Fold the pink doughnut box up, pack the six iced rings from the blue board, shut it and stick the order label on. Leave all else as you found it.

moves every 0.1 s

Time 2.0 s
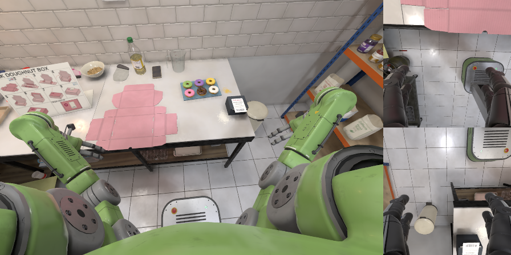C558 R618647327500600500401500489126t518426647i518574647m482574647r482426647e572607270 L385656307500600500599500511126t518574647i518426647m482426647r482574647e438618257

R500499499 L500499499
Lt500502499i500498499m500498499r500502499
L500500499t500510495i500490495m500490495r500510495
R500500499 Lt500519488i500480489m500480489r500520489
Lt500523483i500475484m500475484r500525484
Lt500518485i500480486m500480486r500520486
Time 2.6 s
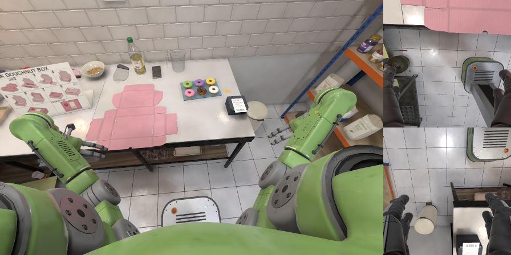C558 R618647327500600500401500489126t518426647i518574647m482574647r482426647e572607270 L384656307500600500599500511126t518595633i518405635m482405635r482595635e438618257

hold
hold
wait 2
Rt500498499i500503499m500503499r500497499
Rt500490495i500510495m500510495r500490495
Rt500481488i500520489m500520489r500480489
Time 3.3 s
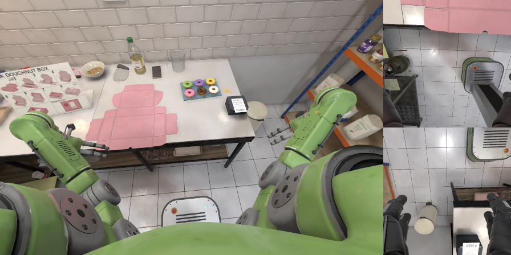C558 R618647327500600500401500489126t518421644i518579644m482579644r482421644e572607270 L384656307500600500599500511126t518601627i518398629m482398629r482602629e438618257

Rt500476483i500524484m500524484r500476484
Rt500481485i500520486m500520486r500480486
Rt500490491
hold
Rt500500499
Rt500501500 Lt500499500i500501500m500501500r500499500
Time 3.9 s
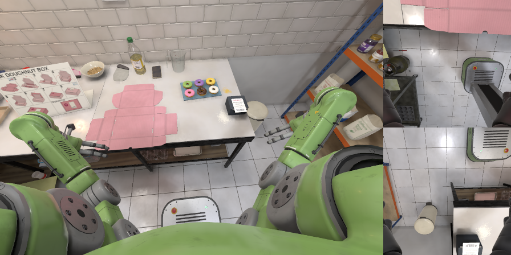C558 R618647327500600500401500489126t518399627i518602629m482602629r482398629e572607270 L384656307500600500599500511126t518601627i518398629m482398629r482602629e438618257

R504500498499499498500i500499500m500499500r500501500 L497500498499503502500
R511500497498496494500i500499500m500499500r500501500e502504503 L492500497497508505500t500499501
R524499496495492488500t500502502i500498502m500498502r500502502 L482499496493517509500t500497503i500502502m500502502r500498502
R537497495492488482500t500507506i500491507m500491507r500509507 L472498495489526514500t500498502i500501501m500501501r500499501
R549490497489484476500t500505505i500495503m500495503r500505503 L461493496483536518500t500499501
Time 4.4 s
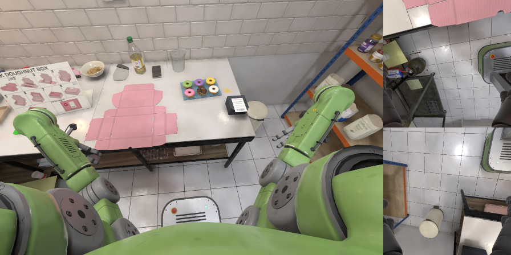C558 R630646326520598493405517475126t518404631i518597633m482597633r482403633e572608272 L375655305484598490597514481126t518598629i518401631m482401631r482599631e437617259

R560483499486480470500t500507505i500487508m500487508r500513508 L453488498476544522500t500493505i500512508m500512508r500488508
R563473504484477466500t500503502i500502498m500502498r500498498 L451479503471548523500t500497503i500502501m500502501r500498501e500494510
R561465509482475465500t500503502i500498500m500498500r500502500 L452471509468548523500t500495504i500504501m500504501r500496501
R555456517481475466500t500504503i500497501m500497501r500503501 L456464517464547522500t500496504i500501500m500501500r500499500
R548452523480475466500i500497501m500497501r500503501 L461460523461545521500t500495504i500504502m500504502r500496502
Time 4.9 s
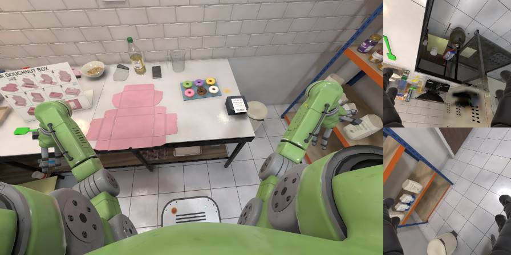C558 R661629331573567487444547432126t518410636i518590636m482590636r482410636e574610278 L350642309435572475542507410126t518592635i518407634m482407634r482593634e437616264

R539446532480475466500t500504503i500495503m500495503r500505503 L467454530458542521500t500496503i500505503m500505503r500495503
R531443539479474466500t500503503i500496503m500496503r500504503 L473451537456540522500t500495504i500505503m500505503r500495503
R521441545478474467500t500503503 L482449544454537522500t500496503i500505504m500505504r500495504
R511442550477475467500t500504503i500496503m500496503r500504503 L490448549453534523500t500495504i500505504m500505504r500495504
R499444557477475467500t500505503i500496503m500496503r500504503 L499448555451531525500t500495503i500509506m500509506r500491506
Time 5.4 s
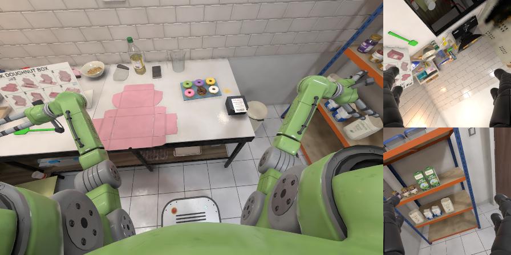C559 R674599354598515510505529404126t518415640i518585640m482585640r482415640e575611283 L338616330404526490491437423126t518585640i518414639m482414639r482586640e437613271

R490447561476475467500t500505503i500496503m500496503r500504503e499504505 L507450559450528527500t500495503i500506504m500506504r500494504e505493511
R479452565476475468500t500509506i500491506m500491506r500509506 L516451563450525528500t500496502i500505503m500505503r500495503
R470458567475475468500t500503502i500495503m500495503r500505503 L524454566450523530500t500497502i500505503m500505503r500495503
R460467568475474468500t500507504i500495503m500495503r500505503 L534459568451521533500t500492504i500505503m500505503r500495503
R453474568474474467500t500503501i500494502m500494502r500506502 L542464570451519535500t500491504i500505503m500505503r500495503
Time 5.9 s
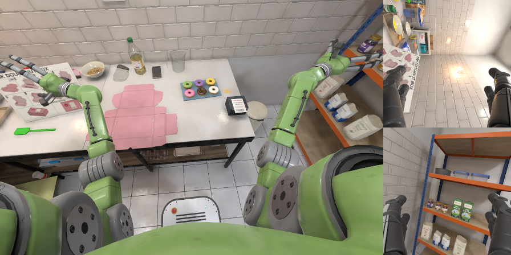C559 R659577389582477553546472416126t518424645i518578645m482578645r482422645e575611289 L349592365405482527519402503126t518576645i518423645m482423645r482577645e439610277

R445483566474475467500t500508502i500495502m500495502r500505502 L550471569452516538500t500491502i500505502m500505502r500495502
R439492563474475468500t500507501i500495502m500495502r500505502 L557476568454515540500t500494501i500506501m500506501r500494501
R435503558474475468500t500508500i500493501m500493501r500507501 L564485566456513543500t500495500i500510501m500510501
R432512553474475468500t500505500 L569490563458513546500t500496500i500506500m500506500r500494500
R430523546474474468500t500501500i500495500m500495500r500505500 L573499559461512548500t500498500i500505500m500505500r500495500
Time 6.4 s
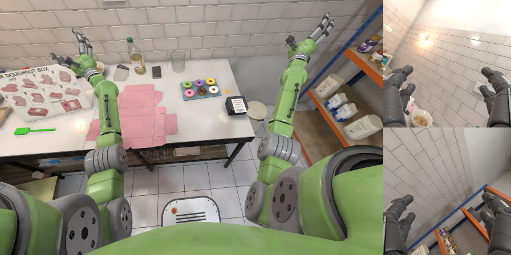C559 R625578421536475590539416462118t518434647i518568647m482568647r482432647e574604293 L381583401439463570579467552117t518566647i518433647m482433647r482569646e442608283

R430531540474474469500t500502500i500496500m500496500r500504500 L576505554463512549500t500498500i500505500m500505500r500494500
R444531527478479475500t500507500i500496500m500496500r500505500 L564510541471510541500t500493500i500505500m500505500r500495500
R465522513486486484500t500502500i500496500m500496500 L542508523483507527500t500497500i500505500m500505500r500495500
R479514505491491490500t500502500i500496500m500496500r500504500e501497504 L525506511490505517500t500498500i500504500m500504500r500495500
R484511502493493492500t500501500i500496500m500496500r500504500e501500504 L520504507493504514500t500499500e501507503
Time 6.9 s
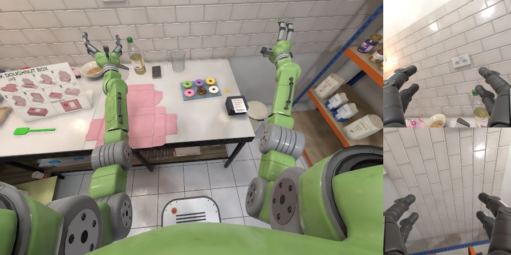C559 R603590431505495600513401495108t518438647i518562647m482562647r482438647e573597296 L405586418467468589585532543106t518562647i518440647m482440647r482561646e445609287

R485510502493493493500e501502505 L519504507494504513500t500498500i500501500m500501500e500503503
R485511503494494493500t500502500i500499500m500499500r500501500 L519504508494504512500t500496501i500509501m500509501r500491501
R485512503494494493500t500506501i500488501m500488501r500512501 L520505508493504512500t500490501i500518501m500518501r500482501
R485512503494494493500t500501500i500499500m500499500r500501500 L519505508493503513500t500499500i500502500m500502500r500498500
R484512502493493492500t500504501i500492501m500492501r500508501 L520506508493503514500t500500499
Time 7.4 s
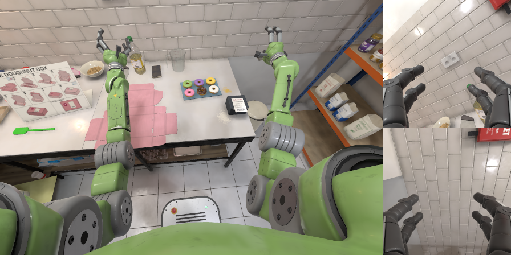C559 R595596434495506600500400506096t518443647i518555647m482555647r482445647e573596298 L415589423479473594577555533090t518555647i518450648m482450648r482550647e446611288

R479519500490491489500t500515500i500479499m500479499r500521499 L528510510491505520500t500502499
R475526498488488486500t500501499i500501499m500501499r500499499e499502507 L538516511489507527500
R473530498486487484500t500508500i500491500m500491500r500509500e499502509 L543520511487509530500e502477506
R474533496485486483500t500495499i500510499m500510499r500490499 L543522511487510532500t500496500i500501500m500501500r500499500
R475537492484485482500 L544528510487511536500t500491500i500507500m500507500r500492500
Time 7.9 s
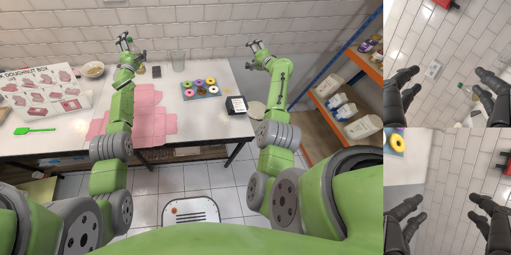C559 R582613433479532592470408525082t518450647i518548647m482548647r482453647e572597301 L435599430501489599543590510094t518554647i518445647m482445647r482555647e447600291

R476539488483483481500 L547529508488513538500t500497500i500501500m500501500r500499500
R477542482480482479500t500502500i500500499m500500499r500500499e498499511 L548533504488515540500t500497500i500504500m500504500r500495500e503486510
R481544475478479477500t500503500i500498500m500498500r500502500e497499512 L550538500487518545500t500497500i500509500m500509500r500491500e507493511
R486547468475477475500t500506500i500496500m500496500r500504500 L550544495487521550500t500501500i500503500m500503500r500497500e508499511
R492546461473476474500t500505500i500493501m500493501r500507501e497494515 L548547490488525553500t500498500i500504500m500504500r500497500
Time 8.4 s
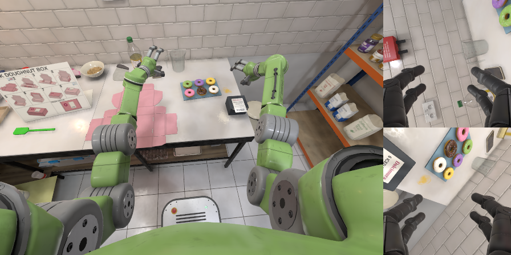C559 R573637420472572563427441534082t518452647i518549646m482549646r482451646e571595305 L462620431527523594465593488081t518550647i518453647m482453647r482547647e451594295

R498541457473476474500t500499500i500499500m500499500r500501500e495498514 L543550485488528554500t500498500i500503500m500503500r500498500
R505532458475479477500t500502500i500496500m500496500r500504500e496496513 L537550481489531554500
R508521464479483482500i500497500m500497500r500503500 L531547479490531550500t500496500i500503500m500503500r500497500
R507512474485488488500t500504500 L519532484493522533500t500496500r500498500e510498512
R505506483491492492500t500503500e499501508 L507513492496510514500t500495499i500509499m500509499r500491499e504500507
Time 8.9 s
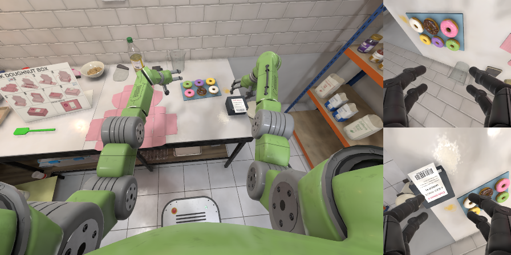C559 R576651402486595527404480522073t518455647i518544647m482544647r482456647e568594309 L477643423533561572409540507073t518544647i518456647m482456647r482544647e457592300

R502502491495496496500t500505499i500491499m500491499r500509499e499503506 Lt500499500i500501500m500501500r500499500e500498505
Rt500501500i500499500m500499500r500501500 L499497499
Rr500499500 Lt500501500
hold
Ri500502500
hold
L499498498
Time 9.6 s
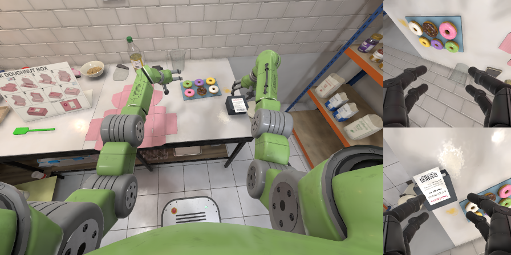C559 R577651400487596524404482520071t518456647i518543647m482543647r482457647e568595310 L478643423533562571409540507071t518543646i518457647m482457647r482543647e457591301

R499498498 L499498497
hold
hold
R499499498
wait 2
L501498499501500500500
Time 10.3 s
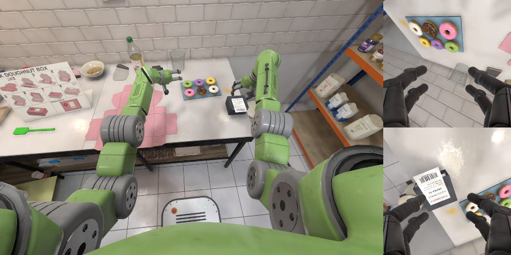C559 R576651400487596524404482520071t518456647i518543647m482543647r482457647e568595309 L477643422533562571409540507071t518543646i518457647m482457647r482543647e457591301

L503496500503501499500
L506494501505502498500
L508492502506503498500
L510489504508504497500e500502503
L511487505510504496500e500501503
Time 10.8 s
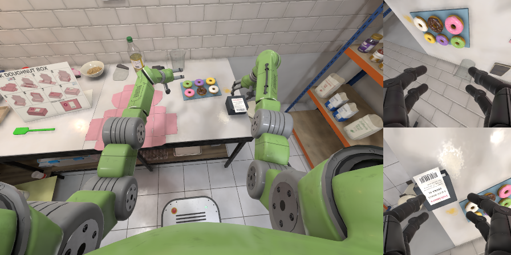C559 R576651400487596524404482520071t518456647i518543647m482543647r482457647e568595309 L481640424537555575410541515071t518544646i518457647m482457647r482543647e457593300

L511484506511504496500e501503502
Re500500502 L511483506513503496500e501507501
L509480507514502495500
L506479507515500495500e501508500
L503479507516498496500e501508500
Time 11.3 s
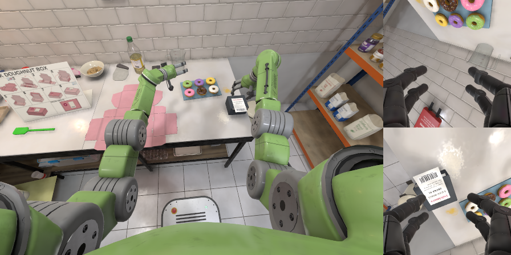C559 R576651400487596524404482520071t518456647i518543647m482543647r482457647e568594309 L486630429544534583414543528071t518544646i518457647m482457647r482543647e458596300

L499479507516496496500
L494481507516494496500e501512499
L489482507515492496500e501508499
Re500498502 L484487505512490497500e502510499
L481493504510488498500
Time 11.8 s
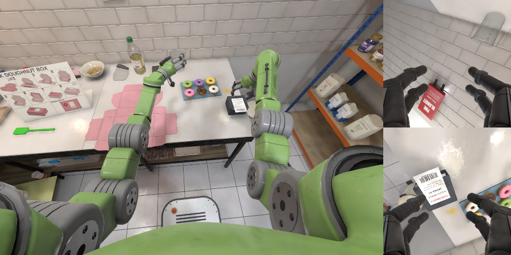C559 R576651400487596524404482520071t518456647i518543647m482543647r482457647e568594309 L483620434535509593413540529071t518544646i518457647m482457647r482543647e459600299

L478497503508486499500e502514497
Re500500502 L476505501504485499500e503508498
L475512498500485499500e502509497
L477521496497486499500
L479525495494487500500
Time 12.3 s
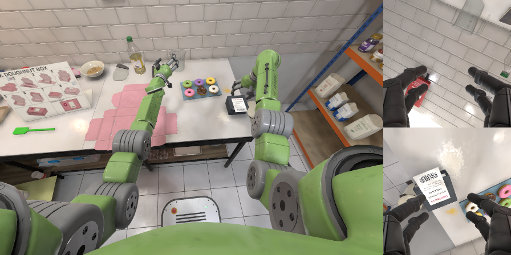C559 R576650400487596524404482520071t518456647i518543647m482543647r482457647e568594309 L470624435511504599409540509071t518544646i518457647m482457647r482543647e460606296

L482530493491489500500e502507498
L484532492488491501500e502501499
L487531492485493503500
L490529492482495504500
L494523493481498505500
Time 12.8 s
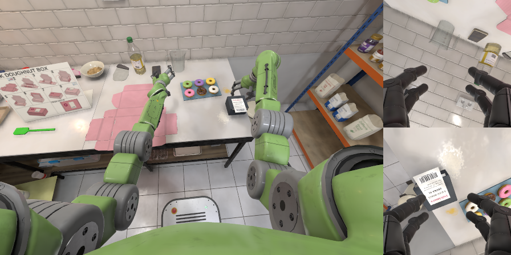C559 R576651400487596524404482520071t518456647i518543647m482543647r482457647e568595309 L463642432496527596407535486071t518544646i518457647m482457647r482543647e461604296

L499519493480502506500
L506515492479506506500
L512511489480510506500
L517506488482513505500
L519504487484515503500
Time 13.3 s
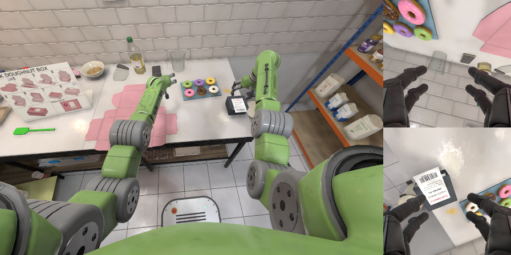C559 R576651400487596524404482520071t518456647i518543647m482543647r482457647e568595309 L467651427502557582403520488071t518544646i518457647m482457647r482543647e461595300

L521501486487516502500
L520499486489517502500
L519497487492516501500
L516496489494514500500
L513496490495511500500
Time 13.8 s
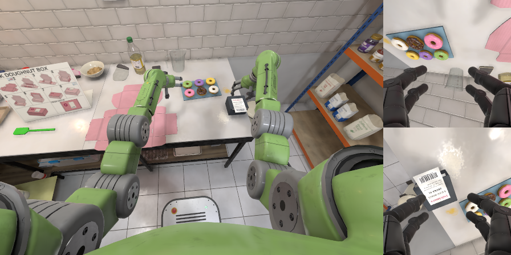C559 R576651400487596524404482520071t518456647i518543647m482543647r482457647e568595309 L478651421521571568402517512071t518544646i518457647m482457647r482543647e461592302

L509496492496509500500
L506497494498506500500
hold
L500499498500501500500
hold
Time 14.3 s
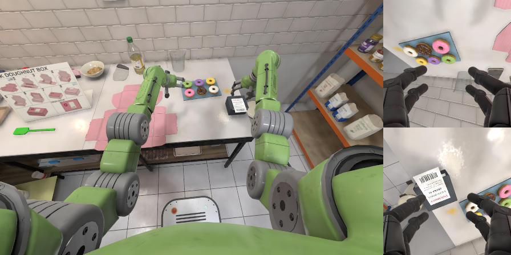C559 R576651400487596524404482520071t518456647i518543647m482543647r482457647e568595309 L481650419526573563404517520071t518544646i518457647m482457647r482543647e460591303

hold
hold
B501506504
B503518512
B505531521
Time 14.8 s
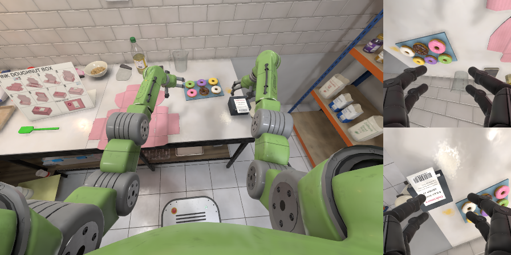C559 R575652400487596524404482520071t518456647i518543647m482543647r482457647e567595309 L479650419526573563403516520071t518544646i518457647m482457647r482543647e459591303

B507543529
B508553535
B509560540
B509564543
B510566544
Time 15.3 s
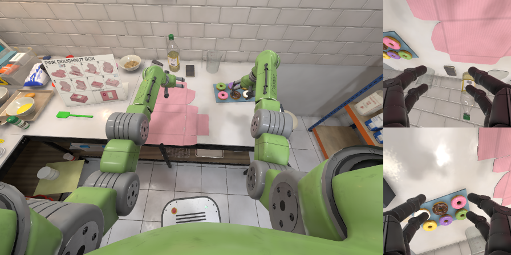C559 R576651400488596524404483520071t518456647i518543647m482543647r482457647e573594307 L481650418526573563404517520071t518544646i518457647m482457647r482543647e465591303

B509565543
B509560540
B508553536
B507544530
B505533522
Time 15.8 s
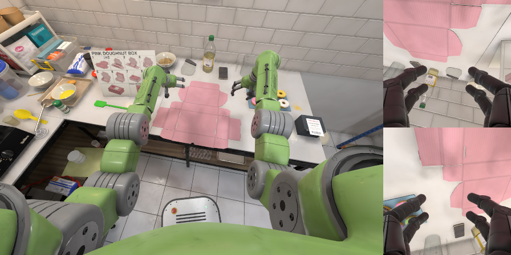C559 R577651400488596524404483520071t518456647i518543647m482543647r482457647e573594308 L482650418527573563404518521071t518544646i518457647m482457647r482543647e465590302

B503520513
hold
hold
hold
hold
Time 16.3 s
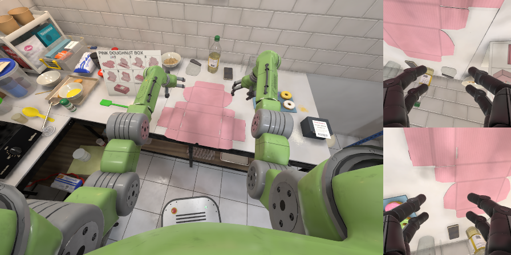C559 R576651400487596524404482520071t518456647i518543647m482543647r482457647e567595309 L481650419526573563404517521071t518544646i518457647m482457647r482543647e459591303

hold
hold
hold
hold
hold
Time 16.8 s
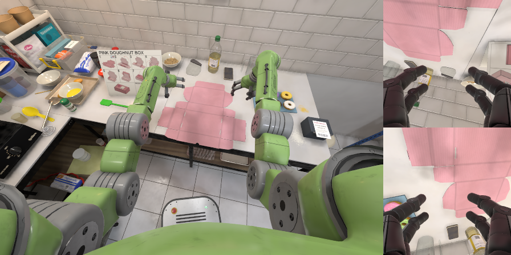C559 R577651400488596524404483520071t518456647i518543647m482543647r482457647e569595309 L481650419526573563404517520071t518544646i518457647m482457647r482543647e461590303

hold
hold
R499501499 L499502499
R498507499e500508502 L498508498e500508503
R498516498e500516502 L498516498e500516502
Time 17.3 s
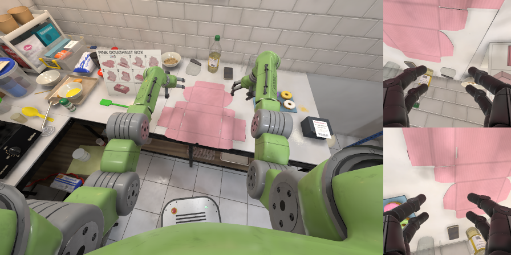C559 R576652400487596524404482520071t518456647i518543647m482543647r482457647e568594310 L481651419526573563404517520071t518544646i518457647m482457647r482543647e461590303

R499524498e500522502 L499523498e500522502
R500525499e500522502 L500524499e500523503
R500522499e500522502 L500522499e500522503
R499520499e500522502 L500520499e500522502
R499521498e500523502 L499522498e500523502
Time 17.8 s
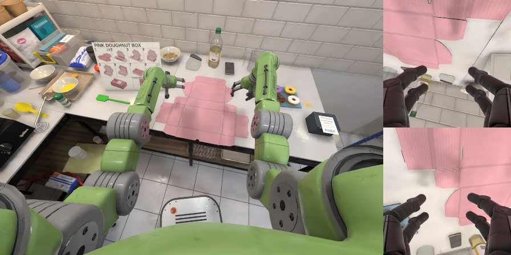C559 R576653400487596524404482520071t518456647i518543647m482543647r482457647e568594309 L481652419526573563404517520071t518544646i518457647m482457647r482543647e460590303

R499522498e500523502 L499522498e500523502
R499522499e500522502 L499522498e500522502
R499520499e500521502 L499520499e500521502
R499515498e500519502 L499516499e500520502
R500507498e500512502 L499507499e500513502
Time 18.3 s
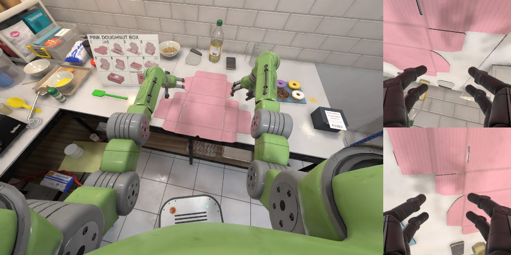C559 R576652400487596524404482520071t518456647i518543647m482543647r482457647e568594309 L481651419526573563404517520071t518544646i518457647m482457647r482543647e460590303

R500501499
hold
hold
hold
R498508499e500500501 L500507498e500507502
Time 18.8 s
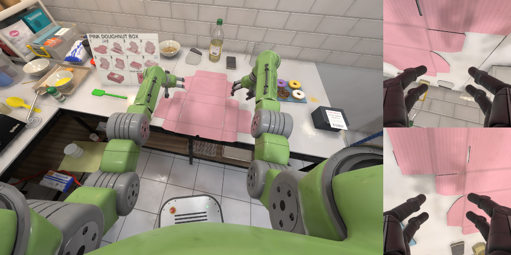C559 R577652400487596524404482520071t518456647i518543647m482543647r482457647e568595310 L481650419526573563404517520071t518544646i518457647m482457647r482543647e460591303

R497516499e499499501 L499515497e500516501
R496525498 L499525496
R496528498 L498528496
R495527497 L500526494500499500500
R494521496 L501519493
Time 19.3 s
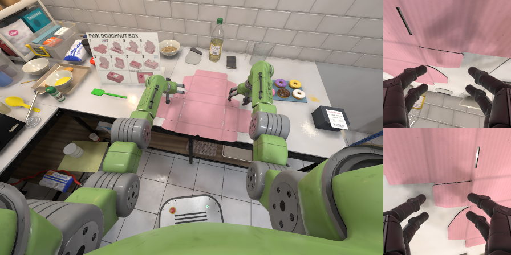C559 R575664400487596523404482520071t518456647i518543647m482543647r482457647e567597309 L481662417526573563403517520071t518544646i518457647m482457647r482543647e460597302

R493514495 L503514491
R493510492 L503511490
R493506487 L501506489498501500500
R493504481e496518484 L499504485493501501500
R493504476 L496504479489502502500t501500501
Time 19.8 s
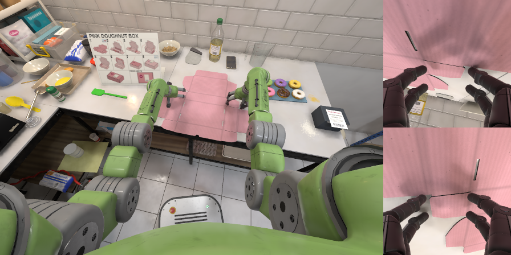C559 R572666395488596524403483520070t518457647i518543647m482543647r482457647e565602305 L482665413525577559403517520070t518543646i518457647m482457647r482543647e461599301

R493504472 L495505473485502503500
R493504470t501500500 L494505470483503503500
R492504469 L494505468483503503500
R492504469 L494505469483503503500
R492503471 L494505470483503503500
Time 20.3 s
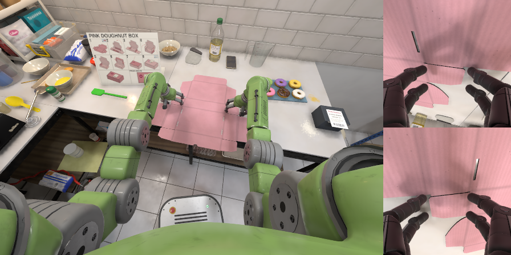C559 R569666381489596525403483520069t518458646i518543647m482543647r482457647e563609291 L479665398523591536403516520069t518542647i518457647m482457647r482543647e461594300

R493504474t501498501 L495505476486502502500t502502500
R495504479 L496505482490501501500
R497504487 L498505489494501500500
R498504493 L499504494
hold
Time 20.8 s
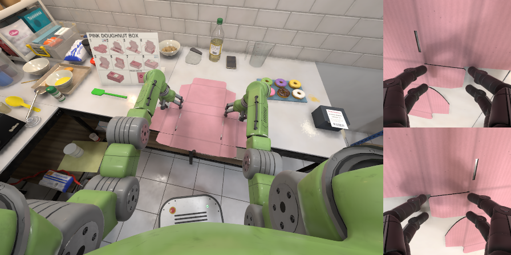C558 R567666374488596524403483520070t518458647i518543647m482543647r482457647e561610283 L478666393522594525404517521070t519543646i518457647m482457647r482543647e461592301

Rt501498500
R500503498t501497500 L499502497t501502501
R500499499 L499495499e499503502
R502493500t501498500 L500486499499499499500t500498500i500503500m500503500r500497500
R504487503501500503500 L508483488497498497500t499495499i500506499m500506499r500494499
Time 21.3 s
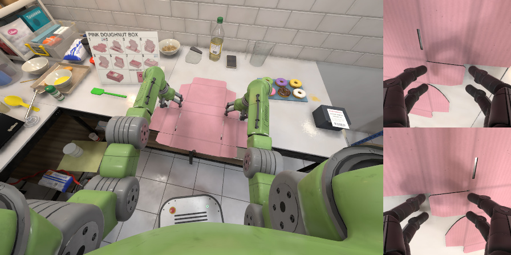C559 R568664374488596524404483520072t519456647i518543647m482543647r482457647e561609283 L478661392522595524403518519069t519543647i518458647m482458647r482542647e461592300

R506483507503501505500t500502500i500498500m500498500r500502500 L518485472495497495500t499487498i500517498m500517498r500482498
R508488509505502509500t499503500i500495500m500495500r500505500 L525494459494497495500t499499500i500501500m500501500r500499500
R509493511507503513500t499511499i500484498m500484498r500516498 L528497455493497494500t500497501i500503501m500503501r500497501
R509498513508503516500t499504500i500497500m500497500r500503500 L529499453492496493500t500498500i500503500m500503500r500497500
R509499515509503517500t500507499i500491499m500491499r500509499 L530499453492496493500t500489498i500515497m500515497r500485497
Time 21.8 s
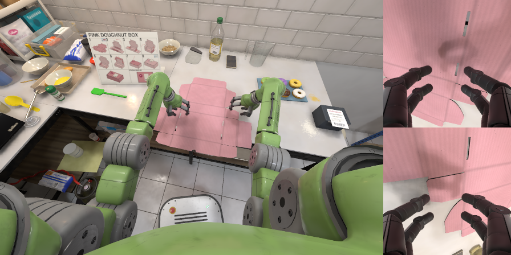C559 R571660381469589534410461521055t518463646i518534646m482534646r482466646e566608286 L492659372530594516405529510051t519535646i518468646m482468646r482532646e463593287

R509500514509504517500t500500501i500504501m500504501r500496501 L530500453492497493500t500496500i500504500m500504500r500496500
R510500514509504516500t500502500i500500501m500501500r500500501 L529499453492497493500t500496501i500504501m500504501r500496501
R510499514509504516500 L529499453492497493500t500497501i500501502m500501502r500500502
R509499514509503516500t500503500i500498500m500498500r500502500 L529499453492497494500t500495500i500504500m500504500r500496500
R508500514509503517500t500503500i500495499m500495500r500505499 L530500453492497493500t500495500i500505500m500505500r500495500
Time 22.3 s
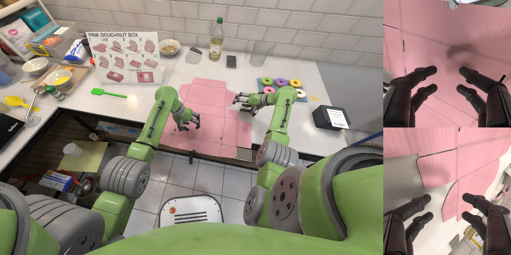C559 R575659389448570548427434518052t518466647i518534647m482534646r482466647e574610289 L508658348540592507408540500036t519527647i518475647m482475647r482525647e464598270

R509500514509504517500t500509499i500486497m500486498r500514497 L530500453492496493500t500495500i500505500m500505500r500495500
R509500514509504516500t500503500i500498500m500497500r500502500 L529500453492496493500t500495500i500505500m500505500r500495500
R509500514509504516500t500508498i500490498m500490498r500510498 L528500454493497494500t500495500i500505500m500505500r500495500
R508499514508504516500t500500501i500503501m500503501r500497501 L523504461494498494500t500495500i500505500m500505500r500495500
R508500514508504516500t500501501i500501501m500501501r500499501 L518510469494498495500t500495500i500504500m500504500r500495500
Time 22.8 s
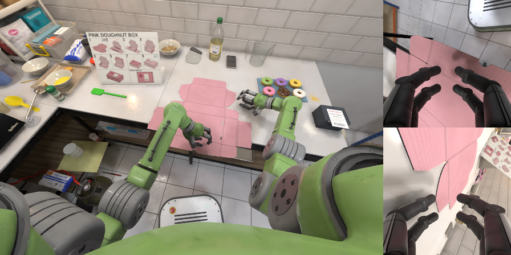C558 R579659398434545560452413511036t518473646i518525646m482525646r482475646e582611295 L522659327549587500413549490021t519519647i518482647m482482647r482518647e463607256

R507500512508503514500t500499501i500503501 L510517482t500497499i500504499m500504499r500496499
R505500510507503512500 L504521492t500491497i500514495m500514495r500487495
R503500508505502509500t500501500i500499500m500499500r500501500 L500519498t500498500i500501500m500501500r500499500
R502500505503502506500m500499500r500501500 L499516499t500497500i500505499m500505499r500495499
L499514499t500503502i500494503m500494503r500506503
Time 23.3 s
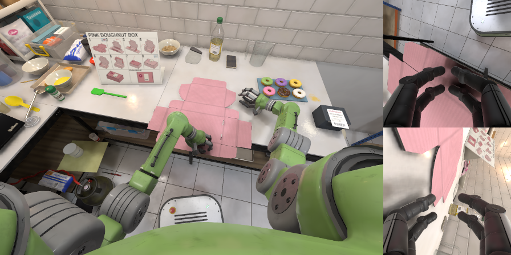C559 R582659403430527566468405504037t518473647i518527646m482527647r482473647e588611301 L524668324550586498414550488008t519513646i518489645m482489645r482510644e463610253

R499499499 L499512499
R492498500 L499508498r500508503
R485499502 L499503499i500498500m500498500r500508502
R478499503 Lr500508502
R476499504
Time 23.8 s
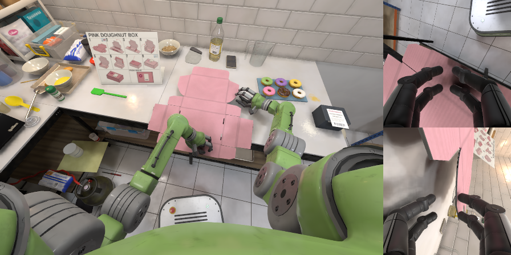C559 R576659404430527566468405504037t518473647i518526646m482527647r482473647e585612300 L524671324550586498414550488014t519515647i518485647m482485647r482513646e463611253

R475499504 Lr500508503
R476499505
R478499504 Lr500508503
R482499503
R489499501 Lr500508502
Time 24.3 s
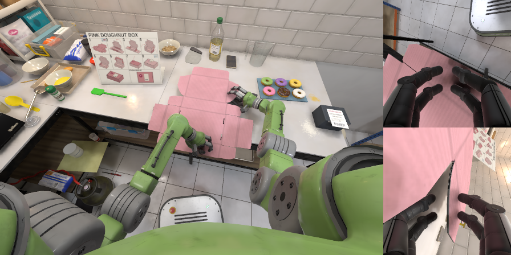C559 R565659406430527566468405504037t518473647i518526646m482527647r482473647e578615299 L524671324550586499414550488015t519515647i518485646m482485646r482514646e463611254

hold
hold
hold
L499492499r500508503
Re500499501 L499483500500499500500t500499500r500507503e500502500
Re500498501 L502479504500497500500e501505502
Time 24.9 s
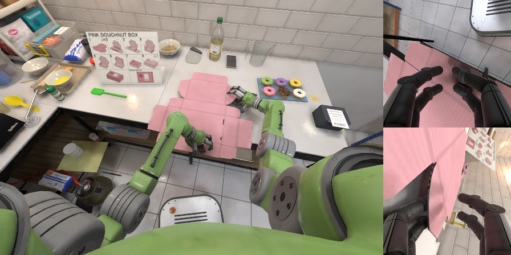C559 R565658406430527566468405504037t518473647i518526646m482527647r482473647e578614299 L524666324550586499414550487014t519515647i518485646m482485646r482521649e463611253

L505482509501494500500t500498500i500502500m500502500r500497500
L509487517502489500500t500496498i500505498m500505498r500489496
L512494523502485500500t500498500i500502500m500502500r500492498
L514498526502482501500t500497499i500504499m500504499r500491497
Rr500501500 L514498528502481501500t500491497i500512495m500512495r500486494
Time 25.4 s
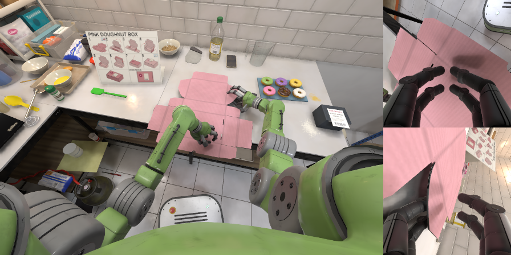C559 R565658406430527566468405504037t518473647i518526646m482527647r482473647e578614299 L530662335548587513419549468007t519511646i518489646m482489646r482511646e466611257

L514499528503481501500t500497501i500503501m500503501r500496501
L514498528504481500500t500498502i500501502m500501502r500499502
L513499524503483500500t500499502i500499503m500500503r500500503
L511500520503485500500t500496500i500503500m500504500r500496500
Rr500502499 L507505514502490500500t500495498i500506498m500506498r500494498
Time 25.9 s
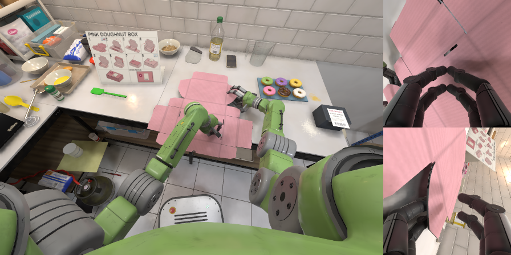C559 R565658406430527566468405504037t518473647i518526646m482527647r482473647e578614299 L536662349541587529431550448000t519506647i518492647m482493647r482507647e471611263

L503510507501495500500t500486493i500520490m500519490r500480490
L501513502501498500500t500483491i500524487m500524487r500476486
Rr500501500 L500513500t500491495i500514493m500514493r500486493
L499509499t500498499i500504498m500504498r500496498
Lm500503499r500497499
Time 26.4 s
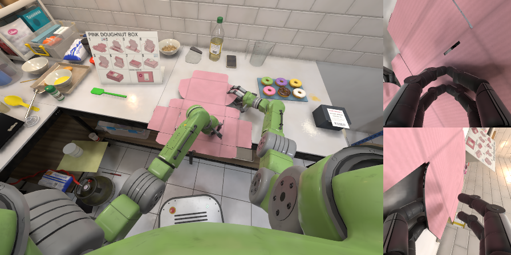C558 R565658406430527566468405504038t518473647i518526646m482527647r482473647e578614299 L537666351540586531432551447000t519504646i518493647m482492647r482504646e472613265

Lt500488494i500519490m500519490r500483490
Lt500478486i500534477m500534477r500469478
Lt500473481i500541469m500541469r500463470
L500506499
Rt500501499 L500508499r500463472
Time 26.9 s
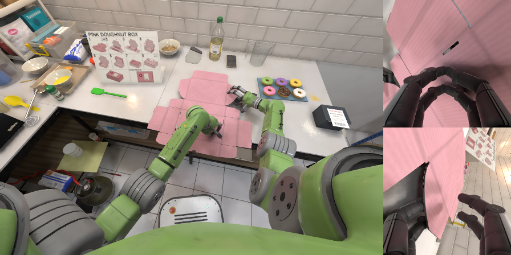C558 R565658406430527566468405504038t518472647i518526646m482527647r482473647e578614299 L537667351540586531432551447000t519502644i518493646m482493646r482502644e472613265

L500509499t500474483r500464473
Rt500502499r500502500 L500510499i500541470
L500511499
Rt500503500 L499511499
hold
Rt500504500 L500511499t500476484
Lm500541470
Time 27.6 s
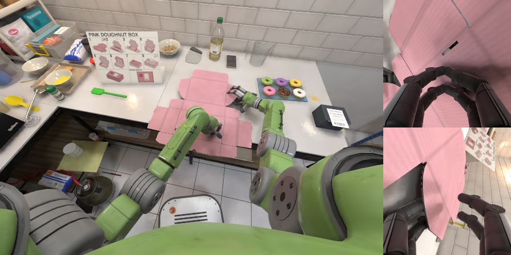C558 R565658407430527566468405504038t518472647i518526646m482527647r482474647e578614300 L537668351540586532432551447000t519501644i518492646m482493646r482502644e472613265

Rt500504499
R499498500r500499500
R499492498503498497500 L499513498
R497485497507496494500
R496478494510494491500
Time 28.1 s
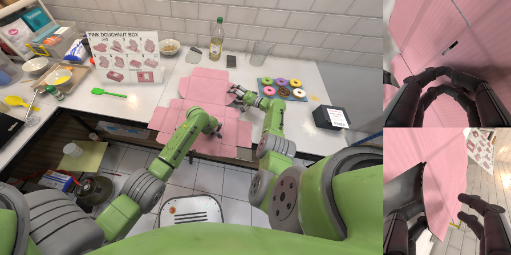C558 R564654406429527565462407497038t518473647i518526646m482527647r482474647e578614299 L537668351540586532432551447000t519501644i518492646m482493646r482501644e472613265

R495474493511493489500
R495473491512492488500
R494473490513492488500t500505499
R494473486514490486500
R493472483514488484500 Li500542469
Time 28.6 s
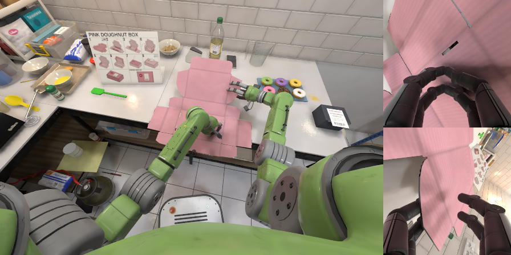C558 R561640400426529561445423470037t518473647i518526646m482527647r482473647e575615293 L537668351540586532433551447000t519500643i518492646m482492646r482501643e472613265

R492473479515487484500
R491474476516487484500
R491477473516487484500
R491479471516486484500 L500513498
R491484468515486484500
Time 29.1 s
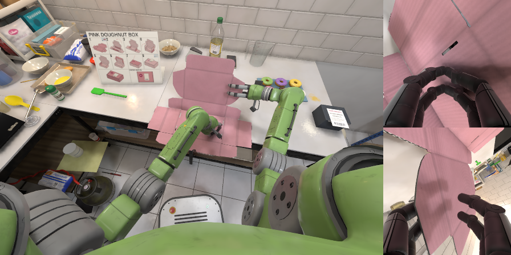C558 R557628386423535553437454438036t518474647i518526646m482526647r482473647e572616285 L537668351540586532432551447000t519500643i518492646m482492646r482501643e473613265

R490489466515486484500
R490494464515486484500
R490497463515486483500t500502499
R491501460514485484500
R491505459513485485500
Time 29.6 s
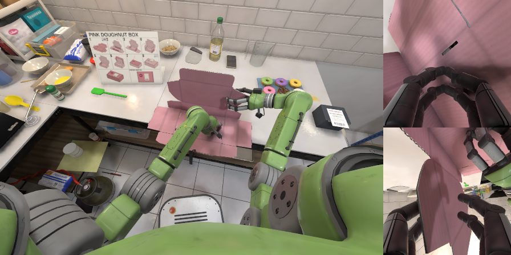C558 R553626366423544545446492416036t518474646i518526646m482526647r482473647e567618273 L537668351540586532432551447000t519500643i518492646m482492646r482501643e473613266

R492508462512485486500 L500514498
R493510465510485487500
R494513469509486489500
R495514472508487491500t500502500
R497513476506489492500
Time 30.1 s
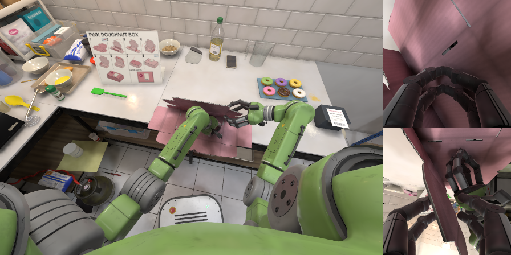C558 R550632349423553536468518407036t518474646i518526646m482526647r482473647e562621263 L537668352540586532432551447000t519500643i518492646m482492646r482501643e473613266

R498509483504492494500t500501500
R500503498500498499500
R501496512496504504500
R504489526492510509500t501505499
R506485535489514512500
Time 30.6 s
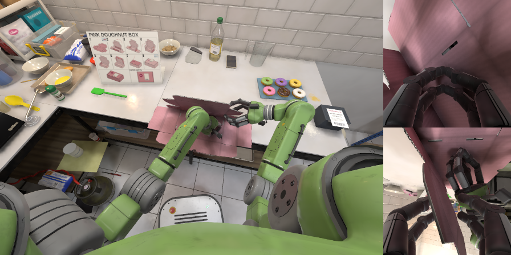C558 R550630353423551538464513408036t519474646i518526646m482526647r482473647e563621264 L537668352540586532432551447000t519500643i518492646m482492646r482501643e473613266

R508486541487516514500
R508489542487516515500
R509493542486516516500t500501500
R511496540486516516500
R519499535487514515500t499500500
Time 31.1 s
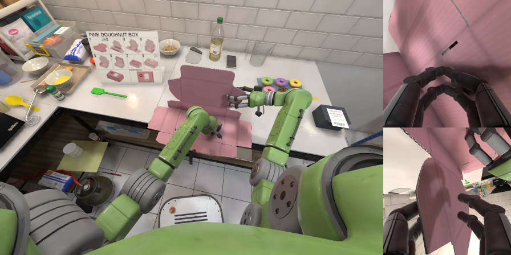C558 R554626373421541546442478421035t519475646i518526646m482526647r482473647e569618277 L537668351540586532432551447000t519500643i518492646m482492646r482501643e473613266

R528501528488512513500
R540502519490510510500
R545503510493508508500t500499500
R539502505495506506500
R528502503497504504500
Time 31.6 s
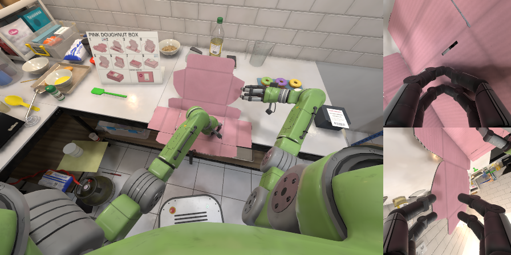C558 R573626380422536551438459434036t518474646i518526646m482526647r482473647e578614285 L537668351540586532432551447000t519500643i518492646m482492646r482501643e472613266

R515501502
R505501501499501500500
hold
hold
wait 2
R500501501
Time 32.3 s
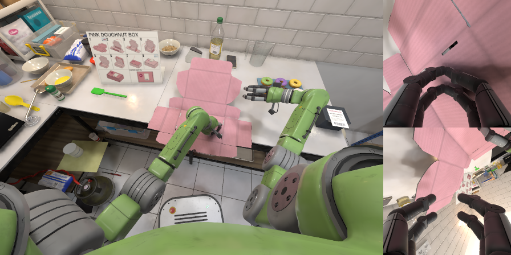C558 R575627381422536552437458435037t518474646i518526646m482526647r482473647e580613286 L537668351540586532432551447000t519500643i518492646m482492646r482501643e473613266

R500501502
R500501502
hold
hold
R492503498500497497500t500498500i500502500m500502500r500498500 L499503499
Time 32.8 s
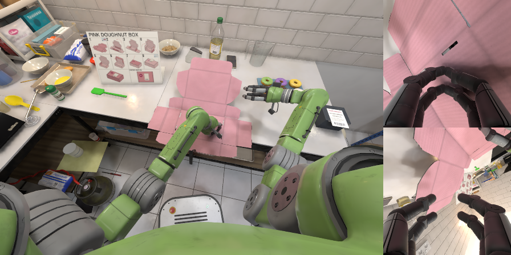C558 R575627381422536552437458435037t518474646i518526646m482526647r482473647e580613286 L537668351540586532432551447000t519500643i518492646m482492646r482501643e473613266

R481506495500494493500t500497500i500503500m500503500r500497500 L496493500499501501500
R468510492500490488500t500492500i500508500m500508500r500492500 L480486506499504501500
R457511487500487485500t500498500i500502500m500502500r500498500 L463481513500508500500t500475483
R451511484500486482500t500494500i500506500m500506500r500494500e478500497 L450484517500511500500
R449513484499485481500t500498500i500503500m500503500r500498500e477499498 L446489519500512500500
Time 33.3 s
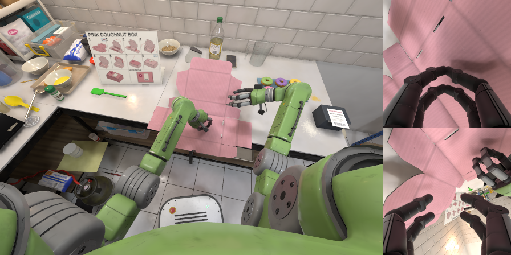C559 R556634374425555536443473423049t518467647i518532647m482532647r482467647e572615283 L521662356543587526426550455000t519502644i518493646m482493646r482502644e468611267

R449514485499484481500t500492500i500508500m500508500r500492500e478500499 L445493520500512500500
R450516485499484482500t500498500i500502500m500502500r500498500e478502499 L445495521499512500500
R451515482500484482500t500493500i500507500m500507500r500493500e477502497 L445495521499512501500
R452513478500484481500t500498500i500503500m500502500r500497500e477501495 L445495520500512501500t500480487i500534477m500534477r500471480
R454512472500485482500t500493500i500508500m500508500r500492500e478502490 L445497519500512501500t500487492i500526485m500526485r500479487
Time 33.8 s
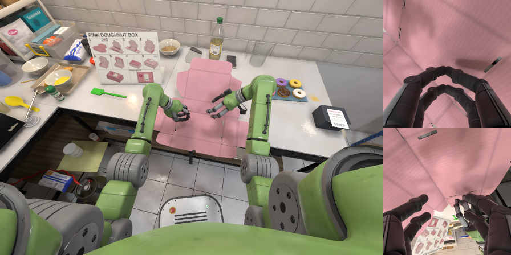C559 R531643364440578517460489409063t518460647i518539647m482539647r482461647e560616281 L493660366547587515418550472000t519502644i518493646m482493646r482502644e460607277

R456512468499487484500t500498500i500502500m500502500r500498500e480502486 L445498520500512501500t500494496i500516492m500516492r500488494
R460513463499488486500t500493500i500507500m500507500r500493500 L447498520500512501500t500500499i500506497m500506497r500498499
R463511461499488487500t500498500i500502500m500502500r500498500 L450499518500511501500t500502500i500502499m500502498r500501500
R467511458499489488500t500493500i500508500m500508500r500492500 L461499514500508501500
R468510456499489488500t500498500i500503500m500503500r500497500 L473499509500505500500
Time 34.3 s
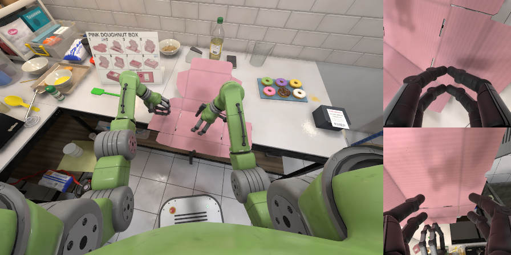C559 R513649344459591506478497403078t518453647i518547647m482547647r482453647e552617270 L469659375549587506414550487000t519506645i518493646m482492646r482505645e450601293

R469510455499490488500t500493500i500507500m500508500r500493500 L486499504500503501500r500499499
R469510455499490488500t500498500i500502500m500502500r500498500
R469511455499489489500t500493500i500507500m500507500r500493500
R469511455499489489500t500498500i500502500m500502500r500498500 Lr500498499
R469511456499489488500t500493500i500507500m500507500r500493500 Li500503499
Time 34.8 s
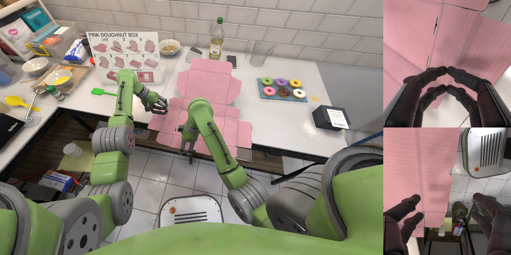C559 R498655321480598501496500400090t518447647i518553647m482553647r482447647e550618259 L467659376549587505413549489000t519506645i518493646m482492645r482506645e448599296

R469511456499490488500t500499500i500501500m500501500r500499500 Lt500501501i500500501m500499502r500502502
R470510457499490488500t500494500i500506500m500506500r500494500
R472509460499491490500t500499500i500502500m500501500r500498500 Lt500500501m500500501r500501501
R478507468499493492500t500493500i500507500m500507500r500493500 Lt500498498i500507497m500506497r500495497
R485505478499495495500t500490500i500511500m500511500r500489500 Lt500485491i500524485m500523486r500478486
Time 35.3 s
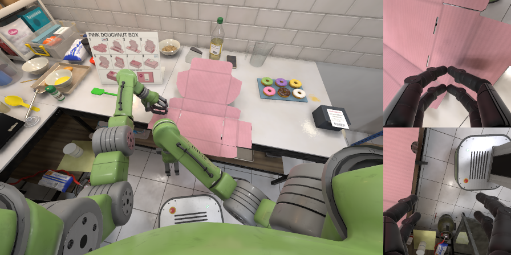C559 R485659302499600499511499401104t518440647i518560647m482559647r482440647e546616257 L467659376549587505413549489000t519507646i518494647m482493646r482506645e449599296

R493502488499497497500t500485500i500515500m500516500r500484500 Lt500475484i500537473m500535474r500465475
Rt500485497i500517496m500517496r500483496 Lt500481489i500529481m500527482r500473483
Rt500485494i500517493m500517493r500483493 Lt500489493i500519489m500518490r500483490
Rt500484490i500518489m500517489r500483489 Lt500496497i500509495m500508496r500493496
Rt500483488i500519488m500519488r500481488 Lt500503500i500500499m500499500r500502500
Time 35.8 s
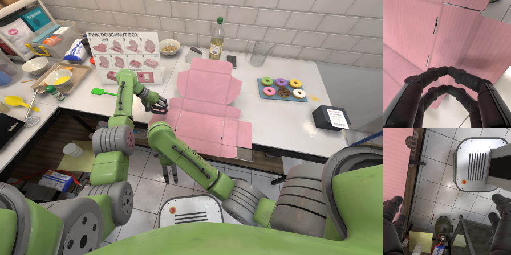C559 R484660300501600498513498401126t518415639i518585639m482585640r482415640e544615257 L467659376549587505413549489000t519507644i518495645m482494645r482505644e448599296

Rt500481486i500520487m500520487r500480487 Li500499500m500499500
Lm500499500r500501500
R500499498t500492494 L501500500i500501500
Lt500489494i500516491m500515491r500485492
Lt500479487i500530479m500529480r500471480
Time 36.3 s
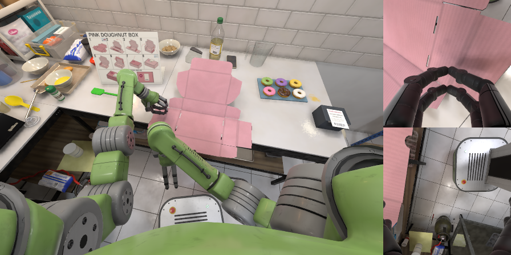C559 R484660300500600498513498401126t518399627i518602629m482602629r482398629e545615257 L467660376549587505413549489000t519507644i518496644m482494644r482505643e449599297

R501500499 Lt500477485i500532475m500532476r500468477
Lt500484491i500523485m500523486r500477486
Lt500491495i500514492m500514493r500487493
Lt500499499i500504498m500504498r500496498 B499501496
Lt500504501i500497502m500496502r500504502 B494502483
Li500497502 B488504465
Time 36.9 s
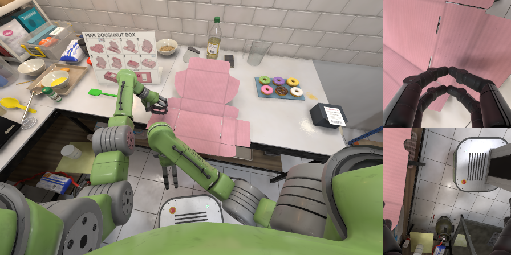C559 R484660299501600498513498401126t518399627i518602629m482602629r482398629e545615257 L467660375549587505414549489000t519509644i518495645m482492644r482507644e448599295

Lm500497501r500503501 B483505449
Lt500495498i500506497m500507497r500494497 B479507438
Lt499483492i500523486m500523487r500477487 B477507432
Lt499473484i500536472m500536474r500465474 B478507434
Lt500477486i500532476m500531477r500469478 B481506442
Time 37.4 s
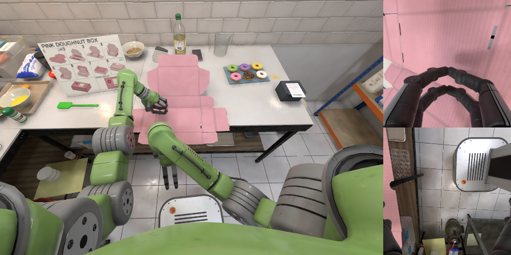C558 R484660300500600498513498401126t518399627i518602629m482602629r482398629e544615260 L467659376548587505413549489000t518505643i518496644m482495643r482504642e447599297

Lt500485492i500523485m500523486r500478487 B485505455
Lt500492496i500515492m500514493r500487494 B491503471
Lt500499499i500505498m500504498r500496499
Lt500505502i500497502m500496502r500504502
Lt500504501i500497501
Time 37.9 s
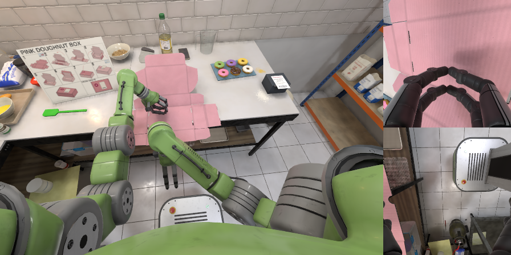C559 R484660300500600498513498401126t518399627i518602629m482602629r482398629e545615257 L467660376549587505413549489000t518509644i518494645m482492644r482507644e449599297

hold
Lt500492496i500512494m500512494r500489495
Lt500480489i500528482m500527483r500473483
Lt500474483i500535472m500535473r500465473
Lt500480488i500528480m500528481r500472481
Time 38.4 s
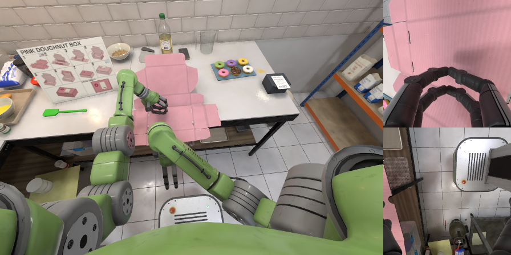C558 R484660300500600498513498401126t518399627i518602629m482602629r482398629e545615257 L467660376549587505413549489000t518506642i518497643m482495642r482504642e449599297

Lt500487493i500519488m500519489r500481489
Lt500494497i500510495m500510495r500490495
Lt500501500i500501500m500501500r500500501
Lt500504501i500496502m500496502r500505502
Lt500504501i500496502m500496502
Lm500497501
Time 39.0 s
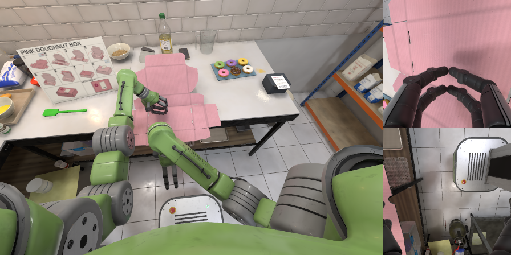C559 R484660300500600498513498401126t518399627i518602629m482602629r482398629e545615257 L467660376549587505413549489000t518510644i518494645m482492644r482508644e449599297

Lt500492497i500511494m500511494r500489494
Lt500479490i500528482m500528483r500472483
Lt500473484i500536472m500536474r500464474
Lt500480488i500528480m500528481r500472481
Lt500487493i500520488m500520489r500481489
Lt500494497i500511494m500511495r500490495
Lt500501500i500502500m500501500r500500501
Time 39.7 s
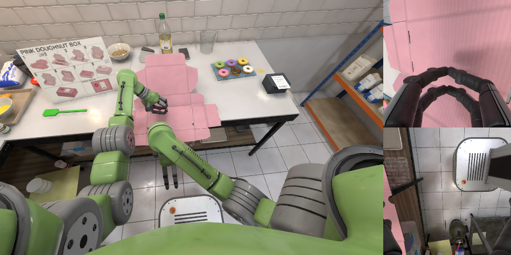C559 R484660300500600498513498401126t518399627i518602629m482602629r482398629e545615257 L467660376549587505413549489000t518506643i518496644m482494643r482505642e449599297

Lt500505501i500497502m500496502r500504502
Lt500504501i500497502r500504502e500494501
R501505499 L502503499
R502513499 L504509498501500499500t500488495i500516491m500516492r500484492
R502526499502500501500 L504515497t500476487i500531478m500531479r500469479
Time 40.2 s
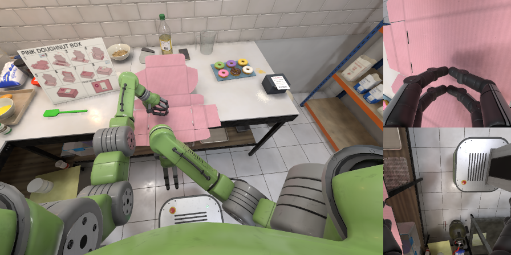C559 R484665300501600498513498401126t518399627i518602629m482602629r482398629e545617257 L468663376549587505414550489000t518507643i518496644m482494643r482505643e449600297

R501537502504501501500 L503515498501500499500t500474484i500534473m500535474r500465474
R500542508506500501500 L502514499t500482489i500526482m500525483r500475483
R499539517507500501500 L501513499t500490494i500517490m500516491r500484491
R499530520506500501500 L500509499t500497498i500508496m500507497r500493497
R499521518504500501500 Lt500504501i500498501m500497501r500503501
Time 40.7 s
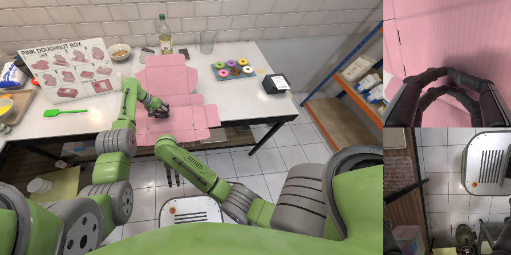C559 R484683306500600507512507401126t518400628i518602629m482602629r482398629e546627257 L468669376550586506414550490000t518506642i518495644m482494643r482505643e449603297

R499511511503500501500 Lt500498500i500507497m500506498r500495498
R499504505 Lt500486493i500523486m500522487r500479487
Rt500499499 Lt500476486i500536472m500536474r500466475
R500499500 Lt500476486i500536473m500535475r500466476
Rt500499498 Li500536473
Lt500477486i500537473m500535476r500466477
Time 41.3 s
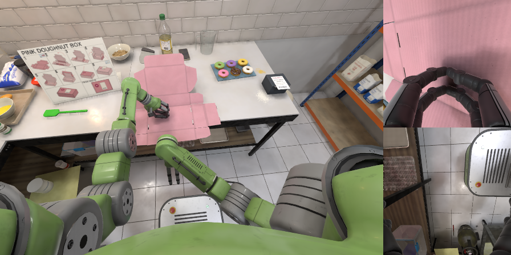C558 R483685309499600508512509401126t518399628i518602629m482602629r482398629e545628257 L468669376550587506414550490000t518504642i518495644m482494643r482504642e449603296

Lt500477486
R501499500t500498498 Lm500536475
Lt500477486i500538472m500537474r500466475
Rt500497497 Li500539472
Lt500476486r500465475
Rt500496497 Li500540471m500538473
L502502498
Rt500495496 L502505498m500538473
L502508498
Rt500496496 L502510498
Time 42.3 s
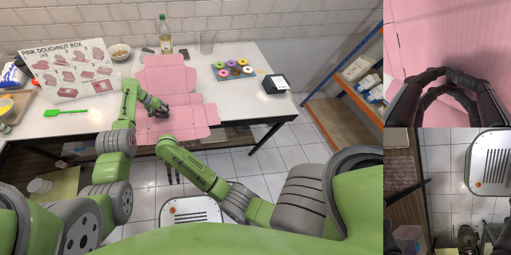C558 R483685309499600509512509401126t518400628i518602629m482602629r482398629e546628258 L468669376550587506414550490000t518502643i518493646m482494645r482503643e449603297

L502511498
Rt500498498
Rt500499499 L502511498i500542469
hold
L503511498499500500500
Rt500499499
Li500541469
R501498501
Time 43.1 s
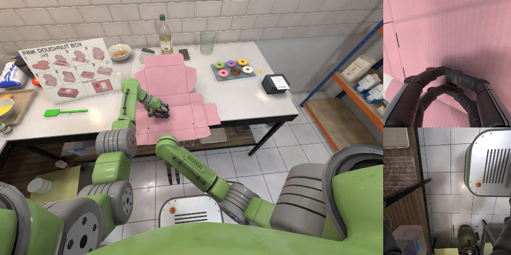C558 R483685310499600509512509401126t518399627i518602629m482602629r482398629e545628258 L468670377549587507414550490000t519501643i518493646m482493645r482502643e449604298

R500490503 L503512498i500542469
R500481506
R499474509t500499499 Lt500480488i500539472m500537475r500469478
R499472513t500502501i500496502m500496502r500504502 Lt500484491i500535478m500532480r500474483
R498471516501500500500t500502501i500494504m500494504r500506504 Lt500488494i500530483m500527485r500479488
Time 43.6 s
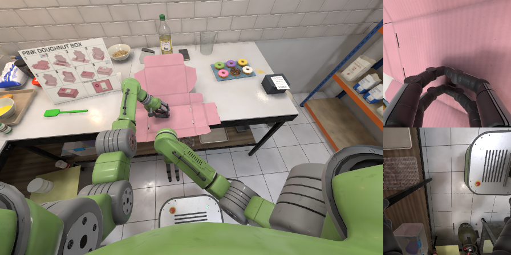C558 R483676312499600508512508401126t519404631i518601629m482601629r482398629e544625260 L468670377549587507414550490000t519501643i518492646m482493646r482502643e448604298

R498473517502500500500t500506504i500487509m500487509r500513509 L502513497t500492496i500524487m500522489r500484492
R498477517504500500500t500514508i500475514m500475514r500526514 Lt500496499i500518492m500516493r500490496
R498480517506500500500t500522510i500462516m500462516r500538516 Lt500500501i500512495m500510496r500497499
R498487517507499500500t500528510i500451512m500451512r500549512 Lt500501502i500511496m500509496r500498500
R498492517508499500500t500488495i500510495m500509495r500490495
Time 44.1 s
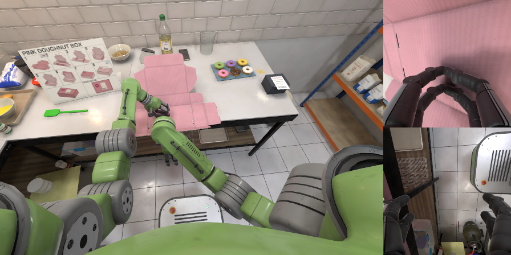C558 R482666320498599514512514402112t519434645i518562648m482562648r482438648e540622264 L468670377550586507414550490000t519500642i518490647m482490647r482501643e448604298

R498496517508500501500t500485497i500519495m500519495r500481495
R498497517508500501500t499482497i500522496m500522496r500478496
R499498518507500501500t499486494i500510496m500510496r500490496
R499499517507500500500t499494498i500499501m500499501r500498500
R499500518507500500500t499491496i500500499m500499500r500496498
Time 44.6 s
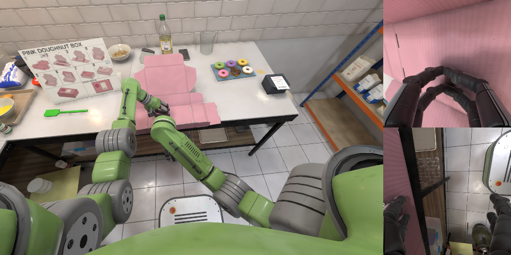C558 R481665329497596526511527404126t518421644i518581643m482581643r482423644e540624264 L468670377550586507414550490000t519500643i518490648m482490647r482500643e448603298

R498501518507500501500t500496499i500495503m500495503r500501501
R499503518507499501500
R499505518507499501500t500507503i500492503m500493503r500508503
R499507519507500501500t500520505i500475506m500476506r500525506
R498510519506500501500t500534506i500455506m500456506r500546506
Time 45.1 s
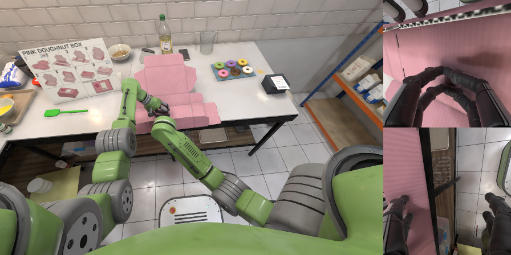C558 R480666338495592538511538408124t518429648i518569647m482570647r482432648e539627265 L468670377550586507414550490000t519500643i518490648m482490647r482500643e448603298

R499512517505500501500t500539502i500447502m500447502r500554501
R500512515504500500500t500528499i500459498m500458499r500541496
R500508510503500500500t501469494i500532495m500531495r500466495 L503513497
Rt501451493r500452496
Rt501442489 L503513496
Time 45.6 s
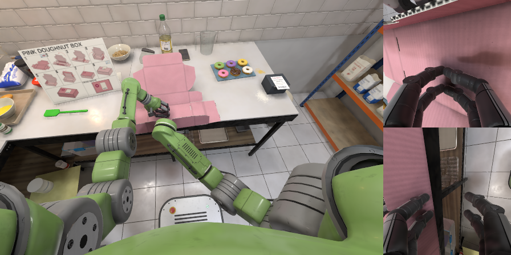C558 R479669343495590544511544411085t519451651i518552651m482552651r482456652e539628266 L468670378550586507414551490000t518500643i518490648m482490647r482501643e448603299

R500500502t500457485r500469493
Rt500476488i500505498r500479493
Rt500501500r500479493
Rt500516508r500481493
Rt500520510
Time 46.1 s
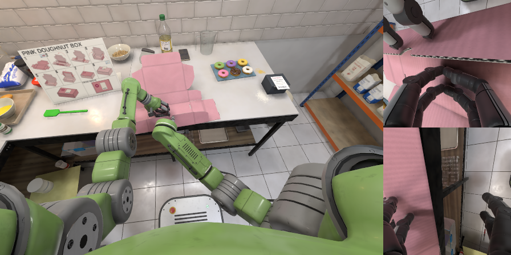C558 R479669343495589545511545411126t519416640i518569647m482569647r482428645e539628265 L468670378550586507414551490000t518499643i518490648m482490647r482500643e448603298

R501502500t500516506r500492497
R503500498496502500500t500509503i500498500m500498500r500505502 L502514494
R507497495492503500500t500513503i500485503m500485503r500521506
R511493492489504500500t500520504i500471504m500471504r500536507
R512491489488505500500t500531503i500455501m500454501r500551503
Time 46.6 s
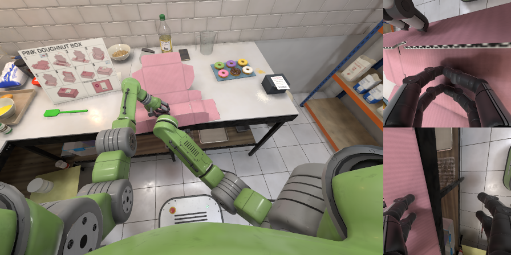C558 R481667341495592538508538408101t519440649i518556649m482557649r482441649e539627266 L468670378550586507414551490000t518499643i518489648m482490647r482500643e448603298

R513488488488506500500t500524500i500464498m500464498r500538499
R514488488488506500500t500525496i500466492m500466492r500535492
R514490489488508501500t500494496i500519497m500519497r500481497
R515492491487513502500t500486498i500525499m500525499r500475499
R517494491486517503500t500487500i500526501m500526501r500474501
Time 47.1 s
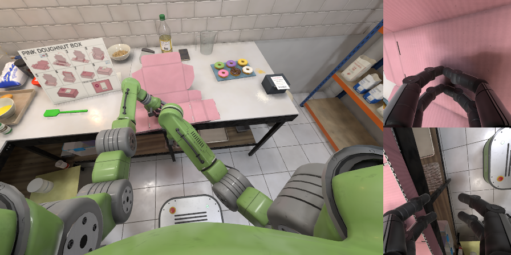C558 R488661335497598519494519402060t519458647i518535647m482535647r482466647e539621268 L468670378550586507414551490000t518499643i518489648m482490647r482500643e448603298

R520494491485521504500i500510500m500510500r500488500
R522495491484522505500t500502500i500502500m500502500r500496500
R523495491484523505500t500499500i500502500m500502500r500498500
R523495491484522505500
R521495491485521504500t500499500i500501500m500501500r500501500
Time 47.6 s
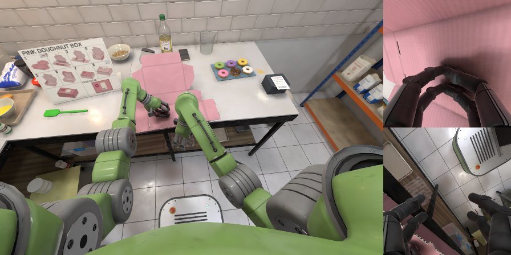C558 R499658330491600495457492410075t519454647i518545647m482545647r482454647e544613270 L468670378550586507414551490000t518499643i518489648m482490647r482500643e448603298

R518496492487518504500e508491501
R513497494490514503500e506498501
R508499497494508501500e503500501
R503499499e501499501
hold
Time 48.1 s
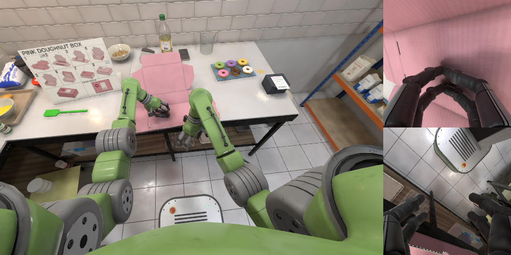C558 R504656327485597483440478423075t519454647i518546647m482546647r482455647e546610270 L468670378550586507414551490000t518499643i518489648m482490647r482500643e448603298

R500500500
hold
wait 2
R500501500
hold
hold
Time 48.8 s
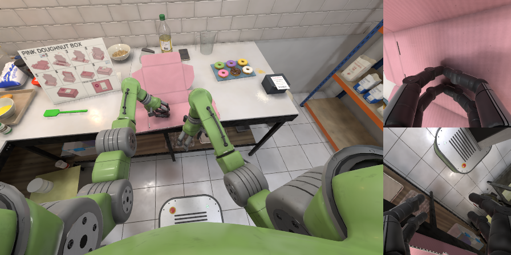C558 R504656327485598483440478423075t519454647i518546647m482546647r482455647e546611270 L468670378550586507414551490000t518499643i518489648m482490647r482500643e448603298

L501500499500500500500
L504500497499500501500
R500500500 L510501493499500501500i500514494m500512495r500497499
L525501489499498500500t500498500i500515494m500512495r500494498
L540500487499497500500t500497499i500516493m500513494r500493497
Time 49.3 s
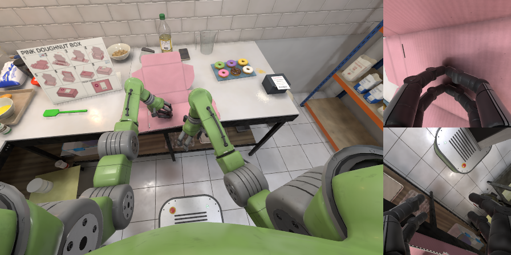C559 R504656327486597483440478423075t519454647i518546647m482546647r482455647e547610269 L474669375550587507414550487000t518503645i518492647m482492647r482503644e451604295

L549500487499497500500t500496498i500517492m500515493r500491496
L551499488500497500500t500494497i500518492m500516493r500489495
L548498489500496500500t500493497i500518491m500517492r500488495
L541498489500496500500t500492496i500519490m500518491r500487494
L530498487t500490495i500520489m500519490r500486493
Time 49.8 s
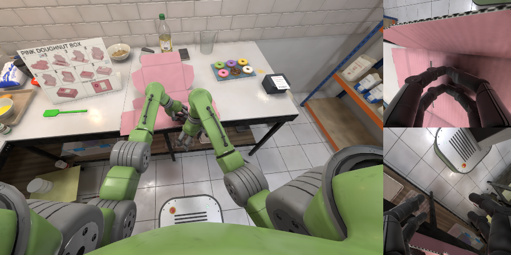C559 R504656327485597483440478423075t519454647i518546647m482546647r482455647e546610269 L497668370548587509415549482000t518504645i518493647m482492647r482503645e460607287

L519498485500499500500i500521488m500521489r500485492
L511498484t500492496i500518490m500517491r500488494
L508499484t500500499i500507496m500507497r500498499
L505500484t500501500i500505498m500504498r500501500
L504500483t500501500
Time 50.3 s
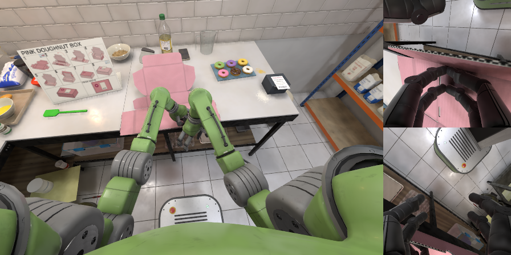C559 R504656327485597483440478423075t519454647i518546647m482546647r482455647e546610269 L502668362548587510415549481000t518505645i518493647m482492647r482505645e463609280

L503500483
L502500485
L496498496
L488496510
L477494523
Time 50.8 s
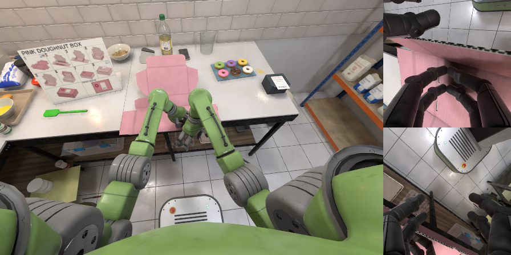C558 R504656327485598483440478423075t519454647i518546647m482546647r482455647e546610269 L500667361548587510415549482000t518506645i518493647m482493646r482506645e462609277

L469493529
L461493527
L455494521
L452496514
L455498510
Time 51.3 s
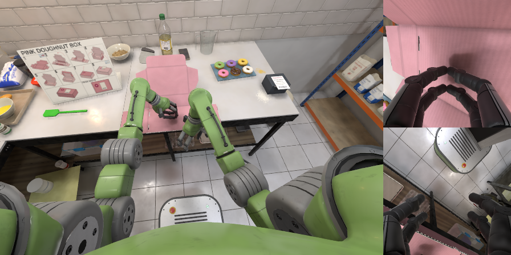C559 R504656327485598483440478423075t519454647i518546647m482546647r482455647e546610269 L478664372549587509415550482000t518506645i518493647m482493646r482506645e455605289

L464500506
L475499504
L488499502r500497499
hold
hold
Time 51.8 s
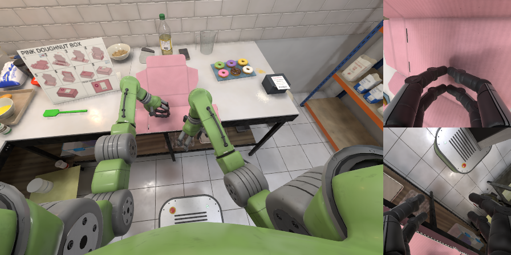C559 R504656327485597483440478423075t519454647i518546647m482546647r482455647e546610269 L469664374548587509415549481000t518506645i518493647m482493646r482506645e450603292

hold
hold
L500501501500503500500
L500502503501505499500
L500504505501506499500
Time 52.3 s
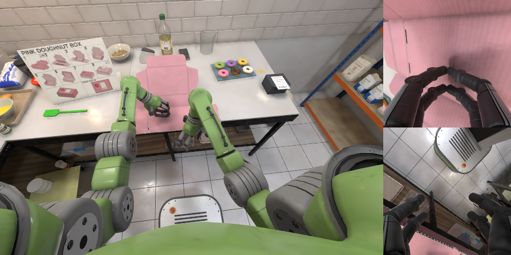C559 R504656327485598483440478423075t519454647i518546647m482546647r482455647e546610269 L469665375550587508415550486000t518506645i518493647m482493646r482506645e450603293

L500508503501505500500
L500510501
L500511499i500504497
L500507499500500500500
Lt500496498i500512494m500511495r500491496
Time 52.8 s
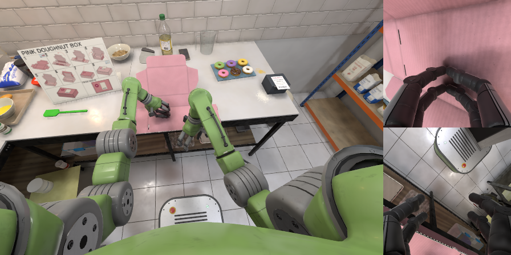C558 R504656327485598483440478423075t519454647i518546647m482546647r482455647e546611269 L469669376550586506414550489000t518504644i518492647m482492646r482505645e449603297

L501504499t500485492i500528483m500527484r500476486
Lt500476484i500541470m500539471r500464473
Lt500476484i500541469m500540470r500464473
L502505498
L502507498t500477485
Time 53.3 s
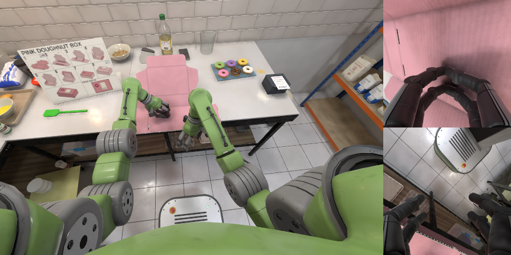C558 R504656327485598483440478423075t519454647i518546647m482546647r482455647e546610269 L469669376550587507414550489000t519502643i518493646m482493646r482502643e449603297

L502509498
L502510498t500477486i500542469
L502511498t500479487i500540471m500539472r500468477
L502512498t500482491i500536477m500534478r500472482
Lt500486494i500531482m500529483r500478487
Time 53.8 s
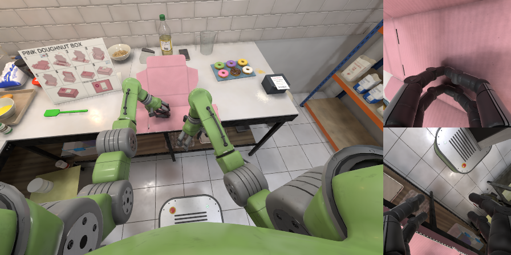C558 R504656328485598483440478423075t519454647i518546647m482546647r482455647e546611270 L469670377550586507414550490000t519501643i518492647m482492646r482501643e449604298

Lt500490496i500526486m500524487r500483491
L503512498t500495498i500520490m500518491r500489495
Lt500499501i500514494m500512495r500495499
R501500501500501501500t500502500i500499500m500499500 Lt500501502i500512496m500510496r500498500
R504501503499504503500t500504499i500494499m500494499r500506499 Li500513495
R509502506497508505500t500501500i500499500m500498500r500502500 L504512498m500512495
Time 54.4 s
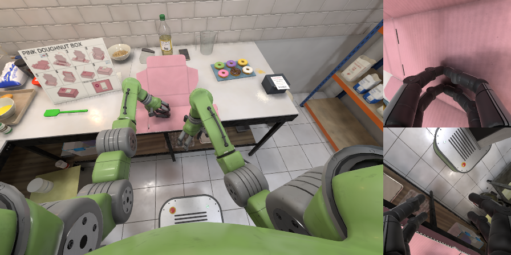C558 R505656328483597483439477424072t519456647i518544647m482544647r482456647e547611270 L468670377550586507414550490000t519500643i518490648m482490648r482500643e449603298

R514503509495513508500t500504500i500494500m500494500r500506500
R518504511493518510500t500512499i500484498m500484498r500516498
R521504512493521512500t500501500i500498500m500498500r500502500
R522504513493521513500t500509499i500488499m500488499r500512499
R523505513492521513500t500498501i500504501m500504501r500495501
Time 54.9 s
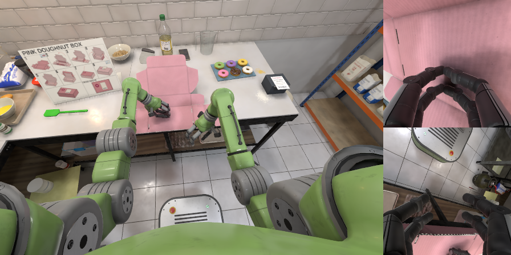C558 R513658333461590481425457450057t519462646i518535646m482535646r482466646e552612270 L468670377550586507414550490000t519500643i518490648m482490648r482500643e449603298

R522505513492522513500t500502500i500500501m500501500r500499500
R522505512493522513500i500503500
R521504513493521513500t500502500i500499500m500500501r500501500
R517499519494517510500i500499500m500499500r500501500
R510493527496512507500
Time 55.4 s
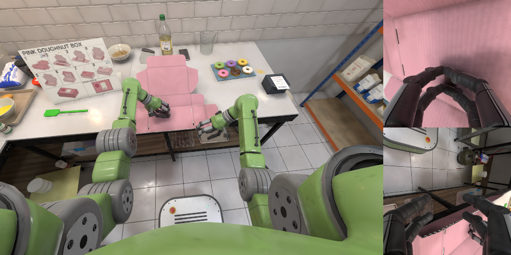C558 R522659340436576489425435485053t519466647i518534647m482535647r482466647e557613271 L468670377550586507414550490000t519500643i518490648m482490648r482500643e448603299

R499486534498507504500
R488482537
R478483536
R471488532502500499500
R467496527504500500500
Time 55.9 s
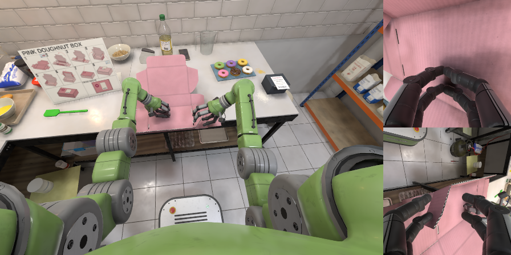C558 R517652356433574491427433491052t519466647i518534647m482534646r482465647e556609286 L468670377550586507414550490000t519500643i518490648m482490648r482500643e448603298

R465502523505501501500
R464505513504501501500r500501500
R466504502
R473504493
R481505490
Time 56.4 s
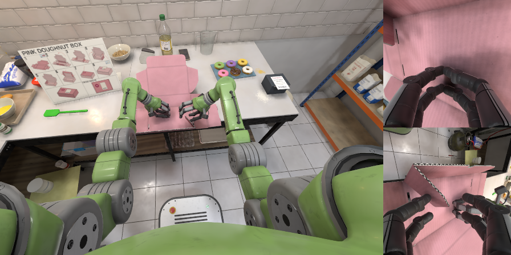C558 R498653362433574495427433487053t519465647i518534647m482534646r482466647e550611289 L468670377550586507414550490000t519500643i518490648m482490648r482500643e449603298

R490504493
Rt499501500
R501501501500500500500
R501501501
hold
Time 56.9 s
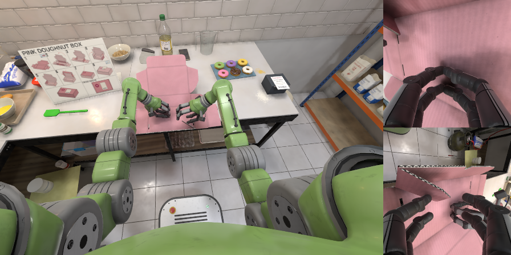C558 R495654360433574495427433487052t518466647i518534647m482534646r482466647e550612288 L468670377550586507414550490000t519500643i518490648m482490648r482500643e449603298

Rt500500499
R502499501
R508495503t501500499
R516489506
R526481508t501500500
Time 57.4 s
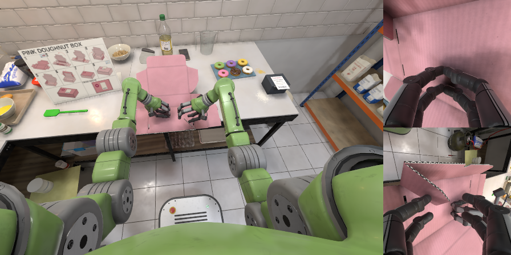C558 R499651361433574496427433487052t518466646i518534647m482534646r482466647e551611288 L468670377550586507414550490000t519500643i518490648m482490648r482500643e449603298

R533475508
R537472508t500500501
R536473510501500500500
R530486522508500500500
R523503534514500500500
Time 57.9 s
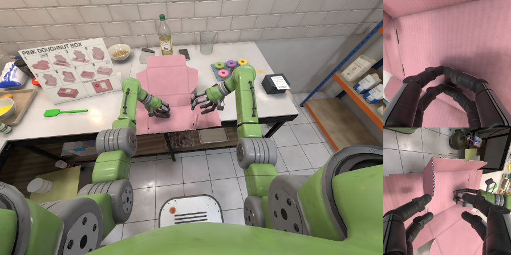C558 R515639368433574499427433485052t519466647i518534647m482534646r482466647e556604292 L468670377550586507414550490000t519500643i518490648m482490648r482500643e448603298

R517514542517501499500
R514518545517501499500
R512519545518501499500
R512519545518502500500
R512519544518502500500
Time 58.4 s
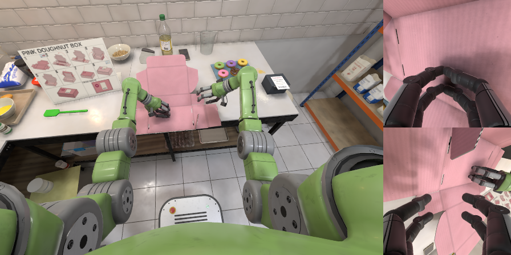C558 R522647390432571521427440466052t519466647i518534647m482534646r482466647e559610301 L468670377550586507414550490000t519500643i518490648m482490648r482500643e449603298

R511521544517502499500
R506526540513502499500
R500529533508502499500
R493525523
R487518514
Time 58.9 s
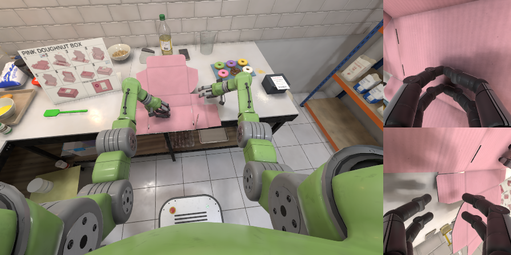C558 R524659408433566534427447457052t519466647i518534647m482534646r482466647e560610311 L468670377550586507414550490000t519500643i518490648m482490648r482500643e448603298

R482509504
R480500497
R483487488
R487477481
R483471476
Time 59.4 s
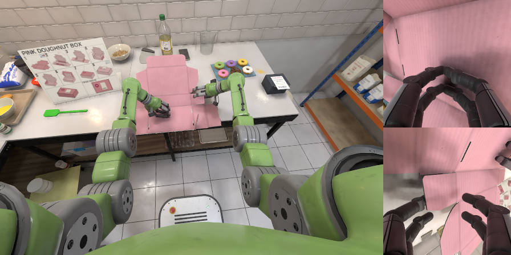C558 R516656405434566535426448457053t519465647i518534647m482534646r482466647e556612306 L468670377550586507414550490000t519500643i518490648m482490648r482500643e449603298

R476471476
R466477479
R458486485
R455497493t500502499
R457506500
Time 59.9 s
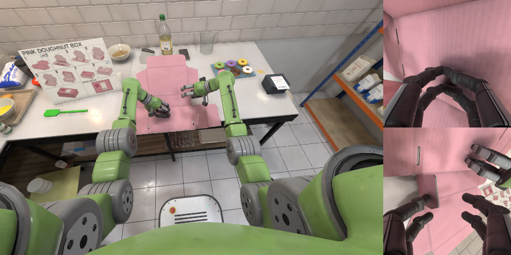C558 R498646396434566535426449457053t519465647i518534647m482534646r482466647e549614298 L468670377550586507414550490000t519500643i518490648m482490648r482500643e449603298

R466511504t499503499
R477510505
R489507504
hold
Rt500500501 Lt499502501
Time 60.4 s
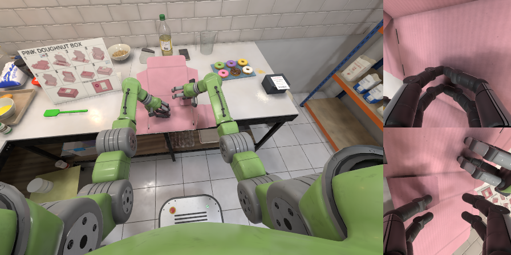C558 R488650397434566535426448457051t518467646i518534647m482534646r482466647e545614301 L468670377550586507414550490000t519500643i518490648m482490648r482500643e449603298

Rt501500501
hold
Rt501499500
hold
R501501501
Rt500499500
Rt500499500
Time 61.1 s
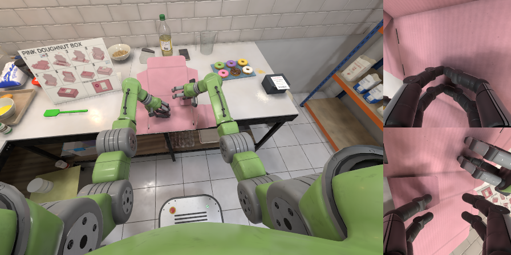C558 R488650397434566535426448457051t519467646i518534647m482534646r482466647e545614301 L469670377550586507414550489000t519500643i518490648m482490648r482500643e449603298

R500501501
Rt500499500
R504498499
R512493497499500500500
R523485492
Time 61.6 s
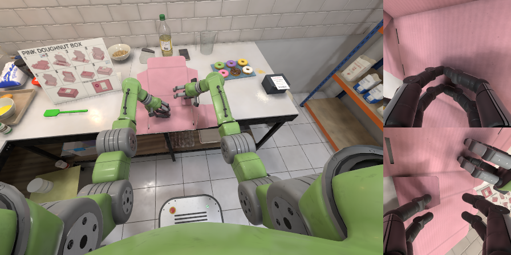C558 R491648396434566535426448458052t519466646i518534647m482534646r482466647e546614300 L469670377550586507414550489000t519500643i518490648m482490648r482500643e449603298

R532478487
R538479483
R542486480
R544497477497499500500
R545507475495499500500
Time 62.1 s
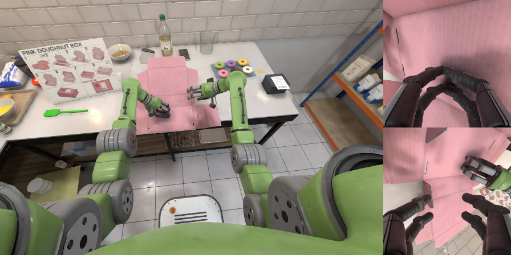C558 R511641386434567533426447459052t519466646i518534647m482534646r482466647e554615291 L468670377550586507414550489000t519500643i518490648m482490648r482500643e449603298

R543514474492499499500
R541517473489500498500
R539518472486500497500
R538520471484500497500
R538520471484499497500
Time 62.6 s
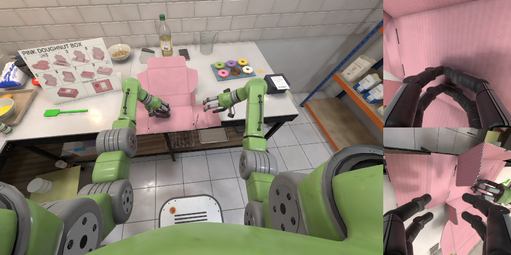C558 R532650371437575519423443471052t519466646i518534647m482534646r482466647e560616285 L468670377550586507414550489000t519500643i518490648m482490648r482500643e448603298

R539519472484499497500
R538522473485500497500
R534527474486500497500
R525533480489500498500
R512538489
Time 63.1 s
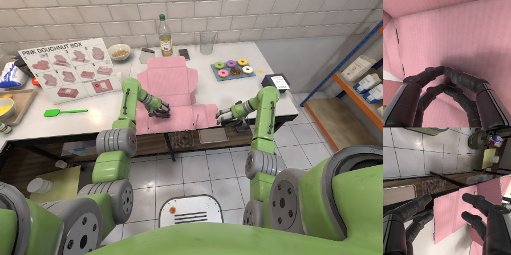C558 R548663359440580502421441483052t519466646i518534647m482534646r482466647e565614284 L468670377550586507414550489000t519500643i518490648m482490648r482500643e448603298

R498536496497500499500
R486525498
R481510499500500499500
R482498498
R485483500
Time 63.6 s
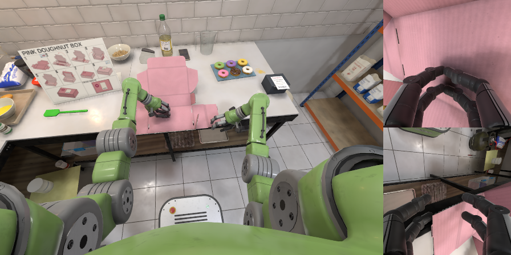C558 R542670357441580501421441484052t519466646i518534647m482534646r482466647e563619282 L468670377550586507414550489000t519500642i518490648m482490648r482500643e449603298

R487468502
R486458504
R483454507
R477456510
R470459512500500498500
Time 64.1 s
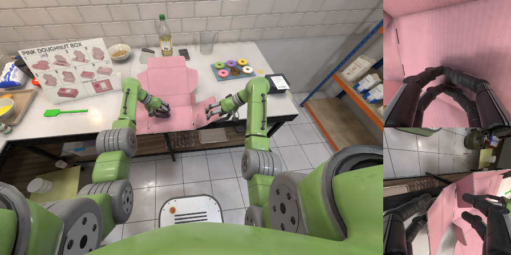C558 R532649360441581502420442484052t519466646i518534647m482534646r482464647e560611284 L468670377550586507414550489000t519500642i518490648m482490648r482500643e448603298

R464464513500500496500
R459470515500500494500r500503500
R455478515501500494500
R452484515501500493500r500504499
R450492512501501492500
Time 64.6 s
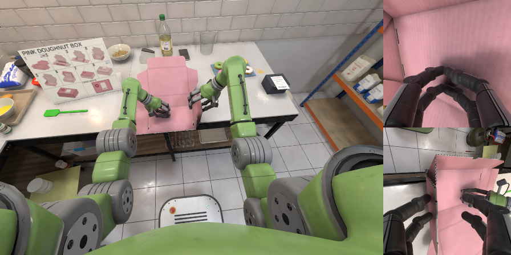C558 R510636367451587502414452484053t519465647i518534647m482534646r482466647e551603291 L468670377550586507414550489000t519500642i518490648m482490648r482500643e448603298

R450499509501501493500
R456504505501501495500
R466505503501501497500
R479505502501501498500t499501500r500501500
hold
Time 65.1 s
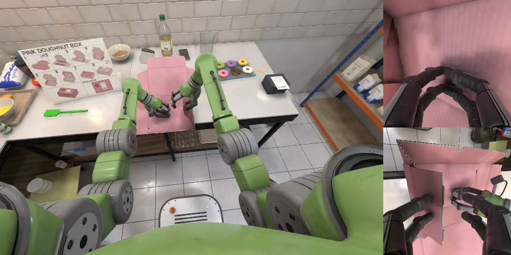C558 R493638369459591504410460485053t518465647i518534647m482534646r482467646e541601296 L469670377550586507414550489000t519500642i518490648m482490648r482500643e449603298

R498501500r500501501
Rt500502500
hold
R506500502t500503500
R516498504500500502500
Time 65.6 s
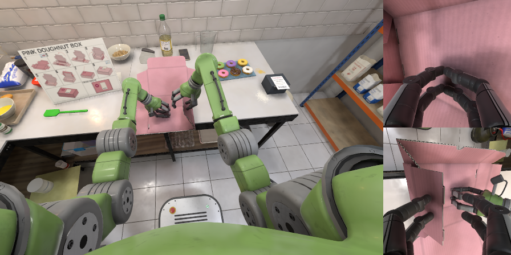C558 R494637369458591504410459485052t518466647i518534647m482534646r482467647e542601296 L469670377550586507414550489000t519500642i518490648m482490648r482500643e449603298

R527496506t500502500r500499500
R535495507500499503500
R540497508
R542501509499500501500t501500500
R540499510
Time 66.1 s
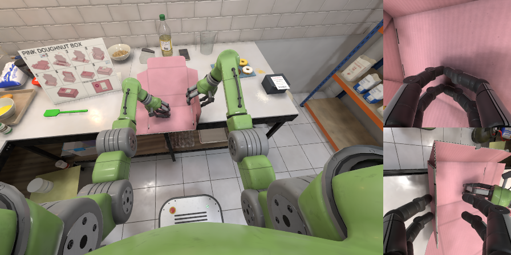C558 R513636373455589504412456485051t519467647i518534647m482534646r482466647e549600297 L468670377550586507414550489000t519500642i518490648m482490648r482500643e448603298

R536492510500500498500t500499500
R529485510
R522483508500501497500
R514488506
R506495503
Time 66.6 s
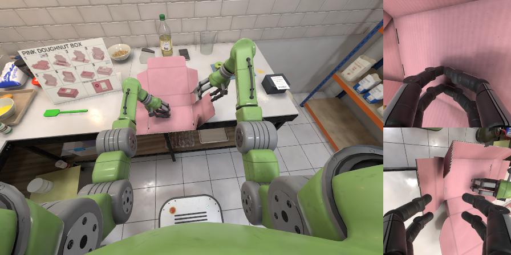C558 R525630377458591504410459485051t518466647i518534647m482534646r482466647e554595300 L468670377550586507414550489000t519500642i518490648m482490648r482500643e448603298

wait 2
R500500500
R496500501t500501500i500498500m500499500r500502500 L503507497
R489500503499499501500t500507499i500490498m500491499r500510498 L503498497
R482500503498499501500t500502500i500498500m500498500r500503500e493500510 L500486494
R479499503497500501500t500505500i500495500m500495500r500505500 L493472489500500499500t500498500i500514494m500513494r500495498
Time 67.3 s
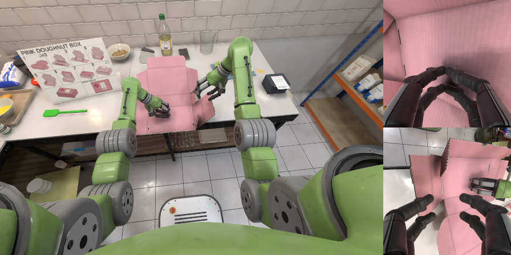C559 R522630377457590503410458485043t518470646i518529646m482530646r482471646e552594301 L469669376550587506414550489000t518503644i518492647m482491647r482502644e449603296

R479497501497500501500t500504501i500496501m500496501r500504501 L484464481502500498500t500497499i500511495m500511495r500495498
R478497500497500502500t500505500 L475466472502500497500t500502500i500504497m500504497r500501500
R479499501498500502500t500505500i500495500m500495500r500505500 L470470467502501496500t500507501i500497499m500498499r500508501
R479501502498500502500t500506500i500494500m500495500r500506500 L469472467501501496500t500512502i500490500m500491500r500514502
R481503502497500501500i500494500m500494500r500506500 L470474467501501496500t500506501i500494500m500495500r500507501
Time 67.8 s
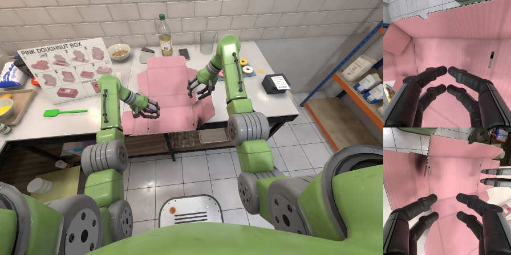C559 R510630378455589497412455487030t518477647i518523647m482524647r482477647e548592306 L457651363554584510417554491004t518511646i518491646m482490646r482509646e445600282

R481505502497500501500t500505500i500495500m500495500r500505500 L471476466501501496500t500508501i500491501m500491501r500509501e491498477
R479509501498500502500t500505500i500494500m500495500r500506500e495500505 L474480466501501496500t500503500i500496500m500496500r500504500e492506479
R475514500t500505500i500494500m500495500r500506500e490507504 L478486466499501496500t500509500i500491500m500492500r500509500
R470522498500500502500t500505500i500494500m500495500r500506500 L482492466498501496500t500503500i500496500m500497500r500504500
R465531497500500502500t500505500i500494500m500495500r500506500 L486498466498501496500t500508500i500492500m500492500r500508500
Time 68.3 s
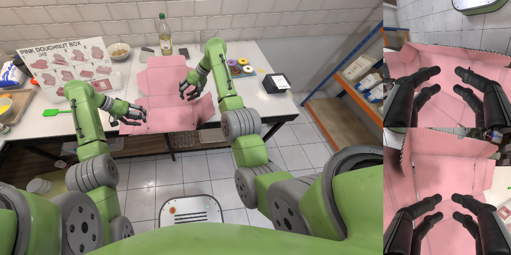C559 R497635379453588494413453489014t518485647i518515647m482517647r482486647e543592308 L445641346559580511420560492025t518521647i518480647m482480647r482520647e442599270

R466540496500500502500t500505500i500494500m500494500r500506500 L489502466498500495500t500503500i500497500m500496500r500504500
R470546497501500502500t500505500i500494500m500495500r500506500 L490504465498500495500t500508500i500492500m500492500r500508500
R478548497t500505500i500494500m500494500r500506500 L491508467497501495500t500503500i500497500m500497500r500503500
R487545497501501501500t500505500i500494500m500494500r500505500 L493513471497501496500t500507500i500492500m500492500r500508500
R493538498t500505500m500494500 L495522479498501497500t500507500i500493500m500493500r500507500
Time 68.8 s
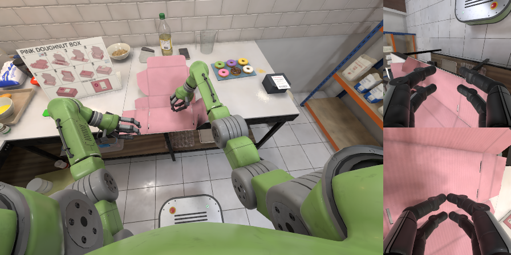C559 R483657377451587493414451489000t518492647i518507647m482509647r482494647e537602308 L440645330565575509425566490040t518528647i518473647m482472647r482528647e443603260

R498528499t500503499i500494498m500495498r500505498 L497532487t500506500
R500521500t500506497i500491496m500493496r500508496 L499534494
R501518499t500505498i500493497m500494497r500507497 L500528498
R501513499t500505498i500493497m500494498 L500518500m500499500r500501500
hold
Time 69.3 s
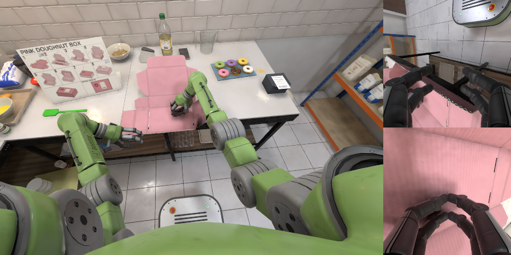C559 R482667378450587494414450489000t519496646i518507648m482508647r482496646e537606308 L439659326566574507426567490051t518534647i518467647m482467647r482533647e443611259

R501506498t500513494i500476487m500479489r500520489
Rt500522486i500462474m500464476r500534476
Rt500527481i500456466m500458468r500540468
R500505498r500539469
R500505498m500459469
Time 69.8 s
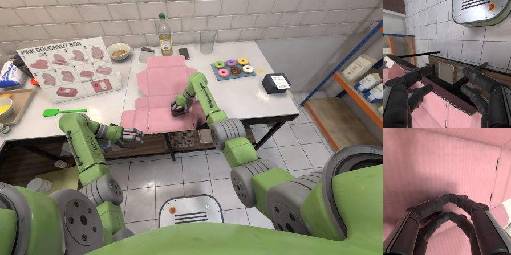C558 R482668378450587494414450489000t519498644i518507647m482507646r482498645e537606309 L439659327566575508426566490051t518534647i518467647m482466647r482534647e443611259

R500507498t500525483
R500509498
R499510498
R499511498r500537471
hold
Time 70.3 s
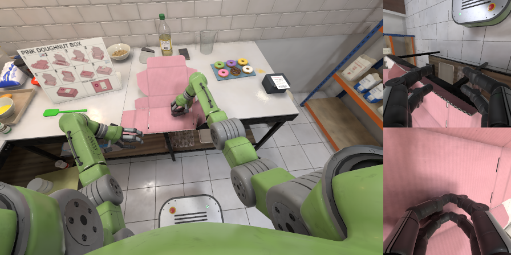C558 R482668379450587495414450489000t519499644i518507647m482508646r482499645e536606310 L439659327566575508426566490051t518534647i518467647m482466647r482534647e442612260

R499512498
hold
hold
Rt499520488i500460472m500463475r500533477 L494500508
R499512497t499516491i500465478m500468480r500528482 L489497517501501499500
Rt500515492i500468480m500470482r500525484 L491488529
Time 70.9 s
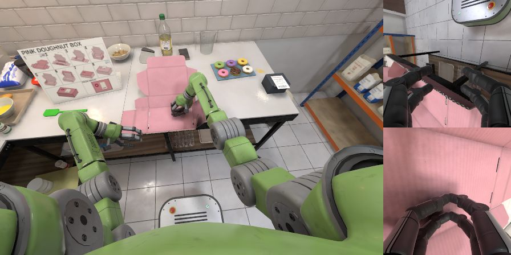C558 R482668379450586495414450488000t519499644i518508648m482508647r482499644e536606310 L437659330567574508426567491051t518534647i518467647m482466647r482534647e440611264

Rt500516491i500466479m500469481r500526483 L499480537500501500500
Rt500514493i500468481m500471483r500524486 L511477541
Rm500470482r500524485 L521481540501500501500
Rt499510495i500473485m500476487r500519489 L527491537503499501500
Rt499508497i500476488m500479490r500515492 L531500534505499500500r500498500
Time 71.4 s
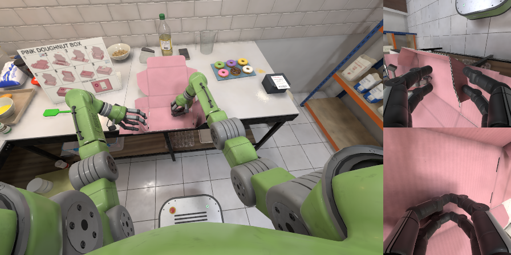C558 R482668379450587494414450489000t519500644i518508648m482508647r482499644e537606310 L442650348566574507426567492051t518534647i518467647m482466647r482535647e437606277

Rt499509496i500475487m500477489r500517491 L533504524505499500500
R499512497i500476487m500478489r500515492 L534504513
Rt499505498i500479490m500482491r500512494 L530505501
Rt499501500i500485494m500488495r500506498 L524506495
L513505495t500499500
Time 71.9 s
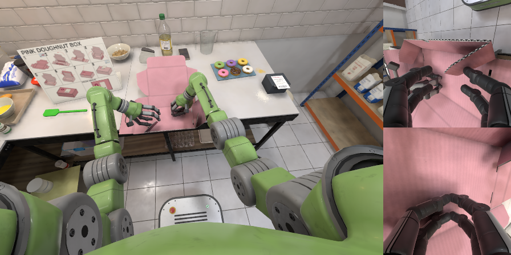C558 R482669379450586494414450489000t519500643i518509648m482510648r482500644e536606310 L458652355566575511425566495052t518535647i518467647m482466647r482534647e443611277

Ri500485494
Rt500501501
R499512497 Lt500499500
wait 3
L500501501
hold
hold
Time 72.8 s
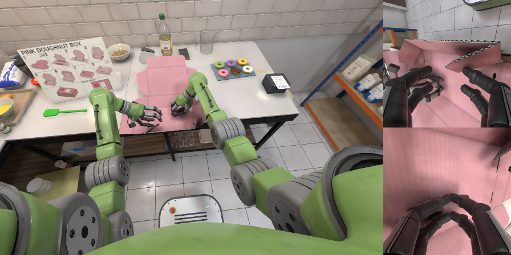C558 R482669379450586494414450489000t519501643i518510648m482511648r482500644e536606310 L459653355566574511426567495051t518534647i518467647m482466647r482534647e444611276

hold
L491495501
L482489501
L472480500
Re499503498 L466474498e485486507
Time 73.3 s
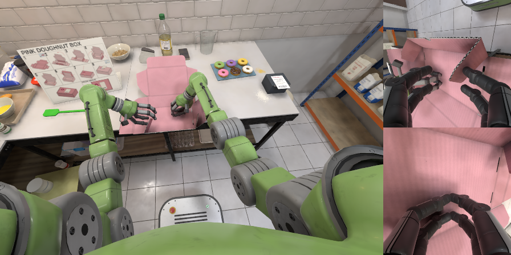C558 R482669379450586494414450489000t519501643i518510649m482511648r482500644e536606310 L451647355566574511426567495051t518534647i518467647m482466647r482534647e441608277

L462470498501500500500
L463474501502501500500
L467488514510500502500
Rm500486494r500505498 L472503528518499504500
Ri500485494m500487495r500504499 L477515536522499505500
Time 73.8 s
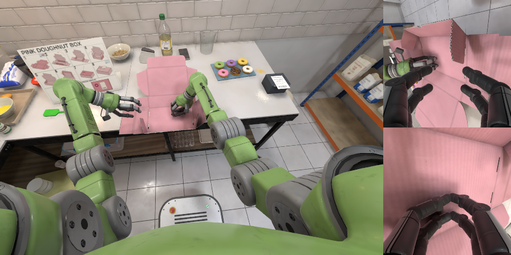C558 R482669379450586494414450489000t519501643i518510649m482511648r482500644e537606310 L434640362564573524424564506051t518534647i518467647m482466647r482534647e433606281

L479518540523499505500
Rm500486494r500505498 L479520542523498505500
Rm500487495r500504499 L479520542523498505500
Ri500484494r500505499 L479520541524498505500
L481521541523498504500
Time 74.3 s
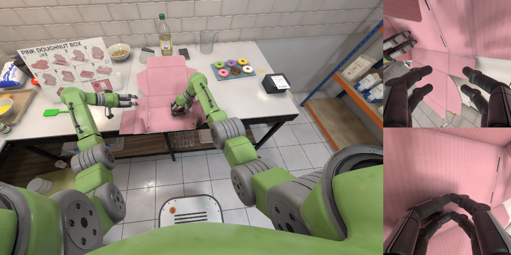C558 R482669379450586494414450489000t519501643i518510649m482511648r482501644e537606310 L423649383558563552419551529051t518534647i518467647m482466647r482534647e428614286

L485526538517497504500
L492530535511497503500
L501527526506498502500
L509520518
Rm500486494 L516511509
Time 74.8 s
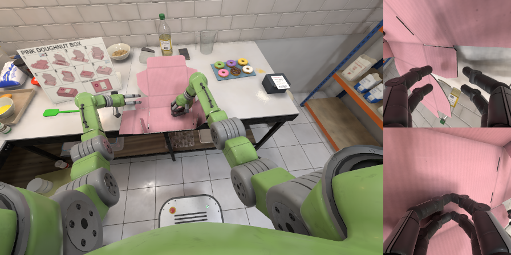C558 R483669379450586494414450489000t519501643i518510649m482511648r482501644e537606310 L422661397556556561418545534051t518534647i518467647m482466647r482534647e425613293

L520502502
L520489492
L517478484
L521471481
L529470482
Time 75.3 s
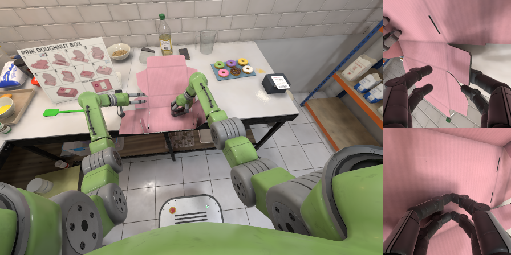C558 R483669379450586494414450489000t519501643i518510649m482511648r482501645e537606310 L433651391554557562417544533052t518535647i518467647m482466647r482534647e433619286

L539476487
L545484494
L546496503
L543506509
L533511510
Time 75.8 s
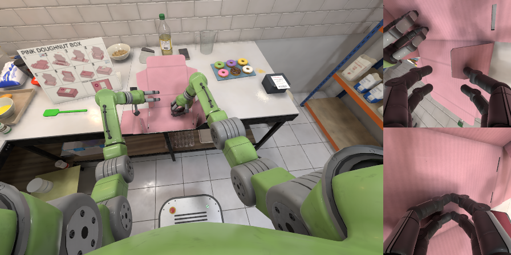C558 R482669379450586494414450489000t519501643i518510649m482511648r482501645e536606310 L454647391555557561417544534052t518535647i518467647m482466647r482534647e443623280

L522512509
L510508506
hold
R498513496
hold
L499501500499500500500t500499499m500501500
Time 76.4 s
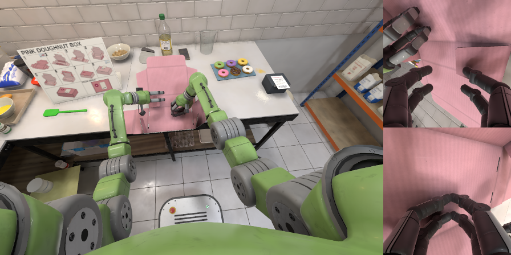C558 R482669379450586495414450489000t519501643i518511649m482511648r482501645e536606310 L458650393555557561417544534051t518534647i518467647m482466647r482534647e445624281

L497500501495499501500
L495498501490498502500i500501500r500499500
L491497501484496504500t500496500i500507499m500506499r500493499
L488496502479495505500t500492499i500514497m500513497r500487497
L487497502476495506500t500485496i500523493m500523493r500477493
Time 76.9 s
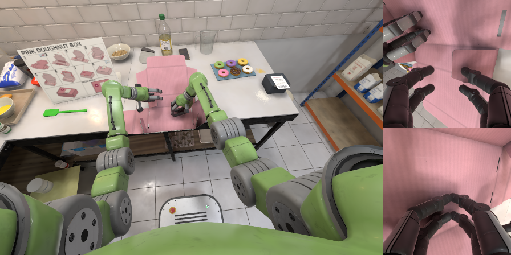C558 R482669379450586495414450489000t519501643i518511649m482511648r482501645e536606310 L455649393550571550414546520041t518529646i518472646m482472646r482528646e444617288

L487497501476495508500t500483496i500523493m500523493r500477493
L487501500480493514500t500503502i500493502m500494502r500506502
L487503499485492519500t500507504i500488505m500488505r500512505
L488505498488492522500i500486505
L488509497488492523500t500500501i500497502m500497502r500507504
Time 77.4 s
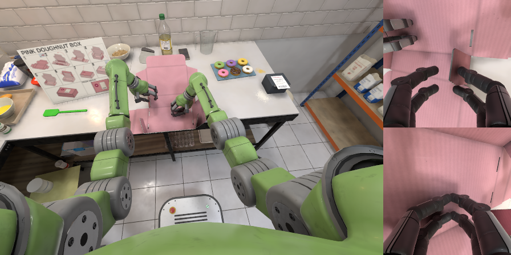C558 R482669379450586494414450489000t519501643i518511649m482511648r482501644e536606310 L447650392524593529404526496033t518525647i518476646m482476646r482520645e446605299

L489511498488492523500t500495499i500507499m500507499r500496500
L489511498489492521500t500489496i500517495m500517495r500488497
L491511497491494517500t500483493i500524490m500524490r500483493
Rr500504498 L494510498493496512500t500481493i500525489m500525489r500482493
L497507499496498506500t500477489i500529483m500529483r500476487
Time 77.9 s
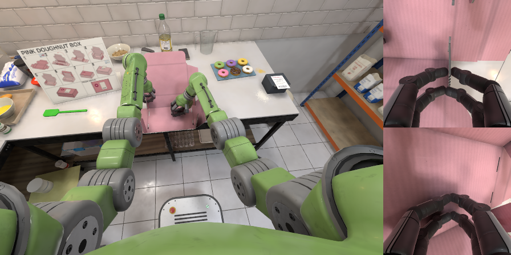C558 R482669379450586494414450489000t519501643i518511649m482511648r482501644e536606310 L442652391490598514402492483000t518511642i518496640m482492641r482503638e453599306

L498506498t500481491i500524486m500528484r500477488
L500507495502499501500t500480489i500525484m500530482r500476486
L501508491506499501500i500526484r500476486
L502510487510498501500t500479489i500527483m500531480r500475485
L503512483512496502500
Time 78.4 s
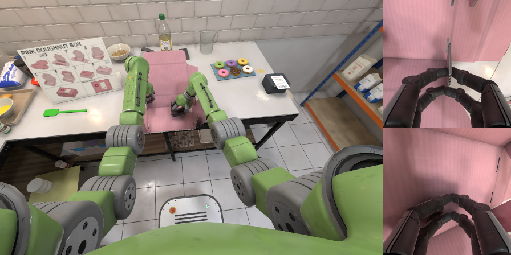C558 R482669379450586494414449489000t519501643i518511649m482511648r482501644e536606310 L442652389485597522403490479000t518509642i518497641m482493642r482502639e454605300

L505515482513493503500
L506518483513491504500t500478488i500528481m500532480
L507520485512490504500
L507522486511490504500
L506523488511490503500
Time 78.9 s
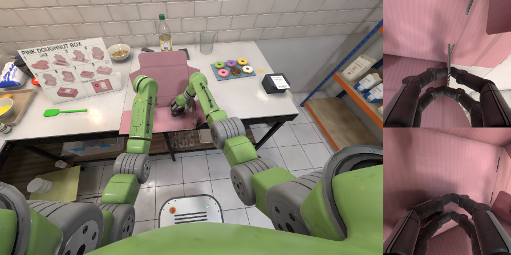C558 R482669379450586494414449489000t519501643i518511649m482511648r482501644e536606311 L445654383472586544409491461000t518508644i518496642m482492642r482501638e458620282

R498514497 L505523490509491502500
L504522493506493501500
L503521495503496501500t500478487i500531479m500534479r500474487
hold
L500518499497500499500
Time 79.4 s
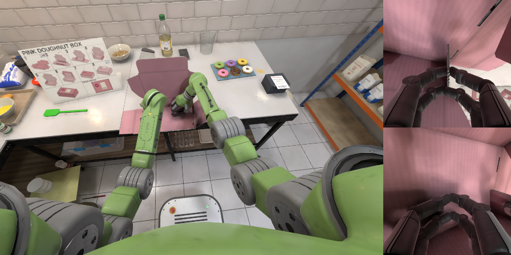C558 R482669380450586495414449489000t519501643i518511649m482511648r482501644e536606311 L446655381463576554414494449000t518508644i518495643m482493643r482501638e460626274

Lt500477486i500532477m500534477r500473485
hold
R499501502500500500500
R498498500499500499500
R499493497i500484493m500486494
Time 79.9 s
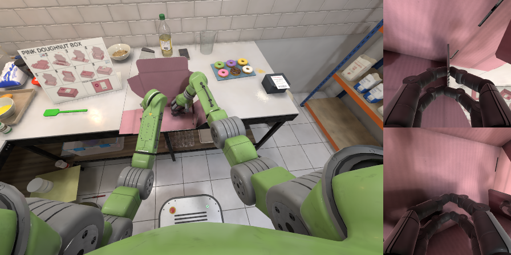C558 R482668380450586494414449489000t519498645i518509648m482510648r482499645e536605311 L447655381463576554414495449000t519508644i518495643m482493643r482501638e461626273

R501482496t500504498i500485493m500486494r500507497
R505469497501500499500
R510466497501500497500t500502498i500490495m500490495r500503498
R514470496501500496500t500499500i500495497m500494497r500498500
R517473495501500496500t500491501i500505499m500503499r500489502
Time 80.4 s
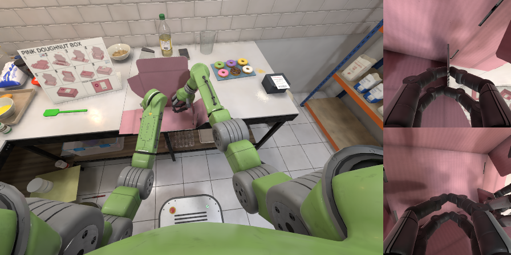C558 R486655377453588496413453488000t519495646i518507648m482509647r482497645e538603307 L447655381463576553414495449000t519508644i518495643m482493643r482501638e461626273

R519473495501500496500t500496501i500501499m500500499r500494501
R520475495501501496500t500492500i500506499m500506500r500491500
R521476496501501496500t500498500i500502500m500502500r500497500
R524480497501500496500t500493500i500508500m500507500r500493500
R527482499501500497500t500498500i500503500m500502500r500497500
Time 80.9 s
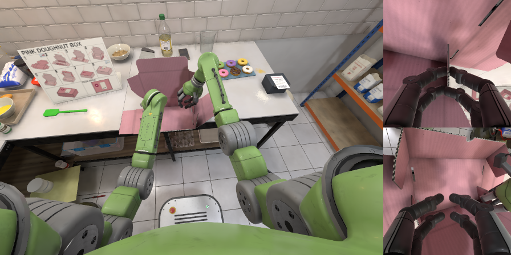C558 R497642375459591500410459488009t519487647i518512647m482513647r482487646e542599302 L447655381463576553414495449000t519508644i518495643m482493643r482501638e461626273

R530487500500500497500t500493500i500508500m500507500r500493500
R532489502t500498500i500503500m500502500r500497500
R534492504500499498500t500493500i500507500m500507500r500493500
R535493505t500498500i500502500m500503500r500497500
R535493505500500499500t500493500i500507500m500508500r500493500
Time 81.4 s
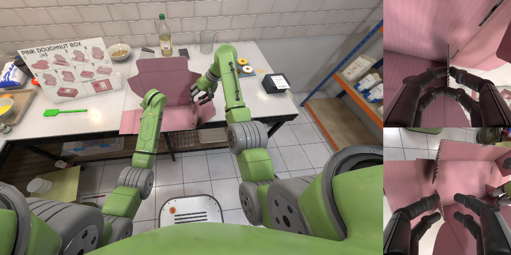C558 R514636375461592501408462487025t519479647i518520647m482520647r482480646e548596301 L447655381463576553414495449000t519508644i518495643m482493643r482501638e461626273

R535494505500500499500t500498500i500503500m500503500r500498500
R535498504500500500500t500493500i500508500m500507500r500493500
R535504504500501502500t500498500i500503500m500502500r500498500
R537514505499501506500t500493500i500507500m500507500r500493500
R539522506498501511500t500498500i500502500m500502500r500497500
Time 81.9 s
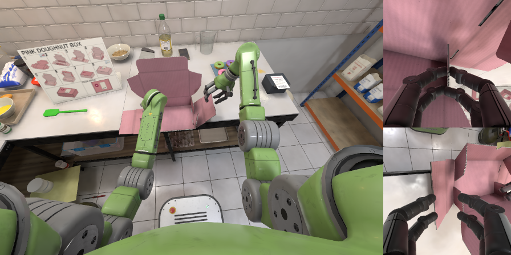C558 R533636378458591501410458488038t519473647i518527647m482526647r482474647e557595302 L447655381463576553414495449000t519508644i518495643m482493643r482501638e461626273

R538527506498502512500t500493500i500507500m500507500r500492500
R536529505499502510500t500498500i500502500m500502500r500498500
R530531504t500493500i500507500m500507500r500493500
R521531503t500490500i500511500m500511500r500489500
R506527501t500489500i500511500m500512500r500489500
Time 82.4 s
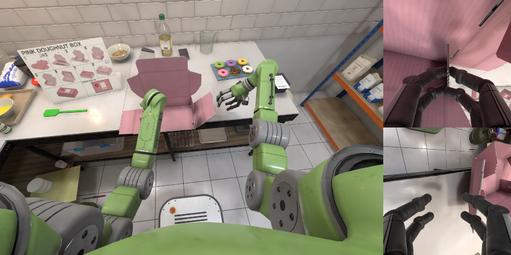C558 R550651380445584500417446490055t519464647i518535647m482535647r482465647e567601305 L446655380463576553415494448000t519508644i518495643m482493643r482502638e460626273

R493521500r500492500
R481512498500501500500
R474502498500500503500
R467491498499500506500e491503496
R463483498499500508500e491501496
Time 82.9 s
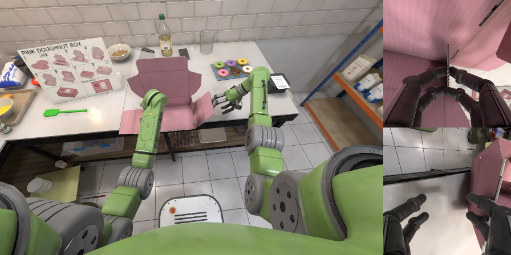C558 R541654378442582500419442491069t519457647i518542647m482543647r482457647e564605303 L447655381463576553415494448000t519508644i518495643m482493643r482501638e461626273

R459481497499500507500
R457483497499500506500
R456488496499500505500i500501500
R456492496500501504500t500501500i500499500m500499500r500501500
R458498497501501503500i500501500
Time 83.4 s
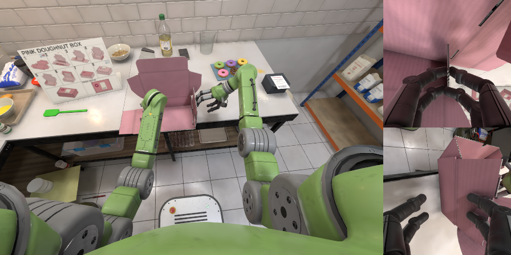C558 R519647376434576500425435492069t519457647i518542647m482543647r482457647e557605300 L447655381463576553415494448000t519508644i518495643m482493643r482501638e461626273

R461503497503502501500t500499500i500502500m500501500r500499500
R465509496504503498500i500505500m500501500
R469515495504503494500i500508500
R477517494505503488500i500508500
R486515493505503484500t500502500i500503501m500498500r500502500
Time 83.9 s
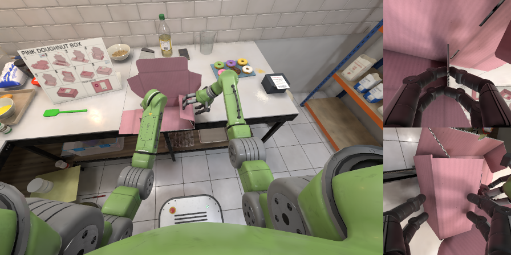C558 R504651374440580507420441491071t519456647i518544646m482543647r482457647e550610294 L447655381463576553415494448000t519508644i518495643m482493643r482501638e461626273

R492512494504502484500t500504500i500492501m500494500r500506500
R496510496503501488500t500510499i500481499m500485499r500515499
R498508498501500492500t500516497i500473496m500478496r500523496
R500507499500500496500t500499500i500497500m500504500r500496500
Rm500511501r500492501
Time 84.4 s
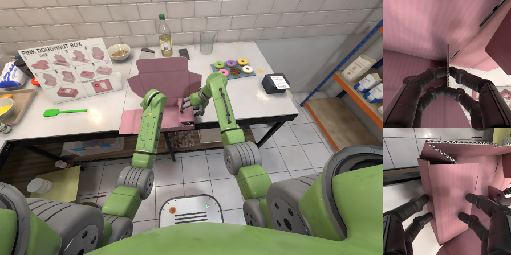C558 R502653372454588513411455491060t519463646i518539646m482527645r482466646e546611290 L447655381463576553414494449000t519508644i518495643m482493643r482501638e461626273

Rt500494501i500502501m500515502r500489501
Ri500502501r500495500
Rt500499500i500502501m500502500r500499500
hold
Rt500501500r500501500 L499501501500500500500
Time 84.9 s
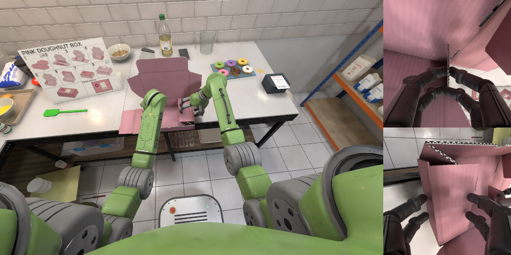C558 R502654372454588512411455490068t519458647i518542646m482541647r482458647e547611290 L447655381463576554415494448000t519508644i518495643m482493643r482501638e461626273

hold
hold
Ri500497501 L500503499
hold
Ri500496501 L500499499500500500500m500534476
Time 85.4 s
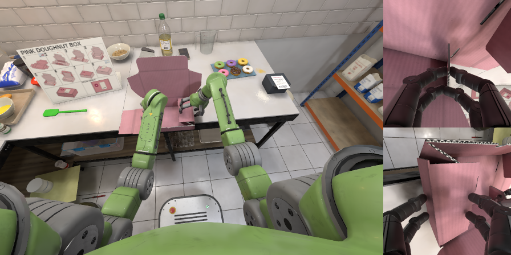C558 R502654371454588512411455491070t519458647i518544647m482541647r482458647e547611289 L447655380462575554415494448000t518508644i518496643m482492644r482500640e461626272

Ri500495500 Li500531478r500475483
Lm500533476r500475482
Ri500494500 Lr500476482
Lt500480488i500527482m500528481r500480485
Ri500494500 Lt500492496i500512494m500510494r500494495
Ri500493500 Lt500501500i500499500m500495501r500505500
Lt500502500i500498500m500494501r500506500
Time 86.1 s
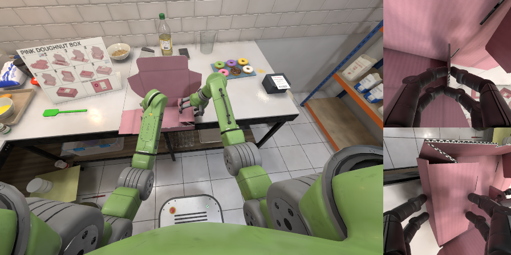C559 R502654371454588512411455491069t519458647i518544647m482541647r482458647e547611289 L447655380462575554415494448000t518510645i518494643m482490644r482503639e461626271

Lt500502500i500498500m500493501r500506501
Ri500492500 Li500498500
Lt500504499i500495500m500496500r500505501
Lt500510501i500488502m500492501r500512504
Ri500491500 Lt500512502i500487503m500492502r500515506
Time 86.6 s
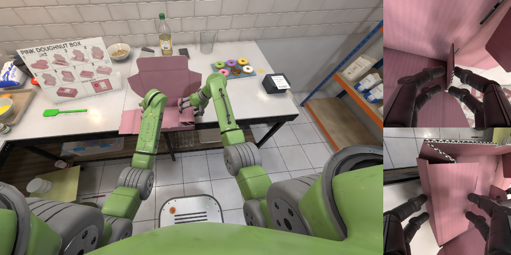C559 R502654371454588512411455491069t519458647i518543647m482541647r482458647e547611289 L447655380462575554415494448016t518518645i518486644m482481645r482513642e461626272

Lt500510502i500489503r500515506
Ri500491499 Lt500504501r500508503
hold
Ri500490499 Lt500499500i500498500
Lr500500501
hold
Lm500501500r500499501
Lr500499500
Ri500489500
L501499499
hold
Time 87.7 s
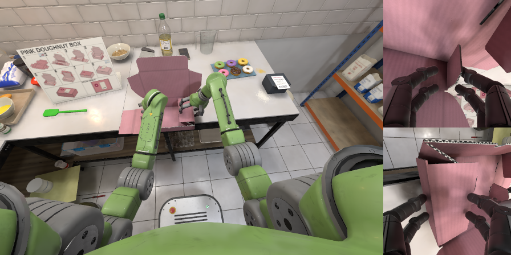C559 R502654371454588512411455491069t519458647i518543647m482541647r482458647e547611289 L447655380462575554415494448031t518524647i518477646m482477647r482523647e461626272

Rt499501499i500489499
hold
Ri500488499 L500499499
R503503499 L500504496500501499500
R505502500501499498500 L500516488501504496500
L502520480499508492500t500499500i500501500m500502500r500498500
Rt501500501i500488499 L508506474495512488500t500495499i500506498m500507498r500493498
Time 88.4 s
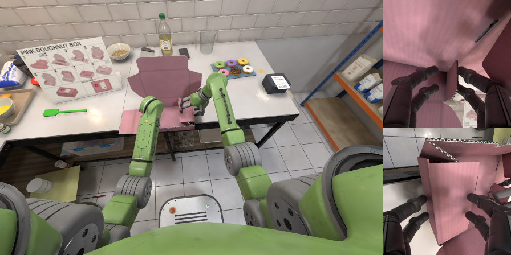C559 R503653371454588513411455490067t518459646i518542647m482541647r482458647e547611289 L448660374472578556411501455030t518524647i518477646m482478647r482522647e460628266

R503503499 L515489472491515486500t500492497i500512496m500512496r500488496
Ri500488499 L520482470489517484500t500499500i500500501m500499500r500501500
L521482469488517484500
L522482469488517484500t500503502i500494502r500506502
L522483469487517484500t500500501i500498501m500498501r500502501
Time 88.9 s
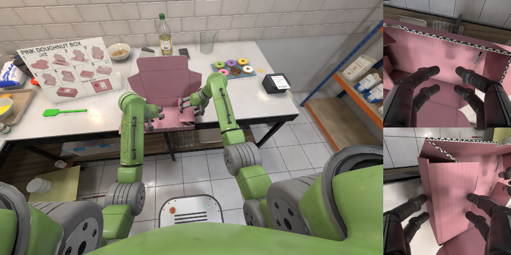C558 R503653371454588513411455490067t519459647i518542646m482541647r482458647e547611289 L460652359510590543404521480026t518521646i518479647m482479646r482521646e457624260

L524486467486517483500
L527491466486515483500t500499500i500501500
L530497464484511484500t500494498i500509497m500508498r500492498
L533501463483509485500t500497500i500503500m500503500r500497500
L533504463482509485500t500495499i500508498m500507498r500493498
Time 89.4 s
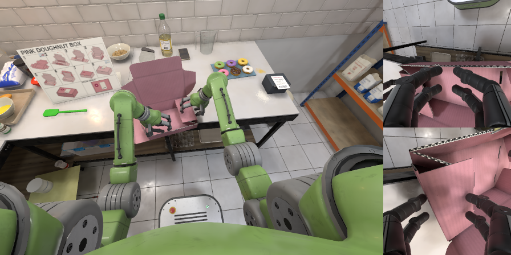C558 R503653371454588513411455489066t519458647i518539646m482541647r482458647e547611289 L475649340542589515410544492017t518517646i518484646m482484646r482517646e456617258

L530512467484508486500t500489496i500515494m500514494r500486494
Ri500491501 L520526478489505490500t500501501i500498501m500499501r500501501
Ri500492501 L510533492495503495500t501505502i500494502
L503527507t501510504m500491504
Ri500491501 L500517517499500500500i500494502
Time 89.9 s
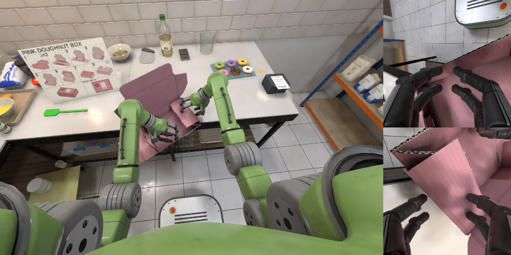C558 R503652372453587513412454489066t519458647i518541646m482542647r482458647e547611291 L483660336554584500416553492019t519518647i518484645m482484646r482517647e456618259

L499511522t500501500i500496502
R502508501500501496500t500503500i500494500m500496500r500503500 L499506519i500497502
R502508497502502492500t500506499i500490499m500492499r500508499 L499501510t500498499i500497502
R502510491503502488500t500514498i500478497m500481497r500519497 Li500501500
R501514488504502486500t500524494i500461490m500467491r500534491
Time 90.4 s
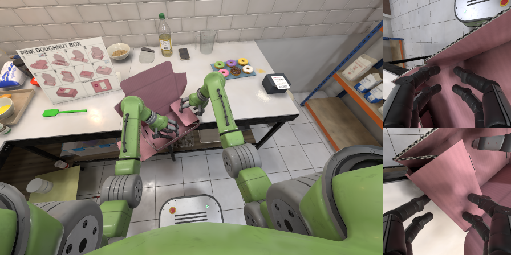C558 R503653371461590517408462490060t519467646i518542646m482532645r482470645e546611287 L482662340553585500416553491021t519518646i518481647m482483647r482517647e455618264

R503520489504501485500t500525493i500456488m500466489r500533489
R504525491504501485500t500527490i500449482m500468486r500531486
R506532491503500485500t500528490m500478491r500517493
R507537490503500484500t500530489i500446483m500487496r500512496
R509541489502500483500t500531488i500442481m500485494r500514494
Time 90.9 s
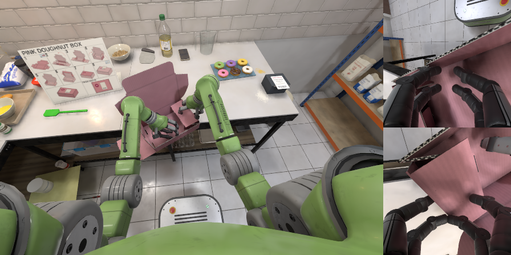C558 R503653371472592527404474489055t518474645i518545642m482505638r482495638e544614284 L482662341553585501416553491018t519518646i518483646m482483647r482517647e455618265

R510545489500500482500t500531488i500440482m500483493r500517492
R510547490498500482500i500438481m500483492r500518491
R499502502500500500500 L500501502i500497501
Rt501528487i500434481m500482490r500519489 Li500496501
Rt501528487i500444480m500480489r500520488
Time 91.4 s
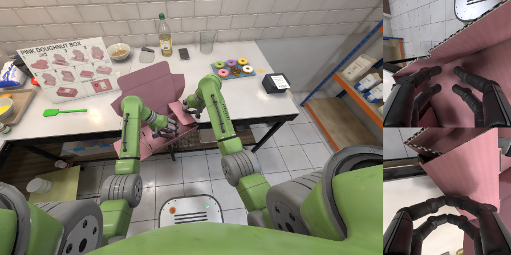C559 R503651370469591527405471490000t518494639i518503635m482505639r482495639e545613282 L482662341553585500416553491020t519518646i518482647m482483647r482517647e455618264

Rt501512495i500480494m500476487r500524486 Li500499500
R501506497501500496500t500514494
Rt500485506i500521511m500517507r500483507 Li500501500
R501503499t500487504i500526510m500518506r500482506
Rt500487503i500531510
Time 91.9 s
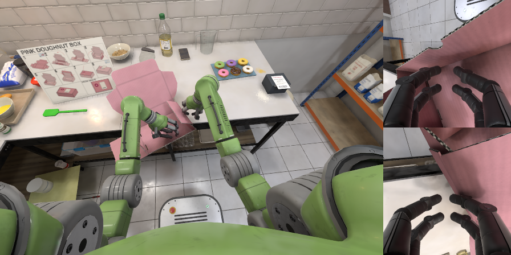C559 R504653370473592528404475489020t518481645i518518646m482517645r482483645e545614282 L482662341553585500416553491020t519518646i518482647m482483647r482517647e455618264

Rt500495501i500524505
Rt500498501i500514502r500497501
Ri500499500m500501501
Ri500491499
Ri500488498r500501500
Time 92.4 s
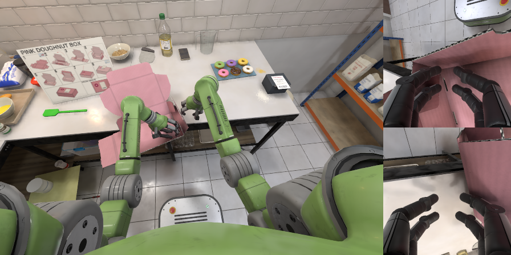C559 R504653370474592528404476489034t518478647i518528648m482522647r482477647e545614281 L482662341553585500416553491019t519518646i518482647m482483647r482517647e455618264

Rm500499500
hold
hold
hold
R506491502t500496500i500504500m500504500r500496500e501493503 L497490500
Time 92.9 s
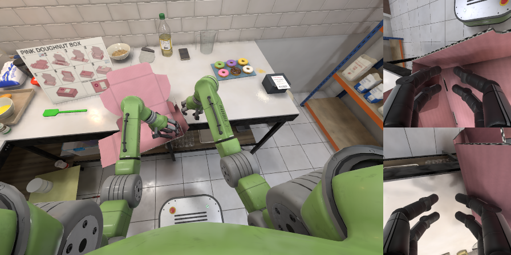C559 R504653370474592528404476489028t518478647i518522647m482522647r482478647e545614281 L482662341553585500416553491019t519518646i518482647m482483647r482517647e455618264

R510482504500499499500t500497500i500503500m500503500r500497500e501488507 L493478501e499492501
R506473505499494496500t500495500i500506500m500506500r500495500 L486464502501500502500
R498471502498489492500t500498500i500502500m500502500r500498500 L479459502501500504500
R489467501498485490500i500502500m500502500r500498500e493487513 L469455503503501508500e495470507
R485470498498483489500e491494513 L462459504504501512500t500502500i500498500m500498500r500502500e494473508
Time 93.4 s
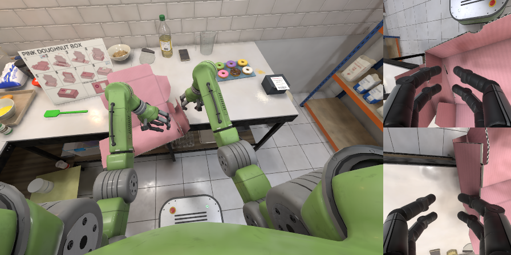C559 R504641371479595523405486473037t518473647i518527647m482527647r482473647e542609288 L471645342546589503412546493019t519518646i518482647m482483647r482517647e453611266

R480471496497483488500 L459465512505501514500
R478474495497484488500 L459473522505502514500t500503500i500497500m500497500r500503500
R477480493498489492500 L460480533505502514500t500503500i500496500m500496500r500504500
R479489491499495497500 L463487539505501514500i500497500m500497500r500503500
R487495493e494497500 L466490540505501513500t500505500i500495500m500495500r500505500e493487534
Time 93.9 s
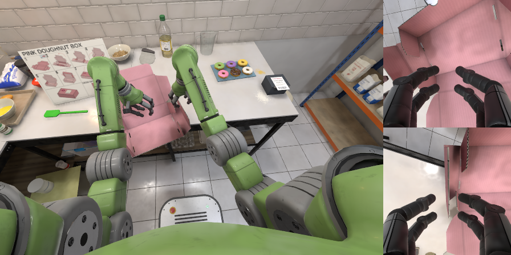C559 R493631368489598517410498456038t518473647i518527647m482527647r482473647e533600294 L450634357524597509403525499028t519522646i518478647m482478647r482522647e450602278

L469491538505501512500t500503500i500498500m500497500r500503500e493488531
R500499498 L476493530505501510500t500504500i500496500m500496500r500504500
L483495521504500507500r500503500
L491496511
hold
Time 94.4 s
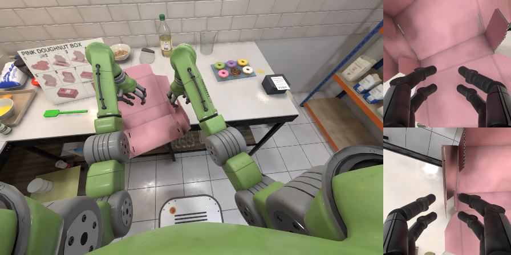C559 R493631367489598517410497456038t518473647i518527647m482527647r482473647e533600294 L440631369513598514401513500037t519526646i518474647m482474647r482526647e447597289

L501500499501500501500
hold
hold
hold
hold
R501499498
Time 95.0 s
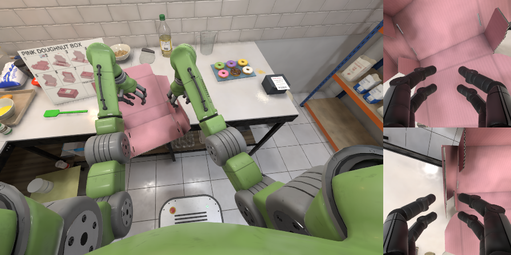C559 R493631368489598517410497456038t518473647i518527647m482527647r482473647e532600294 L440632369512598514401512501037t519526646i518474647m482474647r482527647e447598289

R501498498
R501498498
hold
hold
hold
R502509500t500502499i500496499m500496499r500503499
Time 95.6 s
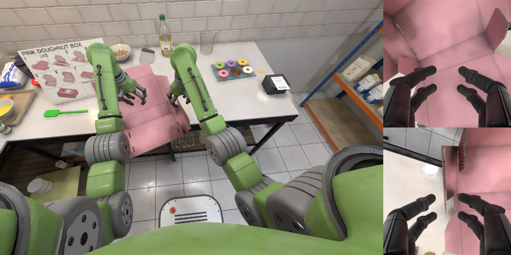C559 R493630367489598517410497456038t518473647i518527647m482527647r482473647e533600294 L440632369512598514401512501037t519526646i518474647m482474647r482527647e447598289

R502519500t500506499i500491498m500491498r500509498
R503528501t500501500i500499500m500499500r500501500
R504530501t500504500i500494499m500494499r500506499
R504528501501499501500t500500501i500500501m500500501r500500501
R503522500t500504499i500494499m500495499r500505499
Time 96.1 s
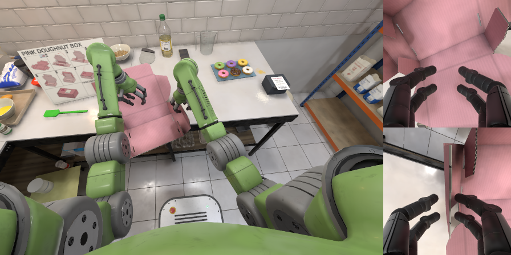C559 R494644368488598517411497455027t518478646i518521646m482521646r482479646e534607292 L440632369512598514401512501037t519526646i518474647m482474647r482527647e447598289

R502513500t500509497i500487496m500487496r500513496
Rt500500501i500502501m500501501r500499501
Rt500497502
Rt500498502i500503503m500503503r500497503
Rt500505500i500496501m500497501r500503501
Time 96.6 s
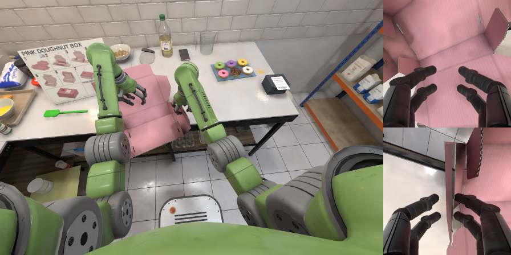C559 R494647369488598517411497455024t518480647i518519647m482519647r482481647e535609292 L440632369512598514401512501037t519526646i518474647m482474647r482527647e447598289

Rm500495500
Rt500506500i500494500m500494500r500506500
Rt500505500i500494500m500494500r500506500
Rt500505500i500494500m500494500r500506500
Rt500505500i500494500m500494500r500506500
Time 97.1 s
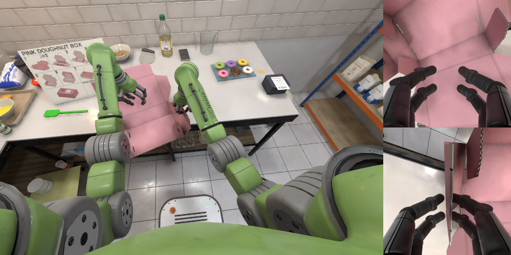C559 R494647369488598517411497455006t518489647i518510647m482511647r482489647e535609292 L440631369512598514401512501037t519526646i518474647m482474647r482527647e447598289

Rt500505500i500494500m500494500r500506500
Rt500505500i500494500m500494500r500506500
Rt500501500i500498499m500498499r500502499
Rt500506497i500489495m500490495r500510495
Rt500512494i500481490m500481490r500518490
Rt500516491i500476486m500476486r500524486
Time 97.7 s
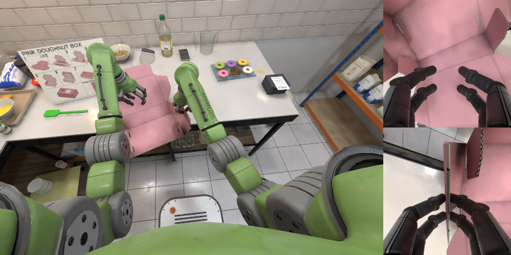C559 R494647369488598517411497455000t518492647i518507647m482507647r482492647e535609292 L440632369512598514401512501037t519526646i518474647m482474647r482527647e447598289

Rm500477487r500523487
hold
hold
R504499503500501500500
R508499507500502500500
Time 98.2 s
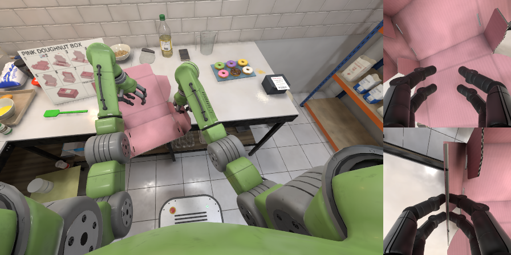C559 R495647370488598517410497456000t518493646i518506647m482506646r482493646e535609292 L440631369512598514401512501037t519526646i518474647m482474647r482527647e447598289

R511499511500503500500
R513499513500504500500
R514499514500504500500
R514500512500504500500
R514499510501504500500
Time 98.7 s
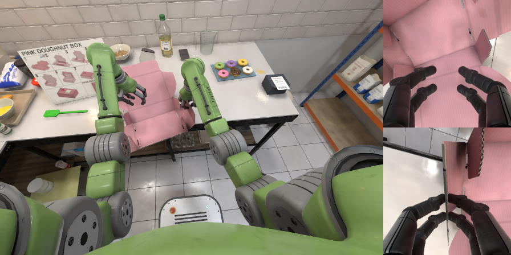C559 R501647376489598517408497462000t518492646i518506646m482506646r482493646e536607296 L440632369512598514401512501037t519526646i518474647m482474647r482527647e447598289

R514499507501505500500
R513499503501505500500
R512499500500506500500
R512499498500506500500
R512499498500506500500
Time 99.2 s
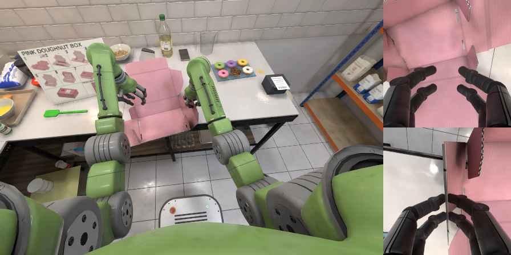C559 R508647378491598518404497471000t518492646i518506646m482506646r482493646e538607297 L440632369512598514401512501037t519526646i518474647m482474647r482527647e447598289

R513499498501507500500
R513499498501507500500
R513499498500506500500
R513499498500506500500
R512499497500506500500
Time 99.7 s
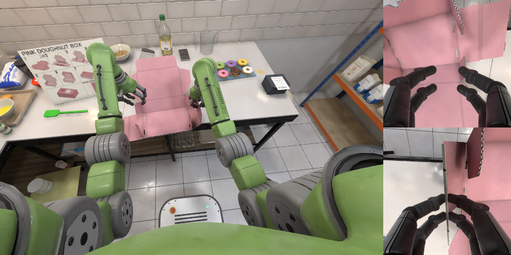C559 R514647377493598520402497482000t518492646i518506646m482506646r482493646e541608295 L440631369512598514401512501037t519526646i518474647m482474647r482527647e447598289

R511499497500506500500i500479488r500522488
R509499498500505500500
R506499498500503500500
R503500498
hold
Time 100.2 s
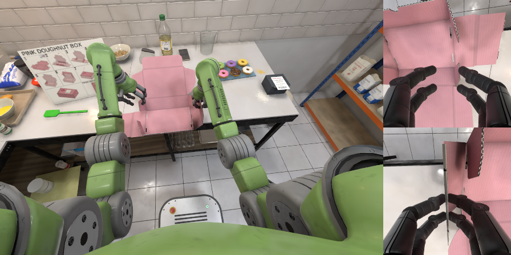C559 R517647377494598520401497487000t518493646i518506646m482506646r482493646e542608294 L440631369512598514401512501037t519526646i518474647m482474647r482527647e447598289

hold
hold
R500499501500501500500 L500500500
R500499503 L499501502
R500499504500502500500 L498503504
R500499503t500512495i500484492m500483492r500517492 L497504505
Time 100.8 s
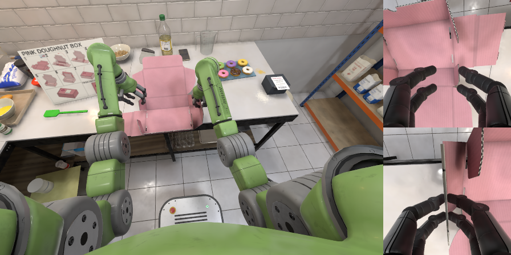C559 R517647378495598520401497489000t518492646i518506646m482506646r482493646e542608295 L439633370512598514401512501037t519526646i518474647m482474647r482527647e446598290

Rt500504499i500494498m500494498r500506498 L496504507500501499500
R500498499t500499500i500501500m500501500r500499500 L496505507
R499490498t500499500i500501500m500501500 L495506508
R498480497t500501499i500499499m500499499r500501499 L494507510500500499500i500502499m500502499r500498499
R494469496500499501500t500501499i500499499m500499499r500501499 L494507511t500499500i500501500m500501500r500499500
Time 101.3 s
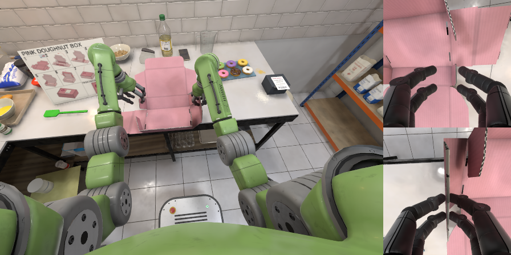C559 R517642378494598520401497489001t518491646i518508647m482508647r482491647e542606295 L436636375515598513401514501036t519526646i518474646m482475646r482526646e444598294

R488464496498498503500t500498499i500501499m500501499r500499499 L493508512501501499500
R478472499493497509500t500491499i500509499m500510499r500492499 L493508511501501499500
R469485502488497515500t500496500i500505499m500505500r500497499 L494507510i500501500
R466496503486498519500t500495501i500508500m500507501r500494500 L496507509501500499500r500499500
R465502503486498520500t500501501i500500501m500499501r500501501 L496506508
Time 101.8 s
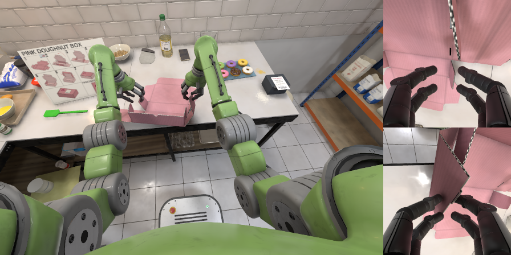C559 R502632378473596503404474488015t518485646i518515646m482515647r482485646e540594303 L433641381517598513401517503035t519525646i518475647m482475647r482525647e442597299

R464512501490498517500t500501500i500496499m500496499r500504499e496499519 L497504506e498499504
R463521499494499514500t500505498i500490497m500491496r500509497e497504509 L497503505500501500500e497498507
R464532497497500512500t500505498i500490497m500491497r500509497 L498502503
R467541496499500510500t500505499i500488496m500492497r500507498 L498500502
R472556495499500508500t500503500i500479493m500490496r500506498
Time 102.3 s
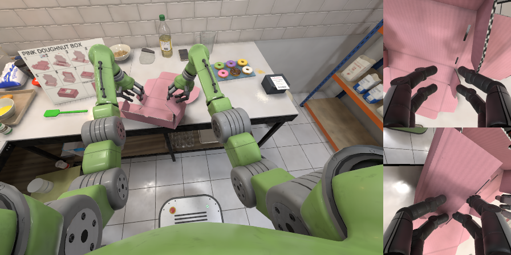C558 R483641379454589495412454488023t519493640i518533651m482518648r482496643e536593310 L431641384517598514401517504034t519525646i518475647m482475647r482525647e440596304

R478568496498500506500t499501503i500469490m500484494r500503499
R485558500 L500503503
R493542499t500499502m500490496r500503499 L501499501
R501536494t500499501i500489496m500489496r500505499
R506541492t500499501i500485494m500487495r500507498
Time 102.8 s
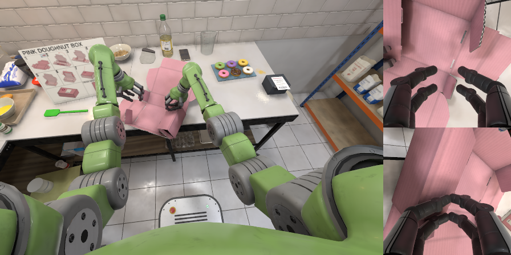C558 R477657380452588495413452488000t518501641i518511646m482508645r482496643e534600311 L432641384517598514401517504034t519525646i518475647m482475647r482525647e441596303

R507545491t500499501i500482493m500485494r500510497
R509549490t500499500i500479491m500483492r500512495
R510547489t500499500i500475489m500481491r500514494
R501501502500500501500t500498501i500472488m500479490r500516493 L502501502
Rt501498500i500470486m500478489r500517492
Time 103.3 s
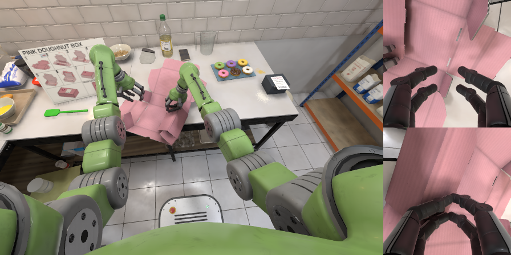C558 R476658381458590494410457488000t518501642i518510647m482507646r482497644e531598313 L432642384517598513401517503034t519525646i518475647m482475647r482525647e441596303

Rt501503498i500472486m500477488r500518491
R503504496501500504500
hold
R501499496
hold
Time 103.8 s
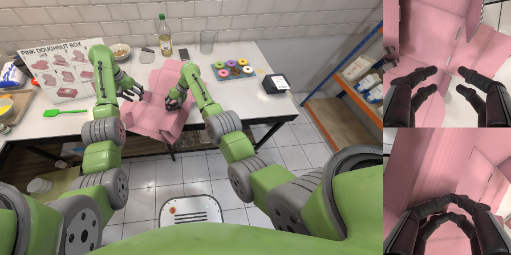C559 R476658380454589495412454488000t519500642i518509647m482507646r482497644e532599311 L432641384517598514401517503034t519525646i518475647m482475647r482525647e441596302

hold
R501493500
R501484499
R502479499
R501479498t500506497
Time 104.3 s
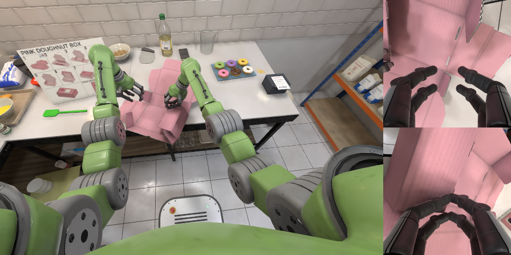C559 R476653380454588495412453488000t519500642i518509647m482507646r482497644e533598310 L432642383517598513401517503034t519525646i518475647m482475647r482525647e441596302

R501478498
R501478498
R501478499m500477488
R502479498t500504499i500478489m500480490r500515493
R504479495500501499500t500505498i500477488m500479489r500516492
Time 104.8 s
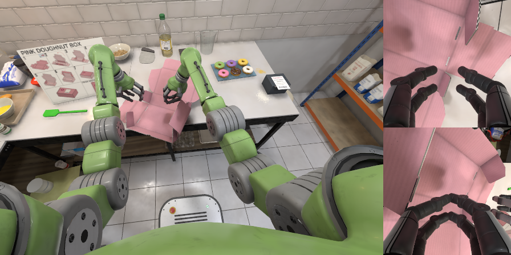C559 R477642380454589495412454488000t519500642i518508648m482507646r482497644e533593310 L432642383517598513401517503034t519525646i518475647m482475647r482525647e441596302

R506480492500503497500t500506498i500476487m500478489
R510478487502506493500t500502499i500483490m500484492r500511494
R514477481503509490500t500496502i500493496m500495497r500501499
R517477477503511488500t500485504i500507499m500509500r500488502
R518479476502511487500t500490503i500503499m500505500r500492502
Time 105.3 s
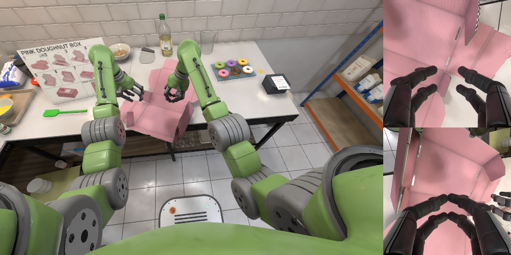C559 R483631372467594505405467499002t518491645i518509646m482509646r482492645e534591301 L432642383517598513401517504034t519525646i518475647m482475647r482525647e441596302

R519485477502511486500t500488503i500509500m500509501r500489502
R519490479503512486500t500496501i500504501m500504501r500495501
R520495479503513485500t500493500i500508500m500508500r500492500
R520497479503513485500t500498500i500502500m500502500r500498500e497504483 Le500499501
R520500479503513485500t500493500i500507500m500507500r500493500e496508485 Le500498501
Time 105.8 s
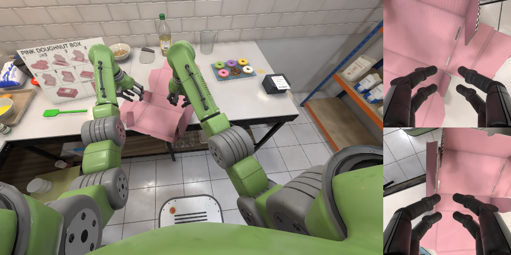C559 R494626362493599516402490519020t518482646i518518647m482518647r482482646e534591289 L432641384517598513401517504034t519525646i518475647m482475647r482525647e441596302

R519501480503512486500t500498500i500503500m500503500r500497500e496508487 Le500498501
R515500484502509488500t500493500i500508500m500508500r500492500e496505491 Le500497501
R511500489501507491500t500492500i500508500m500508500r500492500e497503495
R506500494t500493500
hold
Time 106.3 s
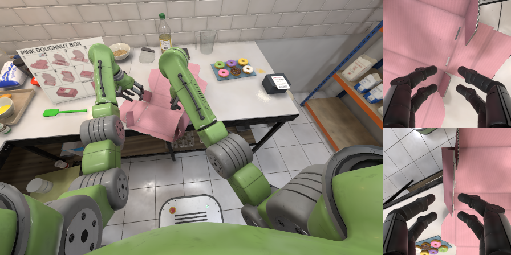C559 R500626356510598519405504531039t518472647i518527647m482527647r482473647e533593284 L432641384517598513401517503034t519525646i518475647m482475647r482525647e441595302

hold
hold
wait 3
R500500499
hold
hold
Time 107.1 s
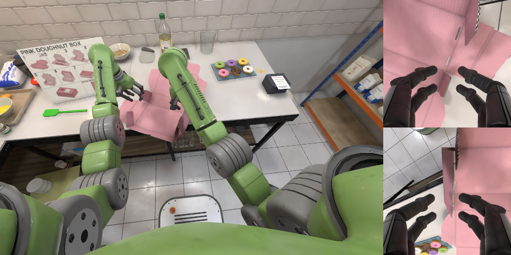C559 R500627356511598518405504531040t518472647i518528647m482528647r482472647e533593284 L432641384517598513401517503034t519525646i518475647m482475647r482525647e441595302

hold
R502506499500500499500t500501500i500499500m500499500r500501500
R503514499t500503500i500497500m500497500r500503500
R503521499500500498500i500495499m500495499r500504500
R503523499499501498500t500507498i500488497m500488497r500511497
R503524499499501498500t500503500i500497500m500497500r500503500
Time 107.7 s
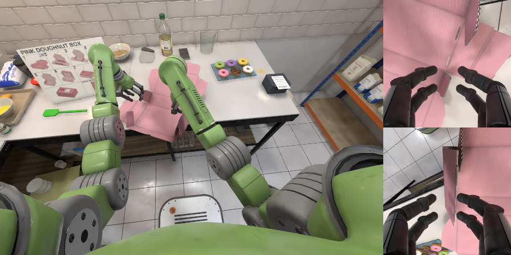C559 R500634356513598518405507532032t518475646i518523646m482523646r482476646e533597284 L432641384517598513401517503034t519525646i518475647m482475647r482525647e441595302

R503524499500500498500t500504499i500494499m500494499r500506499
R503521499500500498500t500499501i500502501m500502501r500499501
R502516499500500498500t500502500i500496499m500496499r500504499
R502508499500500499500t500500501i500502501m500502501r500498501
Ri500502501m500502501
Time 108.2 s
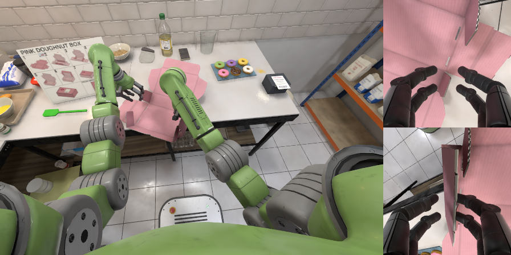C559 R501644356517597517406511532024t518479646i518519646m482519646r482481645e533602283 L432641384517598513401517503034t519525646i518475647m482475647r482525647e441595302

hold
Rt500502500i500498500m500498500r500502500
Rt500505500i500495500m500495500r500505500
Rt500505500
Rt500505500i500495500m500495500r500504500
Rt500505500i500495500m500495500r500505500
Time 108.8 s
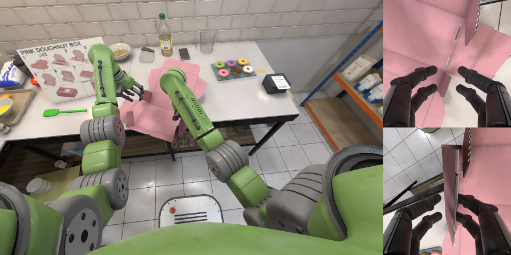C559 R501644356517597517406511532017t518483647i518516647m482516647r482483646e533602283 L432641384517598513401517503034t519525646i518475647m482475647r482525647e441595302

Rt500505500i500495500m500495500
Rt500505500i500495500m500495500r500505500
Rt500505500i500495500m500495500r500505500
Rt500505500i500495500m500495500r500505500
Rt500505500i500495500m500495500r500505500
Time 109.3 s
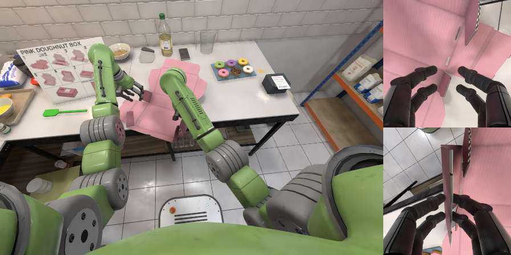C559 R501644356517597517406511532002t518491647i518509647m482510647r482490647e533602283 L432641384517598513401517503034t519525646i518475647m482475647r482525647e441595302

Rt500501500i500495500m500499500r500505500
Rt500500499i500499499r500505500
Rt500507497i500491496m500490496r500507497
Rt500514494i500483491m500481491r500515492
Rt500517491i500476487m500475486r500521487
Rt500516492i500477487m500476487
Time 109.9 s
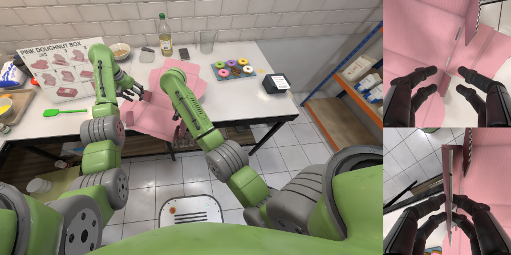C559 R501644356517597517406511532000t518493646i518507646m482508647r482494646e533602283 L432641384517598513401517503034t519525646i518475647m482475647r482525647e441595302

hold
R502500501500499500500
R504500503500498500500
R506499506500496500500
R507499508500494500500
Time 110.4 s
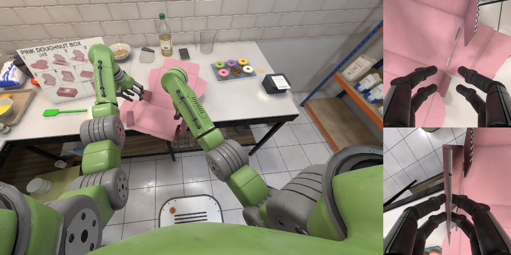C559 R503644358516597517405511529000t518493646i518507646m482507646r482494646e533602284 L432641384517598513401517503034t519525646i518475647m482475647r482525647e441595302

R508499509500493500500
R509499510501493500500
R509499510501493500500
R508499510501493500500
R508499510500493500500
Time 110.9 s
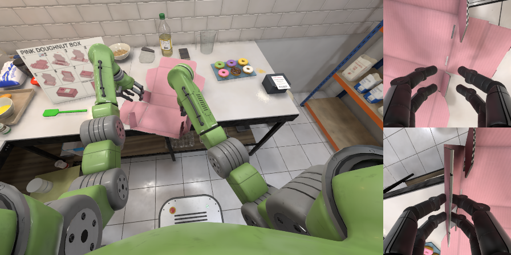C559 R506644363514597519402511517000t519494646i518507646m482506646r482493646e534604287 L432641384517598513401517503034t519525646i518475647m482475647r482525647e441595302

R507499510500493500500m500479488
R506499511500492500500
R507499511501492500500
R507499510501492500500
R507499510501493500500
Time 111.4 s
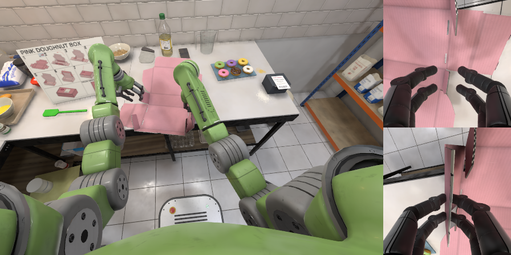C559 R509644369512597520401511504000t519494646i518507646m482506646r482493646e535604290 L432641384517598513401517503034t519525646i518475647m482475647r482525647e441595302

R506499510500493500500
R506499510500493500500
R505499510501493500500
R505499509501493500500
R504499507500494500500
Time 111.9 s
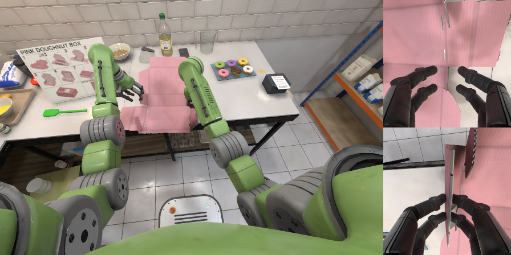C559 R512644375509597522401511492000t519494646i518507646m482506646r482493646e536604293 L432641383517598513401517503034t519525646i518475647m482475647r482525647e441595302

R503499504500496500500
R502499502
hold
hold
hold
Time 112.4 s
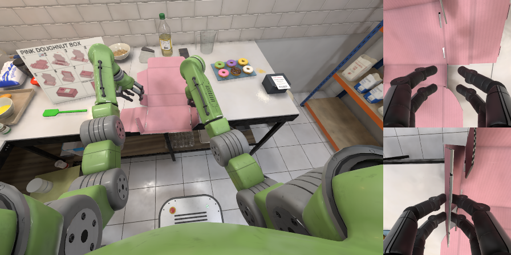C559 R512644377508597522401511489000t519494646i518507646m482506646r482493646e536604295 L432641383517598513401517503034t519525646i518475647m482475647r482525647e441595302

L501502505499500499500t500499500m500501500
L501506512499501498500t500498500i500501500m500502500r500499500
L502510519498502498500t500497499i500506498m500506498r500494498
L503514520498501498500t500499500i500502500m500502500r500498500
L504517514t500497500i500505499m500505499r500495499
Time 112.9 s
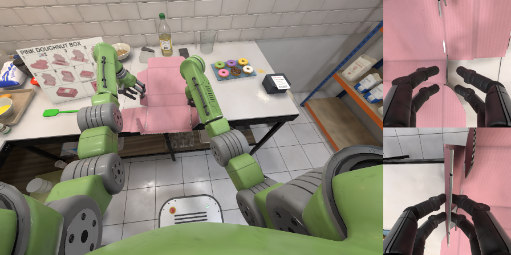C559 R512644377509597522401511489000t519494646i518507646m482506646r482493646e536604294 L432646391521597509402520504029t519523646i518478646m482478646r482522646e439589309

L505519507500500500500t500493499i500509498m500509498r500491498
L505517502t499500500i500501500m500501500r500499500
L504513501501500500500t500501501i500497501m500497501r500503501
L503508499t500503501
hold
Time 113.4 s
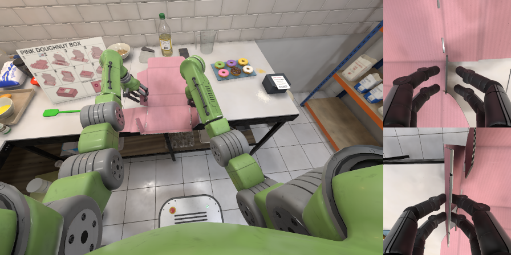C559 R512644377509597522401511489000t519494646i518507646m482506646r482493646e536604294 L434654393521597509402521505027t519522647i518479646m482479646r482521646e439590312

L501499499
Lt500497500i500503500m500502500r500498500
Lt500495500i500505500m500505500r500495500
Lt500495500
Lt500495500i500505500m500505500r500495500
Lt500495500i500505500m500505500r500495500
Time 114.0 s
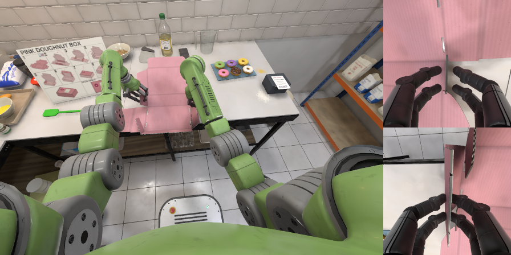C559 R512644377509597522401511489000t519494646i518507646m482506646r482493646e536604294 L434654393521597510402520505017t519516647i518483646m482483646r482517646e439591311

Lt500495500i500505500m500505500r500495500
Lt500495500i500505500m500505500r500495500
Rt500514493i500477487m500480489r500522488 Lt500495500i500505500m500505500r500495500
Lt500495500i500505500m500505500r500495500
Lt500495500i500505500m500505500r500495500
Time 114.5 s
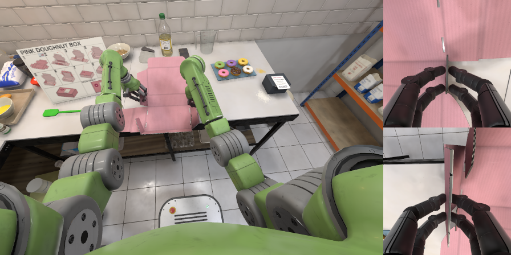C559 R512644377509597522401511489000t519494646i518507646m482506646r482493646e536604294 L434654393521597510402520505003t519509647i518490647m482490647r482510647e440591311

Lt500495500i500505500m500505500r500495500
Lt500499499i500502499m500502499r500499499
Lt500488494i500517491m500517491r500484492
Lt500477486i500532479m500532479r500470480
Lt500470480i500540470m500540470r500461471
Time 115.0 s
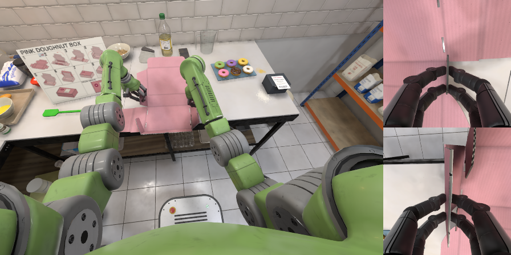C559 R512644377509597522401511489000t519494646i518507646m482506646r482493646e536604294 L434654393521597509402520505000t519506646i518493646m482493646r482506645e440591311

hold
Lr500463473
L500498498
L500497497
hold
hold
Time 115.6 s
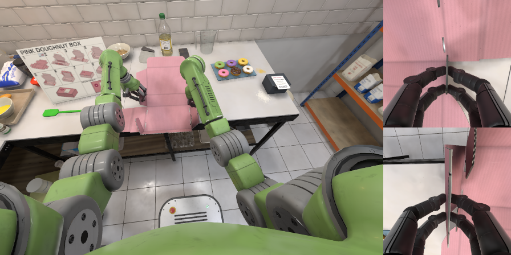C559 R512644377508597522401511489000t519493646i518507646m482506646r482493646e536604294 L434653393521597510402520505000t519505646i518493646m482493646r482505645e439591311

hold
Rt500511495i500482490m500485492r500517491
Rt500504499i500494498m500495498r500506498
Rt500499500i500501500m500501500r500499500
Rt500499500i500501500m500501500r500499500
Rt500498500i500501500m500501500r500498500
Rt500498499i500502499m500502499r500498499
Rt500494499i500506499m500506499r500495499
Rt500489500i500512500m500511500r500489500
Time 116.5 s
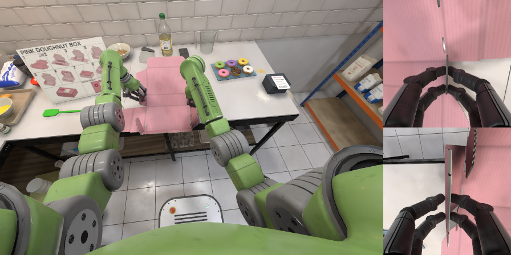C559 R512644377508597522401511489008t519488646i518512646m482511646r482488646e536604294 L434654393521597510402520505000t519505646i518493646m482493646r482505645e439591311

Rt500485501i500516501m500516501r500484501
Rt500488501m500513501
Rt500493500i500508500
Rm500504500
hold
hold
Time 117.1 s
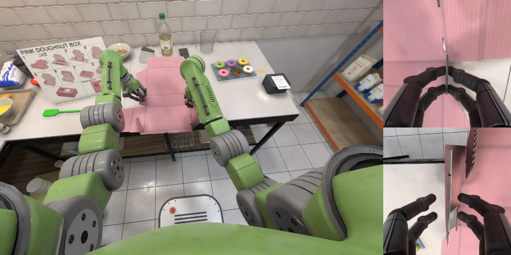C559 R512644377508597522401511489037t519474647i518526647m482526647r482474647e536604294 L434654393521597510402520505000t519505646i518493646m482493646r482506645e439591311

R501497499
R501490499
R500481499
R500472499
R500468498
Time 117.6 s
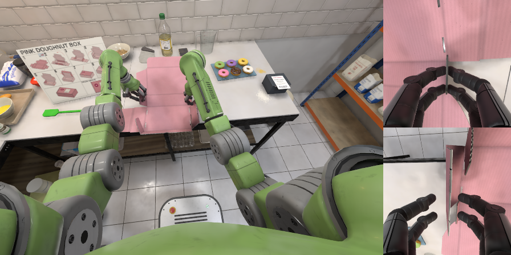C559 R512637377508597522401511489037t519474647i518527647m482527647r482473647e536601295 L434654393521597510402520505000t519505646i518493646m482493646r482506645e439591311

R501469499e498486507 Le500497502
R501476499
R501487499
R501495499
hold
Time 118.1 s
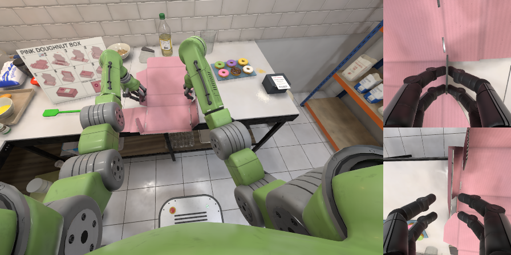C559 R512627377508597522401511489037t519474647i518527647m482527647r482473647e535596297 L434654393521597509402520505000t519505646i518493646m482493646r482506645e439590311

hold
R492499499498500503500t500501500i500499500m500499500r500501500
R482498500495500506500t500504499i500493498m500493498r500507498
R470498502492501510500t500502500i500498500m500497500r500503500
R462498503490501513500t500502499i500497499m500496499r500504499
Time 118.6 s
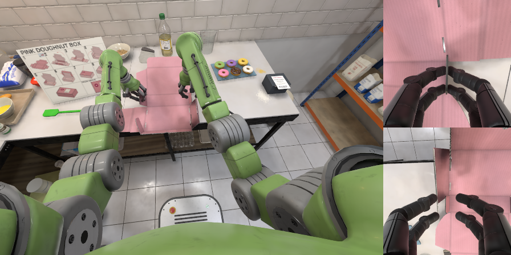C559 R503627377499599513401501489031t519476646i518523646m482523646r482477646e533591300 L434653393521597510402520505000t519505646i518493646m482493646r482506645e439590311

R458500502488501514500t500507499i500491498m500491498r500509498
R459503502488501515500t500504500i500496500m500496500r500504500
R467509501491501515500t500503501i500497501m500497501r500503501
R476515501495501514500t500502501i500499502m500499502r500501502
R483522500498500514500t500504501i500497501m500497501r500503501
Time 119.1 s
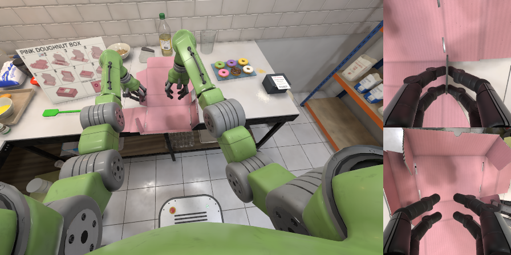C559 R485632378476597497403476492021t519482647i518518647m482518647r482482647e530585309 L434654392521597510402520505000t519505646i518493646m482493646r482506645e440591311

R487526500500500515500t500505500i500496500m500495500r500505500
R490529500500500515500t500505500i500495500m500494500r500505500 Li500539470r500464474
R491531501500500514500t500505500i500495500m500495500r500505500
R492537501500500511500t500505500i500495500m500495500r500505500
R493543500500500506500t500505500i500495500m500494500r500505500
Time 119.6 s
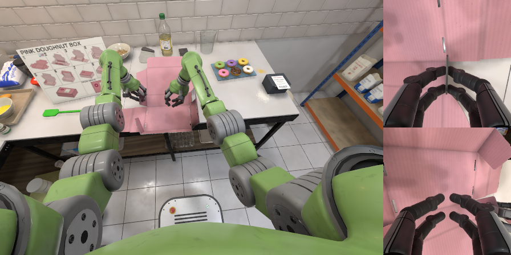C559 R479649379455589496411455493006t519489647i518512647m482511647r482489647e533596309 L434654393521597510402520505000t519505646i518493646m482493646r482506645e439591311

R495544499t500505500i500495500m500494500r500505500
R497540498501500501500t500505500i500495500m500494500r500505500
R499531498t500504500i500495500r500505500
R501523498t500504498i500494497m500493497r500507497
R501518499t500509496i500486494m500485493r500515493
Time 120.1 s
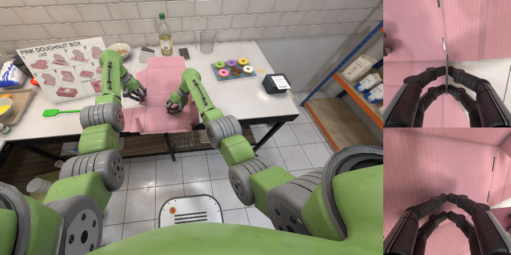C559 R477666378454589496411454493000t519494647i518507647m482506647r482494647e533604309 L434654392521597510402520505000t519505646i518493646m482493646r482506645e440591311

R501516498t500505498i500493497m500492497r500507497
R501509499i500494498m500493497
Rt500505498i500490496m500489495r500509496
Rt500510495i500481491m500480490r500517491
Rt500514492i500475486m500474485r500523487
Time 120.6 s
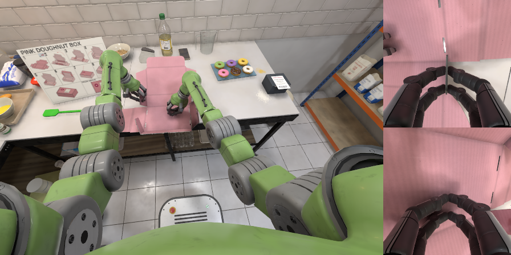C559 R477668379454589496412454492000t519497645i518507647m482506647r482496646e533605309 L434654393521597510402520504000t519505646i518493646m482494645r482506645e440591311

R500505497
R500507497
R500509497
R501510497
R501510497
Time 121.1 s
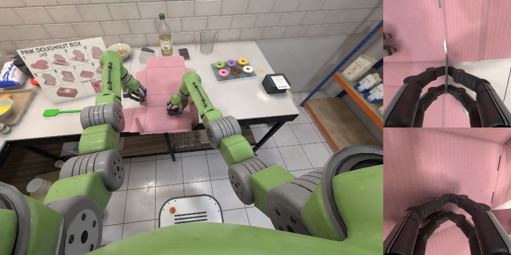C559 R477668380454589497412454492000t519498645i518508647m482506647r482497645e533605309 L434654393521597510402520504000t519505646i518493646m482494645r482506645e439591311

R501511497
hold
hold
R500511496r500520489
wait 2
L502498497501499502500
R500511496 L504497495503497505500
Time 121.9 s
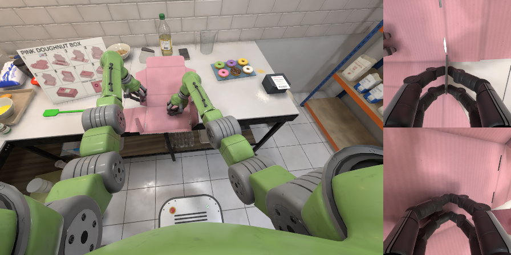C559 R477669380454589497412454492000t519499644i518508647m482507648r482498644e533605310 L434654393518598512402518503000t519505646i518493646m482494645r482506645e440592311

L507498492505495508500
L508498490507493510500
L509499489508492512500
L510501488508491512500
R500511497t499511495 L511502487508490511500
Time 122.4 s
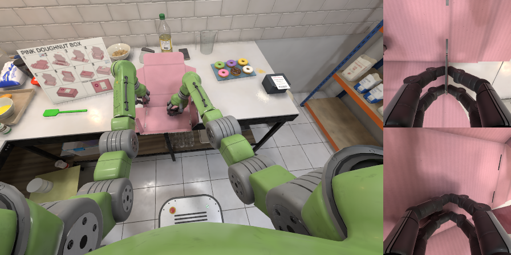C558 R477669380454589497412454492000t519499644i518509647m482508648r482498644e533605310 L437654389497596528400499490000t519505646i518493646m482494645r482506645e449607298

L511504487508489509500m500537473r500464475
L511506487509488508500
L510509486509487507500
L510510486509487506500
L510512487509488504500
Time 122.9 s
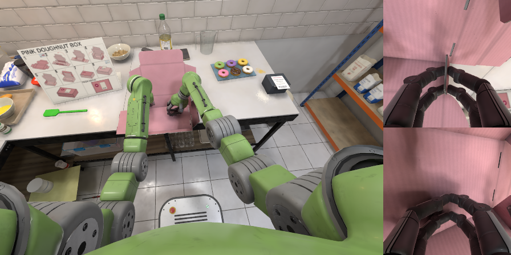C558 R477669380454589496412454492000t519500644i518509647m482508648r482498644e533605311 L441655384476587544406491467000t518505646i518493646m482494645r482506645e456619284

L509513489510489503500
L507514490509490502500i500540469r500465476
R500512498 L505513491507492501500
L504512493504495500500
hold
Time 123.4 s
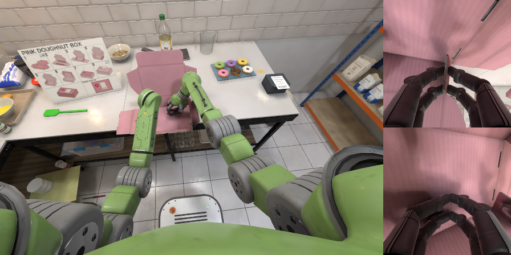C558 R477669380454589497412453492000t519500644i518509647m482508648r482499644e533605311 L443657382466577554412494454000t518506646i518493646m482493645r482505644e459626274

L502510496497499499500m500538472r500466477
hold
L501509497
L501509497497500498500
L501511495500500499500
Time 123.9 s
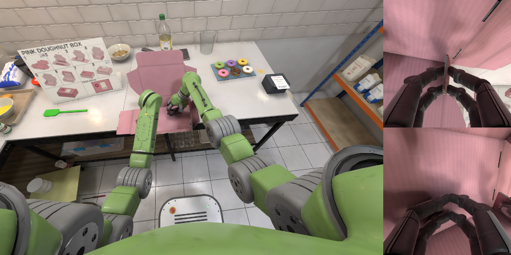C558 R477669380454589497412453492000t519500644i518509647m482508648r482499644e533605311 L443657382465576556412494453000t518506646i518493646m482493645r482505644e459627273

L501513494503500499500i500540468r500467478
L501516492508500500500
L501518492511500500500
L501518492510500500500
R500513498 L500517494506500499500
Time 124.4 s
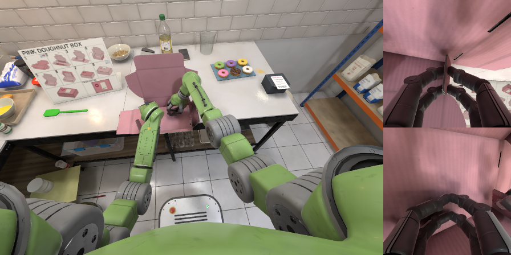C558 R477669381454588497412453492000t519500644i518509647m482508648r482499644e532605312 L444659380464562569412502452000t518505646i518493646m482493645r482505644e459632263

L500515497502500499500
L500514498
hold
R500514498
R499501501500500500500t499514493i500469483m500469482r500523487 Lt500472480i500541467r500467479
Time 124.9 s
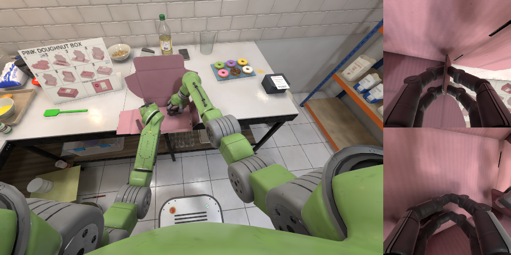C558 R477669381453588497412453492000t519500644i518509647m482508648r482499644e532605312 L444659380463560571412503452000t518505646i518493646m482493645r482505644e459634260

R499497500499500499500t499522486i500458471m500458469r500534475
R499492499t500524483i500457468m500456466r500536472
R501477498t500526482i500458468r500537471
R503462498t500525482i500459469m500457467r500536472
R509455497501500498500t500518488i500467478m500466477r500527481
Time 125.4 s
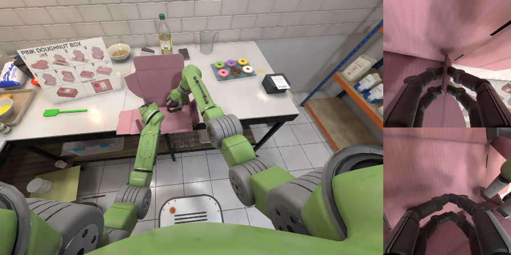C558 R478658379454589497411454492000t519499645i518507647m482507647r482498644e533602310 L444659379464560571412503452000t518505645i518493646m482493645r482505644e459633259

R515456496501500496500t500505497i500484492m500484491r500510495
R520457496502499494500t500490501i500504499m500504498r500490501 Lt500472481r500468480
R522459496502499494500t500493501i500502500m500502499r500493502
R523460496501499494500t500490501i500508501m500507500r500488502
R524462496501499495500t500495501i500505501m500505501r500494502
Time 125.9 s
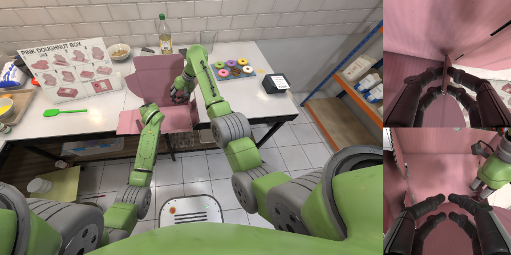C558 R488636377463593500408463490007t519488646i518511647m482511647r482489646e536595306 L444659379464560571412503452000t518505645i518493646m482493645r482505644e459634259

R525469497501499496500t500492500i500509500m500509500r500491500
R526479497t500498500i500503500m500503500r500497500
R528487498t500494500i500507500m500507500r500493500
R529493499499500501500t500497500i500503500m500503500r500497500
R530497500500500502500t500492500i500508500m500508500r500492500
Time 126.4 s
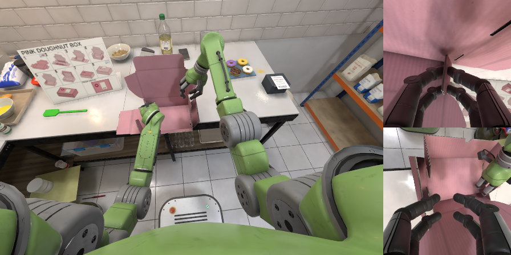C558 R502628377463593501407464489022t519481646i518519647m482519647r482481647e542590304 L444659379464560571412503452000t518505645i518493646m482493645r482505644e459634259

R530501500500500503500t500498500i500502500m500502500r500498500
R530501500t500494500i500507500m500507500r500493500 Li500541466r500468481
R530502500500500502500t500498500i500503500m500503500r500497500
R528504500500500503500t500492500i500508500m500508500r500492500
R526508500500500503500t500498500i500502500m500502500r500498500
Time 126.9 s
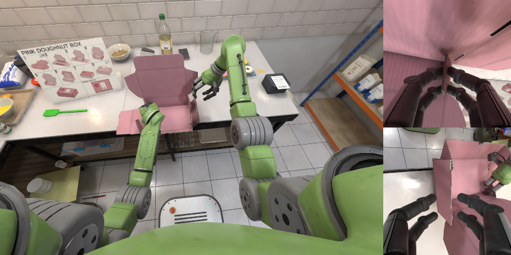C558 R518629377459591502409459489038t519473646i518527647m482527647r482473647e550592302 L444659379464560571412503452000t518505645i518493646m482493645r482505644e459634259

R522513500499500505500t500493500i500507500m500507500r500493500
R518518501499501508500t500498500i500503500m500503500r500497500
R515523501499501509500t500492500i500508500m500508500r500492500
R511527501499500509500t500498500i500502500m500502500r500498500
R505528500499500509500t500493500i500507500m500507500r500493500
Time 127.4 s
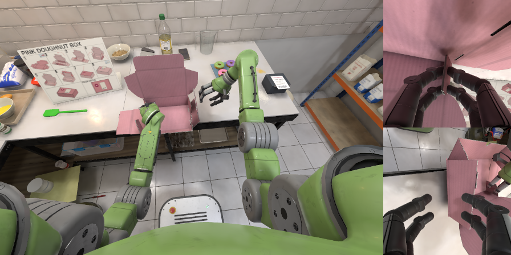C558 R526640377446584500416446490051t519467646i518533647m482533647r482467647e556598301 L444659379464560571412503452000t518505645i518493646m482493645r482505644e459634259

R498527500499500510500t500490500i500510500m500510500r500490500 Lt501472481i500542465r499469482
R488522498499500509500r500490500
R478516497500500507500t500499500i500502500m500502500r500498500
R468509496500501505500t500499500i500502500m500502500r500498500
R462503496501501503500t500501500i500499500m500499500r500501500e487513493 Le500499501
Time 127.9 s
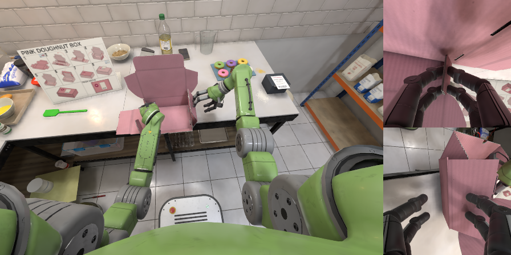C558 R516648376436577499424436492066t519459646i518541647m482541647r482459647e556605300 L444659379463560571412503452000t519505645i518493646m482493645r482505644e459633259

R461501496502502501500e486512490
R464504495503503499500t500499500i500501500m500501500r500499500
R470508495504503497500i500502500
R475511494505503494500t500498500i500504500m500502500r500498500
R482512493505502489500t500499500
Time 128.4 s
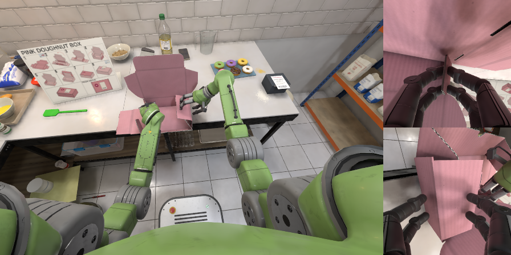C558 R500652374440580507420441491069t519457646i518542647m482542647r482458647e549610294 L444659379463560571412503452000t519505645i518493646m482493645r482505644e459633259

R489510492505502486500t500501500i500502500m500500499r500501500
R494507494504502487500m500499500r500501500
R496507496502501490500i500498500
R497508497i500496500 Li500542464
Rt500501500i500497501m500498500r500502500
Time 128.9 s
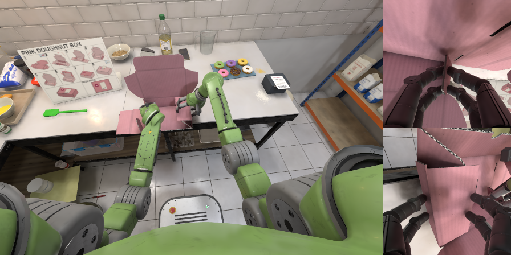C558 R498654372453587512412454490073t519458646i518547646m482541647r482458647e545611291 L444659379463560572412503452000t519505645i518493646m482493645r482505644e459633259

R500504499500500498500t500505500i500492501m500493499r500507499
Rt500507500i500490501m500491499r500510499
Rt500507499i500488500m500491499r500509499
Rt500507499 L499500500500500500500r499470483
hold
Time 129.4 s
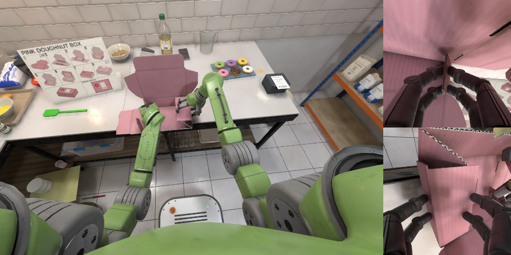C558 R498654372454588512411455490069t519461646i518546646m482535646r482465646e545611290 L444659379463558572412503452000t519505645i518493646m482493645r482505645e459633258

hold
Rt500507500i500488500m500494500r500505500
hold
L500499499500500500500
hold
hold
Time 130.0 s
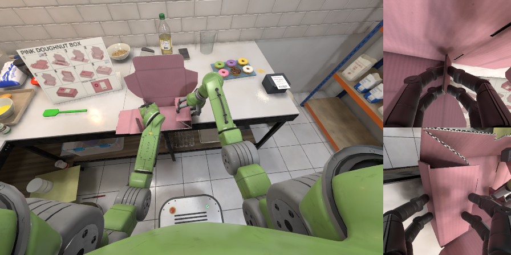C559 R499654371454588512411455490066t519463647i518544646m482534646r482466646e546611289 L444659379462557573412502453000t519505645i518493646m482493645r482506645e459633257

Li500541464m500537472
Lt500473481i500542463
Rt500504500i500492500m500498500r500503500 Lt500484491i500526483m500522488r500483492
Ri500494500m500499500r500502500 Lt500499499i500502499m500502499r500499499
Rt500503500i500495500m500500499r500501500 Lt500502500i500498500m500498500r500501500
Rt500502499i500496500m500501500r500500499 Lt500502500i500498500m500498500r500502500
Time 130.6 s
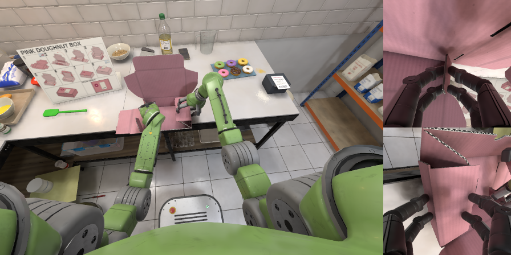C559 R499654371454588512411455490066t519463647i518544646m482534646r482466647e546611289 L444658379462558573412503452001t519508646i518491647m482491646r482508645e459633257

Rr500499500 Lt500502500i500498500m500498500r500502500
Ri500496500 Lt500502500i500498500m500498500r500502500
Rt500501500m500501500 Lt500508500i500492500m500492500r500508500
Rm500501500r500499500 Lt500512500i500488500m500488500r500513501
Ri500497500 Lt500511500i500489500r500512501
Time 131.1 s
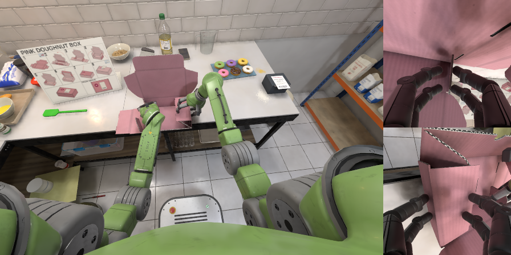C559 R498654371454588512411455490067t519462647i518544646m482535646r482464646e545611290 L444658379463558572412503452020t519518646i518482646m482482646r482517646e459633258

Rm500501500 Lt500507501m500493501
hold
hold
Lm500499500
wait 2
Rm500501500
hold
L500501500
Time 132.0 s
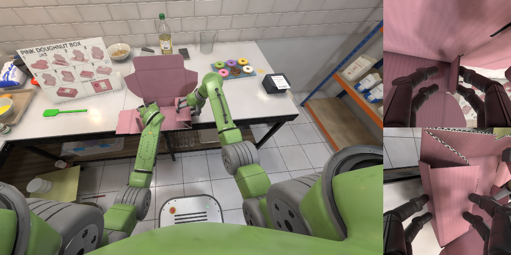C559 R498654371454588512411455490067t519462647i518545646m482536646r482464646e545611290 L444659379463558572412503452030t519523647i518477647m482477647r482522646e459633258

hold
hold
hold
Re500497500 L500504497497500499500t499500499e500493502
L499507495493500497500
L498501495489499495500
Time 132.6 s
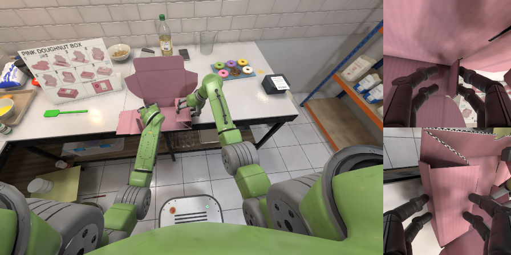C559 R498656371454588512411455490067t519462647i518544646m482536646r482464646e545612289 L444662378464562570412502452030t518523646i518477647m482477647r482522646e459633258

L498493493485500494500
L502486489485504492500
L508485483487508490500t500499500m500501500
L512485479489511489500t500497500i500505499m500505499r500495499
L513486479491512489500t500493498i500511497m500511497r500490497
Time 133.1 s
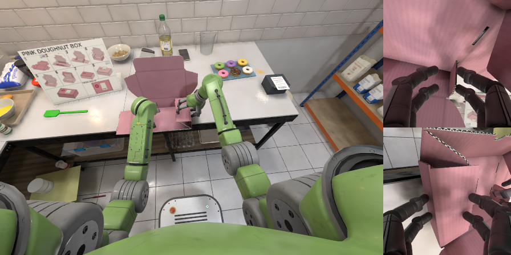C559 R498656371454588512411455490067t519462647i518545646m482536646r482464646e546612289 L447657371480580556409505460029t518522646i518478646m482478646r482522646e458628262

L509491486494508492500t500490497i500516495m500516495r500484495
Lt500502501i500496501m500496501r500503501
hold
Li500489503m500489503
L500500499
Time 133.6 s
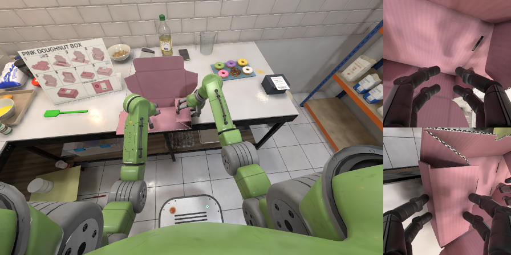C559 R498656371454588512411455490067t519462647i518545646m482536646r482464646e545612289 L449655368489584553407510466027t518522647i518479646m482479646r482520646e457626262

hold
hold
L506488491496505495500
L512477483492510491500t500499500i500501500m500501500r500499500
L515475479491513488500
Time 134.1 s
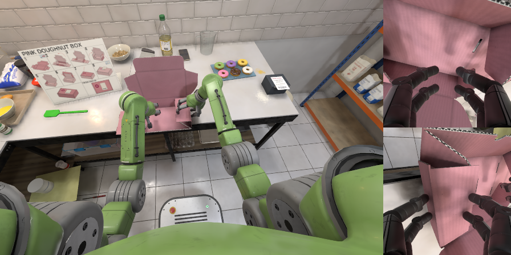C559 R498656371454588512411455490067t519462647i518545646m482536646r482464646e546612289 L452651365498587549405514471028t518522647i518478646m482478646r482522646e456624262

L515483478490513488500
L516488478490513487500
L517490477490512487500t501499500i500501500m500501500r500499500
L520493473489511487500t501496499i500505499m500505499r500495499
L524496469487509487500t500498500i500502500m500502500r500498500
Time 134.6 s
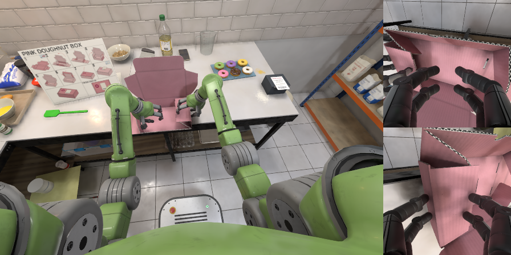C559 R498656371454588512411455490067t519462647i518545646m482536646r482464646e546612289 L462645353526591532406532488024t519520647i518480646m482480646r482520646e454617262

L528499466486508487500t500496499i500505499m500505499r500496499
L529501465486507487500t500492498i500510497m500510497r500490497
L529503465487507487500t500499500i500502500m500502500r500498500
R500501499 L527507467487507488500t500495499i500507498m500507498r500493498e501497492
L520518474490505491500t500504501i500495502m500495502r500505502e501505492
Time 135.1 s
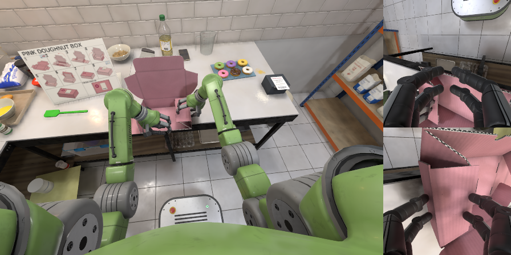C558 R498656371454588512411455490067t519462647i518545646m482536646r482464646e545612290 L477646335548587508413549490012t519515646i518487645m482487645r482513645e455613257

L512529482494503494500t500503501
L506530490497502497500
L502524495
L501513497
L500504498
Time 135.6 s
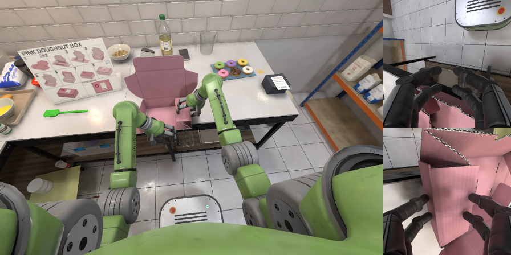C559 R498655371454588512411455490067t519462647i518545646m482536646r482464646e545612290 L480658330553585501416553490019t519517646i518483646m482483646r482517646e456618254

hold
hold
L504500506
L508501512
L509501516
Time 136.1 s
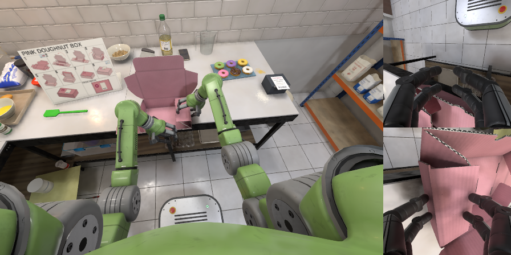C558 R498655371454588512411455490067t519462647i518545646m482536646r482464646e545612290 L482658333553585501416553490019t519517646i518483646m482483646r482517646e456618257

L507501517
L503499518
L501499517
L499499516
L499499513
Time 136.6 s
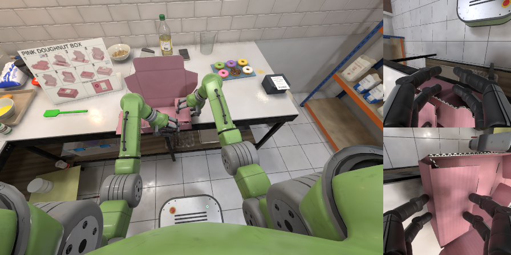C558 R498655371454588512411455490067t519462647i518545646m482536646r482464646e545612290 L484658342553585501416553489019t519517646i518483646m482483646r482517646e455617265

L499499508
hold
hold
hold
hold
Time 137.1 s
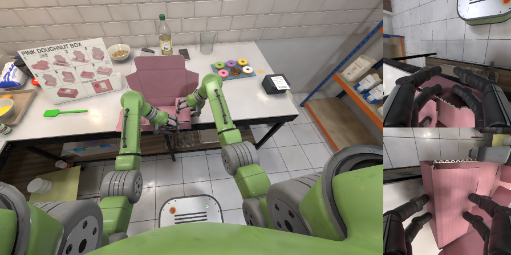C559 R498655371454588512411455490066t519462647i518544646m482536646r482464646e545612289 L483658344553585501416553489019t519517646i518483646m482483646r482518646e455616267

hold
R500502499501501497500
R499504498502502494500t499500500
R498505498503504490500i500495500 Lr500500501
R498508498503504488500i500492500m500497500r500503500 Lm500499501
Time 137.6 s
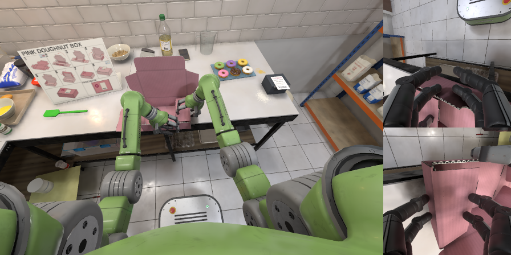C558 R498656371461591515408462492065t518463647i518544646m482536646r482464646e544612288 L483658344553585501416553490019t519517646i518483646m482483646r482518647e455616267

R499510497504503488500t500504500i500493501m500494500r500506500
R501515495505502488500t501507499i500490500m500491499r500509499
R503518493505502489500
R503514494504501490500 Lm500501499r500500499
R503510494503500492500t500506500i500493500m500493499r500507499
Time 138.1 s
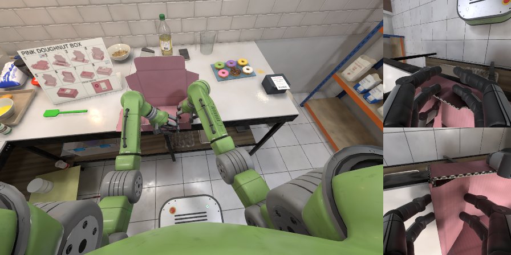C559 R499662369479595524402480493051t519469646i518536646m482529645r482471646e541615284 L483658344553585501416553490019t519517647i518483646m482482647r482518647e455616267

R504509495502500493500t500506500i500493500m500493499r500507499
R505509496502500493500i500493499m500493499r500507499
R505508498501500493500t500503499
R504507498499500493500t500505499i500494499m500492499r500506499
R503506499498500493500t500506499i500493499m500492499r500507499
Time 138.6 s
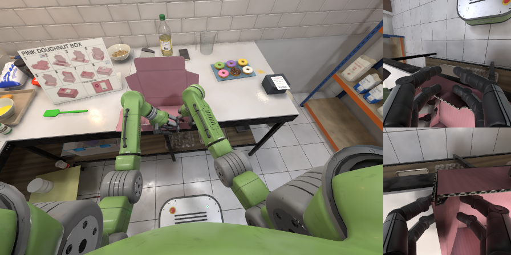C558 R501666368490596526401492493037t519476645i518529645m482523645r482479645e540616283 L483658344553585501416553490019t519517647i518483646m482483646r482517646e455616267

R502506499498500493500t500506500i500493500m500491499r500507499
R501504499499500495500t500506499i500492499m500490498r500508498
Rt500506499i500491499m500488498r500510498
Rt500506498i500491498m500488497r500511497
R501499499t500507498i500490497m500487496r500512496
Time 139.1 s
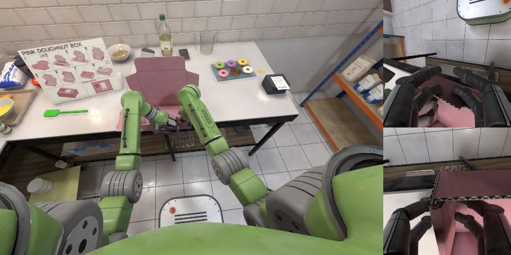C558 R502667368497597525400499493025t519482645i518522645m482519645r482482645e538615284 L483658344553585501416553490019t519517647i518483646m482483646r482517646e456616267

Ri500489497m500485496r500514496
Rt500508497i500488496m500484495r500515495
Rt500509497i500487496m500483494r500516494
Rt500510496i500486495m500482493r500518493
R500500500t500509497i500487496m500483494r500516494
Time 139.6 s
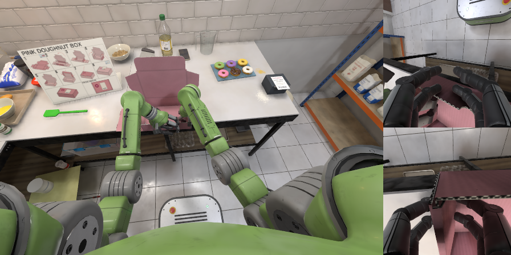C559 R502667368497597524400499493023t519482645i518521645m482518645r482483645e538615284 L483658344553585501416553490019t519517647i518483646m482483646r482518646e455616267

R501500500t500511495i500484494m500480492r500520491
R502500501500500499500t500512495m500480492r500521491
R503500502t500512495i500485494m500480492r500521490
Rt500511495i500486494r500521490
Rt500510496i500487495m500481492r500520491
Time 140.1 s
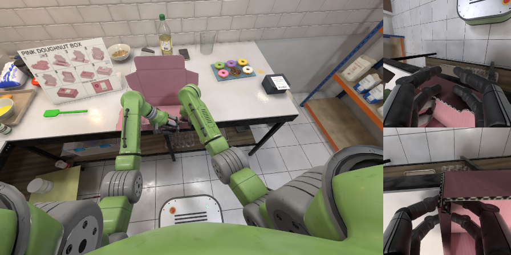C559 R503668369498597524400500493005t519490642i518511641m482510642r482490642e538615285 L483658344553585501416553490019t519517647i518483646m482483646r482518646e455616267

R500499499t500512496i500485494m500478490r500521491
Rt500512495i500484493m500477489r500522490
Rt500512495i500483493
Rt500510496i500486494m500479490r500520491 L500498499t500499500i500501500m500501500r500499500
Rt500506498i500492497m500485494r500514494 L496492499500501500500t500497499i500505499m500504499r500495499
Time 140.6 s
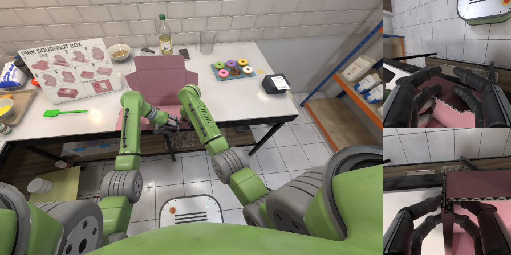C559 R503668369498597524400500493004t519491643i518511643m482510644r482491643e538615285 L483657344553585501416553490018t519517646i518483646m482483646r482517646e455616267

Rt500503499i500496499m500489496r500510496 L490484499500502500500t500499500i500501500m500501500r500499500
Rt500501499i500499499m500492497r500507497 L484474504501504500500t500499500i500502500m500501500r500498500
Rt500500499i500501500m500494498r500505498 L482467511501504499500t500496499i500506498m500506498r500494498
Rt500499500i500501500m500495498r500504499 L487470527501503497500t500497500i500502500m500503500r500497500
Rt500499501i500502501m500496499r500503499 L495478541502500496500t500498499i500503499m500503499r500497499
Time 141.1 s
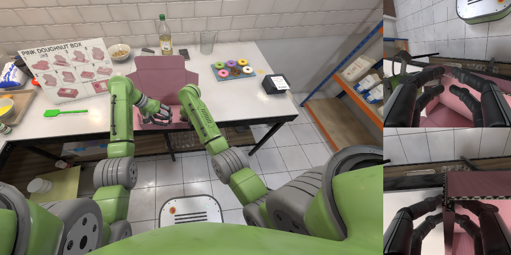C558 R503668369498597525400500493008t519489643i518513643m482511644r482490644e538615285 L476645349555584499417555495009t519513646i518488645m482488645r482512645e452608275

Rt500498501m500497499r500502499 L500484550503499495500t500496498i500506498m500506498r500494498
Ri500503501m500498500r500502500 L503486551503498495500t500498501i500502501m500501501r500498501
Rt500497501i500506501m500501500r500498500 L512490548503498494500i500501502m500501502
Ri500504501m500501500r500499500 L523495545504497492500t500499502i500500502m500500502r500499502
Rt500501500i500499500m500496499r500503499 L532501540504497492500t500496501i500503501m500503501r500497501
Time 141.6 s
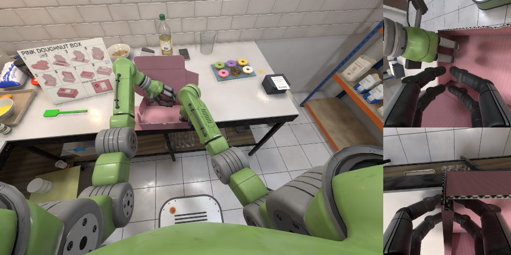C559 R503668369498597524400500493016t519486645i518518645m482513645r482488644e538615284 L482640376565576504424565495004t519510647i518491647m482490647r482509647e450601296

Rt500503500m500495499r500505500 L525502525503498495500t500495500i500505500m500505500r500495500
Rt500504499i500496499m500494498r500506499 Lt500494500i500505500m500505500r500495500
Rt500504499i500496499m500493498r500506498 Lt500497498i500504498m500504498r500496498
Rt500503499i500496499m500492498r500507498 Lt500493497i500510496m500510496r500490496
R500499499t500501500i500500501m500496499r500503499 L506501501500500499500t500495498i500507497m500507497r500493497
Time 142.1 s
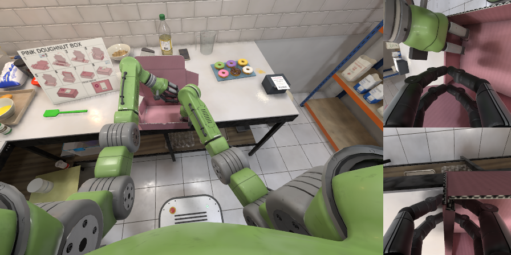C559 R503668369498597524400500493008t519490645i518513644m482511645r482490645e538615284 L487640381567574506426567496000t519506647i518494647m482494646r482506647e452600300

R500499499 L527509512501499497500
R500499499 L545516520502499496500
L542516516502499497500
R501499499r500504499 L527510507
L512504501t500496498m500505498r500494498
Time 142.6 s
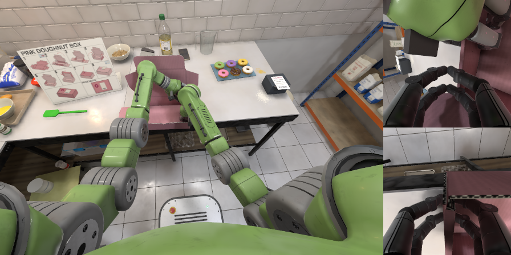C559 R502667368498597524400499493009t519489645i518515645m482512645r482490645e538615284 L502647387570571507429571496000t519506647i518494647m482494647r482506647e457600305

R500499498500500499500m500495498 L504500499
Li500506498
Lt500497498
L500500499i500505497r500495497
L500506498i500505497
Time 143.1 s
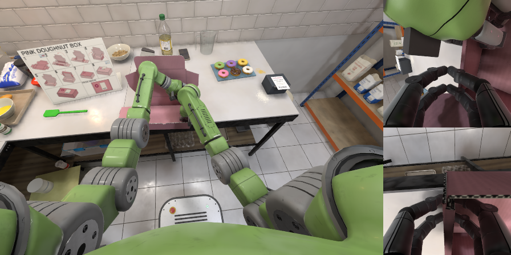C559 R503667368499597524400500493009t519490645i518515645m482512645r482490645e538615284 L503647388570571508429571496000t519506647i518494647m482493647r482506647e458601305

Rt499500500 L499511498
L497512498
L495510499500501500500m500504498r500495498
L495511498
Rt501499500i500501500m500497499r500502499 L494514498t500487493i500522488m500522487r500481489
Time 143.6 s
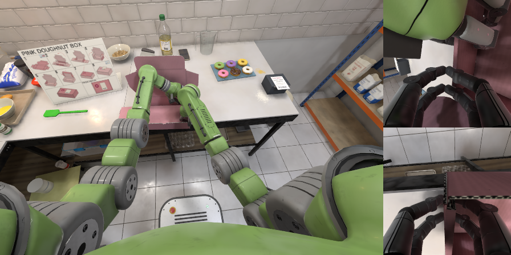C558 R502667369499597524400500493009t518489645i518515645m482512646r482490645e538615285 L502651388571570508430571497000t519502645i518491647m482490647r482501644e457602306

Rt501500500m500496499r500503499 L493517498t500478486i500537475m500538474r500469478
Ri500499499m500494498r500504498 L492518498t500476483i500544467m500544467r500466473
Rt500502499i500498499m500493497r500505498 L493516497r500469476
Rt500503499i500496498m500491496r500506497 L495515497t499481486
Rt500502499i500497499
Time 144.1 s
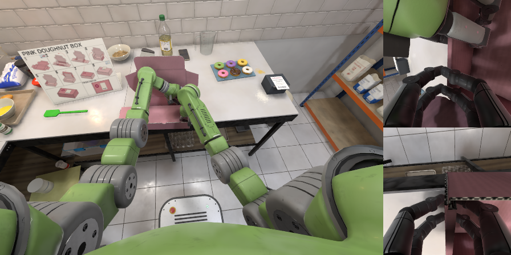C558 R502668369499597524400500493007t519491644i518514644m482512646r482491645e537615286 L500653389571570509430572497000t519496641i518489647m482489648r482496641e456602307

Ri500499500m500493498r500504499 Lt499481488i500546467m500546467r500470477
R500500500t500499500i500501500m500495498r500502499 L500500500500500500500
hold
Rt500499501 Lt500480486r500469475
Li500546466
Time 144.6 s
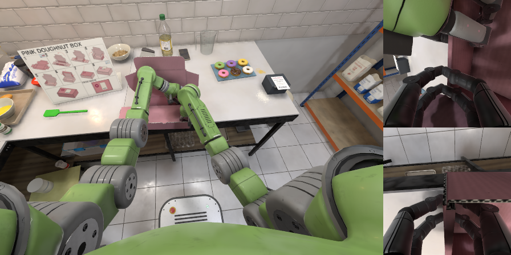C559 R503668368499597524400500493010t519489645i518515644m482512646r482490645e538615284 L500652389571569509431572497000t519497643i518490648m482490648r482497642e457602306

L500502498
R500500500t500499500i500502501m500498499r500501500
L500505497t499484489i500541473m500540473r500474481
L500508496499500501500t499490493i500533481m500532481r500482488
L499511495t500497497i500524488m500522488r500491494
Rt500501500i500499500m500496499r500503499 L500514494498501502500t500492494i500532482m500531482r500483489
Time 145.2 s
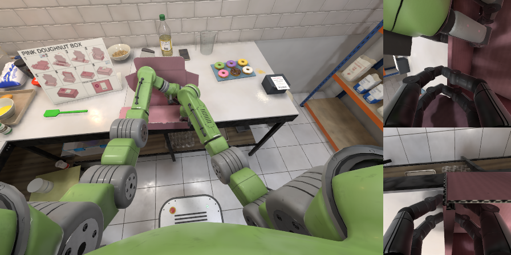C558 R503668369499597524400500493012t519488645i518516645m482512645r482489645e538615285 L500653389571570509430572497000t518497641i518489648m482489648r482498642e457602306

Ri500498500m500495499r500504499 Lt500482487i500544468m500543468r500471477
Rt500502499i500497499m500494498r500505498 L500514494t500482487i500546466m500545466r500470476
L500500500500500500500
Lt500482488
Rt500501500 Lr500470476
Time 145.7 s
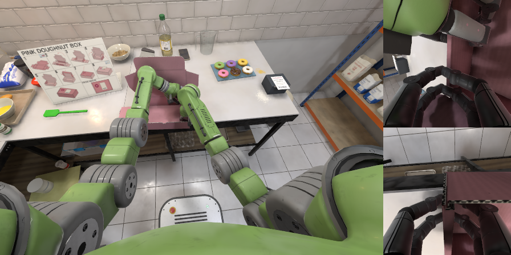C559 R503668368499597524400500493008t519490644i518514644m482511646r482490645e538615285 L500653389571570508430571497000t519497641i518490648m482490648r482498642e457602306

Rr500504499 Lm500545467r500469476
Lt500480487i500545466
Rt500503499i500495499m500491497r500508497 L499496497t500482489i500543470m500542470r500471479
Rt500508496i500489495m500484492r500515493 L496487495t500484491i500540474m500540474r500473482
Rt500509496i500488495m500482492r500517492 L488478492500500501500t500485491i500538475m500538475r500475483
L477474486499500502500t500485492i500537477m500537477r500476485
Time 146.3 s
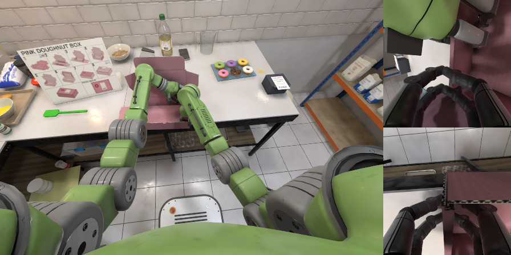C559 R503668368499597524400500493005t519491644i518512644m482511645r482490645e538615284 L498648387570570508430571497000t519498643i518491648m482490648r482498642e456602304

Rm500483492 L466478479500500503500t500487493i500534479m500534480r500479487
L458485475501500503500t500497498i500521489m500521489r500492496
L454491473501499503500t500508502i500504496m500505496r500507502
R500499498500499500500 L453493473501499504500t500515503i500495498m500496498r500516504
R501499497500498500500 L453494472501500504500t500510503i500497499m500498499r500512504
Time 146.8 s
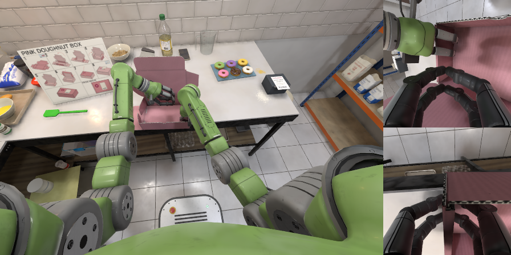C559 R503668368498597524400500492005t519491644i518512644m482511645r482491645e538615284 L477641375566574511425567496000t519506645i518491646m482491646r482505645e448605292

R502499495500497500500 L454494473500500504500t500511502i500492500m500493500r500512502
R503499494500496500500t500509496i500486494m500480490r500519491 L453494473500499504500t500505501i500495501m500495501r500506501
R502500494500495500500t500511494i500483492m500478488r500522488 L453493473501499504500t500506500i500493500m500493500r500507500
R502500495500496500500t500509495i500486493m500480490r500520490 L453494472501500504500i500496500m500496500r500504500
R502500496t500508496i500487494m500482491r500518491 L453496473501500504500t500505500i500495500m500494500r500505500
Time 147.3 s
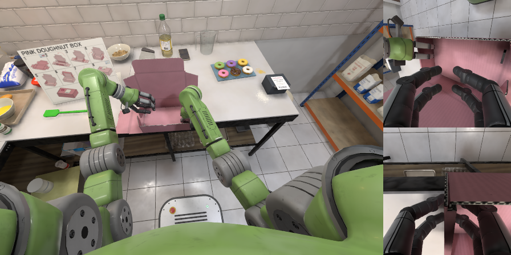C559 R503668366497597524401500486004t519492644i518512644m482510645r482491645e539616282 L453638362560578515421561497019t519518647i518482647m482482647r482517647e441604281

R501499497500499500500t500507497i500489495m500483492r500516492 L455498475500499503500i500496500m500496500r500504500
Rt500509496i500486494m500480490r500519490 L458501477500500502500t500506500i500494500m500494500r500506500
Rt500511494i500483492m500478488r500522488 L460504478500500502500t500504500
R501500500t500513494i500481491m500475487r500524487 L461506479t500507500i500493500m500493500r500507500
L462508479t500503500i500496500m500496500r500504500
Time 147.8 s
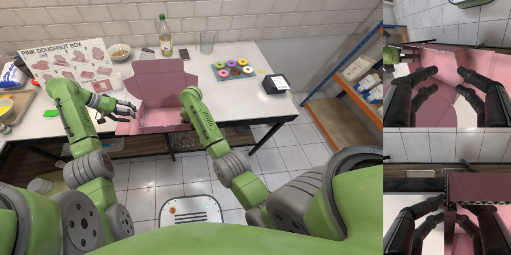C559 R504668366497597524401500485004t519492644i518512644m482510645r482491644e540616282 L433639351557580516419559496032t519524647i518476647m482476647r482524647e435603275

Re500501501 L462509480t500507500i500493500m500493500r500507500e485492496
Rt500507496i500489495m500483492r500517492 L464513482t500503500i500496500m500496500r500504500e484493497
Rr500516492 L465517484t500506500i500493500m500494500r500507500e484496499
L467525487
L469531489i500497500
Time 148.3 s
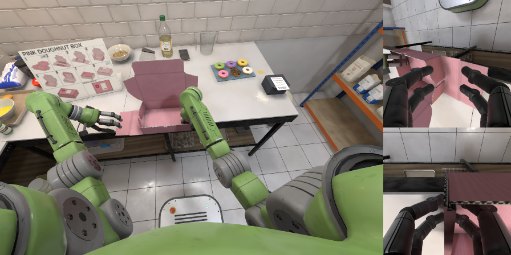C559 R504669366497597524401500485005t519492644i518512644m482510645r482490645e540617282 L412649341558580516419559496049t519533647i518467647m482468647r482533647e427602274

L475531492m500498500
R501499499 L482524495
L490514497
L497506498
hold
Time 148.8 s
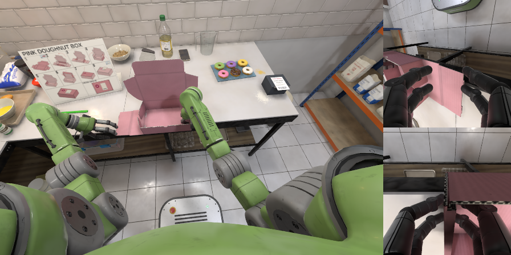C559 R504669366497597524401500485005t519492644i518512644m482510645r482490645e540617282 L403659339558580515419559496051t519534647i518466647m482466647r482534647e422607274

L501499499
hold
L501499499500500500500
L501499499
hold
R502499499
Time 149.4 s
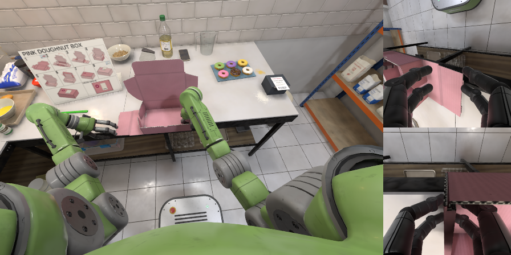C559 R504669366497597524401500485005t519491644i518512644m482510645r482490645e540617282 L403660339557580515419559496051t519534647i518466647m482466647r482534647e422607274

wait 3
Rt500504499i500494498m500491497r500509497
Rt500499500i500499500m500499500r500501500
Ri500501500m500501500r500499500
Rt500499500i500502500m500501500r500499500
Rt500498499m500502499r500498499
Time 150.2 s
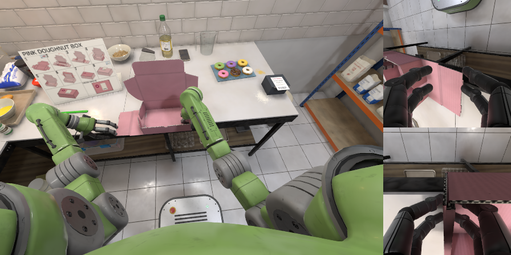C559 R504669366497597524401500485008t519490644i518514644m482512646r482488645e540617282 L403660339557580515419559496051t519534647i518466647m482466647r482534647e422607274

Rt500497500i500503500m500502500r500498500
Rt500489501i500510501m500512500r500489500
Rt500489502i500511502m500512501r500489501
Rt500491502m500509501
Rt500495501i500503501r500495501
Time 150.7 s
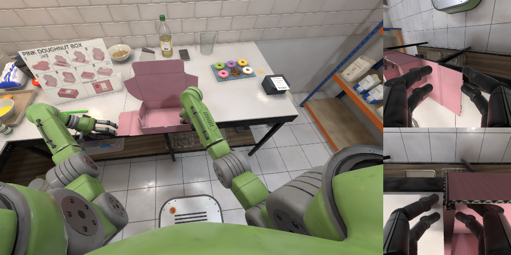C559 R504669366497597524401500485029t519478646i518523646m482523646r482478646e540617282 L403660339557580515419559496051t519534647i518466647m482466647r482534647e422607274

R500494500i500502501
R500484500i500502501
R499470500500501500500i500501501
R498457500500503500500
R494455502498503502500i500499500m500498500r500501500
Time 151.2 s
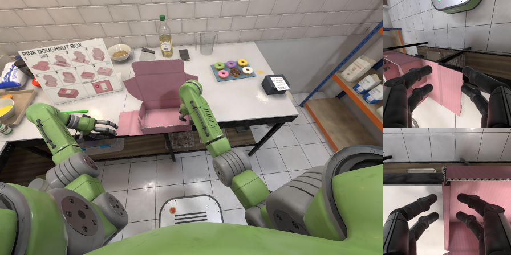C559 R503658366497597524401500487034t519476646i518526647m482524647r482476646e539613283 L403660339557580515419559496051t519534647i518466647m482466647r482534647e422607274

R486464504495501506500t500506499i500491498m500491498r500508498
R478478506492500511500t500501500i500497500m500498500r500501500
R473491507489499514500t500504500i500495500m500496500r500504500
R471499507488498515500t500503501i500497501m500497501r500502501
R470502507488498516500i500495501r500503501
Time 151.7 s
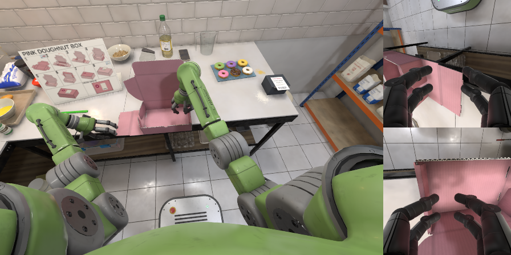C559 R491648369480598509403481488024t519480646i518520647m482519646r482480646e536603294 L403660339557580515419558496051t519534647i518466647m482466647r482534647e422607274

R473509506489498517500t500508500i500495500m500495500r500508500
R477520504491498517500t500505500i500494500m500495500r500504500
R485531502494499515500t500505500i500494499m500495500r500505500
R492538500497500513500t500505500i500494500m500495500r500504500
R498537499499500510500t500505500i500494500m500495500r500504500
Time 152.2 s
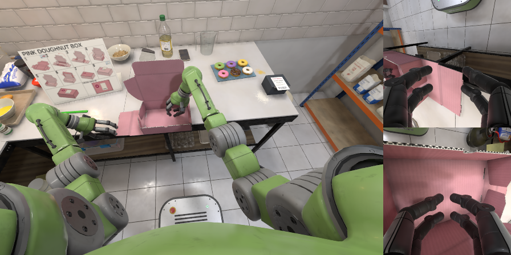C559 R480659370456589494411455490008t519488647i518512647m482512647r482487646e536604302 L403660339557580515419559496051t519534647i518466647m482466647r482534647e422607274

R501530499501500506500t500505500i500495500m500495500r500505500
R501522499501500503500t500505500i500494500m500495500r500505500
R501518499t500505500m500495500r500505500
R501513499r500505500
Rt500507497i500488494m500489495r500510496
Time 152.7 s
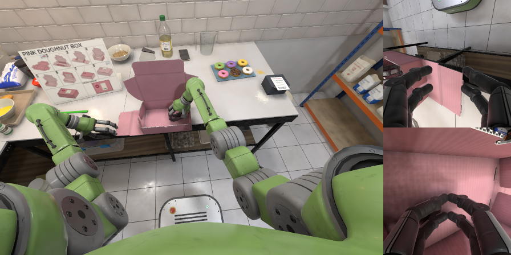C559 R479670371450587494414450490000t519496646i518508648m482507648r482494646e537609302 L403659339557580515419559496051t519534647i518466647m482466647r482534647e422607274

Rt500517491i500470483m500472484r500524486
Rt500526483i500458469m500460470r500536473
Rt500527481i500456466m500458467r500538470
R500506498r500537471
R500507498m500459468r500537472
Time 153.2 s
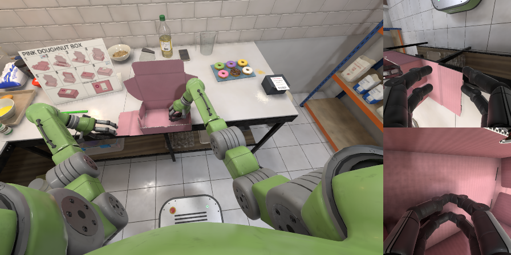C559 R480671371450587495414450490000t519499644i518508647m482506647r482497644e537610302 L403660339557580515419559496051t519534647i518466647m482466647r482534647e422607274

R500508498r500536473
R500510498
Rt499525483
R500511498
hold
hold
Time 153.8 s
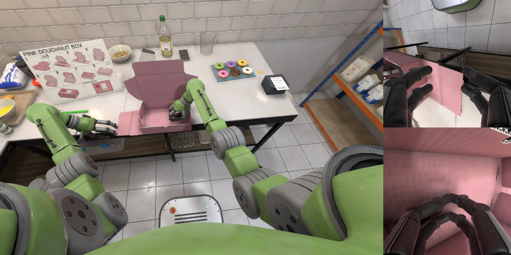C558 R479671372450587495414450490000t519500644i518508647m482506647r482498643e537610303 L403659339557580516419558496051t519534647i518466647m482466647r482534647e422607276

L501509502
L501519502
L502529502500501500500
L504530504
L511524504
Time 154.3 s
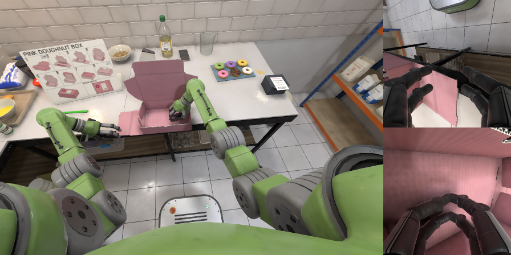C558 R479671372450587495414450490000t519500644i518508648m482506647r482498643e537610303 L404670340558580515419559497051t519534647i518466647m482466647r482534647e421612277

L518513503
L519502502
R500511497t500522485i500457469m500460470r500533476 L516491502
Rt500519488i500462474m500464475r500529481 L512477503
Rt500515492i500467480m500469481r500524486 L511466504
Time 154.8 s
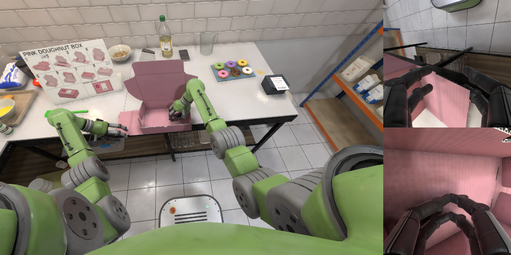C558 R479671372450587495414450490000t519500643i518508648m482507647r482498643e537610303 L412669342557581515419558497051t519534647i518466647m482466647r482535647e427614275

Rt499511495i500472485m500475486r500518491 L512460507
Rt499509496i500475487m500477488r500515493 L515459509r500499500
Rt499510495i500473486m500476487r500516492 L519461512r500498500
Ri500472485m500474486r500517491 L523464514500500501500r500497499
Rt500511494i500471483m500473484r500518490 L527467516499500503500r500495499
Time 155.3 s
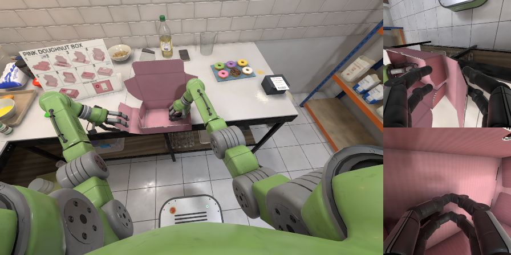C558 R479671372450586495414450490000t519500644i518509648m482507648r482498643e537610303 L420649346556581516418557496051t519534647i518466647m482466647r482539647e431605275

Rt500510495i500473485m500475486r500516492 L531471518499500504500r500493499
Rt500505498i500479490m500482491r500510496 L535476520500500505500r500492499
R501512495t500501501i500486495m500488495r500504500 L537481521500500505500r500493499
L539487520500500506500r500499500
Rt500502500i500484493m500486494r500505499 L538493518499500506500r500502501
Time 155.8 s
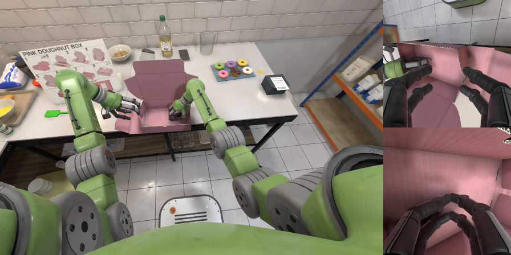C558 R479671372450586495414450490000t519501644i518511649m482509648r482499644e537610303 L437638356548587515413549495052t519534647i518466647m482466647r482531646e439600279

R500513495t500502499i500482492m500484493r500506498 L532497514499500505500
Ri500481491m500483492 L523498510500499503500r500502500e510504505
R500513495i500482492m500484493r500505498 L512499505e505504503
Rt500500501i500485493m500487494r500503499 Le502503501
Ri500485494 L500500500500500500500
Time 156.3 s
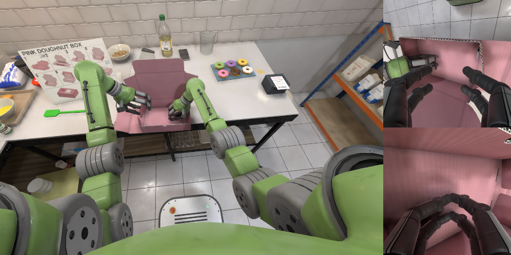C558 R479670372450586496414449490000t519501643i518511649m482509648r482499643e536609303 L447636361543589515410544494052t519534647i518466647m482466647r482534646e443600281

L499501500
R500512495 L499500500
R500503495i500484494 L494500500500500499500
R499492495 L488499499500501498500
R495480495500501499500t500501500m500486494 L480499498500501497500
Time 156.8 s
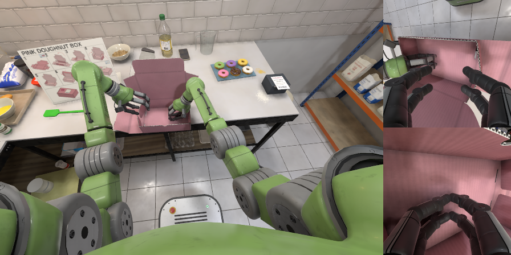C559 R479669371450587494414450490000t518498646i518509648m482509648r482498644e537609302 L445636360544589514411545494052t519534647i518466647m482466647r482534646e442599281

R491470497502501499500t500504498i500484493m500486494r500506498 L474497496500501496500
R485469496503502498500t500501498i500490495m500491495r500502499 L468497495500501495500
R481473496504502498500t500499500i500495497m500495498r500499501 L464497496500502495500
R478476496504502498500t500491501i500505499m500505499r500490502 L462499497500501494500
R478477496503502498500t500496501i500501499m500501499r500496501 L462501497500501494500
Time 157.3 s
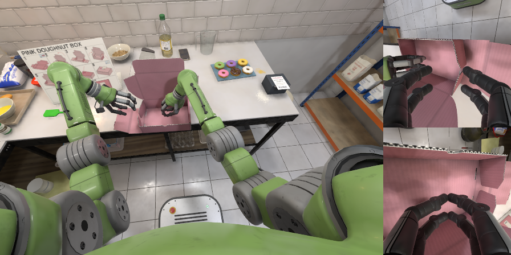C559 R471655370453588501412453491000t519494646i518508647m482508647r482494646e533605299 L428635359553584513416553497052t519534647i518466647m482466647r482534646e432594284

R477476496503503498500t500492500i500506499m500507499r500492500 L462504496500501495500
R478478496504503498500t500498500i500502500m500502500r500498500 L463508496500501497500
R477481496504502498500t500493500i500507500m500507500r500493500 L466513496
R474485496503502499500t500497500i500503500m500503500r500497500 L469518496501500500500
R466490496t500493500i500508500m500508500r500492500 L472522497
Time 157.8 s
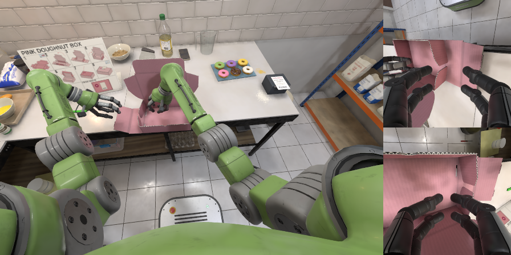C559 R459645368456589508410457492014t519485647i518515647m482515646r482486646e526601298 L410640357558580512419559498052t519534647i518466647m482466647r482534646e420592288

R459495495t500498500i500502500m500502500r500497500 L475526497
R454500495501500500500t500493500i500507500m500507500r500493500 L482530498
R455507495t500498500i500503500m500502500r500497500 L489533498
R467518496t500493500i500508500m500508500r500493500 L496532498
R483528497t500489500i500511500m500511500r500489500 L501528499
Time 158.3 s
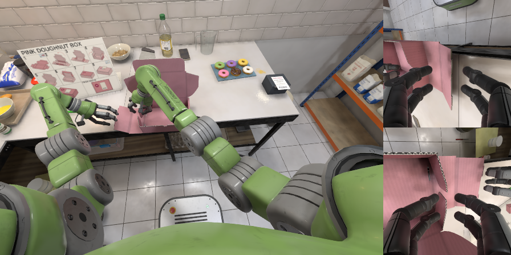C559 R438647366457590509410458492027t519479647i518521647m482521647r482479646e514595300 L401656356558580512419559498052t519534647i518466647m482466647r482534646e415599290

R496535498t500488500i500512500m500512500r500488500 L503520499
R503536498500500501500 L503513499
R511530499498500502500 L502507499
R519522501497499504500
R525513502496498505500
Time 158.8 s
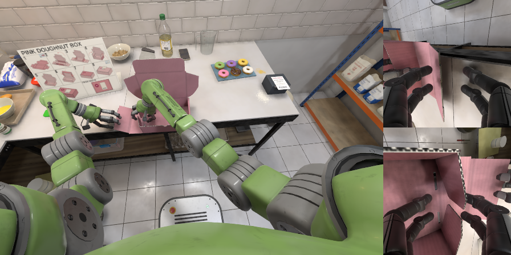C559 R439663366455589506411455493050t519467647i518533647m482533647r482467646e516601301 L402663356558581512419558498052t519534647i518466647m482466647r482534646e415602290

R526509502495497505500
R522509501495497503500
R517512500496498501500
R510511499t500494501
Rt500490502 L501499499
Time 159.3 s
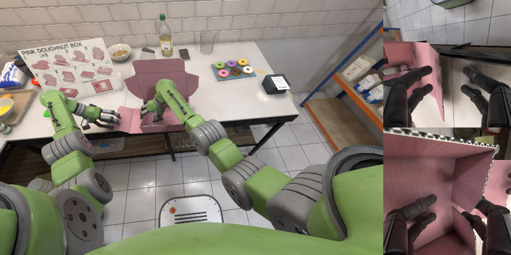C558 R447666368450587499414450493042t519476644i518534647m482533647r482472645e521603304 L401663357558581512419558498052t519534647i518466647m482466647r482534646e415602290

Rt500487503r500493502
R504507498t499485503r500492502
R504507498499499499500t499483503r500491503
Rt499482503r500490503
Rt500481503r500489503 L502499500
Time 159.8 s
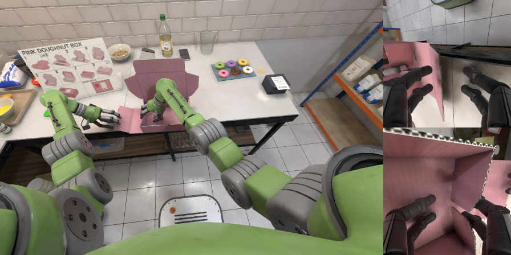C558 R447666368450587498414450493044t518473645i518534647m482533647r482472646e521603305 L402663357558581512419558498052t519534647i518466647m482466647r482534646e415602290

Rt500480503r500488502 L503499500
Rt500479503r500487502
Rt500479502
Rt499478502r500487501 L501499500
Rt499478502r500487501
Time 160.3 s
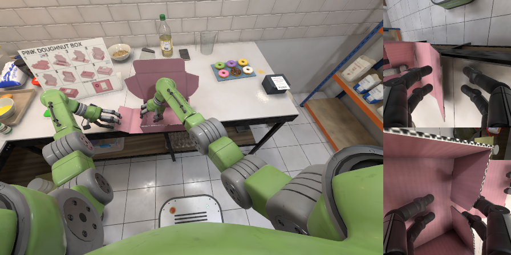C558 R447665368450587498414450493047t518470646i518534647m482533647r482469647e521602305 L402663357558581512419558498052t519534647i518466647m482466647r482534646e415602291

R505512497t499478502r500487501
R505513497t500478502
R505514497t500477501r500488501
R505515497
Rr500487501
hold
Rr500487501
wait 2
L510499501e505506499
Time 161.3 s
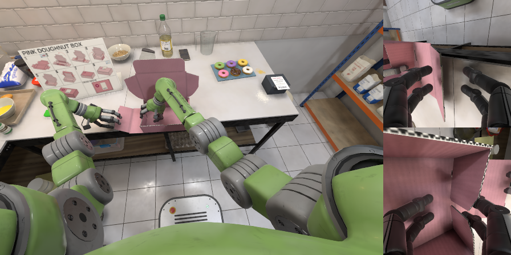C558 R447665368450587498414450493049t518469646i518534647m482533647r482467646e520602305 L402663357558581512419558498052t519534647i518466647m482466647r482534646e415602291

L520499502e512511496
Rr500487501 L527497502500500499500
R506516497 L527492503
L524484504500500498500
L520477505500500497500t500499500i500501500m500501500r500499500
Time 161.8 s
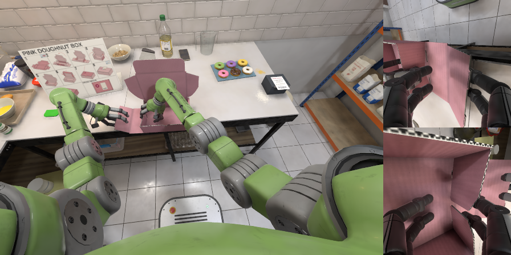C558 R447666368450587498414450493048t519469645i518534647m482533647r482467646e520602306 L413660359558580513419559498052t519534647i518466647m482466647r482534646e422606289

Rt499477502 L518472505500501495500
Rr500486501 L520473504500501493500t500498500i500502500m500502500r500500501
L521473503500501491500t500496499i500506499m500506499r500494499
L523475502500501491500t500490498i500514497m500514497r500485497
L525478503500501490500t500483495i500523493m500523493r500475493
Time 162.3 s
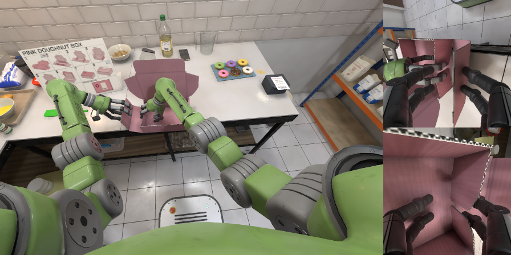C558 R447666368450587498414450493048t519469646i518534647m482533647r482467646e520602306 L423646360567573513427568499042t519530646i518472646m482472646r482530646e425600289

L528482503501501490500t500489497i500514496m500514496r500485496
L531487503501501490500t500495500i500504500m500504500r500494500
L532491503501501490500t500503502i500495503m500494503r500503502
L529496503500502490500t500503502i500494503m500493503r500505502
Rr500485501 L524499502500501492500t500505502i500492503m500492503r500507503
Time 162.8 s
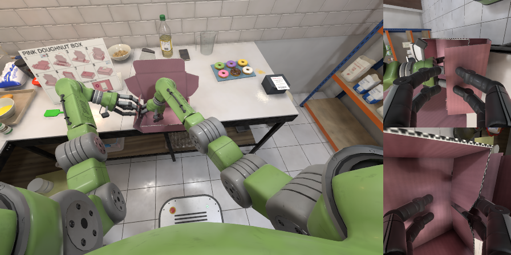C558 R447666369450587498414450493048t518469646i518534647m482533647r482467646e520602306 L438639362579560512439579501024t519521645i518481645m482481644r482520644e429599288

L514501501t500505502i500492502m500492502r500507502
L506501501500500498500
Rt499477502r500485502 Lt500504501
hold
Rm500502500r500484502 Lt499500501i500503500m500502500r500498500
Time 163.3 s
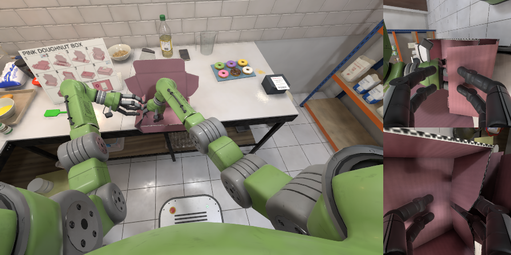C558 R447666369450587498414450493046t518470645i518532647m482532647r482468646e520602306 L441638362581557512442582501035t519524646i518474647m482474646r482526646e429599289

L500504502500500499500t500499500i500504499m500504499r500496499
L497505503t500493499i500512497m500512497r500488497
Rm500503500r500483502 L495506504501500498500t500487496i500520493m500520493r500480493
Ri500501500 L494506503501500498500t500487496i500520493m500520493r500480493
Rt499477502 L494505503501500498500t500486495i500520492m500520492r500480492
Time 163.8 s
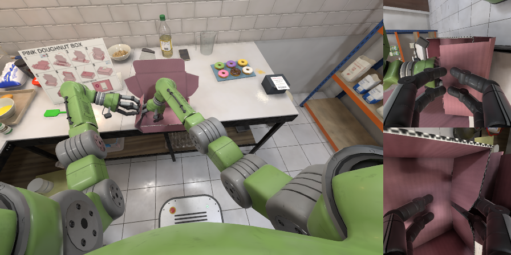C558 R447665369450587498414450493048t518469646i518533647m482534647r482467646e520602306 L439641363583555512444583502000t519510642i518494640m482493640r482507640e427599290

Rm500499500 L493505504t500491498i500512497m500511497r500488497
Rt499477502 L493505504500500499500t500492498i500510497m500512496r500488496e493502505
L494505503500500499500t500497501i500503501m500505500r500495500
L494507502500500499500t500508504i500491505m500491505r500509505
Rr500483501 L492509502500500499500t500504504i500494505m500494505r500505505
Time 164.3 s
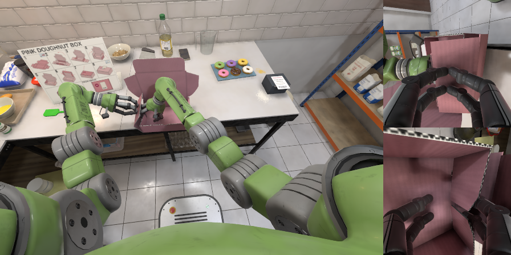C558 R447664368450587498414450493049t518469646i518534647m482534647r482467647e520602306 L435642365584553512447584503001t519510644i518493644m482491644r482509644e424598293

L488513501t499502503i500496504m500497504r500503504
L485517500i500500502r500499502
Rt499478502 L485521499t500498501i500503500m500504500r500496500
L488523499t500496501i500505500m500506500r500494500
L493524500i500505500
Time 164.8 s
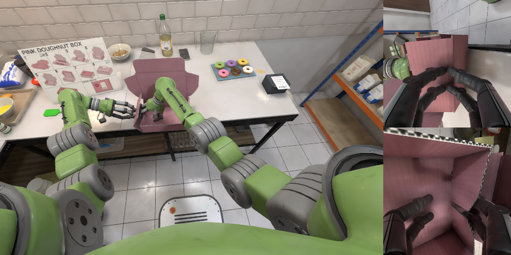C558 R447664369450587498413450493049t518469646i518534647m482534647r482467647e520602306 L428652364585552511447585503000t518507647i518493646m482492647r482507647e418599296

L498524501t500499500i500501500m500502499r500498499
L507519501t500492496i500515494m500513494r500486494
L516515501t500485492i500532485m500523487r500476487
L521513501t500482489i500544477m500529482r500471481
Rt499479502 L523514501t500488493i500544478m500528483r500472482
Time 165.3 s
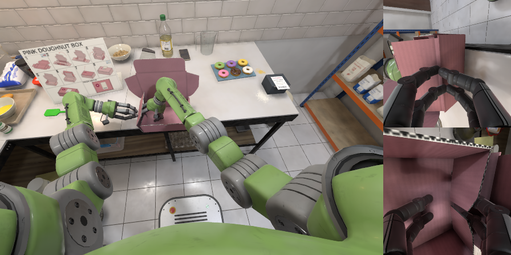C558 R447665370450586499414450492048t518469646i518533647m482532647r482466647e520602307 L430654366585551512449586503000t518491638i518482648m482494646r482504646e418601298

L519516501t500495497i500542479
R503518498 Lt500500501i500537484m500524486r500477486
Ri500501500m500501500 Lt500506504i500528491m500514493r500486493
Rr500485502 Lt500512506i500517496m500503498r500497498
Rt500479502 Lt500512505i500517496m500502498r500498498
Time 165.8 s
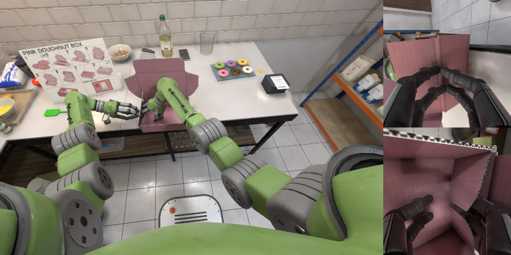C558 R447664369448586499415448492046t518469646i518531647m482532647r482467647e521603307 L431654366586550511449586503003t518499643i518480649m482493646r482505646e419601298

Rt500479501m500502500 Lt500505502i500522494m500507496r500494496
R502518498i500503500r500484501 Lt500493496i500535487m500517490r500483490
Rt501479501i500504500m500504500 Lt500485492i500545479m500526484r500474483
Ri500505500 L507513500501500503500m500525484r500475484
R501517497m500504500 L501509499503500504500t500493496m500523485r500477484
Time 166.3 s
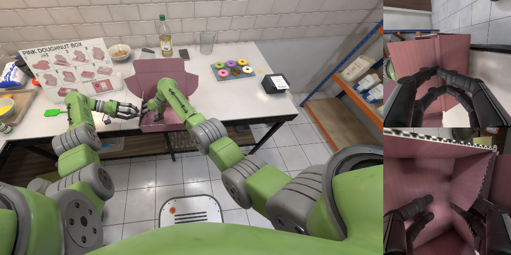C558 R447665369449586499415449492046t518469645i518531647m482532647r482468647e521603307 L431654366586550512449586503000t518490638i518482649m482494644r482504645e419602298

Ri500505500m500504500 L493507498506499504500t500499500i500540481m500521487r500479486
Ri500504500 L485506497508499505500t500506503i500530488m500511493r500490493
Rr500484501 L478507497509500505500t500516506i500512495m500495500r500506500
R503516497t500492502i500497500m500497500r500497501 L476507497508500505500t500522507i500500499m500485503r500516503
Rt500502501i500490499m500490499r500508499 L478506497506498505500t500518506i500499499m500487503r500513503
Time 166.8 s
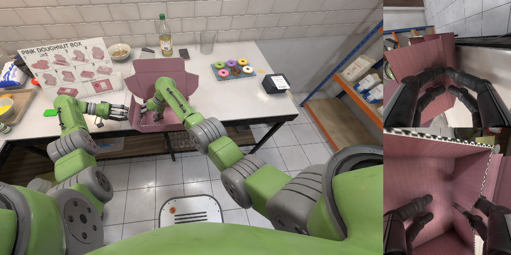C558 R448665368451587498413451492049t519469645i518535647m482534647r482468646e520602305 L421655363583553519444582512003t518508645i518489646m482487645r482513645e416603293

R504515497t500508499i500483497m500483497r500516497 L482503498503495504500t500515503i500491500m500486502r500514502
Rt500506500i500485497 L484500499501493502500t500507501i500494500m500494501r500506501
Rt500503501i500490498 L486500499499493501500t500508500i500491500m500493500r500507500
R498507496i500496500m500496500r500503501 L485499499499493501500i500495500m500497500r500503500
R499508496t500497503i500499501m500499501r500500502 L486500498498493501500t500508500i500492500m500494500r500506500
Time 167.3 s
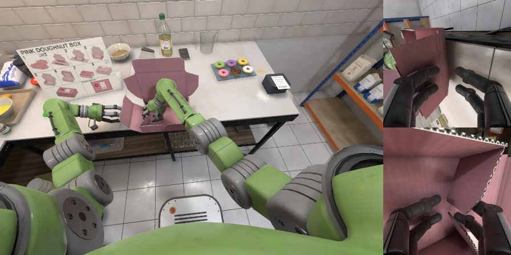C559 R448667367451587498413451492020t519483642i518519644m482519644r482483644e521603304 L413655362578556529441580506027t518521646i518479647m482476646r482524647e414605288

R500509496t500487504i500509502m500509502r500489503 L487500498498492500500t500504500i500495500m500497500r500503500
R501510497m500510501r500488502 L487500498498492500500t500507500i500492500m500493500r500506500
R501512497t500485504i500509501m500509501r500487502 L488501499499493501500t500504500i500495500m500496500r500504500
Rm500505500r500488502 L488501500499494501500t500507500i500493500m500494500r500506500
R502514496i500503501m500503501 L491501500499495500500
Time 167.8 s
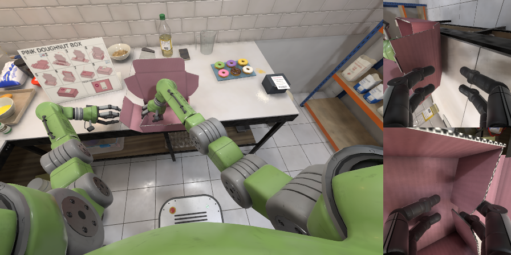C558 R448667368450587498413451492032t519482642i518529646m482529646r482481644e520603305 L406655363574557536440580496045t518531646i518470647m482469646r482531647e413607286

R502515496i500502500r500488503 L495500500499497500500
Rt500486504i500502500 Lm500499500r500501500
Rm500501500
Rr500487503
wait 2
L500501501
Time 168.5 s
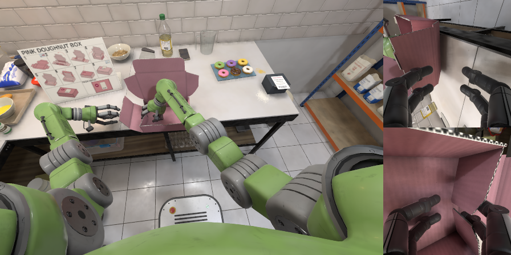C558 R448667368451587498413451492034t519482642i518532646m482532647r482481643e520603305 L405655363573557537440580495049t518533646i518468647m482467646r482533647e412607285

L500502501
hold
hold
hold
R499498499500501500500
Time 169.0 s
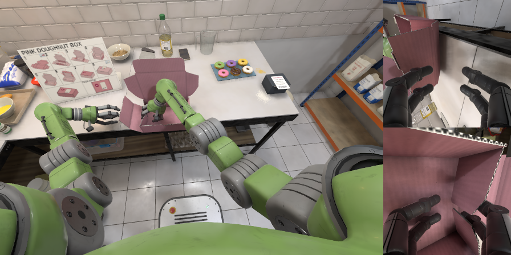C558 R448667368451587498413451492034t519482642i518532646m482532647r482481643e520603305 L405656363573557537440580495049t518533646i518468647m482467646r482533647e412606286

R496495497501501500500
R491491497502502500500
R486485496503502500500
R484476496504502500500i500501500
R487468497504502499500t499500500i500499500m500499500r500501500
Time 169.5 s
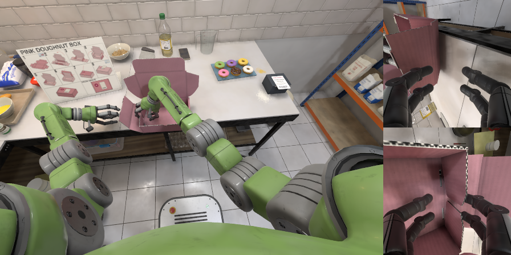C559 R442658367451587504413452493048t519468646i518532646m482532647r482468646e518601302 L405656362573557537440580495049t518533646i518468647m482467646r482533647e413606284

R499470498t500504499i500494499m500493499r500506499
R510473499501500499500t500502500i500498500m500498500r500502500
R521483501499499499500t500503500i500495499m500495499r500505499
R529491502497498500500t500512498i500483496m500483496r500517496
R533498502496498500500t500503501i500496501m500496501r500504501
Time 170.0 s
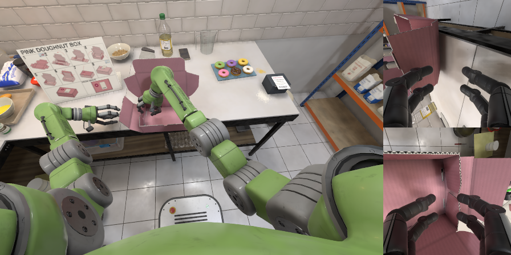C559 R450649367452588503412453493028t519477645i518521644m482520645r482480644e521599301 L405656362573557537440580495049t518533646i518468647m482467646r482533647e413606284

R534500502497498501500t500503501i500498501m500497501r500502501
R534501502497498501500t500502501i500501502m500501502r500499502
R534503501496498500500i500497501m500496501r500503501
R533507501497498500500t500505500
R531511502497499500500t500504500i500496500m500495500r500505500
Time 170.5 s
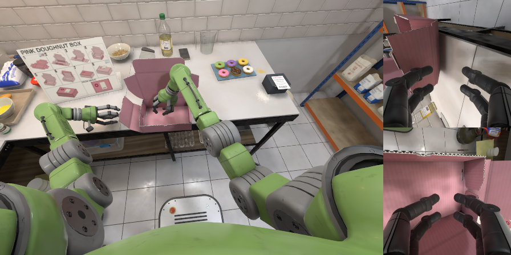C559 R467651369452588497413452493023t519481646i518519647m482518647r482481647e530601301 L405656362573557537440580495049t518533646i518468647m482467646r482533647e413606284

R529517501t500504500i500495500m500494500r500505500
R527521501499500501500t500505500i500495500m500494500r500505500
R526526500t500504500i500495500m500494500r500505500
R523526501500500501500t500504500i500495500m500494500r500505500
R516524500t500505500i500495500m500494500r500505500
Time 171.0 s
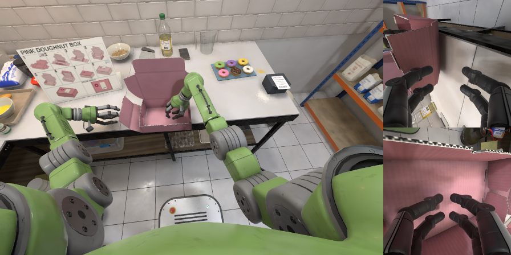C559 R479663370451587495413450493010t519487646i518512647m482510647r482488647e537606300 L405656362573557537440580495049t518533646i518468647m482467646r482533647e412606284

R509520500i500495500m500494500r500505500
R503518499t500504500i500495500m500495499r500505500
R501515499t500505500i500495500r500506500
R501512498t500503501i500495500
Rt500501502
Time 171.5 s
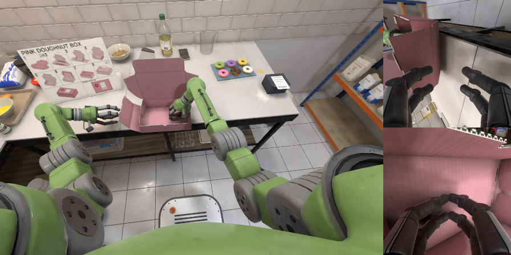C558 R480668371450587496414450493000t519497645i518509648m482509648r482497646e537609301 L404656363573557537440580495049t518533646i518468647m482467646r482533647e412607285

Rt500507497i500480490m500479490r500514493
Rt500517489i500464477m500463477r500529481
Rt500524482i500455465m500454465r500538469
R499508497t500523484i500456466m500455466r500537471
R499509497
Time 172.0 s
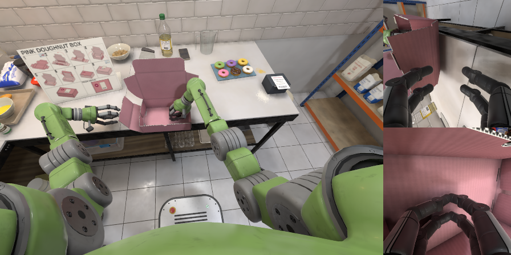C558 R480669371450587496414450493000t519500643i518508647m482508647r482500644e537609301 L405656362573557537440580495049t518533646i518468647m482467646r482533647e412606285

R499510497r500535473
hold
R499511497t500520488i500459471m500458470r500532477
R499512497t500516491i500464477m500462476r500528482
Rt500512494i500469482m500467481r500523487
Rt500508496i500475487m500473486r500517491
Rt500504499i500481491m500479490r500511495
Rt500500501i500487495m500485494r500505499
Rt500499501i500487495m500485494r500504499 L502500501
L509499502499501499500
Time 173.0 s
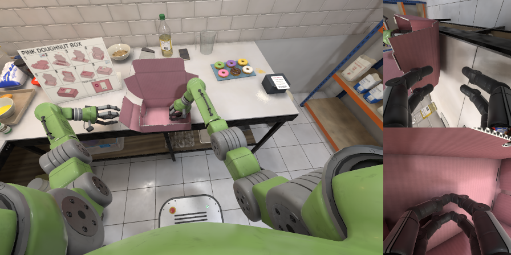C558 R480669372450586496414450493000t519500643i518509648m482509649r482500644e537609302 L405656363573557537440580495049t518533646i518468647m482467646r482533647e412607286

L518498503498502497500t500501500i500499500m500499500r500501500
L527497503498503496500
L532497504497504496500t500501500i500498500
R499513496 L534497505497504496500m500499500r500501500
L532497506497504497500t500501500i500498500m500498500r500502500
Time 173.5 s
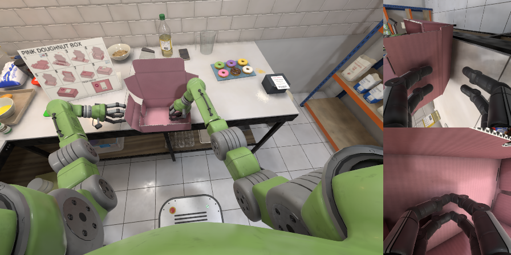C558 R480669372450586496414450493000t519500643i518509648m482509649r482500644e537609302 L418654365578554531445583494051t518533646i518467647m482467646r482533647e418607287

R499512496 L530497506498504499500i500498500
L529496506498504501500t500502500i500497500m500498500r500502500
L528496505497504504500i500496500
L526494504497503507500t500503500i500495500m500497500r500503500
L522495503498502510500i500495500r500502500
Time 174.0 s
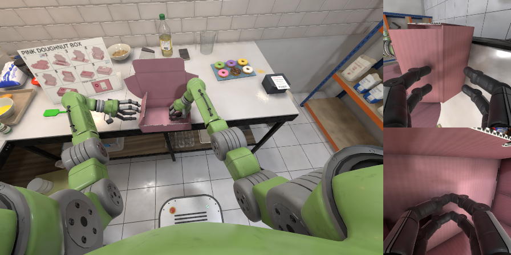C558 R480669372450586496414450493000t519500643i518509648m482509649r482500644e537609302 L432652367577559523441580494056t518536646i518464646m482464646r482536647e426608288

L520497502499501512500t500503500i500494500m500497500r500503500
L519498501499500514500t500503500i500494500m500497500r500503500
L518500500498500516500
L515502499499500517500
L511504499500499517500
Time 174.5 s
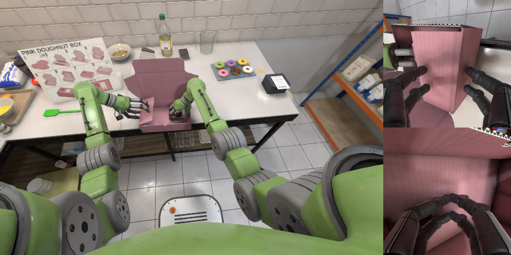C558 R480669372450586496414450493000t519500643i518509648m482509649r482500644e537609302 L441652367560577521422562493066t518539646i518458646m482461646r482539646e436611285

L507504498500499513500i500499501
L505503499500500509500i500500501
L503503500i500501501
L501502500499500502500i500502500
Lt500499501i500503500
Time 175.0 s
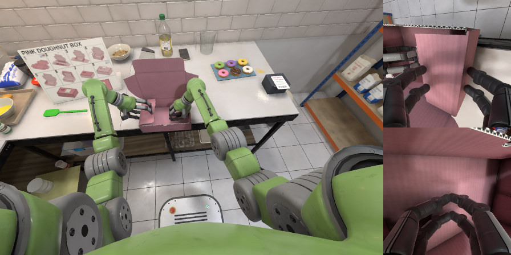C558 R480669372450586496414450493000t519500643i518509648m482509649r482500644e537609302 L443653367548585522414550492068t518541646i518457647m482461646r482539646e440613283

L501502500500500500500
Lt500498501i500504500
Lt500498500i500502500m500502500r500498500
Lt500494499i500508499m500508499r500492499
L501503499500500503500t500493499i500510499m500510499r500490499
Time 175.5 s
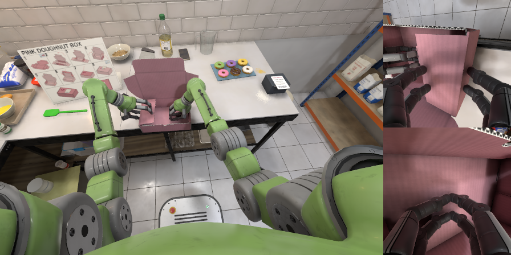C558 R480669372450586496414450493000t519500643i518509648m482509649r482500644e537609302 L443653367547586522414550492066t518540647i518459646m482465646r482537646e440613283

L501504498500499507500t500493499
L503506497501499511500t500492499i500509499m500506499r500491499
L503507496502499514500t500492499i500508500m500505500r500491499
L503510495502499514500t500492499i500507500m500505500r500491499
L502513494502498512500
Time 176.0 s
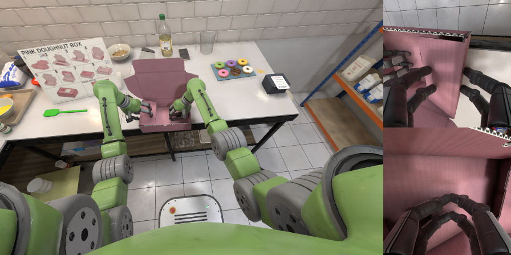C558 R480669372450586496414450493000t519500643i518509648m482509649r482500644e537609302 L442656365527593525405530491051t518533646i518467646m482474645r482531646e445616279

L501515494502499511500
L500516494502499510500
L499515495502500508500i500504500
L498513496502500507500
L497512497501500507500
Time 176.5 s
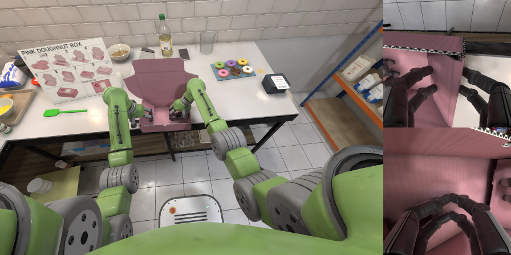C558 R480669372450586496414450493000t519500643i518509648m482509649r482500644e537609302 L441662363513595529402516491045t518529645i518469646m482475645r482526645e449622273

R499513496 L496511497500500507500i500503499
L496509498498500507500t500495500i500508499m500505499r500494499
L496508499497500507500
L497506499498500505500m500506500r500495500
Lt500496500i500507500m500506500r500495500
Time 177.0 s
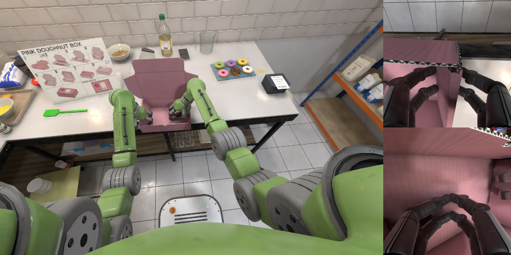C558 R480669372450586496414449493000t519500643i518509648m482510649r482500644e537609302 L440665362503596526401505491034t518524645i518475645m482478645r482520645e451623272

Lt500495499i500507499m500507499r500494499
Lt500494499i500509498m500509498r500492498
Lt500493499i500510498m500510498r500491498
L498503500499500503500t500494499i500511497m500511497r500489497
L497505499498501505500t500494498i500511496m500512496r500488496
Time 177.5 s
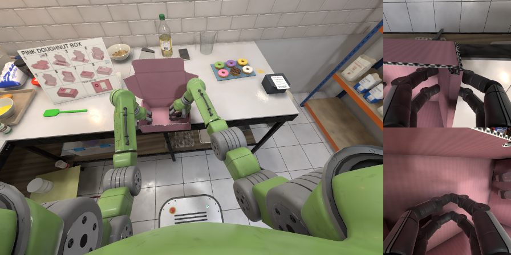C558 R480669372450586496414449493000t519500643i518509648m482509649r482500644e537609302 L440665362500597526400503491024t518519645i518478645m482481645r482518645e451623273

L498505499498501504500t500494498i500513496m500514495r500487496
Lt500493498i500514495m500515495r500486495
Li500515495m500515495r500485494
Lt500492497i500516495m500516495r500483494
Lt500491497i500517494m500517494r500482493
L498504499t500490496i500519493m500519493r500481492
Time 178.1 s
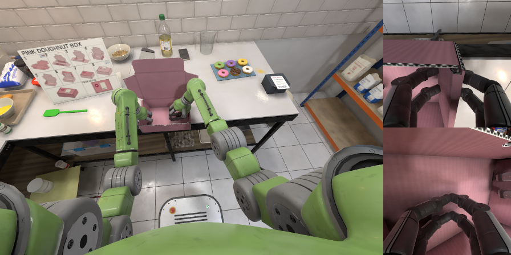C558 R480669372450586496414449493000t519500643i518509648m482510649r482500644e537609302 L439666362498597525400501491022t518517645i518479645m482482645r482517645e452623273

L498503499i500520493m500520493r500480492
Lt500489495i500521492m500521491r500479491
Lt500488495i500522492m500522491r500478490
Lt500487494i500522491m500523490r500477489
Li500523491m500524490r500476489
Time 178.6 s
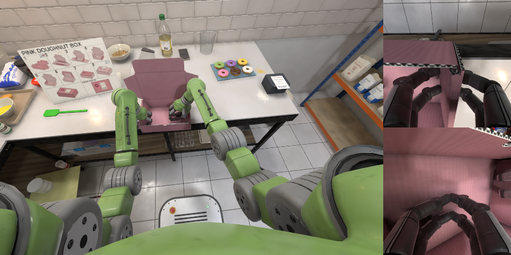C558 R480669372450586496414449493000t519500643i518509648m482510649r482500644e537609302 L439666362498597525400501491016t518516644i518484644m482486644r482516644e452623273

Lt500486494i500522491r500475488
Lt500486494i500518492r500475488
Lt501484494i500518492m500518492r500473487
L502500500499500500500t501484493i500517491m500519491r500472486
Li500519490m500521490r500472485
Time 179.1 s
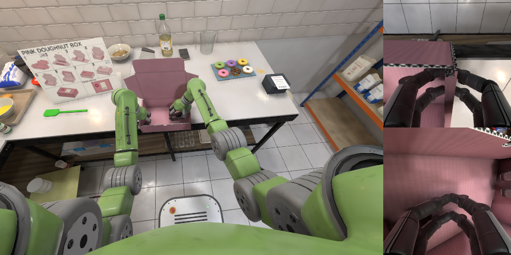C558 R480669372450586496414450493000t519500643i518509648m482509649r482500644e537609302 L439666362497597524400500491004t518511643i518492642m482492643r482511643e452623273

Lt500483491i500521488m500522488r500471484
R498511497 Li500522488m500523488
R496504498 Lt500487494i500516492m500518492r500476488
R492494499499500498500 Lt500491496i500511495m500512495r500482492
R486479502499499497500t500501500i500486494m500485493r500506498 Lt500493497i500507497m500508497r500485494
R481464505t500504499i500486494m500485493r500508497 L502501499t500495498i500504498m500505498r500488495
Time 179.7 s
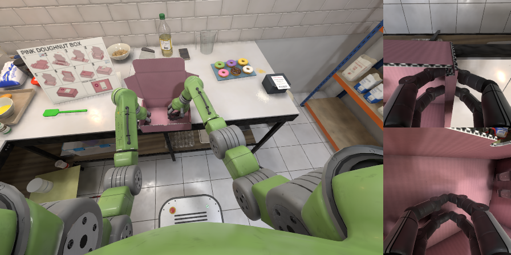C559 R477666371452588495413452493000t519496645i518507648m482508648r482498645e535606302 L439666361498597524400500491005t518512644i518491642m482491643r482511644e452623272

R474459507501500502500t500506498i500485493m500483492r500510496 Lt500497499i500503499m500503500r500490497
R468464507501501507500t500506497i500484492m500482491r500511495 Lt500498499i500502499m500502500r500492497
R462470508500501512500 Lt500499500i500502499m500502500r500493498
R459473510500501514500t500506497i500485492 Li500502499m500502499r500494498
R457476510500501514500t500505498i500485493m500483492r500510496 Lt501500500i500502499m500501500
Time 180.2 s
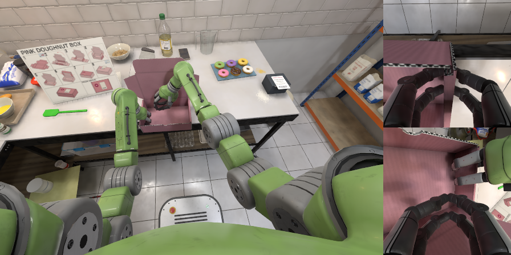C559 R460648376441581496420441494000t519496645i518507648m482508648r482498645e529598308 L439666361498597524400500491007t518512644i518490643m482490644r482511644e452623272

R456480509501501514500t500502499i500490495m500488494r500505498 Lr500495499
R457492506501501510500t499500500i500493497m500491496r500502499 Li500501500
R459504503501501506500i500494497m500492496 Lr500496499
R468509501r500502499 Lt499500500
R478509499t500501500
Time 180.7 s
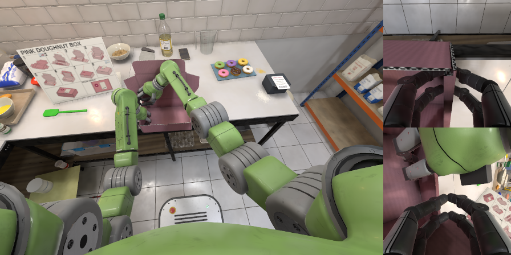C559 R438645378430571496429430494000t518495645i518507648m482508648r482496646e520592313 L439666361498597524400500491008t519513644i518489643m482489645r482511644e453623272

R490505499 Li500499500m500503498
hold
Rt500500499m500494497
Rr500503498 Lm500503499r500497499
R501499499
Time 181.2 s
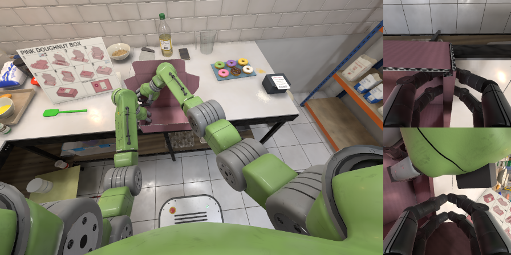C559 R435647378430571497429430494000t518494645i518507647m482507647r482495646e518591314 L439666361498597524400500491009t518513644i518488643m482489644r482511644e452623272

Ri500495497
R502501500
R503505501500500501500
R505508502
R506509501m500495497
R506508500r500503499
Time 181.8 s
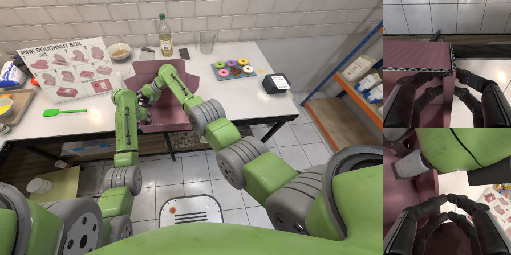C559 R436649380429571497430429494000t518494645i518507647m482508647r482496645e518592315 L439666361498597524400500491009t518513644i518488643m482489644r482512644e452623272

R506509498
R505509498500500500500t500510495i500479489m500478488r500516491 Lt500502501i500497501m500499500r500499500
R504509498t500520488i500465476m500463475r500529480 Li500498501m500501500
Rt500522486i500459470m500458469r500532475 Li500497501m500500501
R503506498t500521486i500458469m500457468r500531476 Li500500501m500502499r500498499
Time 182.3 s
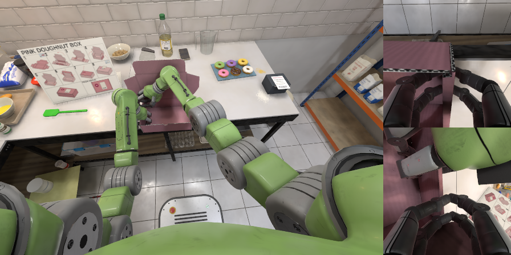C558 R437651380429570498430429494000t518500642i518508647m482509647r482501642e519593316 L439666361498597524400500491013t518514645i518486644m482488645r482512645e452623272

Rt500521486i500457468m500455467r500532476 Lt500499500i500502500m500503499r500497499
Ri500457467 Lt500499499m500504498r500496498
Li500502499
R501499499500500500500 Lt500496499i500504499m500506498r500493498
Rm500454466r500532475 Lm500506499
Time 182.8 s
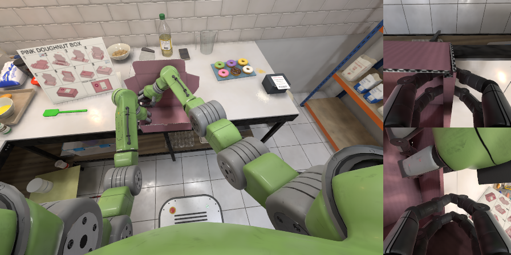C559 R438651380429570498430429494000t518500642i518508647m482509647r482501642e519593315 L439666361498597524400500491008t518512644i518489644m482489644r482511644e452623272

Rt500521486
Rm500454466
R501500498 Lm500506498
Lt501500500i500501500m500504499r500496499
R502503498t500518489i500461472m500459471r500528479 Li500499500m500503499
R503507497t500511494i500469481m500467480r500520487
R504510497t500507496i500475486m500473485r500515491 Lr500496499
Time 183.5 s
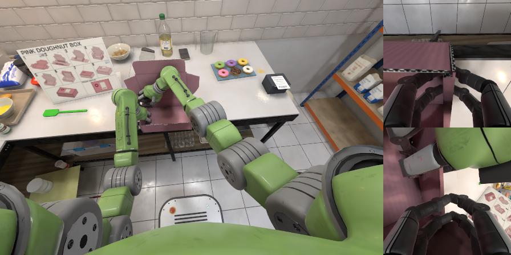C558 R438651380428570498430428494000t518500642i518508647m482509648r482502643e519594315 L439666361498597524400500491009t519512645i518488644m482489645r482512645e452623272

R505513496t500517490i500461473m500459472r500528480
R505514496t500521487i500457467m500454466r500532475 Lt499500500
R504514496499499498500t500520487i500456467m500454465
hold
Ri500455466m500453465 Lm500503499r500497499
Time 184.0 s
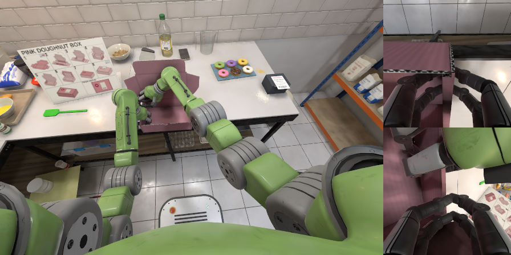C558 R438652381428570498430429493000t518503641i518509648m482510648r482503642e519594316 L439666362498597524400500491009t518513645i518488644m482489645r482511645e452623273

Rr500531476
hold
hold
R504510496
R505503496498500499500t500515491i500459472m500457471r500527481 Lt500497499i500505499m500507497r500492497
R507493495t500513493i500463476m500460475r500524484 Lt500494498i500509497m500512495r500488495
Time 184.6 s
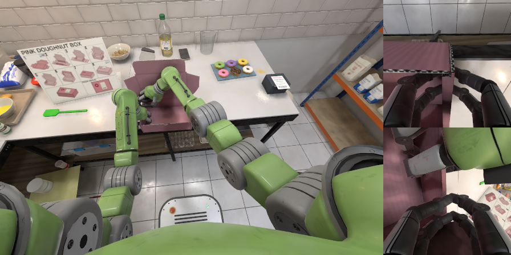C558 R439652380429570498430429493000t518502641i518509648m482510648r482503642e520594315 L439666361498597524400500491008t518512645i518488644m482489645r482511645e452623272

R512481495500500497500t500511494i500465478m500463477r500522486 Lt500498499i500503499m500506497r500494498
R518471495501500495500t500511494i500467480m500465479r500521487 Lt500497499i500504499m500508497r500491497
R526476493503501490500t500506497i500475486m500473485r500514492 Lt500496498i500506497m500510495r500489495
R533486490504501486500t500498501i500488494m500487493r500501499 Lt500494498i500508497m500511495r500488495
R536493489504502483500t500486504i500504499m500503498r500485503
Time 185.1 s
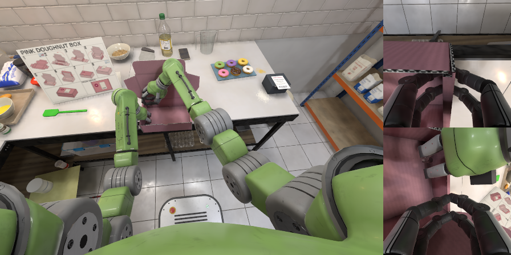C559 R449643377439579501421439492000t518499643i518509648m482510648r482501643e524596308 L439666361498597524400500491006t518511644i518489644m482490645r482510645e452623272

R537495490504502483500t500492503i500501499m500499498r500490503
R537496490504501482500t500489502i500506499m500505499r500487502
R538497489504501482500t500497501i500503500m500503500r500495501
R537496489505501482500t500492500i500508500m500508500r500492500
R537497489505502482500t500498500i500503500m500503500r500497500
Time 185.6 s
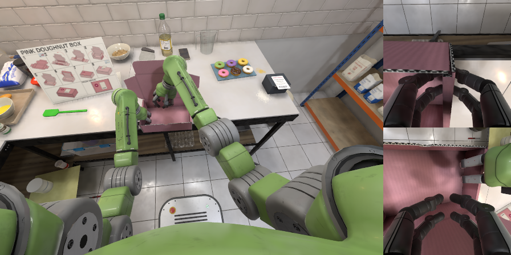C559 R469642373465593510407466491011t518486647i518513647m482513646r482487646e528597299 L439666361498597524400500491005t518511645i518489644m482490645r482510645e452623272

R537498490505502482500t500493500i500508500m500507500r500493500
R538500490504502483500t500498500i500503500m500503500r500497500
R543503490504501486500t500493500i500508500m500508500r500492500
R548506490505500489500t500498500i500502500m500503500r500497500
R548510491505500490500t500493500i500507500m500507500r500493500
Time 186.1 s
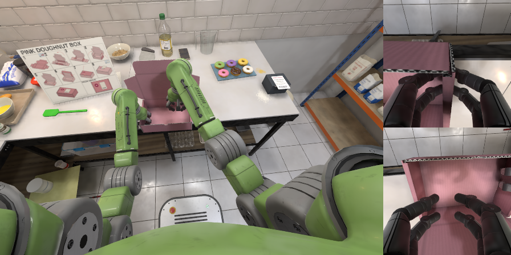C559 R491643368489597520401491491027t518478647i518521647m482522647r482479646e533601290 L439666361498597524400500491005t518511645i518489644m482490645r482510645e452623272

R543514492505501491500t500498500i500503500m500502500r500498500
R529522495503500494500t500496500i500504500m500504500r500496500
R515530497t500501500i500501500m500501500r500500501 Li500508496
R505534499t500501500i500499500m500499500
R501535499t500502500i500498500m500498500r500502500
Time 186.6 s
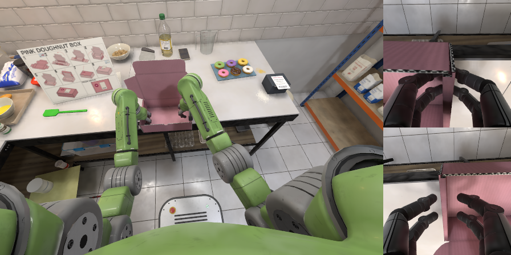C559 R503656367497597524400500491033t518476647i518525647m482525647r482475647e538609284 L439666361498597524400500491005t518511645i518489644m482490645r482510645e452623272

R500530498t500503499i500494499m500494499r500505498
R501522498t500502500i500498500m500498500r500503500 Li500508497
R501512499t500505500i500495500m500495500r500505500
Ri500496500m500496500
Rt500504500i500495500m500496500r500505500
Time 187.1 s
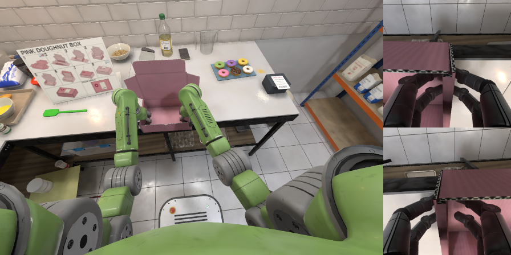C559 R503666367498597524400500491022t518481646i518519646m482519646r482481647e539613283 L439666361498597524400500491005t518511645i518489644m482490645r482510645e452623272

Rt500505500i500495500m500495500r500505500
Ri500496500m500496500r500505500
Rt500505500i500495500m500496500r500505500
R500499499t500499500i500495500m500495500r500500499
Ri500495500r500499500
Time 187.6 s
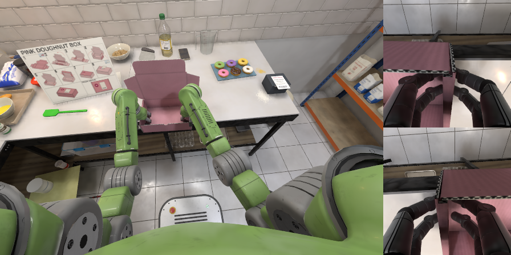C559 R503666367498597524400500491011t518485647i518513647m482513646r482485647e539613283 L439666361498597524400500491005t518511645i518490644m482490645r482510645e452623272

Ri500495500m500495500
Ri500495500m500495500
Ri500495500m500495500
Ri500495500m500495500
Rt500504499i500495498m500496498r500506498
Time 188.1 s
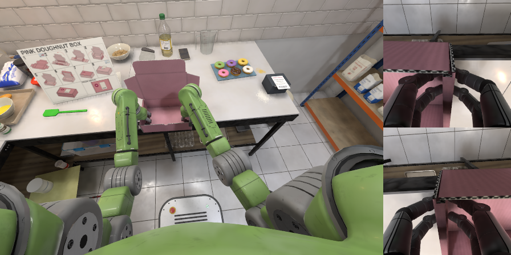C559 R503666367498597524400500491008t518483647i518507647m482508647r482483647e539613283 L439666361498597524400500491005t518511645i518489644m482490645r482510645e452623272

Rt500510496i500487493m500488494r500515494
Rt500516493i500481488m500481489r500523489
Rt500516493i500479488m500480489r500524489
Rm500480489r500522490
Rt500514494
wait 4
L500498498
hold
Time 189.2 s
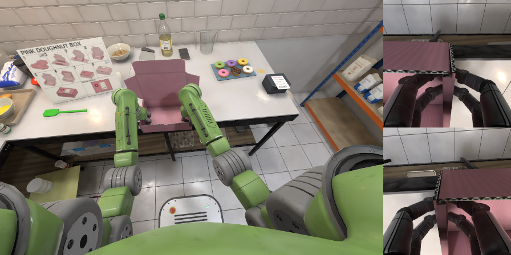C559 R503666367498597524400500491004t518486646i518506646m482506646r482486646e539613283 L439666361498597524400500491005t518511645i518489644m482490645r482510645e452623272

hold
hold
R501490499 L500490499
R502480499500501500500 L502480499
R509472495500503500500 L509472501500503500500t500494497i500509496m500512495r500487494
R518471491500505500500 L517471502500505500500t500495498m500511496r500488495
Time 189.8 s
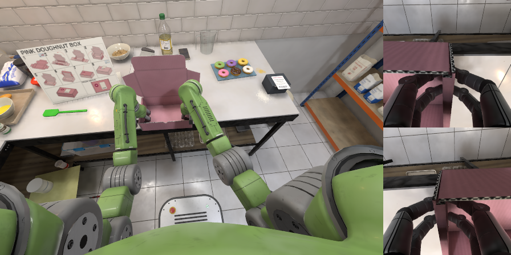C559 R505659366498597524400500493004t518486646i518506646m482506646r482486646e540611282 L441660361498597524400500492005t518511645i518489644m482490645r482510645e453620273

R526472488500507500500 L525472504500507500500
R530476486500509500500 L530475505500509500500
R532478486500510500500 L532476507500510500500i500508496m500511495
R531478486499510500500e510498489 L532478506500510500500
R531478486499510499500e509502492 L532477506500509500500
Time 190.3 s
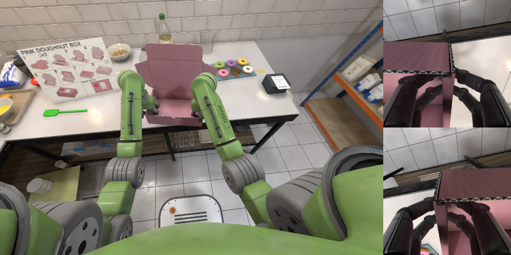C559 R519646360501597524400499507004t518486646i518506646m482506646r482486646e545608276 L455647365502597524400500507005t518511645i518489644m482490645r482510645e456614278

R530479486500509499500e508504493 L531479506500509500500
R525482488500507500500e506503495 L526481505500508499500
R519486491499506500500e504503498 L520486503500506499500i500508497
R510492495e501502502 L511492501t500494497i500509496m500512495r500487494
Lt500495498i500508497m500511496r500488495
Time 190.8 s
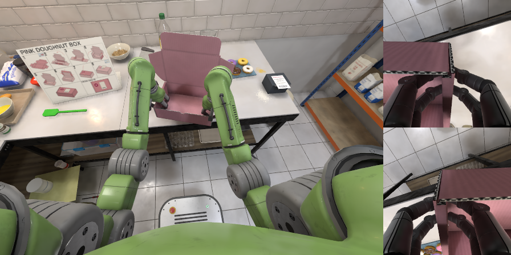C559 R530638355504597524402499519004t518486646i518506646m482506646r482486646e548609273 L467638367505597523402500519005t518510645i518489644m482490645r482510645e460609282

hold
Lm500511495
hold
L500499499
B502498501
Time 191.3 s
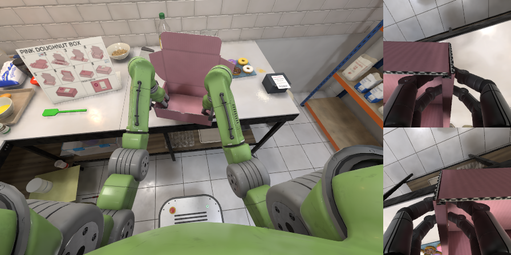C559 R530638355504597523402500519004t518486646i518506646m482506646r482486646e548609274 L467638367505597523402500519005t518510645i518489644m482490645r482510645e460609282

B507492506
R501500499 B515484512
B524476518
B532468523
B538461529
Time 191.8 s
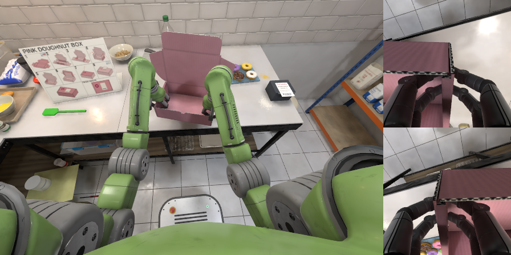C558 R531638356504597523402500519004t518486646i518506646m482506646r482486646e547609272 L467638368505597524402501519005t518510644i518489644m482489645r482510645e459609282

B543456533
B546453535
B549452537
B549451537
B548452536
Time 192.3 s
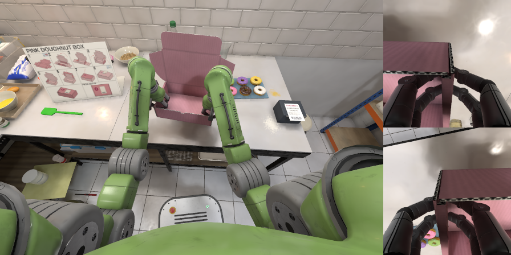C559 R530638355504597523402500519004t518486646i518506646m482506646r482486646e546609271 L467638367505597523402500519005t518510644i518489644m482489645r482510645e458609280

B545454534
B542459532
B536464527
B528471522
B520478516
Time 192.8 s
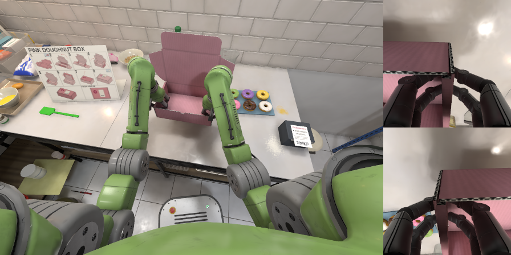C559 R530638354504597523402500519004t518486646i518506646m482506646r482486646e546609271 L466638366505597523402500519005t518510644i518489644m482489645r482510645e458609280

B512487510
hold
hold
hold
hold
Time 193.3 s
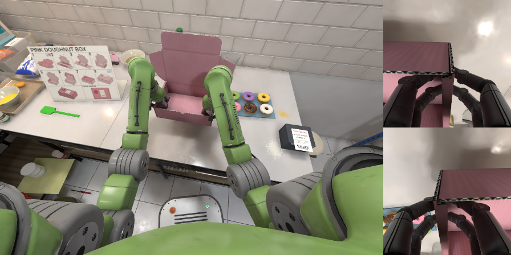C558 R530637355504597523402500519004t518486646i518506646m482506646r482486646e549609274 L467638367505597524402501519005t518510644i518489644m482489645r482510645e460609283

hold
hold
hold
hold
Rt500515494i500481490
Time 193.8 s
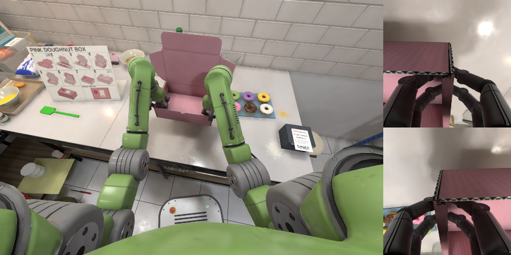C559 R530638355504597523402500519004t518486646i518506646m482506646r482486646e548609273 L467638367505597523402500519005t518510644i518489644m482489645r482510645e460609282

hold
hold
R500503499e500503501 L500503499e500503501
R500510499e500510501 L500510499e500510501
R500518499e500518501 L500518499e500518501
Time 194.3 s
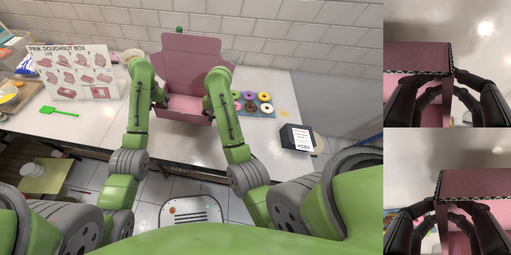C559 R530638355504597523402500519004t518486646i518506646m482506646r482486646e548608273 L467639367505597523402500519005t518510645i518489644m482489645r482510645e460608282

R500524499e500524501 L500524499e500523501
R500526499e500526500 L500526499e500525500
R500525499e500525500 L500525499e500525500
R500520499e500522501 L500520499e500523501
R500512499e499516502 L500512499e500517502
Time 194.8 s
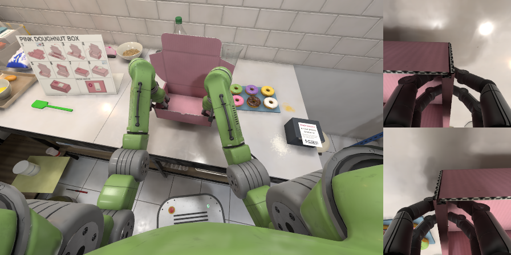C559 R530639355504597523402500519004t518486646i518506646m482506646r482486646e548609273 L467639367505597523402500519005t518510645i518489644m482489645r482510645e460608282

hold
hold
hold
hold
hold
R500508499 L500508499
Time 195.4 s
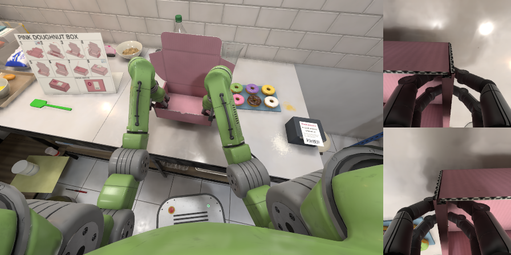C559 R530638355504597523402500519004t518486646i518506646m482506646r482486646e548609274 L467638367505597523402500519005t518510645i518489644m482489645r482510645e460609282

R500517499 L500517499
R500521499 L500521499
R500519499 L500519499
R500516499 L500516499
R500512499 L500512499
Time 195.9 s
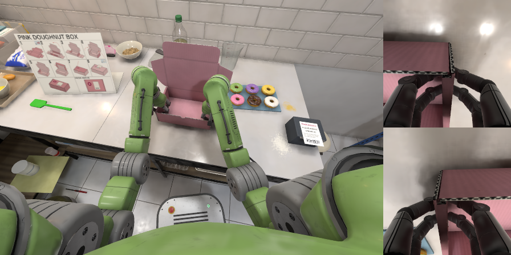C559 R530647355504597523402500519004t518486646i518506646m482506646r482486646e549614272 L467648367505597523402500519005t518510645i518489644m482489645r482510645e460614280

R500507499 L500507499
R500502499
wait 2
Rt500511495i500485493m500485492r500516493 Lt500497498i500506497m500509496r500491496
Rt500504498i500495498m500495498r500506498 Lt500499499i500502499m500503499r500497499
Rt500499500i500501500m500501500r500499500 Lt500501500i500499500m500499500r500501500
Rt500499500i500501500m500501500r500499500 Lt500501500i500499500m500499500r500501500
Rt500498500i500501500m500501500r500498500 Lt500502500i500498500m500498500r500502500
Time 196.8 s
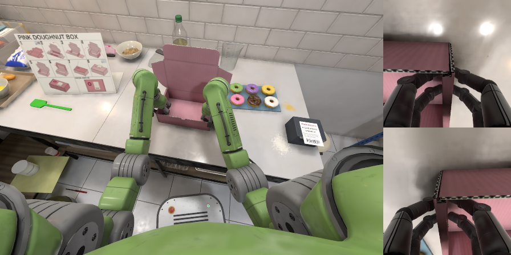C559 R530649355504597523402500519008t518484646i518508647m482508646r482484646e549615271 L467649367505597523402500519009t518512645i518488644m482488646r482512645e460615280

Rt500498500i500502500m500502500r500498500 Lt500502500i500498500m500498500r500502500
Rt500494500i500507500m500507500r500494500 Lt500506500i500494500m500492500r500507500
Rt500489500i500519499m500519500r500489500 Lt500511502i500488502m500486501r500512501
Ri500519499m500517500 Lt500511502m500488501r500512501
Rt500495500i500513500r500495500 Lt500508501i500492502
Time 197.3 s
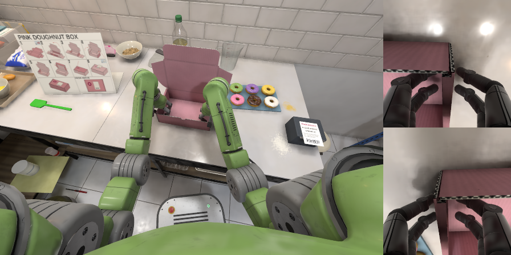C559 R530649355504597523402500519035t518473646i518524646m482524646r482474646e549615271 L467650367505597523402500519031t518524646i518476646m482475646r482523646e460615280

Li500496501
Ri500501500
Ri500500501
hold
R500498499r500499500 L500498499t500502500i500499500m500499500r500502500
R500490499 L501491499
R501480499t500498500i500502499m500502500r500497500 L501481498t500503500i500497500m500497500r500503500
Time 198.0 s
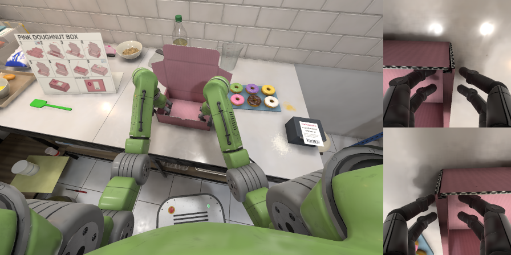C559 R530647355504597523402500519038t518473646i518527647m482527646r482473646e549614271 L467647367505597523402501519038t518527646i518473647m482473647r482527646e460614280

R501466499 L502468499
R503457498t500497500i500503499m500503500r500497500e497484512 L501459499t500502500i500497500m500497500r500503500e501487506
R509458499t500496500i500504500m500504500r500497500 L493454498500501499500
R517468499r500497500e502489510 L482456497499501497500
R527479499499499500500t500495500i500505500m500506500r500494500e507493506 L468466495498501494500i500499500e492481505
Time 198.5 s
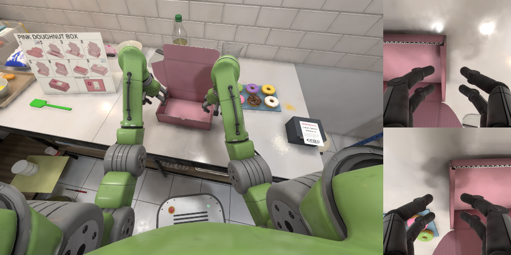C559 R535628355504597524402499519047t518468646i518531646m482531646r482469646e548607275 L463627366508597523402503520044t518530646i518470647m482470647r482530646e458605284

R535489499499498500500t500497500i500503500m500503500r500497500e510499505 L458477494498502492500
R540496499498497500500t500493500i500507500m500507500r500493500 L453484493498502492500
R542496500t500497500i500503500m500503500r500497500 L456484494498502493500
R543497499499498499500t500493500i500508500m500508500r500492500 L467488495498502495500
R543497500499498499500t500498500i500503500m500503500r500497500 L477491496499501496500
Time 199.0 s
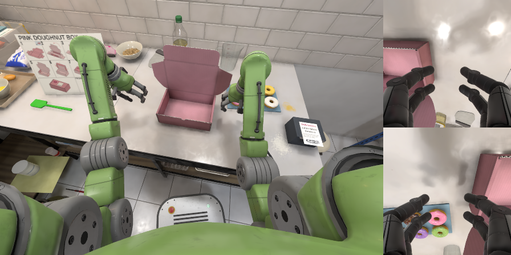C559 R556627355503598522401500514062t518461646i518539646m482539646r482461646e555607276 L443620363521596520404516523044t518530646i518470647m482470647r482530646e447597285

R540498502498498500500t500493500i500508500m500507500r500492500 L489496497
R536498505498498500500t500498500i500503500m500502500r500498500 L496498499
R530498511499498500500t500493500i500507500m500507500r500493500
R524500519500498499500t500494500i500506500m500506500r500494500
R517502531500499499500m500506500
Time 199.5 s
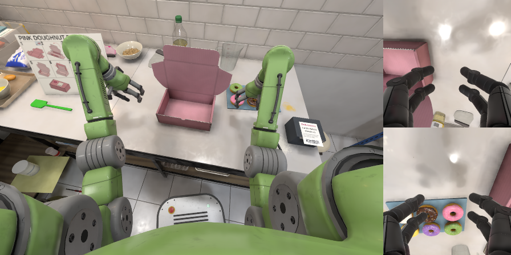C559 R572627362502598519401500511078t518453646i518547646m482546646r482453647e560604283 L441619363522596520404517523044t518530646i518470647m482470647r482530646e445595285

R510504542500499499500 Le501495498
R503505549500499500500
R499506552
R496506553501499500500
R495505552
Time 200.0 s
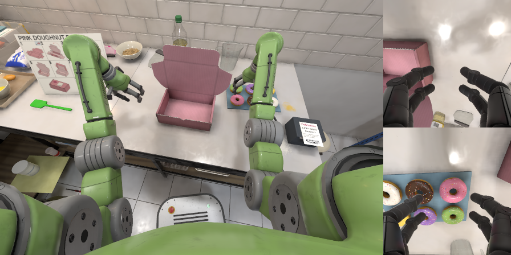C559 R573630388501599516400499509081t518451646i518548646m482548646r482452646e563600305 L441619363521596520404517523044t518530646i518470647m482470647r482530646e445594284

R495505550501499499500
R496505547502499499500
R496503537
R497502525
R498500512502500500500 L500499498
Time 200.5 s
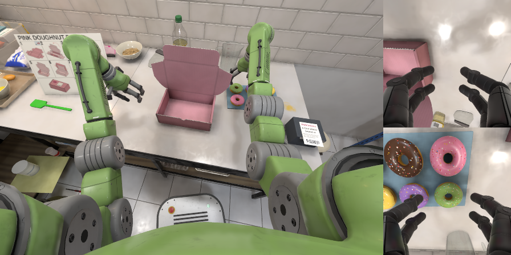C559 R572633407501599516400500508081t518451646i518548646m482548646r482452646e563591321 L441619363522596520404517523044t518530646i518470647m482470647r482530646e445594283

R498499504
R498499500
hold
hold
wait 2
R499499499
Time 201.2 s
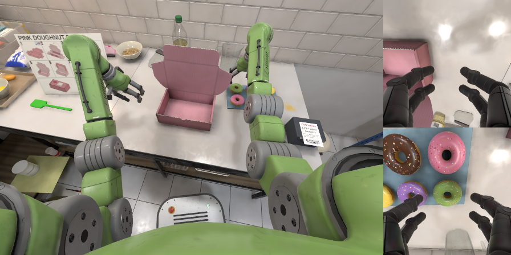C559 R571633407501598517400500508081t518451646i518548646m482548646r482452646e563590322 L441619363522596520404517523044t518530646i518470647m482470647r482530646e445594283

hold
hold
hold
R500506501
R500513504
R500521506500499500500
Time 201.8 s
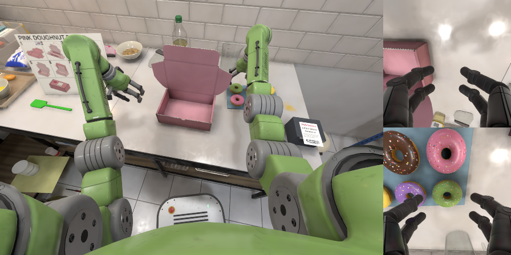C559 R571635409501599517400500508081t518451646i518548646m482548646r482452646e563591323 L441619363522596520404517523044t518530646i518470647m482470647r482530646e445594284

R500524506
R500525503
R500523500
R500519499
R500515499
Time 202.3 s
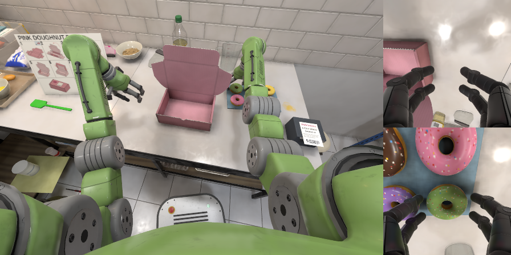C559 R571648411501599517400500507081t518451646i518548646m482548646r482452646e563594323 L441619363522596520404517523044t518530646i518470647m482470647r482530646e445594283

R500509499
hold
hold
R500500498500500499500t500504500i500496500m500497500r500503500
Rt500510500i500491500m500491500r500509500
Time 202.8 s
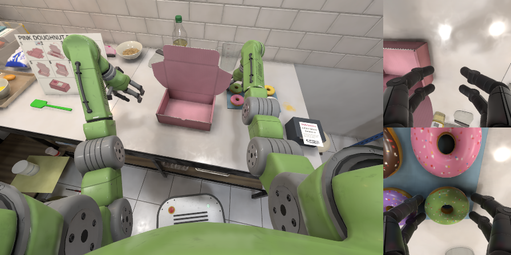C559 R571650411501598517400500507079t518453646i518548646m482547646r482453646e563595323 L441619363522596520404517523044t518530646i518470647m482470647r482530646e445594284

Rt500513500i500487500m500488500r500512500
Rt500511500i500487500m500488500r500512500
Rt500507500i500498501m500488500r500512500
Rt500502500i500495500m500496500r500503500
R500499498t500503499i500492500m500494499r500506499
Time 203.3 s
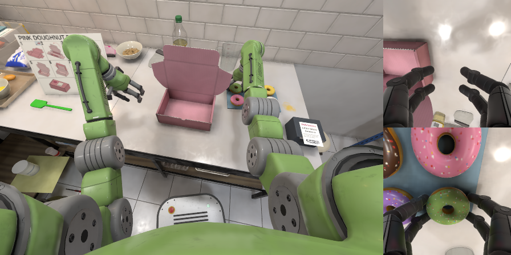C559 R571650411501598517400500507065t518462647i518543646m482539647r482462647e563595323 L441619363522596520404517523044t518530646i518470647m482470647r482530646e445594284

R500492497t500503499r500505499
R500481496
R500468495
R500462493
R500465494m500496500
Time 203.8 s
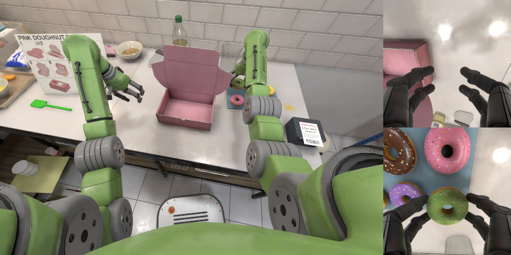C559 R571637409502598518400500507062t518462646i518540647m482537646r482462646e563592322 L441619363522596520404517523044t518530646i518470647m482470647r482530646e445594283

R500475496
R500486497
hold
hold
hold
R499497489
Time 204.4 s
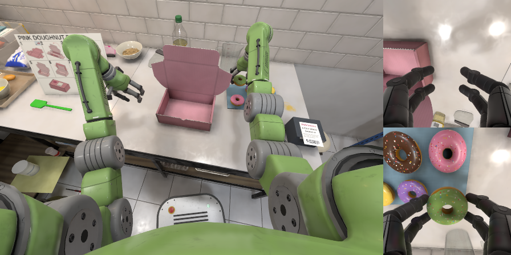C559 R571633408502598517400500507061t518462646i518540647m482537646r482463646e563589322 L441619363522596520404517523044t518530646i518470647m482470647r482530646e445594283

R498495477500501500500
R497494463t500503500
R496493454
R496492447499501500500
R496491445
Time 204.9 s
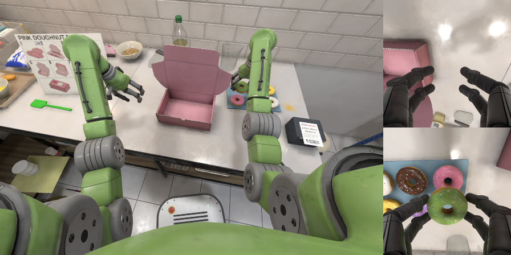C559 R570630390502598518400501508061t518463646i518539647m482536646r482463646e562599308 L441619363522596520404517523044t518530646i518470647m482470647r482530646e445594284

R496492444499501501500
R494492445499501501500
R486492448498501500500
R475493456498502500500
R461496474
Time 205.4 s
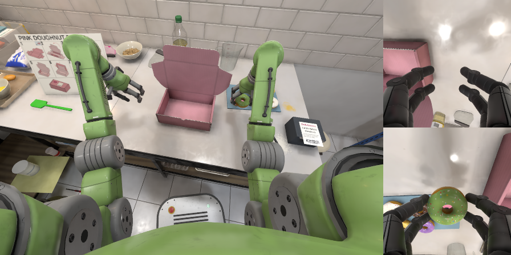C559 R564626364502598519401500511060t518463646i518539647m482536646r482464646e558602285 L441619363522596520404517523044t518530646i518470647m482470647r482530646e445594284

R451498493498502501500
R446500506
R445501512499501500500e480496515
R446501513500501500500e479498518
R447500513500502501500e479495518
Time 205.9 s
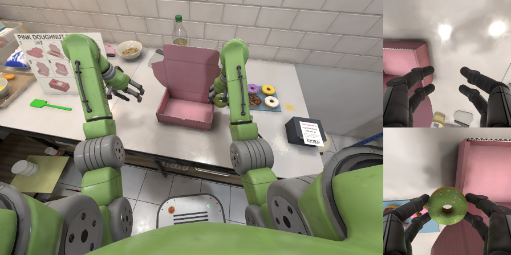C559 R538625365503598517401501513060t518463646i518539647m482536646r482464646e548599287 L441619363522596520404517523044t518530646i518470647m482470647r482530646e445593284

R447499513e478492518
R446500513501501501500r500503500e476492519
R446501513501501500500
R447500513501502500500
R447500514501502501500
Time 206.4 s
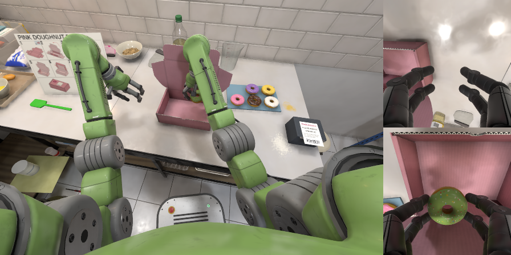C559 R510626372504599516401502517060t518463646i518539647m482536646r482464647e536594296 L441619363522596520404517523044t518530646i518470647m482470647r482530646e445594284

R448502514
R453511513501501501500
R461521513501501501500
R477533511
R492540508
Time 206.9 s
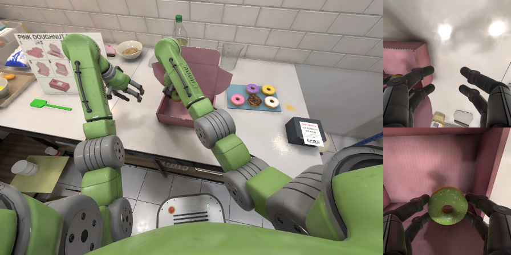C559 R488634379504599516402501519060t518463646i518539647m482536646r482464647e524591304 L441619363522596520404517523044t518530646i518470647m482470647r482530646e446594284

R502538504
R504530502
R503523500
R502518499i500497500m500498500r500502500
R501511499t500501500i500499500m500499500r500501500
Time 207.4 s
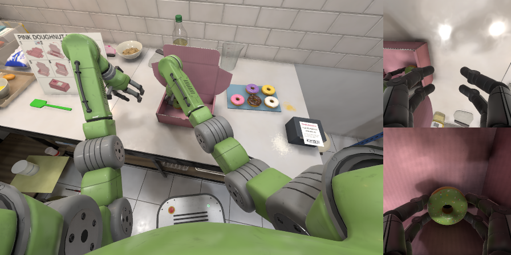C559 R488649380504599516402501519060t518463646i518539647m482536646r482464647e524599304 L441619363522596520404517523044t518530646i518470647m482470647r482530646e445594284

Rt500499500i500501500m500501500r500499500
Rt500498500i500502500m500502500r500499500
Rt500498500i500503500m500503500r500498500
Rt500497500i500504500m500503500r500497500
Rt500496500i500506500m500504500r500496500
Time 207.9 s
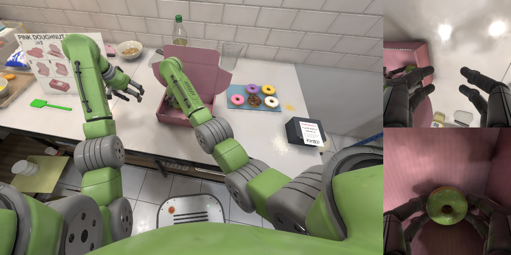C559 R488650381503599517402500518064t518460647i518540646m482539646r482461647e524600304 L441619363522596520404517523044t518530646i518470647m482470647r482530646e445594284

hold
Ri500506501
Ri500506501
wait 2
R500500499501500503500i500504500
R500498499502500506500
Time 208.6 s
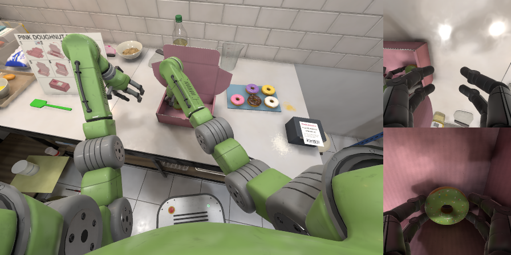C559 R488650381502599517402499518072t518457646i518545647m482541646r482458647e525600303 L441619363522596520404517523044t518530646i518470647m482470647r482530646e445594284

R499496500503500511500
R499495500503500515500t500501500i500497500
R499494500503500517500t500502500i500495500
R498494499503500518500t500502500i500498500r500501500
R497494500504500519500t500506500i500494500m500494500r500507500
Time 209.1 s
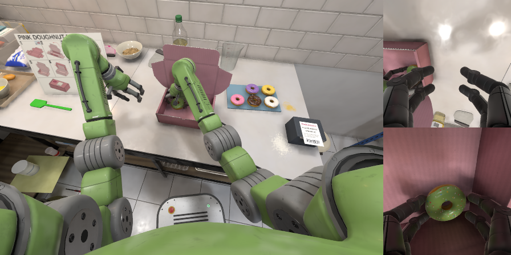C559 R487648381478595522405474518071t518457646i518544647m482541646r482458647e532606299 L441619363522596520404517523044t518530646i518470647m482470647r482530646e445594284

R496494500504500519500t500501500i500499500m500501500r500499500e516518490
R497495500504500518500i500499500m500502500e515517491
R498495500503500517500t500498500
R498496500503500513500
R499495500502500509500t500499500
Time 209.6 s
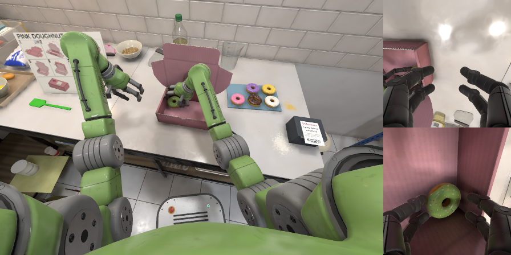C559 R484644381452583527417447516068t518458646i518542647m482542646r482458647e539612294 L441618363522596520404517523044t518530646i518470647m482470647r482530646e445593284

R504490498501500503500
R509482497500500497500
R512474494498500491500
R514469492497500486500
R517468491496500482500
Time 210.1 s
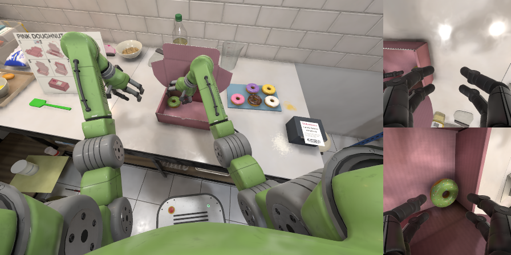C559 R489634380458587526413453516069t518457646i518542647m482542646r482458647e539607295 L441618363522596520404517523044t518530646i518470647m482470647r482530646e445593284

R520469491496500481500i500501500m500501500r500499500
R527474489496499484500
R537481486497499488500t500498500i500502500m500502500r500498500
R547490485498499491500r500499500
R551496484499499494500t500498500i500502500m500502500r500498500
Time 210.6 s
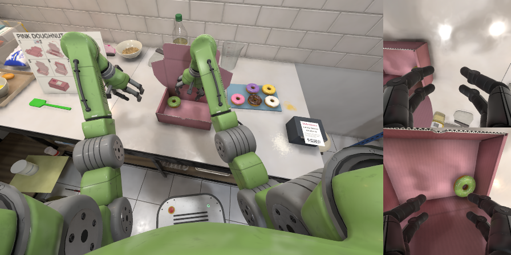C559 R505623374480596522404476517071t518456646i518544647m482543646r482456647e540598295 L441618363522596520404517523044t518530646i518470647m482470647r482530646e445593284

R553499484500498495500
R554500484499498495500t500498500i500502500m500502500r500498500
R554500484499499495500m500502500
R553501484499499495500t500498500i500502500m500503500r500498500
R553501484499498495500i500502500m500502500r500498500
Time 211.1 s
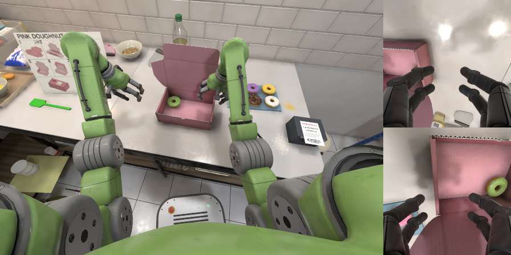C559 R532623367487597522402484514076t518454646i518546647m482546647r482454647e550600286 L441618363522596520404517523044t518530646i518470647m482470647r482530646e445593284

R553500485499498495500t500498500i500503500m500502500r500497500
R554500488499499495500i500502500r500498500
R554501492499499495500
R552503503500499495500m500501500
R549504516500499495500
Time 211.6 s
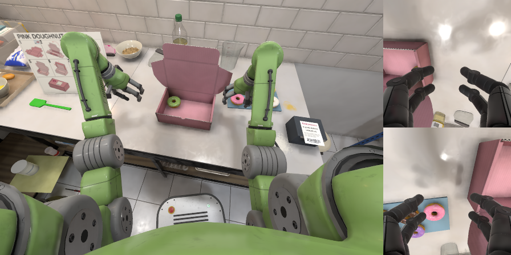C559 R559624363493598521401491512080t518452646i518548647m482547647r482452647e558600283 L441618363522596520404517523044t518530646i518470647m482470647r482530646e445593284

R543505529500499496500
R537505537500499497500
R533506542500499497500
R532506543501499497500
R531505543501500497500
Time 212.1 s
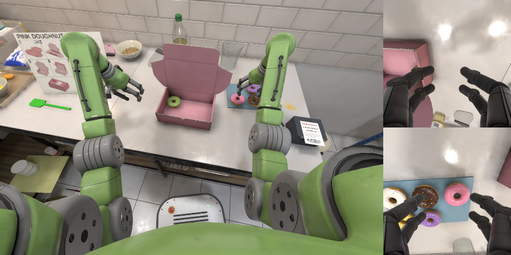C559 R578627382497598519401496509080t518452646i518548647m482548647r482452647e566598301 L441618363522596520404517523044t518530646i518470647m482470647r482530646e445593284

R531505543502500497500
R530504542502500497500
R527504538502499497500
R521503530502499497500
R515502521
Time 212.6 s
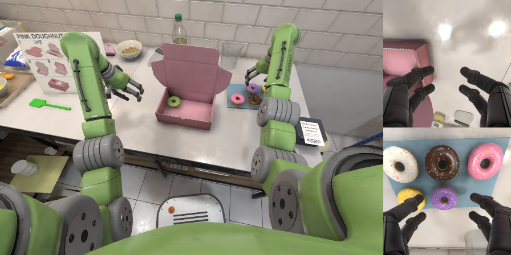C559 R592630401500598519400499508080t518452646i518548647m482548647r482452647e573589318 L441618363521596520404517523044t518530646i518470647m482470647r482530646e445593284

R508500511
hold
hold
hold
R498506502501501499500
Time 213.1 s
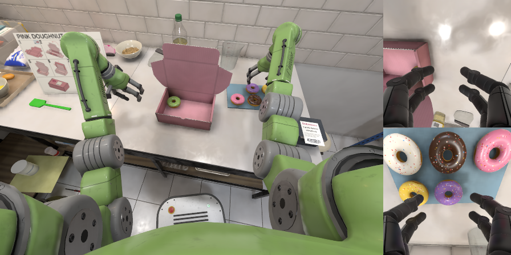C559 R595630405502598520400500508080t518452646i518548647m482548647r482452647e574587320 L441618363522596520404517523044t518530646i518470647m482470647r482530646e445593284

R498514506
R498522508500502500500
R498524509501502500500
R498525505
R499523502
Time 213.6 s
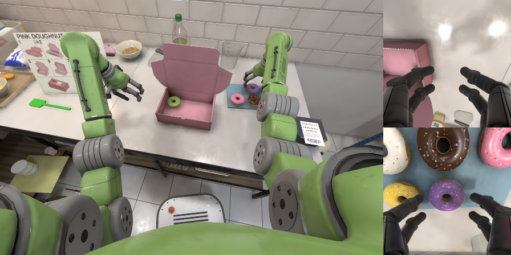C559 R594641409502598521401500511080t518452646i518548647m482548647r482452647e574590321 L441618363522596520404517523044t518530646i518470647m482470647r482530646e445593284

R499520499
R499516499
R499509498
hold
hold
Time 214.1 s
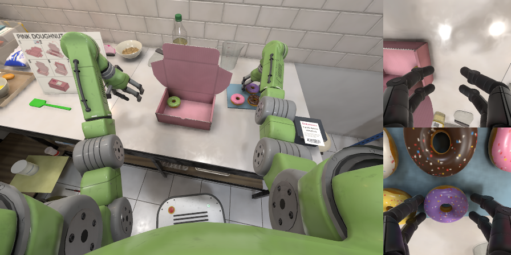C559 R594648410502598522401500511080t518452646i518548646m482548647r482452647e574593321 L441618363522596520404517523044t518530646i518470647m482470647r482530646e445593284

R500501499t500503500i500497500m500497500r500503500
Rt500508500i500491500m500491500r500508500
Rt500512500i500488500m500488500r500512500
R500501498t500511500i500487500m500488500r500512500
Rt500511500i500488500m500488500r500512500
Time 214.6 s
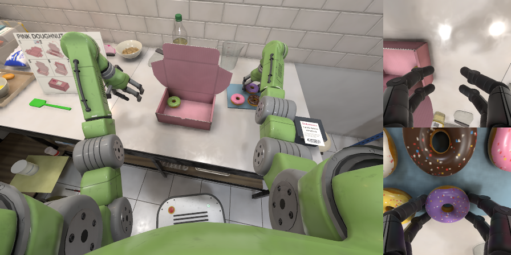C559 R594648410502598522401500511065t518461647i518542646m482539647r482463647e574593321 L441618363522596520404517523044t518530646i518470647m482470647r482530646e445593284

Rt500502500i500496500m500497500r500502500
R500500498t500504499i500493500m500494499r500503499
R500493497
R500482495
R500468494
R500461493
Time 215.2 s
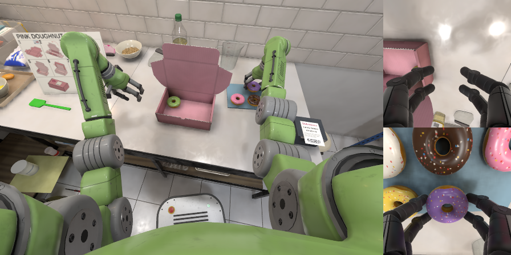C559 R594642408503598522401500511063t518461646i518540647m482537646r482464646e573592320 L441618363522596520404517523044t518530646i518470647m482470647r482530646e445593283

R500465494
R500474495
R500486497
hold
hold
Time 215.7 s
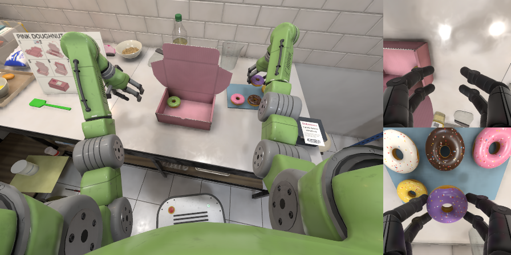C559 R594631407503598522401500511061t518462646i518539647m482536646r482464646e574587320 L441618363522596520404517523044t518530646i518470647m482470647r482530646e445593284

R494497491
R487496481
R479495469500501500500
R473494462
R469493456
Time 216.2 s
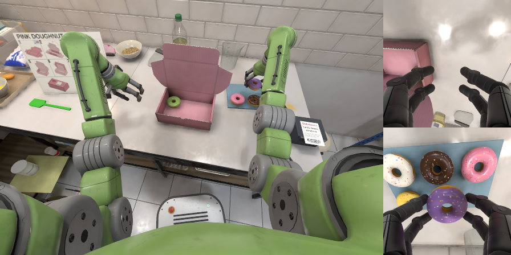C559 R587629396503597522401500512061t518462646i518538647m482536646r482464646e569595311 L441618363522596520404517523044t518530646i518470647m482470647r482530646e445593284

R469493455
R468494454498501500500i500497499m500498500
R468494454
R467494455
R465494457e485504465
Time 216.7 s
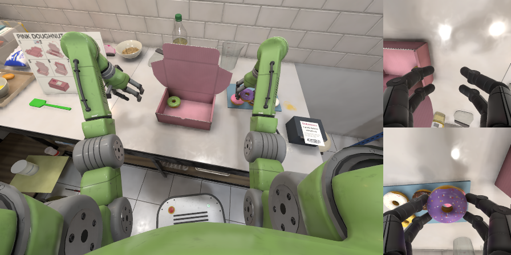C559 R571626373504597522401501513060t518462646i518538646m482536646r482465646e560601291 L441618363522596520404517523044t518530646i518470647m482470647r482530646e445593284

R460495465499501501500e484501471
R454496475e484500481
R449498490498501501500e483499496
R446501502498502500500e481498508
R446501512
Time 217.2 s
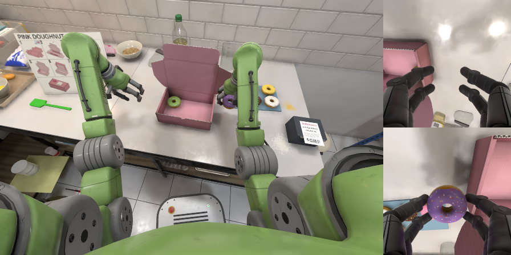C559 R548625364505598522401501515060t518462646i518538646m482536646r482465646e552602284 L441618363522596520404517523044t518530646i518470647m482470647r482530646e445593284

R447502515500502501500
R448501516500502501500
R448503515
R454511515501501501500
R462523515501501501500
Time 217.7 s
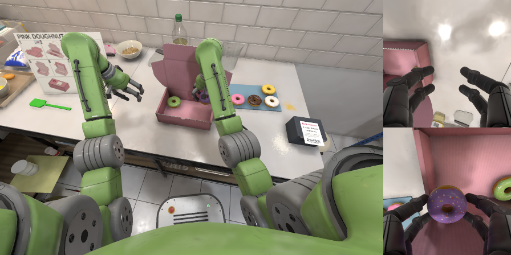C559 R521628372505598520402501518060t518462646i518538646m482536646r482465646e541599293 L441618363522596520404517523044t518530646i518470647m482470647r482530646e445593284

R479534512
R493540508
R501537504501500501500
R503529501
R502522500
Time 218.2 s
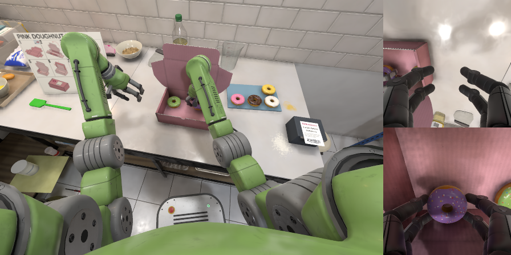C559 R516645376505598520402501519060t518462646i518538646m482536646r482465646e539607294 L441618363522596520404517523044t518530646i518470647m482470647r482530646e445593284

R501519499t500502500i500498500
R501511499t500501500i500499500m500499500r500501500
Rt500499500i500501500m500501500r500499500
Rt500499500i500502500m500502500r500498500
Rt500498500i500503500m500503500r500497500
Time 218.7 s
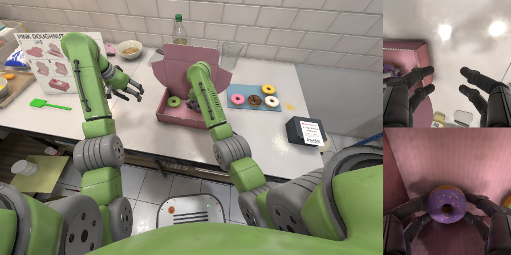C559 R516649376504598521402500519061t518462646i518539645m482537646r482463646e539609293 L441618363522596520404517523044t518530646i518470647m482470647r482530646e445593284

Rt500497500i500504501m500503500r500497500
Rt500495500i500505501m500504500r500496500
Ri500506501
Ri500507501m500502500r500498500
Rt500501500i500507501
Rt500501500i500508501
Ri500509501
R500502499500500499500i500509501
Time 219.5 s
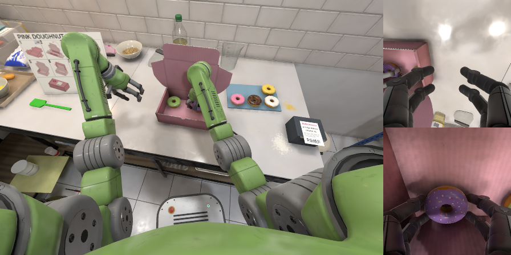C559 R516649376504598521402500519067t518457646i518540646m482541646r482460646e539609293 L441618363522596520404517523044t518530646i518470647m482470647r482530646e445593284

R500501499499500496500i500509501
R500500499499500493500i500509501
R501499499498500488500
R502498498497501484500
R503497498496501482500
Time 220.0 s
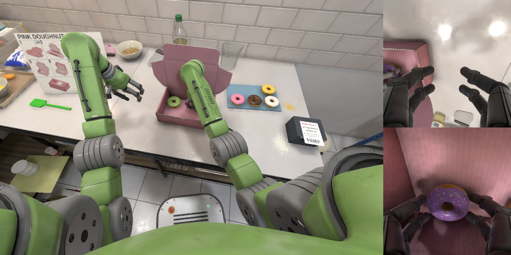C558 R517648376518597519403514519072t518458646i518546646m482541646r482460646e535606296 L441618363522596520404517523044t518530646i518470647m482470647r482530646e445593285

R504497498496500481500
R505498498496500480500i500501500
R506499497496500480500i500498501
R508500497496500480500i500494501
R508501497496500481500i500492502
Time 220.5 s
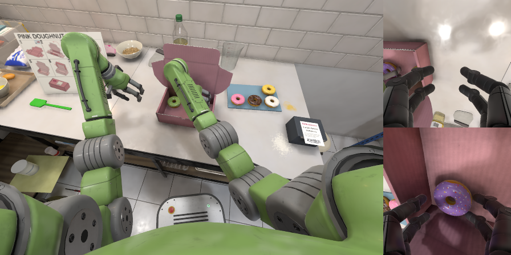C558 R519644376546588513412544517077t518458646i518551645m482541646r482460646e527600301 L441618363522596520404517523044t518530646i518470647m482470647r482530646e446593284

R507501497497500485500i500492501
R504500498498500489500i500494501
R499492499499500495500i500496501
R493482499501500502500
R487472499503500510500i500499500m500501500r500498500
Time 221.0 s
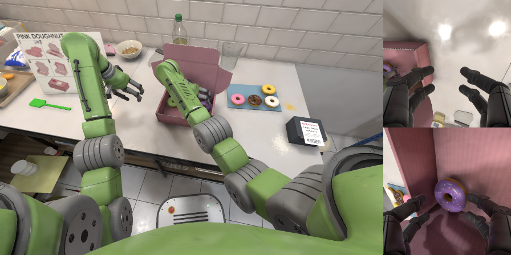C559 R518641375557582510418555516068t518458646i518542647m482541646r482460646e523596302 L441618363522596520404517523044t518530646i518470647m482470647r482530646e445593284

R484467497504500516500
R486466496504500519500i500501499
R493468495504500519500t500498500i500503499m500502500r500497500
R513477491503501515500i500502500
R534485486503503511500i500503500m500503500e529502481
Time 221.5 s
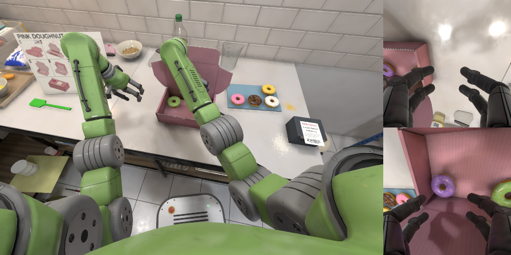C559 R514626373531594517406528519071t518457646i518543646m482543646r482457646e530591298 L441618363522596520404517523044t518530646i518470647m482470647r482530646e446593284

R550493483503504508500t500498500r500498500e533508477
R556497482503504506500i500502500m500503500r500498500
R557501481502504504500t500498500i500502500r500498500
R557501482502504504500t500498500m500502500r500498500
R558501483502505504500t500497500i500503500m500502500r500497500
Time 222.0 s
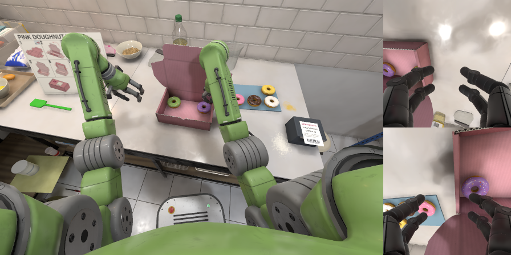C559 R540625365521596521405515526076t518454646i518546646m482546646r482455646e546597285 L441618363522596520404517523044t518530646i518470647m482470647r482530646e445593284

R558501486502505504500
R558502495502504504500m500502500
R557503506502503503500
R554504518501502502500
R550504527501502501500
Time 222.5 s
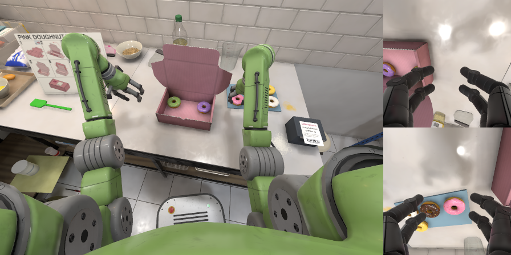C558 R569626366515596523406507532080t518452646i518548646m482548646r482452646e557601283 L441618363522596520404517523044t518530646i518470647m482470647r482530646e445593284

R547504532501502501500
R546504534502501501500
R546504535502501501500
R545504535502501501500
R545504535503502501500
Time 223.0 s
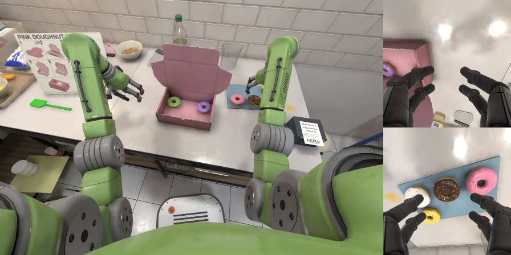C559 R592628384512597523406503534080t518452646i518548646m482548646r482452646e568597300 L441618363522596520404517523044t518530646i518470647m482470647r482530646e445593284

R545505535
R543504534502501500500
R540503532502501500500
R532502525503501500500
R522502517
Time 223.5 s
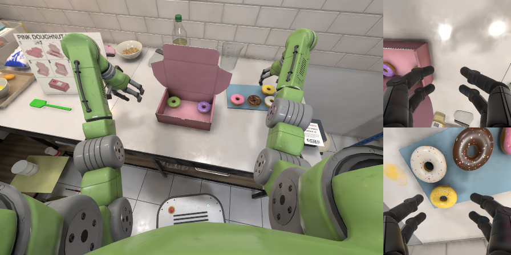C559 R613631401510596525407501536080t518452646i518548646m482548646r482452646e580587314 L441618363522596520404517523044t518530646i518470647m482470647r482530646e445593283

R511500508
hold
hold
hold
hold
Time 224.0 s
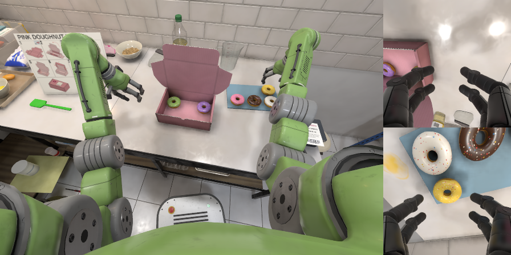C559 R616631403511596526407501537080t518452646i518548646m482548646r482452646e581586316 L441618363522596520404517523044t518530646i518470647m482470647r482530646e445593284

hold
R500506502
R501514505500500501500
R503521508
R503524508
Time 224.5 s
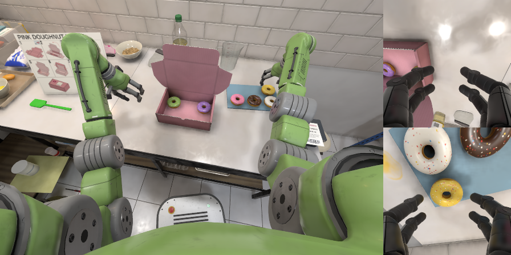C559 R617638406510596526407500537080t518452646i518548646m482548646r482452646e582586318 L441618363522596520404517523044t518530646i518470647m482470647r482530646e445593284

R502525505500500500500
R500523501
R500519499
R499515498
R499508499
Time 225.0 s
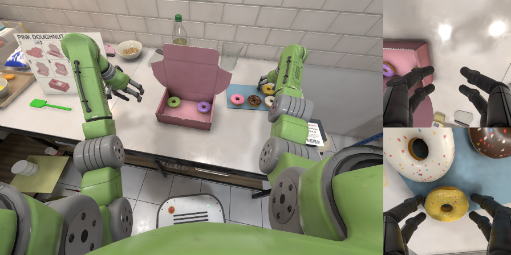C559 R617648407510596526407500537080t518452646i518548646m482548646r482452646e583589319 L441618363522596520404517523044t518530646i518470647m482470647r482530646e445593284

hold
hold
Rt500504500i500496500m500497500r500504500
Rt500509500i500491500m500491500r500509500
Rt500513500i500487500m500488500r500513500
Rt500512500i500487500m500488500r500513500
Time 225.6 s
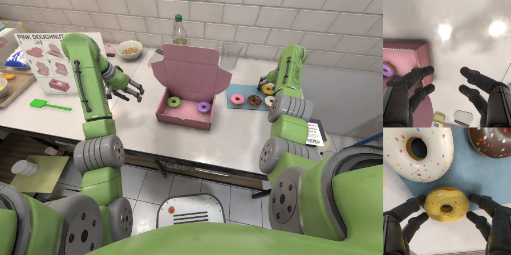C559 R617648408510596526407500537068t518459646i518542646m482541646r482460646e583589319 L441618363522596520404517523044t518530646i518470647m482470647r482530646e445593284

Rt500511500i500492501m500488500r500511500
Rt500502500i500495500m500496500r500503500
R500500498t500503499i500492500m500494499r500505499
R500493497
R500482496
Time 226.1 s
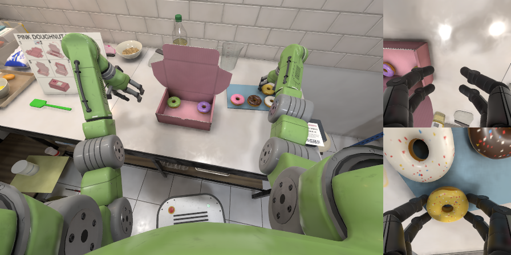C559 R617647407510596526407500537062t518462646i518539646m482537646r482463646e583589319 L441618363522596520404517523044t518530646i518470647m482470647r482530646e445593284

R500468495t500503500
R500461493m500496500
R499465493
R499474495m500497500
R500487497r500504500
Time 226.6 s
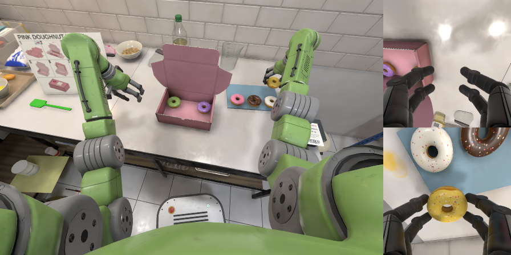C559 R617632405510596526407500537060t518462646i518538647m482536646r482464646e582584318 L441618363522596520404517523044t518530646i518470647m482470647r482530646e445593284

hold
hold
R499498498
hold
hold
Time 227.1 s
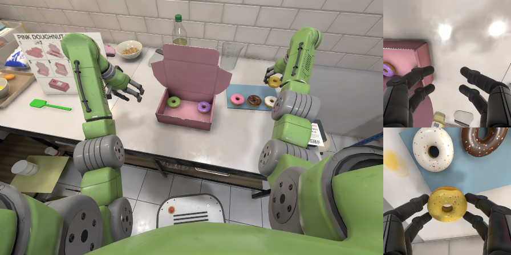C559 R617631405510596526407500537059t518463646i518538647m482536646r482464646e583583317 L441618363522596520404517523044t518530646i518470647m482470647r482530646e445593284

hold
hold
R491498493
R482496485
R470495475500499500500
R462494468
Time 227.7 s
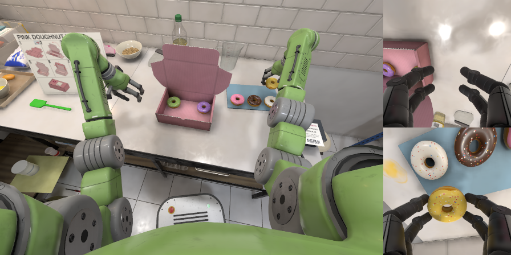C559 R611630399510596526407500536059t518463646i518537647m482536646r482464646e578588312 L441618363521596520404517523044t518530646i518470647m482470647r482530646e445593283

R456494464
R455494464499498501500
R455494464
R455495463
R455494463499499500500e478510469
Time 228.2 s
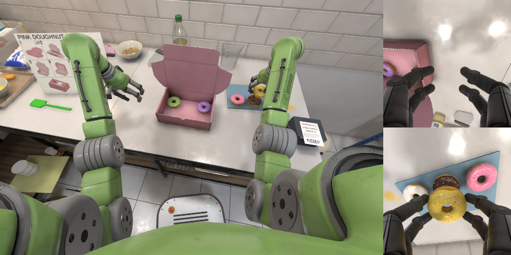C559 R589628381510596527406500534059t518463646i518537647m482536646r482465646e566597295 L441618363522596520404517523044t518530646i518470647m482470647r482530646e445593284

R455494463499498500500e480512472 Le500500501
R454494464498498501500
R453495466
R450495473499498501500
R447497481499497501500
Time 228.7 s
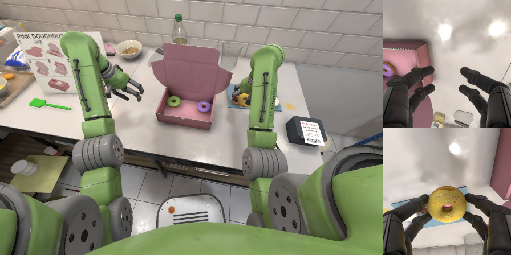C559 R565624364509596527405500532059t518463646i518537647m482536646r482465646e557601279 L441617363522596520404517523044t518530646i518470647m482470647r482530646e445592284

R444498493499497501500
R443500504499497501500
R444500511499496500500
R445500514499496500500
R444500515500496501500
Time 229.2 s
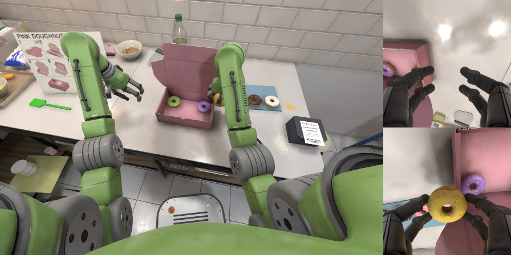C559 R537624366508596526404501526059t518463646i518537647m482536646r482465646e548599283 L441618363522596520404517523044t518530646i518470647m482470647r482530646e445592284

R445500515500497501500i500497499
R445500515501497501500
R446501515501496501500
R449508515501496501500
R456518515501497501500
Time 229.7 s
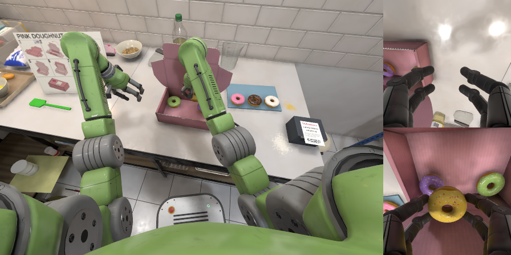C559 R509626374506596526402501521059t518463646i518537646m482536646r482465646e535594293 L441618363522596520404517523044t518530646i518470647m482470647r482530646e445592284

R474532512501498501500
R490541508
R500539504
R502531502
R502524500
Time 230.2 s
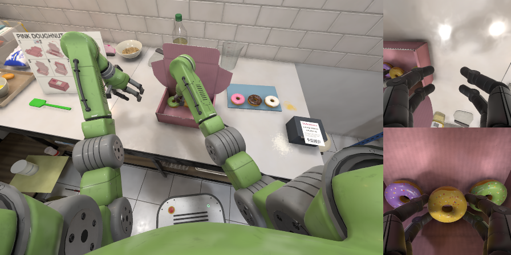C559 R502643378505596527402500519059t518463646i518537646m482536646r482465646e532601295 L441618363522596520404517523044t518530646i518470647m482470647r482530646e445592284

R502520499m500498500r500502500
R501511499t500501500i500499500m500499500r500501500
R501504499t500499500i500501500m500501500r500499500
Rt500498500i500502500m500502500r500499500
Rt500498500i500503500m500503500r500498500
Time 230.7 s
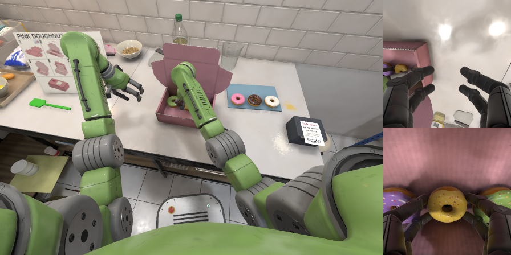C559 R502649378505596527402500519060t518462646i518538646m482536646r482464646e533604294 L441618363522596520404517523044t518530646i518470647m482470647r482530646e445592284

Rt500497500i500503500m500503500r500497500
Ri500504500m500503500r500497500
Ri500504500
Ri500504500
Ri500504500
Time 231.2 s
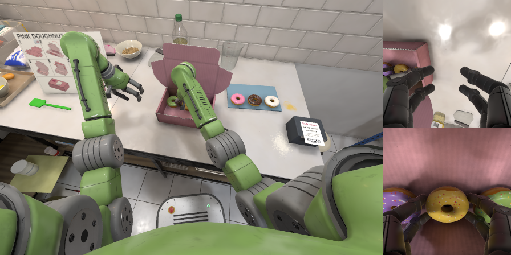C559 R502649378505596527402500519066t518459646i518541646m482540646r482461646e533604294 L441618363522596520404517523044t518530646i518470647m482470647r482530646e445592284

hold
Ri500503500
R500498500
R500489500
R500478499t500498500i500505500m500503500r500497500
R500467497t500497500i500503500m500504500r500496500
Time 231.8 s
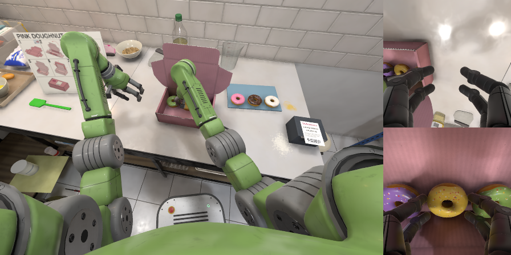C559 R502645378505596527402500519070t518459646i518544646m482540646r482460646e533602294 L441618363522596520404517523044t518530646i518470647m482470647r482530646e445592284

R501462495i500500501
R502462494t500495500i500502501m500506500r500494500
R506466492t500498500i500500501m500503500r500497500
R516474490499502500500t500496500i500503500m500505500r500495500
R528482488498504500500m500503500
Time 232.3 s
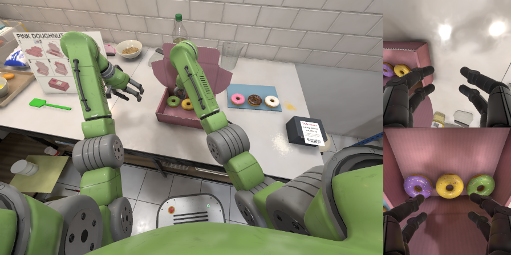C559 R505627375505596527402500520077t518454646i518547647m482546647r482454647e534594293 L441618363522596520404517523044t518530646i518470647m482470647r482530646e446592284

R542490485497506501500
R551495483497507501500
R555499482497507501500
R555499481497507501500
R555499481497507501500
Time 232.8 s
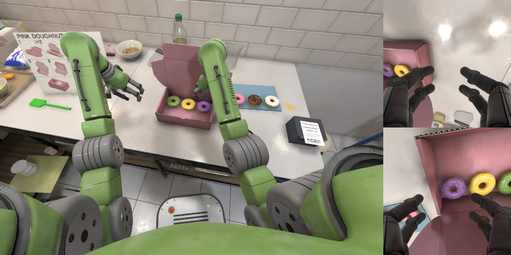C559 R529624367506597523405498530081t518452646i518548647m482548647r482452647e545595285 L441617363522596520404517523044t518530646i518470647m482470647r482530646e445592284

R556499482497507500500
R556499482497507500500
R556499483497507500500
R556499488497508501500
R555500497497509501500
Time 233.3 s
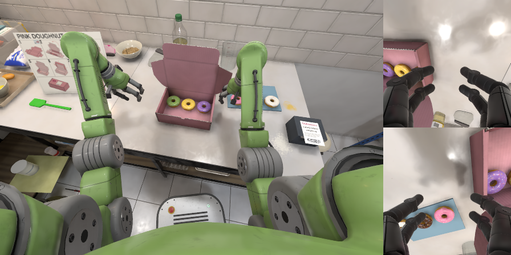C559 R557623360506598519409498542081t518452646i518548647m482548647r482452647e555599281 L441617363522596520404517523044t518530646i518470647m482470647r482530646e445592284

R549500515496509501500
R541499532496509501500
R531499545497509501500
R521501549498509500500
R501508543499508500500
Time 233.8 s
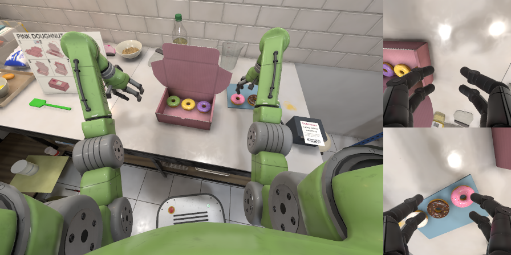C559 R576624376506599510417499556081t518452646i518548647m482548647r482452647e562592299 L441618363522596520404517523044t518530646i518470647m482470647r482530646e445592284

R482514532499507500500
R474516518500505500500
R476512508501504500500
R486507502
R495502500
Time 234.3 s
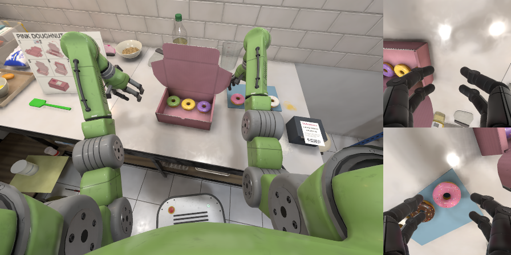C559 R567630385507599508422500563081t518452646i518548647m482548647r482452647e559591307 L441618363522596520404517523044t518530646i518470647m482470647r482530646e445592284

hold
hold
R500500500500496500500
R500501500500492500500
R501502499500487500500
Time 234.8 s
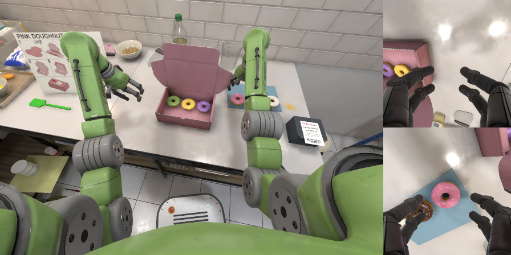C559 R567631386506599508419500559081t518452646i518548647m482548647r482452647e559592307 L441618363522596520404517523044t518530646i518470647m482470647r482530646e445592284

R501503499500484500500
R501503500500482500500
R502503500501481500500
R502503500501480500500
R501504500500480500500
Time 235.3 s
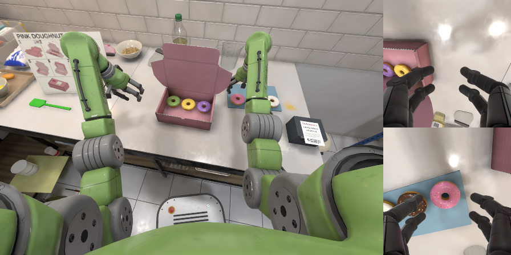C559 R568633386503599510405500530081t518452646i518548647m482548647r482452647e560596307 L441618363522596520404517523044t518530646i518470647m482470647r482530646e445592284

R501503500500480500500
R501503500500481500500
R501503500500481500500
R502503500500481500500
R502504500500480500500
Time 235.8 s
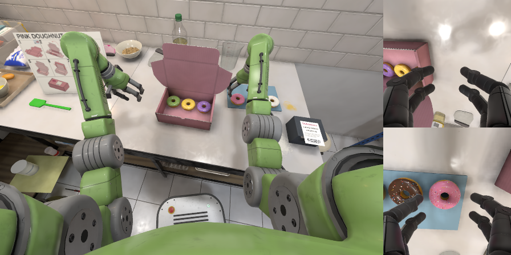C559 R568635387499599510400500495081t518452646i518548647m482548647r482452647e561598308 L441617363522596520404517523044t518530646i518470647m482470647r482530646e445592284

R502504500501480500500
R501503500501481500500
R501503500500481500500
R501503500500481500500
R501503500500480500500
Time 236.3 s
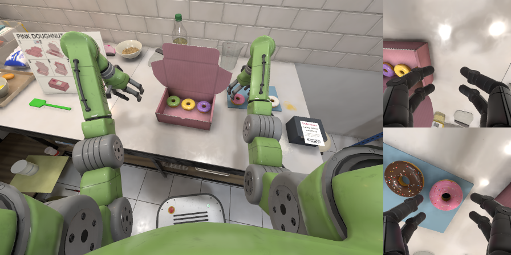C559 R569637387496599510408500461081t518452646i518548647m482548647r482452647e563599309 L441617363522596520404517523044t518530646i518470647m482470647r482530646e445592284

R501504500500480500500
R502503500501481500500
R501503499501482500500
R501504499500484500500
R501510500500489500500
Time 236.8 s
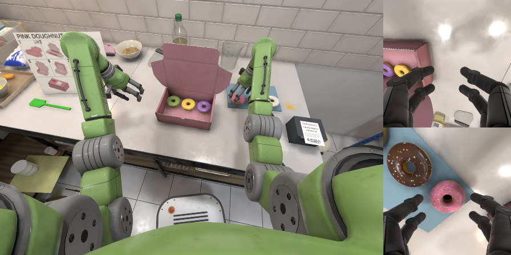C559 R569640388493599508426500433081t518452646i518548647m482548647r482452647e564601310 L441617363522596520404517523044t518530646i518470647m482470647r482530646e445592284

R501517500500494500500
R500520499
R499519499
R500512499
hold
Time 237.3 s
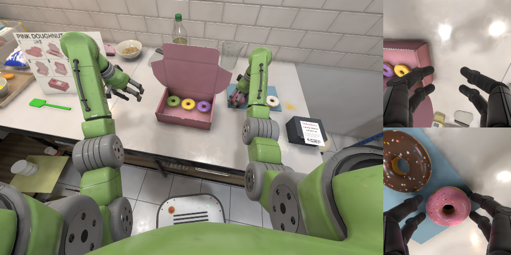C559 R570648388492599507430499429081t518452646i518549646m482548647r482452647e564605309 L441617363522596520404517523044t518530646i518470647m482470647r482530646e445592284

hold
Rt500504500i500497500m500497500r500503500
Rt500509500i500491500m500491500r500509500
Rt500512500i500488500m500488500r500512500
Rt500510500i500488500m500488500r500512500
Rt500511500i500488500m500488500r500512500
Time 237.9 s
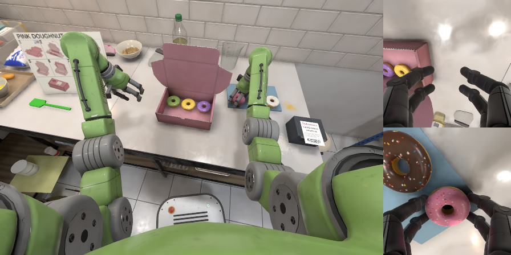C559 R570648388492599507430500429065t518461647i518541646m482540647r482462647e564605310 L441617363522596520404517523044t518530646i518470647m482470647r482530646e445592284

Rt500501500i500498500m500498500r500501500
Rt500504499i500493500m500493499r500505499
hold
R499499499
R500491498
R500481496
R501469494i500495500e500490502 Le500499501
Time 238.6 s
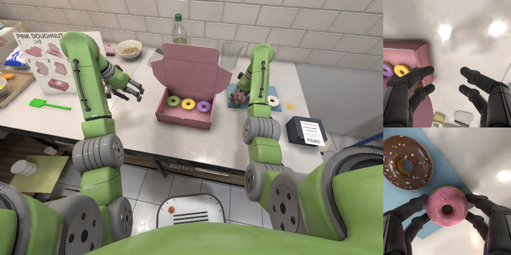C559 R570643387492599507430500429061t518462646i518538647m482538646r482464646e564604309 L441617363522596520404517523044t518530646i518470647m482470647r482530646e445592283

R500463493
R500466495
R500474496
R500486497e500487500
Ri500497499m500496500e500493500
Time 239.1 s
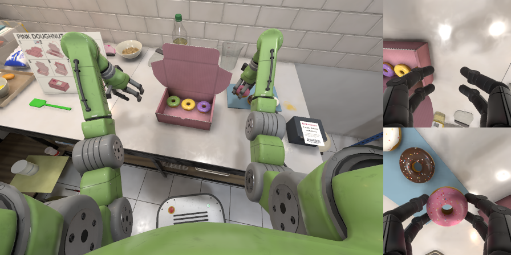C559 R570632385492599507430500429059t518462646i518538647m482537646r482464646e564597309 L441618363522596520404517523044t518530646i518470647m482470647r482530646e445593284

Rr500504500
hold
R499498498
R495496490500503500500
R489494480500506500500
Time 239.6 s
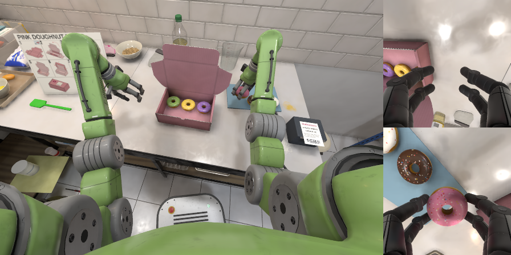C559 R569631383493599508428500431059t518463646i518538646m482537647r482465646e564597308 L441618363522596520404517523044t518530646i518470647m482470647r482530646e445593283

R481490468501510500500
R474487460501513500500
R466487457500516500500
R460488460499517501500
R453492469499517501500
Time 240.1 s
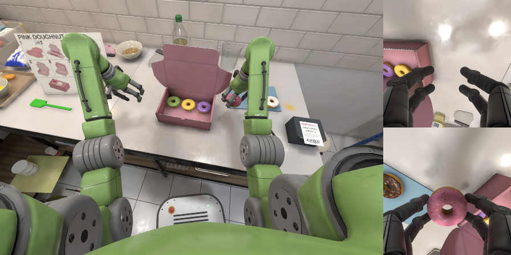C559 R553625364495599512413501451058t518463646i518537646m482536647r482465646e557597289 L441618363522596520404517523044t518530646i518470647m482470647r482530646e445593284

R448495480499518501500e481498483
R444498490499517501500
R443500497500517501500
R442500500500516501500
R442501501500516501500
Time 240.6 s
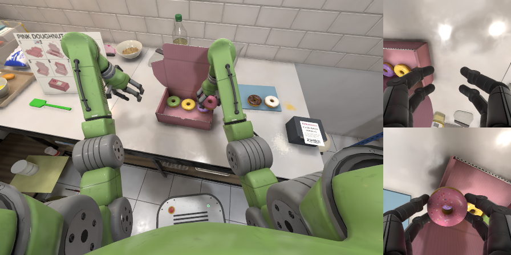C559 R524625361498599512402501480058t518463646i518537646m482536647r482465646e546595285 L441618363522596520404517523044t518530646i518470647m482470647r482530646e445592284

R442500501500516501500
R442500500501516501500i500497500
R443500500501516501500
R444502501501516501500
R447509501501515501500
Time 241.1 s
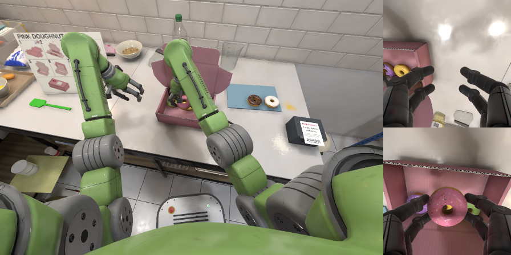C559 R495626361502599513400501509058t518463646i518537646m482536647r482465646e533589290 L441618363522596520404517523044t518530646i518470647m482470647r482530646e445592284

R453518500502513501500
R471532500502508501500
R489541500
R499540499
R502531499
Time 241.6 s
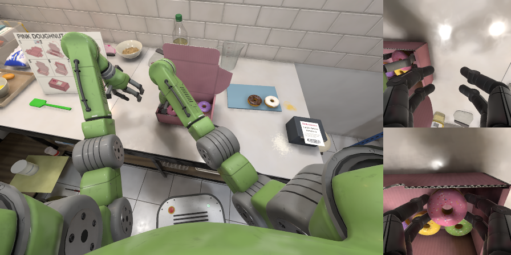C559 R484643361503599514402501519058t518463646i518537646m482536647r482465646e526595291 L441618363522596520404517523044t518530646i518470647m482470647r482530646e446592284

R502525499
R502520500i500498500
R501512500t500501500i500499500m500499500r500501500
Rt500499500i500501500m500501500r500499500
Rt500498500i500502500m500502500r500498500
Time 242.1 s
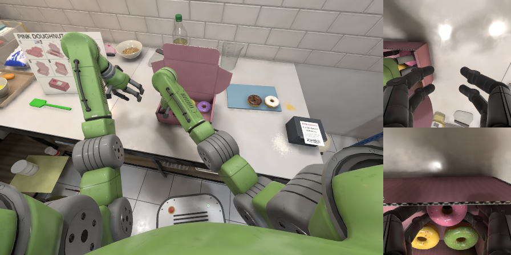C559 R484650362503599514402500518059t518462646i518537646m482537647r482464647e527600291 L441618363522596520404517523044t518530646i518470647m482470647r482530646e445592284

R501500499t500498500i500503500m500503500r500498500
Rt500497500i500504500m500503500r500497500
Rt500496500i500506500m500504500r500496500
Ri500507501
Rt500499500i500507501
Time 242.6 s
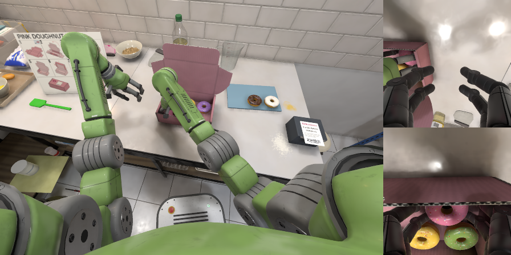C559 R484650362503599514402500518067t518458646i518541646m482541647r482460646e527600290 L441618363522596520404517523044t518530646i518470647m482470647r482530646e445592284

hold
R501500499i500505500
hold
R501500499500500501500
R500499499500500503500
R500497499501500506500
R499496500503500511500i500500501
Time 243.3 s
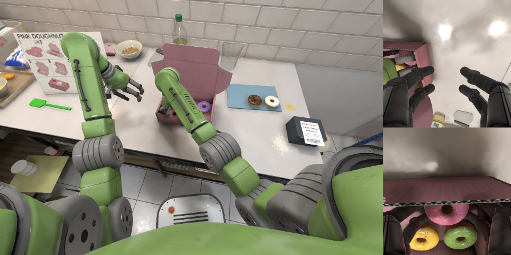C559 R484649361496599515402494518072t518458646i518546646m482541647r482459646e528601289 L441618363522596520404517523044t518530646i518470647m482470647r482530646e446592284

R499494500503500515500i500498500
R499494500503500517500i500497500
R498494500504500518500
R497494500504500518500i500498500
R497494500504500518500
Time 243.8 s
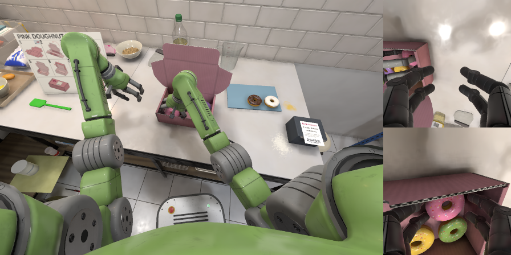C559 R481646362467592521408464517069t518458646i518543646m482541647r482459646e537607284 L441618363522596520404517523044t518530646i518470647m482470647r482530646e445592284

R497495500503500518500
R498495500503500517500
R499496500503500513500
R500496499502500508500
R503490498501500503500
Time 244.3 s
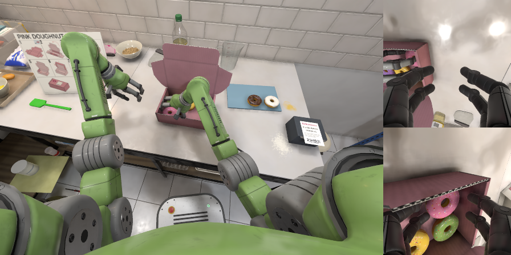C559 R480643362448582524419444515068t518458646i518542647m482541647r482459646e543612279 L441618363522596520404517523044t518530646i518470647m482470647r482530646e445592284

R508482497500500497500
R513474497498500491500m500501500r500498500
R516470496497500485500
R517468496496500482500t500499500
R520469496496499481500i500501500m500501500
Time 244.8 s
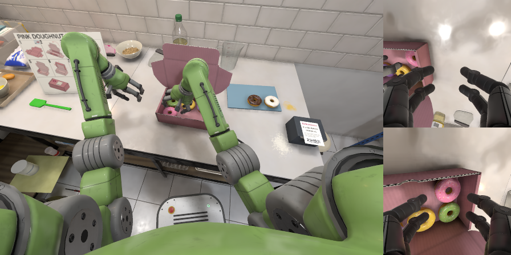C559 R488630361466592521409462517069t518458646i518542647m482542647r482458646e540603282 L441618363522596520404517523044t518530646i518470647m482470647r482530646e445592284

R529474497497496484500m500501500r500499500
R539481497499492488500t500498500i500502500m500502500r500498500
R548490497500488492500
R553496497500486494500t500498500i500502500m500502500r500498500
R555499497500485495500
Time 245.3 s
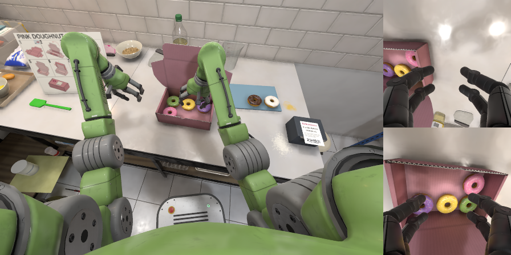C559 R510623360478596516402478500073t518456646i518544647m482544647r482456646e544595283 L441618363522596520404517523044t518530646i518470647m482470647r482530646e445592284

R556500497500485494500t500498500i500502500m500502500r500498500
R556501498500485494500m500502500
R555501498500485495500t500498500i500502500m500503500r500498500
R555500497500485495500m500502500r500498500
R555500497500485495500t500498500i500502500m500502500r500498500
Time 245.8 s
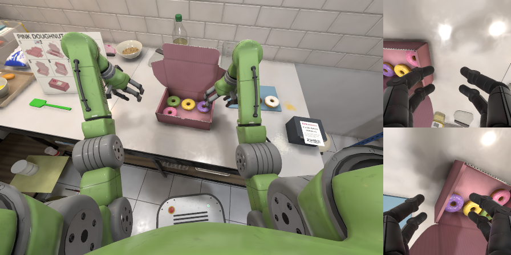C559 R538624359482598512405486473077t518454646i518546647m482547647r482454647e553597283 L441618363522596520404517523044t518530646i518470647m482470647r482530646e445592284

R555500499501485495500r500498500
R554501501501485495500t500498500i500502500m500502500r500498500
R553503506500485495500
R552504512500486495500
R550505519501487495500
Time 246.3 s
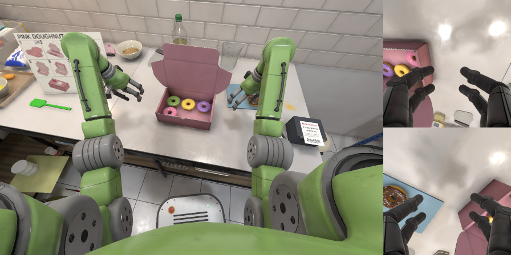C559 R566625363487599508414493449081t518451646i518548647m482548647r482452647e561596288 L441618363522596520404517523044t518530646i518470647m482470647r482530646e445592284

R547506524501489496500e519497527
R544507528501489496500e519492528
R543508530502490496500e519491528
R541508530502490496500e519491528
R538506528502491496500e518492527 Le500499502
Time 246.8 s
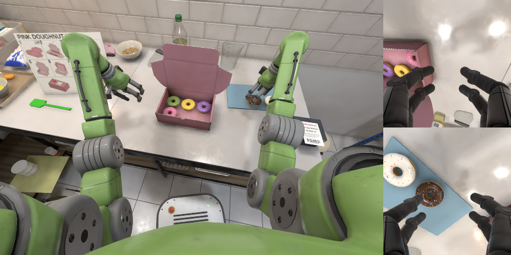C559 R588630378490599506426497433081t518451646i518548647m482548647r482452647e571592302 L441618363522596520404517523044t518530646i518470647m482470647r482530646e445593284

R529504522502493497500
R520503515502495497500
R510501507
hold
hold
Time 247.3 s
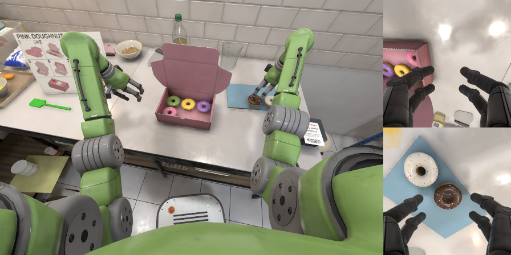C559 R595631383492599507430500429081t518451646i518548647m482548647r482452647e576590309 L441618363522596520404517523044t518530646i518470647m482470647r482530646e445592283

hold
R499499500
hold
R499503500
R496509502
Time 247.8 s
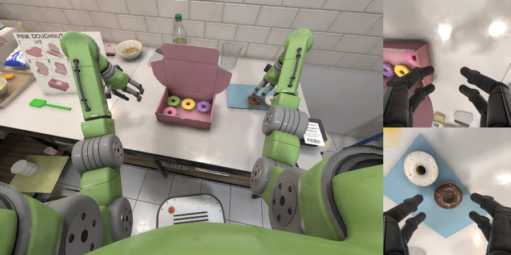C559 R595632384493599507430500429081t518451646i518548647m482548647r482452647e576590309 L441618363522596520404517523044t518530646i518470647m482470647r482530646e445592283

R493517503
R492523505
R494525504
R496524502
R498521499
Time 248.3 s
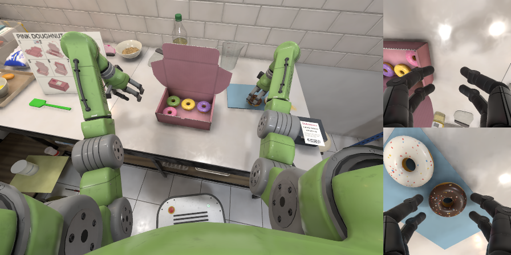C559 R592644386493599507430500429081t518451646i518548647m482548647r482452647e574596309 L441618363522596520404517523044t518530646i518470647m482470647r482530646e445592283

R499518498
R500513499501500500500
hold
hold
hold
Rt500507500i500494500m500495500r500506500
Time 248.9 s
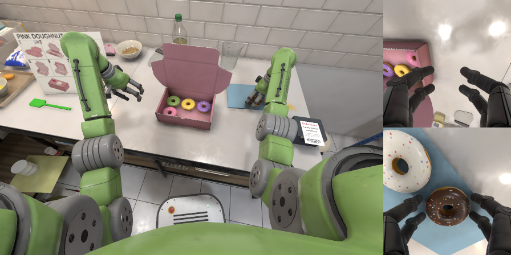C559 R592648386493599508430500429081t518452646i518549646m482548647r482452647e574600309 L441618363522596520404517523044t518530646i518470647m482470647r482530646e445592284

Rt500512500i500488500m500489500r500511500
Rt500512500m500488500r500512500
R499500499t500511500i500488500m500488500r500512500
Rt500501500i500499500m500499500r500501500
Rt500503499i500493499m500494499r500505499
R500495498t500503499m500493499
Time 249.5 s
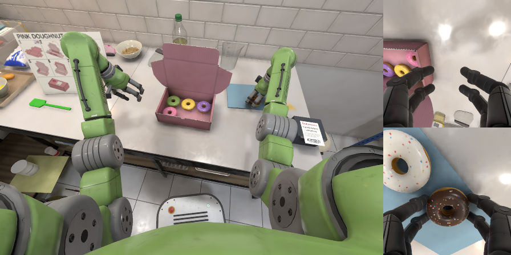C559 R592648386493599508430500429064t518461646i518542646m482540647r482461647e574600309 L441618363522596520404517523044t518530646i518470647m482470647r482530646e445592284

R500486497i500493500
R500474496t500504500
R500465494i500495500m500495500
R500464493
R500470494
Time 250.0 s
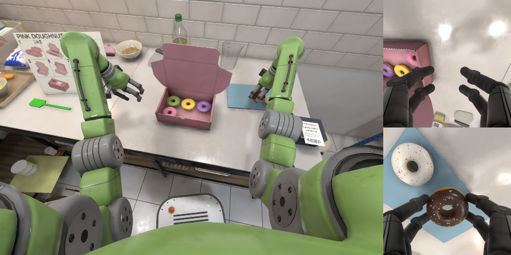C559 R592636384493599508430501429061t518462646i518539646m482538647r482462646e574594308 L441617363522596520404517523044t518530646i518470647m482470647r482530646e445592283

R500480496
hold
hold
Rr500504500
hold
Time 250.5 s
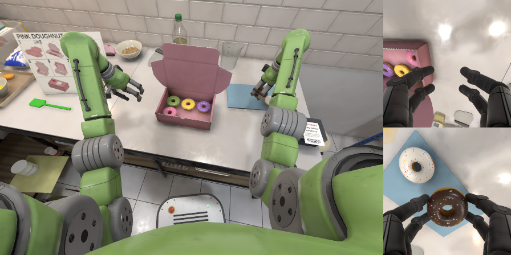C559 R592631384493599508430500429060t518463646i518539646m482538647r482463646e574591308 L441618363522596520404517523044t518530646i518470647m482470647r482530646e445592283

R495497495500501500500
R488495489500503500500
R477494481500506500500
R466492473500509501500
R459490467500511501500
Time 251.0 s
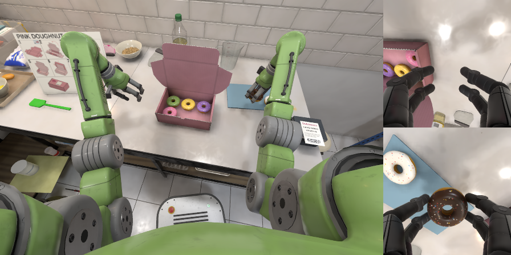C559 R584629377493599509424501435060t518463646i518538646m482537647r482464646e569592300 L441618363522596520404517523044t518530646i518470647m482470647r482530646e445592283

R455489465500512501500
R454490466499512500500
R451491470499512501500
R450493476499514501500
R451497482499517501500
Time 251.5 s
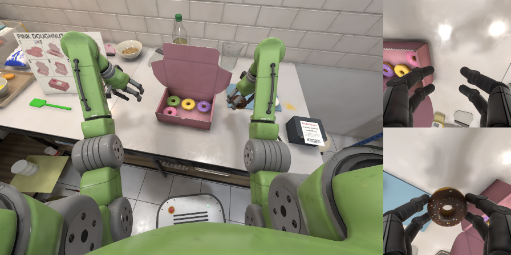C559 R558624360496599512410502456059t518463646i518538646m482537647r482464646e558595285 L441618363522596520404517523044t518530646i518470647m482470647r482530646e445592284

R452499488499519501500
R451500493500520501500
R449501496500520501500
R449501497500520502500
R450501497500520501500
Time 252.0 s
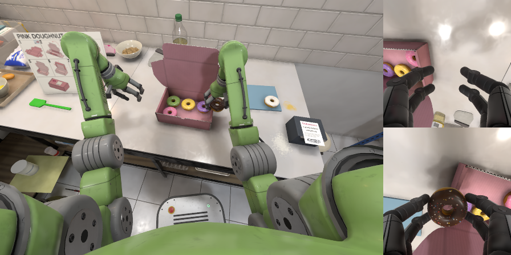C559 R533624358500599513400501491059t518463646i518538646m482537647r482464646e549598282 L441618363522596520404517523044t518530646i518470647m482470647r482530646e445592284

R450501497501520501500
R453506497501518501500
R459513498501516501500
R471525498501512501500
R485538498
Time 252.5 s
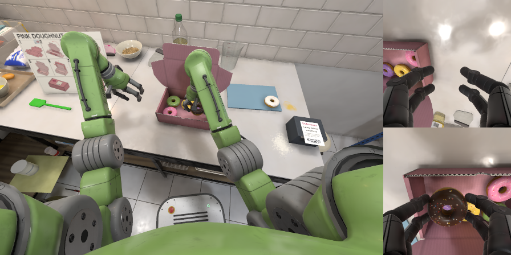C559 R513632357503599514402501519059t518463646i518538646m482537647r482464646e541598283 L441618363522596520404517523044t518530646i518470647m482470647r482530646e446592284

R496542499
R501536499500500501500
R501526499
R501521499
R500515499t500501500i500499500m500498500r500501500
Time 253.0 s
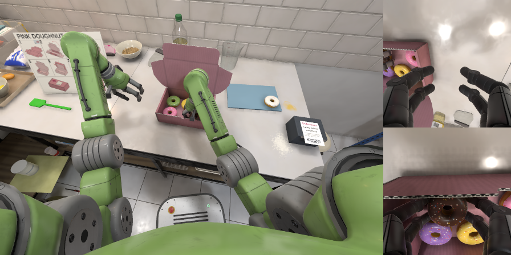C559 R512648357503599513402500519059t518463646i518538646m482537647r482464646e541608281 L441618363522596520404517523044t518530646i518470647m482470647r482530646e445592284

R501508499t500499500i500500501m500500501r500500501
Ri500501500m500501500r500499500
Rt500498500i500502500m500502500r500498500
Rt500498500i500503500m500503500r500498500
Rt500497500i500504500m500503500r500497500
Rt500497500i500506500m500503500r500497500
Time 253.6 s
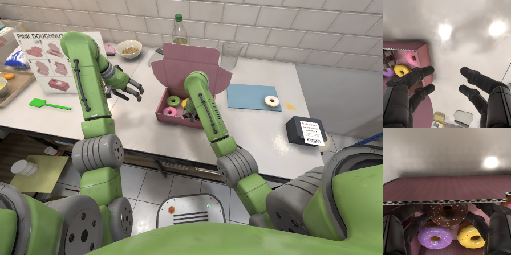C559 R512649357502599514402500519062t518461646i518539646m482540647r482462647e541609281 L441618363522596520404517523044t518530646i518470647m482470647r482530646e445592284

Ri500506500
Ri500505500
Rt500499500i500504500
hold
hold
R501499499500500498500
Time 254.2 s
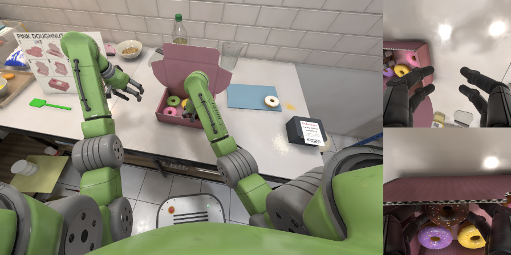C559 R512649357502599514402500519071t518458646i518545646m482542647r482459647e541609280 L441618363522596520404517523044t518530646i518470647m482470647r482530646e445592284

R501498499499500495500
R501496499498500491500
R502495499498500487500i500499501
R502494499497500484500
R503494498497500482500i500497501
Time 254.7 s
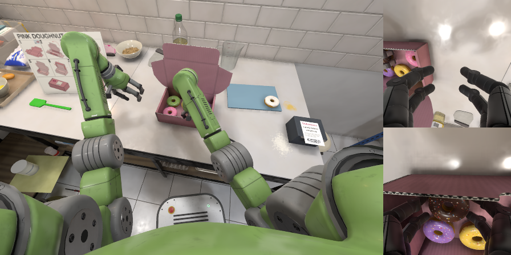C559 R513647356522597510404520519074t518458646i518548646m482542647r482459647e537605284 L441618363522596520404517523044t518530646i518470647m482470647r482530646e445592284

R504495498496500482500i500495500
R505495498496500481500i500495500
R506495498496500482500i500495500
R505495498497500483500
R503496499498500485500
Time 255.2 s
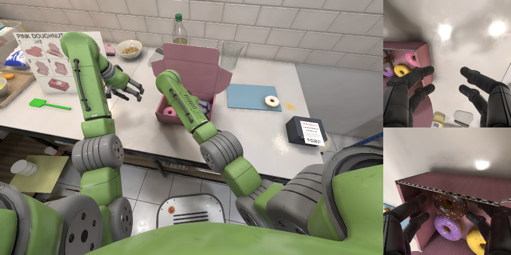C559 R516644356551586504415550516069t518458646i518543647m482542647r482459647e529598289 L441618363522596520404517523044t518530646i518470647m482470647r482530646e446592284

R502496499498500489500i500500499
R500493499i500501500
R495486500501500501500
R490478501502500507500r500499500
R487471502503500512500i500499500
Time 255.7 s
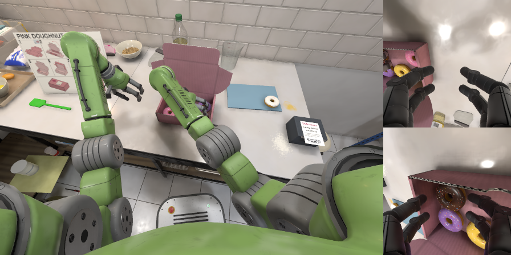C559 R513637356552585504416551517070t518458646i518544646m482542647r482459647e526593291 L441618363522596520404517523044t518530646i518470647m482470647r482530646e446592284

R487468502503500516500
R488468502503500518500r500499500
R499472502503499517500t500499500i500501500m500501499r500498500
R518478501502497515500
R537486501501495511500t500497500i500502500m500503500r500497500
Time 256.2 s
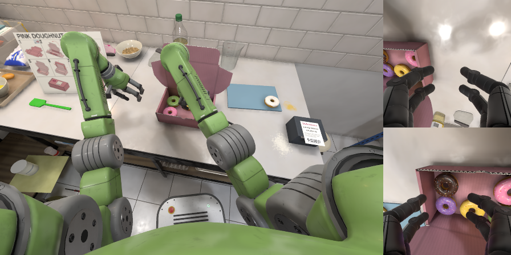C559 R514624358526596510404524516070t518457646i518543646m482543646r482457647e533586288 L441618363522596520404517523044t518530646i518470647m482470647r482530646e446592284

R549494500500495508500t500498500m500502500
R555499500499495505500t500497500i500502500m500503500r500497500
R556501500499495505500
R556501500499494504500t500497500i500503500m500503500r500497500
R555501500499494504500t500498500m500502500r500498500
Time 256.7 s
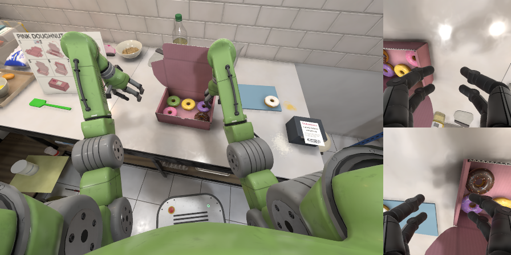C559 R541624358515598511401514505077t518453646i518546646m482546647r482454647e546595284 L441618363522596520404517523044t518530646i518470647m482470647r482530646e445592284

R555499500499494504500t500498500i500503500m500503500r500497500
R555500502500495505500m500502500r500498500
R555501505500495504500t500499500
R554503509500496503500
R553504513500497502500
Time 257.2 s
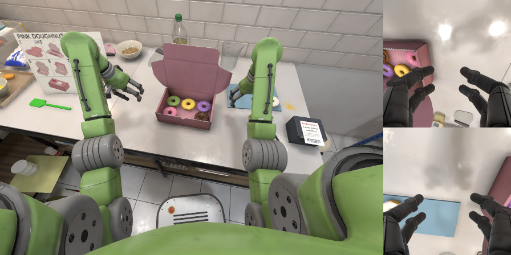C559 R569625362505599511400506496080t518452646i518548646m482548647r482452647e558598286 L441618363522596520404517523044t518530646i518470647m482470647r482530646e445592284

R551505516500498501500
R550505518500498501500e522496521
R550505519500498501500e523490520
R550505519501498501500e525488520 Le499503503
R550506519501498501500
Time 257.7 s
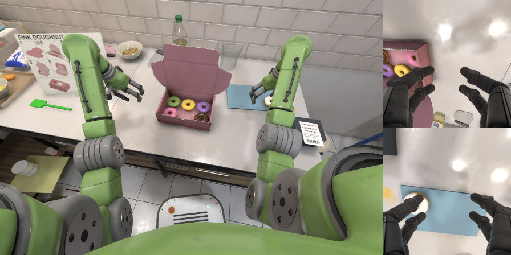C559 R595629372501600510400502492080t518452646i518548646m482548647r482452647e570595297 L441618363522596520404517523044t518530646i518470647m482470647r482530646e445593284

R549506519501498501500
R547504519502498501500
R539504516
R529502511501499500500
R517501507
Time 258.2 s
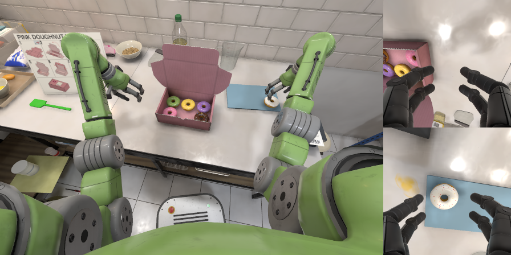C559 R615631380498600510401499489080t518452646i518548646m482548647r482452647e583591307 L441618363522596520404517523044t518530646i518470647m482470647r482530646e445593284

hold
hold
hold
R499499499
R499503501
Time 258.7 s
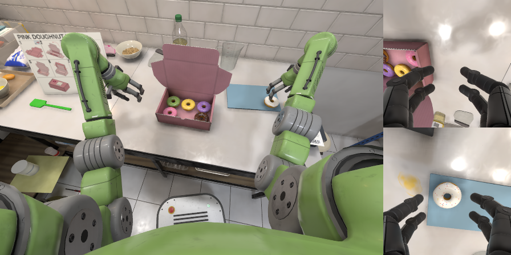C559 R616631381499599510401500489080t518452646i518548646m482548647r482452647e584590308 L441618363522596520404517523044t518530646i518470647m482470647r482530646e445593284

R498510504
R497517506
R497523508501500499500
R498524507
R499523504
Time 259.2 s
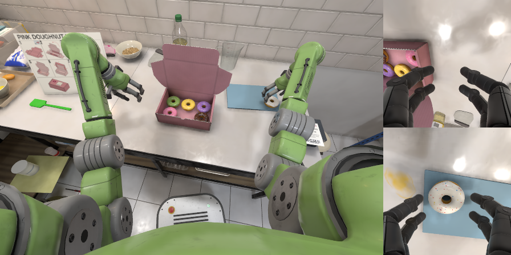C559 R615642385499599511401500489080t518452646i518548646m482548647r482452647e583595309 L441618363522596520404517523044t518530646i518470647m482470647r482530646e445593284

R500521500
R499518499
R499512499
R499505499
hold
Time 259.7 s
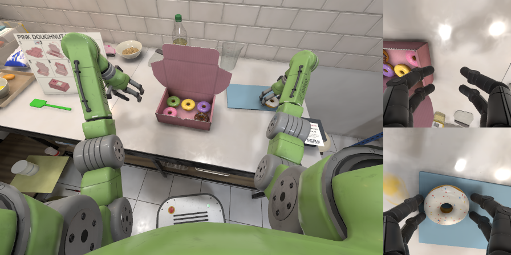C559 R615649385499599511401500489080t518452646i518548646m482548647r482452647e583599309 L441618363522596520404517523044t518530646i518470647m482470647r482530646e445593284

hold
Rt500506500i500494500m500494500r500505500
Rt500512500i500488500m500489500r500511500
Rt500512500i500487500m500488500r500512500
Rt500511500i500487500m500488500r500512500
Rt500500499i500499500m500497500r500503500
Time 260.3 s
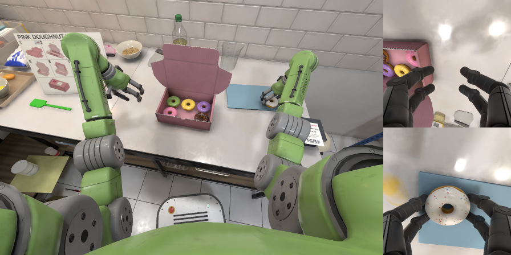C559 R615649385499599511401500489064t518461647i518541646m482539647r482462647e583599309 L441618363522596520404517523044t518530646i518470647m482470647r482530646e445593284

Rt500504499i500494499m500495499r500504499
R500495498i500493499m500495499r500504499
R500486497
R500474496i500494500
R500464494t500504500
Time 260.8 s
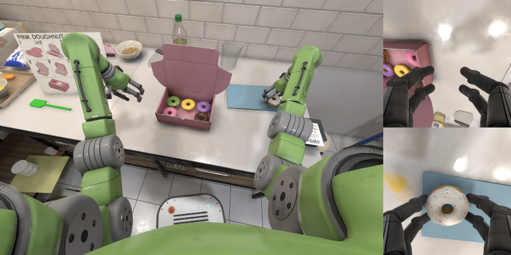C559 R615642384499599511401501489062t518462646i518539646m482537646r482463646e583597308 L441618363522596520404517523044t518530646i518470647m482470647r482530646e445593284

R500463493
R499469495
R499480497
hold
hold
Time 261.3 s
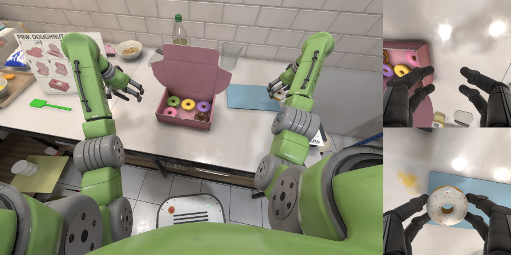C559 R615632382499599511401501489060t518462646i518539646m482536646r482464646e583591308 L441618363522596520404517523044t518530646i518470647m482470647r482530646e445593284

hold
R490497494500501500500
R478495489
R464494484500502500500
R455493481500502500500
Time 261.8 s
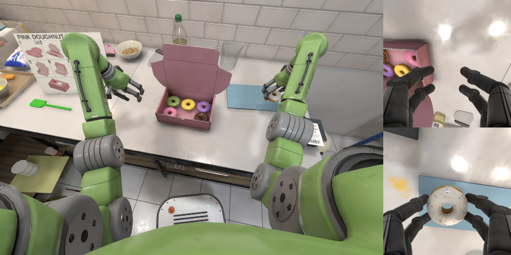C559 R605630378500599512400501491060t518463646i518538646m482536646r482464646e579592304 L441618363521596520404517523044t518530646i518470647m482470647r482530646e445593284

R449493478500502500500e473509478
R447493477500502501500e473508478
R446493477499502501500
R446492477499503501500
R446493477e476501478
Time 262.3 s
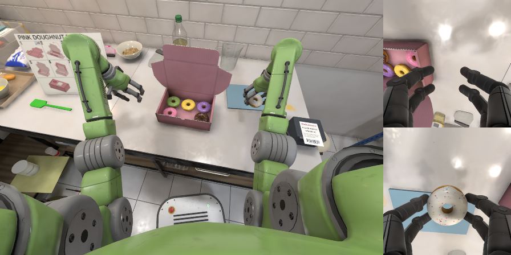C559 R578627366501599513400501496059t518463646i518538646m482536646r482464646e565596291 L441619363522596520404517523044t518530646i518470647m482470647r482530646e445594284

R445494479499502501500e478504481
R444495482499503501500e480506487 Le500500501
R443496487499504501500e480502489
R443498492500504501500e481500493
R442500495500505501500e481498497
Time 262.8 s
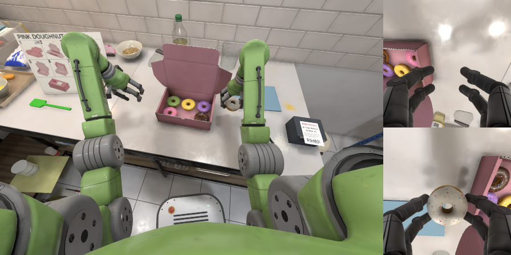C559 R550625359502599513400501502059t518463646i518538646m482535646r482464646e554598283 L441618363522596520404517523044t518530646i518470647m482470647r482530646e445593284

R442501497500505501500e480499501
R442501500500505501500e480497505
R442502500500505501500e479497507
R443501500501505501500e478497508
R443501500501505501500e477497509
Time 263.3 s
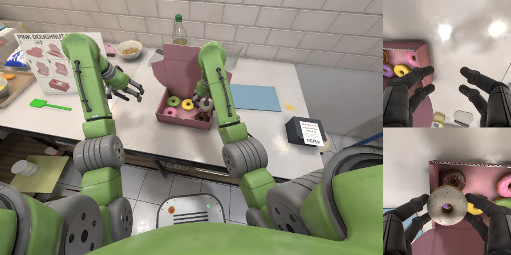C559 R520626359503599513401501512059t518463646i518538646m482535646r482464646e544597284 L441618363522596520404517523044t518530646i518470647m482470647r482530646e445593284

R444502500501505501500e475497510
R447509500501505501500
R453518500501505501500
R470532500
R488542500
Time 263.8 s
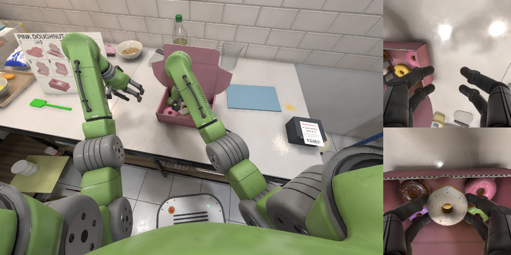C559 R498636359504599513402501519059t518463646i518538646m482535646r482465646e533598288 L441618363522596520404517523044t518530646i518470647m482470647r482530646e446593284

R500540499
R503531499
R503524499
R501520499i500497500m500499500
R501511500t500501500i500499500r500501500
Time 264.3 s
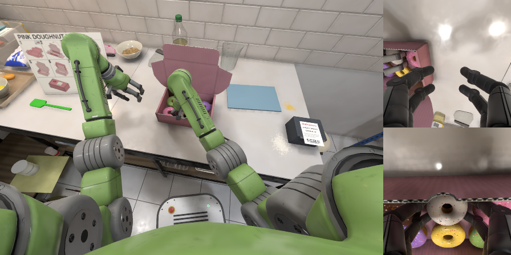C559 R498650359503599514402500519058t518463646i518537646m482535646r482465646e534608286 L441618363522596520404517523044t518530646i518470647m482470647r482530646e445593284

Rt500499500i500501500m500501500r500499500
Ri500502500m500502500r500498500
Rt500498500i500503500m500503500r500498500
Rt500497500i500504500m500503500r500497500
Rt500496500i500505501m500503500r500497500
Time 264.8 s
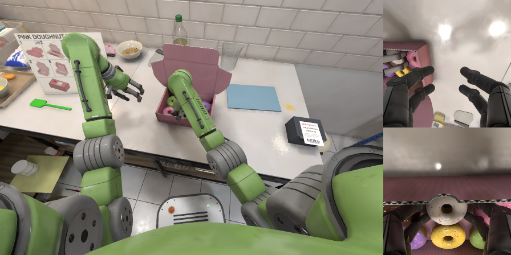C559 R498650360503599514402500519061t518461646i518538646m482537646r482462646e534608287 L441618363522596520404517523044t518530646i518470647m482470647r482530646e445593284

R501502499t500496500i500506501m500503500
Ri500507501m500503500r500498500
Rt500498500i500507501m500503500
Rt500499500i500508501m500503500
Rt500501500i500508501r500499500
R500501499i500509501m500503500
R500494499
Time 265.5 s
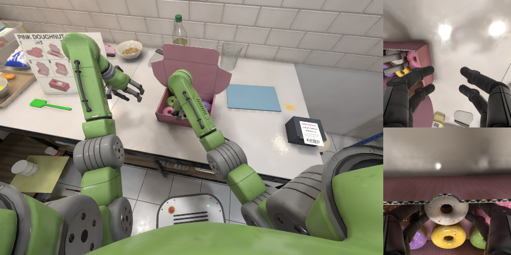C559 R498650360502599514402500519066t518458646i518540646m482540646r482460646e534608286 L441618363522596520404517523044t518530646i518470647m482470647r482530646e445593284

R500485499t500499500i500511500m500505500r500497500
R500473499
R501467499t500497500r500496500
R501464499t500496500i500499500m500503500r500496500
R502465499i500497500r500496500
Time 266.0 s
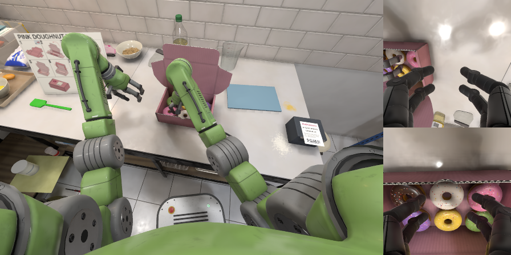C559 R498637359503599514402500519079t518456646i518550646m482545646r482456646e533601287 L441618363522596520404517523044t518530646i518470647m482470647r482530646e445593284

R504469499t500497500m500503500r500496500
R507473499500500499500t500501500i500497500m500499500r500501500e500486503
R511477499501500499500t500503500i500497500m500496500r500504500e502492501
R514481499502500500500t500506500i500493500m500492500r500508500
R515486498502500500500t500503500i500495500m500497500r500503500
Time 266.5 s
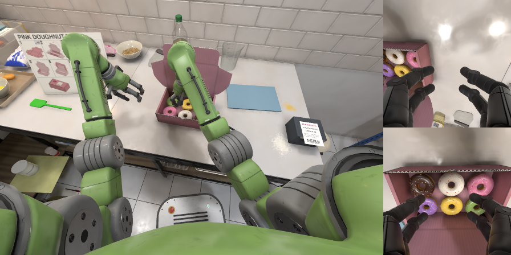C559 R502624359503599516402500519073t518456646i518545646m482543646r482457646e534595288 L441619363522596520404517523044t518530646i518470647m482470647r482530646e445593284

R514488498502501499500t500504500i500494500m500495500r500505500
R509493499t500500501i500499500m500501500r500499500
R503497499500500500500t500500501
Rt500499500
hold
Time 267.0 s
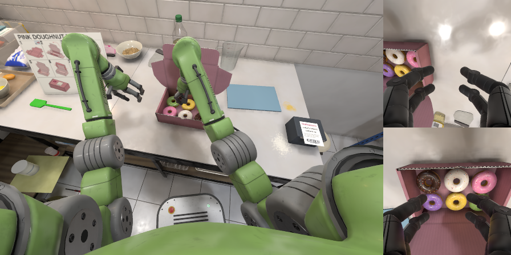C559 R505621359504598517402500519067t518458647i518541646m482542646r482459646e536593287 L441619363522596520404517523044t518530646i518470647m482470647r482530646e445593284

R501499499
Rm500500501
R502499499
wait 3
R501498499 L501498499
R501494499e500495501 L501493499e500495502
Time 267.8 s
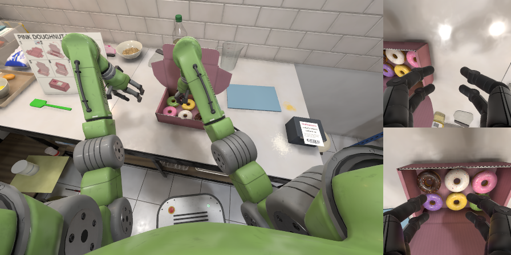C559 R506621359504598517402500519067t518458647i518541646m482542647r482458646e536593287 L441618363522596520404517523044t518530646i518470647m482470647r482530646e445593284

R501487499e500488501 L501487499e500489502
R501480499e499481501 L500480499e500482502
R501475499e499477501 L500475498e500477501
R501472499e499474502 L500472498e500474502
R501473499e499474501 L501473499e500474502
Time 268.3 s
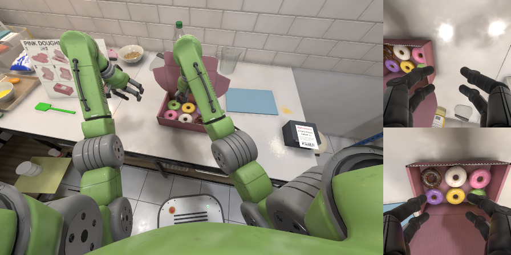C559 R506620359504598517402500519067t518458647i518541646m482542647r482458646e536592287 L441617363522596520404517523044t518530646i518470647m482470647r482530646e445592284

R501475499e499475501 L501475499e500475502
R500477499e499477501 L501476499e500477501
R500477499e499478501 L501477499e500478501
R501477499e499478501 L501478499e500478501
R501477499e500478501 L501478499e500478501
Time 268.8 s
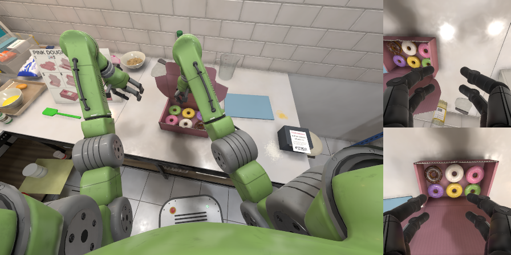C559 R506619359504598517402500519067t518458647i518541646m482542647r482458646e536592287 L441617363522596520404517523044t518530646i518470647m482470647r482530646e445592284

R501477499e500478501 L500477499e500478501
R501477499e499478501 L500476499e499478502
R501477499e499478501 L500477499e500478502
R501479499e500479501 L501478499e500479501
R500479499e499479501 L501478499e500479501
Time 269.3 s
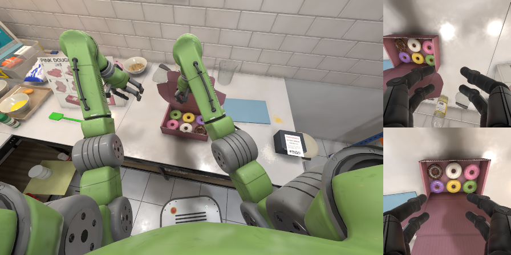C559 R506619359504598517402500519067t518458647i518541646m482542647r482458646e536592287 L441617363522596520404517523044t518530646i518470647m482470647r482530646e445592284

R501481498e500481501 L501481498e500481501
R501485498e500485500 L501486498e500485500
Re500492500 L501493499e500492500
Le500498502
Re500500501 L501499499e500500502
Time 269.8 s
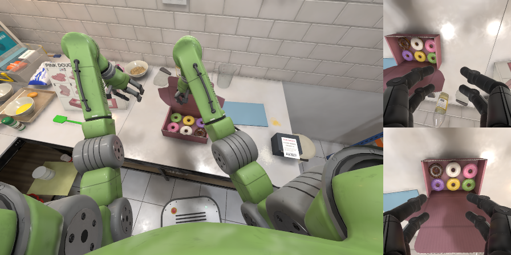C559 R506621359504598517402500519067t518458647i518541646m482542647r482458646e536592287 L441618363522596520404517523044t518530646i518470647m482470647r482530646e445592284

Le500500502
hold
hold
B502506493
B506517479
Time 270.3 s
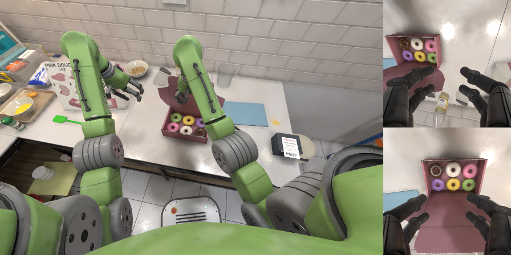C559 R506620359504598517402500519067t518458647i518541646m482542647r482458646e536592287 L441617363522596520404517523044t518530646i518470647m482470647r482530646e445592284

R499499500 B512531462
B517542448
B520550440
B521552437
B520549440
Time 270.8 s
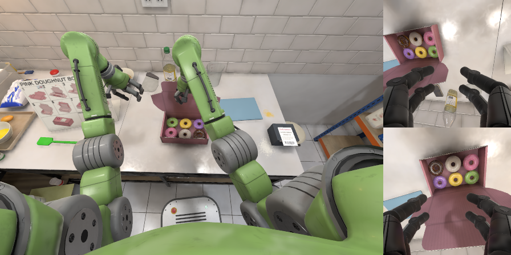C559 R506620360504598517402501519067t518458647i518541646m482542647r482458646e536592287 L441618363522596520404517523044t518530646i518470647m482470647r482530646e446592284

B517541448
B512530462
B507516479
hold
hold
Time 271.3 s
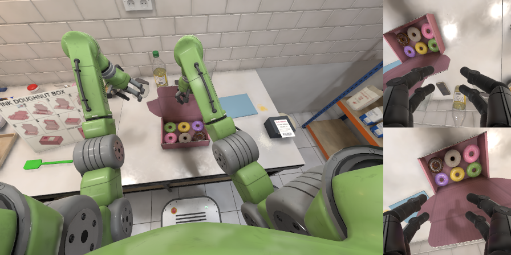C559 R507620359504598517402501519067t518458647i518541646m482542647r482458646e538592286 L442618363522596520404517523044t518530646i518470647m482470647r482530646e447592283

hold
hold
hold
hold
hold
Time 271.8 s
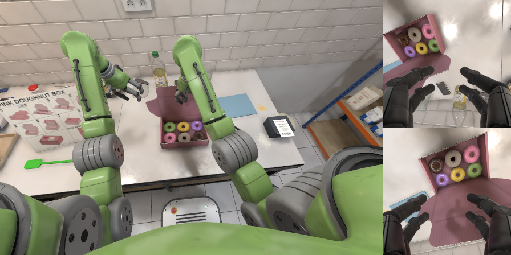C559 R506620359504598517402500519067t518458647i518541646m482542647r482458646e536592287 L441617363522596520404517523044t518530646i518470647m482470647r482530646e446592284

hold
hold
R508501499500495500500t500501500i500499500m500499500r500501500 L503499499500503500500
R515503501501489501500t500505500i500493500m500493499r500507500 L503501501501506501500i500501500m500501500
R525506504501483501500t500502500i500498500m500498500r500502500 L504502503501509501500r500499500
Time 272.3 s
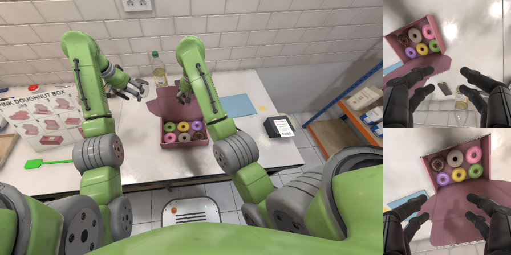C559 R508621360502598518401500512065t518459647i518540646m482540647r482460646e538594286 L442618363522596519405517527044t518530646i518470647m482470647r482530646e445592285

R532507505501478501500t500502500i500497500m500497500r500503500 L506503504502512501500r500500501e501496504
R537508505501474501500t500506499i500493499m500493499r500507499 L508503505502515502500t500497500i500506499m500506499r500495500
R538509505501473501500t500505500i500495500m500495500r500505500 L509503505502518502500t500499500i500501500m500501500r500499500
R539509505501472501500t500505500i500495500m500495500r500505500 L508503505503519502500t500497500i500505499m500505499r500495499e501495507
R537509506501472500500t500504501i500496501m500496501r500504501 L508504506503518502500t500500501i500498500m500498500r500501500
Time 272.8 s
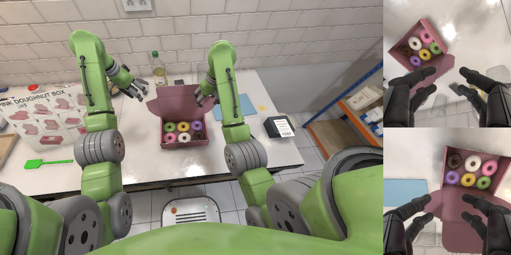C559 R526625363491598518405498467051t518466646i518533646m482533646r482467646e547601286 L445620366524596516416513552039t518528646i518473646m482473646r482528646e446590287

R534508507501472500500t500505500i500496500m500495500r500504500e516504506 L508504506503518502500r500501500
R530506509501473501500t500505500i500496500m500495500r500504500e515498508 L508504506503519502500i500498501m500498501r500501501
R522503512501473501500t500505500i500496500m500496500r500505500e512494513 L508504505502519502500
R512501514502473501500t500504499i500495499m500495499r500505499e508490515 L508504505502518502500t500499499e502496509
R503499515502472501500t500502500i500499500m500498500r500501500 L507504506503518502500i500501500m500501500r500499500e502495509
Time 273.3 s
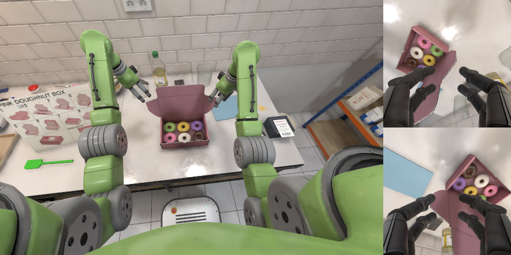C559 R538629369482597513432497426038t518473647i518527646m482527647r482473646e553601291 L449623370526596511437508578040t518528647i518472647m482472647r482528647e447590292

R498498515502472501500t500502500i500498500m500497500r500502500 L507504505503518502500t500498500i500502500m500502500r500498500e502499510
R493496517502472500500t500504499i500494499m500494499r500505499 L508505505502518502500t500499501i500501500m500501500r500499500e503502511
R491494519502473501500t500499500i500500501m500501500r500500501 L508503506503518502500e503499511
R489494519502474501500t500499500 L507503505502516501500e503496508
R490495517501476501500i500503501 L506503503502513501500i500501500m500501500r500499500e502497507
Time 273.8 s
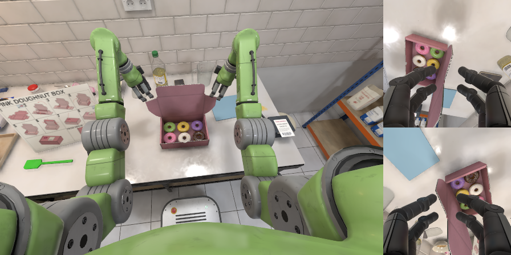C559 R535627378475597504476498403034t518475646i518525647m482525646r482475646e553595304 L453625373525596507465503594037t518526647i518473647m482473647r482527647e448588296

R491495513501481501500r500499500 L504501502502510501500
R494496508502487501500 L503501501501507501500
R497498503502493500500 L502499499501504500500
L501499498
hold
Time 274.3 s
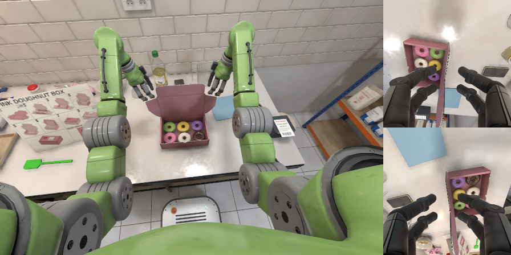C559 R532625382474597500497499400036t518474646i518526647m482526646r482474646e552592310 L454625374525597506476501597037t518526647i518474647m482474647r482526647e449588297

hold
hold
R500499499
R499499499
hold
R499499498
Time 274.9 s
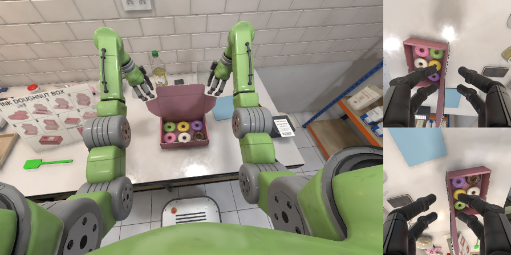C559 R532625382474597500497499400036t518474646i518526647m482526646r482474646e552592310 L454625374525597506476501597037t518526647i518474647m482474647r482526647e449588297

hold
hold
hold
R500510498t500501500i500496499m500497500r500503500 L500510499t500499500i500501500
R500522498t500505499i500491498m500492498r500508498e500511497 L499522498t500497500i500502500m500502500r500498500
R500537498t500500501i500499500m500499500r500501500e500522497 L499537497499500500500t500495498i500506498m500506498r500494498e500512500
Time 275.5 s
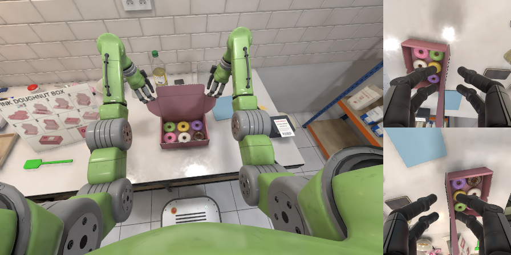C559 R532631382474597500497499400029t518477646i518521646m482522646r482478646e552594309 L454631374525597505476501597034t518524647i518475647m482475647r482525647e449591297

R500544498500502500500t500503499i500495499m500495499r500505499 L499543498500499501500t500496500i500502500m500503500r500497500
R500536496500509500500t500500501i500500501m500500501r500500501 L500537497500492501500t500497499i500503499m500503499r500497499
R501521495500517500500t500502500i500498500m500498500r500502500 L500521496501483500500t500495499i500506499m500506499r500494499
R500508494500523500500t500505499i500493499m500494499r500506499 L500508494501477500500t500497500i500504500m500504500r500496500
R500502494500525500500t500504500i500498500m500498500r500502500 L501502493500475500500t500498500i500502500m500502500r500498500
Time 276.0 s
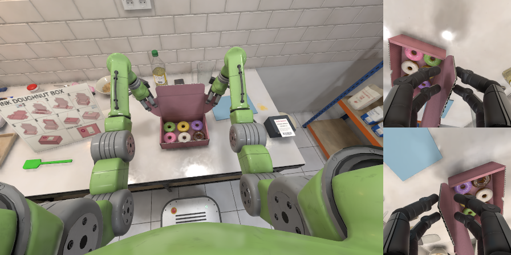C559 R532644381475597506472498404022t518480646i518518646m482519645r482482646e552605304 L453644372523597511453501588021t518518646i518481646m482482646r482518646e450598291

R499498496500517500500t500502500i500497500m500498500r500503500 L502499496500483500500t500495499i500506499m500506499r500494499
R500499498t500504499i500494498m500494498r500507498 Lt500491497i500511496m500511496r500489496
Rt500508497i500488496m500488496r500512496 L500500500
Rt500507498i500492497m500491497r500508497 Lt501503501i500496502m500498501r500505502
Rt500504499i500497499m500495499r500503499 Lt501506502m500495503
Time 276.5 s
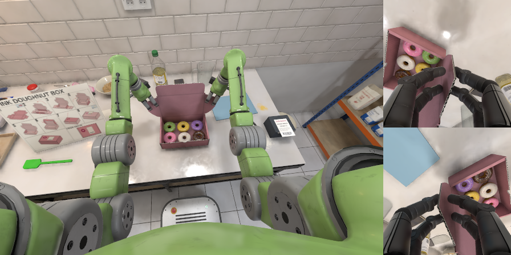C559 R532644381476597508462498407008t518484645i518508643m482514644r482491643e552606302 L454644372522597513444501583013t518516646i518487644m482485645r482513644e450599289

Ri500501501r500499501 Lt501506502m500494503
Rt500502500i500502502m500497500r500498502 Lt500503501m500497501
Rt500501500i500503502m500498500r500497502 Lm500500499r500501500
Ri500503501m500499500r500497501 Lm500501499
R500499499500503500500t500501500m500499500 L500500498500497500500t500498499i500501499m500503499r500499499
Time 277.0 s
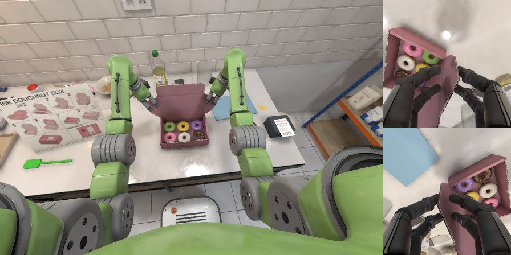C559 R532644381476597508462498407012t518484646i518511645m482515645r482488645e552606302 L454644372522597513444501582023t519521647i518482646m482481646r482519646e450600289

R499499496500513500500t500501500i500499500m500499500r500501500 L501499496500487501500t500494498i500506498m500507498r500493498
R498499493500523499500t500500499i500498499r500502499 L503499494500477501500t500490496i500511496m500512496r500489496
R497500490500528499500t500501499m500498499 L504498492500473500500i500511496m500511496r500489496
R496500490500528500500 L505498491500472500500t500493498i500505499m500508498r500495499
R496500491500528500500 L506498492500472500500m500508497
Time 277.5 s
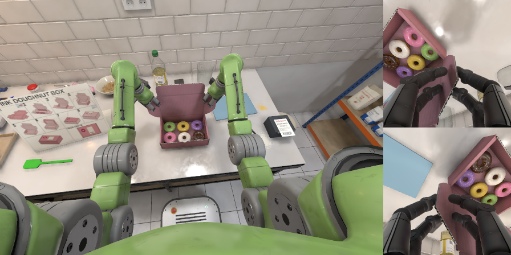C559 R531644378482597517428499431013t518481646i518510644m482516645r482490644e551609295 L455644370514597520415501553009t519517646i518492643m482485646r482508643e453602283

R495500492500528499500t500501500i500503502m500500501r500497502 L506499493500472501500i500500501r500500501
R495500492500528499500t500504499i500498500m500495499r500502500 L507499493500472501500i500500501m500507498r500500501
R494500492500528500500t500508498i500493498m500489497r500507498 L507499494500472500500t500496499i500498501m500504499r500503501
R493500493500528500500t500508498i500493498m500490497r500507498 L508499494500472500500t500497499i500496501m500503499r500504501
R493500494500528500500t500506498i500497499m500492497r500503499 L508499495500472500500t500498500i500495502m500502500r500505502
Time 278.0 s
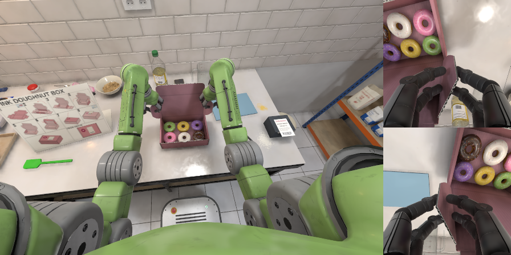C559 R528644375493597524404500474006t518483646i518505643m482515646r482494643e548610289 L458644367501597524400500506012t519517646i518490645m482485646r482511645e457602277

R493499495500528500500t500503499i500502501m500495498r500498501 L508499496500472500500
R493500495500528500500t500501500i500505502m500497499r500495502e492499500 L509499497500472500500t500499500i500497501m500502500r500503501
R492500496500528500500t501500500i500505502m500498499r500495502 L509500497500472501500m500502499
R492500497500528500500i500504502m500498500r500496502 L510500498500472501500i500498500r500502500
R491500498500528500500t500501500i500503501m500499500r500497501 L510500499500472500500
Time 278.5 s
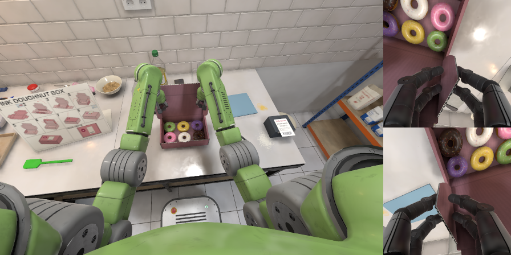C559 R524643373506597524403500523013t519481647i518510645m482516646r482489645e544608288 L462644366489597522410499457017t518519647i518486646m482484646r482515646e461600277

R491500499500528499500i500503501r500497501 L509500501500472500500m500501499
R491500500500528500500t500501500 L509500502500472500500
R491500500500528500500m500499500 L509499502500473500500m500501500
R492499501500527500500 L508499502500473500500i500499500r500501500
R493499501500524500500 L507499502500475500500
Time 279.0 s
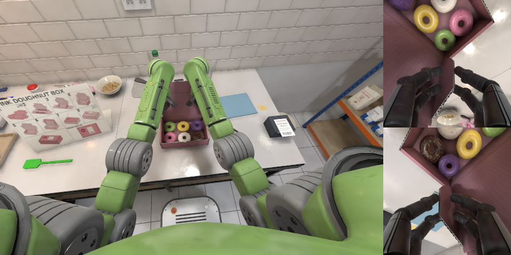C559 R520644373517597518424501566017t518479647i518512646m482518647r482487646e538602292 L467644367479597514440498420018t518519647i518485646m482482647r482516646e465595283

R494499501500519500500i500501500r500499500 L505499502500481500500
R500499499500500500500t500502500i500505501m500500499r500496501 L500499499500500500500t500499500i500498501m500500499r500502501
Rt500501500m500502500r500496501 Lm500498500
Rr500496500
hold
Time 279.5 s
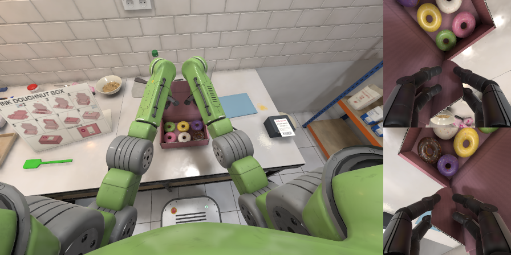C559 R520643373518597518427501568019t518482647i518517647m482517646r482482647e537601293 L467643367479597513443498418019t518518647i518483647m482483646r482519647e466593284

hold
hold
R501490498 L500491498m500499501r500498500e500500502
R501481496m500501501r500501500 L500481496e500500502
R502473495r500502500 L499474495r500498499e500499503
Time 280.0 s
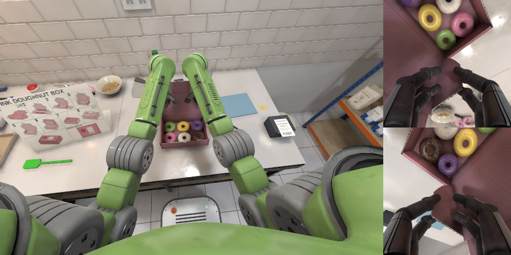C559 R520639372518597518427501568019t518482647i518517647m482518647r482480647e538599292 L467639367479597513443499418019t518518647i518483647m482482647r482519648e466593284

R502472495i500501500m500501500e500491501 L499473495m500501500r500497499e500495503
R504475496500496500500e501490503 L497475495500503500500e499494502
R505481497500491500500t500498500i500503500m500502500r500500499e503493501 L496480496500507500500t500502500i500498500m500499500r500500499
R506486498500483500500e505497498 L495485497500515500500i500497500r500502500
R506489499500476500500t500498500r500498500 L494490497500522500500i500498500
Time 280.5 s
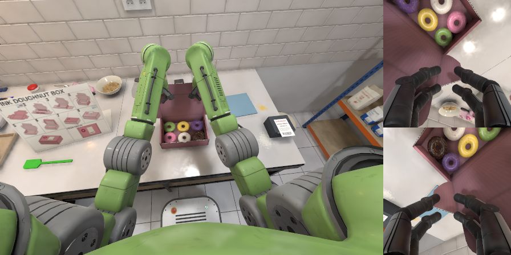C559 R522628372514597521416500554023t518481647i518520647m482520647r482481646e539595291 L465629365481597516431499427022t518519647i518481647m482481647r482518646e465592283

R507490499500473500500t500497500i500502500m500502500r500497501 L492491497500527500500t500503500i500497500m500497500r500504501
R508490499500471500500i500502500 L492491497500528500500t500501500i500498500r500503500
R508492499499471500500t500496500i500504500m500504500r500496500 L492492497500528500500t500504500i500496500m500496500r500504500
R508491499500471500500t500499500i500502500m500502500r500498500 L492492497500528499500t500501500i500498500m500498500r500502500
R507491499500471500500t500497500i500504500m500504500r500496500 L493492496500528499500t500504500i500496500m500496500r500504500
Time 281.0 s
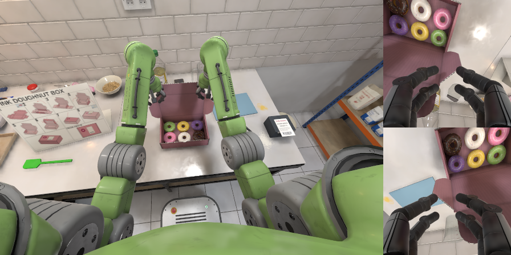C559 R526624372502597525400500506030t518477647i518523647m482523647r482477647e543598290 L461624365492597524405500469029t518523647i518478647m482478647r482522647e461595280

R505490499500471500500i500502500m500502500r500498500 L494492494500527500500t500501500i500498500m500498500r500502500
R502485500499471499500t500497500i500503500m500503500r500497500 L497493485500523500500t500503500i500496500m500496500r500504500
R499480499499472497500 L500495475500516500500
R495475499499472495500 L505506465500508498500i500498500
R489473498499472495500 L508521461499501497500t500501500
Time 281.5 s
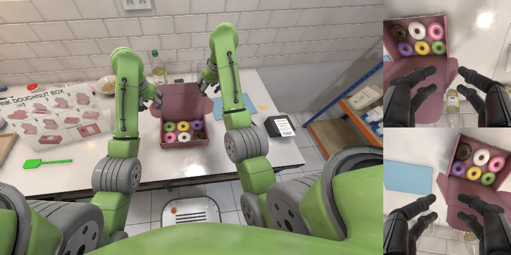C559 R525615372494597522411504456036t518474647i518526647m482526647r482474647e545593293 L462624353501597525400501499036t518526647i518474647m482474647r482526647e458598271

R485474500499472494500 L506538470498497495500t500502500i500499500r500501500
R483478502499472494500 L503549482498496494500m500499500r500501500
R481484505499471494500 L500556489498496493500i500499500
R479489506499471494500e489483511 L500556490498496493500t500501500i500499500m500498500r500502500
R477494507499472494500 L500554490498496493500i500499500
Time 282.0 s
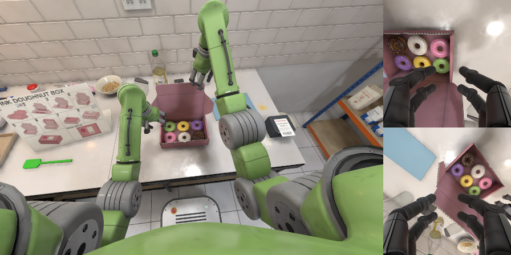C559 R515606374495599516445511417036t518474647i518526647m482526647r482474647e540583299 L463650345510597523401512492039t518528647i518473647m482472647r482528647e457612258

R475497507500472495500e486487511 L501550489499496494500t500498499i500502499m500503499r500498499
R474500508500472495500 L500543492500497496500m500503499
R474501508500472495500 L500536495t500496500i500503500m500504500r500497500
R474502509500473495500 L500532498t500495500i500504500m500504500r500496500
R476502509500475495500e485491512 L501531499500500500500i500504500m500505500r500496500
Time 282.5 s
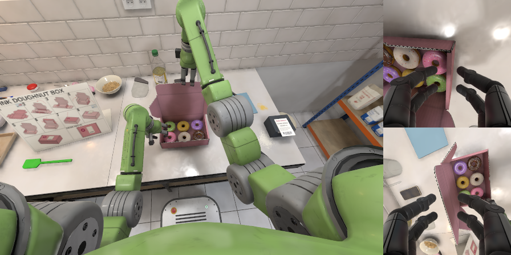C559 R502606379497599513493512401036t518474647i518526647m482526647r482474647e532578306 L463670343514596522402517489031t518523647i518476646m482476647r482524646e457621253

R481502507500480496500e488490508 L501528499t500495500i500505500m500505500r500495500
R487500504501486497500 L501522499t500499500i500501500m500501500r500499500
R494500501501492499500 L500513498t500496499i500506499m500506498r500494499
R499498500 Lt500499500i500502500m500501500r500498500
Lt500497499i500503499m500504499r500497499
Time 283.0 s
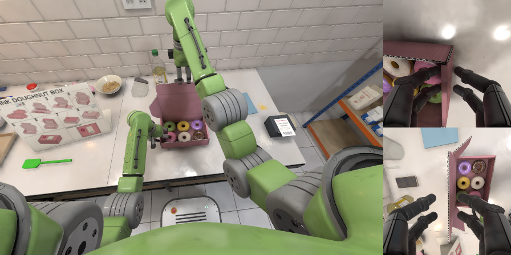C559 R497606381499599512511512401036t518474647i518526647m482526647r482474647e528574309 L464678343514596522402517489021t518519646i518481646m482482646r482519646e457624252

Lt500495499i500507498m500508498r500493498
Lt500501501i500499501m500499501r500500501
Lt500502501i500498501m500497501
hold
hold
Lr500501500
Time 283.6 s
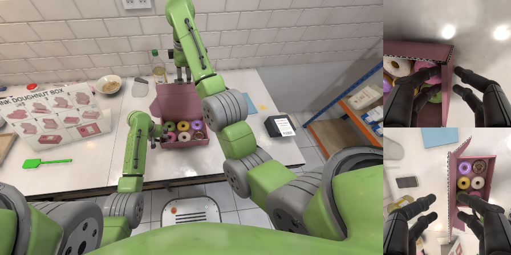C559 R497606381498599512511513401036t518474647i518526647m482526647r482474647e528575309 L463678343514596522402517489022t518519647i518481646m482481647r482519647e457624252

hold
hold
R501510501t500501500i500499500m500499500r500501500 Lt500495500i500505500m500505500r500494500
R501521503t500504500i500496500m500496500r500504500
R501534505500501500500t500504499i500494499m500494499r500506499 Lt500495500m500505500
R501540507t500509497i500487496m500487496r500513496 Lt500495500i500505500m500505500r500494500
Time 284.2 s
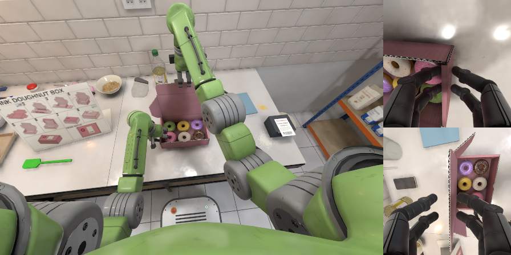C559 R497614382499599512511512401031t518477647i518523647m482523647r482477647e528580309 L463678343514596522402517489013t518514647i518485646m482485647r482514647e457624252

R501536506t500502499i500497499m500497499r500503499 Lt500495500i500505500m500505500r500494500
R501525505t500506499i500493498m500492498r500507498 Lt500499500i500505500m500505500r500494500
R501514503502500500500t500509498i500488496m500488496r500511496 Li500505500m500500499r500499499
R501506502t500510497i500486495m500486495r500513495 Lt500494498i500506498m500507497r500492497
R500501502502500500500t500510495i500484493m500484493r500515493 Lt500486494i500515492m500517492r500482491
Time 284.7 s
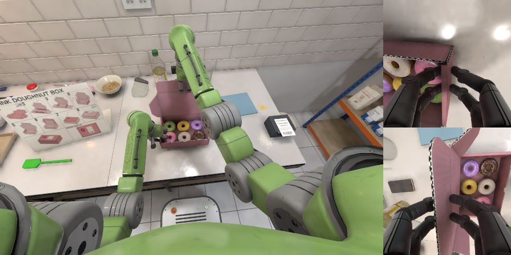C559 R497626385499599513510513401005t518488643i518509642m482509642r482491642e528588310 L463678343514596522402517489008t518513647i518489647m482488647r482511647e457624252

R500500502502500500500t500504498i500493497m500492497r500507497 Lt500480491i500523487m500525488r500473486
R500500503503500501500t500504498i500491496m500491496r500510496 Lt500481490i500525486m500526486r500473485
R500501506504500501500t500505498i500491496m500490495r500512495 Lt500483491m500526486r500475486
R500504514507500501500
R499507520511500501500
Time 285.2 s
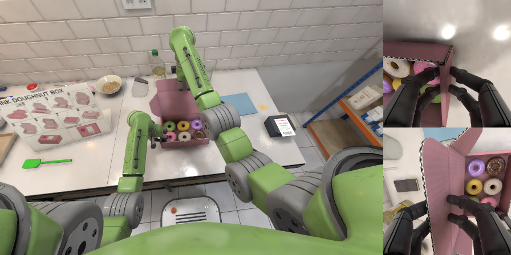C559 R497627389498598519510519402000t518491642i518506641m482507642r482492642e528591310 L463678343514596523402517489004t518509646i518490646m482489646r482509646e457624252

R499509518517500501500 Li500525486
R500509512522500502500
R501510506524500502500r500514493
R501510504525500502500m500491496
R501512505525500502500t500508496i500493497r500515492
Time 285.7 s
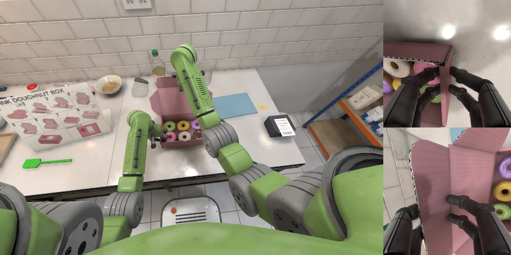C558 R496630397494585552509552415002t518488643i518506641m482507641r482490643e530608301 L463678343514596522402517489004t518509646i518490646m482489646r482509646e457624252

R501514506525501502500
R501517507525501502500m500492497
R501518507525500501500
R501520508525500501500
R501521508525501502500
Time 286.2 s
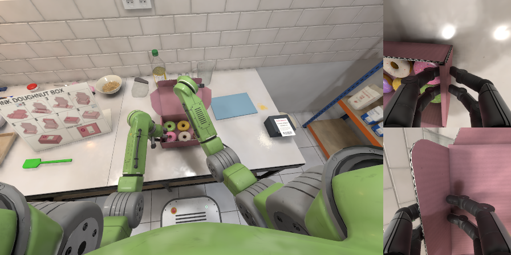C558 R495635402491556582506583444002t518488643i518506641m482507641r482489643e536625287 L464678343514596522402517489004t518509646i518490646m482489646r482509646e457624252

R502523508525501502500
R502523507524501502500
R502523506524500501500i500494498r500516491
R501522505523500501500
R501520503520500502500t500508496
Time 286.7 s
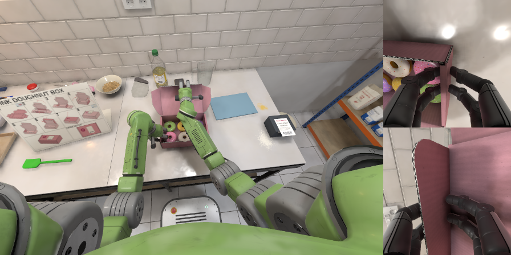C558 R495643408491518598502598483001t518489643i518506641m482506641r482490643e539635279 L463678343514596522402517489004t518510646i518490646m482488646r482508646e457624252

R500517502518499502500m500494497r500517491
R500516501516499501500i500496498r500518490
R501514500515500501500t500509496i500492494m500492494r500515492
R501511499513500501500m500491493
R500508497510500501500
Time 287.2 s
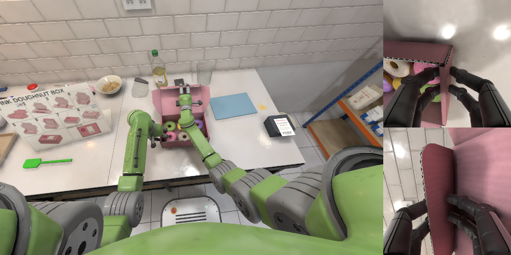C558 R494647410489495599498600505004t518487644i518506644m482508644r482489644e538638282 L463678344514596523402517489004t518509646i518489646m482489646r482509646e457624254

hold
hold
hold
R506505496501504495500
R506500493497503495500 Lt500485493i500526486m500527486
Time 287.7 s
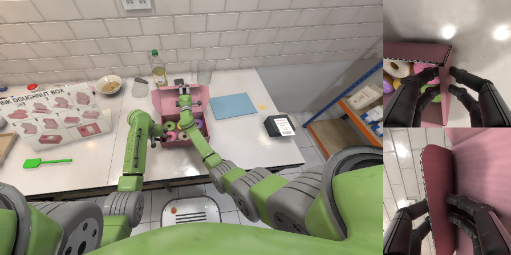C558 R494647409488495599496600505002t518487644i518505642m482507643r482489644e538638281 L463678344514596522402517489004t518509646i518489646m482489646r482509646e457624253

R506494490493503496500
R504485487491501499500t500508496i500493496m500492496r500515492
R503481486488500500500m500493497
R503479485485500499500t500506497
R502478484481500498500
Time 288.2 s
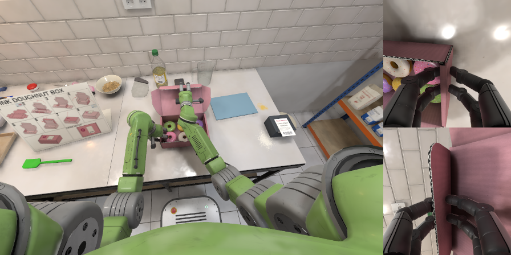C559 R496641403491516598501599484000t518490643i518505641m482505641r482490643e541637275 L463678343514596522402517489004t518510646i518490646m482489646r482508646e457624252

R501480484479500498500i500492496
R501483484478500498500
R501486485478500498500
R501488484477499498500
R501489484477499498500
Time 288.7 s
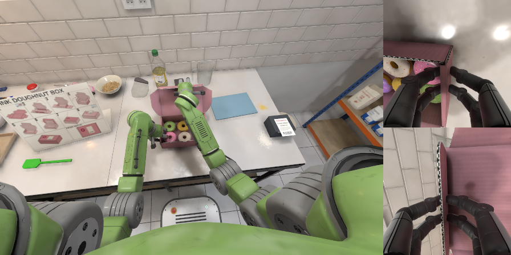C559 R496634395491552585505585448000t518490642i518505641m482505641r482491642e538630280 L463678343514596522402517489004t518510646i518490646m482489646r482509646e457624252

R501489479482500498500
R503490466493500499500r500513494
R504494455505500500500
R504499453513501501500
R503503459516501502500i500490495
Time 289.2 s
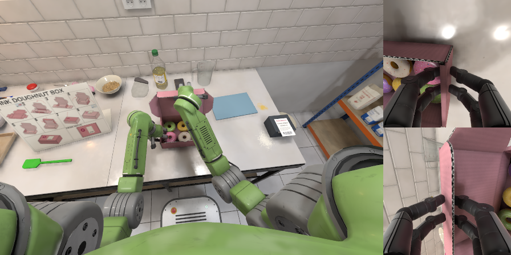C558 R498629377492556582506583444000t518490642i518506641m482506642r482491642e541632270 L463678343514596522402517489004t518510646i518490646m482489646r482509646e457624252

R502504470513500501500m500491495
R501504481509500501500t500503499i500493497m500494497r500508497 Lt500489495i500518491m500518492r500483492
R500503491505500500500t500501500i500498499m500499499r500502499 Lt500497499i500504498m500504498r500496498
Rt500499500i500501500m500501500r500499500 Lt500501500i500499500m500499500r500501500
Rt500499500i500502500m500501500r500499500e504491495 Lt500501500i500498500m500498500r500501500
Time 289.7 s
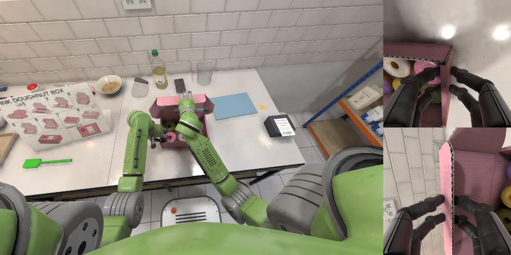C558 R499630369491544589505590457001t518490642i518506642m482507642r482490642e548636259 L463678343514596522402517489007t519511647i518489646m482488646r482511647e457624253

Rt500498500i500502500m500502500r500499500e503490496 Lt500501500i500498500m500498500r500501500e500501500
Rt500498500i500503500m500503500r500498500 Lt500502500i500498500m500498500r500501500
Rt500497500i500503500m500504500r500498500 Lt500507500i500494500m500494500r500508500
Rr500498500 Lt500513499i500488500m500489500r500514499
Rt500498499 Lt500512500i500488500m500489500r500514500
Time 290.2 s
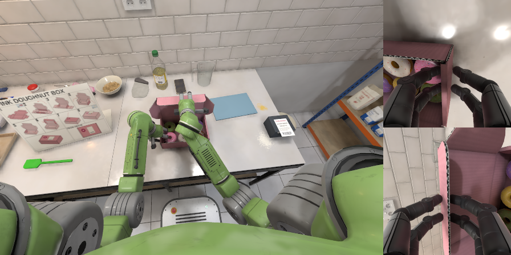C558 R499631369491544589505590456009t518485643i518510642m482510642r482485643e549635258 L463679343514596523402517489021t519519647i518482646m482482647r482517647e457625252

Rr500500499 Lm500492500r500509500
Rr500501499
Rt500501500
R501499500499500500500r500502499
R500497505497500500500t500502500r500503499
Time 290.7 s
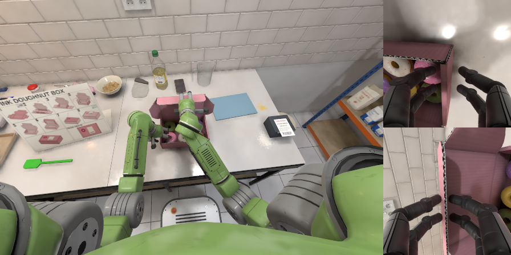C558 R499631369491544589505590456010t518484642i518510642m482511642r482484643e549635258 L463679343514596523402517489037t519526647i518474646m482474647r482526647e457625252

R499494511493500500500t500502500
R498490518489500499500
R498485520486500499500t500497502i500506502m500506502r500498502
R499479517484500499500t500493503i500509503m500509503r500494503
R500472508485500499500t500491503i500512503m500511503r500491503
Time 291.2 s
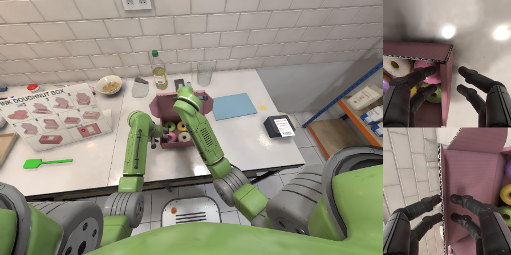C559 R498626377492561579506579439016t518483644i518514643m482515643r482484644e540627272 L463679343514596522402517489037t519526647i518474646m482474647r482526647e457625252

R501466493487500499500i500510503m500509503r500492503
R502466483489500499500t500495502i500508502m500507502r500493502
R502472483492500499500t500496501m500505501r500495501
R502481488494500499500
R501491494i500502500
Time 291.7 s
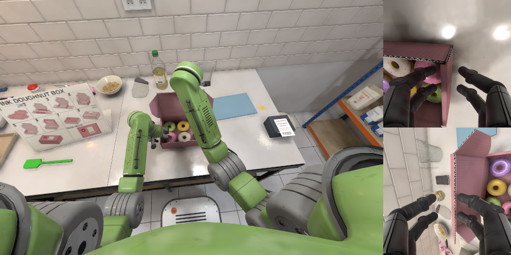C558 R499612372493573567508568427035t518474647i518525646m482526646r482474646e535616281 L463679343514596523402517489037t519526647i518474646m482474647r482526647e457625252

hold
hold
hold
R506499498499505502500t500499500i500501500m500501500r500499500 L501490499t500501500i500498500m500498500r500502500
R512498496497511504500t500498500i500502500m500502500r500498500 L501478499500499500500t500502500i500497500m500497500r500503500
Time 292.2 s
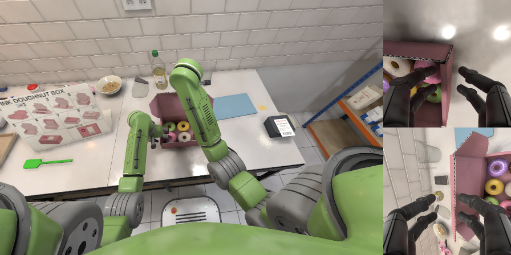C559 R499612371494575566505566425038t518473646i518527646m482526646r482474646e535615281 L463678343514596522402517489037t519527647i518474646m482474647r482526647e457625252

R519497495495518506500 L499465500500498499500t500504500i500496500m500496500r500504500
R523497494493523507500t500497500i500503500m500503500r500497500 L496457501498496499500t500502500i500498500m500498500r500502500
R527496494491526508500t500498500 L487454505494489498500t500503500i500497500m500497500r500503500
R529496494491527508500t500497500i500503500m500503500r500497500 L478456509489482496500t500502500
R529496494491527508500 L473458511486477495500t500503500i500497500m500497500r500503500
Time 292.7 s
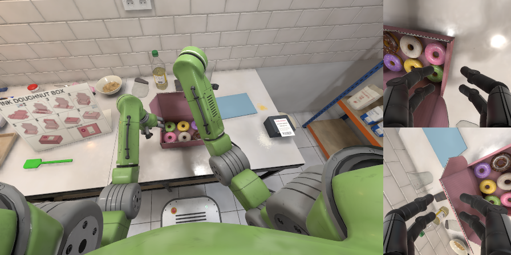C558 R512610369509583556467555423044t518470647i518530646m482530646r482470647e536608283 L459658345515597518406519473046t519531647i518469647m482469647r482531647e456615259

R528496494491527508500t500498500i500503500m500503500r500497500e503487504 L471459512485476495500e488469541
R528496495492527509500 L472460513485476496500t500503500i500497500m500497500r500503500
R528497496491528509500t500497500i500503500m500503500r500497500 L473463517486476496500m500498500
R526499499491528509500 L479467525487477496500
R523501502491528508500 L485472534488479496500
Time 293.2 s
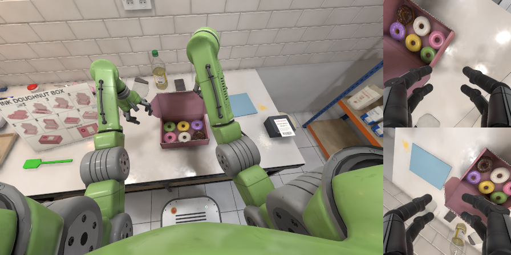C559 R526609366518592535426536443051t518466646i518533646m482533646r482467646e540596286 L445638353520598500428515432052t519534647i518466647m482466647r482534647e449595280

R519504506491527508500e506475517 L492479543489482496500e486469557
R516506509492527508500e503489512 L497486549491484497500e488477559
R512507511492525508500e502496513 L500492548492485498500e491478555
R509507511493523508500e502495514 L502494544494486498500e493475548
R508507512492523508500e503495513 L508502535496489498500e496486539
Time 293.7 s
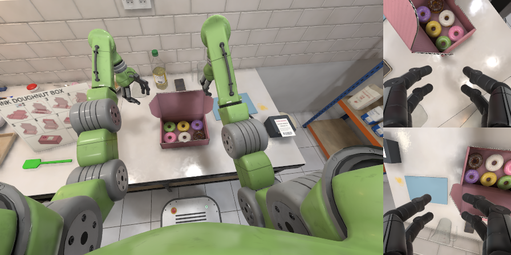C559 R533613370515598514404518479052t518466646i518534646m482534646r482466646e543587295 L443631376528595488451504413052t519534647i518466647m482466647r482534647e442579307

R508510515492524508500 L516517525498494499500e504504527
R507512519491526508500 L521529515
R506513521492527509500 L519528508
R506514521492527509500 L513519504
R506514521493527509500e511492531 L506509500
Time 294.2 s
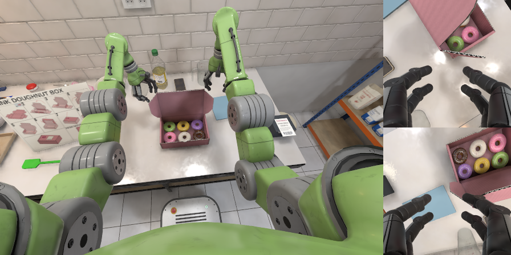C559 R536619380503600493403504523052t518466646i518534646m482534646r482466646e546576309 L450640384529595487455502411052t519534647i518466647m482466647r482534647e444581315

R506514520493527509500 L502502498
R506514520493528509500 L500500497501499500500
R505514520493528509500
R504516519493527509500
R499521516495523508500
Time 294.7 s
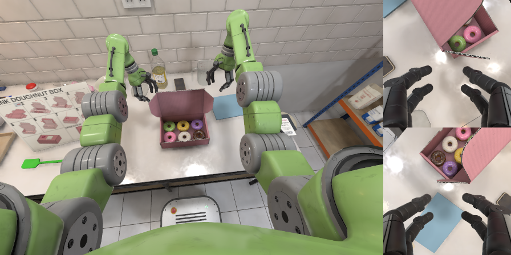C559 R538626390481596481425498567053t518466646i518534646m482534646r482466646e553569324 L450640385529595489456503410052t519534647i518466647m482466647r482534647e445582315

R490529512498515505500
R483533507500507502500
R482529503 L500499497
R487519500
R493509499
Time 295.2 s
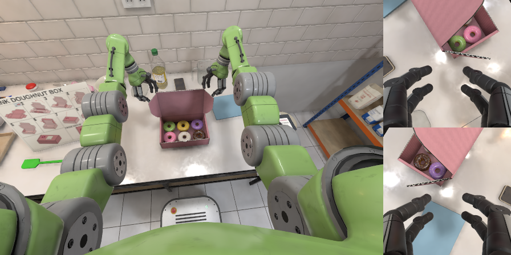C559 R532639394475595481436498576053t518466646i518534646m482534646r482466646e552575328 L450640385529595489456503410052t519534647i518466647m482466647r482534647e445582315

hold
hold
hold
hold
hold
R499499496 L500499496
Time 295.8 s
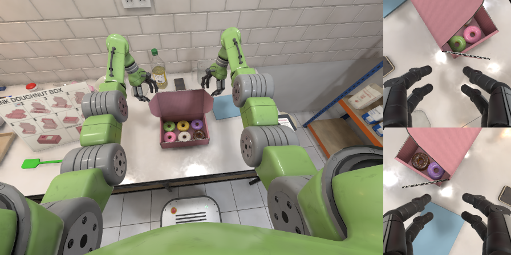C559 R531640395474595482435497576053t518466646i518534646m482534646r482466646e551576328 L450640385529595489456503410052t519534647i518466647m482466647r482534647e445582315

R499499495
hold
hold
hold
R499499490 L505499491
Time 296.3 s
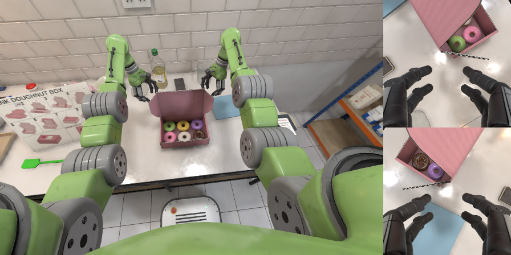C559 R531640394475595482435497576053t518466646i518534646m482534646r482466646e551577328 L450640384529595489456503410052t519534647i518466647m482466647r482534647e445582314

R497499481501500501500e500517483 L509499483501501500500
R495499473 L514499476502502499500
R494498470502499502500 L516498474503501499500
R490502470502499502500e497522476 L519502474502501498500
R487504473502499502500 L519504477502501498500
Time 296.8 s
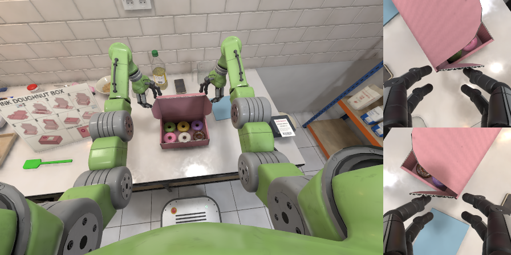C559 R528642383473595485435493576053t518465647i518534646m482534646r482466646e551589315 L457642374530595492455507411053t518535647i518466647m482466647r482534647e449592303

R489508474503499504500 L516509477504501497500t500499500
R493512474504499505500t500501500 L511513476506501496500
R497514474506499506500 L508514475507501496500
R498513476507499505500 L507512477508501496500
R499511480509499505500e505522467 L506511480510501497500
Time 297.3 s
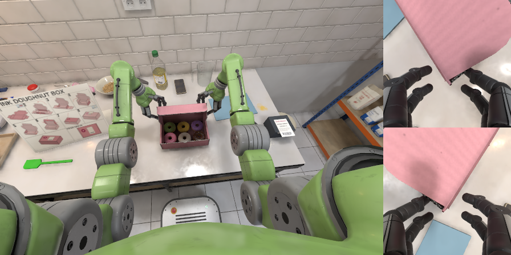C559 R525648371466594494435481573053t518465647i518534646m482534646r482466646e552602298 L463648364535594502454519414053t518535647i518466647m482466647r482534647e451605287

R500509484511499505500 L503509484511501498500t500498499
R500507488510500504500 L502507488510500498500
R500505491507500503500 L501505491508500498500
R500503495t501501500 L501503495t501499500
R500501498501500501500 Lt501500500
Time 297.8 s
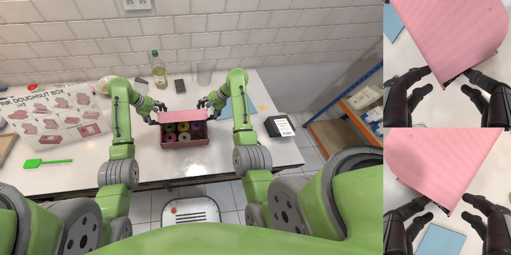C558 R525651366460591507436467569052t518466647i518534646m482534646r482466646e554609286 L464651359537591516454534418052t518533646i518466647m482466647r482534647e452614275

hold
hold
R500502496503500501500e501500493 L501502496503501500500t500500501e501500493
R501505493506500502500 L501505493506501500500
R502508489510499503500 L501508489510501499500
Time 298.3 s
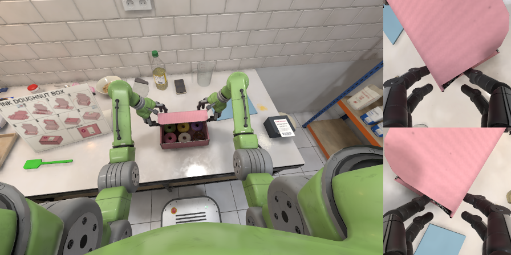C559 R525653365458590510436463567053t519466646i518534646m482534646r482466646e554611282 L464653358538591519453537420053t519534647i518465647m482466647r482534647e452616271

R502512486513499504500t500501500 L501512487514502498500i500501500
R503514485515498505500 L500514486516503497500
R505515486514496507500 L498515487515504496500
R506515489513495508500t499501500 L497516489514506495500
R506515492511494508500i500498500 L496515491512506495500i500502500
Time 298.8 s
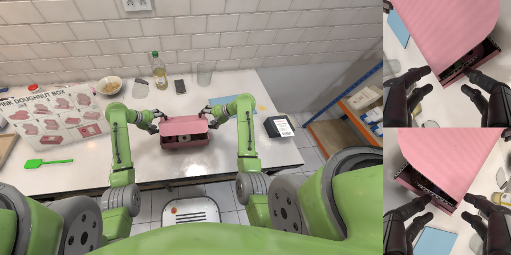C558 R526659360448581528438442553054t519466647i518536647m482534646r482466646e556622267 L464659353544581538451558435054t519534647i518465647m482466647r482534647e453626256

R505512494508495506500 L496512493509505496500
R503508496506496504500i500497500 L497509495507504497500
R502504497t500499500 L499505497504502498500i500503500
R501502498i500496500 Li500504500
Ri500495500 Li500505500
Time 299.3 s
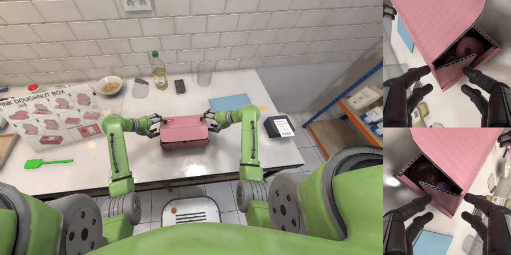C558 R528663358441575531439434544054t518466646i518537647m482534646r482466646e557625262 L463663351551574544450567444054t519534647i518464647m482466647r482534647e454629251

hold
R501498499i500494499 Li500505499
R506492500 Li500505499
R510485500t501497500i500497499m500503500r500497500
R508483501499501500500i500501500 Li500506499
R504484501498503499500i500504500
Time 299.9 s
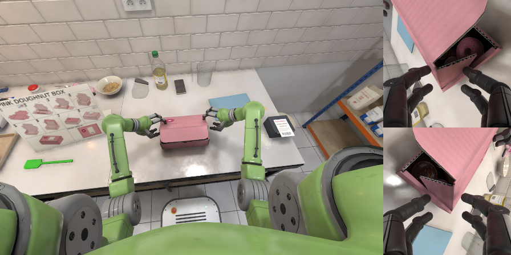C558 R530658358442575531439434544052t519464646i518532646m482535646r482464646e557623263 L463663351550575544450566444053t519534647i518465647m482466647r482534647e453629251

R501486501496504497500t500495500i500508500m500505500r500495500
R499486501496505497500t500498500i500505500m500503500r500498500
R497487500496505497500t500493500i500509500m500507500r500493500 Li500506499
R497487500496505497500t500498500i500503500m500503500r500497500
R498487501496505497500t500493500i500508500m500507500r500492500
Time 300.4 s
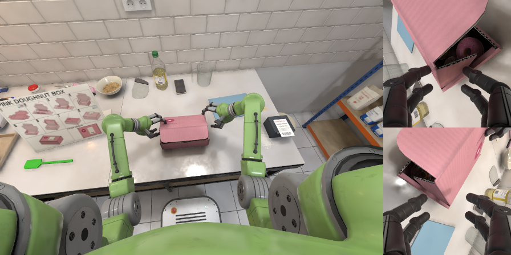C558 R530652359448580531440441554068t519458647i518542646m482542646r482459647e557620265 L463663351550575544450566444053t519534647i518465647m482466647r482534647e454629251

R498487501496505497500t500498500i500502500m500502500r500497500
R498487500496505497500t500493500i500507500m500507500r500493500 Li500507499
R497487500496506497500t500498500i500502500m500502500r500498500
R497488501496505497500t500493500i500507500m500508500r500493500
R498487501496505497500t500498500i500502500m500502500r500498500
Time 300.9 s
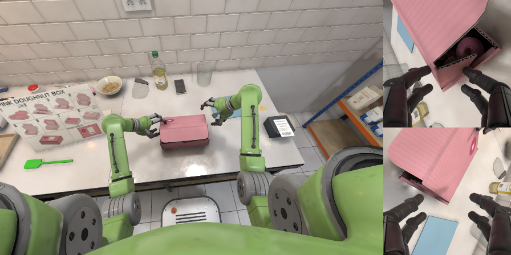C558 R529646360456585529443448564079t519452647i518547646m482547646r482452647e556616268 L463663351550575544450566444053t519534647i518465647m482466647r482534647e453629251

R498487501496505497500t500493500i500507500m500507500r500493500
R498487500496505497500t500499500i500502500m500502500r500498500
R498488500496505497500t500494500i500507500m500507500r500493500
R497488500496505497500t499500500i500501500m500501500r500499500
R497489500496505497500t500494500i500506500m500506500r500494500e497494510 Li500508499e500499500
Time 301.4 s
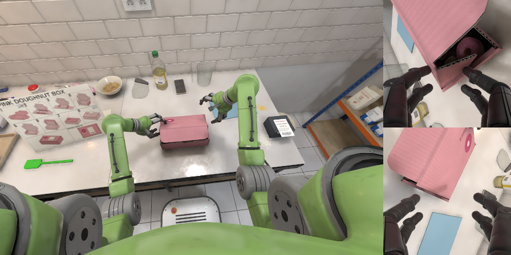C558 R529640360463589527447456572093t519445647i518554647m482555647r482445647e554611271 L463663351550575544450566444053t519534647i518465647m482466647r482534647e454629251

R497489500496505497500t500499500i500501500m500501500r500499500e497495510
R496491499496505497500t500494500i500507500m500506500r500494500e496495509
R496492499496505497500t500499500i500501500m500501500r500499500e496495508
R495494498496505497500t500494500i500507500m500506500r500494500e496496508
R495495497495506497500t500499500i500501500m500501500r500499500e495496507
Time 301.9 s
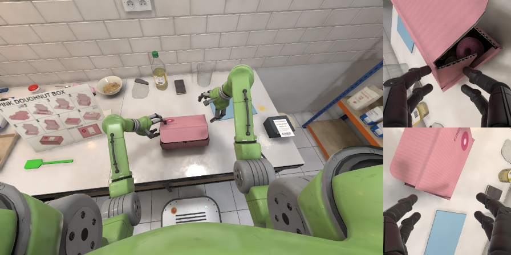C559 R527636360470593523451464580102t518441647i518559647m482559647r482441647e553609276 L463663351550575544450566444052t519534647i518465647m482466647r482534647e454629251

R492495496494507496500t500494500i500507500m500507500r500493500e494497509 Le500503501
R488498493493509495500t500490500i500510500m500511500r500489500e492496507
R478506486490512493500t500486498i500515498m500515498r500485498e487494505
R469514479487516491500r500489498e483493504 Li500508499e500500501
R462523474485518489500t500494499i500506499m500506499e480496505
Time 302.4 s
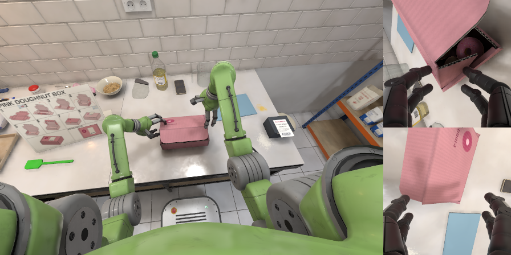C558 R518639355484598513465483592126t518426646i518574646m482574646r482426646e547607278 L463664351550575544450566444051t519534647i518466647m482466647r482534647e453630251

R461526473485519489500
R467524478488516490500
R476522483490513493500
R487522490
R495522495498503500500
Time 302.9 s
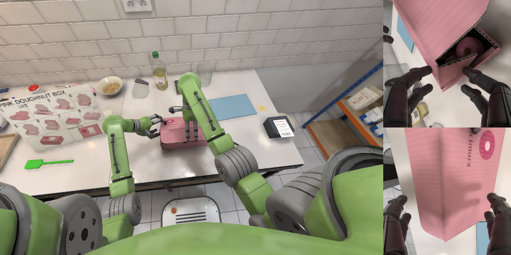C559 R505652344501600495489505599126t518424646i518577645m482577645r482424645e539605281 L463664351551574544450566444051t519534647i518467647m482466647r482534647e454630251

R500522497 Li500506499
R501520499t500503501i500497501m500497501r500502501
R501515500501499500500t500505502i500495502m500494502r500503501
R500508501502499500500t500509503i500489504m500488504r500509503 Li500505499
R500504502503500500500t500515505i500480506m500479506r500519506
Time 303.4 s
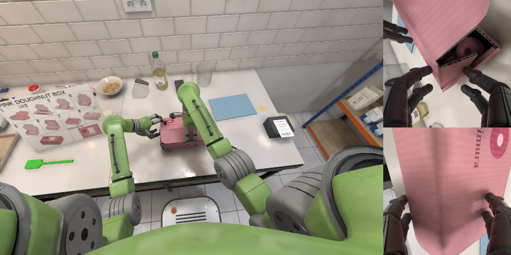C559 R504661344501600495489505599126t518427647i518572647m482572647r482427646e539610280 L463664351550575544450566444051t519534647i518467647m482466647r482534647e454630251

R500503502503500501500t500519505i500474506m500473506r500525506
R500504502502500501500t500510503i500485504m500484504r500513504 Li500505499
R500504502501500500500t500500499i500498500m500498500r500499500 Li500499500
R500504502502500500500i500506498m500505498 Li500496501
R500504502503500500500t500497498i500505498m500504498 Li500495501
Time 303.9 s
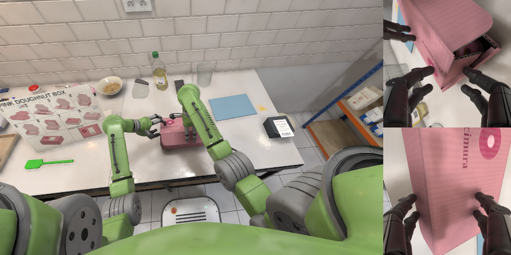C558 R504662346500600500489500599106t518438650i518559651m482559651r482438650e540612279 L463664351550575543450566444048t519534647i518469646m482466647r482534647e454630251

R500503502503500501500t500501499i500500499m500500499r500501500
R501503502504500500500t500504499i500497499m500497499r500505500
R501503502504500500500t500505499i500496499m500496499r500506500
R500503502504500500500i500497499r500506500
R500503503505500501500t500504500i500497499m500497499r500505500
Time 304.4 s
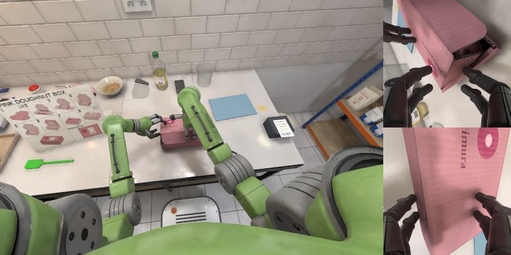C558 R504664348500600506489494599101t518440648i518557649m482556649r482440649e540614278 L463664351550575544450566444051t519534647i518467647m482466647r482534647e454630251

R500504503505500501500t500504500i500497499m500497499r500505499
R500504503506500501500t500505500i500497499m500497499r500505499
R500503503506500501500t500506500i500497500m500496500r500506500
R500503502506500501500t500506500i500496500m500496500r500507500
R500503502506500501500t500506500i500495500m500495500r500507500
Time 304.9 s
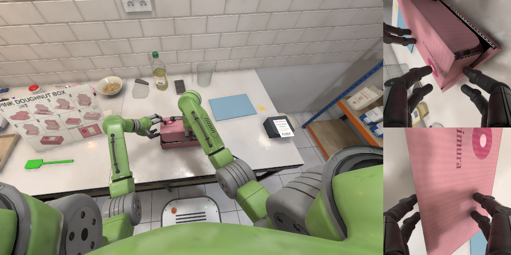C558 R504665350498599514489485598092t518445647i518552648m482551648r482444648e542618275 L463664351550575544450566444051t519534647i518467647m482466647r482534647e454630251

Rt500507500i500495499m500495499r500508500
R500501501502500500500t500506500i500496499m500495499
R501501500t500506500i500495499m500494499r500506500
Rt500507500i500494500m500493500r500507500
Rt500507500m500493500 L500499499
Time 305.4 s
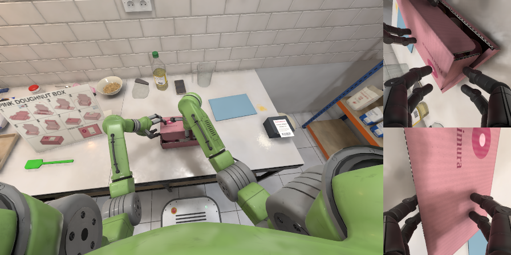C558 R504666350498598518489482598082t518450647i518548647m482548647r482450648e542619273 L463664351550575544450566444051t519534647i518467647m482466647r482534647e454630251

Ri500495500
hold
Ri500495500
R500501499
R501505496501500500500 L501500499500503501500
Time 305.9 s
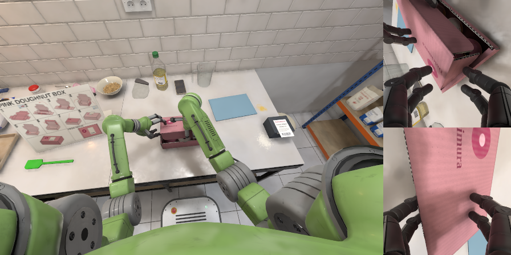C558 R504666350498598519489481598080t518452647i518547647m482547647r482452648e542619273 L463664351551575543450566444051t519534647i518467647m482466647r482534647e454630251

R501509494 L501500499500507503500t500501500i500498500m500499500r500501500
R501510494497500500500m500493500 L501500500500511504500
R501507497492500499500i500494500 L501500500500515506500t500502500m500498500
R501505499491500499500 L502501500500517507500r500502500
R500504500492500499500t500508499i500489499m500487499r500508499 L502501500500518507500t500502500i500499500m500498500
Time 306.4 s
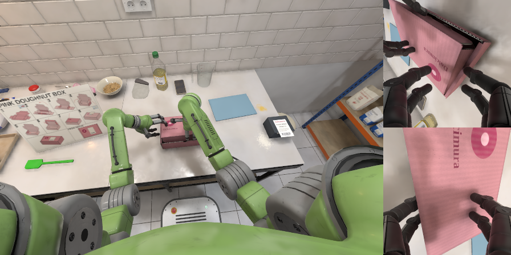C558 R504669349499599513489487599080t518452647i518548647m482548647r482452648e542619274 L464665351552579531432561458055t519535647i518465647m482465647r482535647e452628257

Rt500509499i500488499m500486499r500510499 L502501500500518507500i500498500
R501504499496500500500t500511499i500487499m500485499r500512499 L501501500500518507500t500502500m500498500r500502500
R501504498t500512499i500485499m500483499r500513499 L502501500500518507500i500498500
Rt500513500i500483499m500481499r500514499 L501501500500518507500
Rt500514499i500480498m500478498r500515498 L502502498499514509500
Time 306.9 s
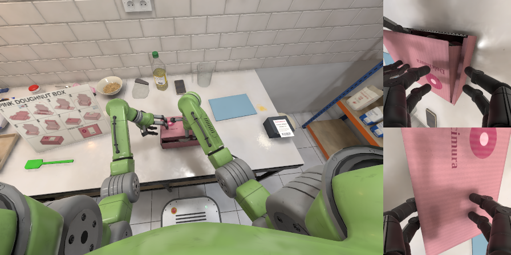C558 R504668350499599512489488599073t518456647i518546646m482546646r482457647e541618276 L464666350549586515416551483059t519537647i518463647m482463647r482537647e451625266

Rt500514499i500479498r500516498 L502505496499509512500
Rt500511499i500483499m500482499r500511499 L502506495499504512500
Rt500507500i500489500m500487500r500506500 L501505495499501509500
Rt500504500i500492500m500491500r500502500 L501504496499500505500
Rt500503500i500494501m500493501r500500499 L501504497499500503500
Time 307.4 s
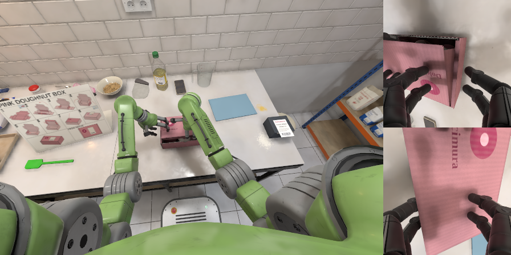C558 R504669350499599513488487599071t518457647i518544646m482545646r482458648e542618275 L464668349537592511409538487061t519537647i518461646m482463647r482537647e453625268

Rt500503499i500496500m500494500r500500499 Li500502501
Rt500503500i500497501m500496501r500500499
Li500503501
Rt500507500i500494501m500493500r500506500
Rt500510499i500490500m500488499r500510500
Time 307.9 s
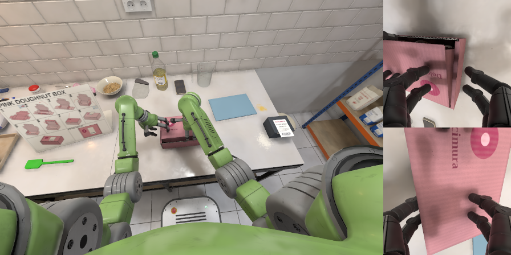C558 R504669349499599511488489599076t518453647i518545646m482545646r482453647e541618276 L464668349536593511408537487060t519537647i518462647m482463647r482537647e453625268

Rt500512499i500487500m500484499r500513500
R501500497499500500500t500505500i500494500m500493500r500506500
R501498494502499500500t500499500i500499500m500501500r500499500 Li500503500
R501495492504499501500i500502500m500503500r500497500
R500492492505498501500t500499500i500501500m500501500r500500499
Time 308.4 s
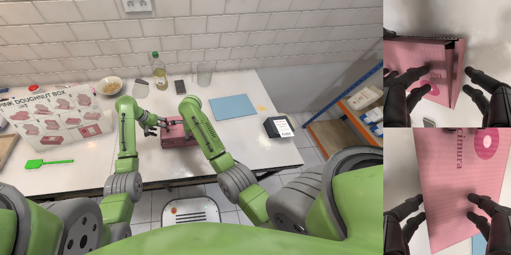C559 R504668347498599516487484598075t518453647i518544646m482544646r482453647e543619272 L464668349536593510408537487060t519537647i518462647m482463647r482537647e453625267

R502487492505498501500i500502500m500502500r500500499 L500504498i500503499
R505483492503499500500t500499500i500503500m500503500r500499500 L500508497
R509478493t500493499i500509500m500508500r500492500 L500511496
R511475495499500500500t500494499r500493500 L501512496i500504500
R511477496t500496500r500495500 L501512496i500504500
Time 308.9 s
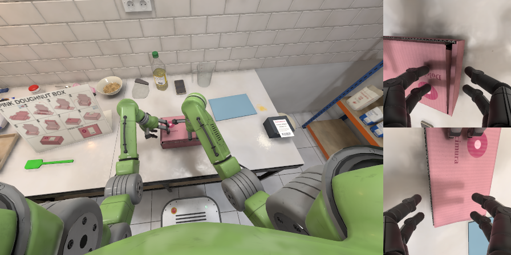C559 R507658344497598520486480597088t518448646i518551646m482551646r482448647e546617267 L464672348536593510408537487060t519537647i518462646m482463647r482537647e453626266

R509481496 L501512497
R506488496499500499500 L500512496i500504500
R503494498 L500511497
R501498499499500500500 L500508497
R500500500
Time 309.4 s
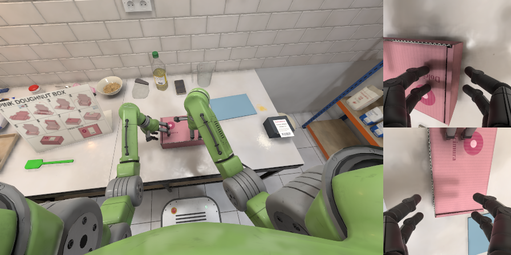C558 R509653343497598518486481597089t518448647i518553646m482552646r482447647e546615267 L464677347537592510408538487060t519537647i518462646m482463647r482537647e453628265

R500500500 L500496498
L499485498
L497469499
L495457499i500499500
L495459499i500497500e497487508
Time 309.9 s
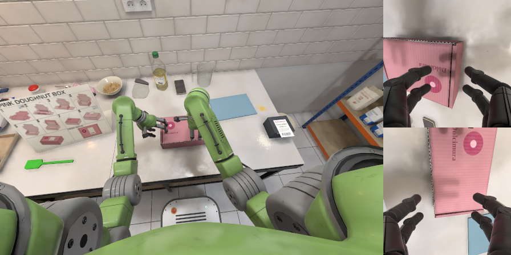C559 R509653343497598518486482597089t518448647i518553646m482552646r482447647e546615267 L463664346536593511408537487056t519537647i518465646m482463647r482537647e453624265

L496468499
L498481500
L500491500
hold
hold
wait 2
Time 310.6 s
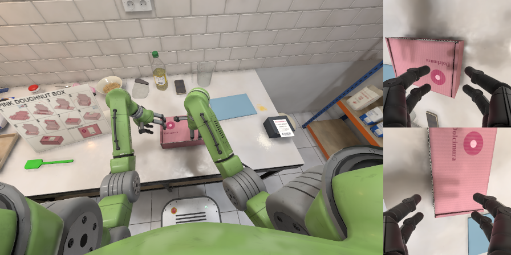C559 R509653343497598518486482597089t518448647i518553646m482552646r482447647e546615267 L462657346536593510408537487059t519537647i518463646m482463647r482537647e452621267

hold
R501500500 L501500500
hold
hold
R500499500
hold
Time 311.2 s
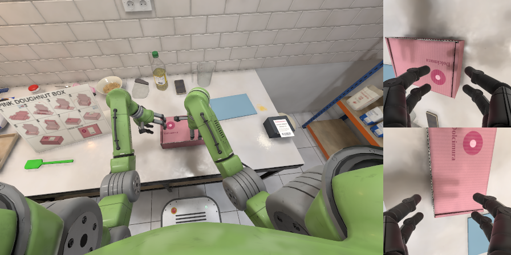C559 R509653344497598518486482597089t518448647i518553646m482552646r482447647e546615267 L462657347536593510408537487059t519537647i518463646m482463647r482537647e452621267

B498499498
B489494489
B475487475
B462481462
B455478455
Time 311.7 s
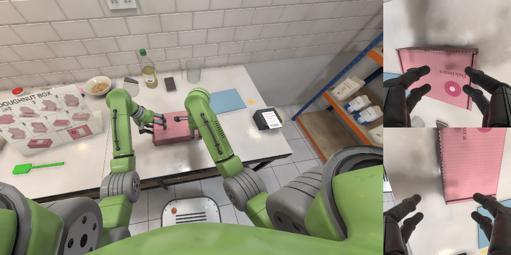C559 R510653342498598518486482597089t518448647i518553646m482552646r482447647e546614267 L463658345536593510408537487059t519537647i518463646m482463647r482537647e452621265

L504496495 B454477455
B461480462
B474487475
hold
hold
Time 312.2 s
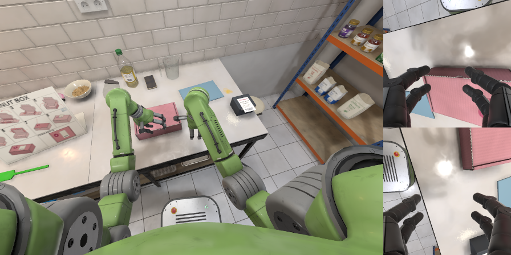C558 R508653345497598519486481597089t518448647i518553646m482552646r482447647e544615270 L461657348535593511408537487059t519537647i518463646m482463647r482537647e450621270

hold
R500501501
hold
hold
hold
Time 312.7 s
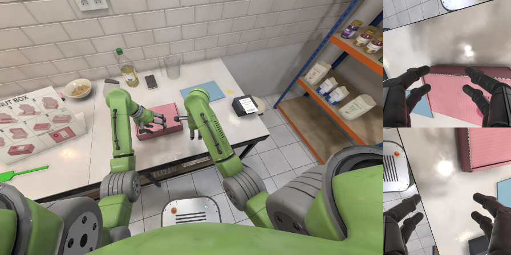C558 R509653343497598518486481597089t518448647i518553646m482552646r482447647e546615267 L462657347536593511408537487059t519537647i518463646m482463647r482537647e452621267

hold
hold
hold
R510499503501500500500t500501500i500499501m500499501r500501500 L494499502500499499500t500499500i500501500m500501500r500499500
R522498506503500501500t500502500i500498501m500498501r500503500 L489497503501499498500t500496499i500505499m500505499r500495499
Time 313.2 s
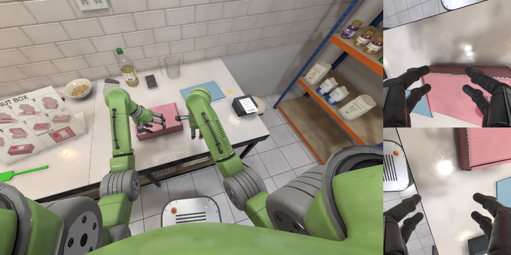C559 R512653345497598519486481597089t518448647i518553647m482552646r482447647e547615267 L461657347537592511409538486058t519537647i518463646m482463647r482537647e452621267

R535498512505499501500i500497500 L484496505501498498500t500490498i500514498m500514498r500486498
R543498517506499501500t500503500m500497500 L482497507501498497500t500496500i500504500m500504500r500496500
R548498521507499501500t500502500i500497500m500497500r500503500 L480497509501498497500r500499501
R551498522507499501500t500507500i500490500m500489500r500511500 L480497509501498497500t500495500i500506500m500506500r500494500
R552498522508499501500t500502500i500496500m500497500r500504500 L480497509501498497500t500498500i500501500m500502500r500498500
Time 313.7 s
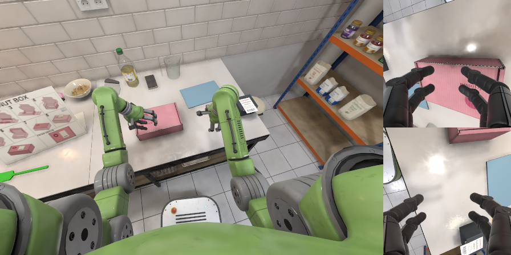C559 R535652355494595529485470594076t518454647i518545647m482545647r482455647e552618265 L451656352541590513411543484041t519529646i518472646m482472646r482528646e448619272

R552497522508500501500t500502500i500496500m500496500r500504500 L480497508501497497500t500495500i500504500m500504500r500495500
R552497521508500501500t500501500 L480497508501497497500t500499500r500499500
R552497521508499501500t500502500i500497500m500497500r500503500 L480497507501498497500t500495499i500507499m500507499r500492499
R552498521508499501500t500503500 L480498508501498497500t500499500i500501500m500501500r500499500
R552500520508499501500t500505500i500495500m500495500r500505500 L480498508501498497500t500496501i500503501m500504501r500496501
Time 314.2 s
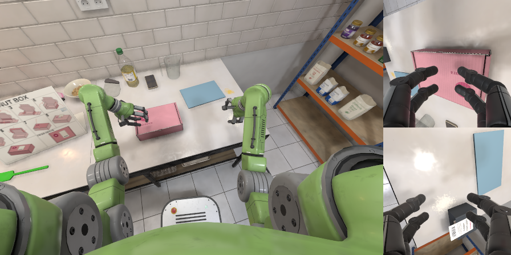C559 R561651367490590541484457589070t518456647i518542647m482542647r482458647e557621269 L440655356546587516415549481033t519525646i518476646m482476646r482523646e442616276

R552503516510500501500 L480498508501497497500t500497501i500503501m500503501r500497501
R550507510513499502500t500505500i500495500m500495500r500505500 L480498508501497497500t500494500i500506500
R547511504520498504500t500505500i500495500m500495500r500505500 L481499508501498497500t500494500i500505500m500505500r500494500
R543515499526497505500t500505500i500495500m500495500r500505500 L480498508501498498500t500495500i500505500m500505500r500494500
R541518494529497505500t500505500i500495500m500495500r500505500 L480499508501498498500t500495500i500504500m500505500r500494500
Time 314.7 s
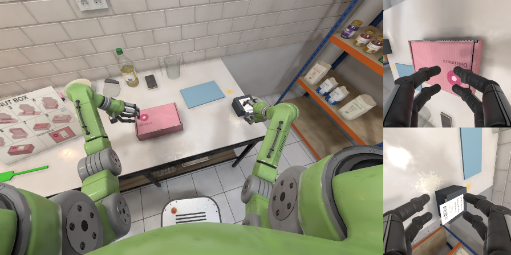C559 R585656372482572567485431571056t518464647i518535647m482535647r482465647e562627265 L430654361550584519418554478020t519517647i518482646m482482647r482516647e435614281

R541519492529497505500t500505500i500495500m500495500r500505500 L480499508501497497500t500495500i500504500m500505500r500494500
R539521492528497506500t500505500i500495500m500495500r500505500 L480500508501497497500t500495500i500504500m500505500r500494500
R537520493527497505500t500505500i500495500m500494500r500505500 L480500508501498497500t500495500i500504500m500505500r500494500
R530516493522498504500t500505500i500495500m500495500r500505500 L483499507501498498500t500495500i500504500m500505500r500494500
R522511495515499503500t500504499i500494499m500494499r500505499 L486499505501498498500t500495500i500505500m500505500r500494500
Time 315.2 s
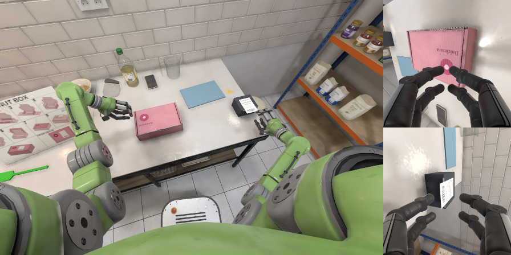C559 R603665370472535589490406534041t518471647i518529647m482528647r482472647e565636259 L420654365554581522422558476006t519510647i518488646m482489647r482508647e428610286

R511505497508500501500t500510497i500486496m500486496r500514496 L492499502t500495500m500505500r500495500
R503501498t500503499i500496499m500496499r500503499 Lt500495500i500505500m500506500
Rt500499501i500502501m500503501r500498501 Li500505500m500505500
Rm500507502 Li500505500
R500500501501500501500t500498501 Lt500496498i500505498m500507497r500493497
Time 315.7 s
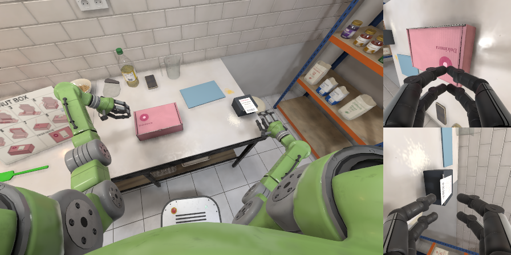C559 R605665369472531591491405529036t518474647i518525646m482526647r482474646e567636260 L419654366555581523423559476000t519506647i518492647m482493648r482506648e426609287

R498506507504500502500 Lr500493497
R495513514507500502500 Lt500496498r500494497
R492519521510500503500 Lt500496498i500505498m500507497r500493497
R491521525512500504500t500503500i500497500m500497500r500503500
R492516524508501503500t500503499i500496499m500496499r500504499 Lr500493497
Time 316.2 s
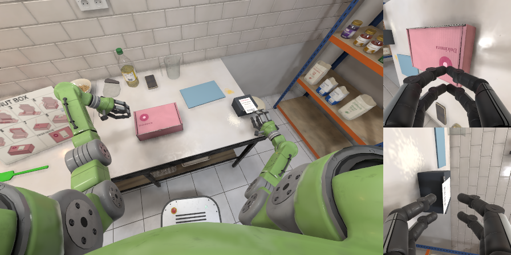C559 R601673379471515594496401515034t518475647i518525647m482525647r482475647e570638265 L419655366555581523423559476000t519504646i518492647m482494647r482506647e426609287

R494509522504501501500t500504499i500493499m500493499r500507499
R494504520t500504500i500496500m500496500r500504500 Lm500506497r500494497
R494503517t500501500i500498500m500498500r500502500
R496501510t500504500i500495499m500495499r500505499
Rt500499500i500500501m500500501r500500501
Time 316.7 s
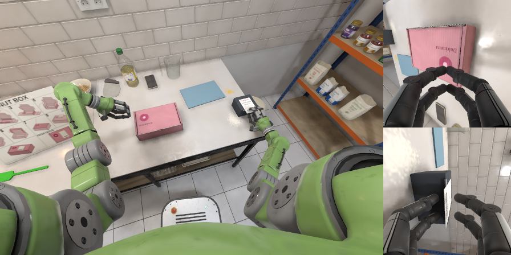C559 R599675388471513595496401513023t518480646i518519646m482519646r482481646e573637272 L419655366555581523423559476000t519504646i518492647m482493647r482506647e426609287

Rt500503499i500495499m500495499r500505499
Rt500501501i500500501m500500501r500500501 Li500505498
Rt500503500i500496500m500496500r500504500 Lm500505497r500495497
Rt500503501i500497501m500497501r500503501 Lt500497498
Rt500504500i500496500m500496500r500504500
Rt500504500i500495500m500495500r500505500 Li500504498m500505498
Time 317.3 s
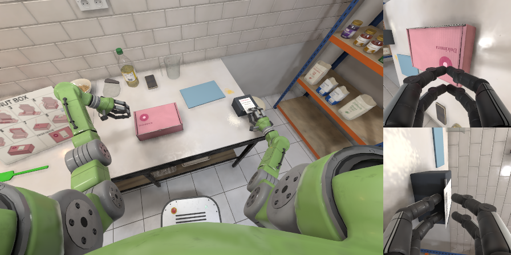C559 R599675388471514595496401513014t518484646i518514647m482515647r482485647e573637272 L419654366555581523423559476000t519505646i518492647m482493646r482506646e426609287

Rt500505500i500495500m500495500r500505500
Rt500504500i500495500m500495500r500505500
Rt500504500i500495500m500495500r500505500 Lt500497499
Rt500505500i500495500m500495500r500505500 Lr500496498
Ri500495500m500495500r500505500 Lm500504498
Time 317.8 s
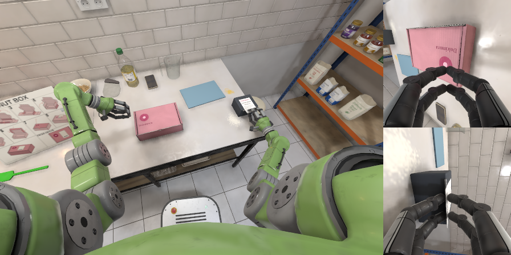C559 R599675388471514595496401513001t518491646i518507647m482508647r482492647e573637272 L419654366555581523423559476000t519505646i518492646m482493646r482506646e426609287

Rt500504500i500496500m500496500r500504500
Ri500499499m500499499r500501499
Rt500503498i500494497m500494497r500506497
Rt500504498i500492496m500492496r500508496
Rm500493497
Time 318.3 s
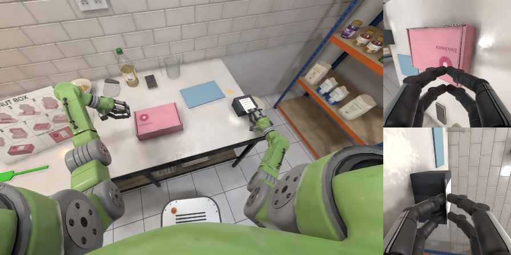C559 R599675388471514595496401513000t518493646i518506647m482507646r482493647e573637272 L419655366555581523423559476000t519505646i518492646m482493646r482506646e426609287

Ri500493497r500507497
R500498499499500500500 Lt500498498
R500495499496500499500
R500490499493500498500
R499483499489500497500 Lr500496498
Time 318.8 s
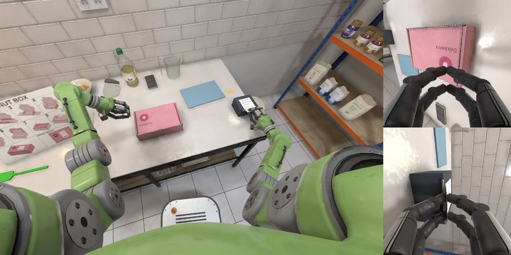C559 R599673388471521594494402520000t518493646i518506646m482506646r482493646e572637271 L419655366555581523423559476000t519505646i518492646m482493646r482506646e426609286

R500476498486500496500 Lt500497499
R501466496487500496500
R502460494489500496500
R502464494491500497500
R501473495494500499500
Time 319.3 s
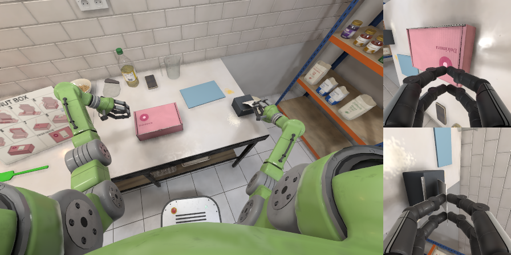C559 R600657386474541587488409539000t518493646i518506646m482506646r482493646e570632269 L419654366555581523423559476000t519505646i518492646m482493646r482506646e426609287

R501486498
R501495499499499500500 Lm500503498
Lr500497498
R500499499
R498499499 Li500503499
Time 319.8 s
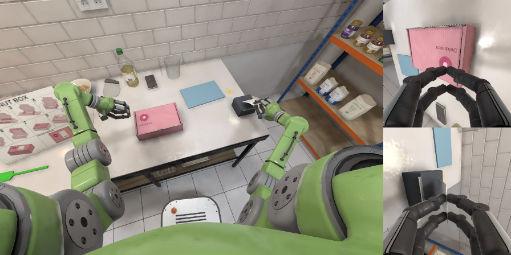C559 R600655385473543587488409541000t518493646i518506646m482506646r482493646e570631269 L419654366555581523423559476000t519505646i518492646m482493645r482506646e426609287

R489498500
R477498501
R462498501
R451498502 L500499499
R445497502
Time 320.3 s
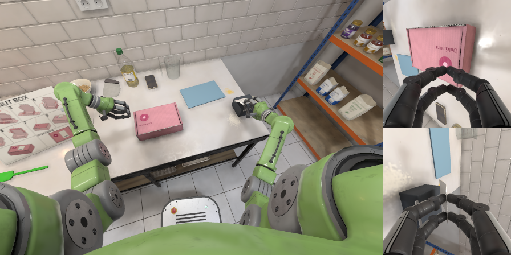C559 R583654386474543586488410541000t518493646i518506646m482506646r482493646e564632265 L419654366555581523423559476000t519505646i518492646m482493645r482506646e426609287

R443496502
R443497502 Lt500498499
R443498503
R443497503
R443497502
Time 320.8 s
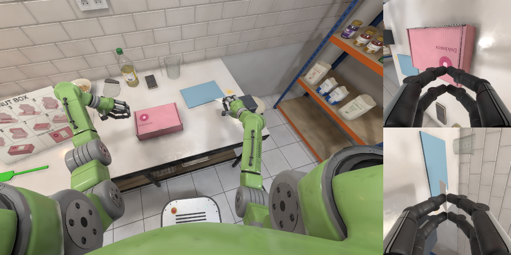C559 R556653388474543587488410541000t518493646i518506646m482506646r482493646e557633258 L419654366555581523423559476000t519505646i518492646m482493645r482506646e426609287

R443498501
R442498499
R442499496
R443500492
R444500489
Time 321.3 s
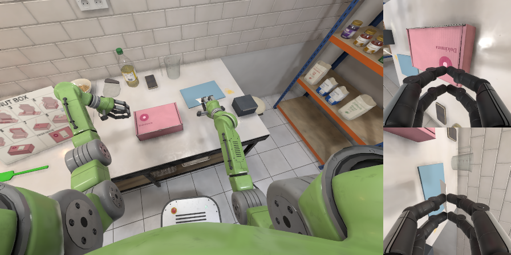C559 R523653386474543587488409541000t518493646i518506646m482506646r482493646e555632256 L419654366555581523423559476000t519505646i518492646m482493645r482506646e427609287

R444500487
R445501485
R446501483 Lt500497499
R446502482500499500500
R445502482
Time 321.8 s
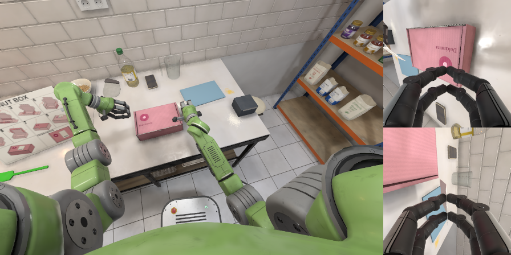C559 R494654378474542587487409541000t518493646i518506646m482506646r482493646e552632257 L419654366555581523423559476000t519505646i518492646m482493645r482506646e427609287

R445502483
R446502483t500504498r500505498
R448502483
R451501484
R461501487
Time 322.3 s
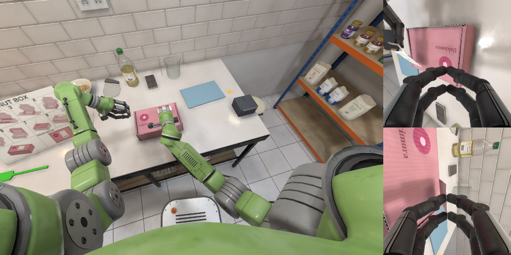C559 R467655369474542587487409540000t518493646i518506646m482506646r482493646e542632262 L419655366555581523423559476000t519505646i518492646m482493645r482506646e427609287

R473502490 L503499499
R487507495 L509501502
R496513498 L518503506
R501518498499499500500 L529506511
R503521497497499500500 L539508515
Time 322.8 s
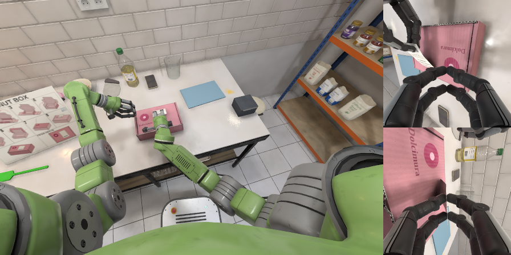C559 R462661367473543586487410541000t518493646i518506646m482506646r482493646e538632264 L427657370555581522423559476000t519505646i518492646m482493645r482506646e430611288

R503519495495499499500 L544510516
R503516494492500498500 L546510517
R502513494490500497500 L546511517t500498499
R502510496489500497500 L545510517
R502507497490500497500 L541510515
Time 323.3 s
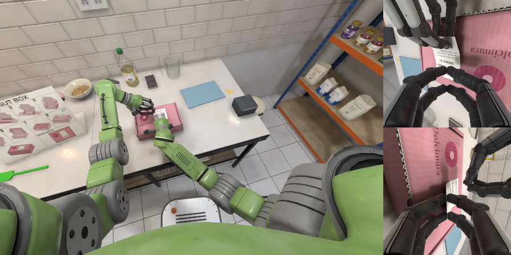C559 R463669365475557578483418554000t518493646i518506646m482506646r482493646e537631265 L450663379555581522423559476000t519505646i518492646m482493645r482506646e439614291

R501504497492500498500 L534511513
L523514508
L512516503
L505516500
L502515499
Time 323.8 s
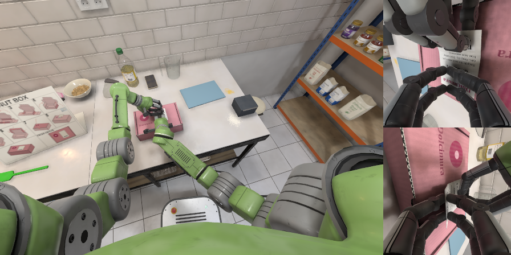C559 R463670364476561575482421559000t518493646i518506646m482506646r482493646e536630266 L458671382555581522423559476000t519505646i518492646m482493645r482506646e443615293

L501509499r500496499
Lt500495498i500507497m500507497r500492497
L500502499500500501500t500489495i500517491m500517491r500483491
Lt500484491i500525485m500525486r500475485
L501501499m500525486
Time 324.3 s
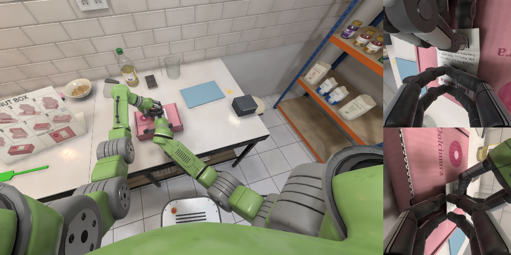C559 R463670365476561575482421559000t518493646i518506646m482506646r482493646e536630267 L458672383554581522423559476000t519502645i518492646m482494645r482504645e443615294

Li500525486r500476486
Lm500525486
L501502498t499485492i500525486r500476486
L501504498m500526486
L501506498r500475486
Lt500485492i500526486
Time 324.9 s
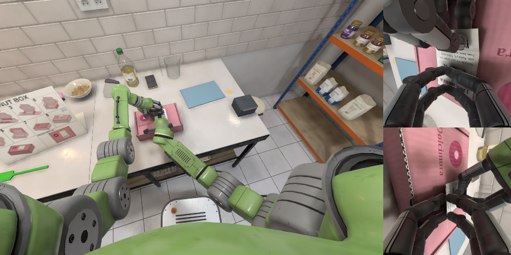C558 R463670365476561575482421559000t518493646i518506646m482506646r482493647e536630267 L458673383554581523422558476000t519501644i518492646m482494646r482503645e443616294

L502507498
L502507499m500527485
hold
L502507498m500528485
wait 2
R501498499t500502499i500497499m500497498r500503499
R501497499t500501500i500499500m500499500r500501500 L502508498
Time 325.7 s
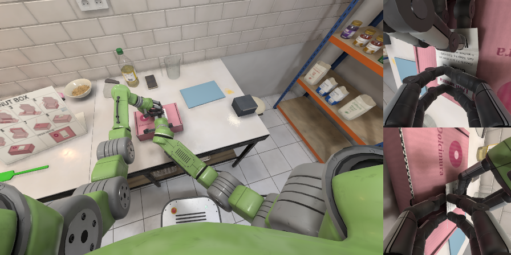C558 R463670365476561575482421559000t518493646i518506646m482506646r482493647e536630267 L458673383554581523422558476000t519500644i518491646m482493646r482502645e443616295

R501495500t500499500i500501500m500501500r500499500
R501494500
R501492500t500500499i500501500m500501500r500500499
R501492499t500502499m500501500r500502499
R501493499500500500500t500497498i500506500m500506500r500497498
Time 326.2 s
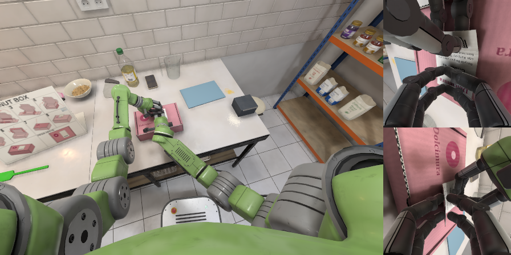C558 R463668365476561575482421559002t518488648i518507647m482507646r482489648e536629267 L458673383554581523422558476000t519500644i518491647m482492647r482502645e443616295

Rt500491498i500513500m500512500r500491498
Rt500488498i500513500m500513500r500488497
Rt500491498i500510500r500491497
Rt500495498r500495497
Rt500498499i500498500m500499500r500500498
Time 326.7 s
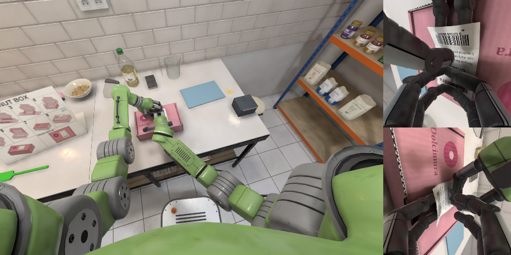C558 R462667366476561575482421558029t518475646i518520646m482520646r482475647e536629267 L458673383554581523422558476000t519500644i518491647m482492647r482502645e443616294

Rt500507499i500489497m500490497r500511497
Rt500515497i500480493m500481493r500522494
Rt500520494i500475488m500475489r500529489
Rt500513495i500484492m500483492r500522491
Rt500491504i500519506m500518506r500491502
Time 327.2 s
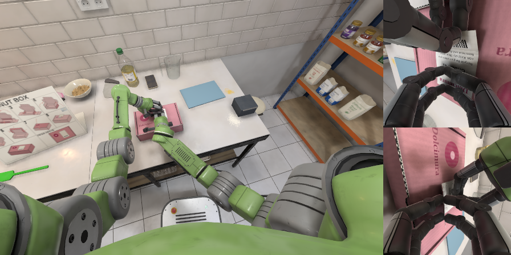C558 R463668365476561575482421559000t518488642i518501640m482502640r482488644e536629267 L458673383554581523422558476000t519500644i518491647m482492647r482502645e443616294

R502496496t500487505i500526508m500524508r500487503
R502496494t500487505i500527508m500526508r500485503
R503497494t500496501i500510502m500510502r500490501
R503496494t500501500i500500499m500501500
R503497492i500496499m500496499r500498498
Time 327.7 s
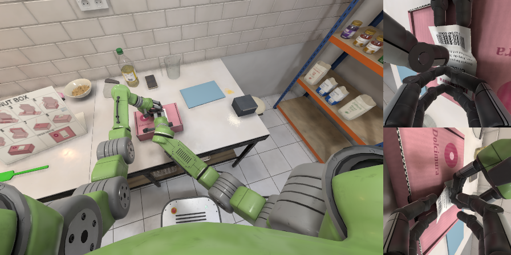C558 R463666364475561575482421558033t518476647i518525647m482525647r482473649e537629266 L458673383554581523422558476000t519500644i518491647m482492647r482502645e443616294

R501500500r500500498
Ri500498500r500502498
Rr500504500
Rr500505500
hold
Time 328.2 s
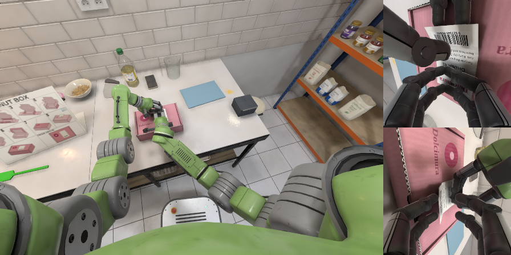C558 R463666364476561575482421559029t518478647i518522647m482522647r482476647e536629267 L458673384554581523422558476000t519500644i518491647m482492647r482502645e443616295

hold
R506494494
R512489489500499500500t500502500m500499500r500501500
R515489492499491498500i500498500m500498500r500502500
R515493499498482496500t500503500i500497500m500497500r500503500
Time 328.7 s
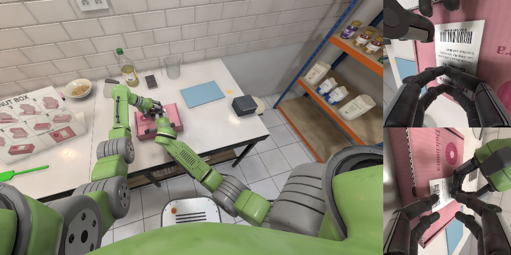C558 R467663361473562574478422558027t518479647i518522647m482521647r482479647e541630264 L458673384554581523422558476000t519500644i518491647m482492647r482502645e443616295

R514496505498476495500t500504499i500495499m500495499r500505499 L502509498
R512498509498474495500t500508497i500489496m500489496r500511496
R511499511498473495500t500501500i500499500m500499500r500501500
R511500511498472495500t500504498i500494498m500494498r500506498
R510500511498471495500t500499501i500503502m500502502r500498502
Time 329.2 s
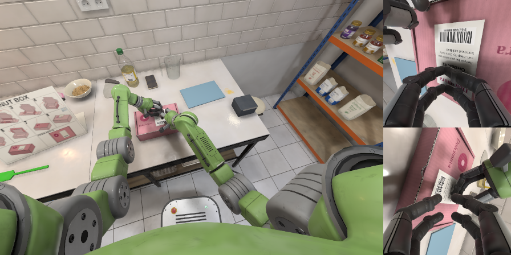C558 R472663365450568553448427544015t518484646i518515645m482515645r482485645e545628267 L457673384554581523422558476000t519500644i518491647m482492647r482502645e443615296

R510499512498471494500t500501500i500499500m500499500r500501500
R510500511498472494500t500506498i500492497m500492497r500508497
R510500511498472495500t500502501i500498501m500497501r500503501
R510501511497472495500t500502501i500499501
R510501512497472494500t500501502i500501503m500500503r500500503
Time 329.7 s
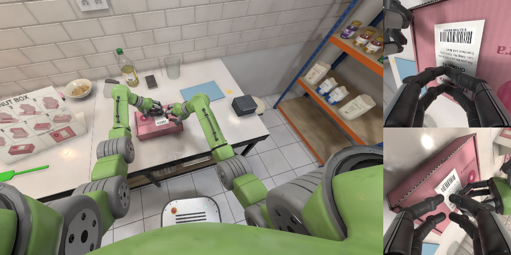C558 R477663370437574522426434513008t518488646i518512645m482511646r482489646e543622284 L457673384554581523422558476000t519500644i518491647m482492647r482502645e443616295

R509502511497472494500t500503501i500498501m500497501r500503501
R508502510498472494500t500504500i500496501m500495500r500505500 Li500528485
R506502508498475495500t500505500i500495500m500494500r500506500
R505504506498480496500t500505500i500495500
R504511505499488497500t500502500i500497499m500497499r500503499
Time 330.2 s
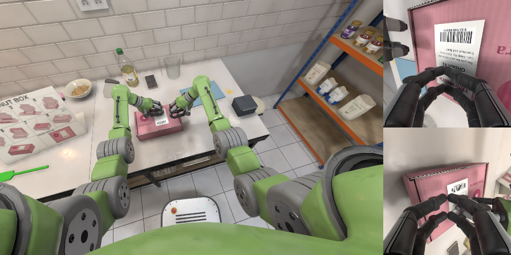C558 R480664373441580491422440480000t518493647i518508647m482507648r482493648e539611305 L457673384554581523422558476000t519500644i518491647m482492647r482501645e443616295

R504517504t500507497i500488495m500487494r500513494
R503521502500499499500t500514493i500479489m500478488r500522488 L503509497
R502519501t500515493i500478489m500477488r500523488
R501512500t500507496i500489495m500487494r500513494
Rt500502498i500496498m500494497r500506497
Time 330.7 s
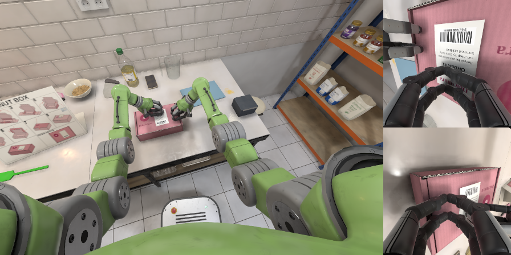C558 R481672374443581488422441477000t518495646i518506646m482506647r482496647e539610309 L457673384554581523422558476000t519500644i518491647m482492647r482502645e443616295

Rt500505497i500492496m500490495r500509495
Rt500512494i500482491m500480489r500519490
Rt500518491i500474485m500471483r500526484
R501504500
R501505500
R501506499
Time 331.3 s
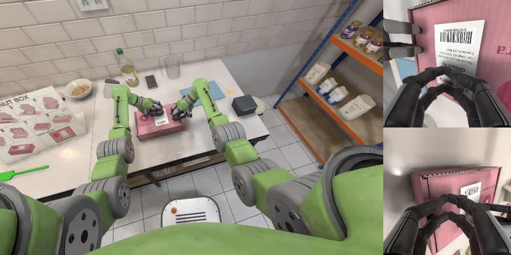C558 R481673374443581488422442476000t518496646i518506646m482507647r482497646e539610309 L457673384554581523422558477000t519500644i518491647m482492647r482502645e443616295

hold
hold
R501507499 L503507499500499501500
L504504503502497503500
L505502506503495505500
L505500508504495506500
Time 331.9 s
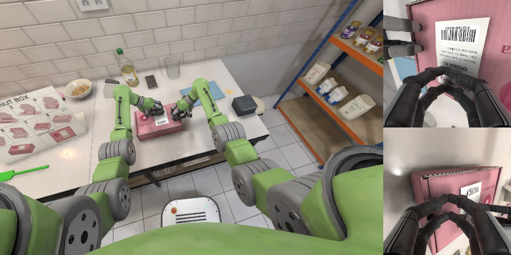C558 R481673375443581489422442476000t519497645i518506646m482507647r482497646e539610309 L458673385551582526421557476000t519500644i518491647m482493647r482502645e445617294

L504501503503496505500r500476486
L504502493
L506504484501500501500
L507505479
L507506478
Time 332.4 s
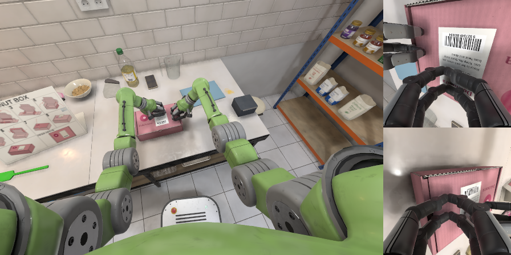C558 R481673374443581488422442476000t519497645i518506646m482507647r482498646e539611309 L460672382545583532419553475000t518500644i518491647m482493647r482503646e448622287

L507506478
L507505478t500493496i500519491m500519490r500484491
L507505478t500500499i500509497m500509496r500494497
L506506479t500502501i500505498m500506498r500498499
L506506480t500502501m500505498r500497498
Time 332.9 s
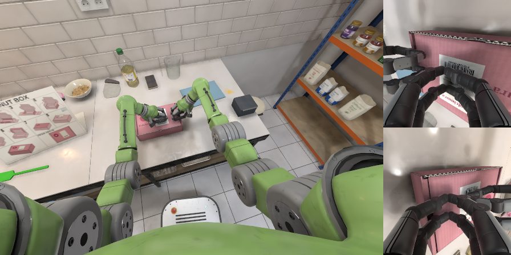C558 R481673374443581488422442476000t519497645i518506646m482507647r482498646e538610309 L463673372545583532419553475000t518501644i518490647m482493647r482505646e450626276

L505505484t500499500i500510496m500510496r500492496
Lt500493496i500521490m500520489r500482490
L501505496t501487493i500528484m500527484r500475485
Lr500475485
Li500528485
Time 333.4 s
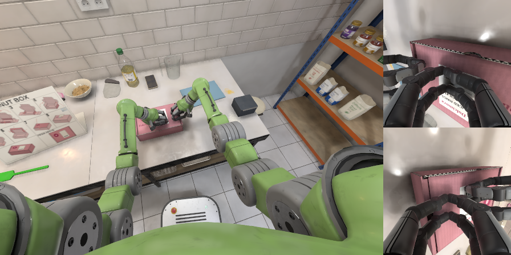C558 R481673374443581488422442476000t519497645i518506646m482507647r482498646e539610309 L464673368545583532419553475000t518499643i518490647m482494647r482504645e451628273

R500502499 L501499498
R500494499 L501490499t500488494m500527485r500475486
R503485499 L494480498t500489495i500526487m500525487r500477488
R507476499 L481473493499501499500t500497498i500515493m500514493r500488494
R512474498t500514492i500477487m500474485r500522487 L469472488498502497500t500508501i500502498m500499498r500503499
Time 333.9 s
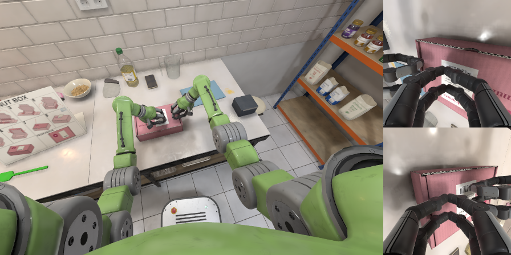C559 R483668373443581488422442477000t518496646i518506646m482506647r482497646e539609306 L461667365546584531419553474000t518501645i518491647m482494647r482504646e450626271

R515475499t500505497i500488494m500487493r500510494 L460475486498502497500t500513502i500495500m500492500r500510501
R517478501t500496500i500500499m500500498r500497499 L455478485497503497500t500508502i500497500m500496500r500507501
R518480501t500488501i500510501m500510500r500488501 L454479486497503497500t500510501i500492500m500491500r500510501
R519480502t500495500i500506500m500505500r500494500 L455479487497503497500t500505500i500495500m500495500r500505500
R519480501499499501500t500492501i500510501m500509501r500490501 L457481486497502497500t500508500i500492500m500491500r500508500
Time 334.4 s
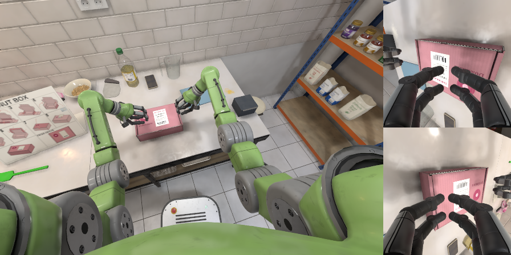C559 R491656375443581488422442477008t518487647i518512646m482512646r482488646e544606306 L440655359552582525422557476014t518515646i518486646m482485646r482514646e440619274

R518481500t500497500i500504500m500504500r500496500 L464483488497502498500t500503500i500496500m500496500r500504500
R516484500t500492500i500508500m500509500r500491500 L473487490498502498500t500505500i500494500m500494500r500506500
R512488500t500493500i500507500m500507500r500493500 L484491494
hold
L499499499
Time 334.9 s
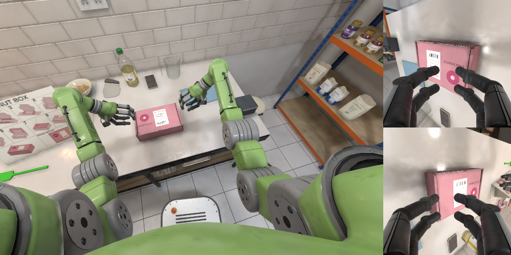C559 R498649375442581487423441477026t518479647i518521647m482521647r482479647e547603307 L427650355555581522423559476027t518521646i518478646m482478646r482521646e434613276

L501500499
hold
hold
hold
hold
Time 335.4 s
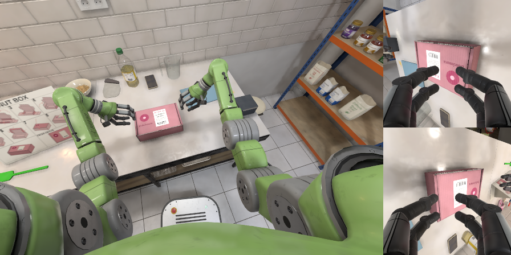C559 R498650375442581487423441477028t518478647i518522647m482522647r482478647e546603307 L427650354555581522423559476028t518522646i518478646m482478646r482522646e434613276

hold
hold
hold
hold
hold
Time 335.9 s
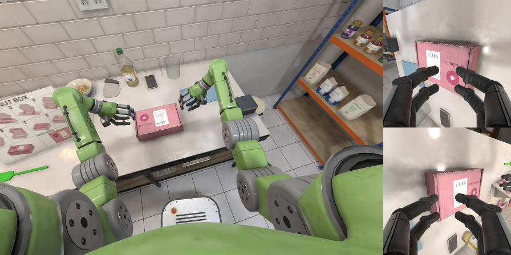C559 R498650375442581487423441477028t518478647i518522647m482522647r482478647e546603307 L427650354555581522423559476028t518522646i518478646m482478646r482522646e434613276

done
